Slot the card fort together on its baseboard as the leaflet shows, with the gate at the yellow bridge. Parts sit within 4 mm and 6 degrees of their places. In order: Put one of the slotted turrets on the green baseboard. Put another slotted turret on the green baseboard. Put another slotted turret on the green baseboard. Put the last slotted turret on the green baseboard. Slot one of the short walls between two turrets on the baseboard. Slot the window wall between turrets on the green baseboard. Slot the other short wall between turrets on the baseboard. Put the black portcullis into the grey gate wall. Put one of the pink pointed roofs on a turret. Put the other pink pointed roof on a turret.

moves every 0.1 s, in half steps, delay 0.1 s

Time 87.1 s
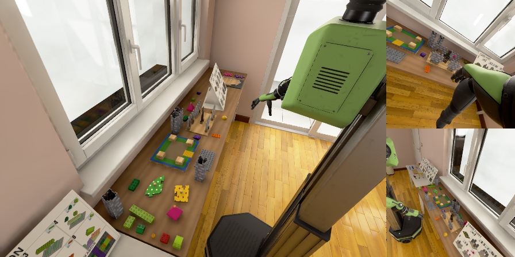C539 R617663502500600500420500560096t515488623i521606624m504606625r487607622e676557465

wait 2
Ri501500500r500489501
Ri502500500m501500500r500458494
Ri502500500m502500500r502437467
Rm502500500r503450448
Rr502479458
Rr501496480
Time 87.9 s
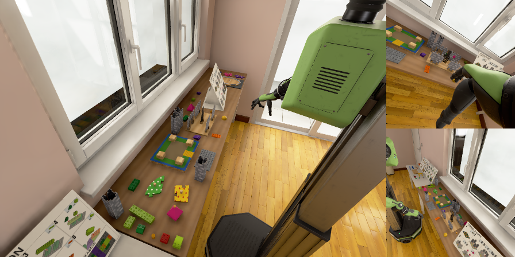C539 R617663502500600500420500560096t515488623i523605624m506606625r489543590e676557465

Rr500499493
Rt500501500i500498501m500499500r500500495
R496498505503500498500t500509501i500488501m500491500r500501496
R492494509509500495500t500511501i500486501m500488500
R487488517514500492500t500514501i501489500m500488500
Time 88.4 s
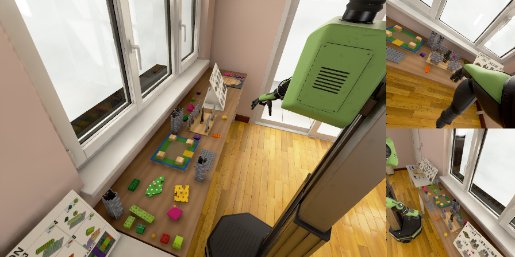C539 R616663502500600501420500560096t515491624i523601626m506604625r490540567e676557465

R483484523518500487500t500503501i501502500m500499500
R483480526522500485500t500513501i500495501m500494500r500500498
R482478524522500485500t500504500i500496500m500496500r500499500
R483474523522500485500t500501499i500498499r500500501
R485472522521500484500t500498499i500500499m500498500r500500501
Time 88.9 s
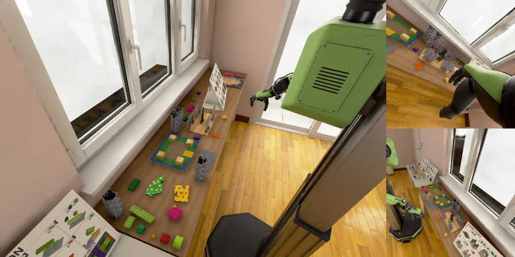C539 R613658509510598516420499560067t515507625i524589626m506591625r490540565e675558466

R489474520519502485500t501513499i499495500m500492499r500501499
R490478515515502489500t500502500i500498500m500499500r500500499
R494482510511502491500t500497500
R495486507508500493500i500502500r500500501
R498492504
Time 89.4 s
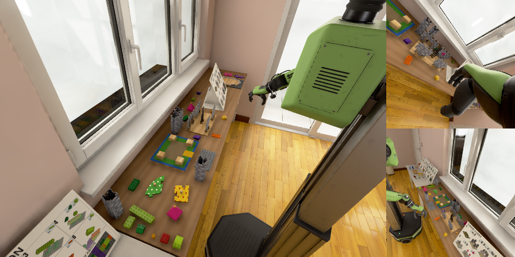C539 R611652514522593530420499560063t515509625i524587625m506588625r490540565e673559467

R498496501502500499500t500499500i500501500
hold
hold
R500500500
hold
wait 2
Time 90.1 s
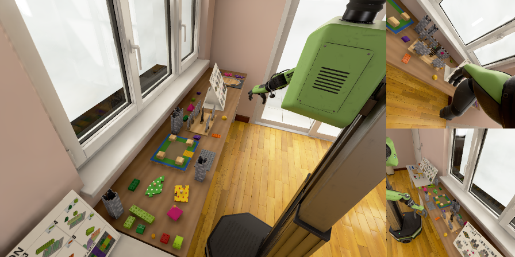C539 R610651515523592532420499560068t515505624i524588625m506589625r490540566e673559467

B500500503
B500500509
B500500520
B500500530
B500500540
B500500549
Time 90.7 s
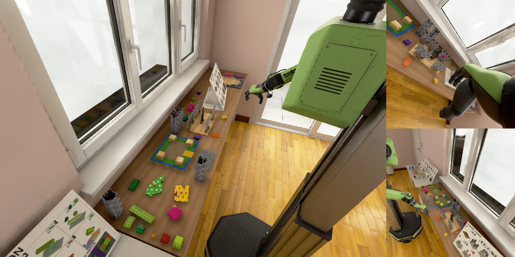C539 R603651515522592533417499556068t515505624i524588625m506589625r490540566e668559470

R497498499 B500500557
B500500564
B500500570
R497500499 B500500576
B500500581
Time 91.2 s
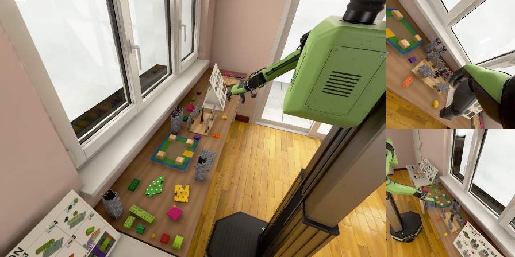C539 R572651511514592537408499538068t515505624i524588625m506589625r490540566e645559481

B500500584
B500500585
B500500586
B500500585
B500500584
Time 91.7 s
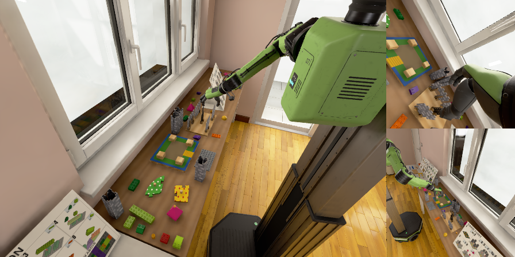C539 R530651495503592539400499509068t515505624i524588625m506589625r490540566e609559488

B500500581
B500500576
B500500570
B500500564
B500500557
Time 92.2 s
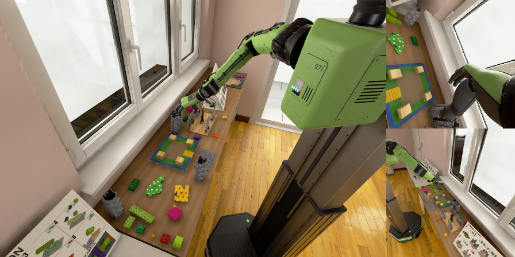C539 R497651469492592539402499481068t515505624i524588625m506589625r490540566e574559484

B500500549
R502500501 B500500540
B500500530
B500500520
B500500510
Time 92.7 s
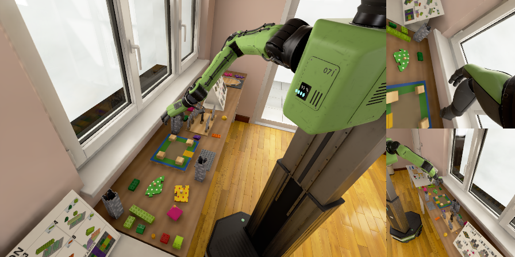C539 R481651450486592537406499465068t515505624i524588625m506589625r490540566e555559478

R501500503
hold
hold
hold
hold
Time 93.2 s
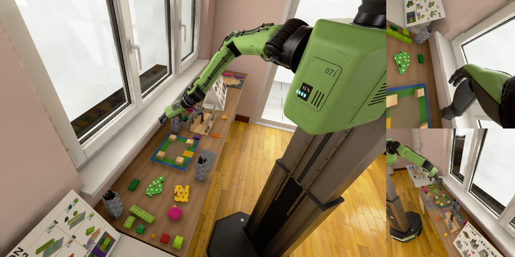C539 R479651448485592536407500464068t515505624i524588625m506589625r490540566e552559477

R500506500e500506500
R500518500e500518500
R500536500e503538499
R501550498e510558499
R498558499e518572496
R498554499e511562497
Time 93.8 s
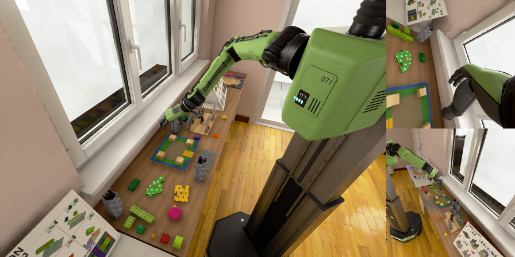C539 R480658448485592536407499464068t515505624i524588625m506589625r490540566e554566477

R498548499e505552498
R499546497e500546500
R499544497e497544501
R499536497e485526503
R498522499e480508503
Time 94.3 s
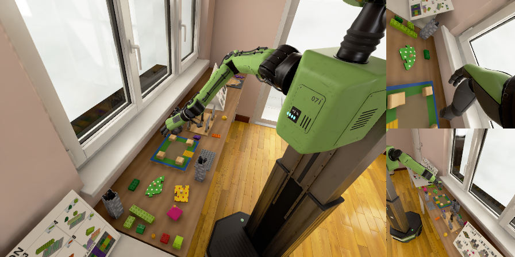C539 R479671448485592536407499464068t515505624i524588625m506589625r490540566e555580476

hold
hold
hold
R491500520504506502500
R479500543509512505500
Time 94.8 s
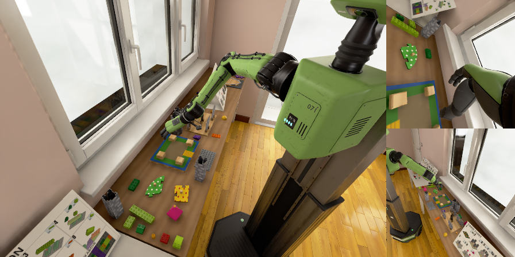C539 R479673448485592536407499464068t515505624i524588625m506589625r490540566e552581477

R469498565514516508500
R464498578516520509500
R465496584516522509500
R471496582517524507500
R475496580517524507500
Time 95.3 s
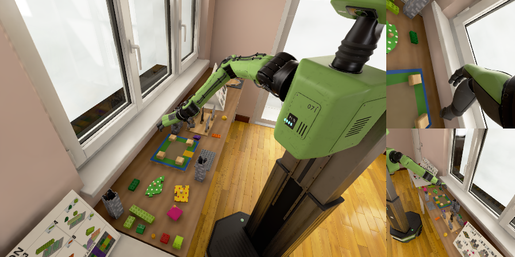C539 R472673465487587548403497478068t515505624i524588625m506589625r490540566e553585476

R478496581516524504500
R483498580514524503500
R490498577514526503500
R494498574512526502500
R499500572512526500500
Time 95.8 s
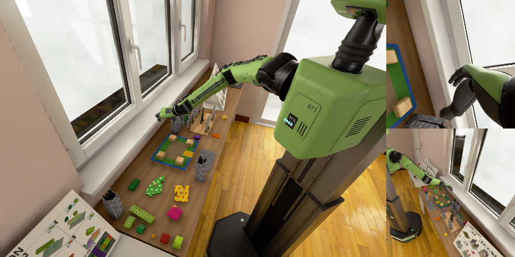C539 R468672486496579561400495499068t515505624i524588625m506589625r490540566e554593473

R505502569512526500500
R512504566511528497500
R516504562509528496500
R519506556507526495500
R521508546505522496500
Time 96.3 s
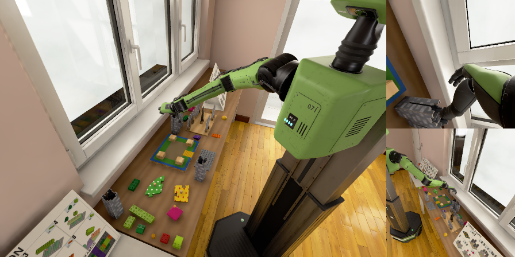C539 R471674504513573567403496523068t515505624i524588625m506589625r490541566e552601469

R517506535505516496500
R515504522502512496500
R511502513501508498500
R505502507501504498500
R503500504501502498500
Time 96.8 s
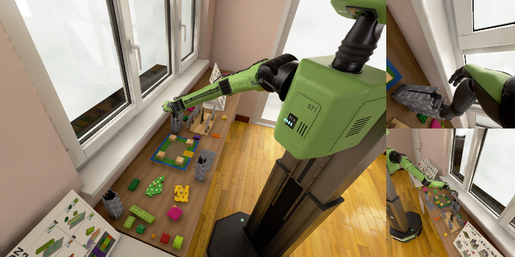C539 R475676512524571567407498536068t515505624i524588625m506589625r490540566e551604466

hold
hold
hold
R500498500
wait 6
R499498497
hold
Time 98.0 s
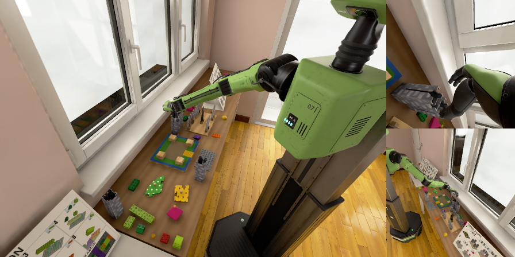C539 R476676512525570567407499537068t515505624i524588625m506589625r490540566e550604466

hold
hold
R502510505497500501500
R504524509495500502500
R506536510492500502500
R507544513489500503500
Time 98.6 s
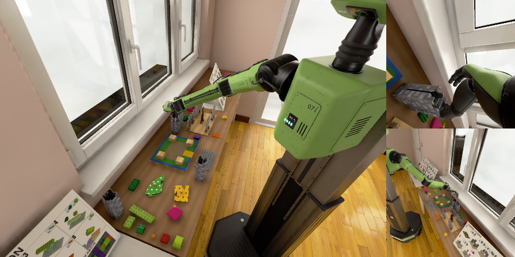C539 R476678513525571565407499537068t515505624i524588625m506589625r490540566e550605465

R506546515489498503500
R508546514490498501500
R506532510493500501500
R504520505495500502500t500504500i500496500m500496500
R501510503t500505500i500495500m500495500
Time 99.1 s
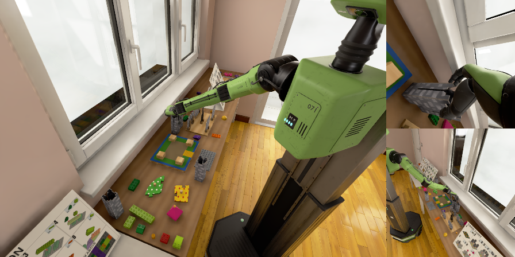C539 R477689516524577559407500537068t515505624i524588625m506589625r490540566e548611460

Ri500495500m500495500
Rt500504500i500495500m500495500
Rt500504500i500495500m500495500
R502500501t500504500i500495500m500495500
Rt500504500i500495500m500495500
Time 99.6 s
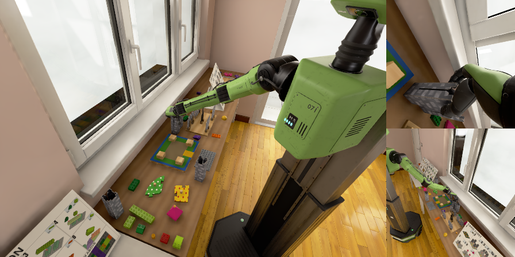C539 R477691516523578559407500536054t515512625i524581625m506581625r490540566e548612460

Rt500504500i500495500m500495500
Rt500504500i500495500m500495500
Rt500499500i500495500m500495500
Rt500503500i500499500m500499500
Rt500509499i500498499m500498499r500500498
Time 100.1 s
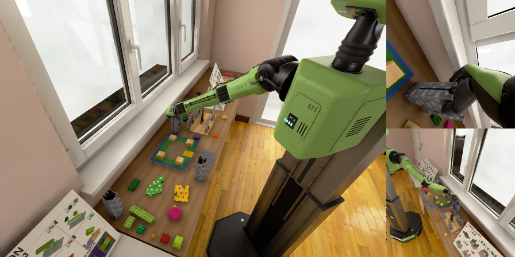C539 R478691517523578559407500536045t515514625i524574626m506574626r490541566e548612460

R500496500t500514498i500497499m500497498r500500497
R500490500502500501500i499495499
R500482500504500502500t501512498i499493499m500493498r500500497
R497474501504500502500m500493499r500500497
R494464503505494503500
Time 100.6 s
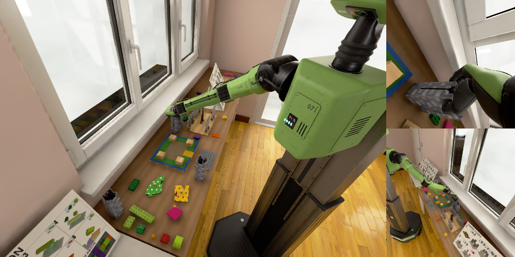C539 R478689517523577559407499536043t515517624i523575625m506575625r490541563e549611461

R490458506505484503500r500500497
R486466508504474502500
R484480509502470501500
R484488507500468500500r500501497
R484488505498466499500
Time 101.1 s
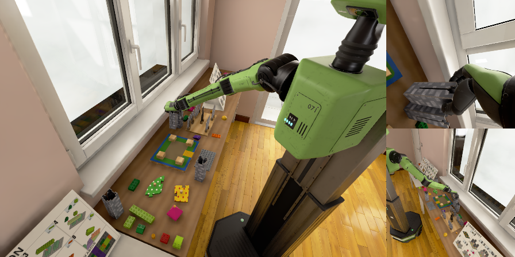C539 R474681519511575565402496521043t515516624i523574625m506574625r490541559e552603467

R486488501498466499500
R487488499498466499500r500501499
R490488497499466497500
R491488495499466497500
R492488493499466497500
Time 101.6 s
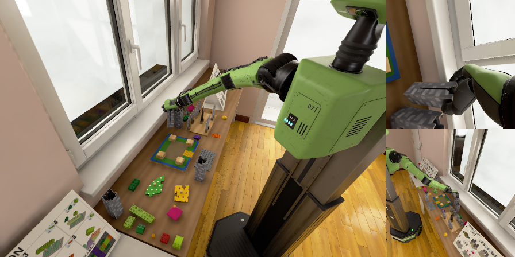C539 R470678519492576565400497491043t515516624i523574625m506574625r490542556e553597471

R493488492496468498500
R495488488496468498500
R498488487496466498500
R501486485497466496500
R502486483497466496500
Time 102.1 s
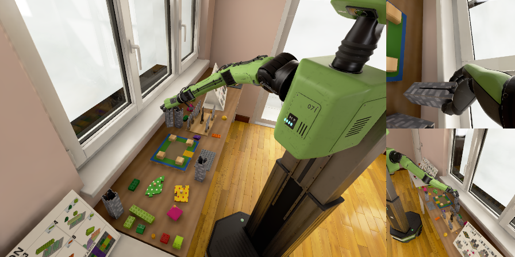C539 R468675516475577558407498462043t515516624i523574625m506574625r490542556e553592473

R505484482496466498500
R506484481496468498500
R509484480496468498500
R512482479495468497500
R512484482496474498500
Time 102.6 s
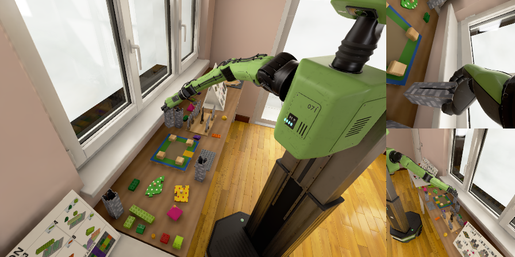C539 R468671511461579547423499437043t515516624i523574625m506574625r490542556e552588475

R509488487496480498500
R505494491
hold
hold
hold
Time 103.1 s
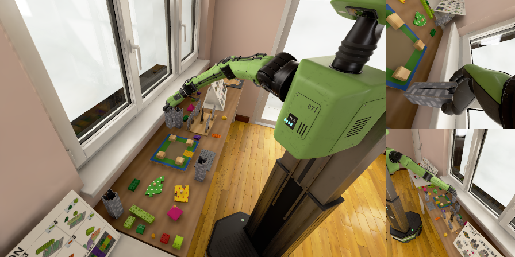C539 R470669508456581538433498426043t515516624i523574625m506574625r490542556e552585476

B499500502
B490500511
B475499527
R503498499 B462499541
B459498544
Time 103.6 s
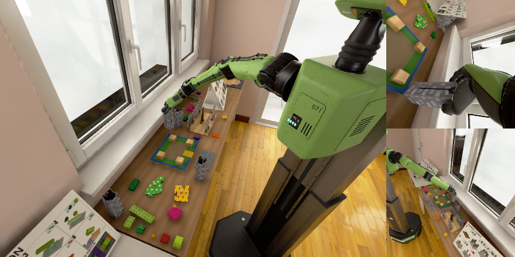C539 R468670504454581536436499423043t515516624i523574625m506574625r490542556e552585475

R506496499 B466499535
B482500519
R493504500
hold
hold
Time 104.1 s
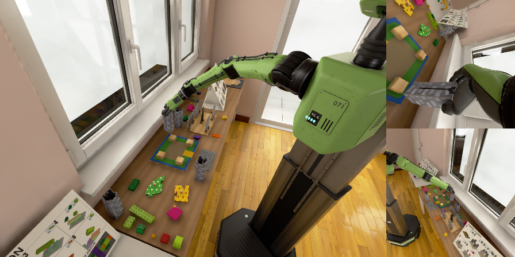C539 R468669497451581533443498418043t515516624i523574625m506574625r490542556e554585475

hold
hold
hold
hold
hold
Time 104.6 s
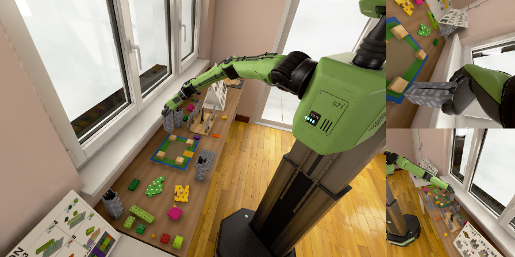C539 R468669497451581533443498418043t515516624i523574625m506574625r490542556e554585475

hold
hold
R509506494502494501500
R517512487502486501500
R525518479503478502500
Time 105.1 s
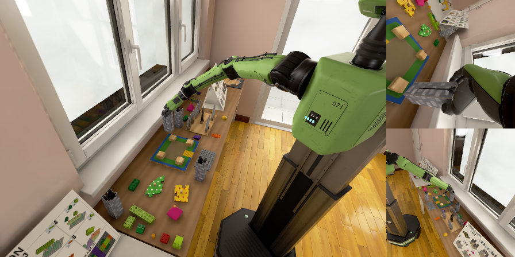C539 R469670496450580532445499417043t515516624i523574625m506574625r490542556e554586475

R531520475503474502500
R532520476502476504500
R526514482502482504500t499512498i500494499r500501500
R517510487500486503500
R513506489502490501500
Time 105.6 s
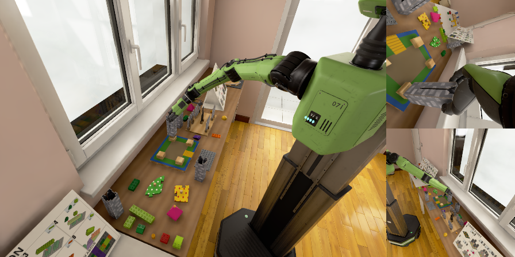C539 R475674491442578523462499408043t515516624i524574625m506574625r490543556e557589475

hold
R504500495500498500500
Rt501512498
hold
hold
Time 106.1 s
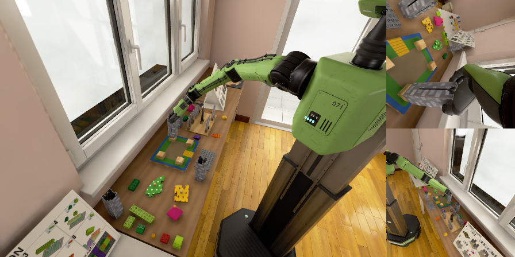C539 R477675490441578522465499406043t514516624i524574625m506574625r490543556e558589475

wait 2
R499498502t502512499
R497496500
R497496500499500502500
R497496500
hold
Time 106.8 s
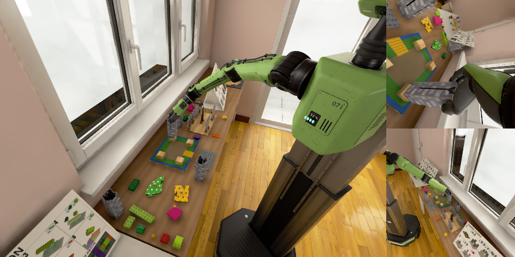C539 R476674490441578521465499406043t516516624i524574625m506574625r490543556e558589475

hold
hold
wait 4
R501504498
R501518498e500518500
R500534500e500536500
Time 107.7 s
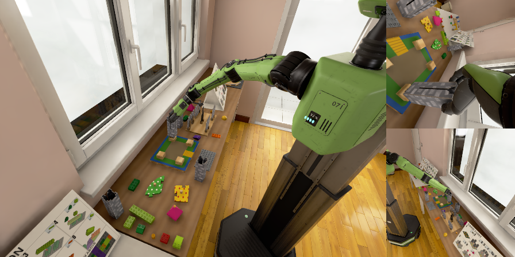C539 R476675490440577521465499406043t516516624i524574625m506574625r490543556e558589475

R499546502e500548500
R499546502e500548500
R500540500e500540500
R500522500e500524500
hold
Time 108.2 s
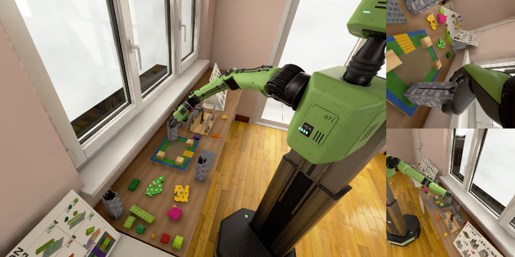C539 R476686490441578521465498406043t515516624i524574625m506574625r490543556e558600475

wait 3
Rt501509499i499496500m500496499
Rt500502500i500499500m500499500
Rt500499500i500501500m500501500
Rt500498500i500502500m500502500
Rt500497500i500503500m500503500
Rt500496500i500505500m500505500
Rt500493500i500509500m500509500r500498504
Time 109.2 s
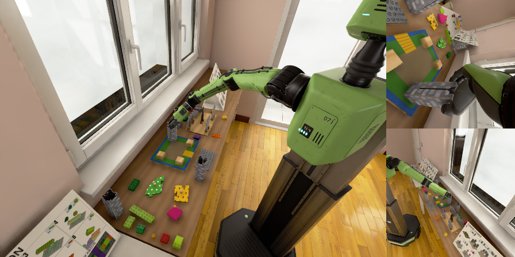C539 R476686490441578521465499406048t515514624i524576625m506577626r490543556e558601475

Rt500496500r500497506
Rr500497507
Rr500499506
hold
hold
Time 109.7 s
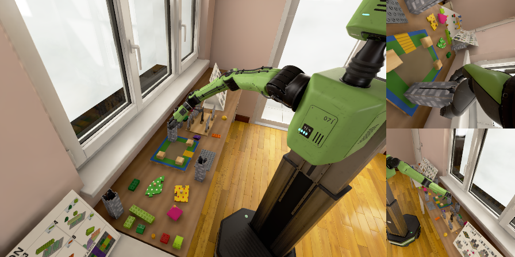C539 R476686490441578521465499406062t515508624i524585625m506585626r490540564e558601475

R501494498500498497500r500500501
R503488500498498493500
R503480500494498491500
R503474500492498487500
R506468499490496483500
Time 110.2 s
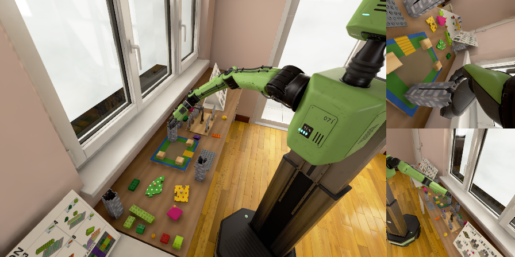C539 R476684490443580519466498406062t515508624i524585625m506585626r490540566e556598476

R505464496490496480500t500497500i500503500m500503500
R493464492494500481500
R476470485497504483500
R457480474503510492500
R443490466507516500500
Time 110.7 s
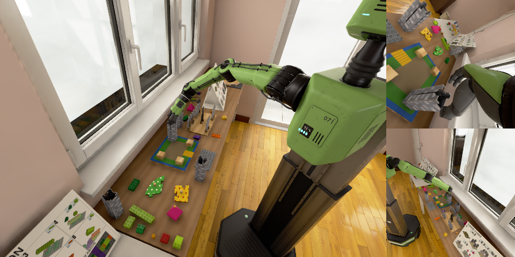C539 R476676489456589514466498406067t515506624i524588625m506588626r490540566e550588476

R438492462510518503500
R440490461511518505500
R444488459511518508500
R448486459511520508500
R454482459510520510500
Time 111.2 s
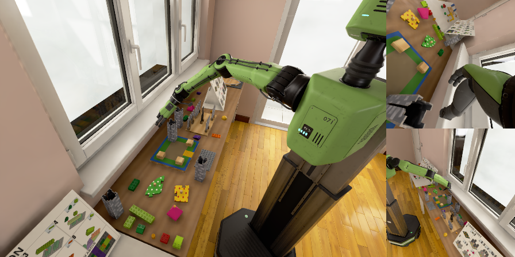C539 R461673480457586527452504412067t515506624i524588625m506588626r490540566e544583474

R458478456512520511500
R462476457511520513500
R466472458509520512500
R475476467507516510500
R483480475504510508500
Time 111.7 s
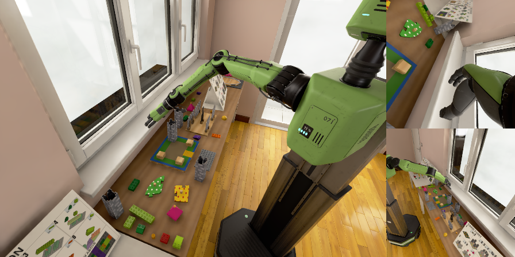C539 R450667470457579543436507423067t515506624i524588625m506588626r490540566e540578472

R492490487502506504500
hold
hold
hold
hold
B496500504
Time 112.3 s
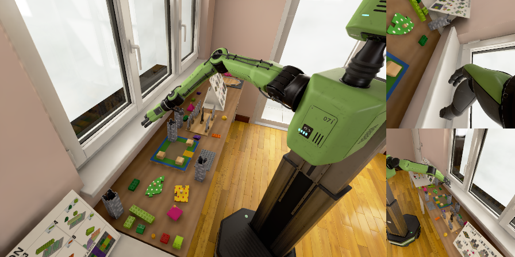C539 R448665467456577547432506427067t515506624i524588625m506588626r490540566e538576472

B488500510
B479500520
B470499530
R506496499 B462498539
R502498497 B455498545
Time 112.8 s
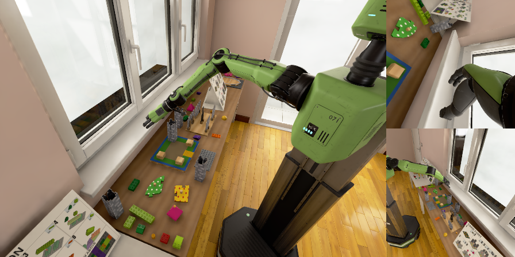C539 R451665464455577545435506424067t515506624i524588625m506588626r490540566e541577472

B448497550
R500500500 B441496556
B435496560
R503498500 B432495561
B429495564
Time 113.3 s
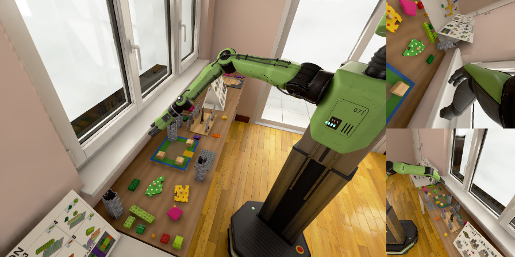C539 R460665447447577537449506414067t515505624i524588625m506588626r490540566e547576472

R500500500500498500500 B426494567
R500500500 B425494566
B425494565
B427495561
B429495560
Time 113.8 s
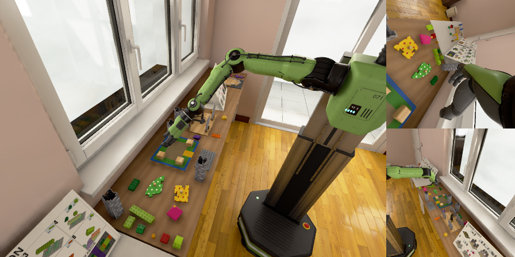C539 R478664429440576523472506404067t515505624i524588625m506588626r490540566e556576474

R498502501 B432495558
B436496555
B441496549
B447497544
B454497538
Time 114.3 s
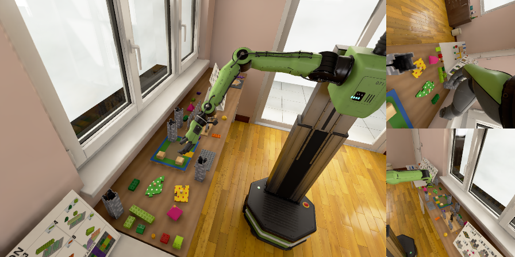C539 R497664418436576510492506401067t515505624i524588625m506588626r490540566e564576478

R498502499 B462498531
R498502498 B470498525
B479499516
R498502500 B488499508
R498502500500502500500
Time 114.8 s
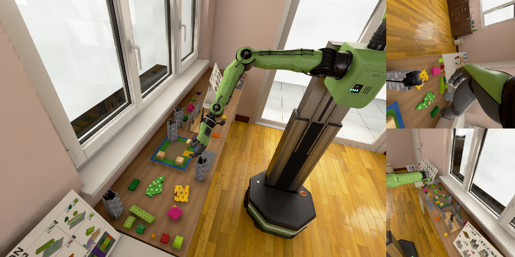C539 R507664414436576502504506400067t515505624i524588625m506588626r490540566e568577481

hold
R501500496500500500500
hold
hold
hold
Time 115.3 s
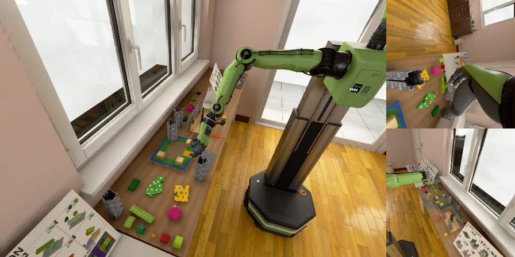C539 R507665415436577503503506400067t515505624i524588625m506588626r490540566e568577482

hold
hold
hold
hold
R501502504498504502500 B500500500
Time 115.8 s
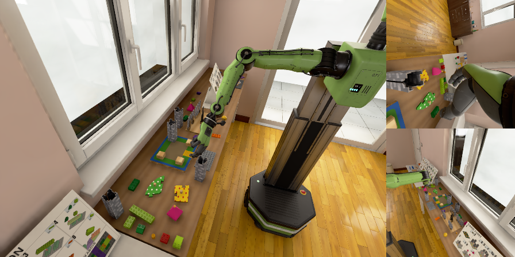C539 R508665415436576502503506400067t515505624i524588625m506588626r490540566e568577482

R501506506497510505500
R503510508493516507500
R506512509493520509500
R509514509493520509500
R513516506495520507500
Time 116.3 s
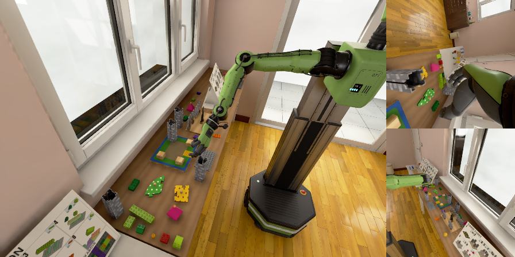C539 R508667417432573507491502400067t515505624i524588625m506588626r490540566e570583486

R519518503495520507500
R524520500497522505500
R528520496496522503500
R531520493498520500500
R537518488500518500500
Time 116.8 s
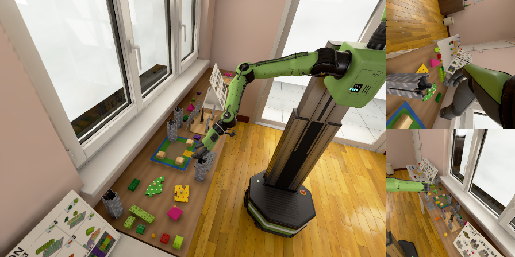C539 R514671417432571518473497404067t515505624i524588625m506588626r490540566e575598491

R540518486500518498500
R540514484499516496500
R534512484499512496500
R524508488502508498500
R517504493502506498500
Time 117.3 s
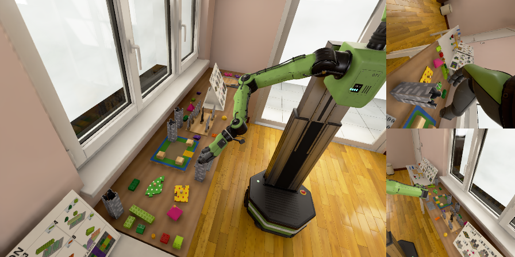C539 R523676414437573526460498408067t515505624i524588625m506588626r490540566e582612490

R510502496
hold
R502500500
hold
hold
R500500500
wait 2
R494516503500500498500
R489534506497500496500
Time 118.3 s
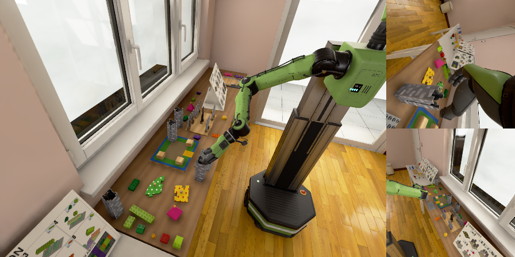C539 R525676413438573528458499409067t515505624i524588625m506588626r490540566e583615489

R485550506497500494500
R483554507497500494500
R487546506499500494500
R491532506t500504500i500496500m500496500
R496520503500500498500t500505500i500495500m500495500
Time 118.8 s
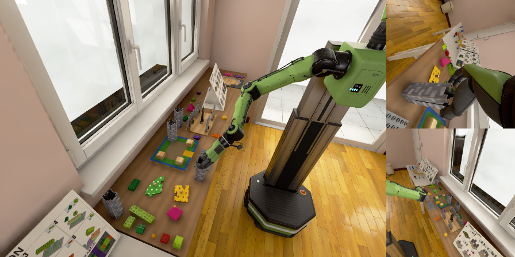C539 R522688415441576527458500409067t515505624i524588625m506588626r490540566e588622487

R498512500t500505500i500495500m500495500
R498504500t500504500i500495500m500495500
Rt500504500i500495500m500495500
Rt500504500i500495500m500495500
Rt500504500i500495500m500494500
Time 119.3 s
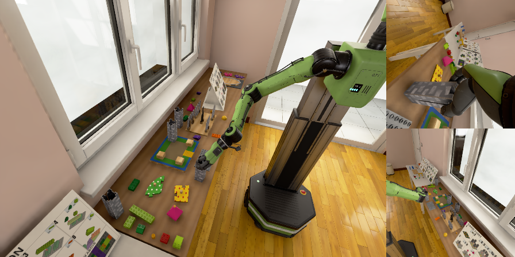C539 R521691416442577527458500409053t515512624i524580625m506581626r490540566e589624486

Rt500504500i500495500m500494500
Rt500504500i500495500m500494500
Rt500499500i500495500m500499500
Rt500504500i500499500m500498499
Rt500510499i499498500m500497499r500500498
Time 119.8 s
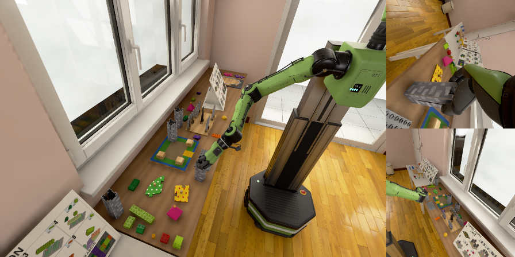C539 R521691415442577527458500409045t515514625i524574626m506574626r490540566e589624486

R500494500t501514498i499497499m500495498r500500497
R500486500498500502500i499495499
R502474500t501513498i500493499m500492498r500500497
R503466504499500504500t500512498r500500497
R498460511499500504500
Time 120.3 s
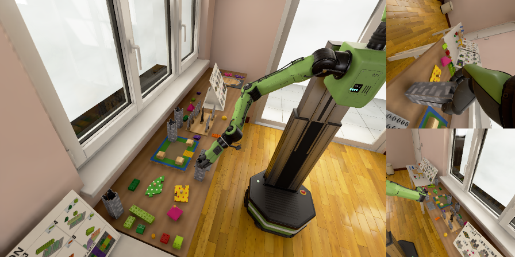C539 R521688415441576527458499409043t516517624i524575626m506574625r490540563e587622487

R489456520497500505500r500501497
R482462529497498505500
R475468534498496502500
R473476535498496500500r500501498
R471480533500496498500
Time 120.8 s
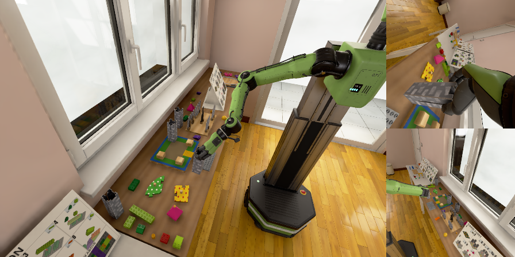C539 R517678421438575524459496409042t515516624i524574626m507574625r490541559e580607493

R469484533501496496500
R465484534501496496500r500501499
R459484533503500495500
R453484534503502495500
R441480536504500497500
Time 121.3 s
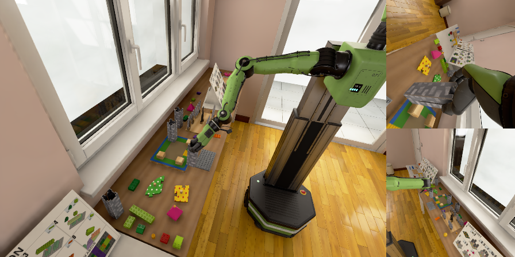C539 R508674429440577523462498407042t515516624i524574626m507574625r490543556e572589491

R433476537504498497500
R438476532504498497500
R453480526502496500500
R469488519502496500500
R482494515500496500500
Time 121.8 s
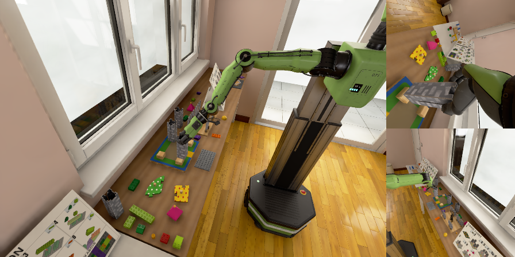C539 R494669437441577524464501407042t515516624i524573626m507574625r490543556e569580485

R489496508
R494498503
Rt502513499i499494499m499494499
hold
hold
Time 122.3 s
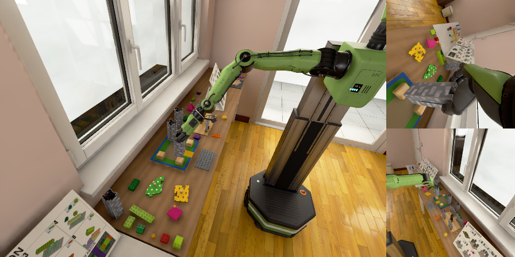C539 R491668440441577522465501406042t515516624i524574626m506574625r490543556e569581486

hold
hold
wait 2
R502498498500498500500t500513498
hold
hold
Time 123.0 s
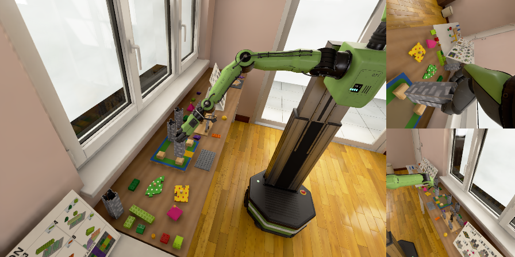C539 R491668439441577522466501406042t516516625i524574626m506574626r490543556e569581486

hold
R500504500
R500516500e500518500
R500534500e500534500
R500548500e503550504
R500558500e504560510
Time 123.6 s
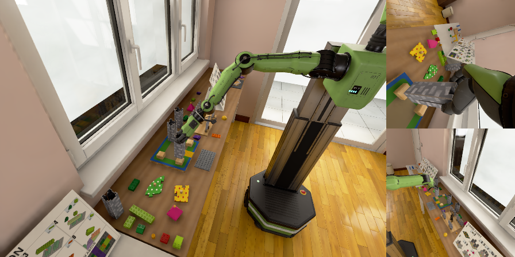C539 R491671439441577522466501406042t516516625i524574626m506574626r490543556e569584486

R500558500e506564511
R500554498e503558508
R497542496e497538494
R497526496e494518487
hold
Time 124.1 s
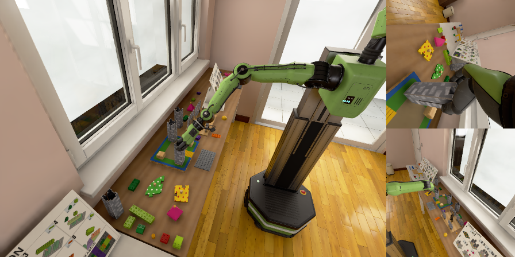C539 R491685440440577521466500406042t515516625i524574626m506574626r490543556e570598487

hold
hold
hold
hold
Rt500507499i500497499m500497499
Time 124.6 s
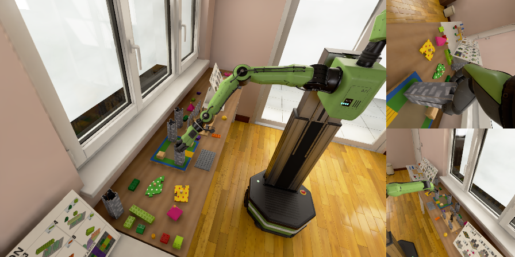C539 R491686439441577522466501406042t515516625i524573626m506573626r490543556e569599486

Rt500501500i500499500m500499500
Rt500499500i500501500m500501500
Rt500498500i500503500m500503500
Rt500497500i500504500m500504500
Rt500494500i500508500m500509500r500499502
Rt500494500i500509500m500509500r500499505
Rt500497500r500499505
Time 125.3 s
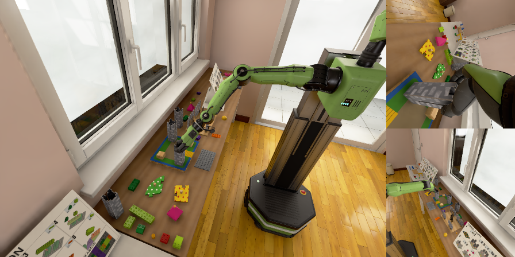C539 R491686439441577522466501406056t515510625i524580626m506581626r490542557e569599486

Rr500499506
Rr500499505
hold
hold
R500498500
R500490500e500490500
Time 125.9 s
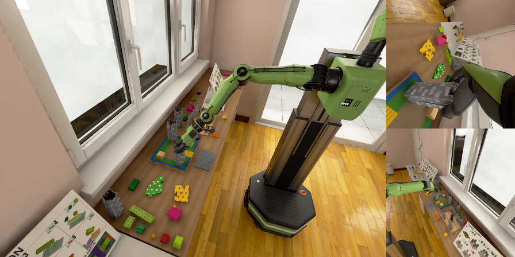C539 R491686439441577522466501406062t515508625i524585625m506585626r490541565e569599486

R500476500e500476500
R502460500e500460498
R502448502e497448494
R502440502e496438488
R502442502e496442490
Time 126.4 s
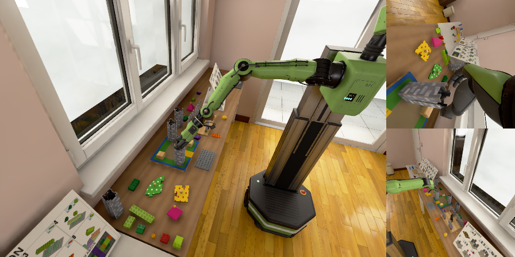C539 R490677439441577522466501406062t515508625i524585625m506585626r490541565e569591485

R504446501e497448494
R505450503e500452500
R505448503e500452498
R505446503e500452498
R504446501e500450498
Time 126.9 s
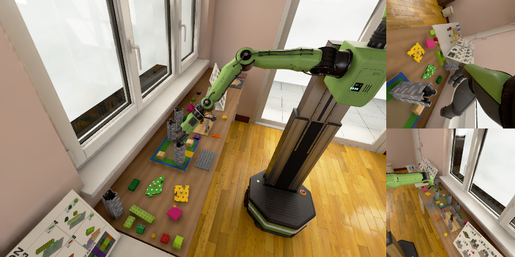C539 R490664439441578523466502406062t515508625i524585625m506585626r490541565e569578484

R505450503e500454500
R505448503e500452500
R505448503e500452498
R505454503e501458504
R505466503e504472512
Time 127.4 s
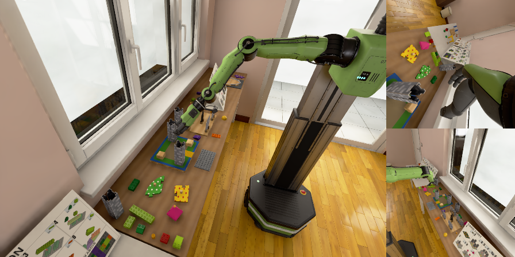C539 R490652439441578523466502406062t515508625i524585625m506585626r490541565e569565484

R504482501e504486510
R502494500
hold
hold
hold
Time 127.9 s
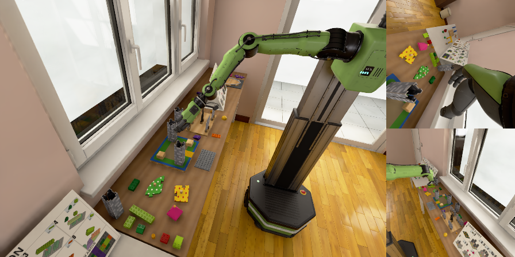C539 R491649439441578522466501406062t515508625i524585625m506585626r490541565e569562486

Rt500499500i500502500m500502500
R499498504500496498500t500497500i500503500m500503500
R497500507499490494500
R495500509500484490500
R496498511500480488500
R498494514500478488500
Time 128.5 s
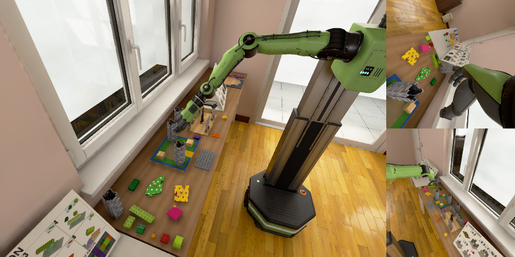C539 R490649440443580518472502404067t515505625i524588625m506588626r490541565e569562486

R501494516498478488500
R503490518498480488500
R503488520498480488500
R505486519498478490500
R509486521498478490500
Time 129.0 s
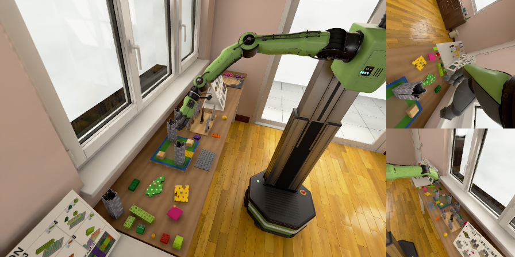C539 R490647444449586507491503400068t515505625i524588625m506588626r490541565e570562486

R512482522498480488500
R514480524498480488500
R514478524496478488500
R516476526496478490500
R516478522497484492500
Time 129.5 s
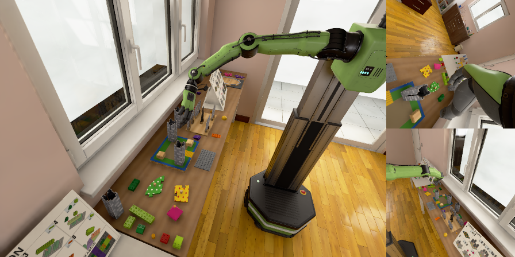C539 R493643449457590496511501401068t515505625i524588625m506588626r490541565e570562487

R513484516499488494500
R509492509499494496500
hold
hold
hold
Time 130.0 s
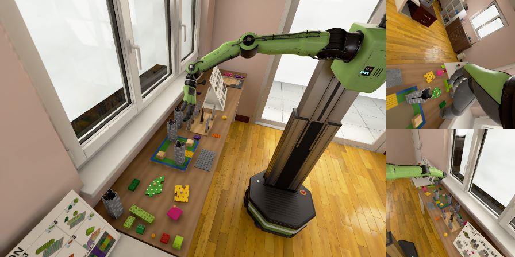C539 R496639453462592490520498402068t515505625i524588625m506588626r490541565e570562487

hold
B500500499
B500500491
B500500476
R501500504 B500500457
B500500442
R502500508 B500500433
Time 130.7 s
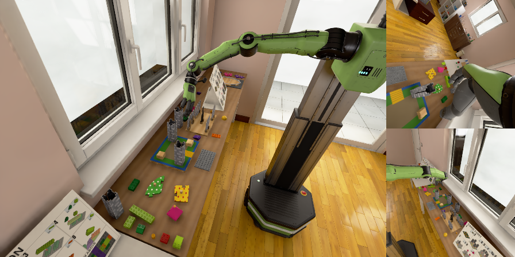C539 R495640464461592493514499401068t515505625i524588625m506588626r490541565e571562494

R502500506 B500500429
B500500430
B500500436
B500500447
R501498497 B500500461
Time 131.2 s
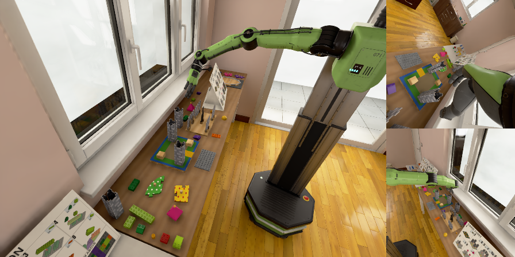C539 R501640514461592502490498401068t515505625i524588625m506588626r490541565e581563524

R500498496 B500500479
R499498494 B504500491
R498498492 B514500492
B529500484
B543499474
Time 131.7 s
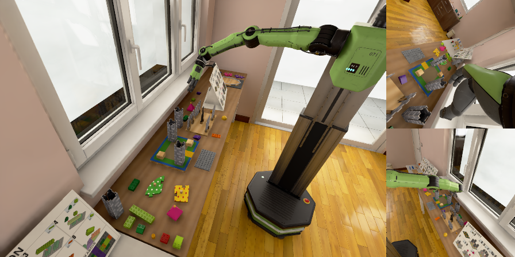C539 R504639528461592505482498402068t515505625i524588625m506588626r490541565e585562531

R495504496 B554498467
B560498463
B564498462
R501500502 B563498462
B558498464
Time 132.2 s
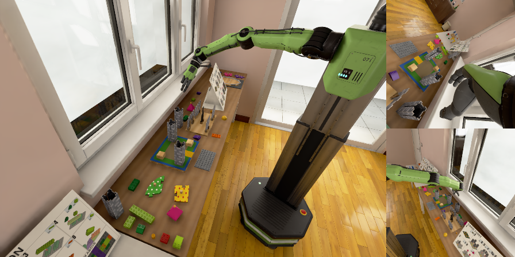C539 R494640529462592510471498404068t515505625i524588625m506588626r490541565e575562523

B550498469
B539499476
R504498502 B525499486
R503496500
hold
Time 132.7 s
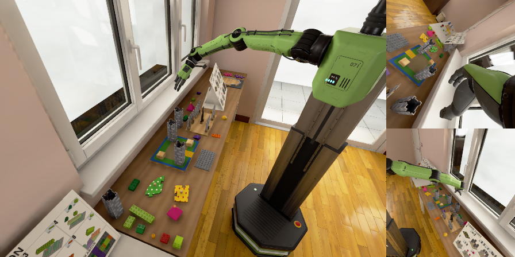C539 R486640531463592514461498408068t515505625i524588625m506588626r490541565e566562518

hold
hold
hold
hold
hold
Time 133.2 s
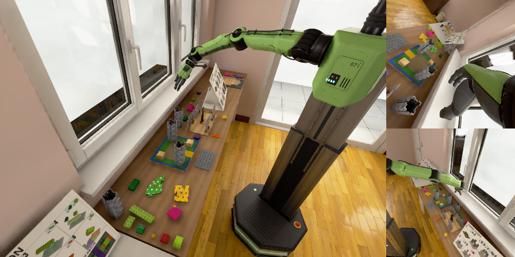C539 R486639531463592514461498408068t515505625i524588625m506588626r490541565e566562517

hold
hold
R500504500
R499514499e500514500
R499528499e500528500
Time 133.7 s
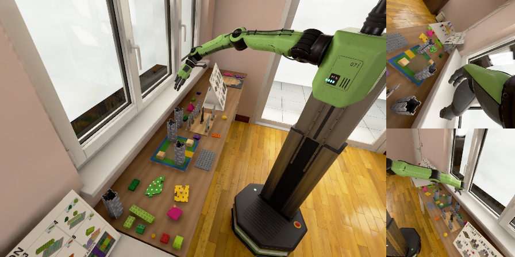C539 R486640531463592514461498408068t515505625i524588625m506588626r490541565e566563517

R500540500e500540500
R501550501e501548501
R500560500e504552502
R500558500e503550503
R499550501e501548501
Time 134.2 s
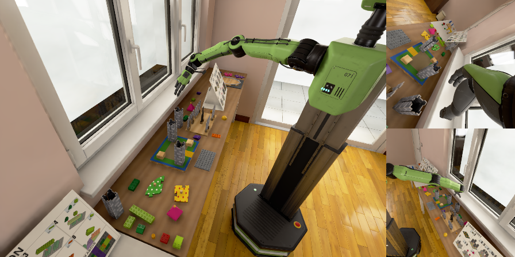C539 R486651531463592514461498408068t515505625i524588625m506588626r490541565e566573517

R499546501e500546500
R497548500e500546500
R497548500e500546500
R499546501e500546500
R499548501e500546500
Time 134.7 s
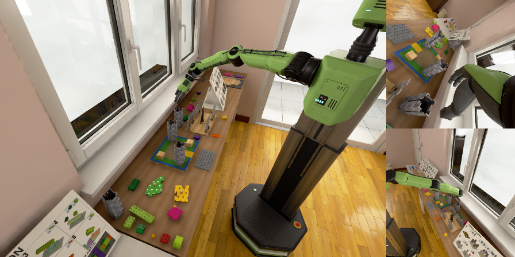C539 R486664531463592514461499408068t515505625i524588625m506588626r490541565e566586518

R499548501e500548500
R500544500e499546499
R499530501e497538497
R499514499
hold
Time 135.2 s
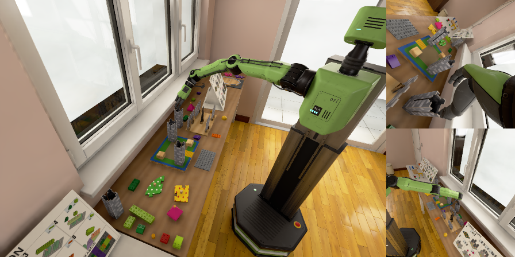C539 R486675531463592514461498408068t515505625i524588625m506588626r490541565e566597517

hold
hold
R501502501
hold
R500508503501500504500
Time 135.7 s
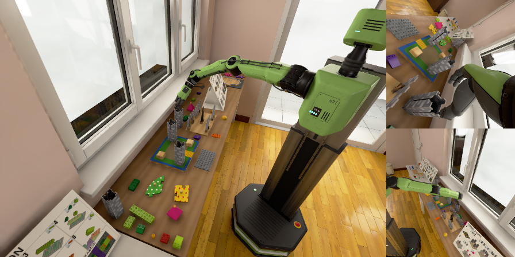C539 R486675531463592514461498408068t515505625i524588625m506588626r490541565e566598517

R501518507504502507500
R503530511507502513500
R501536513508502517500
R500540511509504519500
R497540508509504519500
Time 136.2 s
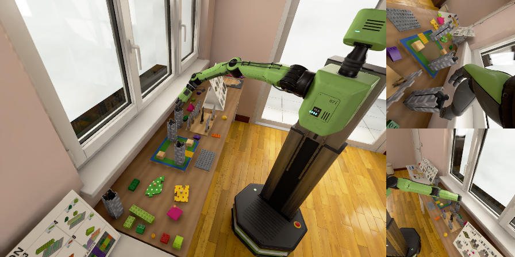C539 R486680533456588518460499408068t515505625i524588625m506588626r490541565e569602519

R496536504511502517500
R496534501509502516500
R497528500507502513500
R497520500504502510500t500501500i500499500m500498500
R499510501t500504500i500495500m500495500
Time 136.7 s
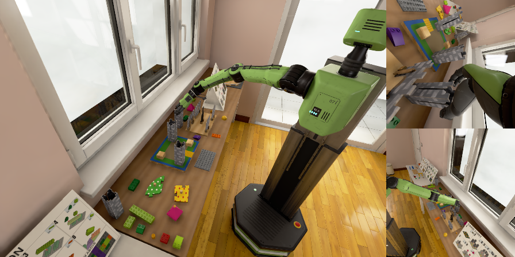C539 R484689535445579526458500409068t515505625i524588625m506588626r490541565e574610520

R500506500503500503500
R500504500501500501500t500504500i500495500m500495500
Rt500503500i500495500m500495500
Rt500503500i500495500m500495500
Rt500504500i500495500m500494500
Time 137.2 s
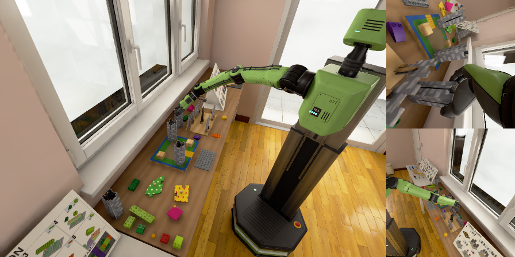C539 R484691535442577527457500410056t515510625i524582625m506581626r490541565e575612520

Rt500504500i500495500m501494500
Rt500504500i500495500m501494500
Rt500504500i500495500m500494500
Rt500499500i500495500m500499500
Rt500503500i500499500m500498499
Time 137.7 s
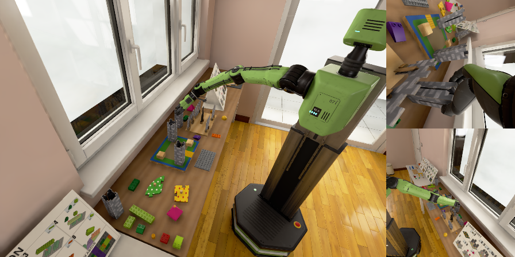C539 R484691535442577527457500410045t515513625i524574626m507574626r490541565e575612520

R499494501t501509499i500498499m500497498r500500499
R499488501499498499500t501514498i499497499m500495498r500500497
R499478501497496497500i499495499m500494498
R497470500496494496500t500513498i499493499m500493498r500500497
R491450505496494493500r500500497
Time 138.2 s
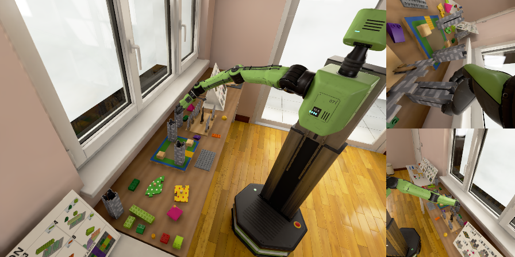C539 R484689535443578526458500409043t515515624i524574625m507573625r490541563e574611520

R484428512493494490500
R476408515495498489500r500500497
R470400515496502490500
R464396509497504489500r500501497
R463396502499506490500
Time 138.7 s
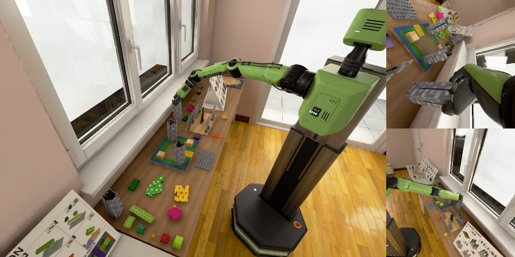C539 R479670538449583521461499408042t515515624i524573625m507573625r490541559e567600518

R463394493500506489500
R465396484500506489500m499493499r500501499
R469412479500504492500
R478434482500504494500
R488460490
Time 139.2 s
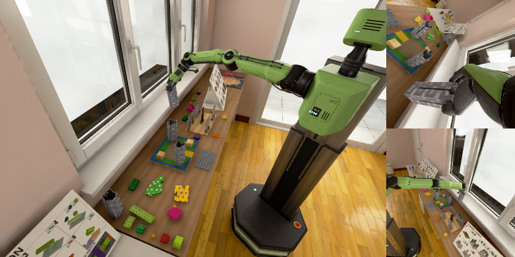C539 R471645536458588522457502410042t515515624i524573625m506573626r490542556e558587510

hold
hold
hold
R501500499
B498500506
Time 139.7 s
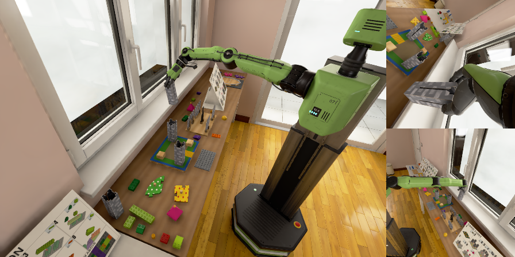C539 R469640535459588522456502410042t515515624i524573625m506573626r490543556e556585509

B492500518
R500498497500500500500 B484500535
R500498494 B477499547
B473499555
R502498499 B470499560
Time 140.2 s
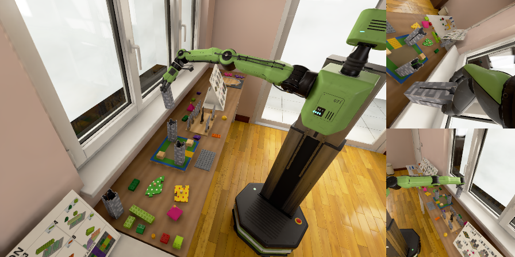C539 R463640517457589518466502406042t515515624i523573625m506573626r490543556e552585501

B468499564
R500500500 B468499565
B472499559
B477500550
B483500536
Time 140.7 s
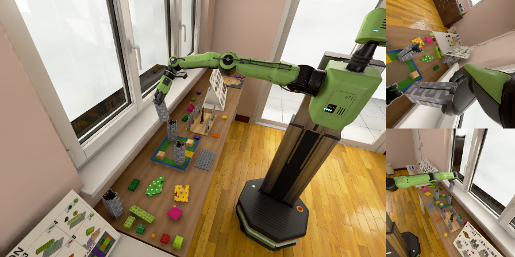C539 R459640480454589507489502401042t515515624i523573625m506573626r490543556e550585485

R498500501 B490500522
R499500503
R501500504
hold
hold
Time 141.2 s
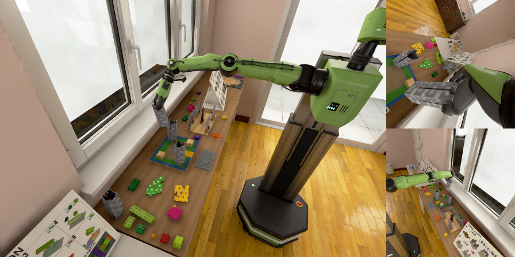C539 R460640471454588504495502400042t515515624i523573625m506573626r490543556e550585481

hold
hold
hold
hold
hold
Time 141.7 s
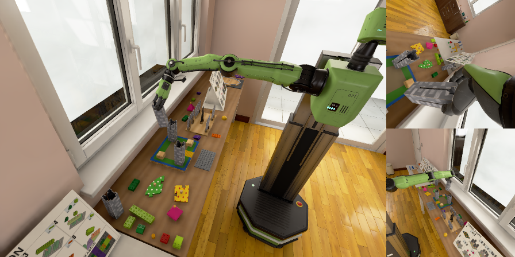C539 R460640470454588504496502400042t515515624i523573625m506573626r490543556e549585481

hold
R495516491501504502500
R489534481500508506500
R485552471501512508500
R486560467501514510500
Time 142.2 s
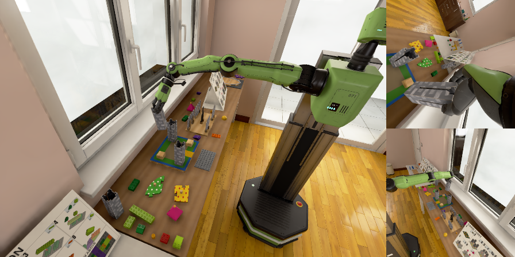C539 R458644467452587506492502400042t515515624i523573625m506573626r490543556e550586481

R491562463501516510500
R497560461502516512500
R501556461502514512500
R508554463502514510500
R513552466502516510500
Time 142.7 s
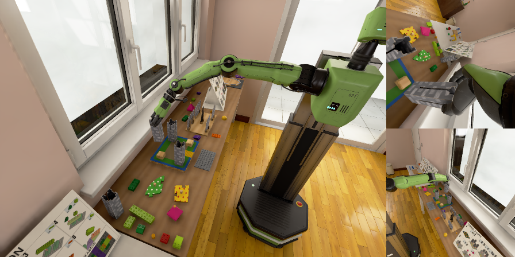C539 R456660458445582514479503402042t515515624i523573625m506573626r490543556e550587483

R518546466502516510500
R521538469502512510500
R519528476501510508500
R515518484502508506500
R511512490t499512498m500493498r500501499
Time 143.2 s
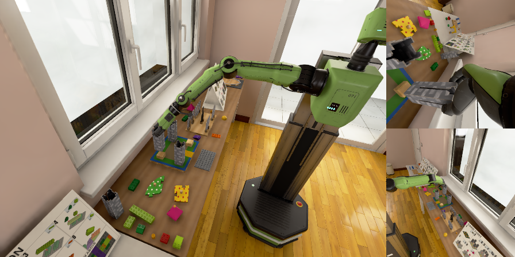C539 R460670451441578522467502406042t515515624i523573625m506573626r490543556e551589484

hold
R504502499
R502500499
R502500499498502501500
hold
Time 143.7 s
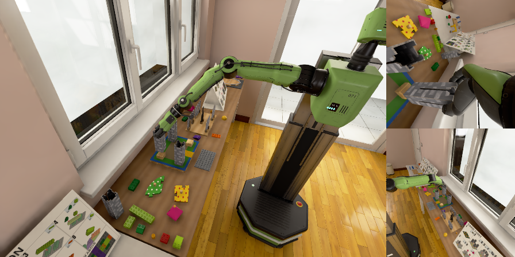C539 R462671450441577523466502406042t513515624i523572625m506573626r490544555e551589485

R502498499500500500500t502513499
hold
hold
R500500500
hold
hold
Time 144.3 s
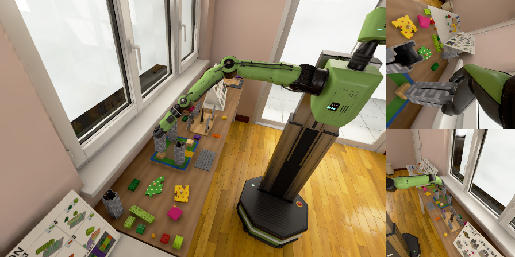C539 R462671450441577523466502406042t514515624i523572625m506572626r490544555e551589485

hold
R499500498498502501500
hold
R499498498
hold
hold
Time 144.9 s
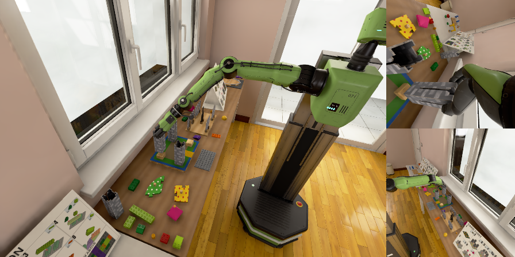C539 R461671450441577523465501406042t514515624i523572625m506572626r490544555e551589485

hold
R502504499
R502518499e500518500
R500534500e500534500
R498548501e501548502
R498554501e501550504
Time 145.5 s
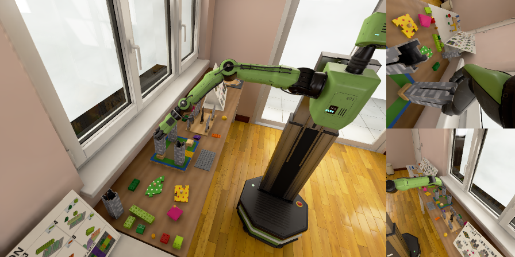C539 R462675450441577523465501406042t514515624i523572625m506572626r490544555e551593485

R499554498e501550502
R499542498e499544498
R497528499e499530496
R497510499
hold
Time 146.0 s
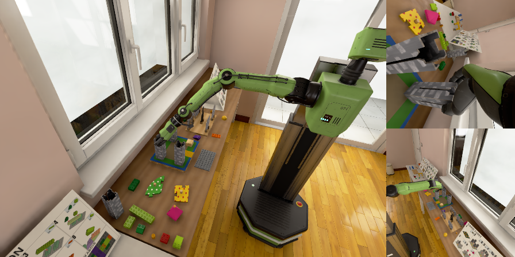C539 R461686450441577523465501406042t514515624i523572625m506572625r490544555e551604485

hold
hold
hold
Rt501507499i500497499m500497499
Rt500501500i500499500m500499500
Rt500499500i500501500m500501500
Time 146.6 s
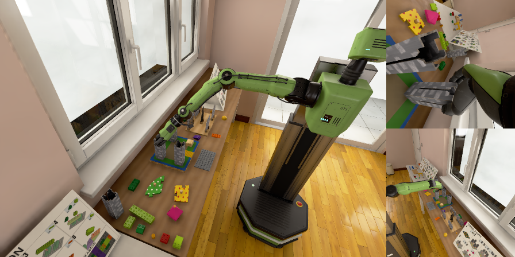C539 R461686450441577523465501406043t514514624i524573625m506573626r490544555e551604485

Rt500498500i500503500m500503500
Rt500497500i500504500m500504500
Rt500494500i500509500m500510500r500499502
Ri500510500m500510500r500498506
Rt501498500i500507500r500498507
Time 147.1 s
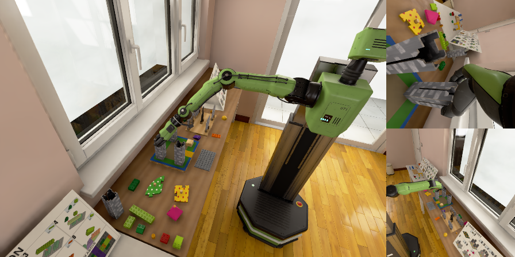C539 R461686450441577523465501406056t514509624i524580625m506581626r490543556e551604485

Rr500498507
Rr500499505
hold
hold
R500498500499500498500
R499494498496500495500
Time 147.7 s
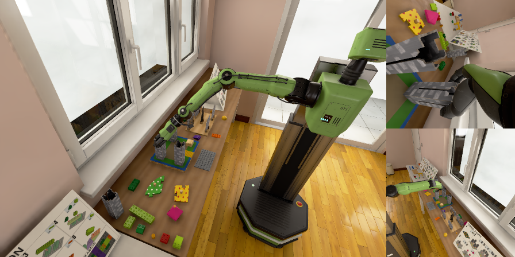C539 R461686450441577523465501406062t515508624i524585625m506585626r490540565e551604485

R499490496495498491500
R497486499495498487500
R497482499494498483500
R499478496493498479500t500497500i500504500m500503500
R503476497493498479500
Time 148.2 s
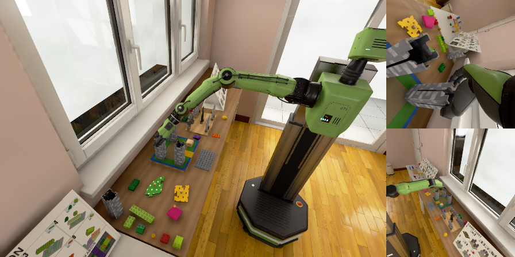C539 R461683449448583519466500406062t515508624i524585625m506585626r490540566e550602482

R503474497493498479500
R504474499493498481500
R505472496494500483500
R499476485490508489500
R492480473484516497500
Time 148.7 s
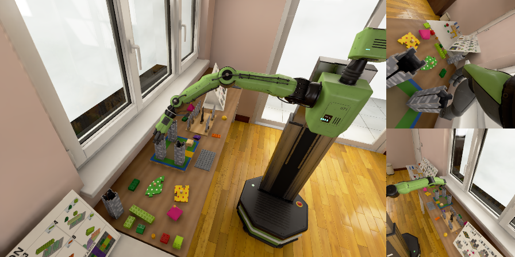C539 R462677448463592513467500405068t515505624i524589625m506588626r490540566e549599478

R490486465480522503500
R490488465481524505500
R490488465479524507500
R491486463480524509500
R493486462479524507500
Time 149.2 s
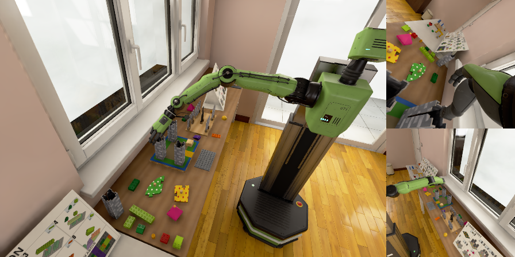C539 R460673440463593505451485414068t515505624i524589625m506588626r490540566e549598478

R495482463479524507500
R496480465477524508500
R499478467477524508500
R501476468477524508500
R501474468477524506500
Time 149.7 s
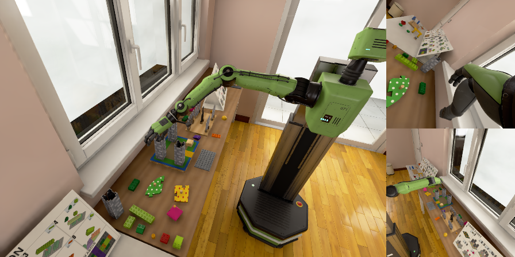C539 R458669430457590496436466431068t515505624i524589625m506588626r490540566e549598481

R504472469477522506500
R506472470477522506500
R509470471477522506500
R509466473475522507500
R512464474475522507500
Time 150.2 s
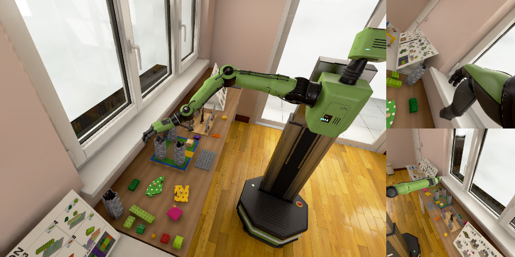C539 R459662422451586487426450454068t515505624i524589625m506588626r490540566e550599482

R513464476477522506500
R515462478477520506500
R518460479475520507500
R519460482474520505500
R521460486474520505500e504526511
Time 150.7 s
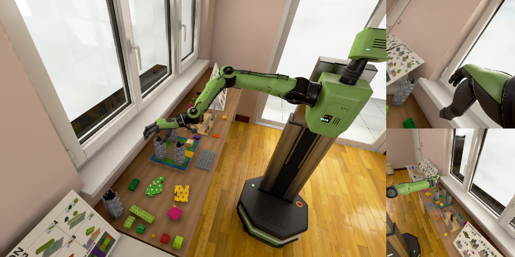C539 R462652416442579479423439481068t515505624i524589625m506588626r490540566e551601485

R522458486474520505500e501506504
R525456487474520505500e498486494
R526454489475520507500e497478492
R527458492475520507500
R525464498479516506500
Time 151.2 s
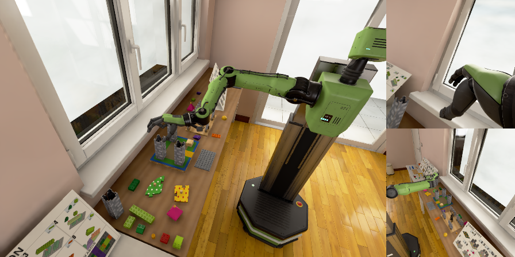C539 R467641412435571473425434510068t515505624i524589625m506588626r490540566e551601485

R521470499482514504500
R517480500488510502500
R510486498492506503500
R506492498
R502494499498502501500
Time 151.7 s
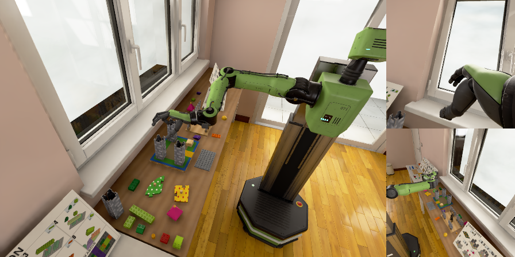C539 R472634412429564471429435528068t515505624i524589625m506588626r490540566e551602486

hold
hold
hold
hold
R502500499
hold
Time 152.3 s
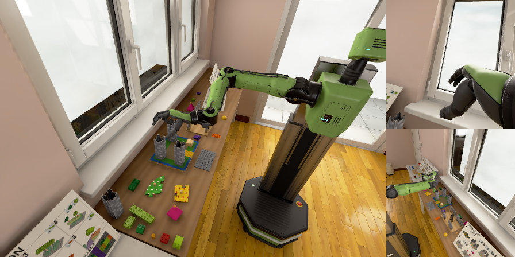C539 R472633412429564471430435529068t515505624i524589625m506588626r490540566e551603486

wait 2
B502500500
B508500498
R499500498 B516500496
B526500494
B535500491
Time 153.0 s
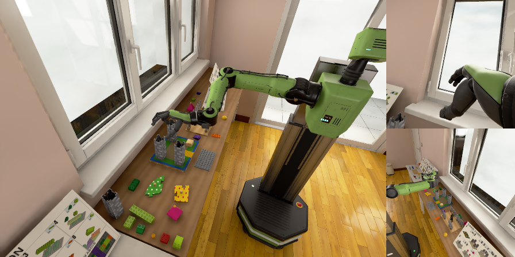C539 R471633410429564471430435529068t515505624i524589625m506588626r490540566e550602483

B543499489
B549499487
B556499488
B562499488
B567499486
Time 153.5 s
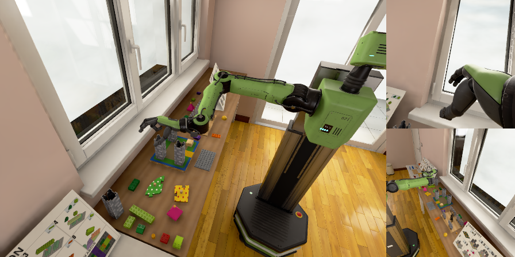C539 R460633397428564473431435531068t515505624i524589625m506588626r490540566e541602468

B570499486
B573499485
B575499485
B575499485
B573499486
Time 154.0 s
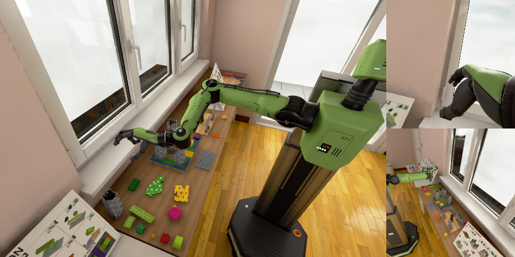C539 R440633376426564477433435535068t515505624i524589625m506588626r490540566e525602443

B571499485
B568499486
B565499487
B559499488
B552499490
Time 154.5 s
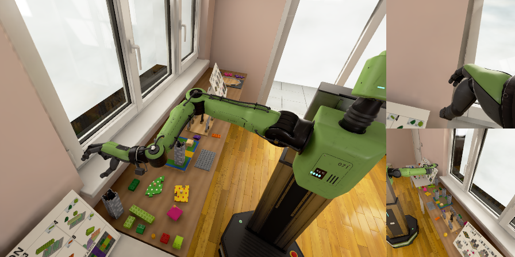C539 R419633356425564481434435538068t515505624i524589625m506588626r490540566e508602419

B546499492
B539499494
B530500495
B521500497
B511500498
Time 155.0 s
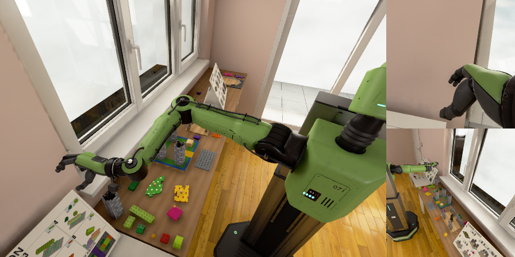C539 R406634344425564483436435540068t515505624i524589625m506588626r490540566e496603404

hold
hold
hold
hold
hold
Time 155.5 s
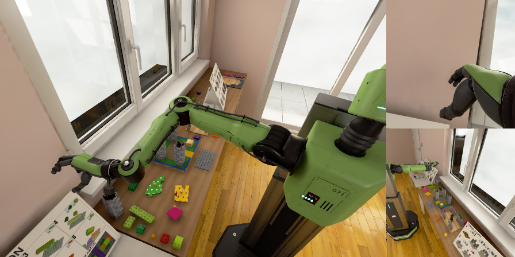C539 R404633343425564483436435540068t515505624i524589625m506588626r490540566e495602402

hold
hold
hold
R500490500e500490500
R500474500e500474500
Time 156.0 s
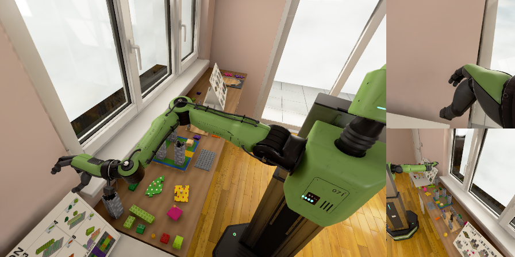C539 R404633343425564483436435540068t515505624i524589625m506588626r490540566e495602402

R502458499e500462500
R502454499e500458500
R502460499e500454500
R500474500e499466498
R500490500
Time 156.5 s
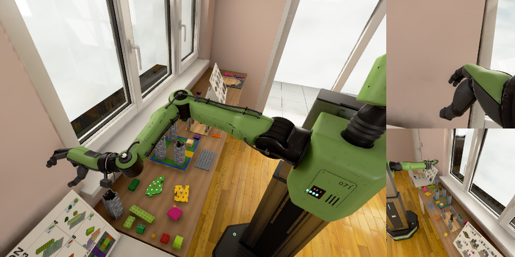C539 R404624343425564483436435540068t515505624i524589625m506588626r490540566e495594402

hold
hold
hold
hold
R501520511498504497500
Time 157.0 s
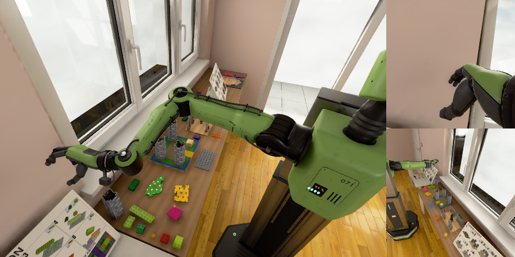C539 R404623343425564483436435540068t515505624i524589625m506588626r490540566e495592402

R502544527496510493500
R504566544494516490500
R509576552494522490500
R517576557492524491500
R522572554491524492500
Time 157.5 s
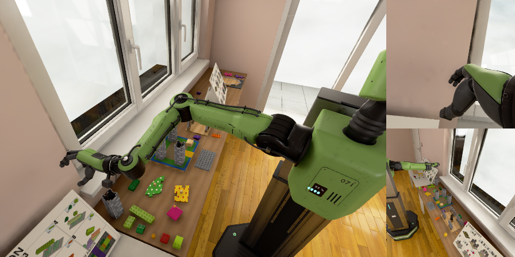C539 R406637353428568490437441551068t515505624i524589625m506588626r490540566e496599404

R519574542486516492500
R516578528483506491500
R511574515482496492500
R510566506482490492500
R509558499483486491500
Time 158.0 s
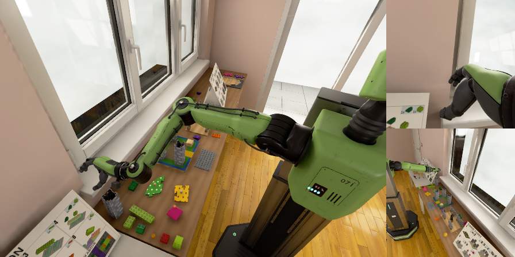C539 R410656361432572485437454563068t515505624i524589625m506588626r490540566e499605406

R511556496484486488500
R513556495483486487500
R517556497483488487500
R518552499484488484500
R521552500486490483500
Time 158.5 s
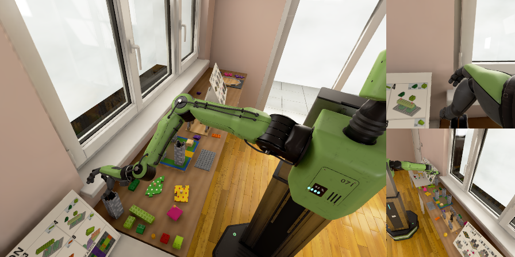C539 R414670359442575467426470561068t515505624i524589625m506588626r490540566e498601406

R521544500488492484500e494486494
R519536501489494485500e493486492
R512524500494496490500e493486492
R510518501496498493500e498494497
R505510501498498497500
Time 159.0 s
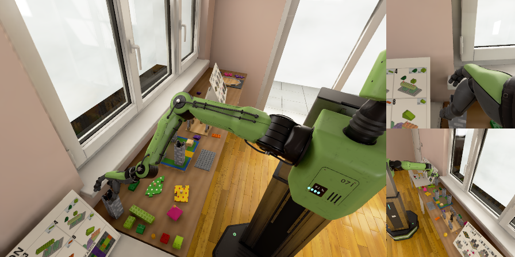C539 R418680359453577456420484558068t515505624i524589625m506588626r490540566e497599406

R504504500
hold
hold
hold
R500500500
hold
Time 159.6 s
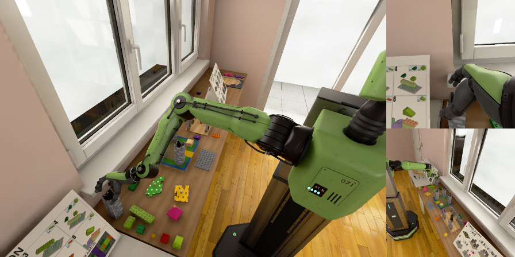C539 R419681359455577456419486557068t515505624i524589625m506588626r490540566e498599406

hold
hold
R499508505500496496500
R498520513499494489500
R498528520497490486500
R501532522496490484500
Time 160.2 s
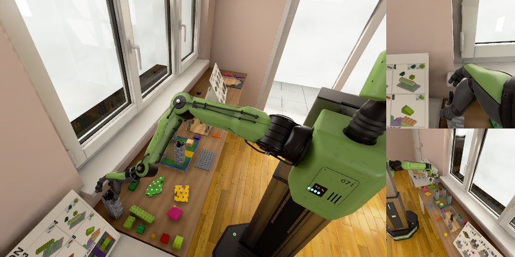C539 R418683360458579454418489556068t515505624i524589625m506588626r490540566e497598405

R504530523493490488500
R505524518493492492500
R505520509494494497500
R504512502495496499500t500504500i500496500m500496500
R503510498496498500500t500505500i500495500m500495500
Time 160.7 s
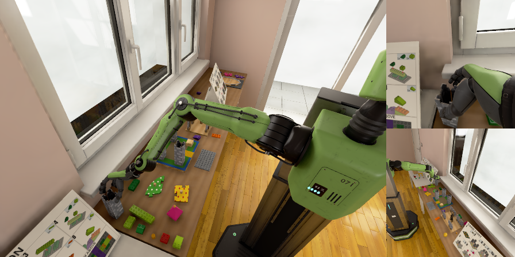C539 R419689364469579447413499549068t515505624i524589625m506588626r490540566e500604409

Rt500505500i500495500m500495500
R500502500498500501500t500505500i500495500m500495500
R500500500t500504500i500495500m500495500
Rt500504500i500495500m500494500
Rt500504500i500495500m500494500
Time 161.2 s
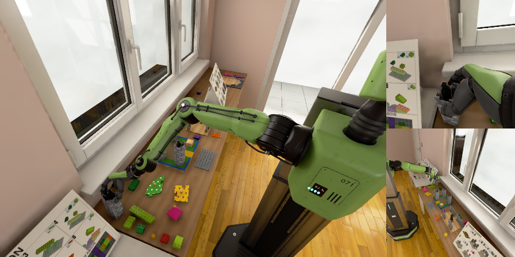C539 R420691364470578445413500548053t515512624i524581625m506581626r490540566e503608411

Rt500504500i500495500m500494500
Rt500504500i500495500m500494500
Rt500499500i500495500m500500499
Rt500502500i500499500m500498499
Rt500507499i500499500m500497499r500500499
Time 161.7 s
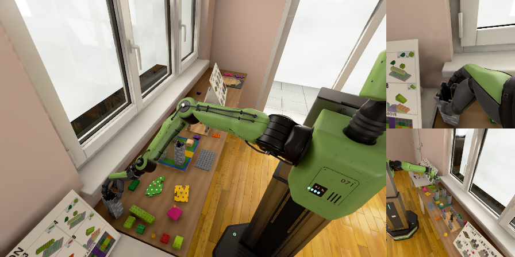C539 R420691364470578445413500548045t515514625i524574626m506574626r490540566e503608411

R500496500503502501500t501513498i499497499m500494498r500500497
R500492500t501513498i499495499
R499488498504506502500t501512498i499494499m500492498r500500497
R499486498506508506500r500500497
R500480496509512508500t500512499i500494499
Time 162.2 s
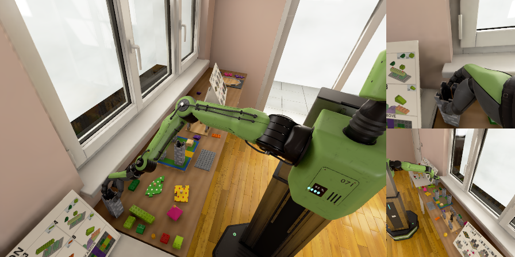C539 R420690364468579447414499550043t515516624i523574625m507574625r490540562e501605410

R501474495510514510500r500500497
R502466492511516515500
R503464489512514516500r500501497
R505460485513512518500
R508454482513512518500e505510504
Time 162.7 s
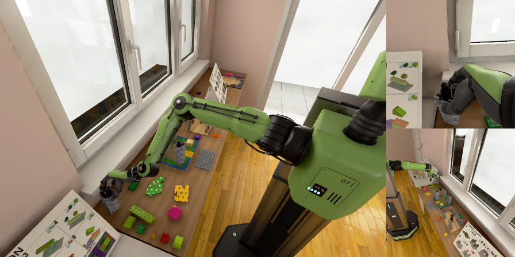C539 R419683363454578459421485560043t515516625i524574625m507573625r490541558e498599406

R511448480514512517500r500501499e509520508
R515444478514512517500e507518508
R518440478516512516500
R520440479515514514500
R523440484514514513500
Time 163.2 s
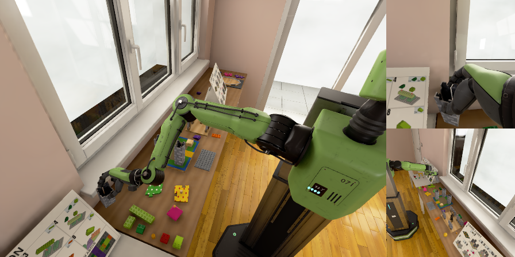C539 R422670359438575475432465564043t515516625i524574625m507573625r490542556e499603407

R527440487515514510500
R530434488515514510500
R533426486515514510500
R532414484513512511500
R528404480512510514500
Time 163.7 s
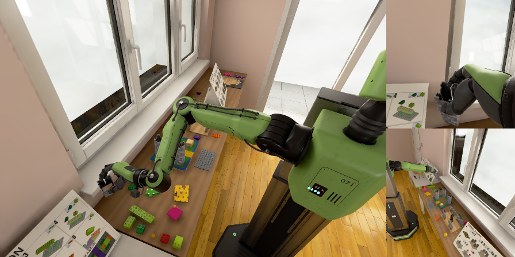C539 R429653355430571493444451567043t515516625i524574625m507573625r490542556e499605407

R515398473510502517500
R498398464505492520500
R481406455501484522500
R473420449498478520500
R468436444497474518500
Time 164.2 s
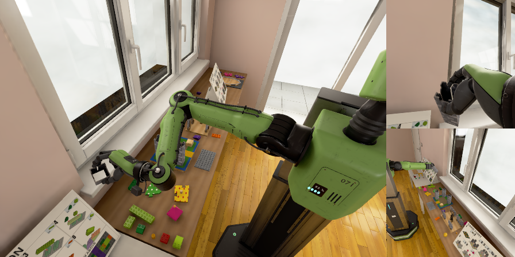C539 R430627348420560496451439562043t515516625i524574625m507573625r490542556e495595403

R468446440495472515500
R468458436494470510500
R468466436496470505500
R465472439496470500500
R464478445496470498500
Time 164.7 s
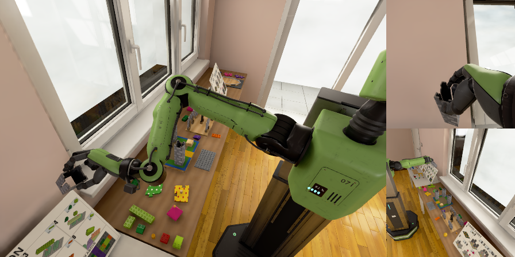C539 R422614332417550474444435552043t515516625i524574625m507573625r490542556e493578396

R463484452497472495500
R463490459498472492500
R462494466499474489500
R465494474499476489500
R465494483499476489500
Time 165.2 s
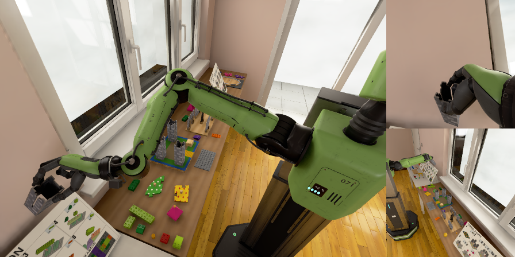C539 R413611319429553453430440538043t515516625i524574625m507573625r490542556e493572393

R467496491499476489500
R468498497499476489500
R470500503497476490500
R473502509497476490500
R476506514496476493500
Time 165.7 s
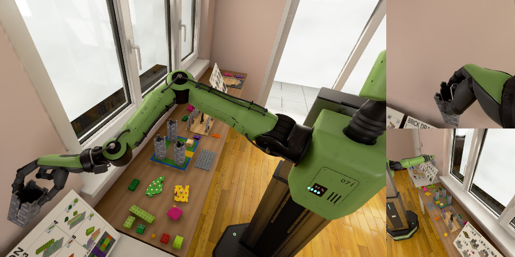C539 R405610316446558439418447522043t515516625i524574625m507573625r490542556e493575396

R480506518497476495500
R484508521495478496500
R489506518496482498500
R495506512496486498500
R499502505
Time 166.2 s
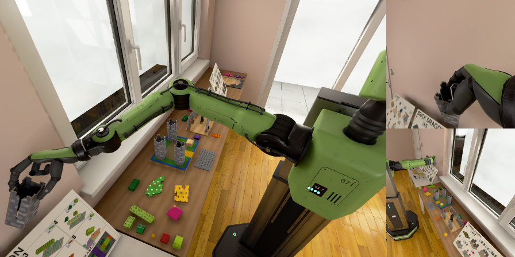C539 R400612320462558428412452507043t515516625i524574625m507573625r490542556e494584400

hold
hold
B498500500
B493500499
B486500498
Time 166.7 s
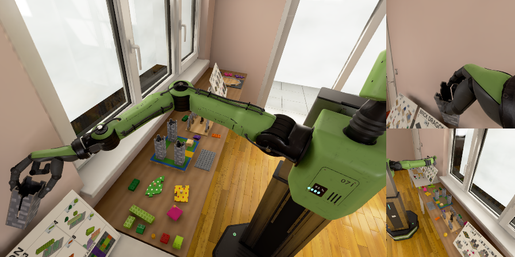C539 R400613321465558427412453505043t515516625i524574625m507573625r490542556e494586401

B477500497
B469500496
B461500496
B455500495
B448500494
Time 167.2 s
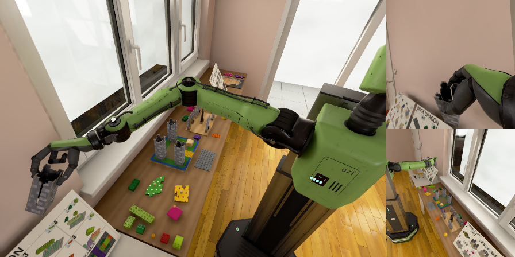C539 R407613333464558427412453506043t515516625i524574625m507573625r490542556e502586412

B443500493
Rt501513498m499494499r500501499 B438501492
B433501492
B429501493
B427500494
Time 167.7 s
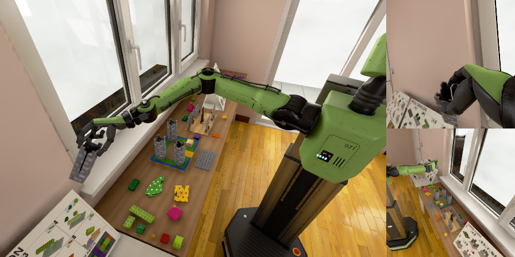C539 R425613362462558428412453508043t515516624i524574625m506574625r490543556e522586439

B426500492
B424501491
B424501490
B425501492
B427500493
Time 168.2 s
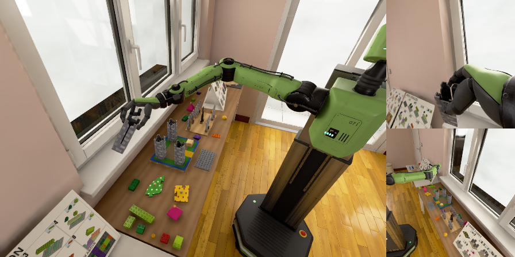C539 R449613398460558429412453511042t515516624i524574625m506574625r490543555e549586472

B429500493
B433500492
B437501492
B442501492
B448500495
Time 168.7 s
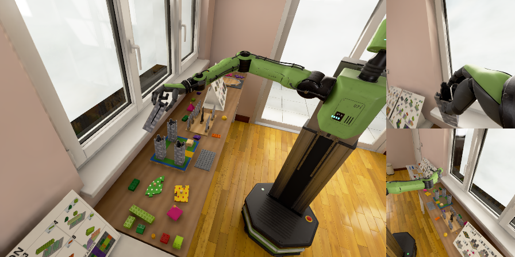C539 R473613431458558430413453513042t515516624i524574625m506574625r490543555e574586502

B455500497
B462500496
B469500495
R499502498 B476500497
B484500498
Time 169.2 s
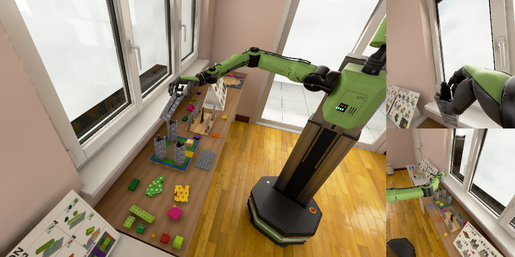C539 R488612451457558431413453514042t515516624i524574625m506574625r490543555e590586520

hold
hold
hold
hold
hold
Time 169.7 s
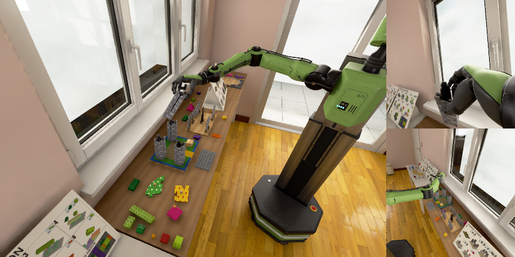C539 R490613455457558431413453515042t515516624i524574625m506574625r490543555e593586524

hold
hold
hold
R501524504501502494500
R504548512501502487500
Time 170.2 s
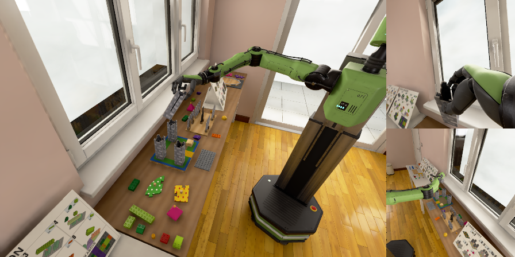C539 R490613455457558431413453515042t515516624i524574625m506574625r490543555e593586524

R506574518501504482500
R508588524502506479500
R511596529502508476500
R514594532502508476500
R518590534502508476500
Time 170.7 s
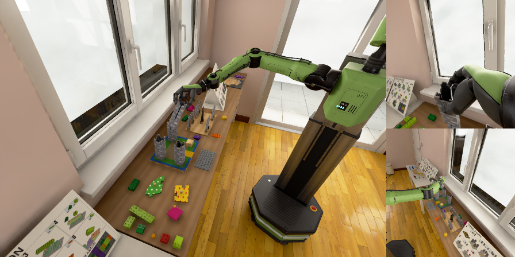C539 R492632460464565433407467518042t515516624i524574625m506574625r490543555e592588523

R520590537503510478500
R521588539503510478500
R524588542503512478500
R526584546503512478500
R527580547505512479500
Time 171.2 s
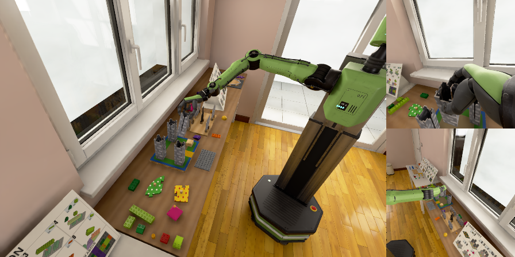C539 R498655470472572437404486526042t515516624i524574625m506574625r490543555e592590523

R526566543504510482500
R522554536504508485500
R516536525503506490500
R512524516502504493500t500512498m500493498
R506512508
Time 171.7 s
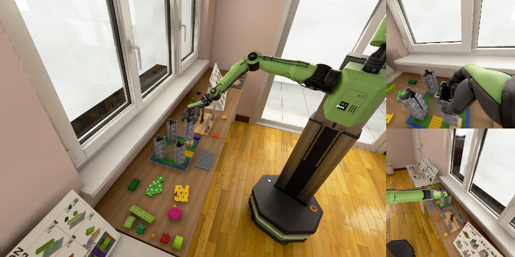C539 R504671480478578441406499534042t515516624i524574625m506574625r490543555e592592523

R504506505
R501502502502500499500
hold
hold
hold
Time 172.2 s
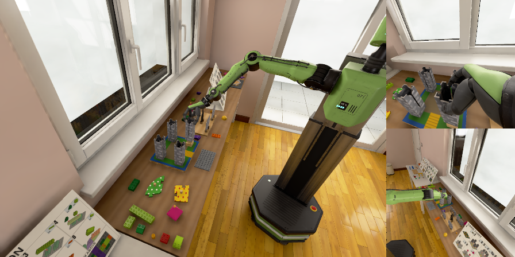C539 R504673481479579442406500534043t515516624i524574625m506574625r490543555e592592523

hold
R502504499
R502518499e500520500
R500536500e500534500
R497548500e500546500
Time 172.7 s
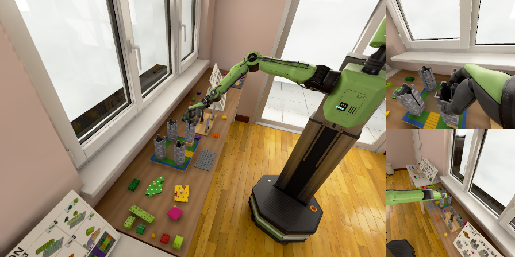C539 R505676481479579442406500534043t515516624i524574625m506574625r490543555e592593523

R497550500e499548498
R499544498e500546500
R499530498e500534500
R500512500
hold
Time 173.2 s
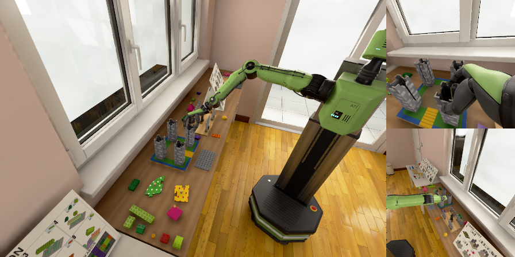C539 R504686481479579442406500534043t515516624i524573625m506573625r490543555e592605523

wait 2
Rt500511499i499496500
Rt500505500i500498500m500497500
Rt500499500i500501500m500501500
Rt500498500i500502500m500502500
Rt500497500i500503500m500503500
Rt500497500i500504500m500504500
Rt500493500i500509500m500510500r500499503
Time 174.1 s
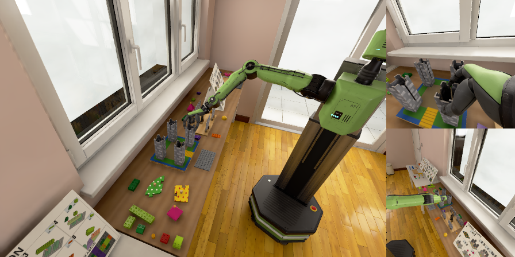C539 R505686481479579442406500534047t515513624i524576625m506575625r490543555e592605523

Rt500496500i500508500r500499505
Rr500499505
Ri500502500r500499505
Rr500499505
Rr500499504
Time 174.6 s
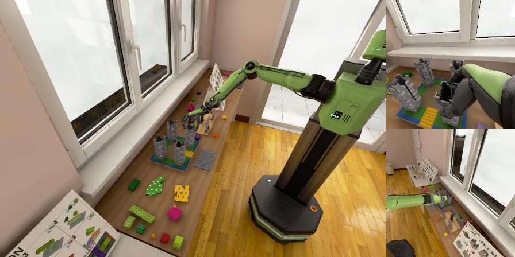C539 R505686481479579442406500534062t515508624i524585625m506585625r490542561e592605523

Rr500499503
hold
hold
R500496500496500501500
R497490500493498500500
R494486502490496500500
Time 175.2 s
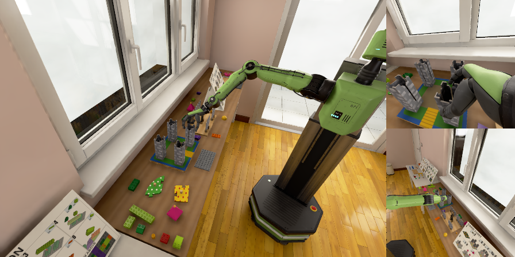C539 R504686481479578441406501534062t515508624i524585625m506585625r490540566e592605523

R493482500488494501500
R490476497486494501500
R488468497484492502500t500504500i500496500m500496500
R483464500489492505500t500512500i500488500m500488500
R477464509500494510500t500512500i500488500m500488500
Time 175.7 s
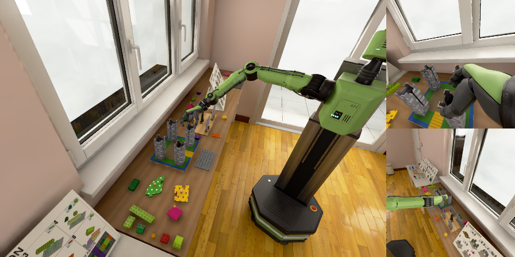C539 R502679481482570431404503528058t515510624i524583625m506583625r490540566e594608525

R473470520512496516500t500511500i500488500m500488500
R470476527520500520500t500509500i500494500m500495500
R470482534523502521500t500503500i500495500m500495500
R470482537524502519500t500503500
R472484540527504520500t500502499i500498499m500498499
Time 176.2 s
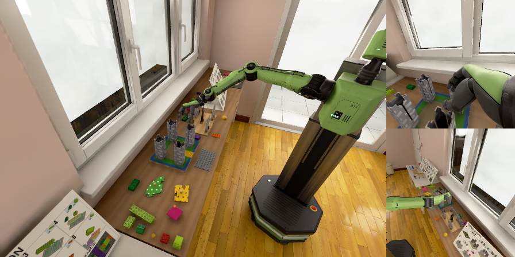C539 R494673487472575440404485526029t515524625i524568626m506569625r490540566e594608526

R473482537526504518500t500507499i499496499m500496499r500500498
R481486531522504513500t500502500i500499500m500499500r500500501
R485490523517504510500t500504499i500498500m500498500r500500499
R492494513509502506500t500498501i500502501m500502501r500500501
hold
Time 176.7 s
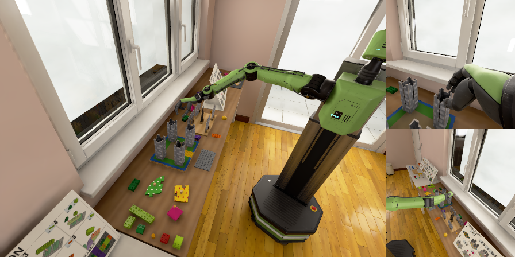C539 R488670496461581456408469524021t515529624i524565625m506566625r490540565e594608526

Ri500502500
Rt500499500
B501500499
B507500492
B518500480
R498502501 B533499464
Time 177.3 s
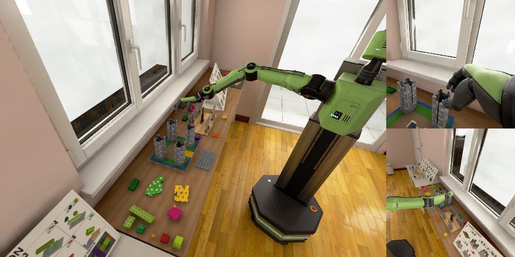C539 R488670497460581457408468525026t515526625i524567625m506568626r490540566e594609526

B545498450
B555497439
R499502501 B562496433
B565496429
B566496429
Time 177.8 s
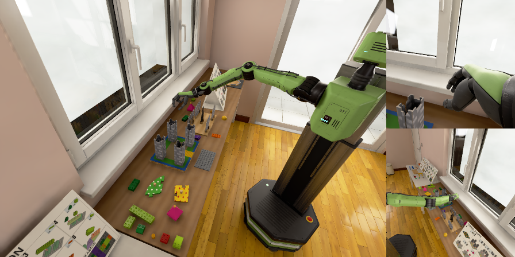C539 R481670520453581465414468541026t515526625i524567625m506568626r490540566e591609529

B563496432
B557497437
B548497448
B537498461
R503496499 B523499475
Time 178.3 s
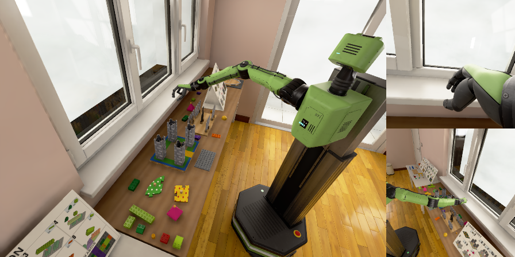C539 R478670550447581476426469559026t515526625i524567625m506568626r490540566e588609533

R502496496502500501500
R503496495
hold
hold
hold
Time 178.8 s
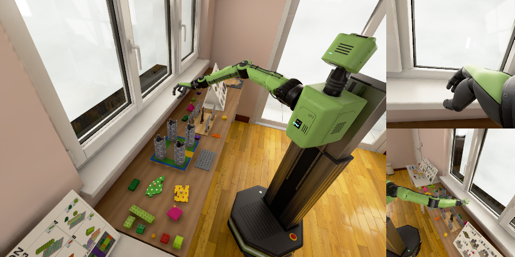C539 R479670555445581479429468562026t515526625i524567625m506568626r490540566e587609534

hold
hold
hold
E491497
E468491
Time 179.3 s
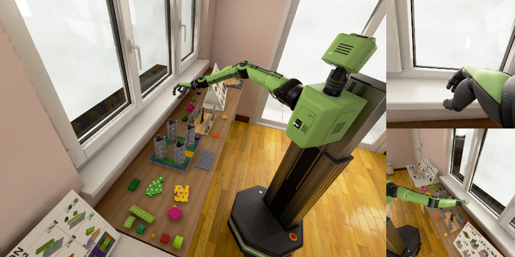C539 R479670555445581479429468562026t515526625i524567625m506568626r490540566e587609534

E435481
E400472
E373464
E358459
E358459
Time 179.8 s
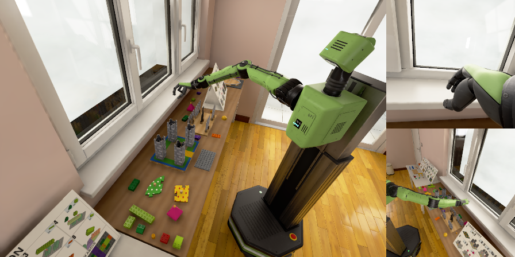C539 R479670555445581479429468562026t515526625i524567625m506568626r490540566e587609534

R500500498 E372463
E400471
E436482
hold
hold
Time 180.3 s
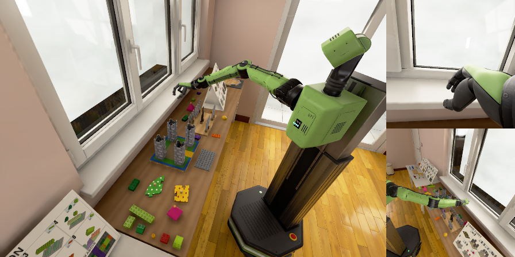C539 R479670555445581479429468562026t515526625i524567625m506568626r490540566e587609534

hold
hold
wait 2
R500498500
R500494500
R500482500e500484500
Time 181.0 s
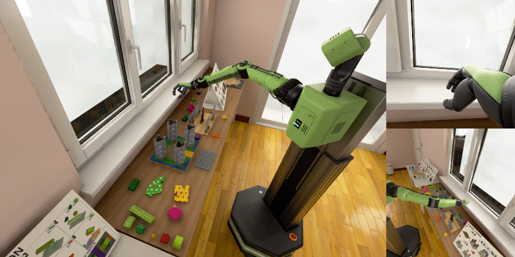C539 R479670555445581479429468562026t515526625i524567625m506568626r490540566e587609534

R500468500e500470500
R502456499e499458498
R502446499e497450499
R502444499e497446499
R503446498e497450499
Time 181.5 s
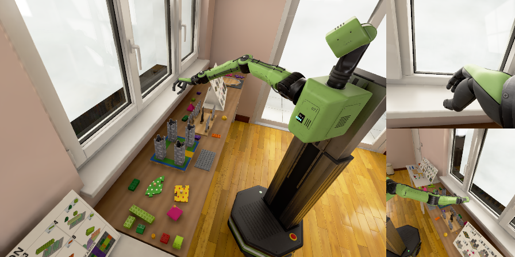C539 R478660555445581479429468562026t515526625i524567625m506568626r490540566e587600534

R503448498e499450498
R503450498e500452500
R504450500e500452500
R503448498e500452500
R502448496e499452498
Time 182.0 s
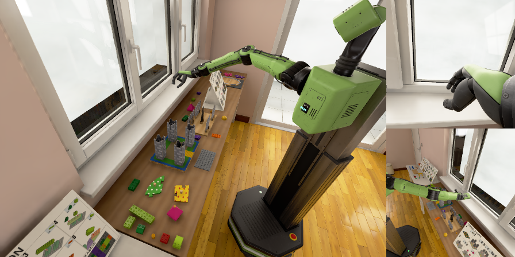C539 R478647555445581479429468562026t515526625i524567625m506568626r490540566e587587534

R504450495e500452500
R505450497e500452500
R506450499e500454500
R504454500e503456501
R503464498e505464501
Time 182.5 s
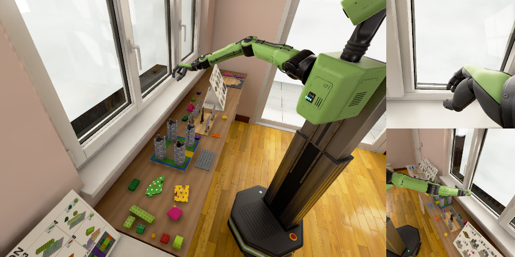C539 R478635555445581479428468562026t515526625i524567625m506568626r490540566e586575534

R503478498e503478501
hold
hold
hold
hold
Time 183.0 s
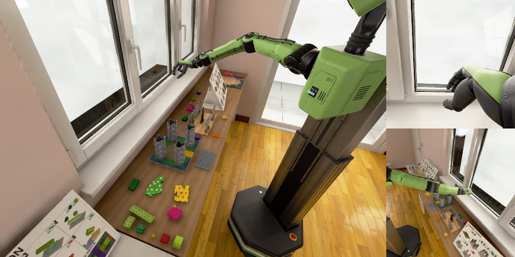C539 R479631555445581479429468562026t515526625i524567625m506568626r490540566e587570534

hold
R511518498506500494500
R521540497513500490500
R536562498519500484500
R546574499521500481500
R553578499523498480500
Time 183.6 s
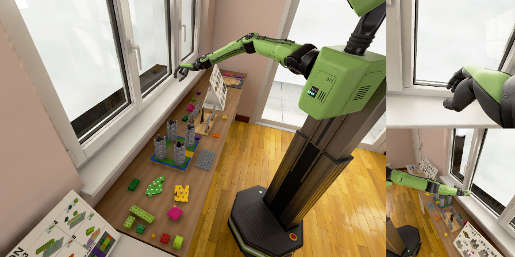C539 R483638555450586485427468560026t515526625i524567625m506568626r490540566e588571534

R556574500523498480500
R560570499523498480500
R562568498524498477500
R566564498524498477500
R567560500522496478500
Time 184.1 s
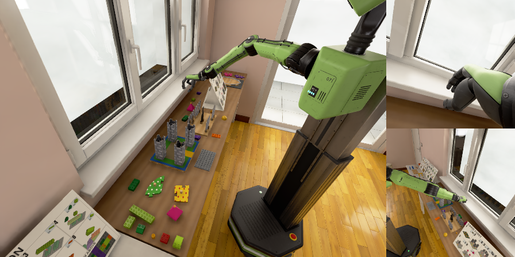C539 R498658555467594503420470553026t515526625i524567625m506568626r490540566e591574535

R570556501522496478500
R574554503522496478500
R576550504521496476500
R579546504521498476500
R580540502521496476500
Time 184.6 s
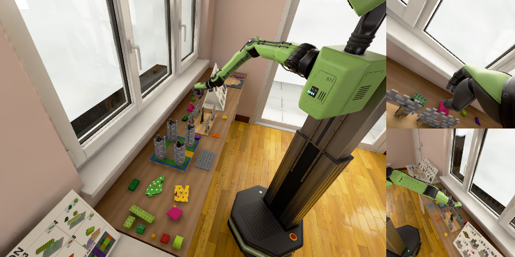C539 R517673557486597521413477545026t515526625i524567625m506568626r490540566e594576536

R581538503521496476500
R584534504521494476500
R584530504521496476500
R572522504517496478500
R560516504513496483500
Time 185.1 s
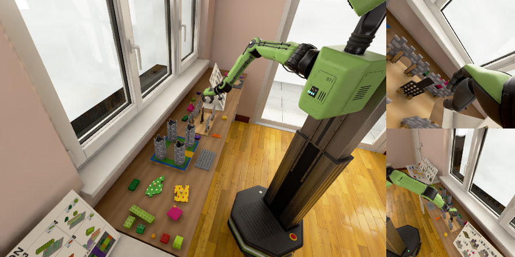C539 R538682558504592539408488538026t515526625i524567625m506568626r490540566e598578537

R543510502509498488500
R531506501507498491500
R519504500
R510502501501500497500
hold
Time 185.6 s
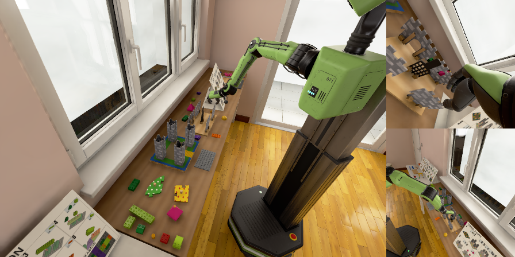C539 R548684559512588546406495535026t515526625i524567625m506568626r490540566e599577538

hold
hold
hold
R503500501
hold
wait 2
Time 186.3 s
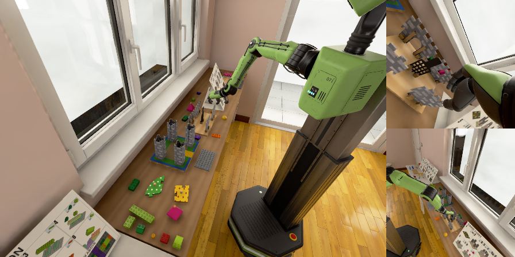C539 R549684559513588546407495535026t515526625i524567625m506568626r490540566e599577538

hold
hold
R496498498
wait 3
R499506503494500501500
R498514504487500501500
R499518505481500499500
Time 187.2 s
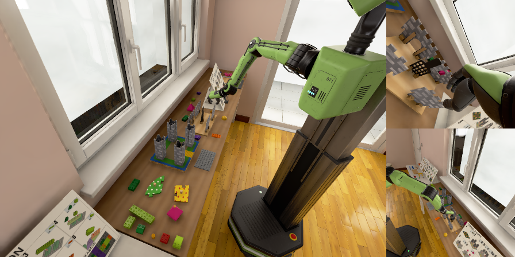C539 R549685559512588545407495535026t515526625i524567625m506568626r490540566e599577538

R499520505477500500500
R500520507475500501500
R501520506476500503500
R503520505479500503500
R505520504482500506500
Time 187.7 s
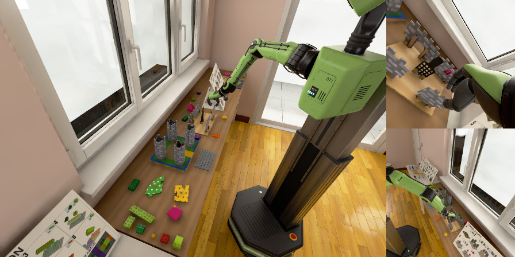C539 R549690560512596527406501535026t515526625i524567625m506568626r490540566e602579538

R505522504485500506500
R503526501486498508500
R502524499491498508500
R501518497494498506500t500505500i500497500m500495500
R501510497t500506500i500496500m500494500
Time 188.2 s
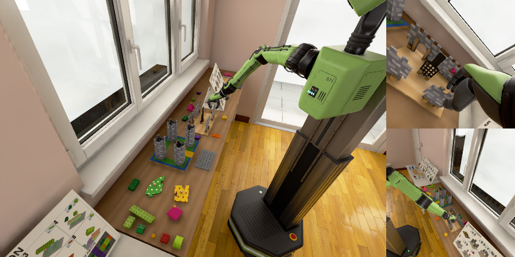C539 R550696560506599514406501534026t515526625i524567625m506568626r490540566e611588538

R499506498i500496500m500494500
Rt500505500i500496500m500494500
R500502500t500505500i500496500m500494500
Rt500505500i500496500m500494499
Rt500505500i500495500m500494499
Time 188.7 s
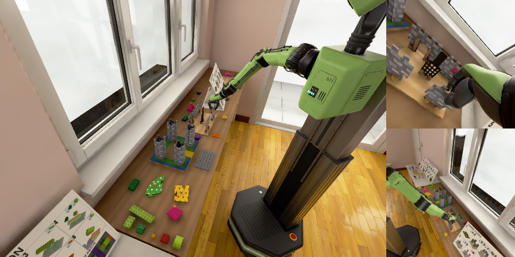C539 R549697560504599513406500534010t515534625i524561625m506558626r490540566e613591537

Rt500505500i500495500m500494500
R500500500t500505500i500495500
Rt500500499i500495500m500501500
Rt500500499i500495500m500501499
R500500500t500508498i499499499m500495498
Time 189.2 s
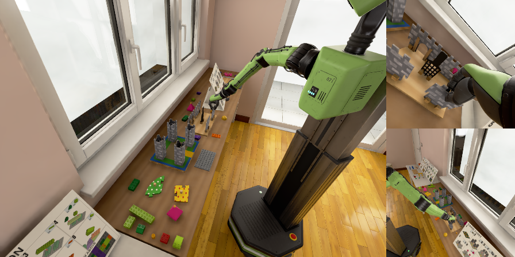C539 R549697560504599513406500534001t515538625i524554626m506553626r490540566e613591537

R500490500t501515496i499497498m499492497r500500497e500490500
R500474500t501519494i499496497m499491496e500474500
R502462499t501517494i499494497r500500497e500464500
R502464499m499490495r500500497e502466499
R502478499e502480499
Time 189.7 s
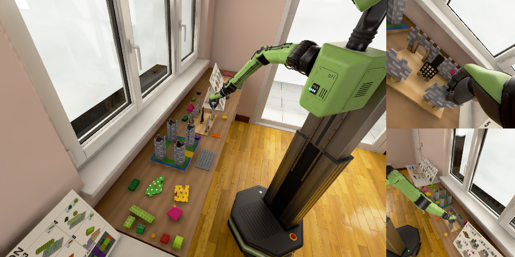C539 R549693560505599513406500534000t515540625i524554625m506553626r490540563e613586538

R499492498r500500497
hold
Rr500501497
R500500500
hold
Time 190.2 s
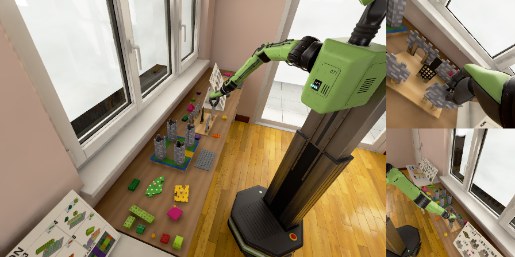C539 R549691560505599513406500534000t515540625i524554625m506552626r490541559e613584538

R492490507500496500500r500501498
R482478517499492498500
R468462524498484497500
R458452527498480497500
R450448525498478497500
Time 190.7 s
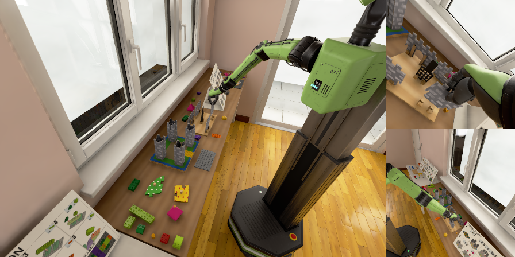C539 R546686563505599513404501528000t515540625i524554625m506552626r490542556e609580538

R448446519498476497500
R446446515499476498500
R444444512499476498500
R445444509498476501500
R446442506499476503500
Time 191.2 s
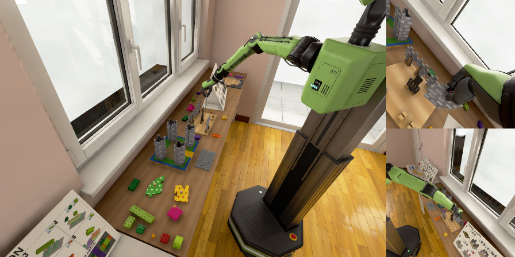C539 R533673568504599512400503508000t515540625i524554625m506552626r490542556e597570537

R447438508501478502500
R447432508502476503500
R447430508505474504500
R448430507506474506500
R460440507506480506500
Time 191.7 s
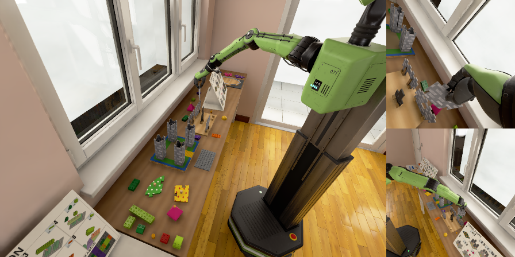C539 R519656570499599514401501486000t515540625i524554625m506552626r490542556e589565535

R472454507506484506500
R484474505505490504500
hold
hold
Rt501515494i498494498m499490494r500501500
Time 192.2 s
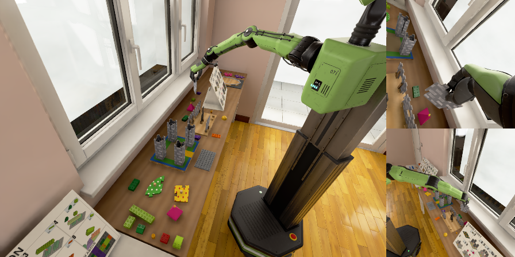C539 R512647572494598518404498473000t515540625i524554625m506552626r490542556e586563533

hold
R499498498
R500498500 B500500502
B498500509
R502500499 B496500521
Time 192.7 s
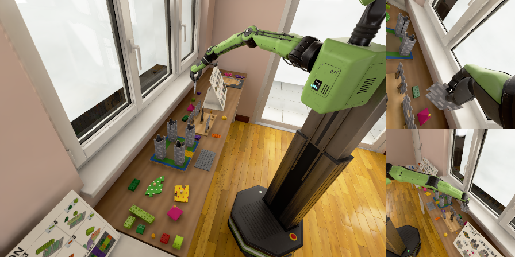C539 R512646572493598518404498474000t515540624i523554625m505552625r490543556e586563533

R498500497 B494500534
B492500545
R497498495 B490500555
B488499563
B487499570
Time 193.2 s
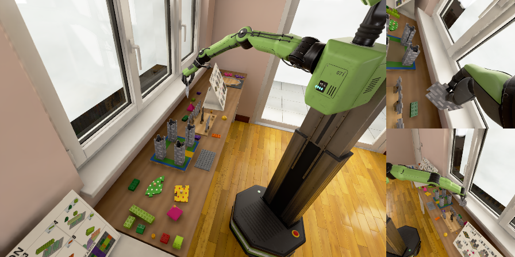C539 R496647552491598517408498461000t515540624i523554625m505552625r490543556e575562525

B486499575
R501500498 B486499577
B487499578
B487499577
R500498500t500515495 B488499572
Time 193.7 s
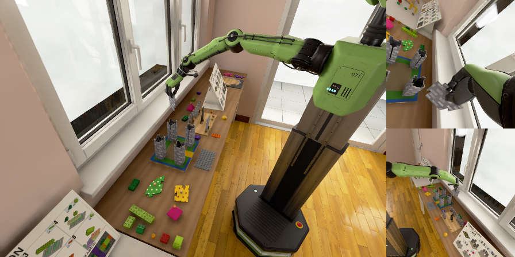C539 R473647508487598514422498437000t515540624i523554625m505552625r490543556e557562503

B489499566
B491499557
B493499547
R500500502 B495499535
B497499522
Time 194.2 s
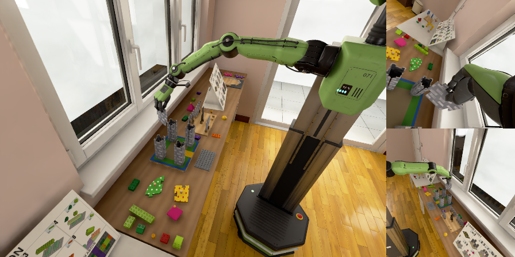C539 R464646469484598511438498422000t515540625i523554625m505552625r490543556e546562482

R502500504
R501500504
hold
hold
R508500485500492498500 B500500500
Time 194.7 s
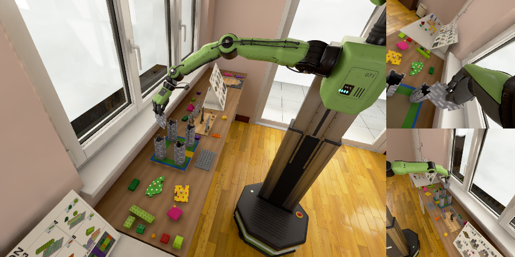C539 R463647463484598510440498420000t515540625i523554625m505552625r490543556e545563479

R518500472501482496500
R526500459501474496500
R531500452499468496500
R535500446499466494500
R537498448499466494500
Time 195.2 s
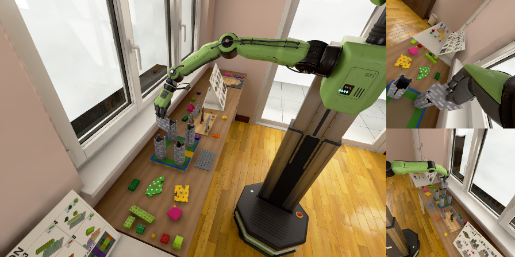C539 R468647456485599507455500411000t515540625i523554625m505552625r490543556e545561478

R534498458499470496500
R527496467499476496500
R519498478498484498500
R514498486498490498500t499515494i499493497
R509498491498494498500
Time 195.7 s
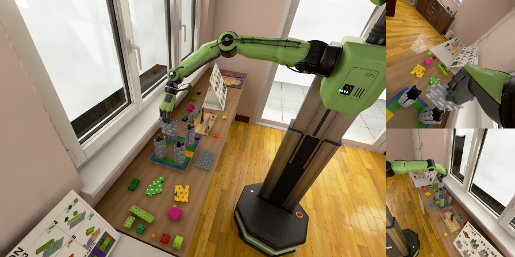C539 R475646446487599503477500403000t515540625i523554625m505552625r490543556e544559475

hold
R502500498500498500500
hold
hold
hold
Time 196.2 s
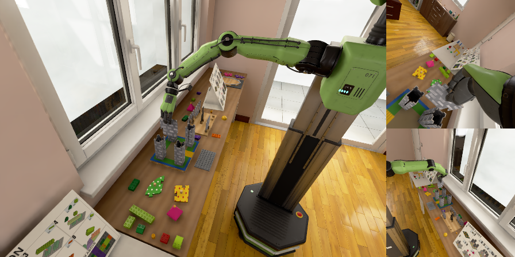C539 R476646444488599502480500402000t514540624i523554625m505552625r490543556e544559475

hold
hold
hold
R500500502
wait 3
R500502500500502500500
R500506500500502502500
R500508500500504502500
R500506500
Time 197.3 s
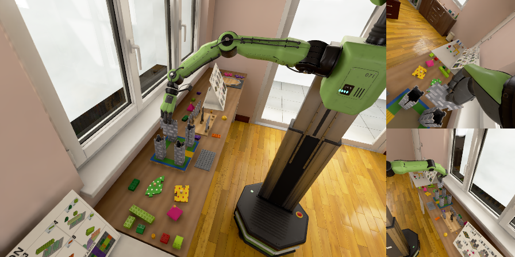C539 R476647445488599502479500402000t514540624i523554625m505552625r490543556e544560476

hold
hold
hold
R500504500
R500514500
R500526500e500526500
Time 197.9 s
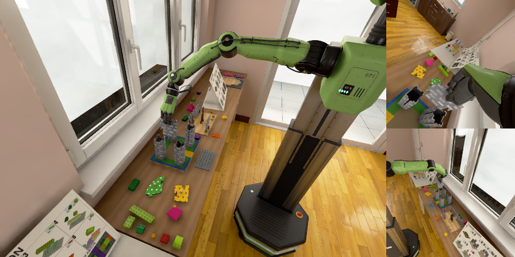C539 R476648445487599502478499403000t514540624i523554625m505552625r490543556e544560476

R500540500e500538502
R500552500e502546502
R500562500e501552504
R498558500500500500500e502550502
R498550500e500548500
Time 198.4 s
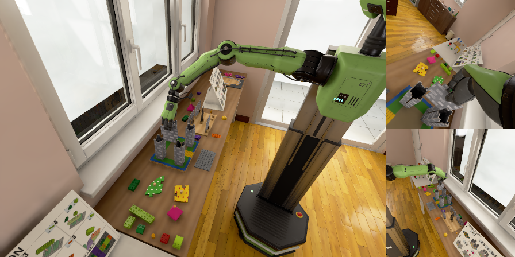C539 R477659445487599503477500403000t514540624i523554625m505552625r490543556e544570476

R496546499e500546500
R496548499e500546500
R498552500e500548502
R498550498e500548500
R498548500e500546500
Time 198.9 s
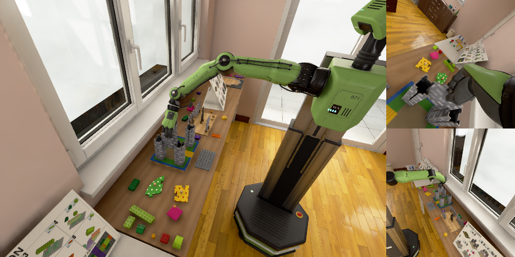C539 R477672445486599503477500403000t514540624i523554625m505552625r490543556e544583477

R498544500e500546498
R498536500e498544498
R498520498e498526498
hold
hold
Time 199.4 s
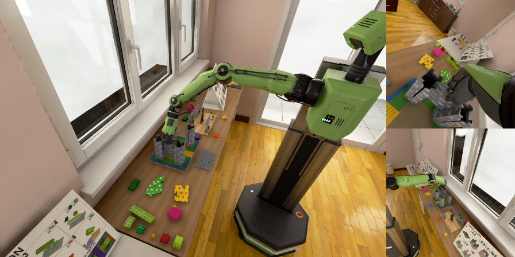C539 R476682445487599502478499403000t514540625i523554625m505552625r490543556e544594476

hold
hold
hold
R500504500
R500516500e500518500
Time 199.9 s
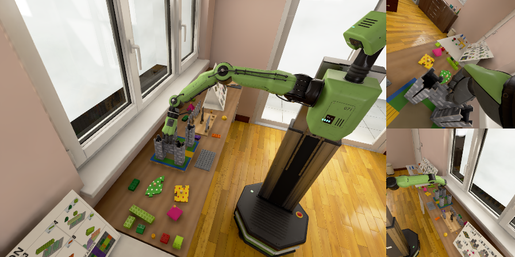C539 R476682445487599502478499403000t514540625i523554625m505552625r490543556e544594476

R500534500e500534500
R500548500e500546502
R500554500e500550502
R500550500e500548500
R500536500e500540500
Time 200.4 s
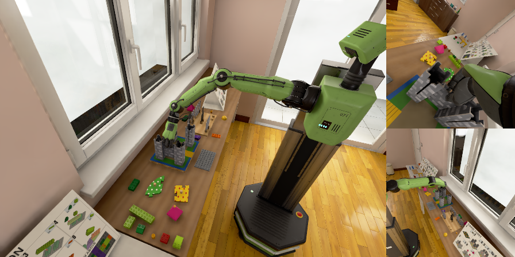C539 R476691445487599503478500403000t514540625i523554625m505552625r490543556e544602476

R498518500e500522498
hold
Rt499515495m501491496
hold
hold
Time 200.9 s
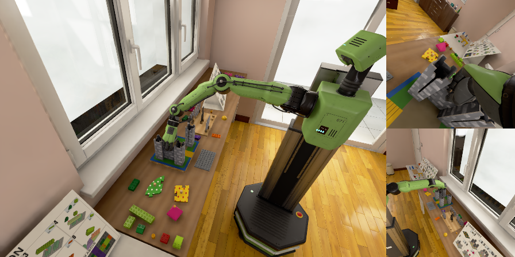C539 R476695445487599503478499403000t514540625i523554625m505551625r490543556e544608476

Rt499513496m499493497
Rt499505498i499498499m499497498
Rt500499500i500501500m499500500
Rt500498500i500502500m500502500
Rt500497500i500503500m500503500
R502502500t500497500i500504500m500504500
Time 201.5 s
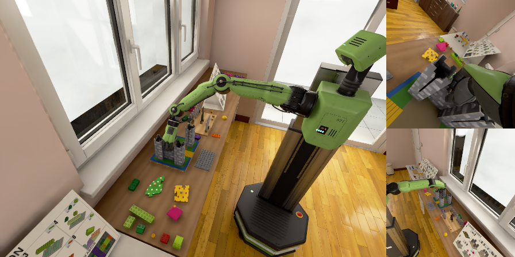C539 R476696445487599503478500403002t515537625i523555625m506553625r490543556e544608476

Rt500493500i500507501m500509500r500498504
Rt500495500i501505501r500499505
Rr500499505
Ri500501500r500499505
Rr500499505
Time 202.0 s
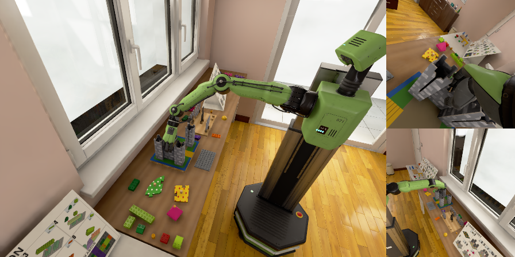C539 R476696445487599502478500403016t514531625i524562626m506562625r490542561e544608476

Rr500499504
hold
hold
R500494500500500498500
R500488500499500496500
R498480500499500494500
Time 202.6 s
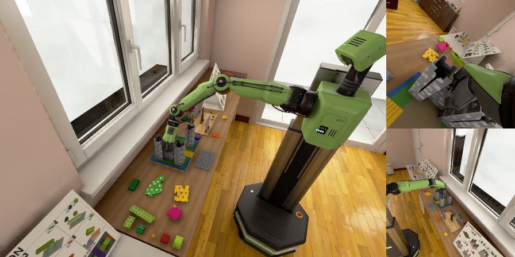C539 R476695445487599502478500403016t515531625i523562625m506563625r490540566e544608476

R498472500497500492500
R496456499496498487500
R496444499496498485500t500497500i500503500m500503500
R496438503494500483500t500495500i500505500m500505500
R497442510492506485500
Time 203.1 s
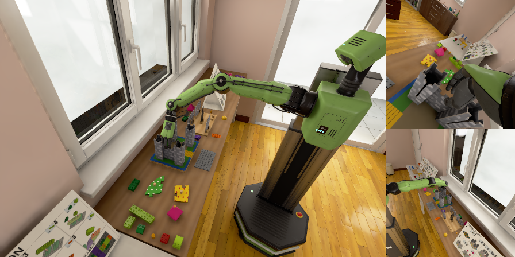C539 R476687445496600499479499402017t515530625i523563625m506563625r490540566e543605473

R494450517487512488500
R493460525485518490500
R492468531483522490500
R494472533481524489500
R495476534481524491500
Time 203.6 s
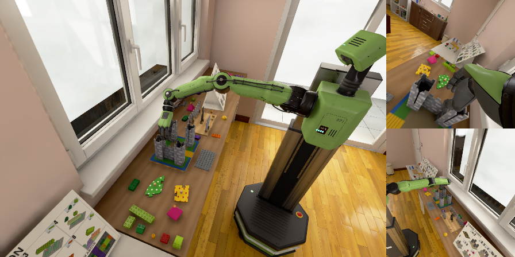C539 R474674449506599488467491406026t514526625i523567625m506567625r490540566e543606475

R498480532481522491500
R500484532479522491500
R502488533479522489500
R504490533479522489500
R504492531479520489500
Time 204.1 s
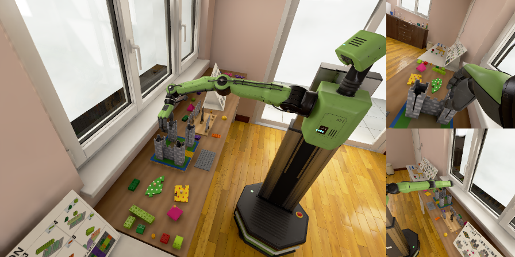C539 R474669457511594469447479418026t514526625i523567625m506568625r490540566e546611480

R505496523483516492500
R504498517487512492500
hold
R502500502
R500500500500500500500
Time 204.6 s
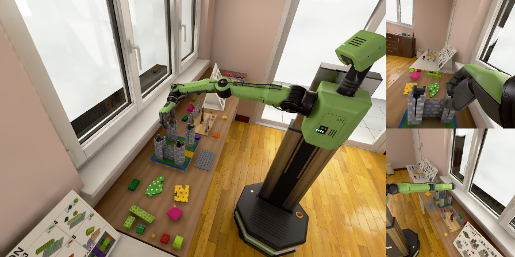C539 R474668462513588455436473428026t514526625i523567625m506568625r490540566e548616483

hold
B501500499
B506500493
B515500481
B527499466
R498502500 B538498452
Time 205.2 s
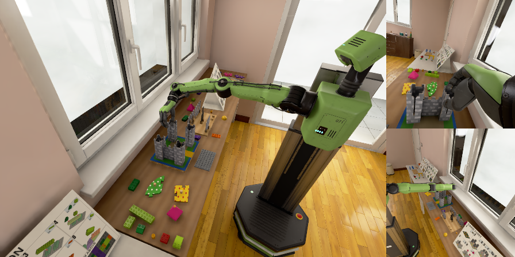C539 R474668466511588455433473431026t514526625i523567625m506568625r490540566e548616484

B547498442
R500500502 B554497434
B560496427
B563496421
R498502500 B563496422
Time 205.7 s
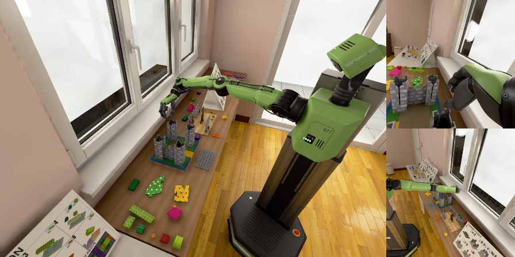C539 R470668489500589454419473448026t514526625i523567625m506568625r490540566e547616489

B561496424
B558496427
B551497436
B543497446
R500500500 B533498460
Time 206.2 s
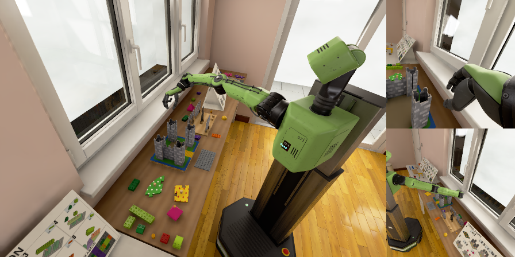C539 R472668514488589455408473470026t514526625i523567625m506568625r490540566e546616495

R502498499 B522499474
R501498497 B511499489
R498498496
hold
hold
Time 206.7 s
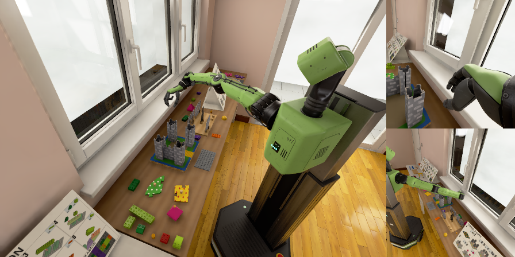C539 R472668519486588456407473476026t514526625i523567625m506568625r490540566e545616496

hold
hold
hold
B500500500
R500492500e500492500
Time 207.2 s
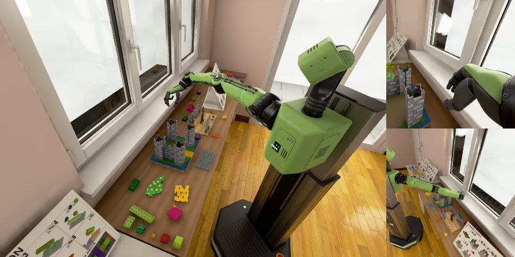C539 R473668520485589456407473476026t514526625i523567625m506568625r490540566e546616496

R500478500e500478500
R499460498e500464500
R501448497e497454499
R502444499e497450499
R502448499e500452500
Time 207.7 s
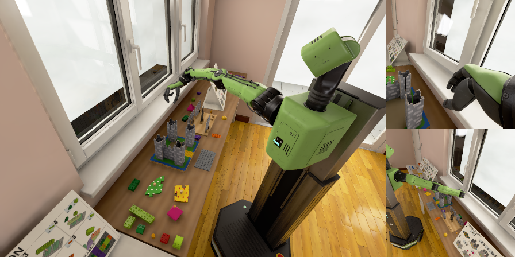C539 R473660520486588456407473476026t514526625i523567625m506568625r490540566e545610496

R502452499e500454500
R501456497e500454500
R501466497e503458501
R501482497
hold
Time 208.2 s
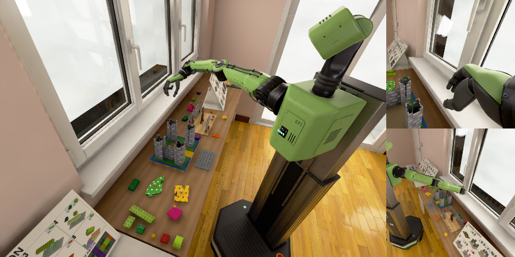C539 R473649519486588456407473476026t514526625i523567625m506568625r490540566e545597496

hold
hold
hold
R506514513505506497500
R511532528508512494500
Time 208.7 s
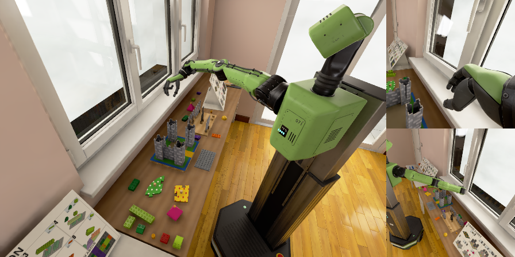C539 R473649520486589456407473476026t514526625i523567625m506568625r490540566e546597496

R520550541513518489500
R525558550516522488500
R532560556518522487500
R537558558518522487500
R541554560521522488500
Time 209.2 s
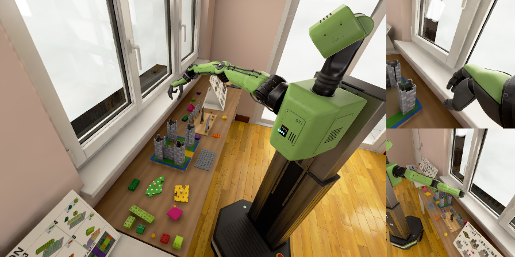C539 R479662532488595470402485490026t514526625i523567625m506568625r490540566e549599497

R544552563521522488500
R549548563522522487500
R551544564522520487500
R556540564522520487500
R558536565522520487500
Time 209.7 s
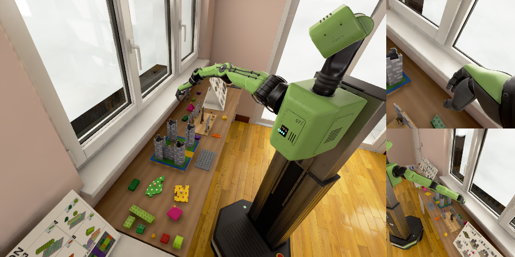C539 R492675549495599489400496507026t514526625i523567625m506568625r490540566e554602499

R561530566524520486500
R564526567525518488500
R568520567525518488500
R569516564525518488500
R559510553522514489500
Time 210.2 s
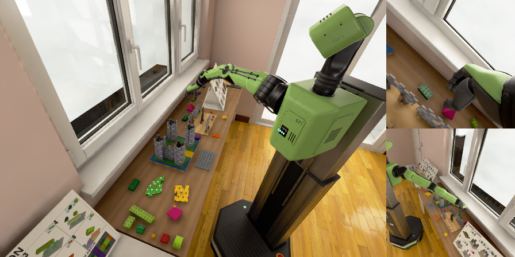C539 R509682567507599509403504524026t514526625i523567625m506568625r490540566e559603500

R548506543518510491500
R535502530513508494500
R523500520509506496500
R512500510
R507500505504502498500
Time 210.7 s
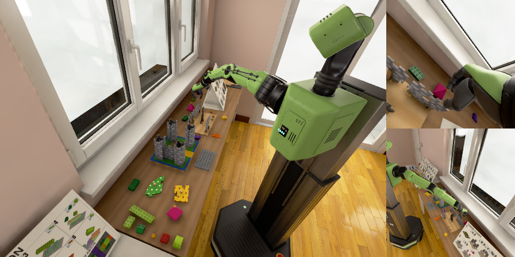C539 R519684576514597521406506532026t514526625i523567625m506568625r490540566e562603501

hold
hold
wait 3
R500508500504500500500
R500518500510500497500
R500526500514500497500
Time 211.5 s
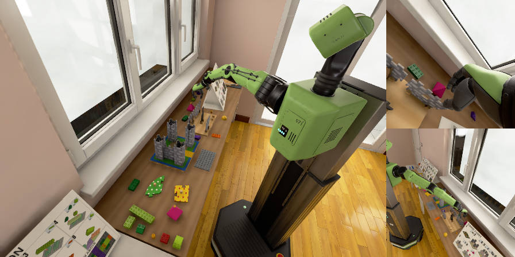C539 R519684577514596522406506533026t514526625i523567625m506568625r490540566e563603502

R500528500516500497500
R501530497519500497500
R503530496521500497500
R503526496522500496500
R503522496521500497500
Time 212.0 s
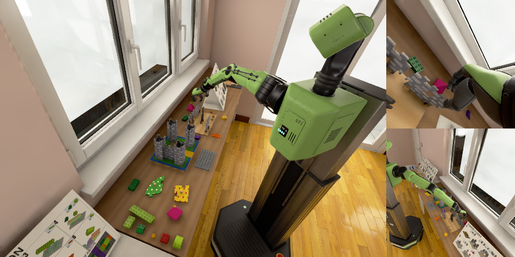C539 R520692577517592536406504534026t514526625i523567625m506568625r490540566e564603502

R505522496519500497500
R504522494515500499500
R504518494511500499500
R503514496506500499500t501508500i500495500m500496500
R501508497m500495500
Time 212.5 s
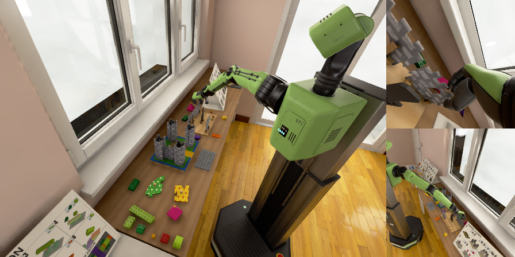C539 R521697576519585550406501534026t514526625i523567625m506568625r490540566e566606502

R502506499503500501500t500508500i500494500m500495500
Rt500506499i500494500m500495500
R502502499500500500500t500506500i500494500m500495500
Rt500505500i500494500m500495500
Rt500505500i500494500m500495500
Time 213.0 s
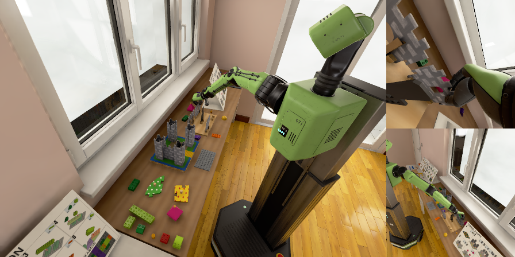C539 R521698576519584551406500534007t515537625i523558626m506560626r490540566e567608502

Rt500505500i500494500m500495500
R500498500t500502499i500498499m500494499
Rt500504498i500496498m500499499
Rt501511496i499495498m500498498r500500499
Rt501516494i498493497m500496497r500500497
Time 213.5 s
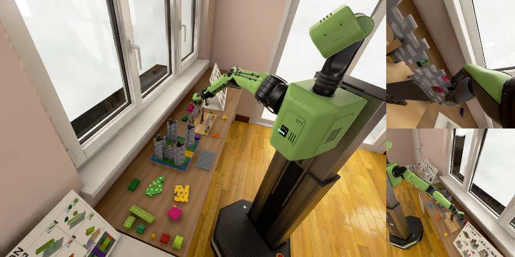C539 R521698576519584551406500534000t515539625i524554626m506554626r490540566e567607502

R500492500t501517494i498491497m499494497e502494499
R500480500i498491497r500500497e502482499
R499464498r500500497e500466500
R501452497e496450502
R501442497r500500497e492438502
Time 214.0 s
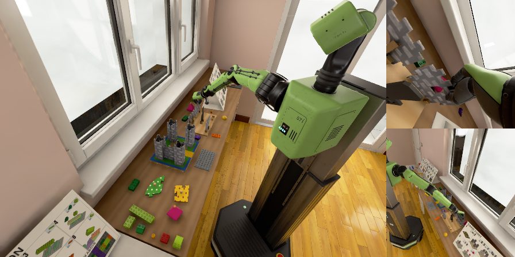C539 R521695576519584551406500534000t515541624i525554626m506555625r490540562e567604502

R502444499e494442501
R502448499t502515494m500494497r500501497e496448500
R502450499e498450501
R502448499e498450501
R501450497r500501498e498452501
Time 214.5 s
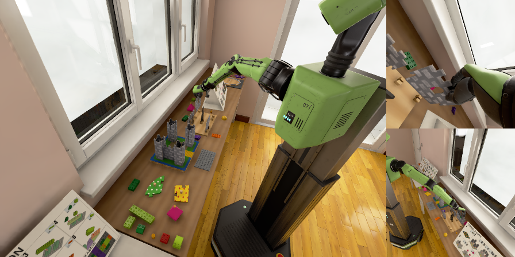C539 R521681576519584551406501535000t515541624i524553626m506555625r490541558e566590502

R501452497e500454500
R501452497e500454500
R502452499e500454500
R502458499e504462500
R502470499e508476498
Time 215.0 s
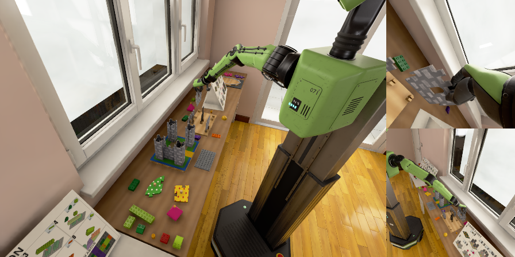C539 R521669576519584551406501535000t515541624i524553626m506555625r490542556e566577502

Re506490499
hold
R498500501
hold
hold
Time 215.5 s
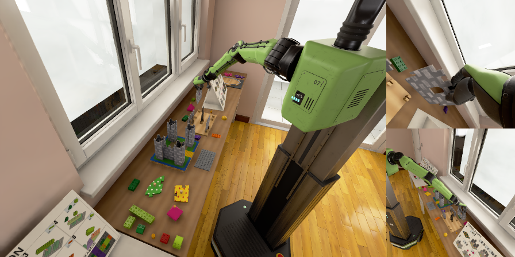C539 R521665576519584551406500534000t515541624i524553626m506555625r490542556e567574502

R480502481501498502500
R457504463504498505500t503515494i497491496r500501500
R437508439505498506500
R430508425506500508500
R427506413507500510500
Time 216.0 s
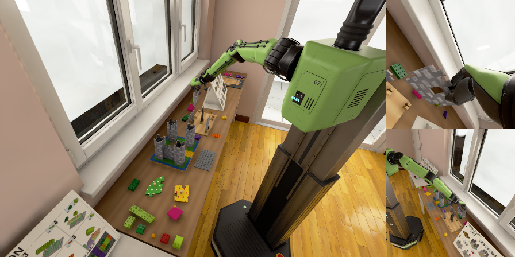C539 R514666570516583553406497533000t515541624i524553626m506555625r490543556e565573501

R430502412510500511500
R434496410508500512500
R436492409507500510500
R438486410507502510500
R442480408505504511500
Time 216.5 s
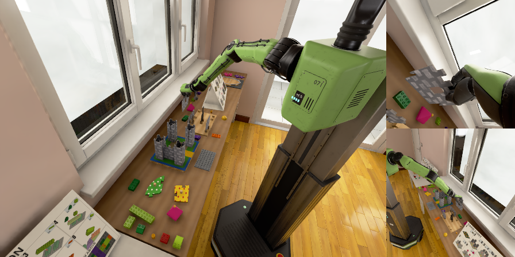C539 R495666547509580559407486533000t515541624i524553626m506555625r490543556e560573500

R444474407505504511500
R447468406504506509500
R449464405504506507500
R454462405500506504500
R460462404499506503500
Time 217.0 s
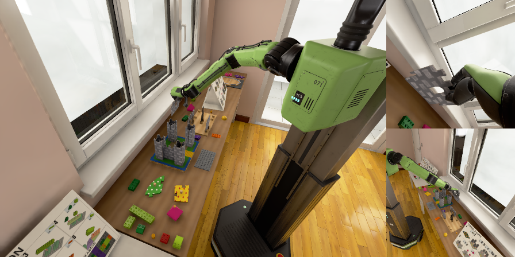C539 R481659524505578562410477536000t515541624i524553626m506555625r490543556e559581497

R466460403496506500500
R471462400495504498500
R478466400493500495500
R484474399489496492500
R487480400488494490500
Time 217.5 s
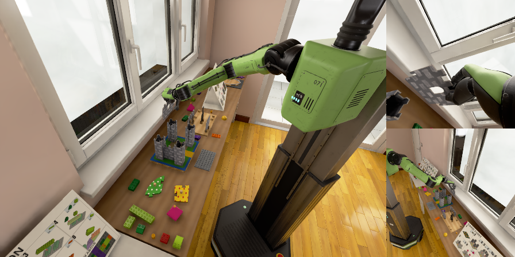C539 R472650498508580559411478540000t515541624i524553626m506555625r490543556e556594490

R491488413488494490500
R495494431491494491500
R499500452492494493500
R498500468496494495500
R498500483496496497500
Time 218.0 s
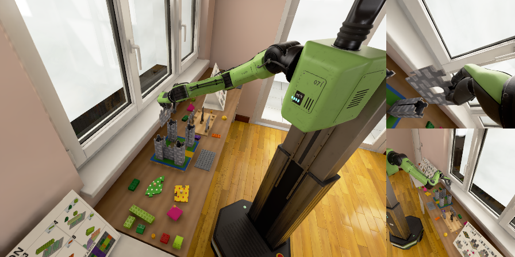C539 R471647478511584553408489537000t515541624i524553626m506555625r490543556e552605481

R500500491
hold
hold
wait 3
R499498498
R499496498
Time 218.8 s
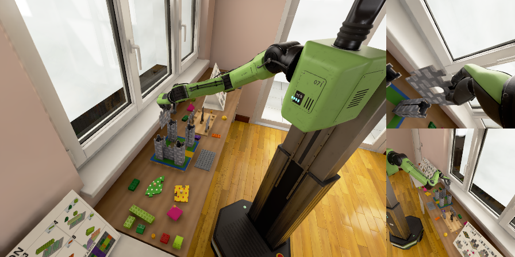C539 R470647476511585552407490536000t515541624i524553626m506555625r490543556e552606480

R500494500501500497500
R498492501
hold
R500498500
hold
hold
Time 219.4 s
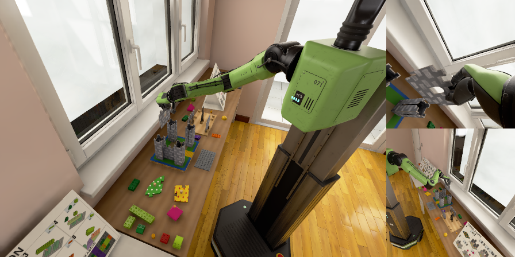C539 R470646475512584553407491536000t515541624i524553626m506555625r490543556e551607479

hold
R500506500
R500518500e500518500
R502534499e500532500
R500546500e502544499
R499552498e502546499
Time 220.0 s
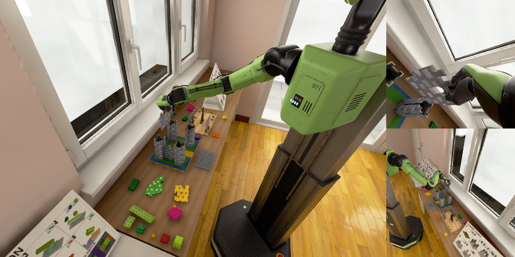C539 R470651476512584552407491536000t515541624i524553626m506555625r490543556e552610479

R499552498e500548500
R500548500e500548500
R500548500e500546500
R500548500501502502500e500548500
R501548497e500548500
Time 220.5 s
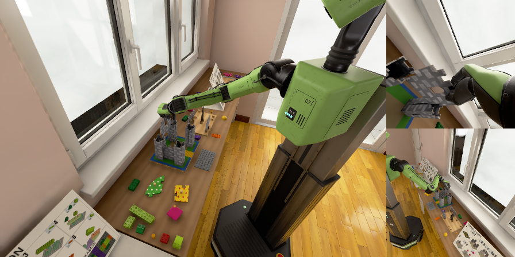C539 R470664476512584552407491536000t515541624i524553626m506555625r490543556e552622479

R499546498e500546500
R499548498e499548498
R499548498502500499500e499548498
R501548497e500548500
R500544500e500546500
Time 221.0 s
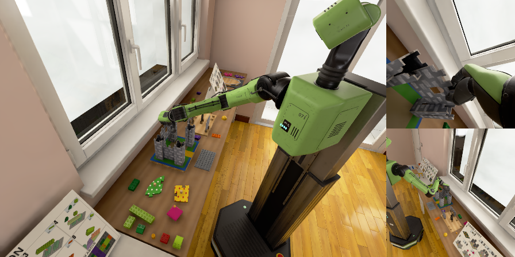C539 R470676476512585552407491536000t515541624i524553626m506555625r490543556e552635479

R500534500e496542502
R499522498e498528501
hold
hold
hold
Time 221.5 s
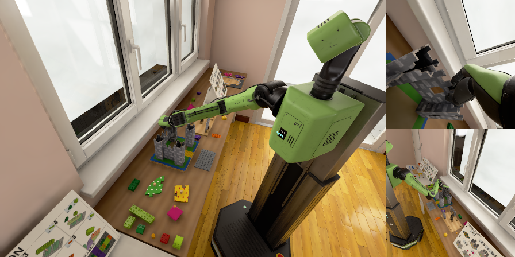C539 R470682475512584553407491536000t515541624i524553626m506555625r490543556e551643479

hold
hold
R500502500
R500512500e501514502
R500530500e501530502
R500546500e502544499
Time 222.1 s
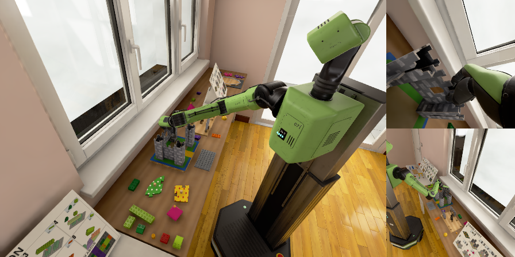C539 R470684475512584552407491536000t515541624i524553626m506555625r490543556e551644479

R500552500e502548499
R500552500e502548499
R501542497e498546501
R501524497e498530501
R499506498
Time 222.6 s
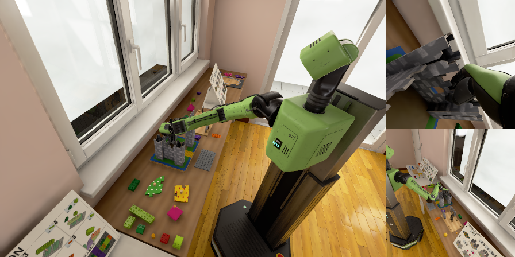C539 R470696475512584552407491536000t515541624i524553625m506555625r490543556e552656479

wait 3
Rt504514495
Rt502507498i499496499m500497499
Rt500499500i500501500m500501500
Rt500498500i500502500m500502500
Rt500497500i500503500m500503500
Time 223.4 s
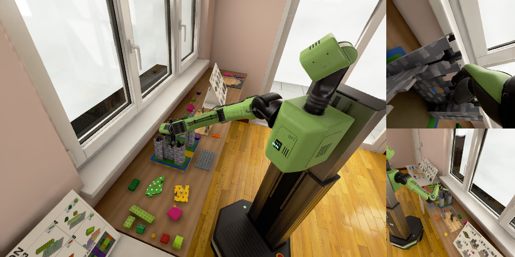C539 R470696475512584553407491536000t515540624i524553626m506555625r490543556e551657479

Rt500497500i500504500m500504500
Rt500493500i500508500m500507500r500499503
Rm500504500r500499505
Rm500503500r500499505
Rt501498500r500499505
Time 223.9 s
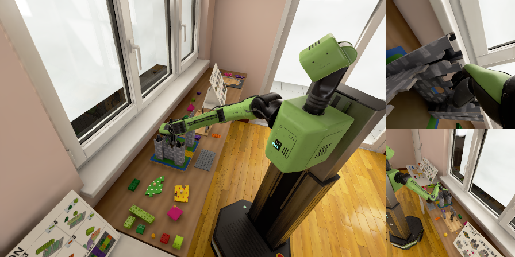C539 R470696475512584552407491536014t514533624i524561626m506562625r490542558e551657479

Rr500499505
Rr500499504
hold
hold
R500490500
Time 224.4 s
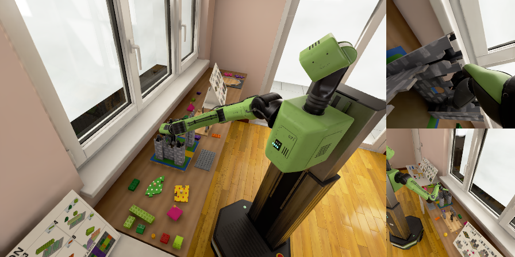C539 R470696475512584552407491536017t515531624i524563626m506563625r490541565e551657479

R501480497503500501500
R502468495504500500500
R501460493505502497500r500500501
R501450493507502496500
R501442493508500498500t500496500i500504500m500504501
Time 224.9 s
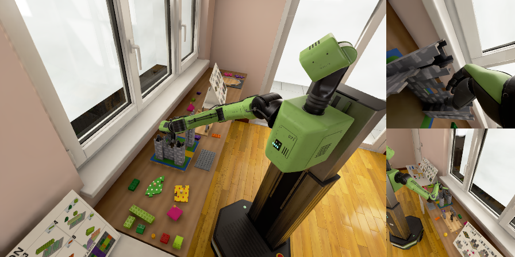C539 R470689474513582555407491537017t515531624i524563626m506563625r490541566e550656479

R500440500510498502500t500495500
R496442511511496508500m500504500
R491450518512492512500
R488458521513488514500
R486464518511486514500
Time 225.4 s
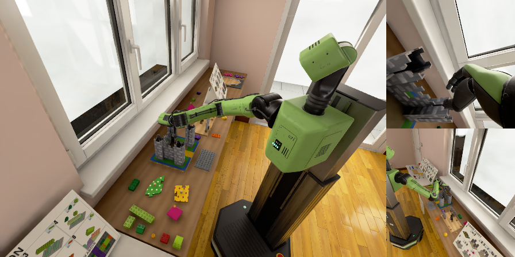C539 R469675476506577563407482531026t515526624i524567626m506568625r490541566e547649483

R486466511511484514500
R487474504508486512500
R491482500506488508500
R495492498
hold
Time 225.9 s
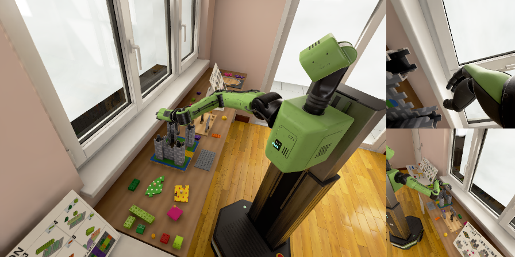C539 R465668479491572569406470518026t515526624i524567626m506568625r490541566e548637491

hold
hold
B499500496
B496500483
R503500501 B493500464
B489501446
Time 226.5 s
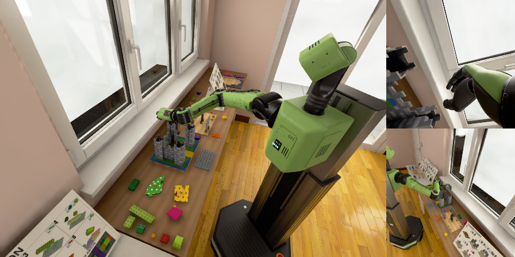C539 R467668481492572569406471520026t515526624i524567626m506568625r490541566e550636492

R505500504 B487501436
B486501433
B487501438
B489501448
B493500465
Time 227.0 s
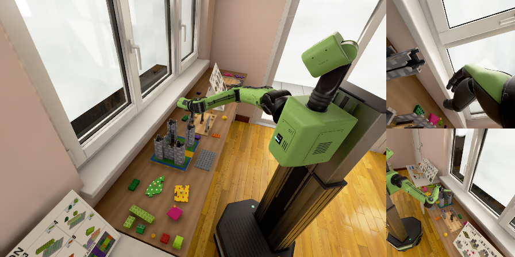C539 R496668514507572569413470539026t515526624i524567626m506568625r490541566e580636506

B497500484
R496498498
R494498497500500500500
hold
hold
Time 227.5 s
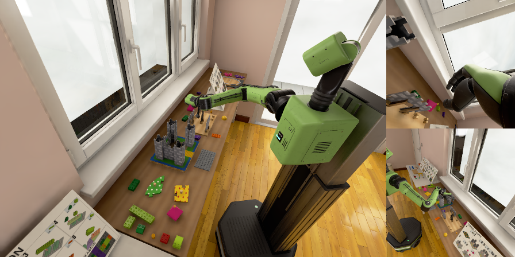C539 R506668522511572569416470545026t515526624i524567626m506568625r490541566e589636509

hold
hold
hold
R500492500e500494500
R500480500e500480500
R500464500e500466500
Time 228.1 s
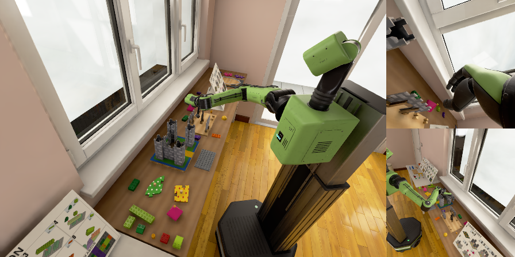C539 R506667522511572569416470545026t515526624i524567626m506568625r490541566e589636509

R501452499e500456500
R501442499e497450500
R501444499e499450501
R501448501e499452501
R501452501e500452500
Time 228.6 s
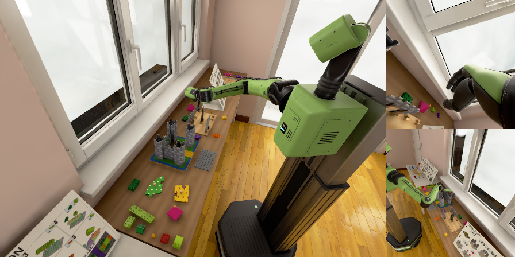C539 R505654521511572569416470545026t515526624i524567626m506568625r490541566e588625509

R501452501e500452500
R500452500e500452500
R500450500e500452500
R500452500e500452500
R503462500e503454500
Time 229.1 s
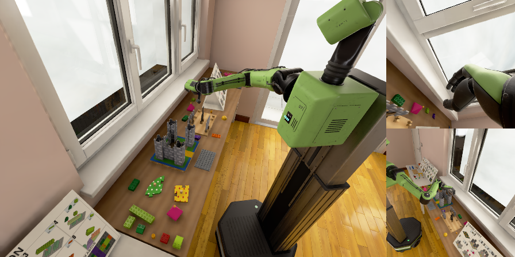C539 R505642521511572569416470545026t515526624i524567626m506568625r490541566e588613509

R503476500e503468500
hold
hold
hold
hold
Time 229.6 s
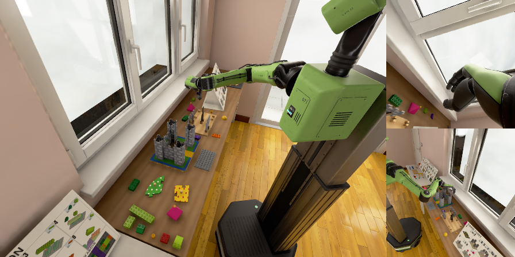C539 R506638522511572569416470545026t515526624i524567626m506568625r490541566e589606509

hold
R506514503500498500500
R511530509499496501500
R518544513499494501500
R521552514499492501500
R525558509494490500500
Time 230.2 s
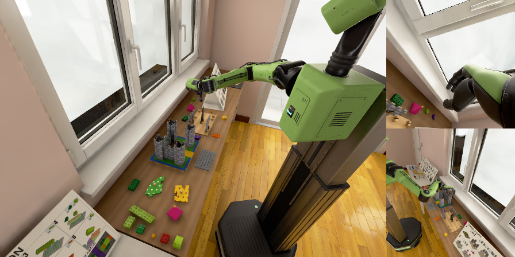C539 R508643523509572569415470543026t515526624i524567626m506568625r490541566e591602511

R528560507493490498500
R530560505492492497500
R532562503489492497500
R535562500487492495500
R538560497486492494500
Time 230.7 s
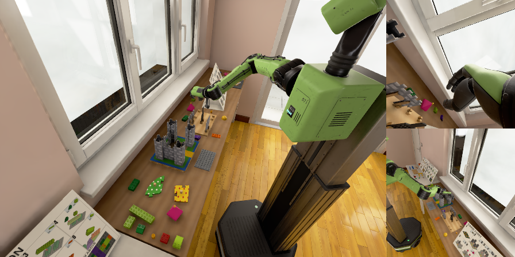C539 R515659525504576565411473537026t515526624i524567626m506568625r490541566e593591514

R541560495485494492500
R544560492483494491500
R548562491483496488500
R550558492483496488500e499494501
R547550492483498491500e493490501
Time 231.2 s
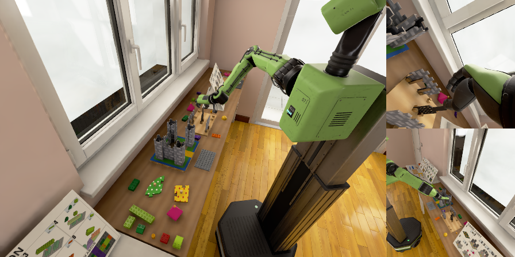C539 R525674524506583555407484534026t515526624i524567626m506568625r490541566e590584515

R539538492488498492500e486486499
R529528493492500494500
R523518495493500495500
R514510498e497496500
R507506499499500499500e492494500
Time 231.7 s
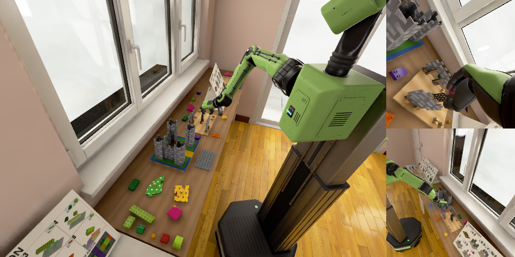C539 R534683522511588546406494535026t515526624i524567626m506568625r490541566e590582515

Re492498500
R501500499
Re500498500
hold
hold
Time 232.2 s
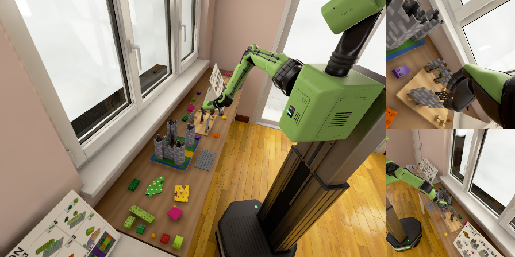C539 R535684521512588546406495535026t515526624i524567626m506568625r490541566e588581515

hold
hold
R499508501494500500500e490494498
R498518504487500501500e485490498
R500524506482500501500
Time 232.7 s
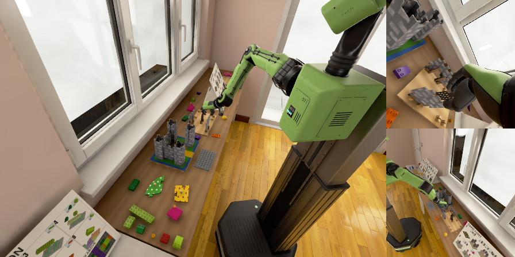C539 R535685522512589544406495535026t515526624i524567626m506568625r490541566e588581515

R500528506479500501500
R503526506480500502500
R504524507480500502500
R503520506481500504500
R501520504483500505500
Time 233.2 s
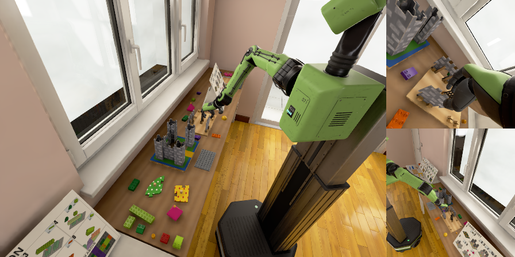C539 R536692523511596527406501535026t515526624i524567626m506568625r490541566e590583515

R501520501484500506500
R503520503484498506500
R503518503488498505500
R501514499493498504500t500505500i500495500m500496500
R501508499496500504500i500494500m500495500
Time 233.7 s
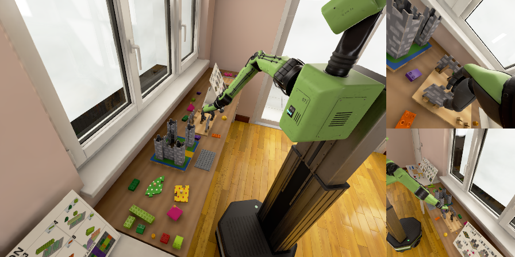C539 R536697523506599515406501534026t515526624i524567626m506568625r490541566e599589515

R500504500497500503500t500505500i500494500
Rt500504500i500494500m500495500
Rt500504500i500494500m500495500
Rt500504500i500494500m500495500
Rt500504500i500493499m500495500
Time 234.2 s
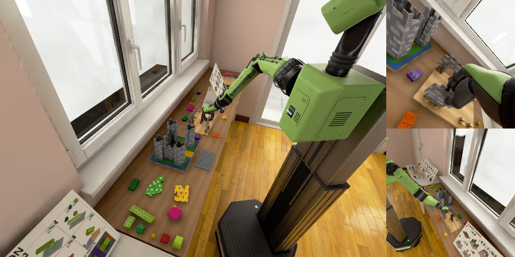C539 R536698523505599513406500534009t515534624i524557626m506559625r490541566e602591515

Rt500504500m500495500
Rt500505500i500496500m500495500
Rt499500500i500499500m500495500
Rt500504499i499497499m500499499r500500499
Rt501509497i498494497m500498498r500500497
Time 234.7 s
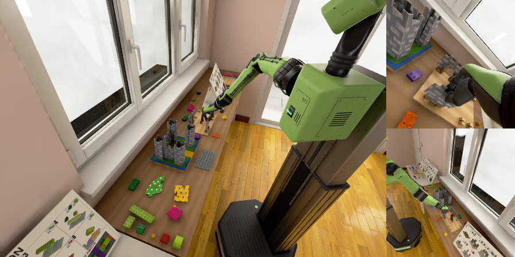C539 R536698523505599513406500534001t515536625i524551626m506552626r490541566e602591515

R500490500t502516494i498495497m500496497e500490500
R500472500t502517494r500500497e500474500
R501458499t502517494i499494497m500495498r500500497e500458500
R501454499r500500497e500454500
R501464499r500500497e500464500
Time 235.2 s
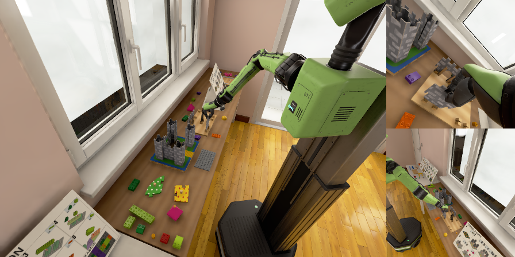C539 R536692523505599513406500534000t515537624i523549625m507551624r490541562e601587515

R500480500e500482500
R500496500i499496498r500501497
hold
hold
Rm499494497r500501498
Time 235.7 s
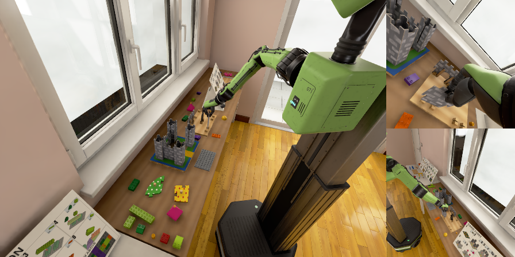C539 R536688523505599513406500534000t514537624i524548625m507552624r490542557e602582515

R499498499
R488488492506498500500
R472476488511494500500
R458462481518492502500
R450452478524490502500
R444440478527490502500t504517494r499501500
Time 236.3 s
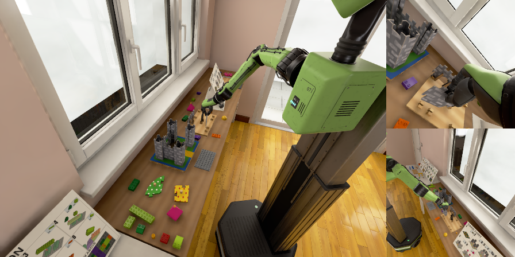C539 R531684521503598520405497531000t514537624i524548625m507552624r490542556e599581515

R441436484525488504500
R435434495525486504500
R429436509524482505500
R428446528517482503500
R435462544508482503500
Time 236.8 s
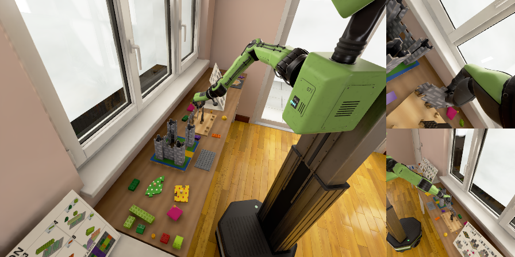C539 R515668519496591542402488518000t515537625i524548625m507552624r489543556e590574515

R446476553499482501500
R458486555493484501500
R471488557490486498500
R480488554487488498500
R485486555486490497500
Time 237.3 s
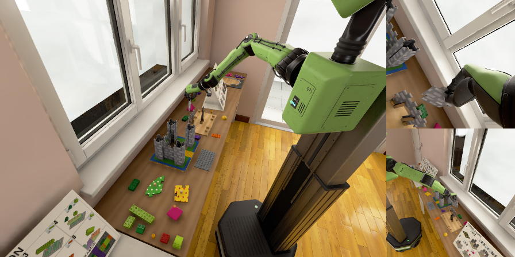C539 R502661533489591540401487503000t515537625i524548625m507552624r489543556e582567514

R492484553486490497500
R498480551486490497500
R501476548486492497500
R504470545486492494500t505517494i498497498m499493496
R508464541486490494500
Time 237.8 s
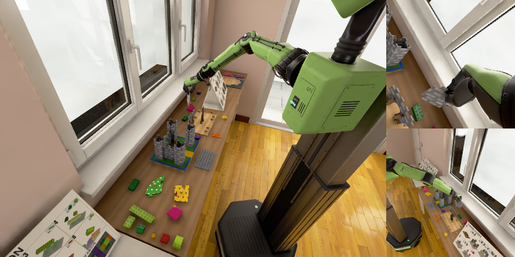C539 R500657546489596527401490496000t515537625i524548625m507552624r489543556e580565514

R510460537486490494500
R514458533486490494500
R516462526489490497500
R513472518493488501500
R506490503498492504500
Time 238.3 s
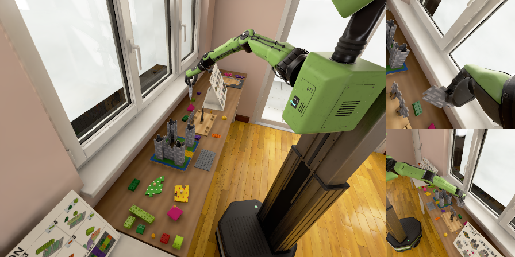C539 R503647554492599515401494488000t515537625i523549625m507551624r489543556e577563513

R497506491503496506500
R495510488
hold
R499502499
hold
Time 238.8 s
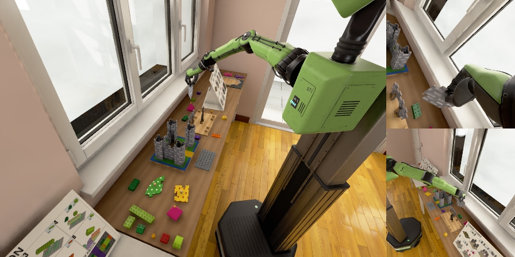C539 R503647554488598515402491484000t515537625i523549625m507551624r489543556e579564513

hold
hold
B499500504
B497500513
B495500524
R497498497 B493500535
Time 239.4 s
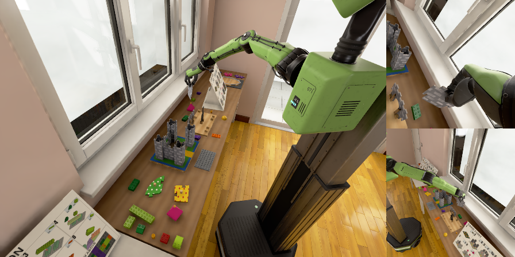C539 R502647552488598515402491483000t515537625i523549625m507551624r489543556e578564513

B492500545
B490499554
R498500497 B488499561
B486499567
B485499573
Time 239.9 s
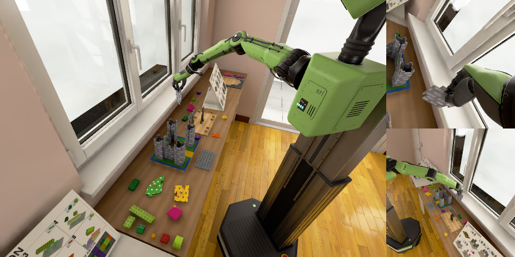C539 R481647530486598513406491467000t515537625i523549625m507551624r489543556e563564504

B485499579
R499498498 B484499582
B483499585
B483499586
B484499584
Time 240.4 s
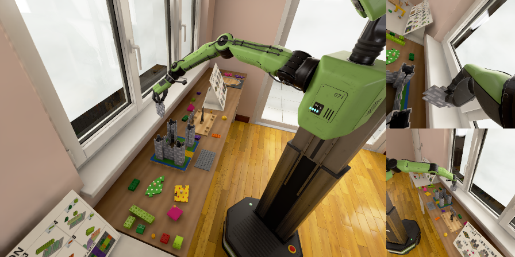C539 R456647487483598508419491442000t515537625i523549625m507551624r489543556e542564485

Ri500497499 B484499582
B484499579
B485499575
B487499569
B488499561
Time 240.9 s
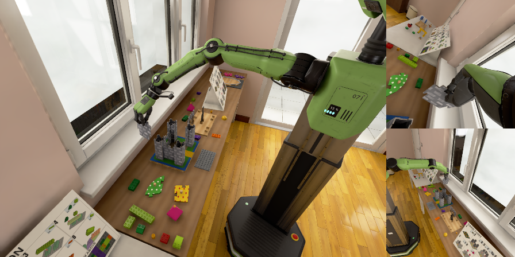C539 R444647436481598503439491421000t516537624i524550626m507551624r489543556e527564459

R500500502 B490499553
B491499544
B493499534
R500500502 B495499524
B498499513
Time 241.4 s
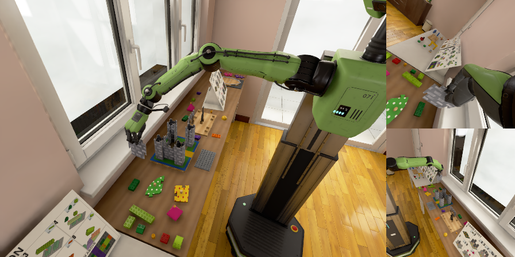C539 R444647404481598500454491411000t516537624i524550626m507551624r489543556e521564442

R499500504 B498499505
B492499502
B483499502
R503498503 B472499502
B463500502
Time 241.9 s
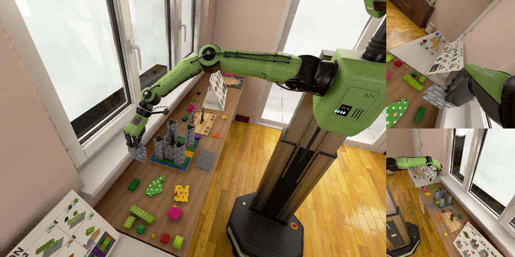C539 R445648401481598499457491410000t516537624i524550626m507551624r489543556e522564441

B454500502
B446500505
B440499507
B434499509
B430499509
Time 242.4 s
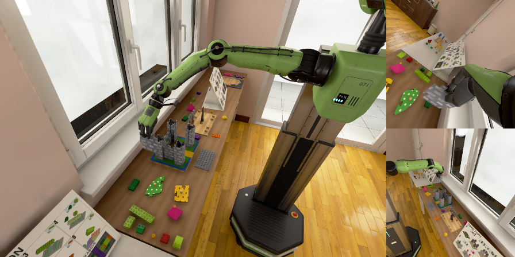C539 R456647419481598499459491409000t516538624i524550626m507551624r489543556e532564460

B428500508
B427500509
B427499510
B428499511
B432500508
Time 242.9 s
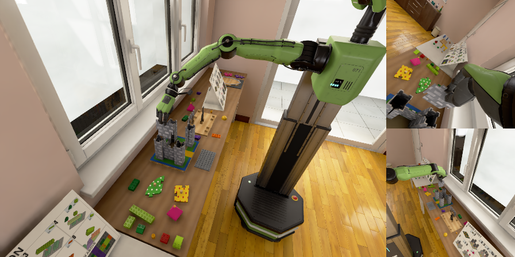C539 R472647445481598498463491408000t516538624i524550626m507551624r489543556e546564489

B437500507
B443500509
B450500508
B458500506
B467500505
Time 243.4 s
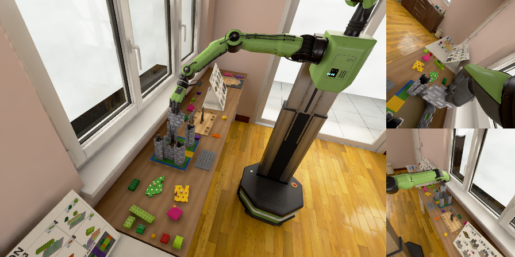C539 R485647469481598497465491407000t516538624i524550626m507551624r489543556e558564514

B476500504
B487500502
hold
hold
hold
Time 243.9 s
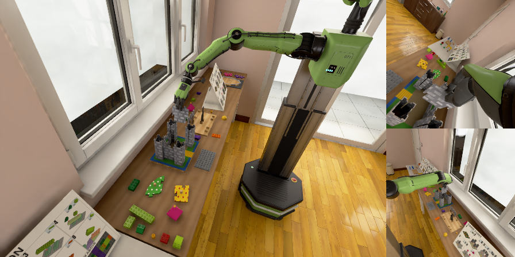C539 R489647477481598497466490406000t516538624i524550626m507551624r489543556e561564523

hold
hold
hold
hold
hold
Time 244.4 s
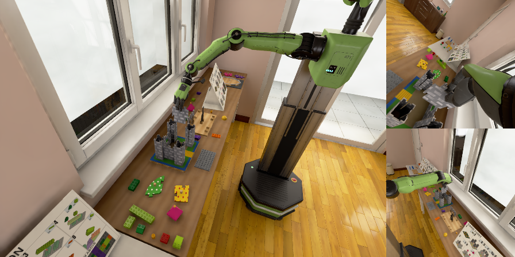C539 R489647476481598497466491406000t516538624i524550626m507551624r489543556e561564523

R500504506501500498500
R501508515503502497500
R502512526505504497500
R501512528506504496500
R502512526
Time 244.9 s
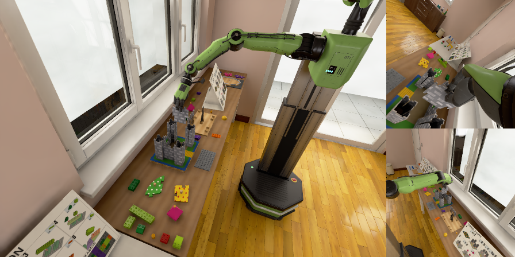C539 R489649479483599499465493407000t516538624i524550626m507551624r489543556e561565523

R501510521503502497500
R501506515503502497500
R503504509
hold
R501500503502500501500
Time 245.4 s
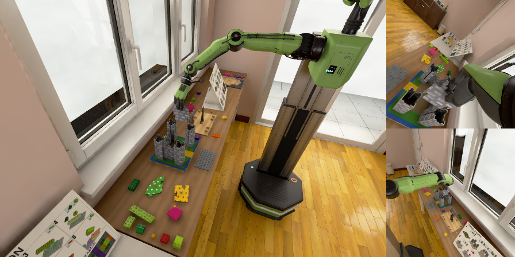C539 R490651484486599502463497407000t516538624i524550626m507551624r489543556e562566523

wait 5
R502500501
hold
R501500503
R501500503
hold
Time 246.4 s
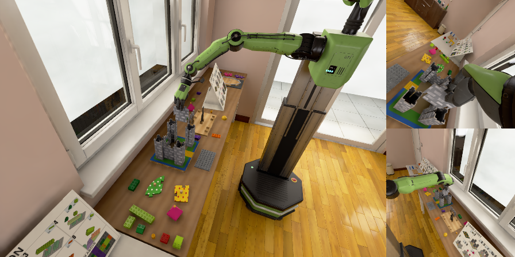C539 R490651485486599503463497407000t516538624i524550626m507551624r489543556e562566523

hold
Rt503516495i498495498m499494498
hold
R502500501
R502506501
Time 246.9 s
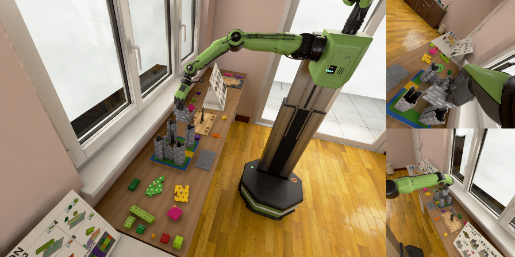C539 R490652485486599503463497407000t515537625i524550625m506551625r489543556e562566524

R502520501e500518500
R500536500e500536500
R498550499e500548500
R498558499e501550503
R499556497e501550503
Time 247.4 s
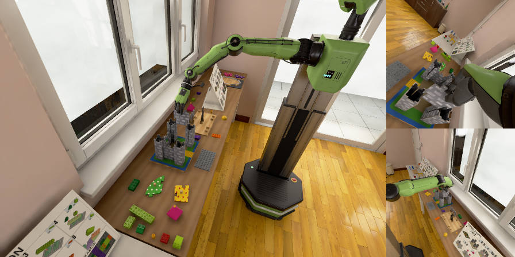C539 R490660485485599503463497407000t515537625i523550625m506551625r489543556e562572524

R499552497499500497500e499548502
R498548499e500546500
R498550499e500548500
R496550499e500546500
R496548499e500546500
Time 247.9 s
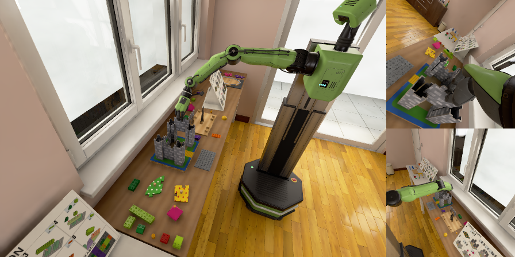C539 R490673485486599503462497407000t515537625i523550625m506551625r489543556e562585524

R496544499e501546498
R498536499e499544496
R498522499e499528497
hold
hold
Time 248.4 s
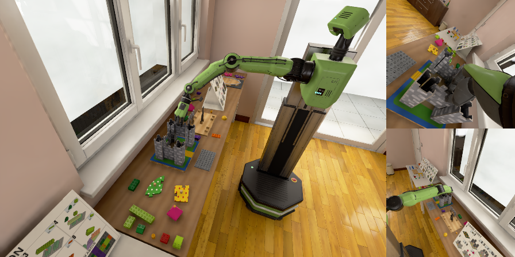C539 R490682485486599502463497407000t515537625i523550625m506551625r489543556e562596524

hold
hold
hold
R500504500
R501518498e500516500
R503534499e500534500
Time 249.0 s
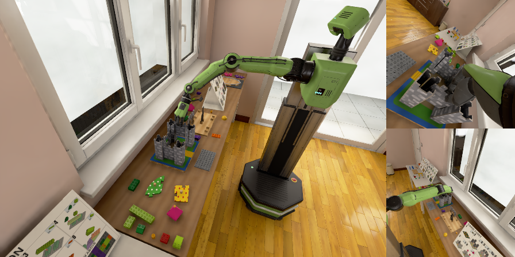C539 R490682485486599502463497407000t515537625i523550625m506551625r489543556e562596524

R500548500e499544502
R500556500e501548503
R502556501i499497498m499494496e501550503
R502544501e500544500
R503524499e500524500
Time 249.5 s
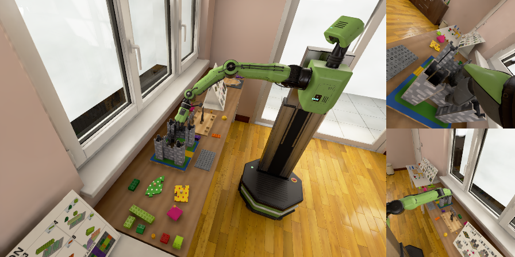C539 R490692485486599503462497407000t515537625i523550625m506551625r489543556e562607524

hold
Ri500497499m500495498
hold
hold
R509512499
R509516499
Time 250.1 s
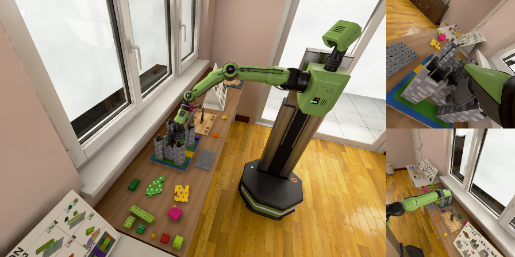C539 R489694485485599503462497407000t513537625i524549625m505551624r489544556e561610523

R509520499t507516494
hold
Rt503516494i498494497m501496498
hold
hold
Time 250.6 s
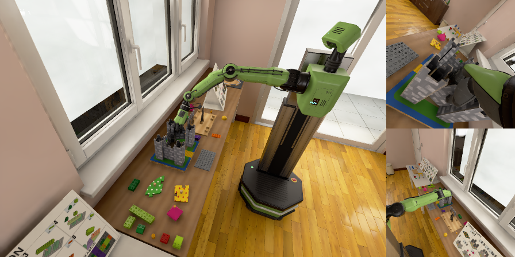C539 R488695485486599503462497407000t512537624i524549625m506551624r489544555e561611523

R509510497501498498500
R508506494501496498500
R508506494t505517495
hold
hold
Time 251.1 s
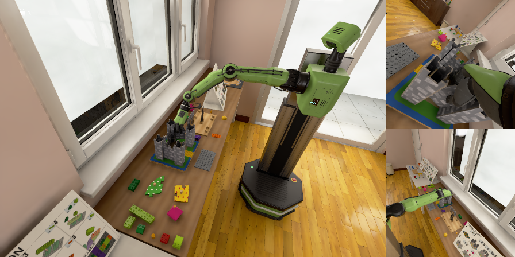C539 R489695485486599503464497407000t512537625i523549625m507550624r489544555e561611523

R511504499497498495500
R513502500496498492500
R513502500498500493500
R511502499499500496500t506517494i499496498m499496498
hold
hold
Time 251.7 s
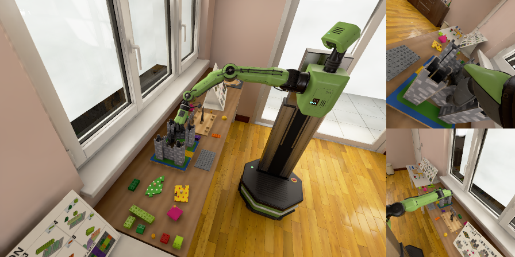C539 R490694485489599502464498407000t512537625i523549625m506551624r489544555e561611523

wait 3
Rt507517494
hold
Rt506514496i499496499
R504500499503498499500t502505499i500499500m500499500
R503498499504496499500t500499500i500501500m500501500
R503498499504496499500t500498500i500502501m500502500
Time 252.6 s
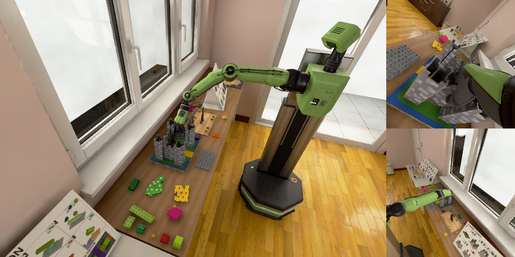C539 R490694485489599503465499406000t512536625i524550626m506551625r489544555e561610522

Rt500497500i500504501m500503500
Rt500497500i500505501m500505500
Rt501492499i500515500m500509500r500498504
Rt502495500i500514500m500508501r501497506
Rt502499500i501511500m500506501r501497505
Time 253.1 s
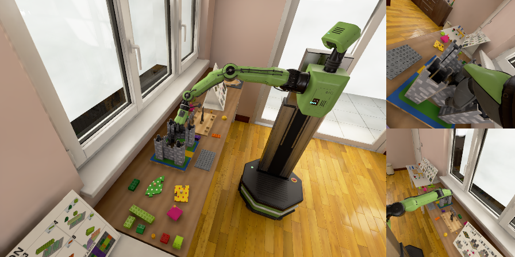C539 R490694485489599504466500406013t512529624i523558627m506559624r489542558e561610521

Rt502502500i500503499r501497505
R501502503r500498505
Ri500499499r500500505
R502502501r500501505
Rr500501505
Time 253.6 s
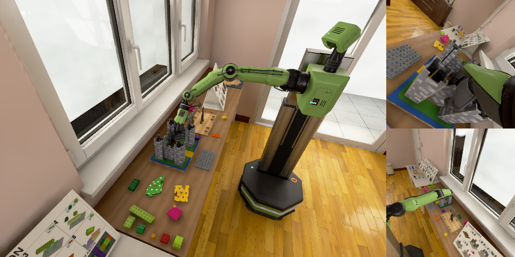C539 R490694485489599504466500406018t515530624i523563625m506563625r490539564e561610522

Rr500502505
Rr500502504
hold
hold
R502486501498500493500
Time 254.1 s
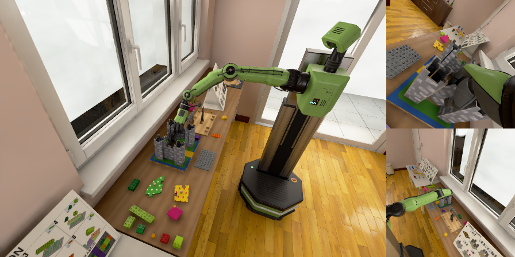C539 R490693485489599504466500406018t515530624i524563625m506563625r490541568e561610521

R500470500495500488500
R495458503497500491500
R490456505498500493500r500499497
R487458506
R486466504r500499497
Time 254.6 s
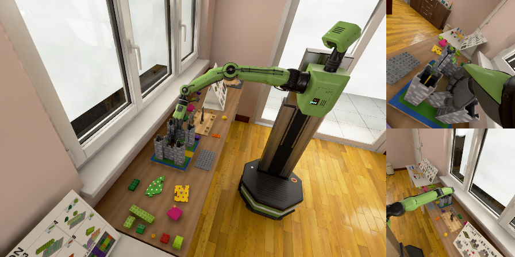C539 R489685486496600501466500406018t515530624i524563625m506563625r490541568e561608520

R489474503501500503500
R492484504
hold
hold
hold
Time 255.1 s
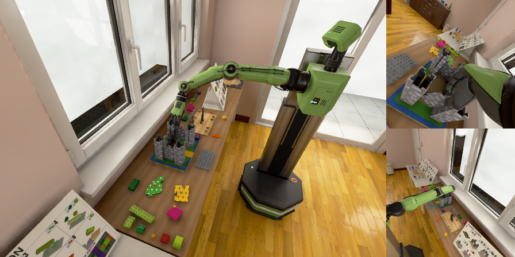C539 R486680487495600502466500406018t515530624i524563625m506563625r490540566e560607519

hold
hold
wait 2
R498516499501500504500
R498532499503500509500
R500538500505498510500
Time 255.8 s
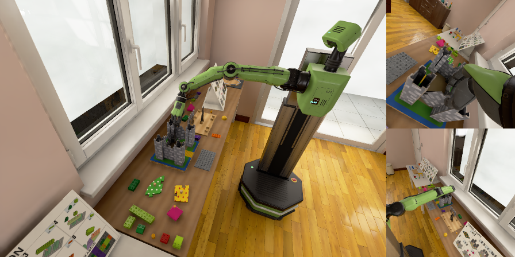C539 R486683487493600502466500406018t515530624i524563625m506563625r490540566e561607519

R500532500503498509500
R498524499502500507500
R500514500503500505500
R503508499501500503500
hold
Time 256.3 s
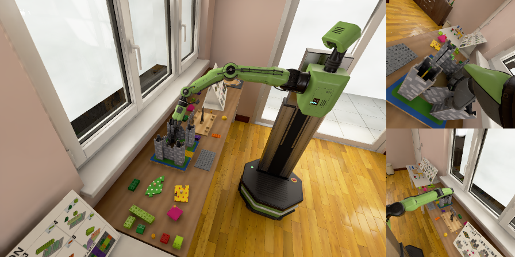C539 R486689487486599505467500406018t515530624i524563625m506563625r490540566e561609520

R500504500
Rt500504500i500496500m500496500
Rt500505500m500495500
Rt500505500i500495500m500495500
Rt500505500i500495500m500495500
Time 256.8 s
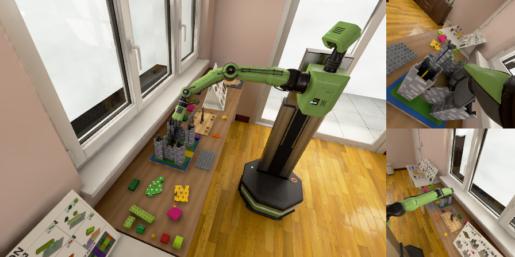C539 R486689486486599505466500406010t515534624i524560625m506559625r490540566e561609520

Rt500504500i500495500m500495500
Rt500505500i500495500m500495500
Rt500501500i500495500m500495500
Rt500502499i500499499m500499499
Rt501507498i499498499m500498498r500500499
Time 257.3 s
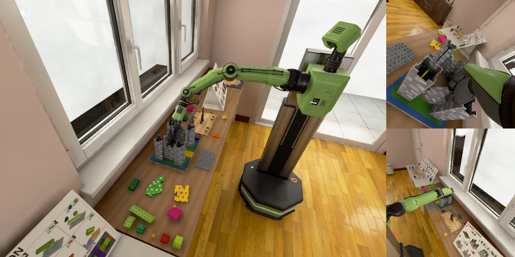C539 R486689487486599505466500406001t515537625i524553626m506553626r490540566e561609520

Rt501512496i499498498m500497497r500500497
Rt501512496i499496499m500495498
Rt501512496i499496498m500495498r500500497
Rr500500497
Rr500500497
Ri499496499r500500497
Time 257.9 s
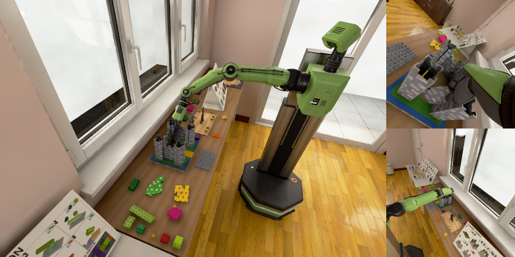C539 R486689487486599505466500406000t515539624i523553625m507552625r490541562e561609520

Rr500500497
hold
Rr500501497
hold
R502502501
R502494501r500501498e500490500
R502476501e500474500
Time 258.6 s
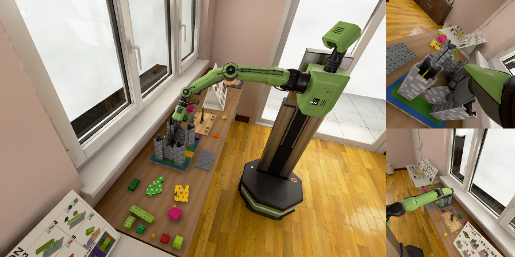C539 R486689487486599505466500406000t515539624i523553625m507553625r490542557e561609520

R502458501t501510497i500497499m499496498e500458500
R503444499t501508497i500498499m499497498e501452498
R503442499e499450497
R502446501i499497499e501452498
R502460501t500507498e499454502
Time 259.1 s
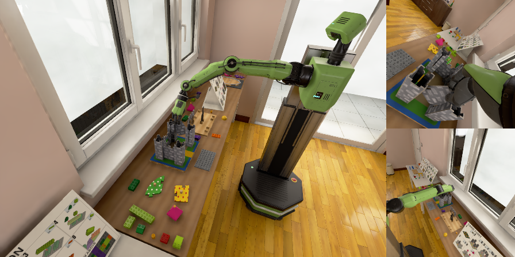C539 R486677487487599505467500406000t515539624i524554625m506553625r490543556e561599520

R502476501e501470503
hold
hold
hold
hold
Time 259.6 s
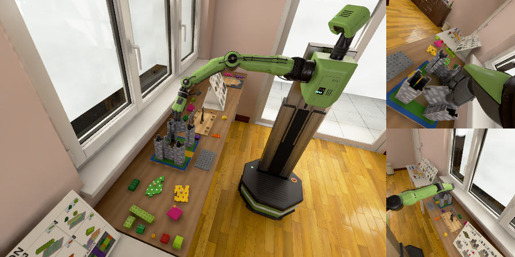C539 R486673487486599505466500406000t515539624i524554625m506553625r490543556e561593520

R500498500
R493494502501500504500
R485492506504500508500
R488494505504496508500
R495498503502492507500
R502500501502488507500
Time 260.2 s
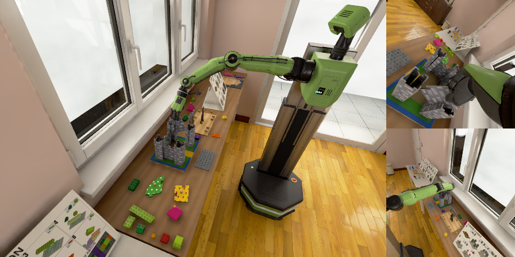C539 R484672488483598507467500406000t515539624i524554625m506553625r490543556e561593520

R504500501502488507500
R506500500499492502500
R509498497497496495500
R514492496498498487500
R516486495497500482500
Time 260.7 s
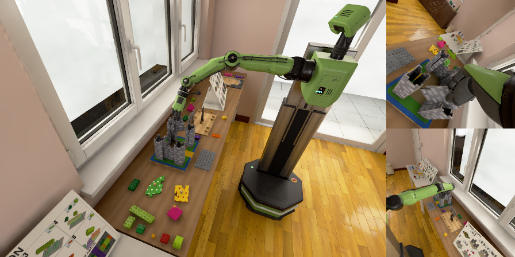C539 R485672487480598505474500403000t515539624i524554625m506553625r490543556e561593521

R521482494495500482500
R523482493494500481500
R525482493494500479500
R527486494496500480500
R523490495497500484500m500498500
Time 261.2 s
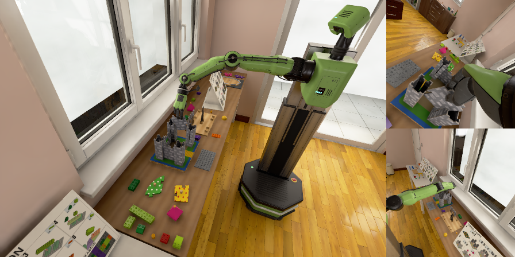C539 R490668486496600501475500403000t515539624i524554625m506553624r490543556e561592520

R519492494496500486500
R516494495497500489500
R514496496497500491500
R509498499
hold
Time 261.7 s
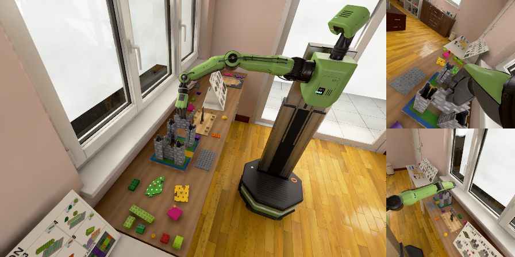C539 R495666485507600498475500403000t514539624i524554625m506554625r490543556e561592519

Rm500496498
hold
hold
hold
hold
R504500499501500498500
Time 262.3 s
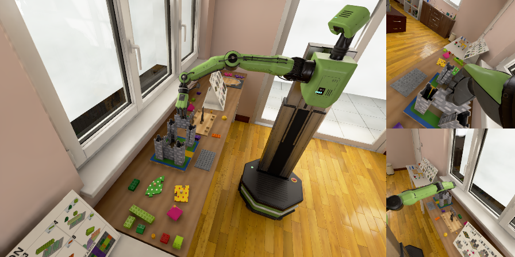C539 R496666485508600498475500403000t514539624i524554625m506553625r490543556e561592520

R508498496499500496500
hold
hold
R496496501500504500500
R489494501500508500500
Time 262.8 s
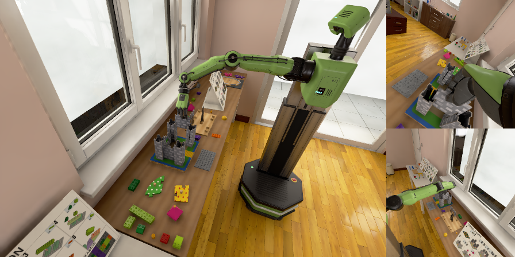C539 R497666484510599497474500403000t514539624i524554625m506553625r490543556e561592519

R488490498500512500500
R493490496499512497500
R497492495499508496500
hold
R500498500500502500500
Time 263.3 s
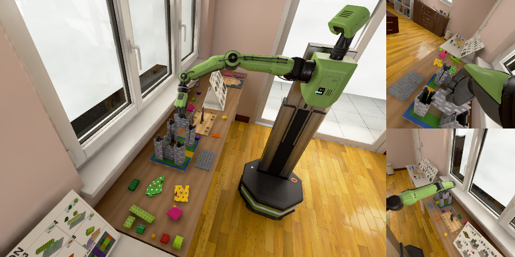C539 R495664483512599496467500406000t514539624i524554625m506553625r490543556e561591519

Rt502507498
hold
R502500501
hold
hold
R502494501e500494500
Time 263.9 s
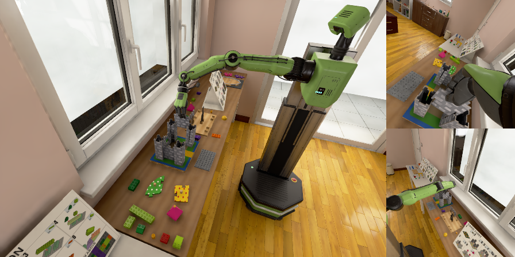C539 R494664484511599496466500406000t515539624i524554625m506553625r490543556e561591519

R502482501e500480500
R503466499e500464500
R503454499e500456500
R503452499e500454500
R500464500e500466500
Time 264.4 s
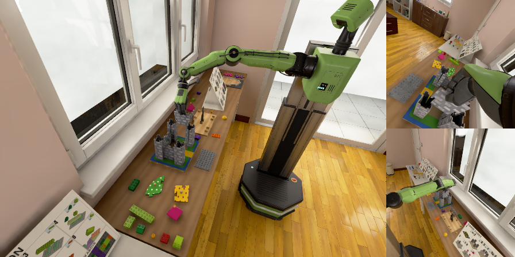C539 R494657483511599496466500406000t515539624i524554625m506553625r490543556e561585519

R500482500e500484500
hold
hold
hold
R502490501e500492500
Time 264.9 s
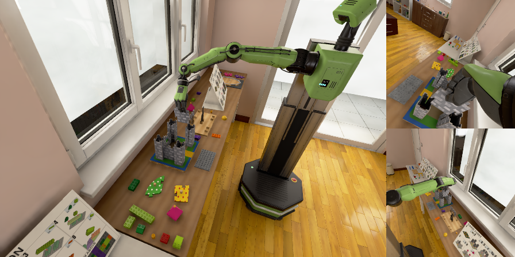C539 R494654484511599496466500406000t515539624i524554625m506553625r490543556e561581519

R502474501e500476500
R500462500e500462500
R503462499e500462500
R503472499e500472500
hold
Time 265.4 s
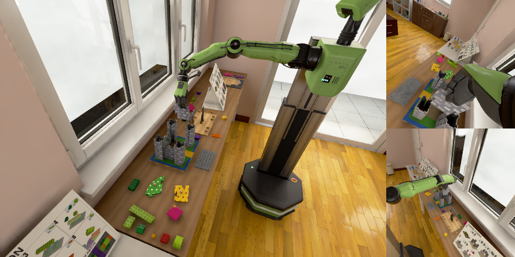C539 R495647483511599496466500406000t515539624i524554625m506553625r490543556e561574519

hold
hold
hold
hold
R500516500500498506500
R500534500498496512500
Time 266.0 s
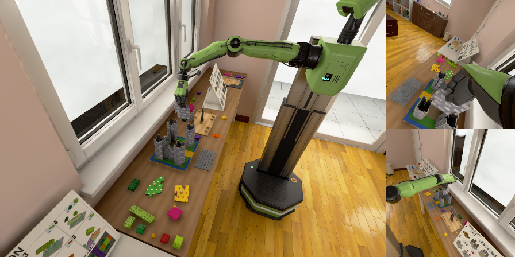C539 R495646484511599496466500406000t515539624i524554625m506553625r490543556e561573519

R500540500498496514500
R498532499498498512500
R501522498499500508500
R501514498500500506500
hold
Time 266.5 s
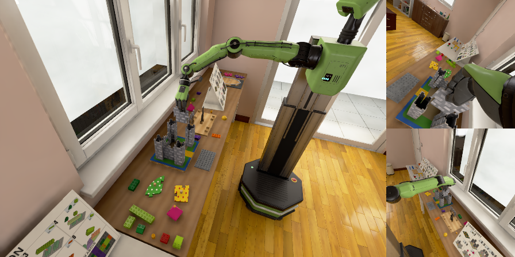C539 R494654483502600495468496405000t515539624i524554625m506553625r490543556e561575522

R500502500
hold
hold
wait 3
R502502501499498502500
R503504503499496502500
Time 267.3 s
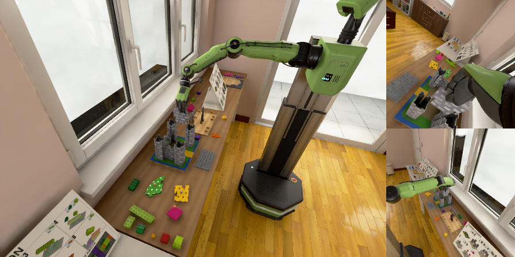C539 R494655483500600495468496405000t515539624i524554625m506553625r490543556e561575523

R503504503499496502500
hold
R502500501
R502500501500498500500
hold
hold
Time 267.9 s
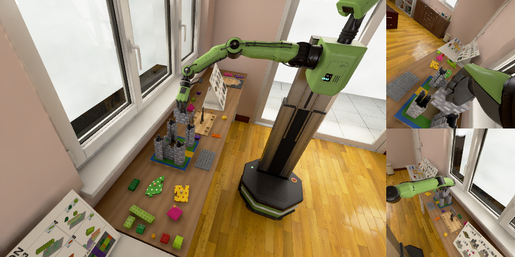C539 R495656484499600495471495405000t515539624i524554625m506553625r490543556e562576524

hold
hold
R501500498
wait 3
R500504500
R500514500e499516502
R500530500e499532502
R500544500e501542503
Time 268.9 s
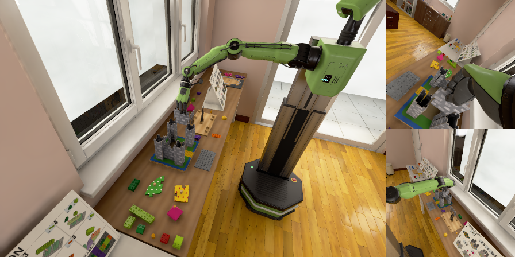C539 R495658484499600495471495404000t515539624i524554625m506553625r490543556e562577524

R500556500e501550504
R498558499e501550504
R498556499e501550504
R498550499e501548503
R498548499e499548502
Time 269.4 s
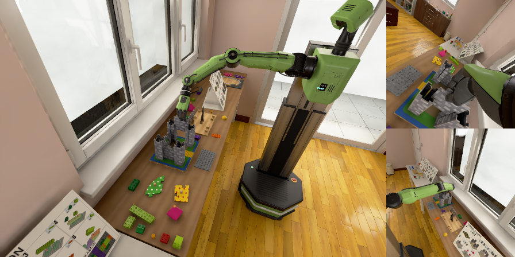C539 R495670484498600495470495405000t515539624i524554625m506553625r490543556e562590524

R498548499e499548502
R498544499e500546500
R498532499e499540497
hold
hold
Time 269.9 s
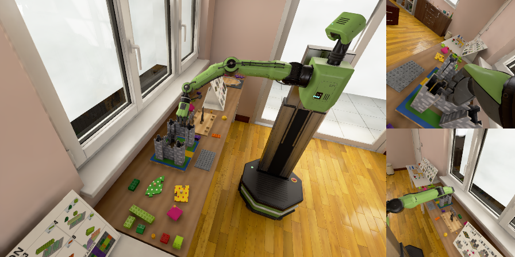C539 R494682484499600495471495404000t515539624i524554625m506553625r490543556e562602524

hold
hold
hold
R500502500
R500510500e499510502
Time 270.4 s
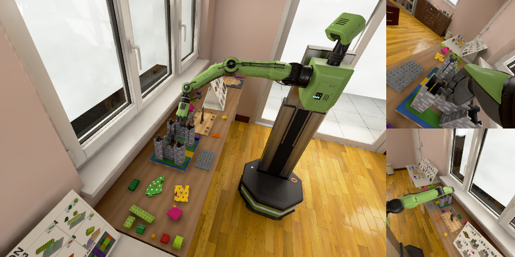C539 R494682484499600495471495404000t515539624i524554625m506553625r490543556e562602524

R500520500e499522502
R500528500e500530500
R500522500e500524500
R501510498
hold
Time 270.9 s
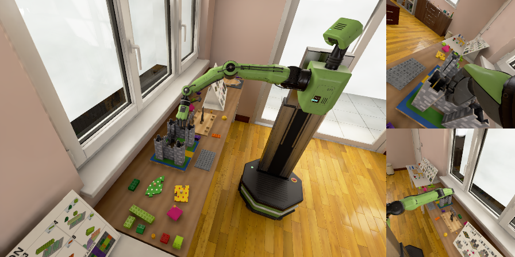C539 R494687484499600495471495404000t515539624i524554625m506553625r490543556e562607524

hold
hold
hold
R497502501499500502500
R497500501
R497500501499500502500
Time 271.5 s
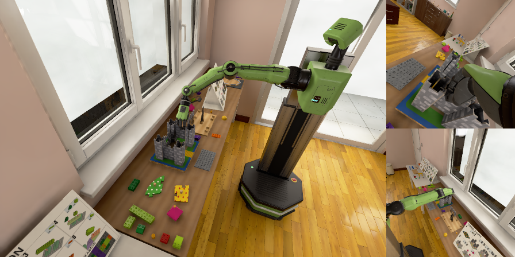C539 R494687484499600495471495404000t515539624i524554625m506553625r490543556e562607524

hold
hold
hold
R500504500
R500516500e501518498
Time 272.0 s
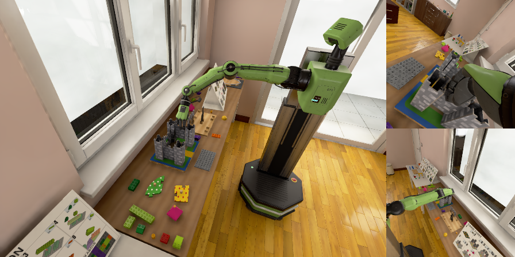C539 R494687484498600495471494405000t515539624i524554625m506553625r490543556e562607524

R500532500e501532498
R500540500t500507498e501538498
R500534500e501534498
R500516500
hold
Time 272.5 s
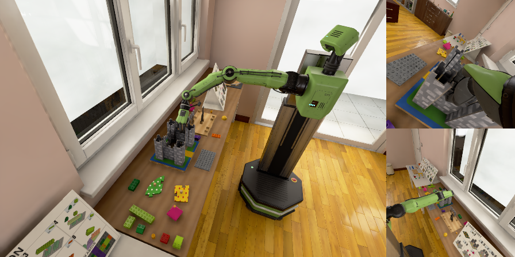C539 R494695484498600495471494404000t515539624i524554625m506553625r490543556e562615524

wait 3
Rt501506498m500497499
Rt500502500i500499500m500499500
Rt500499500i500501500m500501500
Rt500498500i500502500m500502500
Rt500497500i500503500m500503500
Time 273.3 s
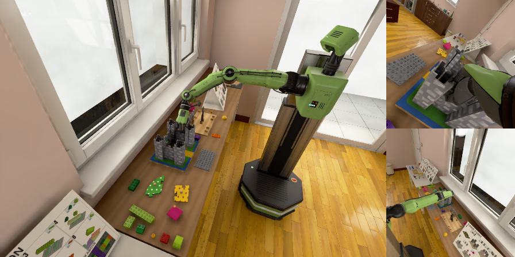C539 R494695484498600495471494404001t515538625i524554626m507554626r490543556e562615524

Rt500496500i500504500m500504500
Rt500494500i500507500m500507500r500499504
R501500498r500498506
Rr500497507
Rr500499505
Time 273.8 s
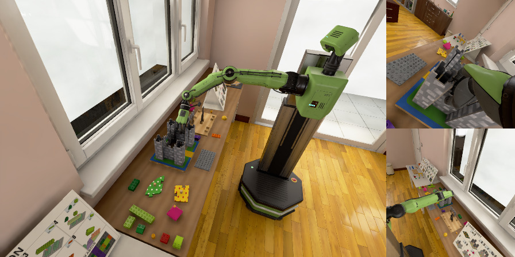C539 R494695484498600495471494405014t515532625i524562625m507561626r490541559e562615524

Rr500500504
hold
hold
R500490500501500498500
R497480501499498496500
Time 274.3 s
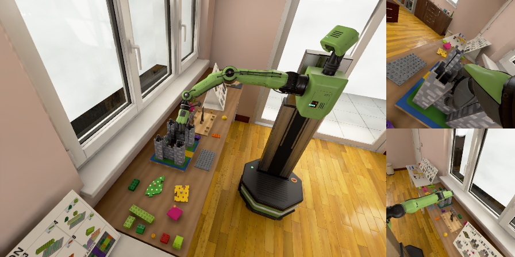C539 R494695484498600495471494405016t515531625i524563626m507562626r490540566e562615524

R497468501499498491500
R499458502497498489500
R499444504495498488500
R502436501494498485500t500497500i500503500m500504500
R516444490492500480500t500495500i500504500m500505500
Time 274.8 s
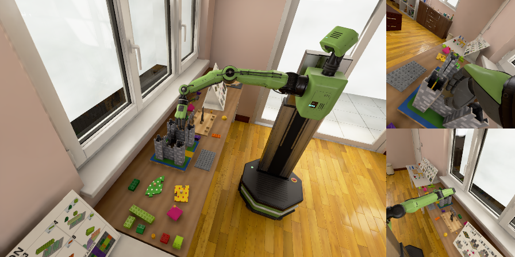C539 R494684484506599492472494404016t515531625i524563626m507563626r490540566e561614521

R529458476489500475500i500504500
R541470465486500472500
R545474458484500472500
R550476457485500470500
R551474460485498468500
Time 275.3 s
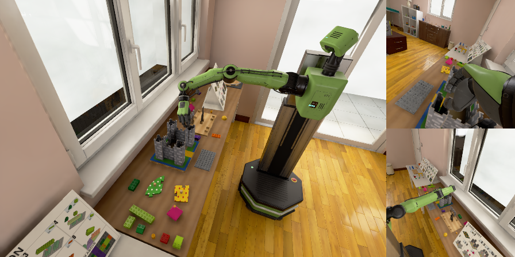C539 R503674476528594481471490405026t515526625i524567626m507567626r490540566e561612520

R553472460487498468500
R552470462487496468500
R554468463487496468500
R553468467489496469500
R545472472492496474500
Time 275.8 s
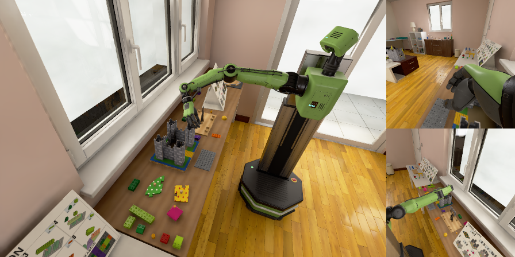C539 R517666466554580473470488405026t515526625i524567626m507567626r490540566e561611522

R533478481494496481500
R518490491495496490500
R506496496
hold
hold
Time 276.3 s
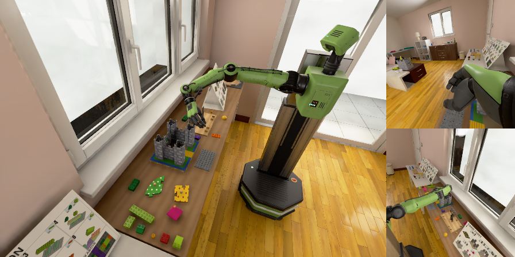C539 R523662463563572471471487405026t515526625i524567626m507567626r490540566e561610523

hold
B506500498
B515500496
B527500493
B537500490
B548499487
B556499484
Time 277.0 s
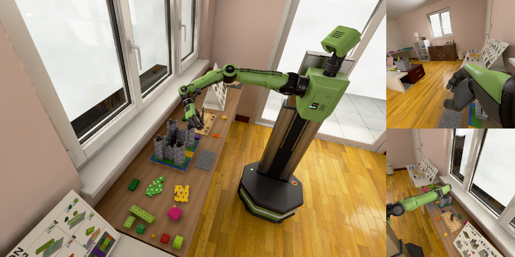C539 R519662457562572470470487406026t515526625i524567626m507567626r490540566e558610516

B562499484
B567499484
B570499482
B571499481
B570499482
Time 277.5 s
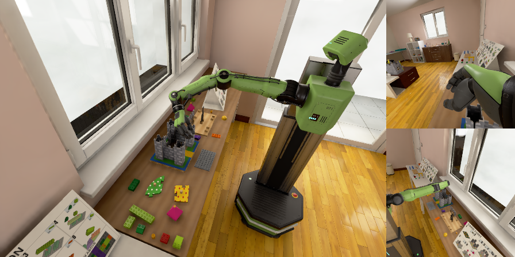C539 R504662437561572466464487408026t515526625i524567626m507567626r490540566e547610494

B567499482
B562499484
B555499486
B547499488
B537499491
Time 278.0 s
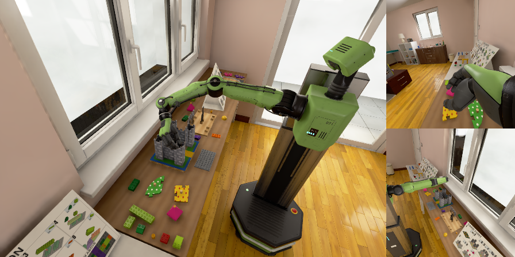C539 R487662418558572463459487410026t515526625i524567626m507567626r490540566e534610472

B526500494
B515500498
B507500497
B508500488
B515499473
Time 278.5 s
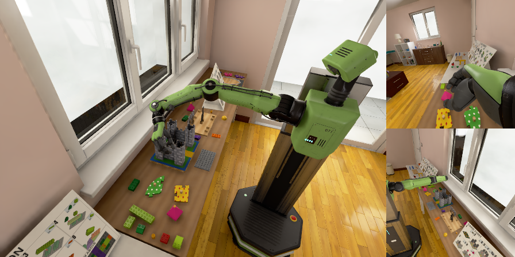C539 R481662411558572462457487411026t515526625i524567626m507567626r490540566e528610464

R498500502 B524499458
R496502500500500498500 B532498447
B539498437
R498500502 B544497428
B547497424
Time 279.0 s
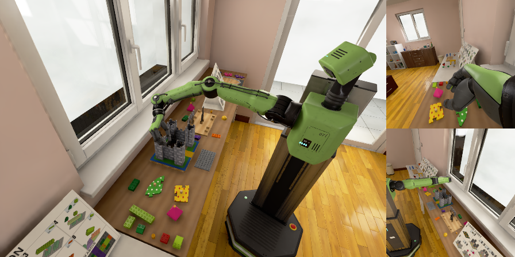C539 R474662427551572453443487419026t515526625i524567626m507567626r490540566e529610472

B547496422
B546497425
B543497430
R502500500 B538497439
B532498447
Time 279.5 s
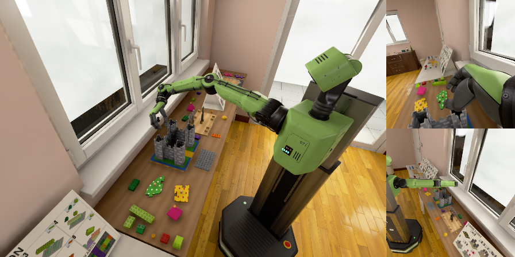C539 R466662456537572441424487436026t515526625i524567626m507567626r490540566e531611485

R502500499 B524499463
B515499477
hold
R503498497
hold
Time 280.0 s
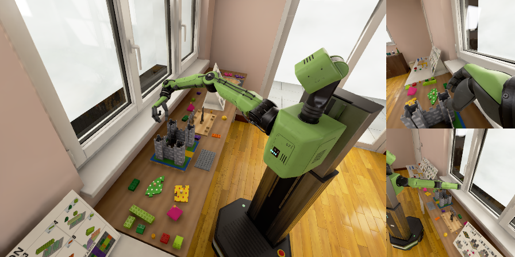C539 R465662470530572437417487446026t515526625i524567626m507567626r490540566e533611490

hold
hold
B500500500
R502494499e500494500
R502484499e500484500
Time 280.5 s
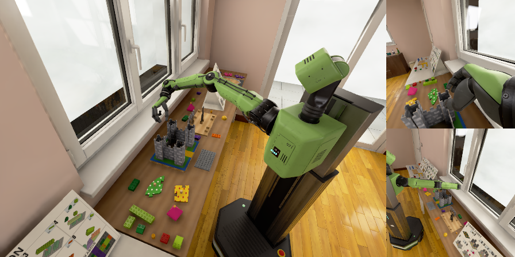C539 R465662469530572437417487446026t515526625i524567626m507567626r490540566e533611490

R500472500e500474500
R500462500e500464500
R502452499e500456500
R501444497e499450498
R501440497e497448499
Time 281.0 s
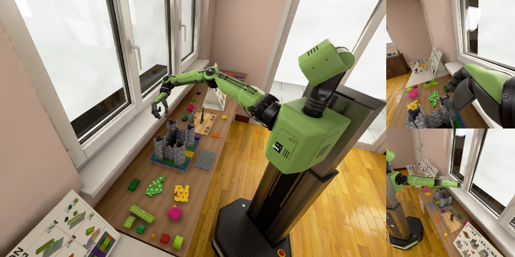C539 R465655470530572437417487446026t515526625i524567626m507567626r490540566e533604490

R502446499e499452498
R502450499e500452500
R502454499e500454500
R502450499e500452500
R502450499e500452500
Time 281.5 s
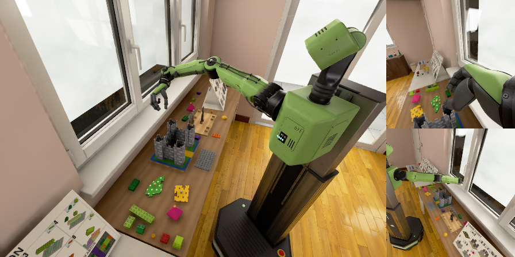C539 R465641469530571437417487446026t515526625i524567626m507567626r490540566e533591490

R501450497e500454500
R501452497e500454500
R502452499e500454500
R502452499e500454500
R502452499e500454500
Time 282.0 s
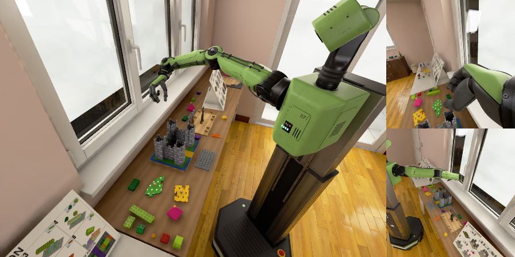C539 R465628469530571437417487446026t515526625i524567626m507567626r490540566e533578490

R502452499e500454500
R502452499e500454500
R502450499e500452500
R501452497e500452500
R501456497e500454500
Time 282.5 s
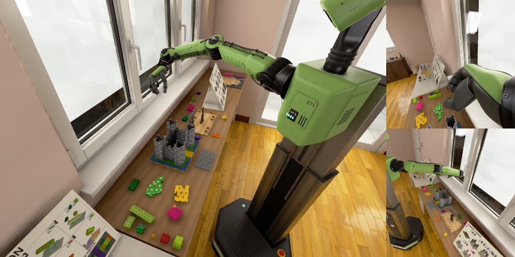C539 R465616470530571437417487446026t515526625i524567626m507567626r490540566e533566490

R502466499e503458501
R502476499e501472502
R502488499
hold
hold
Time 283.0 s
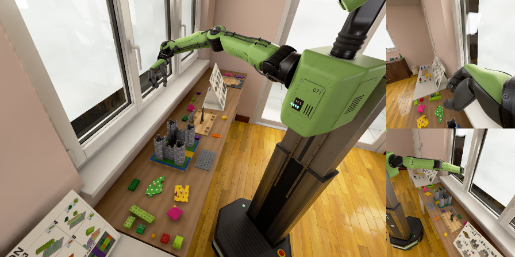C539 R465608469530572437417487446026t515526625i524567626m507567626r490540566e533557490

hold
hold
R494524502505506502500
R488550507509514505500
R482572514513520505500
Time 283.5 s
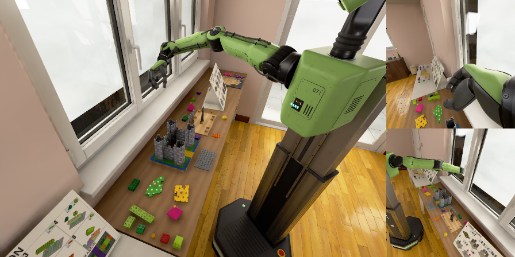C539 R464612470528573438416488448026t515526625i524567626m507567626r490540566e533558490

R480578519516524507500
R480582525518526508500
R485580528521524509500
R489578532522524506500
R493576535524524505500
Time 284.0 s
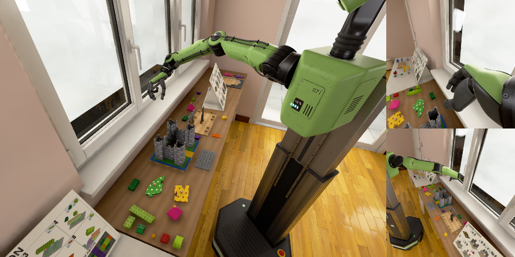C539 R459632476511583445407489464026t515526625i524567626m507567626r490540566e536563492

R498574538524524505500
R503572540524522505500
R508570542525522503500
R511568543525520503500
R514566546527520502500
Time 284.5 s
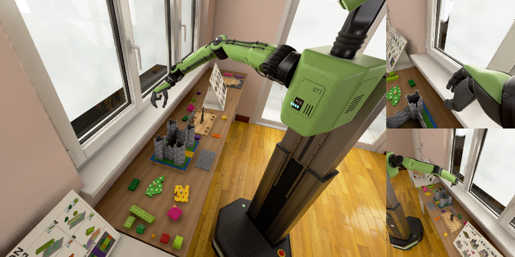C539 R460651487498593463402491482026t515526625i524567626m507567626r490540566e540568494

R519562546527520502500
R527558550526520500500
R531554550526520500500
R536550550528518499500
R538546549530518499500
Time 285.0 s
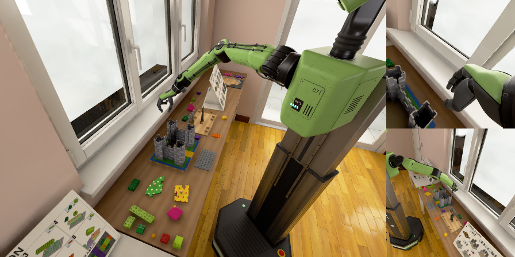C539 R466667500493599486400493498026t515526625i524567626m507567626r490540566e545572496

R542544550529518497500
R545540551529518497500
R549536551528516495500
R551532550528516495500
R555528551530516494500
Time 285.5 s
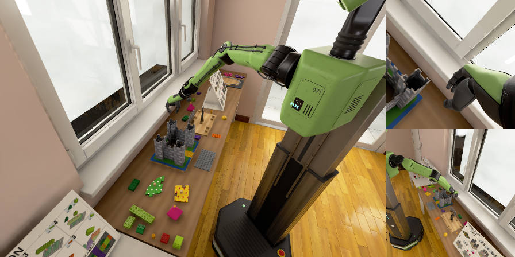C539 R477677514496599512401495511026t515526625i524567626m507567626r490540566e550575498

R559524549529516492500
R561518549529514492500
R563516548529514492500
R566512546529514492500
R568508544529514490500
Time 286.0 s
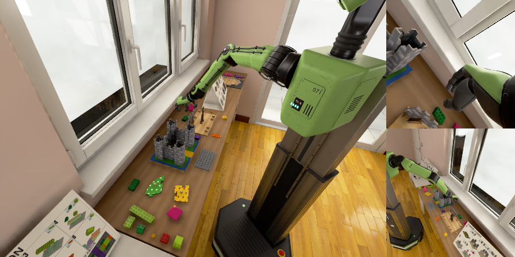C539 R493683528505593537403496523026t515526625i524567626m507567626r490540566e556578500

R560502536525512492500
R550500527521510494500
R535498518513508495500
R524498512509504496500
R514498507506502498500
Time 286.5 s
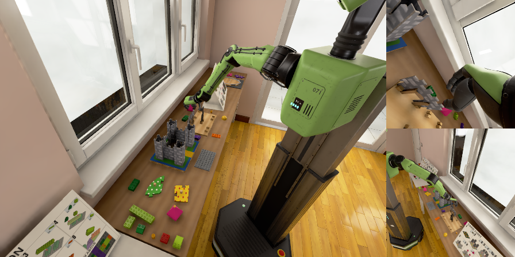C539 R506683536514584552405496531026t515526625i524567626m507567626r490540566e560579501

R510500503
hold
hold
R500500500
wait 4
R499500498
hold
hold
hold
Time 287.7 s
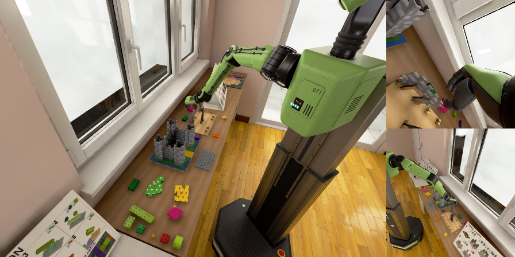C539 R507683537515583553405497532026t515526625i524567626m507567626r490540566e560579501

R499504503502500499500
R498512505502502499500
R500522506502502499500
R500530504501502497500
R501536502
R500538500497502499500
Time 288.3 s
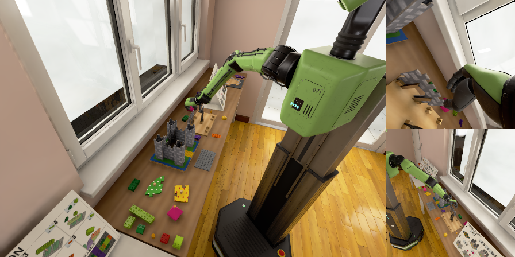C539 R507687538516582554406497533026t515526625i524567626m507567626r490540566e565587500

R498536501497502499500
R499534503497500499500
R501526502496500500500
R501516502t500506500i500495500m500495500
R500508500t500507500i500494500m500494500
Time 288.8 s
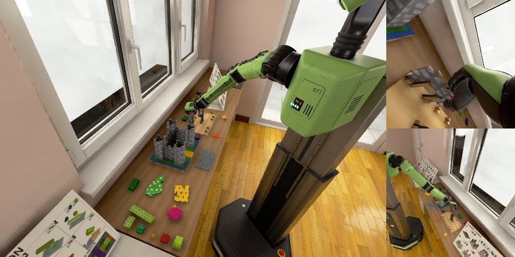C539 R507697538518584552406500534026t515526625i524567626m507567626r490540566e569600495

R500506500t500507500i500494500m500494500
R500502500500500500500t500506500i500494500m500494500
Rt500505500i500494500m500494500
Rt500505500i500494500m500494500
Rt500505500i500494500m500494500
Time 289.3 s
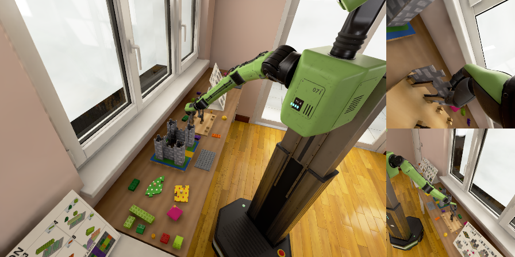C539 R507698538519584551406500534007t515536625i524558626m507558626r490540566e569602494

Rt500506500i500494500m500494500
Rt500503499i499498499m500498499
Rt501509496i499496497m499496497r500500499
Rt502514494i498495497m499494496r500500497
Rt502515494i499494497
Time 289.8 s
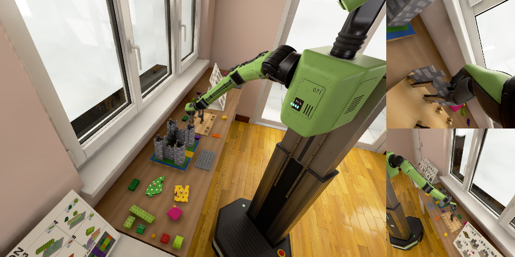C539 R507698538519584551406500534000t515539625i524553626m507554626r490540565e569601495

R499490498i498493498r500500497e500490500
R499472498m499493496r500500497e500474500
R500458500e500458500
R500454500r500500497e500456500
R500462500e500462500
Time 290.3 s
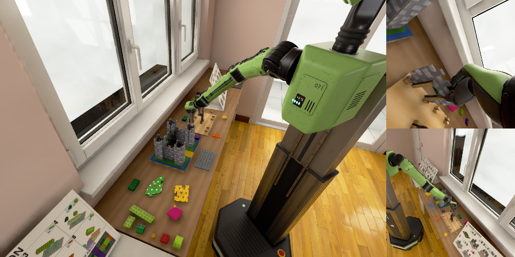C539 R507693538519584551406500534000t515540624i523553626m506553625r490540561e569597495

R500476500m500494497r500501497e500476500
hold
hold
R499498498i499493497r500501499
R494484492503500501500
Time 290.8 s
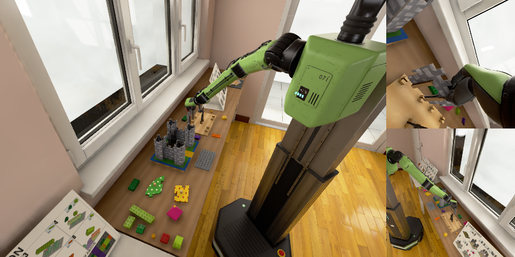C539 R507688538519584551406500534000t515540624i523553626m506553625r490541557e569592495

R486470482507502501500
R480456467510502503500
R480448456512502504500
R484446444512502504500
R487448436510502504500
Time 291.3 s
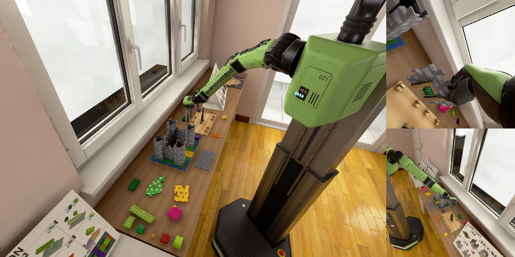C539 R504680533518581556406496535000t515540624i524553625m506553625r490542556e567584498

R492450428510502504500
R495450420510502504500
R501450413509500505500
R503448412507500506500
R502448410504500505500
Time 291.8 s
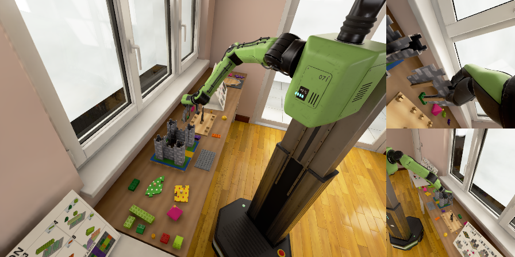C539 R501666514514576563407488535000t515540624i524553625m506553625r490542556e561575500

R497450408502502504500
R488452408499502503500
R480456409494502502500
R476462410492500501500
R477470412488498498500
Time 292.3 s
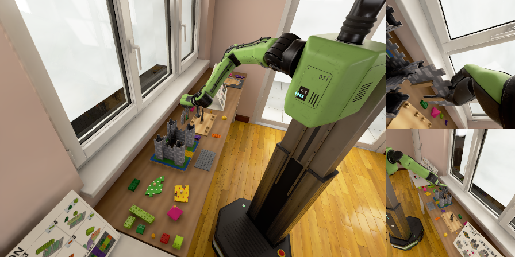C539 R499653491512576564408484536000t515540624i524553625m506553625r490542556e559579498

R484482414485494495500
R495494418482490494500
R507508437484490493500
R512518456487492495500
R513520473490492496500
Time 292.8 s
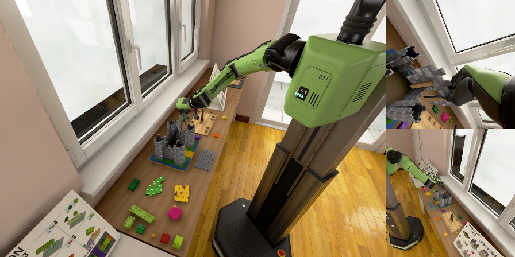C539 R497650470511583554406492533000t515540624i524553625m506553625r490542556e561594491

R510518483492494497500
R509512490
R504506494
R501502497
R499500498500500500500
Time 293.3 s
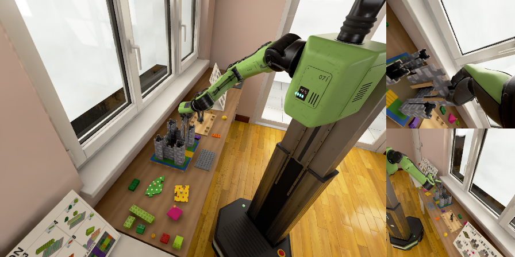C539 R499653465512586550404496529000t515540624i524553625m506553625r490542556e564597490

R500500500
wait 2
R502488499503502501500
R502476499505502502500t501513495r500501499
R500472500505502502500
R500478500503504503500
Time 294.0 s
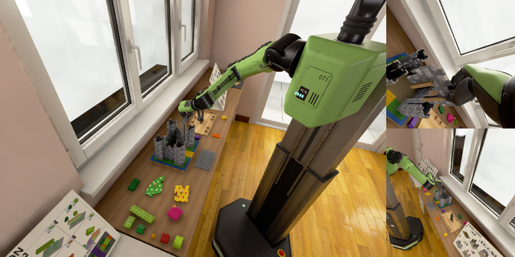C539 R499650465511585551405495530000t515540624i524553625m506553625r490543556e563596490

R502486499
R502490499503502501500
hold
R500496500
hold
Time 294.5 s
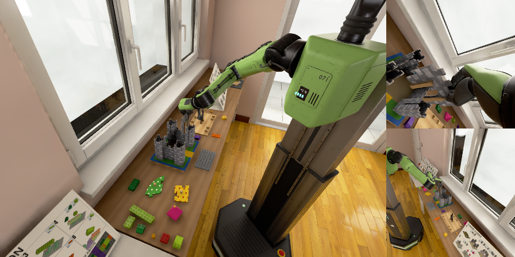C539 R499648465511584553405493531000t514540624i524553625m506553625r490543555e562595491

hold
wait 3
R500504500
R500512500e500512500
R500526500e500528500
R499540498e500542500
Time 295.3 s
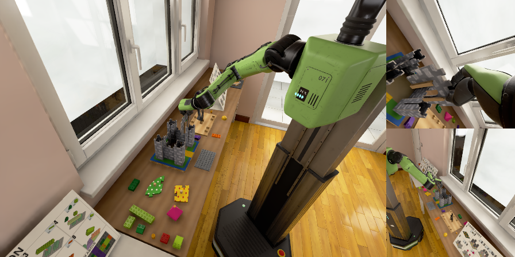C539 R499648466511584553405493532000t514540624i524553625m506553625r490543555e562596491

R499552498e502550499
R501560497e506554498
R501558497e504552498
R501554497e502550499
R499548498e500548500
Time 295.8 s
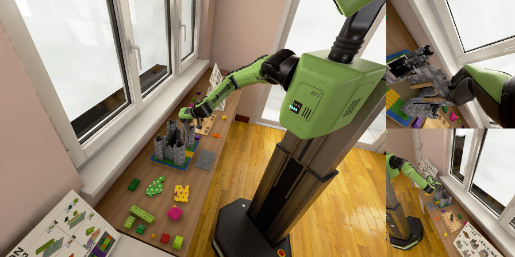C539 R499663466512585552405494531000t514540624i524553625m506553625r490543555e563608490

R499548498e500548500
R499546498e500548500
R501548497e500548500
R501548497e502548499
R501548497e500548500
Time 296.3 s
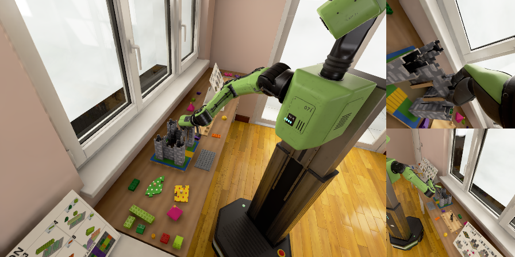C539 R499675466512584552405494531000t514540624i524553625m506553625r490543555e562621490

R501540497e498544501
R499526498e496534502
R499512498
hold
hold
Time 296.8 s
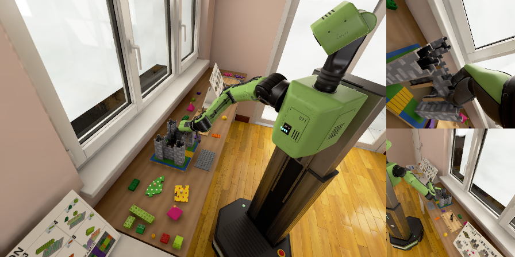C539 R499682465511584553405493531000t514540624i524553625m506553625r490543555e562630491

hold
hold
R499500498
hold
R498500496500500500500
R499500498
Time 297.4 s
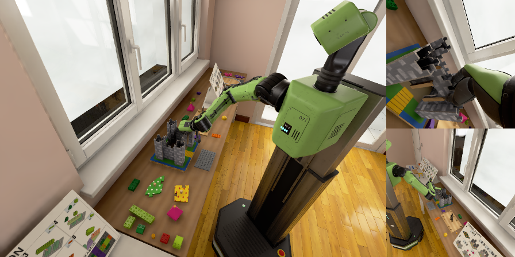C539 R499682465511584553405493531000t514540624i524553625m506553625r490543555e562630490

hold
hold
R502504499
R502518499e500516500
R500536500e500536500
R499548498e500550500
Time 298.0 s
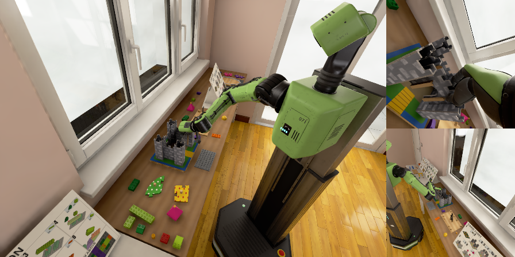C539 R499685465511584553405493531000t514540624i524553625m506553625r490543555e562631490

R499550498e502550499
R501548497e500548500
R502536499e500538500
R500518500
hold
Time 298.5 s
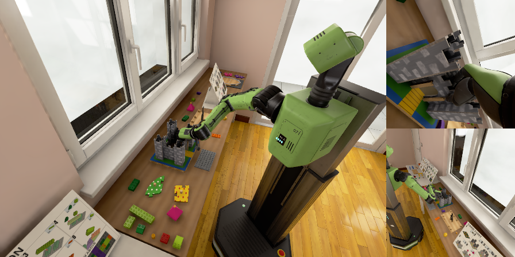C539 R499696465511584553405493531000t514540624i524553625m506553625r490543555e562644490

R500500500
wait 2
Rt501507498i499496499m500497499
Rt500501500i500499500m500499500
Rt500499500i500501500m500501500
Rt500498500i500503500m500503500
Rt500497500i500504500m500504500
Rt500493500i500508500m500508500r500499502
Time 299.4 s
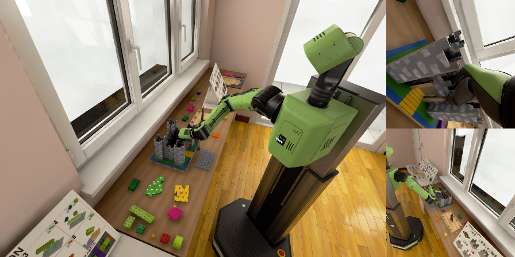C539 R499696465511584553405493531002t514538624i524554626m506555625r490543555e562644490

Rr500498506
Rt501496500r500498507
Rr500498506
Rr500499505
hold
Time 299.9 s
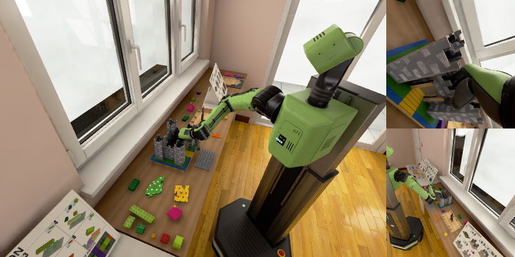C539 R499696465511584553405493531016t515531624i524562626m506563625r490541563e562644490

hold
R499490498502500499500
R500478496504500498500
R500466494506500500500
R501458493508500499500
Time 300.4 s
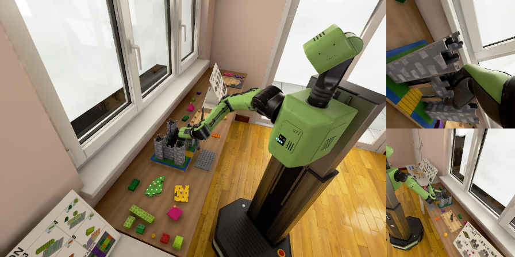C539 R499693464512583554405493531016t515531624i524562626m506563625r490540566e561644490

R501448491509498501500
R497440493510496504500t500496500i500504500m500504500
R474438504512492513500t500495500i500505500
R446442516511492517500
R424448527511494521500
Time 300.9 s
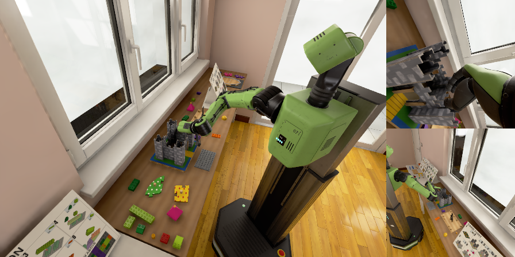C539 R496679464505578562405485527024t515527624i524566626m506566625r490540566e556639491

R417450530511494521500m500501500
R431456526509496518500
R450466520507498512500
R474482511
hold
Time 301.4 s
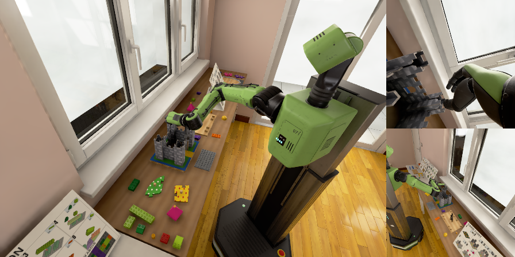C539 R478668471492573568407470522026t515526624i524567626m506568626r490540566e547627493

hold
hold
R500500500 B499500495
B495500482
B491500463
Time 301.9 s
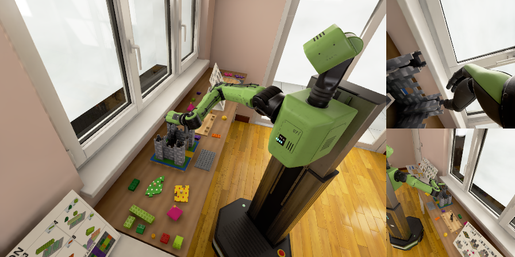C539 R479668472492573568407469523026t515526624i524567626m506568626r490540566e547627493

B487501447
R506500504 B485501438
B485501440
B487501451
R498498497 B492500468
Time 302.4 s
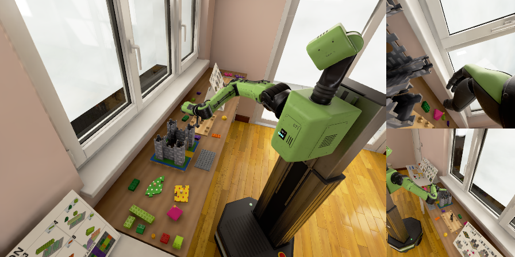C539 R503668500505573568413469540026t515526624i524567626m506568626r490540566e572626507

hold
R495498496
R495500496500500500500
hold
hold
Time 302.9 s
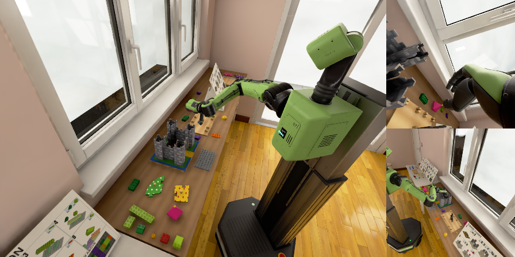C539 R507668504508573568415469543026t515526624i524567626m506568626r490540566e580627510

hold
hold
hold
R500496500
R500484500e500486500
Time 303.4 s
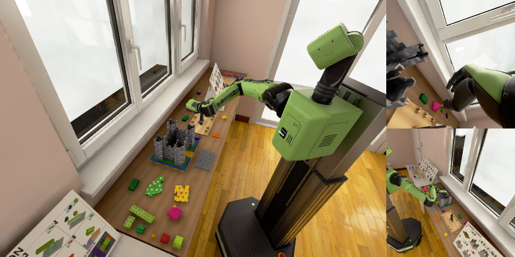C539 R507668504507573568415469543026t515526624i524567626m506568626r490540566e580626510

R500470500e500470500
R502456499e500456500
R502448499e498452501
R500442500e497450500
R501444502e497450500
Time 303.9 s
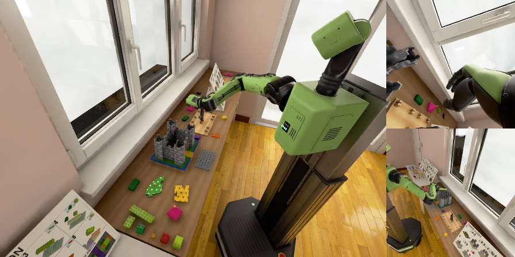C539 R507658504507573568415469543026t515526624i524567626m506568626r490540566e579619510

R501450502e500452500
R501452502e500452500
R501450502e500452500
R503452500e500452500
R503452500e500452500
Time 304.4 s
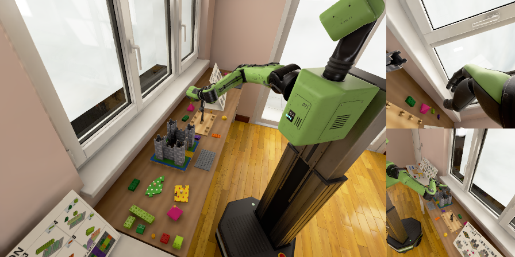C539 R507645504508573568415469543026t515526624i524567626m506568626r490540566e579606510

R501452502e500452500
R500450500e500452500
R500454500e500454500
R501466502e503456500
R501480502e503470500
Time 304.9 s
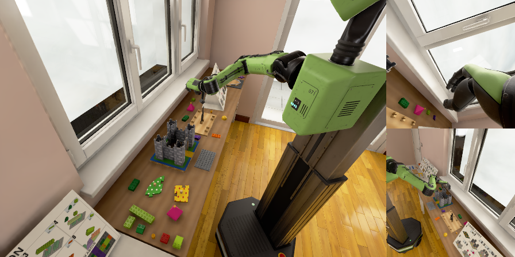C539 R507633504507573568415469543026t515526624i524567626m506568626r490540566e579594510

hold
hold
hold
hold
hold
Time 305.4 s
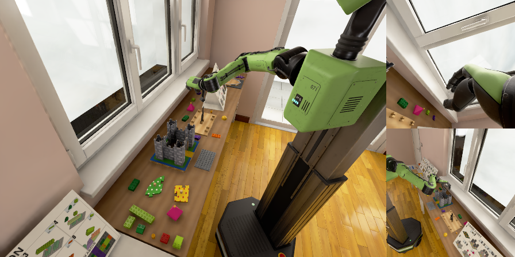C539 R508631504507573568415469543026t515526624i524567626m506568626r490540566e580590510

R499522513499498496500
R497550530498496494500
R499576547497494490500
R505586558496492488500
R515592566495492486500
R523590570495492486500
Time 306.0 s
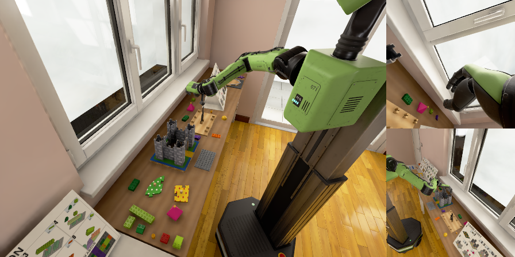C539 R508645513510574567412476540026t515526624i524567626m506568626r490540566e583590511

R532586568495494486500
R539582571493494487500
R547578572493494487500
R551570574493494487500
R548556564495496489500
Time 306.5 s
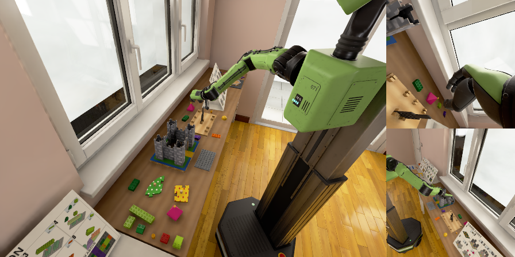C539 R517667532515575564407488535026t515526624i524567626m506568626r490540566e588587513

R542540549496498491500
R532526534497498492500
R522516524
R512508513
R506504505499500498500
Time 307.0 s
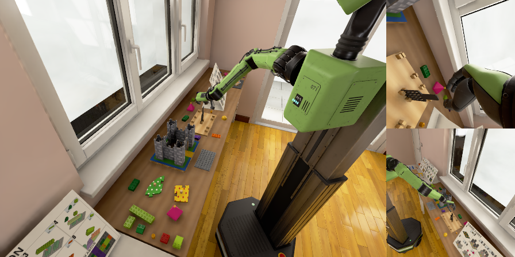C539 R526677544519576562406497533026t515526624i524567626m506568626r490540566e590586514

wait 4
R500500500
hold
hold
hold
R501506502
R501514504497500500500
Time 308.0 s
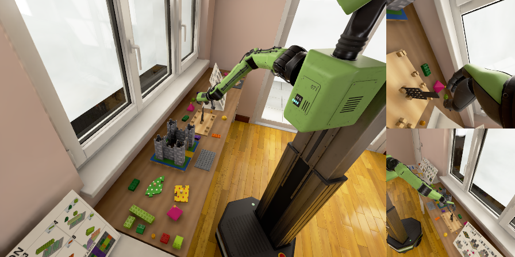C539 R527677544520576562406497533026t515526624i524567626m506568626r490540566e591586514

R501524504493502500500
R499530506493500500500
R501534504493500500500
R501532504493500500500
R500524503494502502500
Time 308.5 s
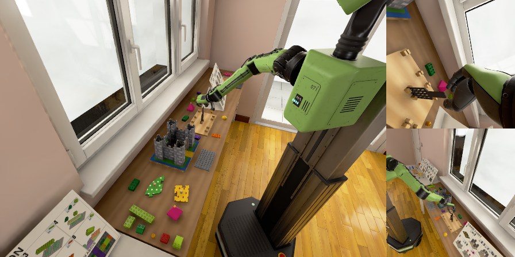C539 R527684546520579558406499534026t515526624i524567626m506568626r490540566e595594511

R500518503496500501500t500504500i500495500m500495500
R500512500t500505500i500494500
R500508500t500505500i500494500m500494500
Rt500504500i500494500m500494500
R500500500t500504500i500494500m500494500
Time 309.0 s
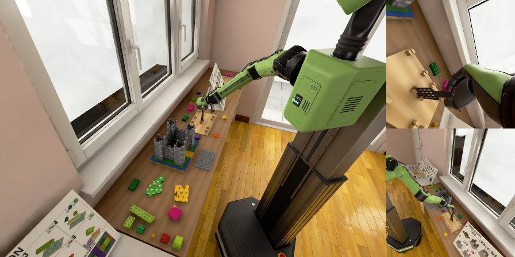C539 R528689546520581555406500534016t515531624i524562626m506563626r490540566e596599509

Rt500504500i500494500m500494500
Rt500504500i500493500m500494500
Rt500504500i500494500m500494500
Rt500504500
Rt500501500i499497499m500499499
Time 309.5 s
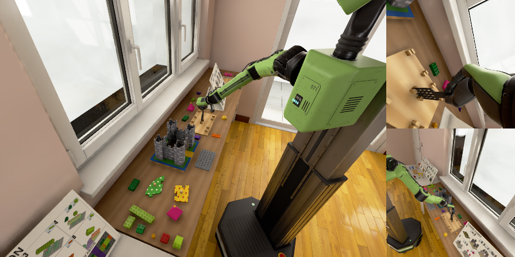C539 R528689546520581555406500534002t515536624i524553626m506553626r490540566e596600509

Rt501506498i498495498m500497498
R500498500t501512496i498493498m499495497r500500497
R500490500t502515494i498492497m499494497e500490500
R502474499r500500497e500474500
R502462499t501514495i498491497m500493497r500500497e500462500
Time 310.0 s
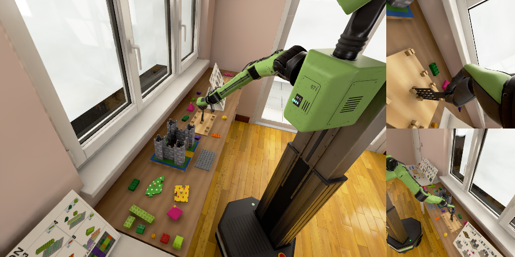C539 R527688546520581555406500534000t515538624i524551626m506551625r490540563e596599509

R499460498e500464497
R499474498r500500497e500476497
Re500490497
Rt502515495i497494497r500501497
hold
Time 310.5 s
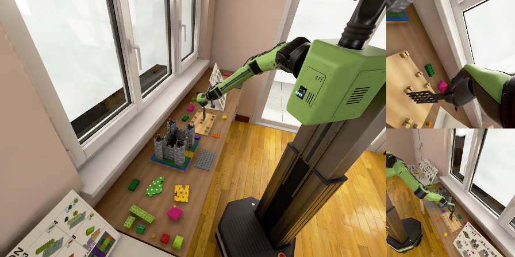C539 R527681546520581555406500534000t515537624i525549625m507551625r490540559e596592509

hold
Rr500501499
R502498489500502500500
R503500470498504501500
R506500447497508500500m498493496r500501499
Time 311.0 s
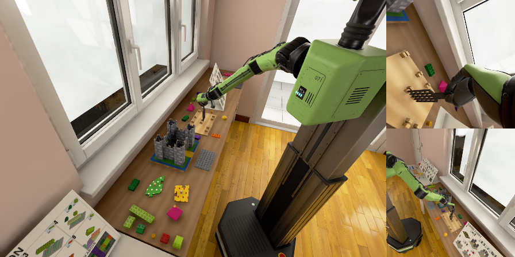C539 R528681545520581555406500534000t515538624i524551625m507551626r490542557e596592509

R509496427497510500500
R513492415497512500500
R516488412497514500500
R517484411497514500500
R520480414496514498500
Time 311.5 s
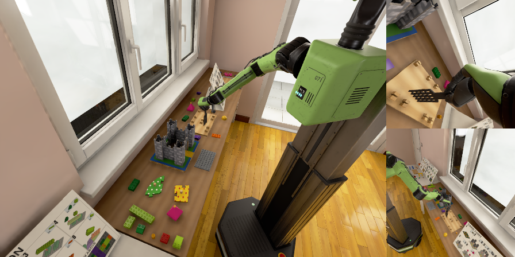C539 R530680527525582551410501543000t515538624i524551625m506551625r490543556e598595507

R524474416496512498500
R528470419496512498500
R532466421496512498500
R534462424496514498500
R533462432496512498500
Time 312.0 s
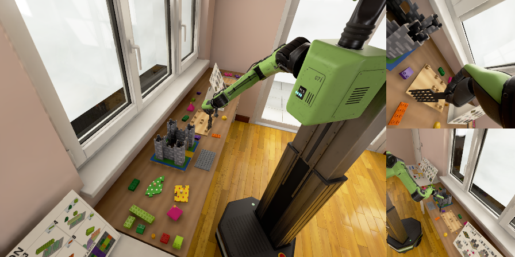C539 R537672506531583546415503552000t515538624i524551625m506551625r490543556e602599505

R527468449497510500500
R518478467
R508490484499504498500
hold
hold
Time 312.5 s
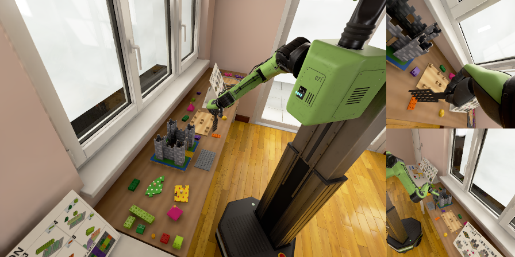C539 R543665494534584542419504558000t515538624i524551625m506551625r490543556e604602503

hold
hold
B500500501
B501500508
B504500523
B507500542
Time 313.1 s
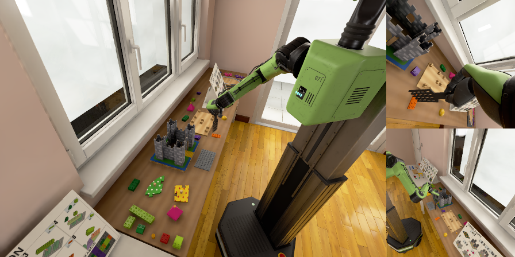C539 R542665494534584542419504558000t515538624i524551625m506551625r490543556e603602503

R496500498 B510500558
R495498496 B511501568
R496498498 B512501573
B512501571
R502500499 B511501563
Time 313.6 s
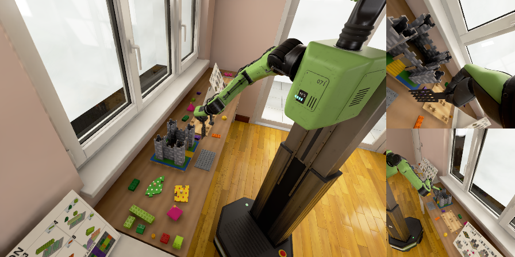C539 R520665474526584548409504541000t515538624i524551625m506551625r490543556e578602494

B509500551
B506500535
R503500503 B503500517
hold
hold
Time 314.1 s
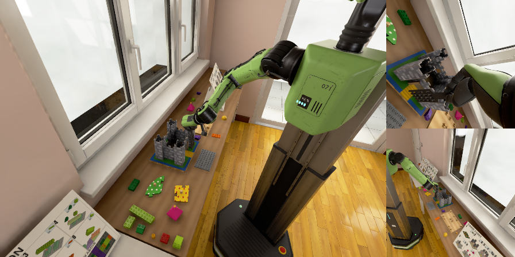C539 R505666454518584552404504526000t515538624i524551625m506551625r490543556e559603484

hold
hold
hold
hold
hold
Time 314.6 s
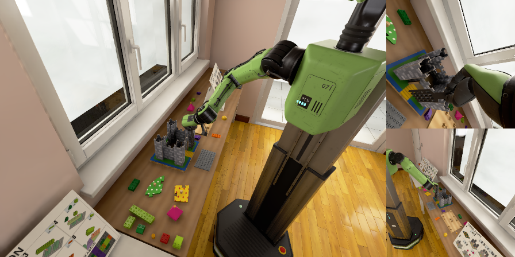C539 R505666455518584552404504526000t515538624i524551625m506551625r490543556e559602484

R499482502503502503500t501515495i498493498
R497464505506502507500
R493448506511502510500
R492442508511504511500
R490450509511504511500
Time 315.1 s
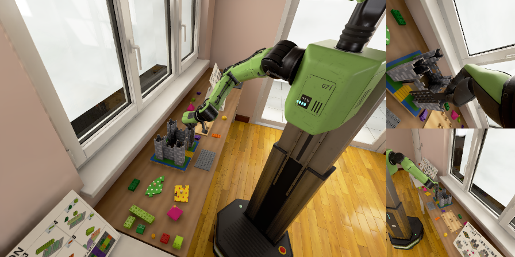C539 R505659456515582555404499527000t514538624i524551626m506551625r490543556e556599486

R490464509508502508500
R488484509505502505500
R489498507
R493504504
R496502501
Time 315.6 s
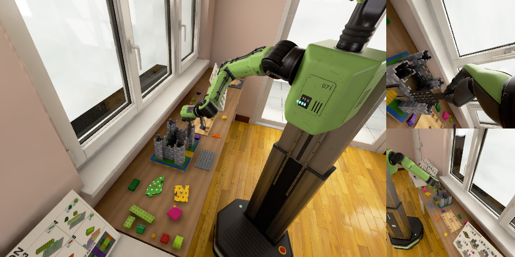C539 R502652458511580559405491530000t514538624i524551626m506551625r490543556e552594487

R498500501
hold
R500500500
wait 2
R500504500
R500518500e500516500
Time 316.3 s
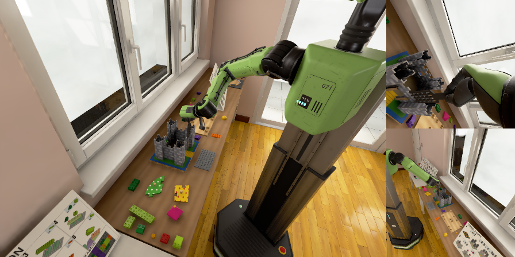C539 R501652458511580559405491529000t514538624i524551626m506551625r490543556e552594486

R500536500e500532500
R502548499e500546500
R499548498e500546500
R499540498e498542501
R501522498e498526501
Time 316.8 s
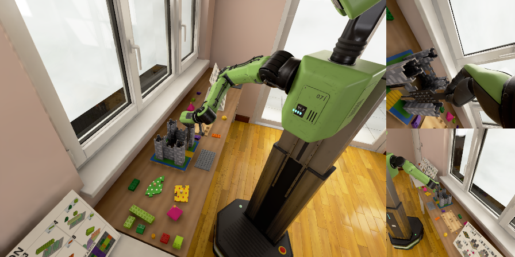C539 R501662459511580559405491529000t514538624i524551626m506551625r490543556e552602487

R501506498
hold
hold
hold
R493502504499500502500
R485504506497498505500m500494497
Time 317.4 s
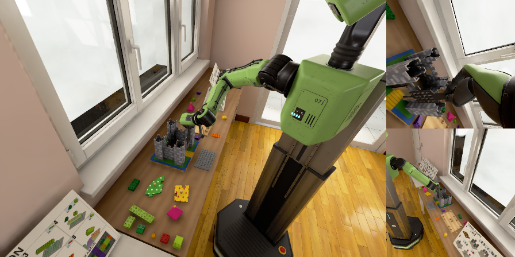C539 R501664458511580559405491529000t514538624i524551626m506551625r490543556e552606486

R483504507498498507500
R486502504
R490502503499500502500
hold
R498500501
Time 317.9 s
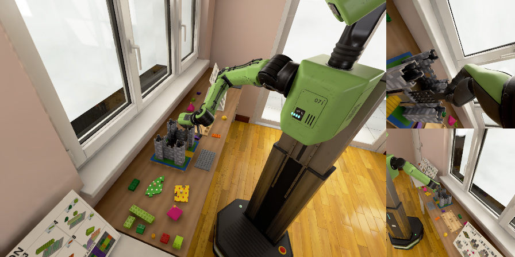C539 R498665460508581558405488529000t514538624i524551626m506551625r490543556e550604487

hold
hold
R500504500
R500516500e498516501
R500530500e498530501
R500534500e498536501
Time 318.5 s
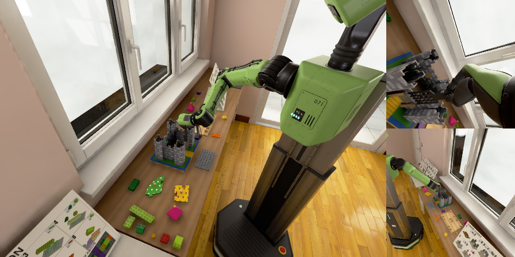C539 R497667460507581558405488529000t514538624i524551626m506552625r490543556e550605487

R500524500e498526501
Re496510501
hold
hold
hold
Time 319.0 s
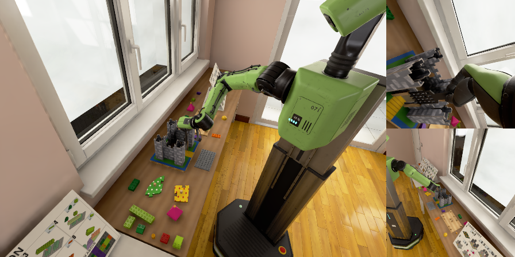C539 R497671460507581558405488529000t514538624i524551626m506552625r490543556e550610487

hold
R500508500e498510501
R500524500e500526500
R499542498e502540499
R499552498e502550499
R499556498e504552499
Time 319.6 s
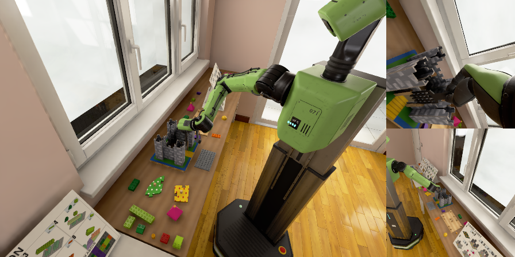C539 R497676460507581558405488529000t514538624i524551626m506552625r490543556e550614487

R501552498e502548499
R501542498e498544501
R502526499e496530501
Re496512501
R501502502
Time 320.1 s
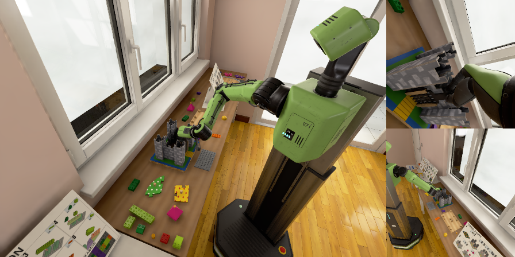C539 R497687459507581558405488529000t513538624i524551626m506552625r490543556e550626487

R499502504500500500500
hold
R501504502
Rt502508498i500497499m500496499
Rt501500500i500501500m500499500
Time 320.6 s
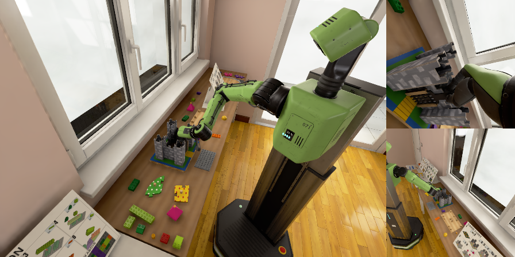C539 R497687459507581558405488529000t513538624i523551626m506552625r490543556e550626487

Rt500499500i500502500m500501500
Rt500498499i501506501m500503499
Rt500497500i501508502m500505500
Rt501493500i500513500m500510500r500499502
Rt501492500i500515499r500499505
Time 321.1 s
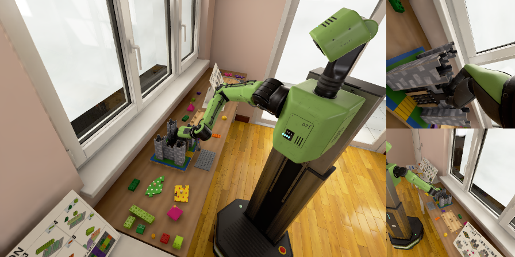C539 R497687460507581558405488529005t513534624i524554627m507556625r490543556e550626487

Rt501497500i500508498r500499505
Rt501501500i500503499r500499506
Ri500499500r500499505
Rr500499504
Ri500499500
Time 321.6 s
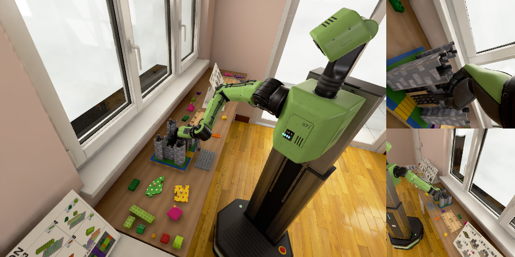C539 R497687460507581558405488529018t514530624i523564625m507563625r490541564e550626487

hold
hold
hold
R499494498
R501490498502500501500
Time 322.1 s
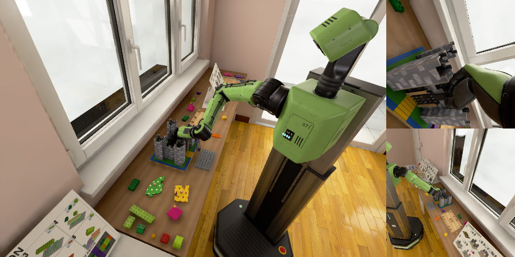C539 R497687460507581558405488529017t515531624i523563625m507563625r490540566e550626487

R501484498504500501500
R503482495506500498500
R502476493506500498500
R503472495508502500500
R501470496508502500500
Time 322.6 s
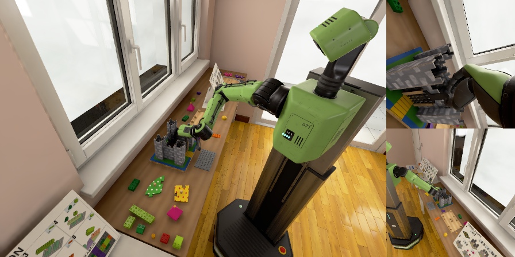C539 R498683459508579561405487528017t515531624i523563625m507563625r490540566e549626487

R503474495506500500500
R503482497504500499500
R501490498
R500498500502500499500
hold
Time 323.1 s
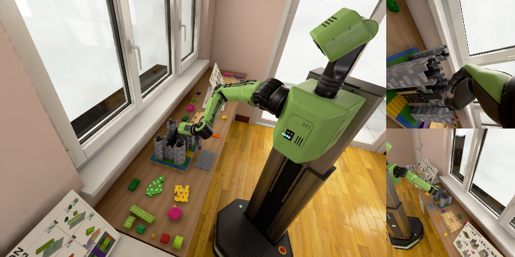C539 R498678458508576564405486528017t515531624i523563625m507563625r490540566e548626486

R500500500
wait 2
Rt500495501i500506502m499497497
Rt500483503i498520503m499486485
Rt500468501i496532501m499480467
Rt501464498i493534497m500487461
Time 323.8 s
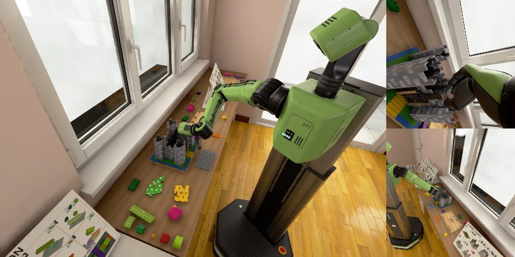C539 R498678458508576564405486528024t514525626i523571628m506557620r490540566e547625486

Rt500474496i494523495m500497469
Ri496511497m501500483
Rt500495499m501500492
Ri499500500
R499498498t500508501i499496501
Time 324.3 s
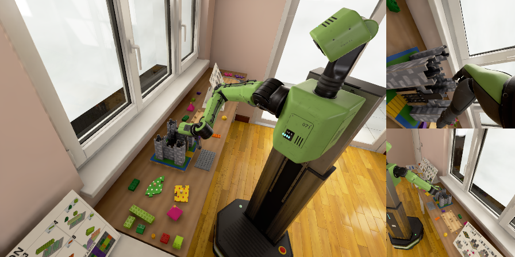C539 R498678458508576564405486528071t515488623i516605624m506544576r490540566e547625486

R490494492500496500500t500513501i499489501
R481486484500490500500t500514501i500488501
R471478477502482499500i500487500
R466472472502478501500t500506501i500488500
R463468471502476501500t500501498i500488500
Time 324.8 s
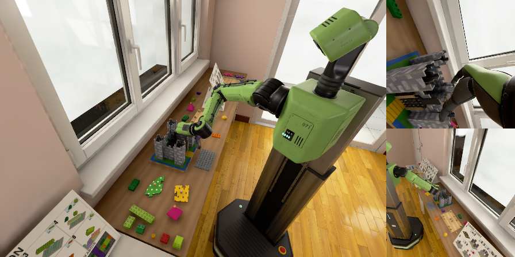C539 R495675455504576565403487522050t515502626i515591625m506544574r490540566e546625485

R466468472502478501500t500502498i500488500
R471474477502482501500t500508499i500488500
R479480483502486501500t500511500i500493500
R489490490t500511500i500495500
Rt500511500i500497500
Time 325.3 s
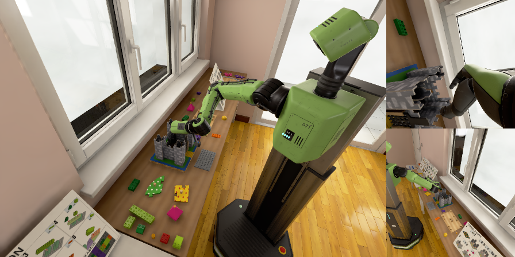C539 R486668449492575566401485504032t515511624i515573625m507544574r490540566e541621485

Rt500510500i500497500
Rt500502499i500494499m500500499
Rt500502500i500499500m499500500
Rt500502500i500497500 B500500501
Rt500502500i500502500m500500501 B498500506
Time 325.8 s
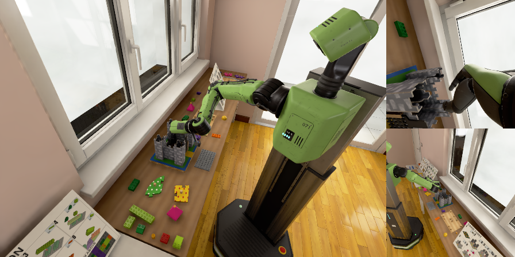C539 R486668449491574566401485503019t515522624i515567625m506544574r490540566e541621485

Rt500503499i500497499m501500500 B496500517
R502498499t500501500i500502500 B492500531
R501498498 B489500543
Rm499500500 B486499554
R500498498 B484499563
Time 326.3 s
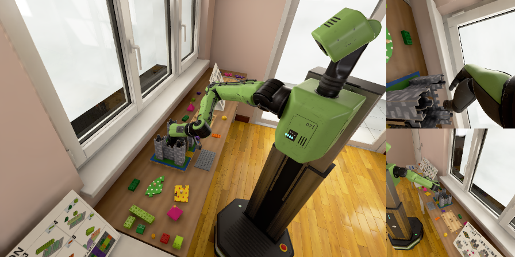C539 R484668440486574565401485496016t515525624i515569625m507544574r490540566e536621480

B482499571
R500500498 B480499576
B479498580
B479498582
B480498581
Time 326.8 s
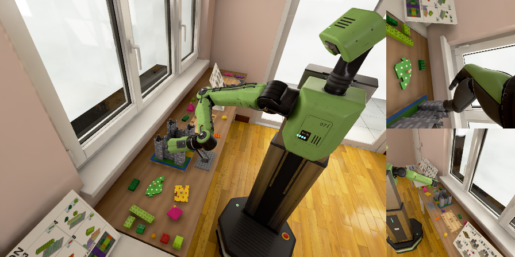C539 R483667411470575559405485471017t515524624i515569625m506544574r490540566e523622463

B480498577
B481499572
B483499566
B485499558
B488499548
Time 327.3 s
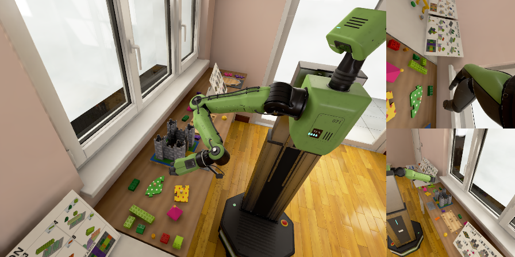C539 R490667381455575549417485447017t515524624i515569625m506544574r490540566e515622441

B491499536
B494499524
R499500502
hold
hold
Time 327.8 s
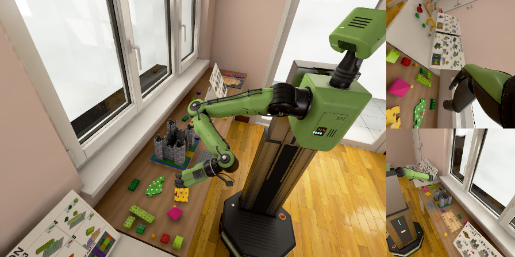C539 R496667369450574544424485437017t515524624i515569625m506544574r490540566e513622432

hold
hold
R496514494499496497500 B500500500
R492530489501492494500
R488546483503488490500
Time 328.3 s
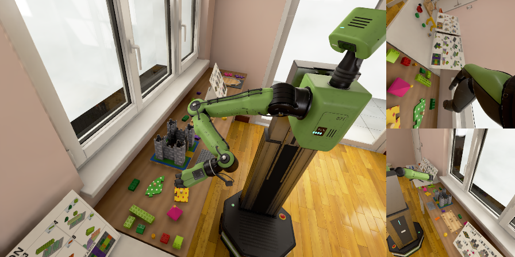C539 R495668368450575543424485437017t515524624i515569625m506544574r490540566e514621432

R487554480502484487500
R487558480500482487500
R490560484500482487500
R490560484499482488500
R492558485497482488500
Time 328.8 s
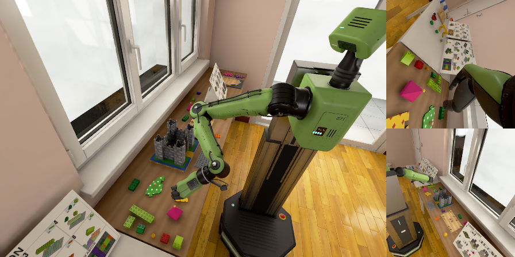C539 R492682364452579538432494427017t515524624i515569625m506544574r490540566e517626435

R494550490498484490500
R496540494499488493500
R497528496498492495500
R500518496497494496500
R501510498
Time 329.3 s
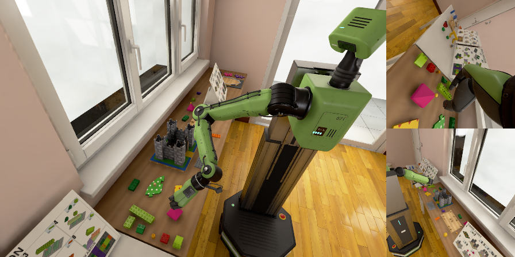C539 R490694361454583532441498419017t515524624i515569625m506544574r490540566e520631437

R501504498
R500502500500500500500
hold
hold
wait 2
R497514501499500497500
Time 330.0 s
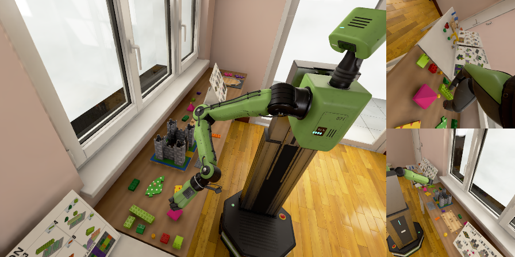C539 R490695361455584531442498419017t515524624i515569625m506544574r490540566e520631437

R496530503498500495500
R495540502497498492500
R496540503497498492500
R496532503496500494500
R497522501t500504500i500497500
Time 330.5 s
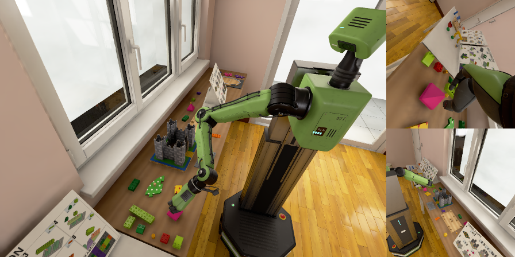C539 R490704362459586529442500418017t515524624i515569625m506544574r490540566e523635438

R498514499499500497500t500505500i500496500
R500508500i500496500
Rt500504500i500496500
Rt500504500i500496500
R500500500i500495500
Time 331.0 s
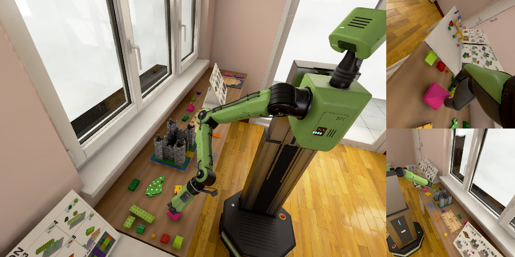C539 R489706362460587528442500418009t515530624i516565625m506544574r490540566e525637438

Rt500504500i500495500
Rt500504500i500495500
Ri500495500
Rt500504500i501495500
Rt499500500i500498500
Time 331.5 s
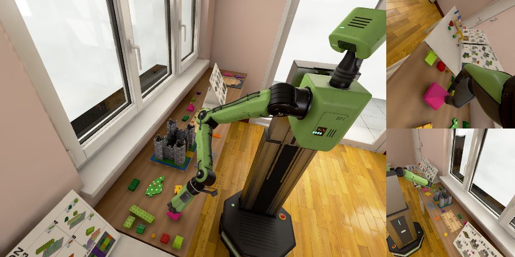C539 R489706362460587528442500418001t515535624i516558626m506544574r490540566e525637438

Rt500504498i501495498m500500499r500500499
R500494500t501506498i501494497m500500497r500500497
R502486501499500502500t501508498i501493498
R504476502498500504500t501508498m500500497r500500497
R504468497496500503500t500505499i500496499m500500497r500500497
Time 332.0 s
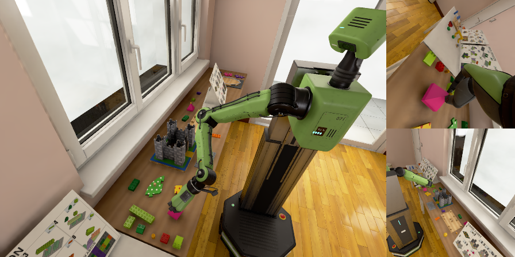C539 R489704362460587528442499418000t515536624i516556625m506544571r490540563e524636438

R503452484493496505500m500500497
R505438467488490505500m500500497r500501498
R504436451484486506500
R504440442481484502500
R505442436479482501500
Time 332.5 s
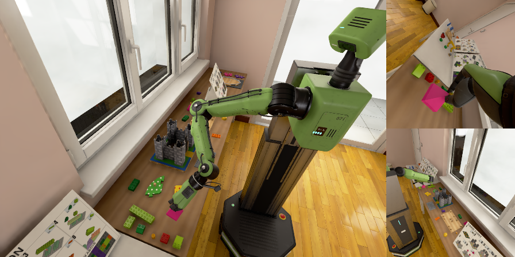C539 R490691354454588516448489415000t515536624i516556625m506544567r490541560e516624436

R503442435482478500500
R500444436482478500500
R499446437483478498500
R499448439486480497500
R495450442488480497500t502506499
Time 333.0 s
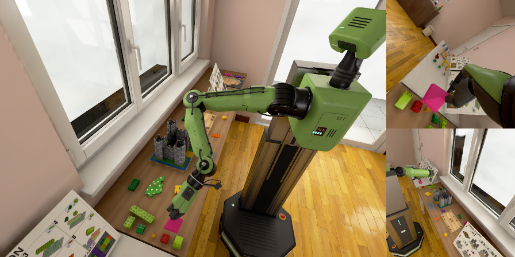C539 R490677337454589494465475410000t515536624i516556625m506544567r490541559e508609429

R495452442491480496500
R497452443491480496500
R501452443492480494500
R502452445494480495500
R506452447496480494500
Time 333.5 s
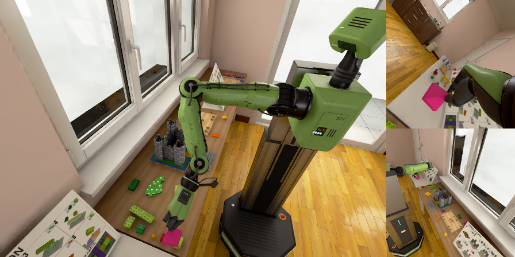C539 R490664322460589479480469407000t516537625i516556625m506544567r490541559e503590417

R507452450496480494500
R508456457495482496500
R504464469497486496500
R502478483
R501492494498496499500
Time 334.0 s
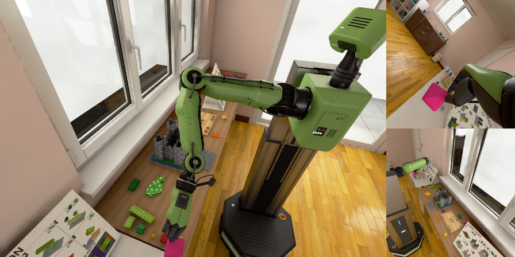C539 R491654311468590472492468406000t516537625i516556625m506544567r490541559e504576408

hold
Rt500505498
hold
hold
B498500499
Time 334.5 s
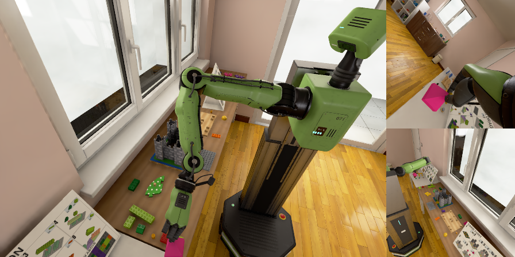C539 R491654311468590471493467406000t515537624i516556625m506544567r490541559e504576408

B491500498
B481500495
B470500492
B460500488
B451501486
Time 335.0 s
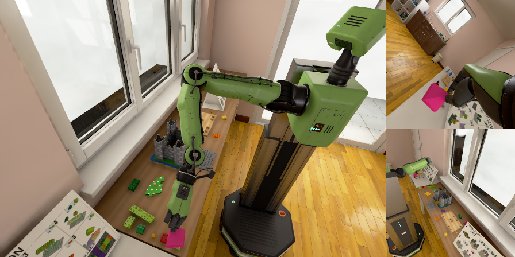C539 R492654320468590471492467406000t515537624i516556625m506544567r490541559e505576416

B444501484
B438501484
B433501484
B430501482
B428501482
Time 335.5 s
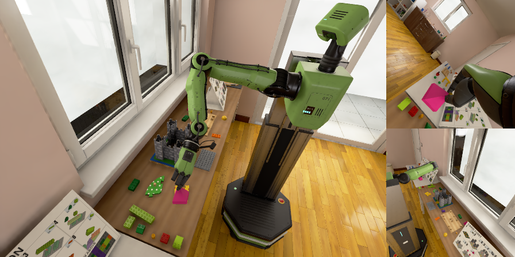C539 R495654359466590473487467407000t515537624i516556625m506544567r490541559e513576451

B427501482
B429501482
B432501482
B436501483
B442501485
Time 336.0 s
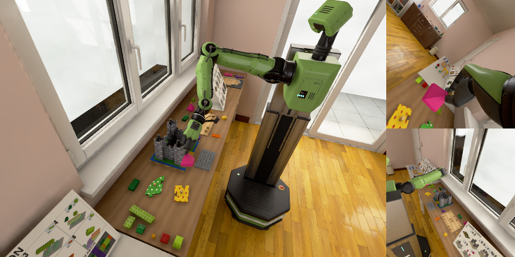C539 R501654403465590475481467408000t515537624i516556625m506544567r490541559e525576494

B450501488
B459501490
R499502496 B468501493
B478500496
B488500499
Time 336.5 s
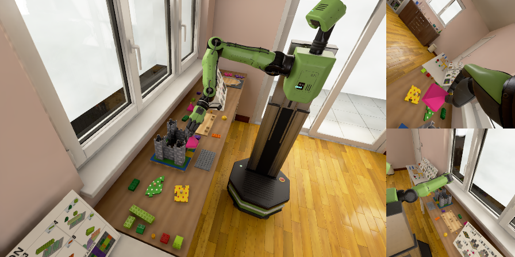C539 R506653430463590476477467409000t515537624i516556625m506544567r490541559e535576523

hold
hold
hold
hold
hold
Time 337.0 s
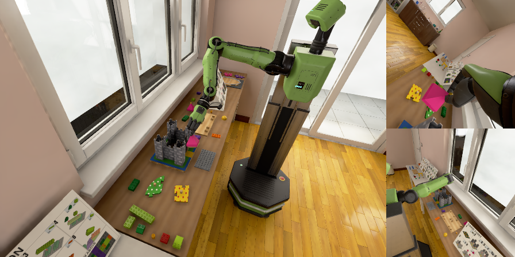C539 R507654431464590477477467408000t515537624i516556625m506544567r490541559e536576526

R475502507502502501500
R446506514504504501500
R417508522506504500500
R403506533506506500500t501506498
R397500541506506500500t501505499
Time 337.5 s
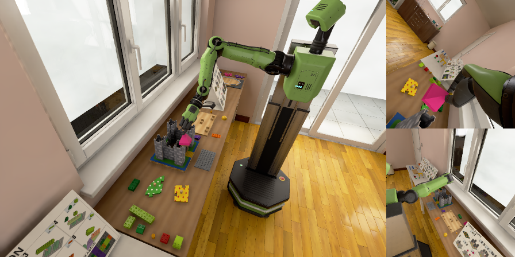C539 R494655435463591480475470408000t515537624i516556625m506544567r490541559e536576525

R399494546506506502500t501506498i501494498m500500499
R401488549508506502500t501507498i501493498m500500498r500501499
R407484550508508502500t501509497i501492497m500501497r500501498
R420482546506506502500t501510497i501491497r500501498
R439482539506504502500t501511496i501490496m500501498r500501498
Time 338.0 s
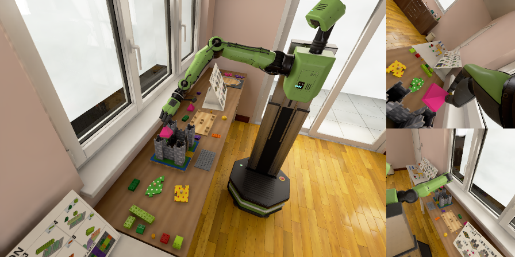C539 R469653448461591487470475408000t516537624i516555625m506545565r490542558e535576522

R458486530504504501500i502490496
R474488520m500500499r500500499
R487494511502502501500t501508498i501494498
R494496507t501505499i500497499
Rm500499501r500499501
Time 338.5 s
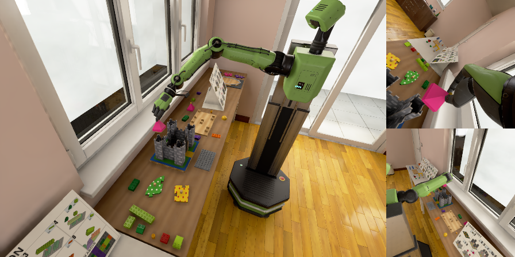C539 R461650454461591490468477408000t516537624i516556625m506545564r490543556e535576521

Rm500499502r500499502
Ri501495499m500499502
hold
hold
hold
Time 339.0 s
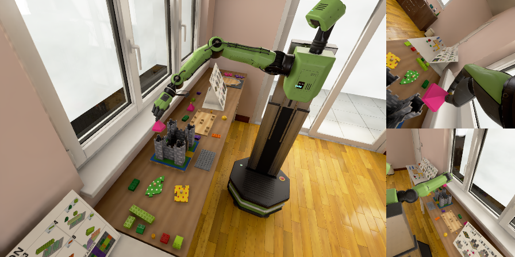C539 R461650454461591491468477408000t516537624i516556626m506544566r490542558e535575521

R501504498
R500518500e501518498
R500534500e500534500
R498544499e500542500
R499544498e501546498
R501534498e501536498
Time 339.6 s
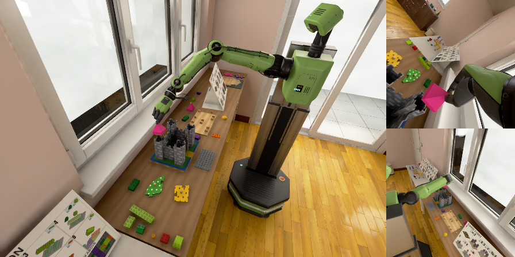C539 R461656454461591491468477408000t516537624i516556626m506544566r490542558e535581521

R500516500e500518500
hold
hold
hold
hold
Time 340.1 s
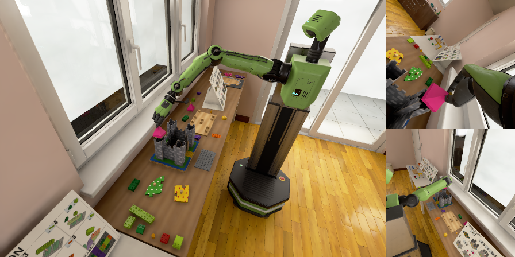C539 R461660454461591491468477408000t516537624i516556626m506544566r490542558e535586521

R503504497503500503500
R504506495505500505500
R504508495507500506500
R503506497507500504500
R501504498
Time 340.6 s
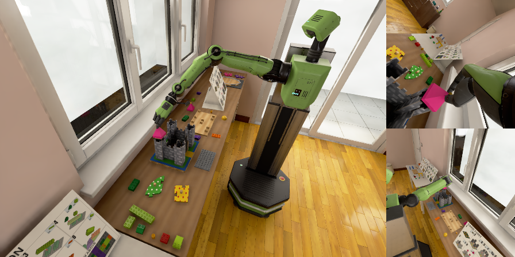C539 R461662453458590494469479407000t516537624i516556626m506544566r490542558e535586520

hold
R498502508
R494502515498500501500
R496502513
R499502504500500500500
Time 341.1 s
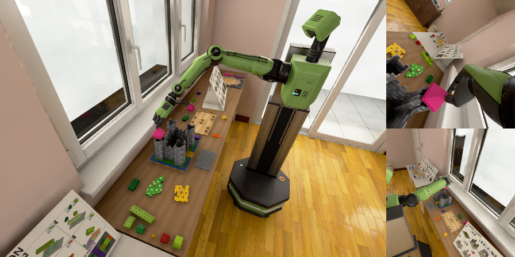C539 R460662455457590494469479407000t516537624i516556626m506544566r490542558e535586520

R503504488508498502500
R506508479515496504500
R510514474519494507500
R511516476518494511500
R509512484510496507500
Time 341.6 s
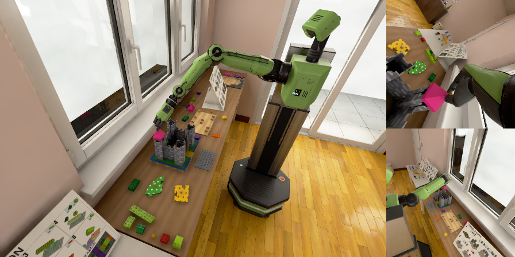C539 R461664452454589502472488405000t516537624i516556626m506544566r490542558e535584514

hold
Ri501494498m500500501r500500501
R499502502500500500500t501506498i501493498
Rt501505498i501494498
Rt501506498i501493498m500500499
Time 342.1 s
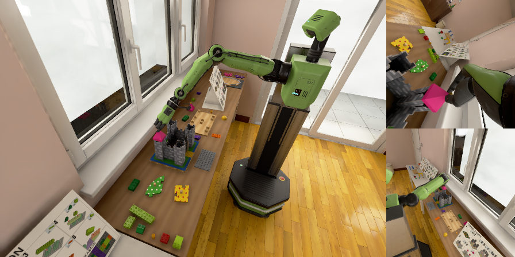C539 R462665451451587504474490404000t515537624i516556626m506544566r490542559e535583511

Rt501508497i501492497r500500499
Rt501509497i501492497m500501498r500501498
Rt501510497i501491497m500501498
Rt502511496i502490496m500501498r500501498
Rt501508497i501492497m500500499
Rt500503499i500497499m500499500r500499500
Rt500499500i500501500m500499501r500499501
Rt500498500i500502500m500500501
Rt500497500i499503500
Rt500496500i499504500
Rt500490500i499510500m500498503r500499504
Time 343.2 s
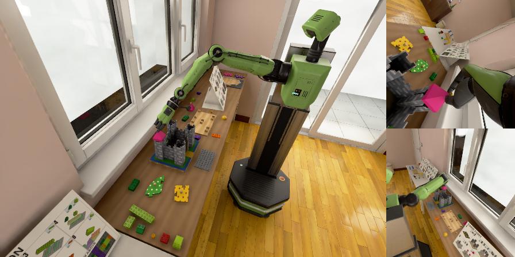C539 R462665451452587504474490404001t515535624i516558625m506545565r490542557e535583511

Rt500493501m500499505r500499505
Rm500501504r500499506
Ri500502500m500501504r500499505
hold
Rm500500502
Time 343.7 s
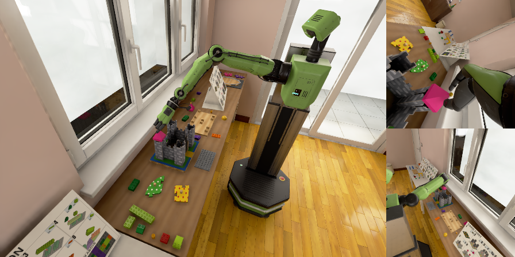C539 R462665451452587504474490404014t515527625i515568625m506545570r490541564e535583511

Rm500500502r500500501
hold
Rm500500502
R501498498
R501494498499498498500m500499501
R500490500497498497500
R498486501496498493500
R498482501495496490500
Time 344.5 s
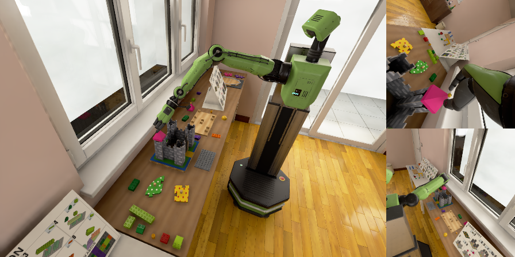C539 R462664450453588502474489404014t515527625i515568625m507543574r490540566e535583511

R498476499493494488500
R499472502494494486500t500498500i500501500
R499470502495496482500
R499468502497496482500
R499470502496498484500
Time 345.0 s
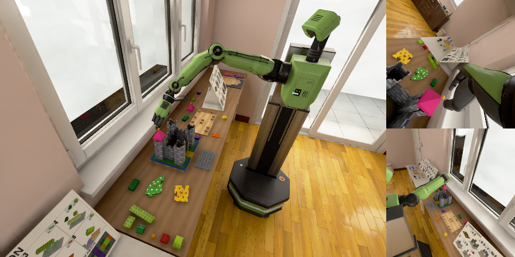C539 R462658450465594496477487404015t515525625i515569625m507543574r490540566e535582513

R501470502496498484500
R506482500493502490500
R509498496489506495500
R517516492487510501500
R522528490486512504500
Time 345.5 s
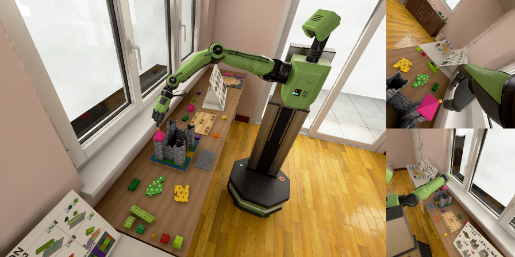C539 R463654450473596491474483405016t515525625i515569625m507543574r490540566e535581514

R527530487486512506500
R531528486485512508500
R534526483485514508500
R538522482486514506500
R543518481488514507500
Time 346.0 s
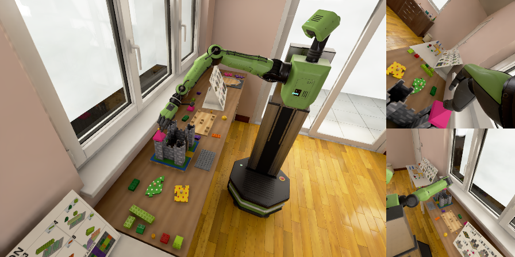C539 R470661446466592482465470411016t515525625i515569625m507543574r490540566e535586523

R547512482488514507500
R553508482488514507500
R554502484488514505500
R548500487491512504500
R536498491495508503500
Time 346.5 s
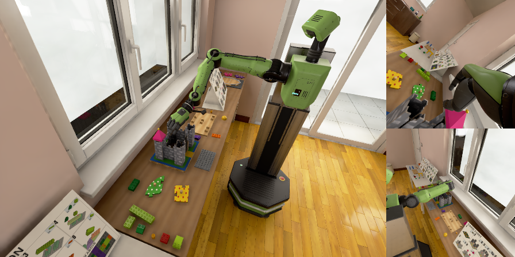C539 R483663441459588477456459420016t515525625i515569625m507543574r490540566e536593530

R520500495498504501500
hold
hold
hold
B501500495
B505500482
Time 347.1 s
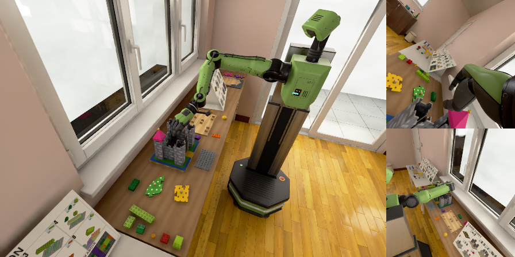C539 R486663440457587477454457422016t515525625i515569625m507543574r490540566e537595532

B510500463
R498502499 B514499446
R496502501 B516499438
B516499440
B513499450
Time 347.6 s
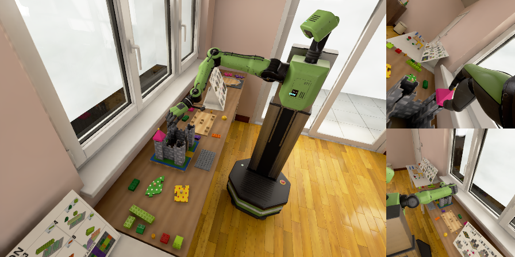C539 R476663461454587483444457429016t515525625i515569625m507543574r490540566e539596545

B509500466
R504498498 B504500485
hold
hold
hold
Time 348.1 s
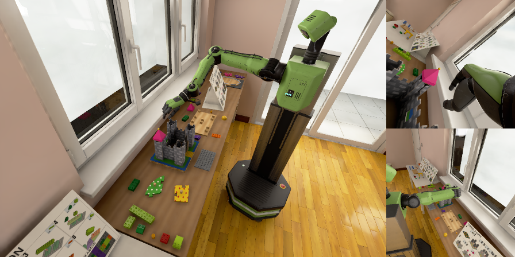C539 R470663477453587488437457435016t515525625i515569625m507543574r490540566e541596554

hold
hold
R500496500
R500484500e500484500
R500468500e500470500
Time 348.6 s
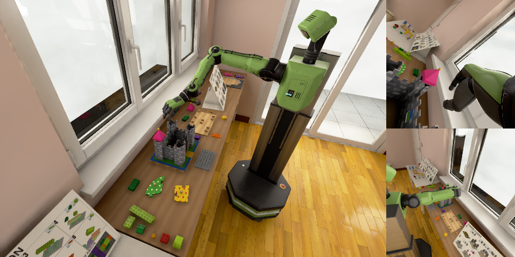C539 R470663477453587488437457435016t515525625i515569625m507543574r490540566e541595554

R502454500e500458500
R502444500e500452500
R502440500e500448498
R502446502e500450498
R502450502e500454500
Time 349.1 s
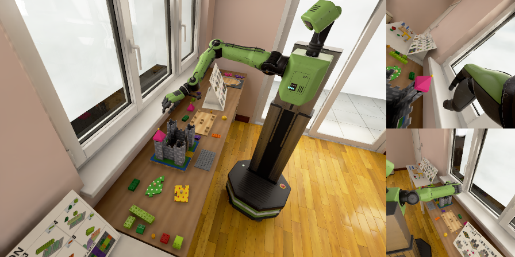C539 R470652476452587488437456436016t515525625i515569625m507543574r490540566e541584554

R502448504e500454500
R502446504e500452500
R504448504e500454500
R504452502e500454500
R504462502e502458502
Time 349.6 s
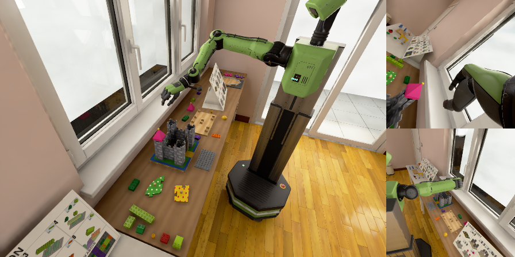C539 R470639476452587488437456436016t515525625i515569625m507543574r490540566e541572554

R502476504e502474502
hold
hold
R500500498
hold
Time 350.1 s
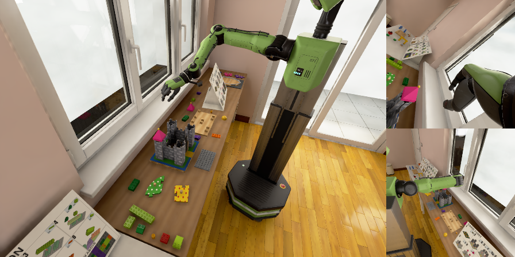C539 R470634477453587488437457435016t515525625i515569625m507543574r490540566e541566554

hold
R495516520502506500500
R490536542504514498500
R485556565508520496500
R487566580510524496500
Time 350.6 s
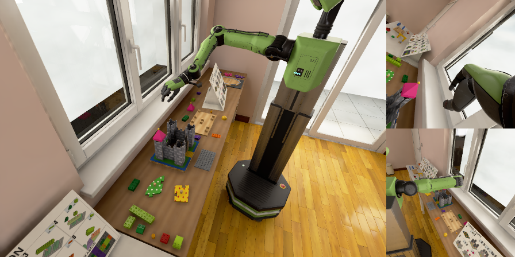C539 R469637481453588491434458438016t515525625i515569625m507543574r490540566e542568555

R491570588510526496500
R497570590512526496500
R502566592512526496500
R506566592514526497500
R510564592514524497500
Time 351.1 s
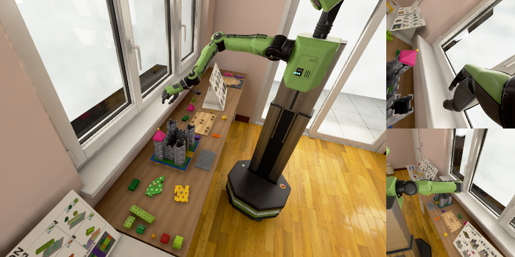C539 R468655503456589509420466450016t515525625i515569625m507543574r490540566e546578560

R516562593514524495500
R522560595514524495500
R524556595516522495500
R530556595516522495500
R534554595516522495500
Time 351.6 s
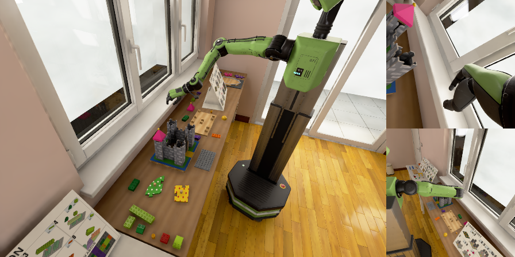C539 R472671528464589529410475464016t515525625i515569625m507543574r490540566e551587565

R540552594516522495500
R542548594516522495500
R546546594516520493500
R551544592518520493500
R555542592518520493500
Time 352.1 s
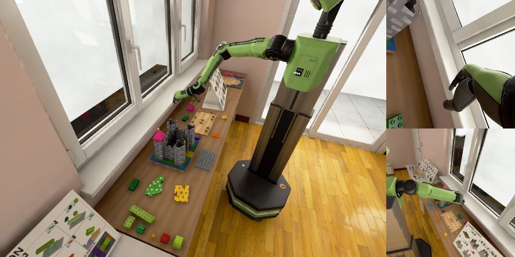C539 R482683553476585547404484479016t515525625i515569625m507543574r490540566e558593570

R557540590518520493500
R559536590518520493500
R561532586518520493500
R555526574514516493500
R546520558512512494500
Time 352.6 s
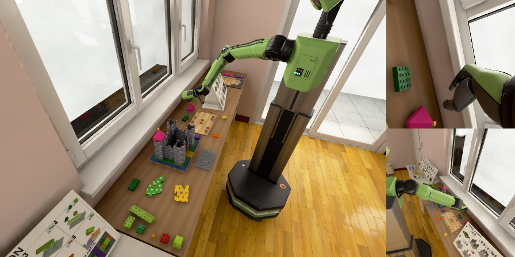C539 R497693577491577563400492495016t515525625i515569625m507543574r490540566e566599575

R533512539508510496500
R523508527506506498500
R513504515504504498500
R508502508
hold
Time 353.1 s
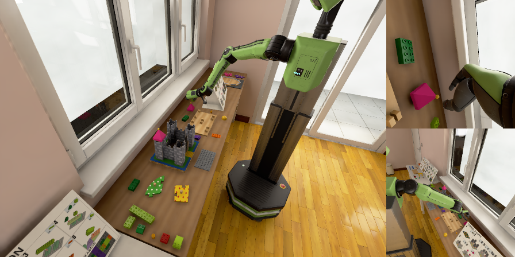C539 R505696587498573569400496502016t515525625i515569625m507543574r490540566e570601577

hold
hold
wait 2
R500512502496500498500
R500526506492502498500
R500538508490502496500
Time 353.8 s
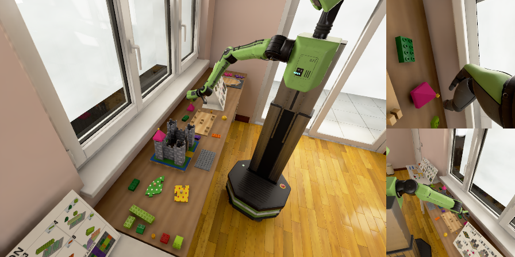C539 R506697588499573568400497502016t515525625i515569625m507543574r490540566e570602577

R500540506490502496500
R500532504492502498500
R500522502494502500500t500506500i499496500
R500512502496500500500t500507500i500495500
R500508502t500507500i500495500
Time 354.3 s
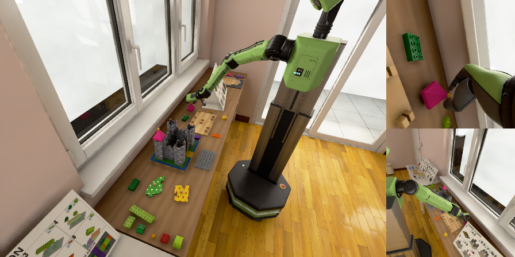C539 R506706589503578563400500505014t515526625i515568625m507543574r490540566e574610575

R500504500498500500500t500506500i500494500
Rt500506500i500495500
Rt500506500i501494500
R500498500t500506500i501494500
Rt500502499i500498499
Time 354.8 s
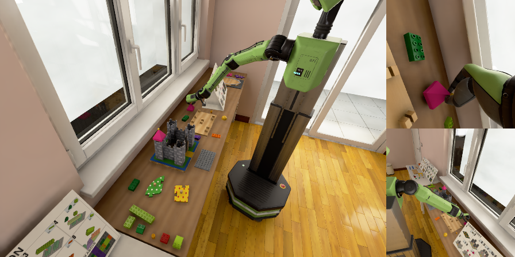C539 R506707589503579561400500505001t515536625i515560626m507543574r490540566e574611574

Rt501506498i501494498m500500499r500500499
Rt501510496i501491496m500500497r500500497
Rt502511496i502490497
Rt501511496i502490497m500500497r500500497
R500496500m500500497r500500497
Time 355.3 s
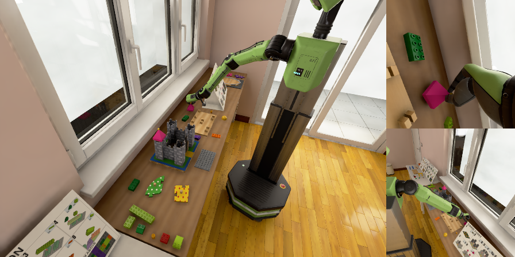C539 R506707589503579561400500505000t515538624i516558625m507543572r490540564e574611574

R500492500t501511496i501489496m500500497
R500486502502498502500m500500497r500500497
R500480502502498502500m500500497
R500470500502498504500m500500497r500501497
R500464500502496504500
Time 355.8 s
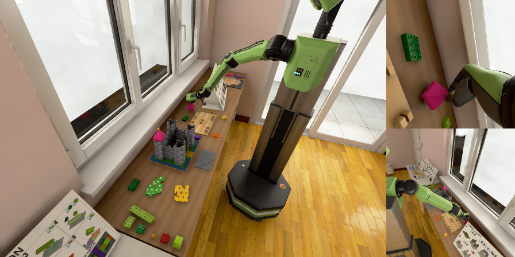C539 R506704590501578562400499504000t515538624i516557625m507544567r490540559e573608576

R494462490502492504500m500500497r500501498
R489464474500488502500
R484466453500482498500
R482470439502476496500m500501499r500501499
R481474427502472494500
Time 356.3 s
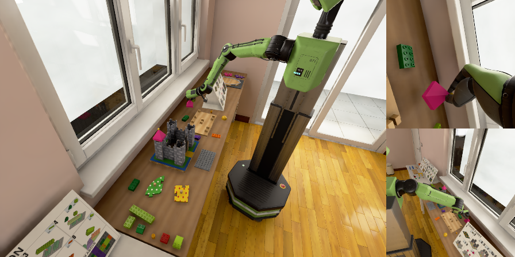C539 R503695585494578562400496494000t515538624i516557625m507544563r490542557e566595577

R479476419500470492500
R477476413502468492500
R475474413504466492500
R469472411504466494500
R467468411504466496500
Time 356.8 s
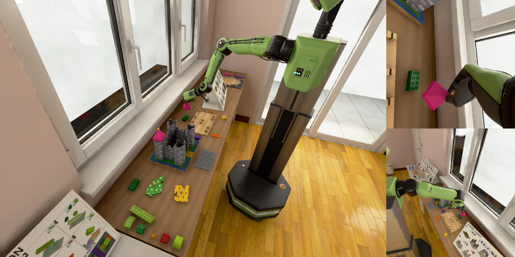C539 R497688564482577561405503468000t515538624i516557625m507545563r490542556e556586571

R465466411506466498500
R465464413508466498500
R465460415508466500500
R463456415508466502500
R465454415508466502500
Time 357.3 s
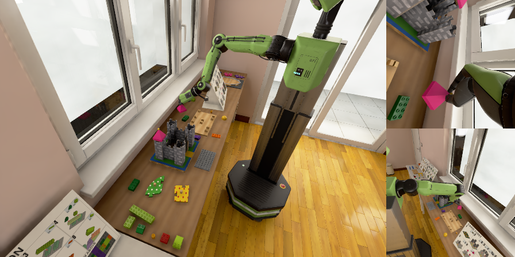C539 R488679542465574557419507441000t515538624i516557625m507545563r490542556e548579563

R467452417508468504500
R469450417508466504500t503511496r500501500
R473452419508466504500
R477452421508466504500
R483454421508466502500
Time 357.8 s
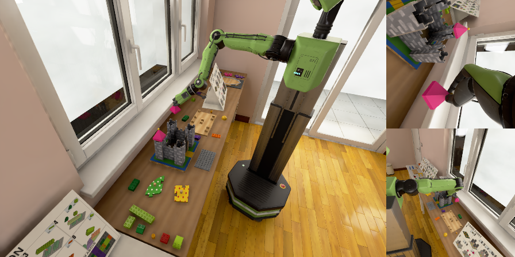C539 R479667520447569549440510421000t515538624i516557625m507545563r490543556e542572555

R489458422506468500500
R493464422506468498500
R501470424504468496500
R507476428504468494500
R510484440502472492500
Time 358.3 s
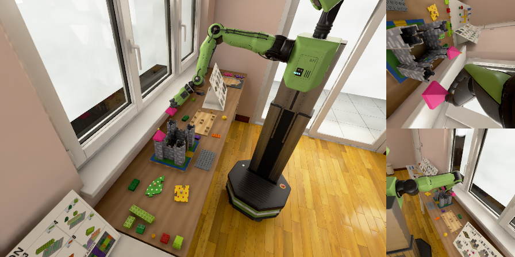C539 R475657501434566537463515408000t516538624i516557625m507545563r490543556e537563546

R512492454502480492500
R511498470502486492500
R509500480500490494500
R504500490
R502498496
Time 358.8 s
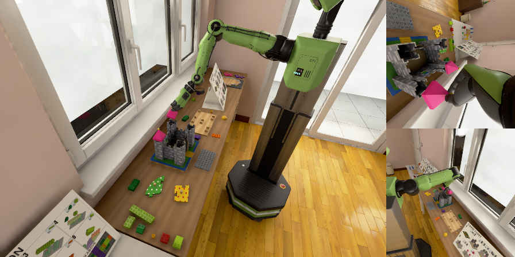C539 R478655488433570526483519403000t516538624i516557625m507545563r490543556e535558539

R502500498
hold
Rt501511497i502489496
hold
hold
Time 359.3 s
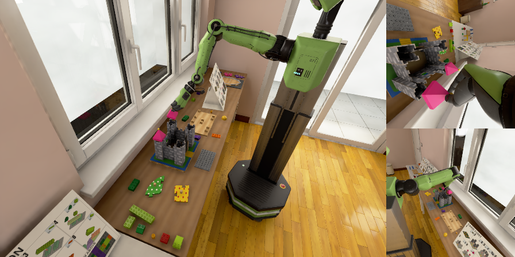C539 R478655487433570525483519403000t516538624i516557625m507545563r490543556e535557538

hold
R500494500498502504500
R500486500498504508500
R500484500498504508500
R502488500498504506500
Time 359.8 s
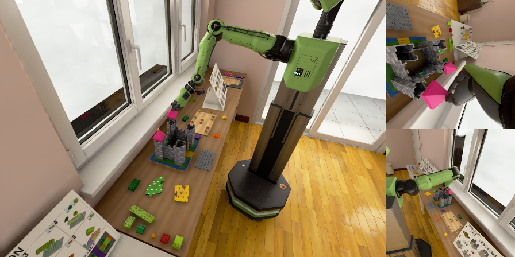C539 R478654488432569525482517403000t515538624i516557625m507545563r490543556e536558540

R502492500498504504500
R500494500
R500496498498500502500
hold
R502498500
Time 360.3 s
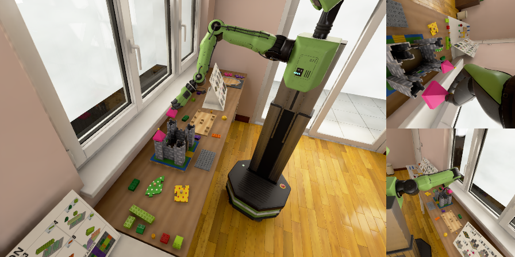C539 R478651488430567526479515403000t515538624i516557625m507545563r490543556e536559542

hold
hold
hold
hold
R500500498500504500500
R500498498500506502500
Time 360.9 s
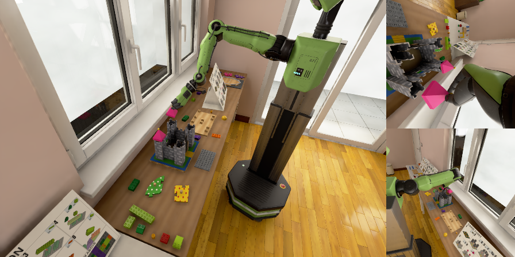C539 R478651488430567525479515403000t515538624i516557625m507545563r490543556e537559543

R500498498500506502500
R500500498498506500500
hold
R498498500500502502500
R500498500500502502500
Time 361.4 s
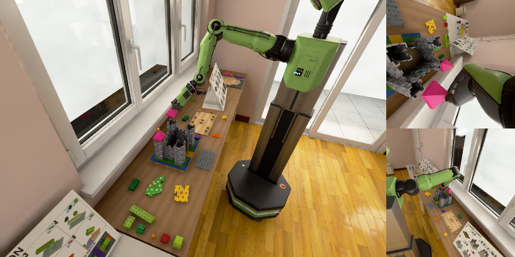C539 R478651487431567528474514404000t515538624i516557625m507545563r490543556e536557539

hold
hold
R500500500
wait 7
R500502500
hold
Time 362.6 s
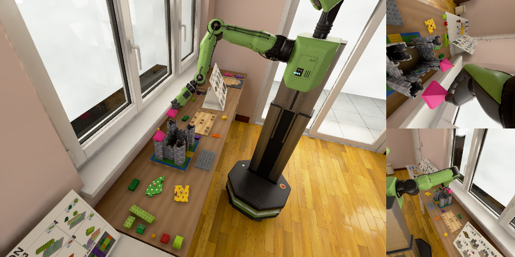C539 R478651487431566529473514405000t515538624i516557625m507545563r490543556e536557539

R500500500500500500500
hold
hold
hold
hold
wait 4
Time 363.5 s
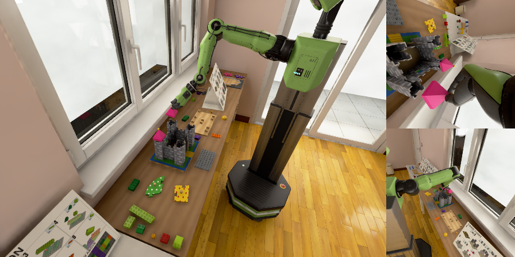C539 R478651488431566529473514405000t515538624i516557625m507545563r490543556e536557539

R500506500e500504500
R500518500e500518500
R500534500e500534498
R500544498e500542498
R500544498e500542498
R500530498e500530500
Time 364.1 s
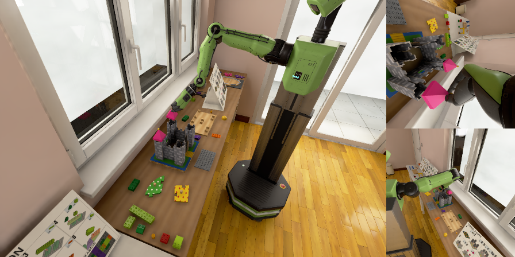C539 R478657488431566529473514405000t515538624i516557625m507545563r490543556e536563539

Re500512502
hold
hold
hold
hold
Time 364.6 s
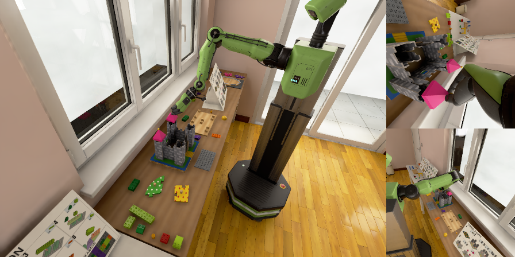C539 R478661487431566529473514405000t515538624i516557625m507545563r490543556e536567539

R500504500500500498500
R498506500500502496500
R498506498
R498506498
R500504498500500498500
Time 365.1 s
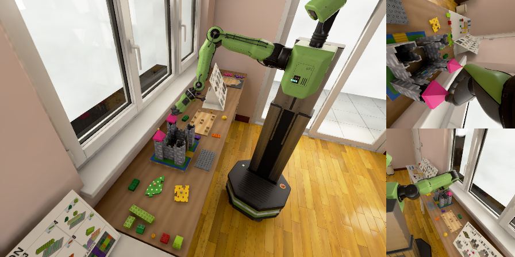C539 R478662487432567529473514405000t515538624i516557625m507545563r490543556e535566537

hold
R504500492
R507502486502500500500
R505502486
R502502496500500498500
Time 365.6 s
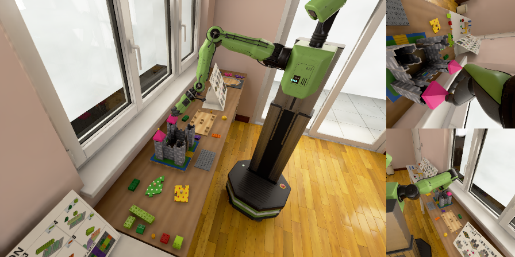C539 R479663486433568530473515405000t515538624i516557625m507545563r490543556e534565533

R495502514488502490500
R491506528479502483500
R489504534474500487500
R491504528476498493500
R495506518478496499500
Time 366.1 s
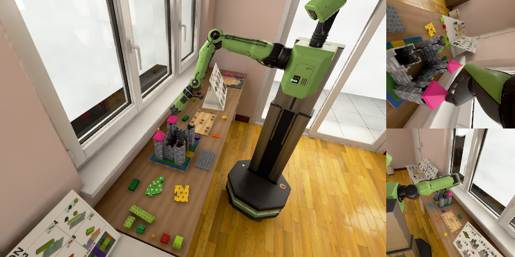C539 R477664490439577520473504404000t515538624i516557625m507545563r490543556e537570545

R500508508480494501500
R502508500486496501500
hold
hold
hold
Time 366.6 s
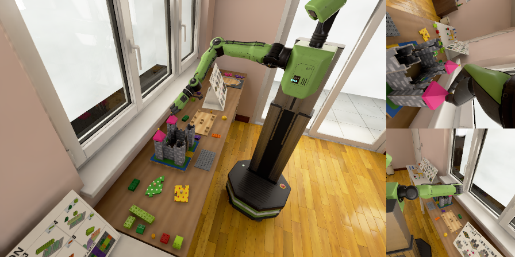C539 R477666491439578509476493403000t515538624i516557625m507545563r490543556e544584558

hold
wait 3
Rt502508497i501492497
Rt500503499i500497499
Rt500499500i500501500
Rt500498500i500502500
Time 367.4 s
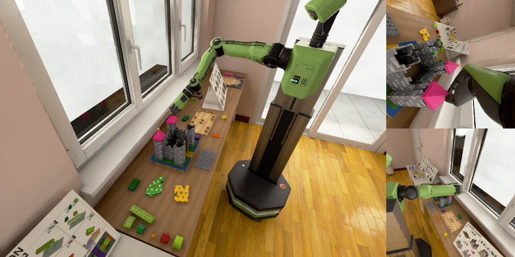C539 R477666491439578509476493403000t515537624i516558625m507545563r490543556e544584558

Rt501497500i500503500
Rt501496500i500504500
Rt500490500i499509500m500501503r500498504
Ri499506500m500499504r500499505
Rt500494500i499504500m500499508r500499505
Rm499500505r500499505
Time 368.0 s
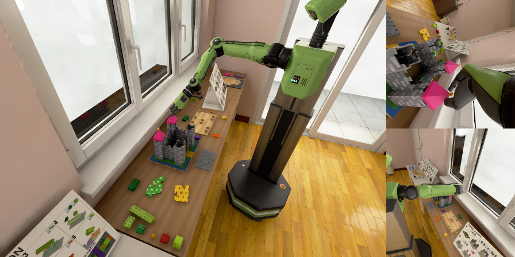C539 R477666491439578509476493403012t515528624i515566625m507545565r490542559e544585558

Rm499501504r500499504
Rm500500502r500499504
Rm500500502
Rm500500502
Rm500500502
hold
R500496498500500502500m500500502
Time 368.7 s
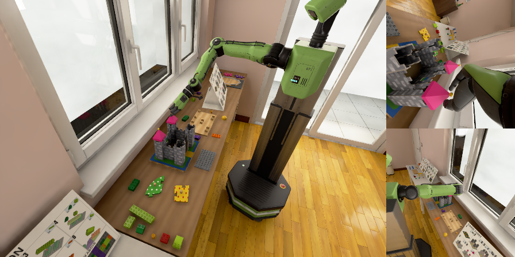C539 R477666491439578509476493403014t515526624i515567625m506544573r490541566e544585558

R500494498502502504500m500500501
R502490496504502508500
R502486494506504510500
R502480494508506512500
R502476494509508514500t500496500i500504500
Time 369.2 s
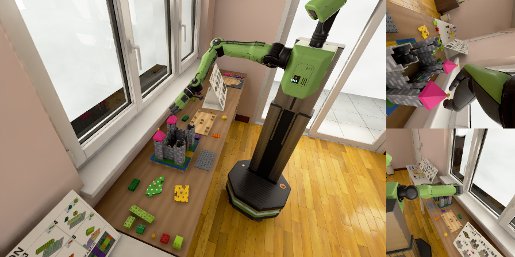C539 R477663490435574513474494404014t515526624i515567625m506544574r490541566e544585559

R504470492509508516500t500487500i500513500
R506466492509508516500t500480500i500520500
R506458492511510518500t500483500i500517500
R506452492511510520500
R504446490509510520500
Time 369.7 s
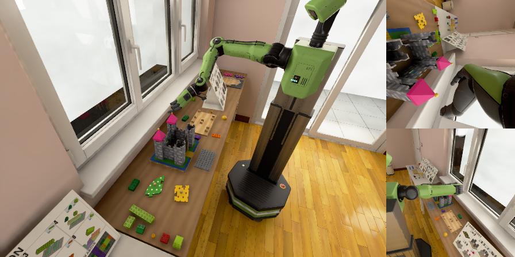C539 R477654489426562525467498406044t515507625i515588625m506544574r490541566e544584558

R502444490505510518500
R500444490503508516500
R500450490502508512500
R500460494502506510500
R502472494502504508500
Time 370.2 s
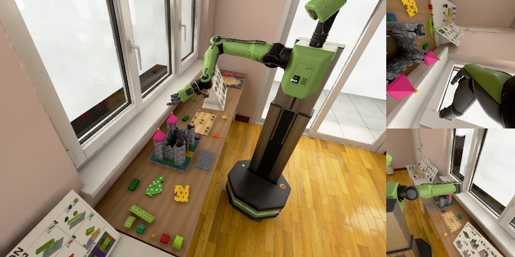C539 R477640487420551532461497408047t515504625i515589625m506544574r490541566e543581557

R502484498
hold
R500496500
R500498498
hold
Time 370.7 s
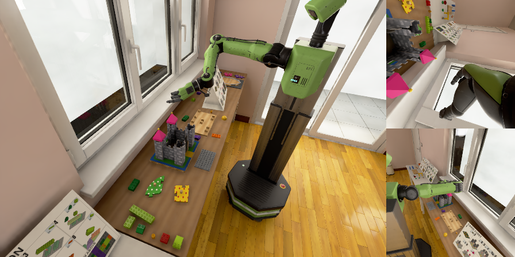C539 R478637486419548534459496409047t515504625i515589625m506544574r490541566e542579556

hold
hold
hold
hold
hold
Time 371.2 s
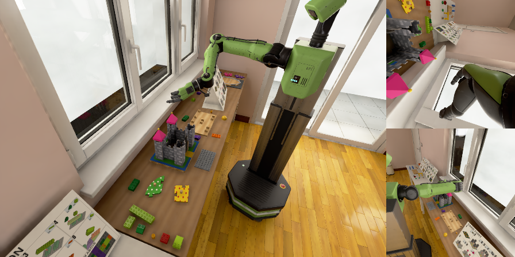C539 R478637486419548534460496409047t515504625i515589625m506544574r490541566e542578556

hold
hold
hold
hold
hold
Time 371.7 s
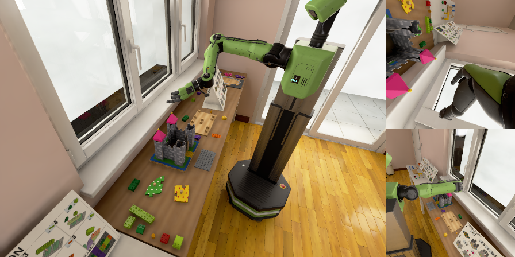C539 R478637486419548534460496409047t515504625i515589625m506544574r490541566e542578556

done
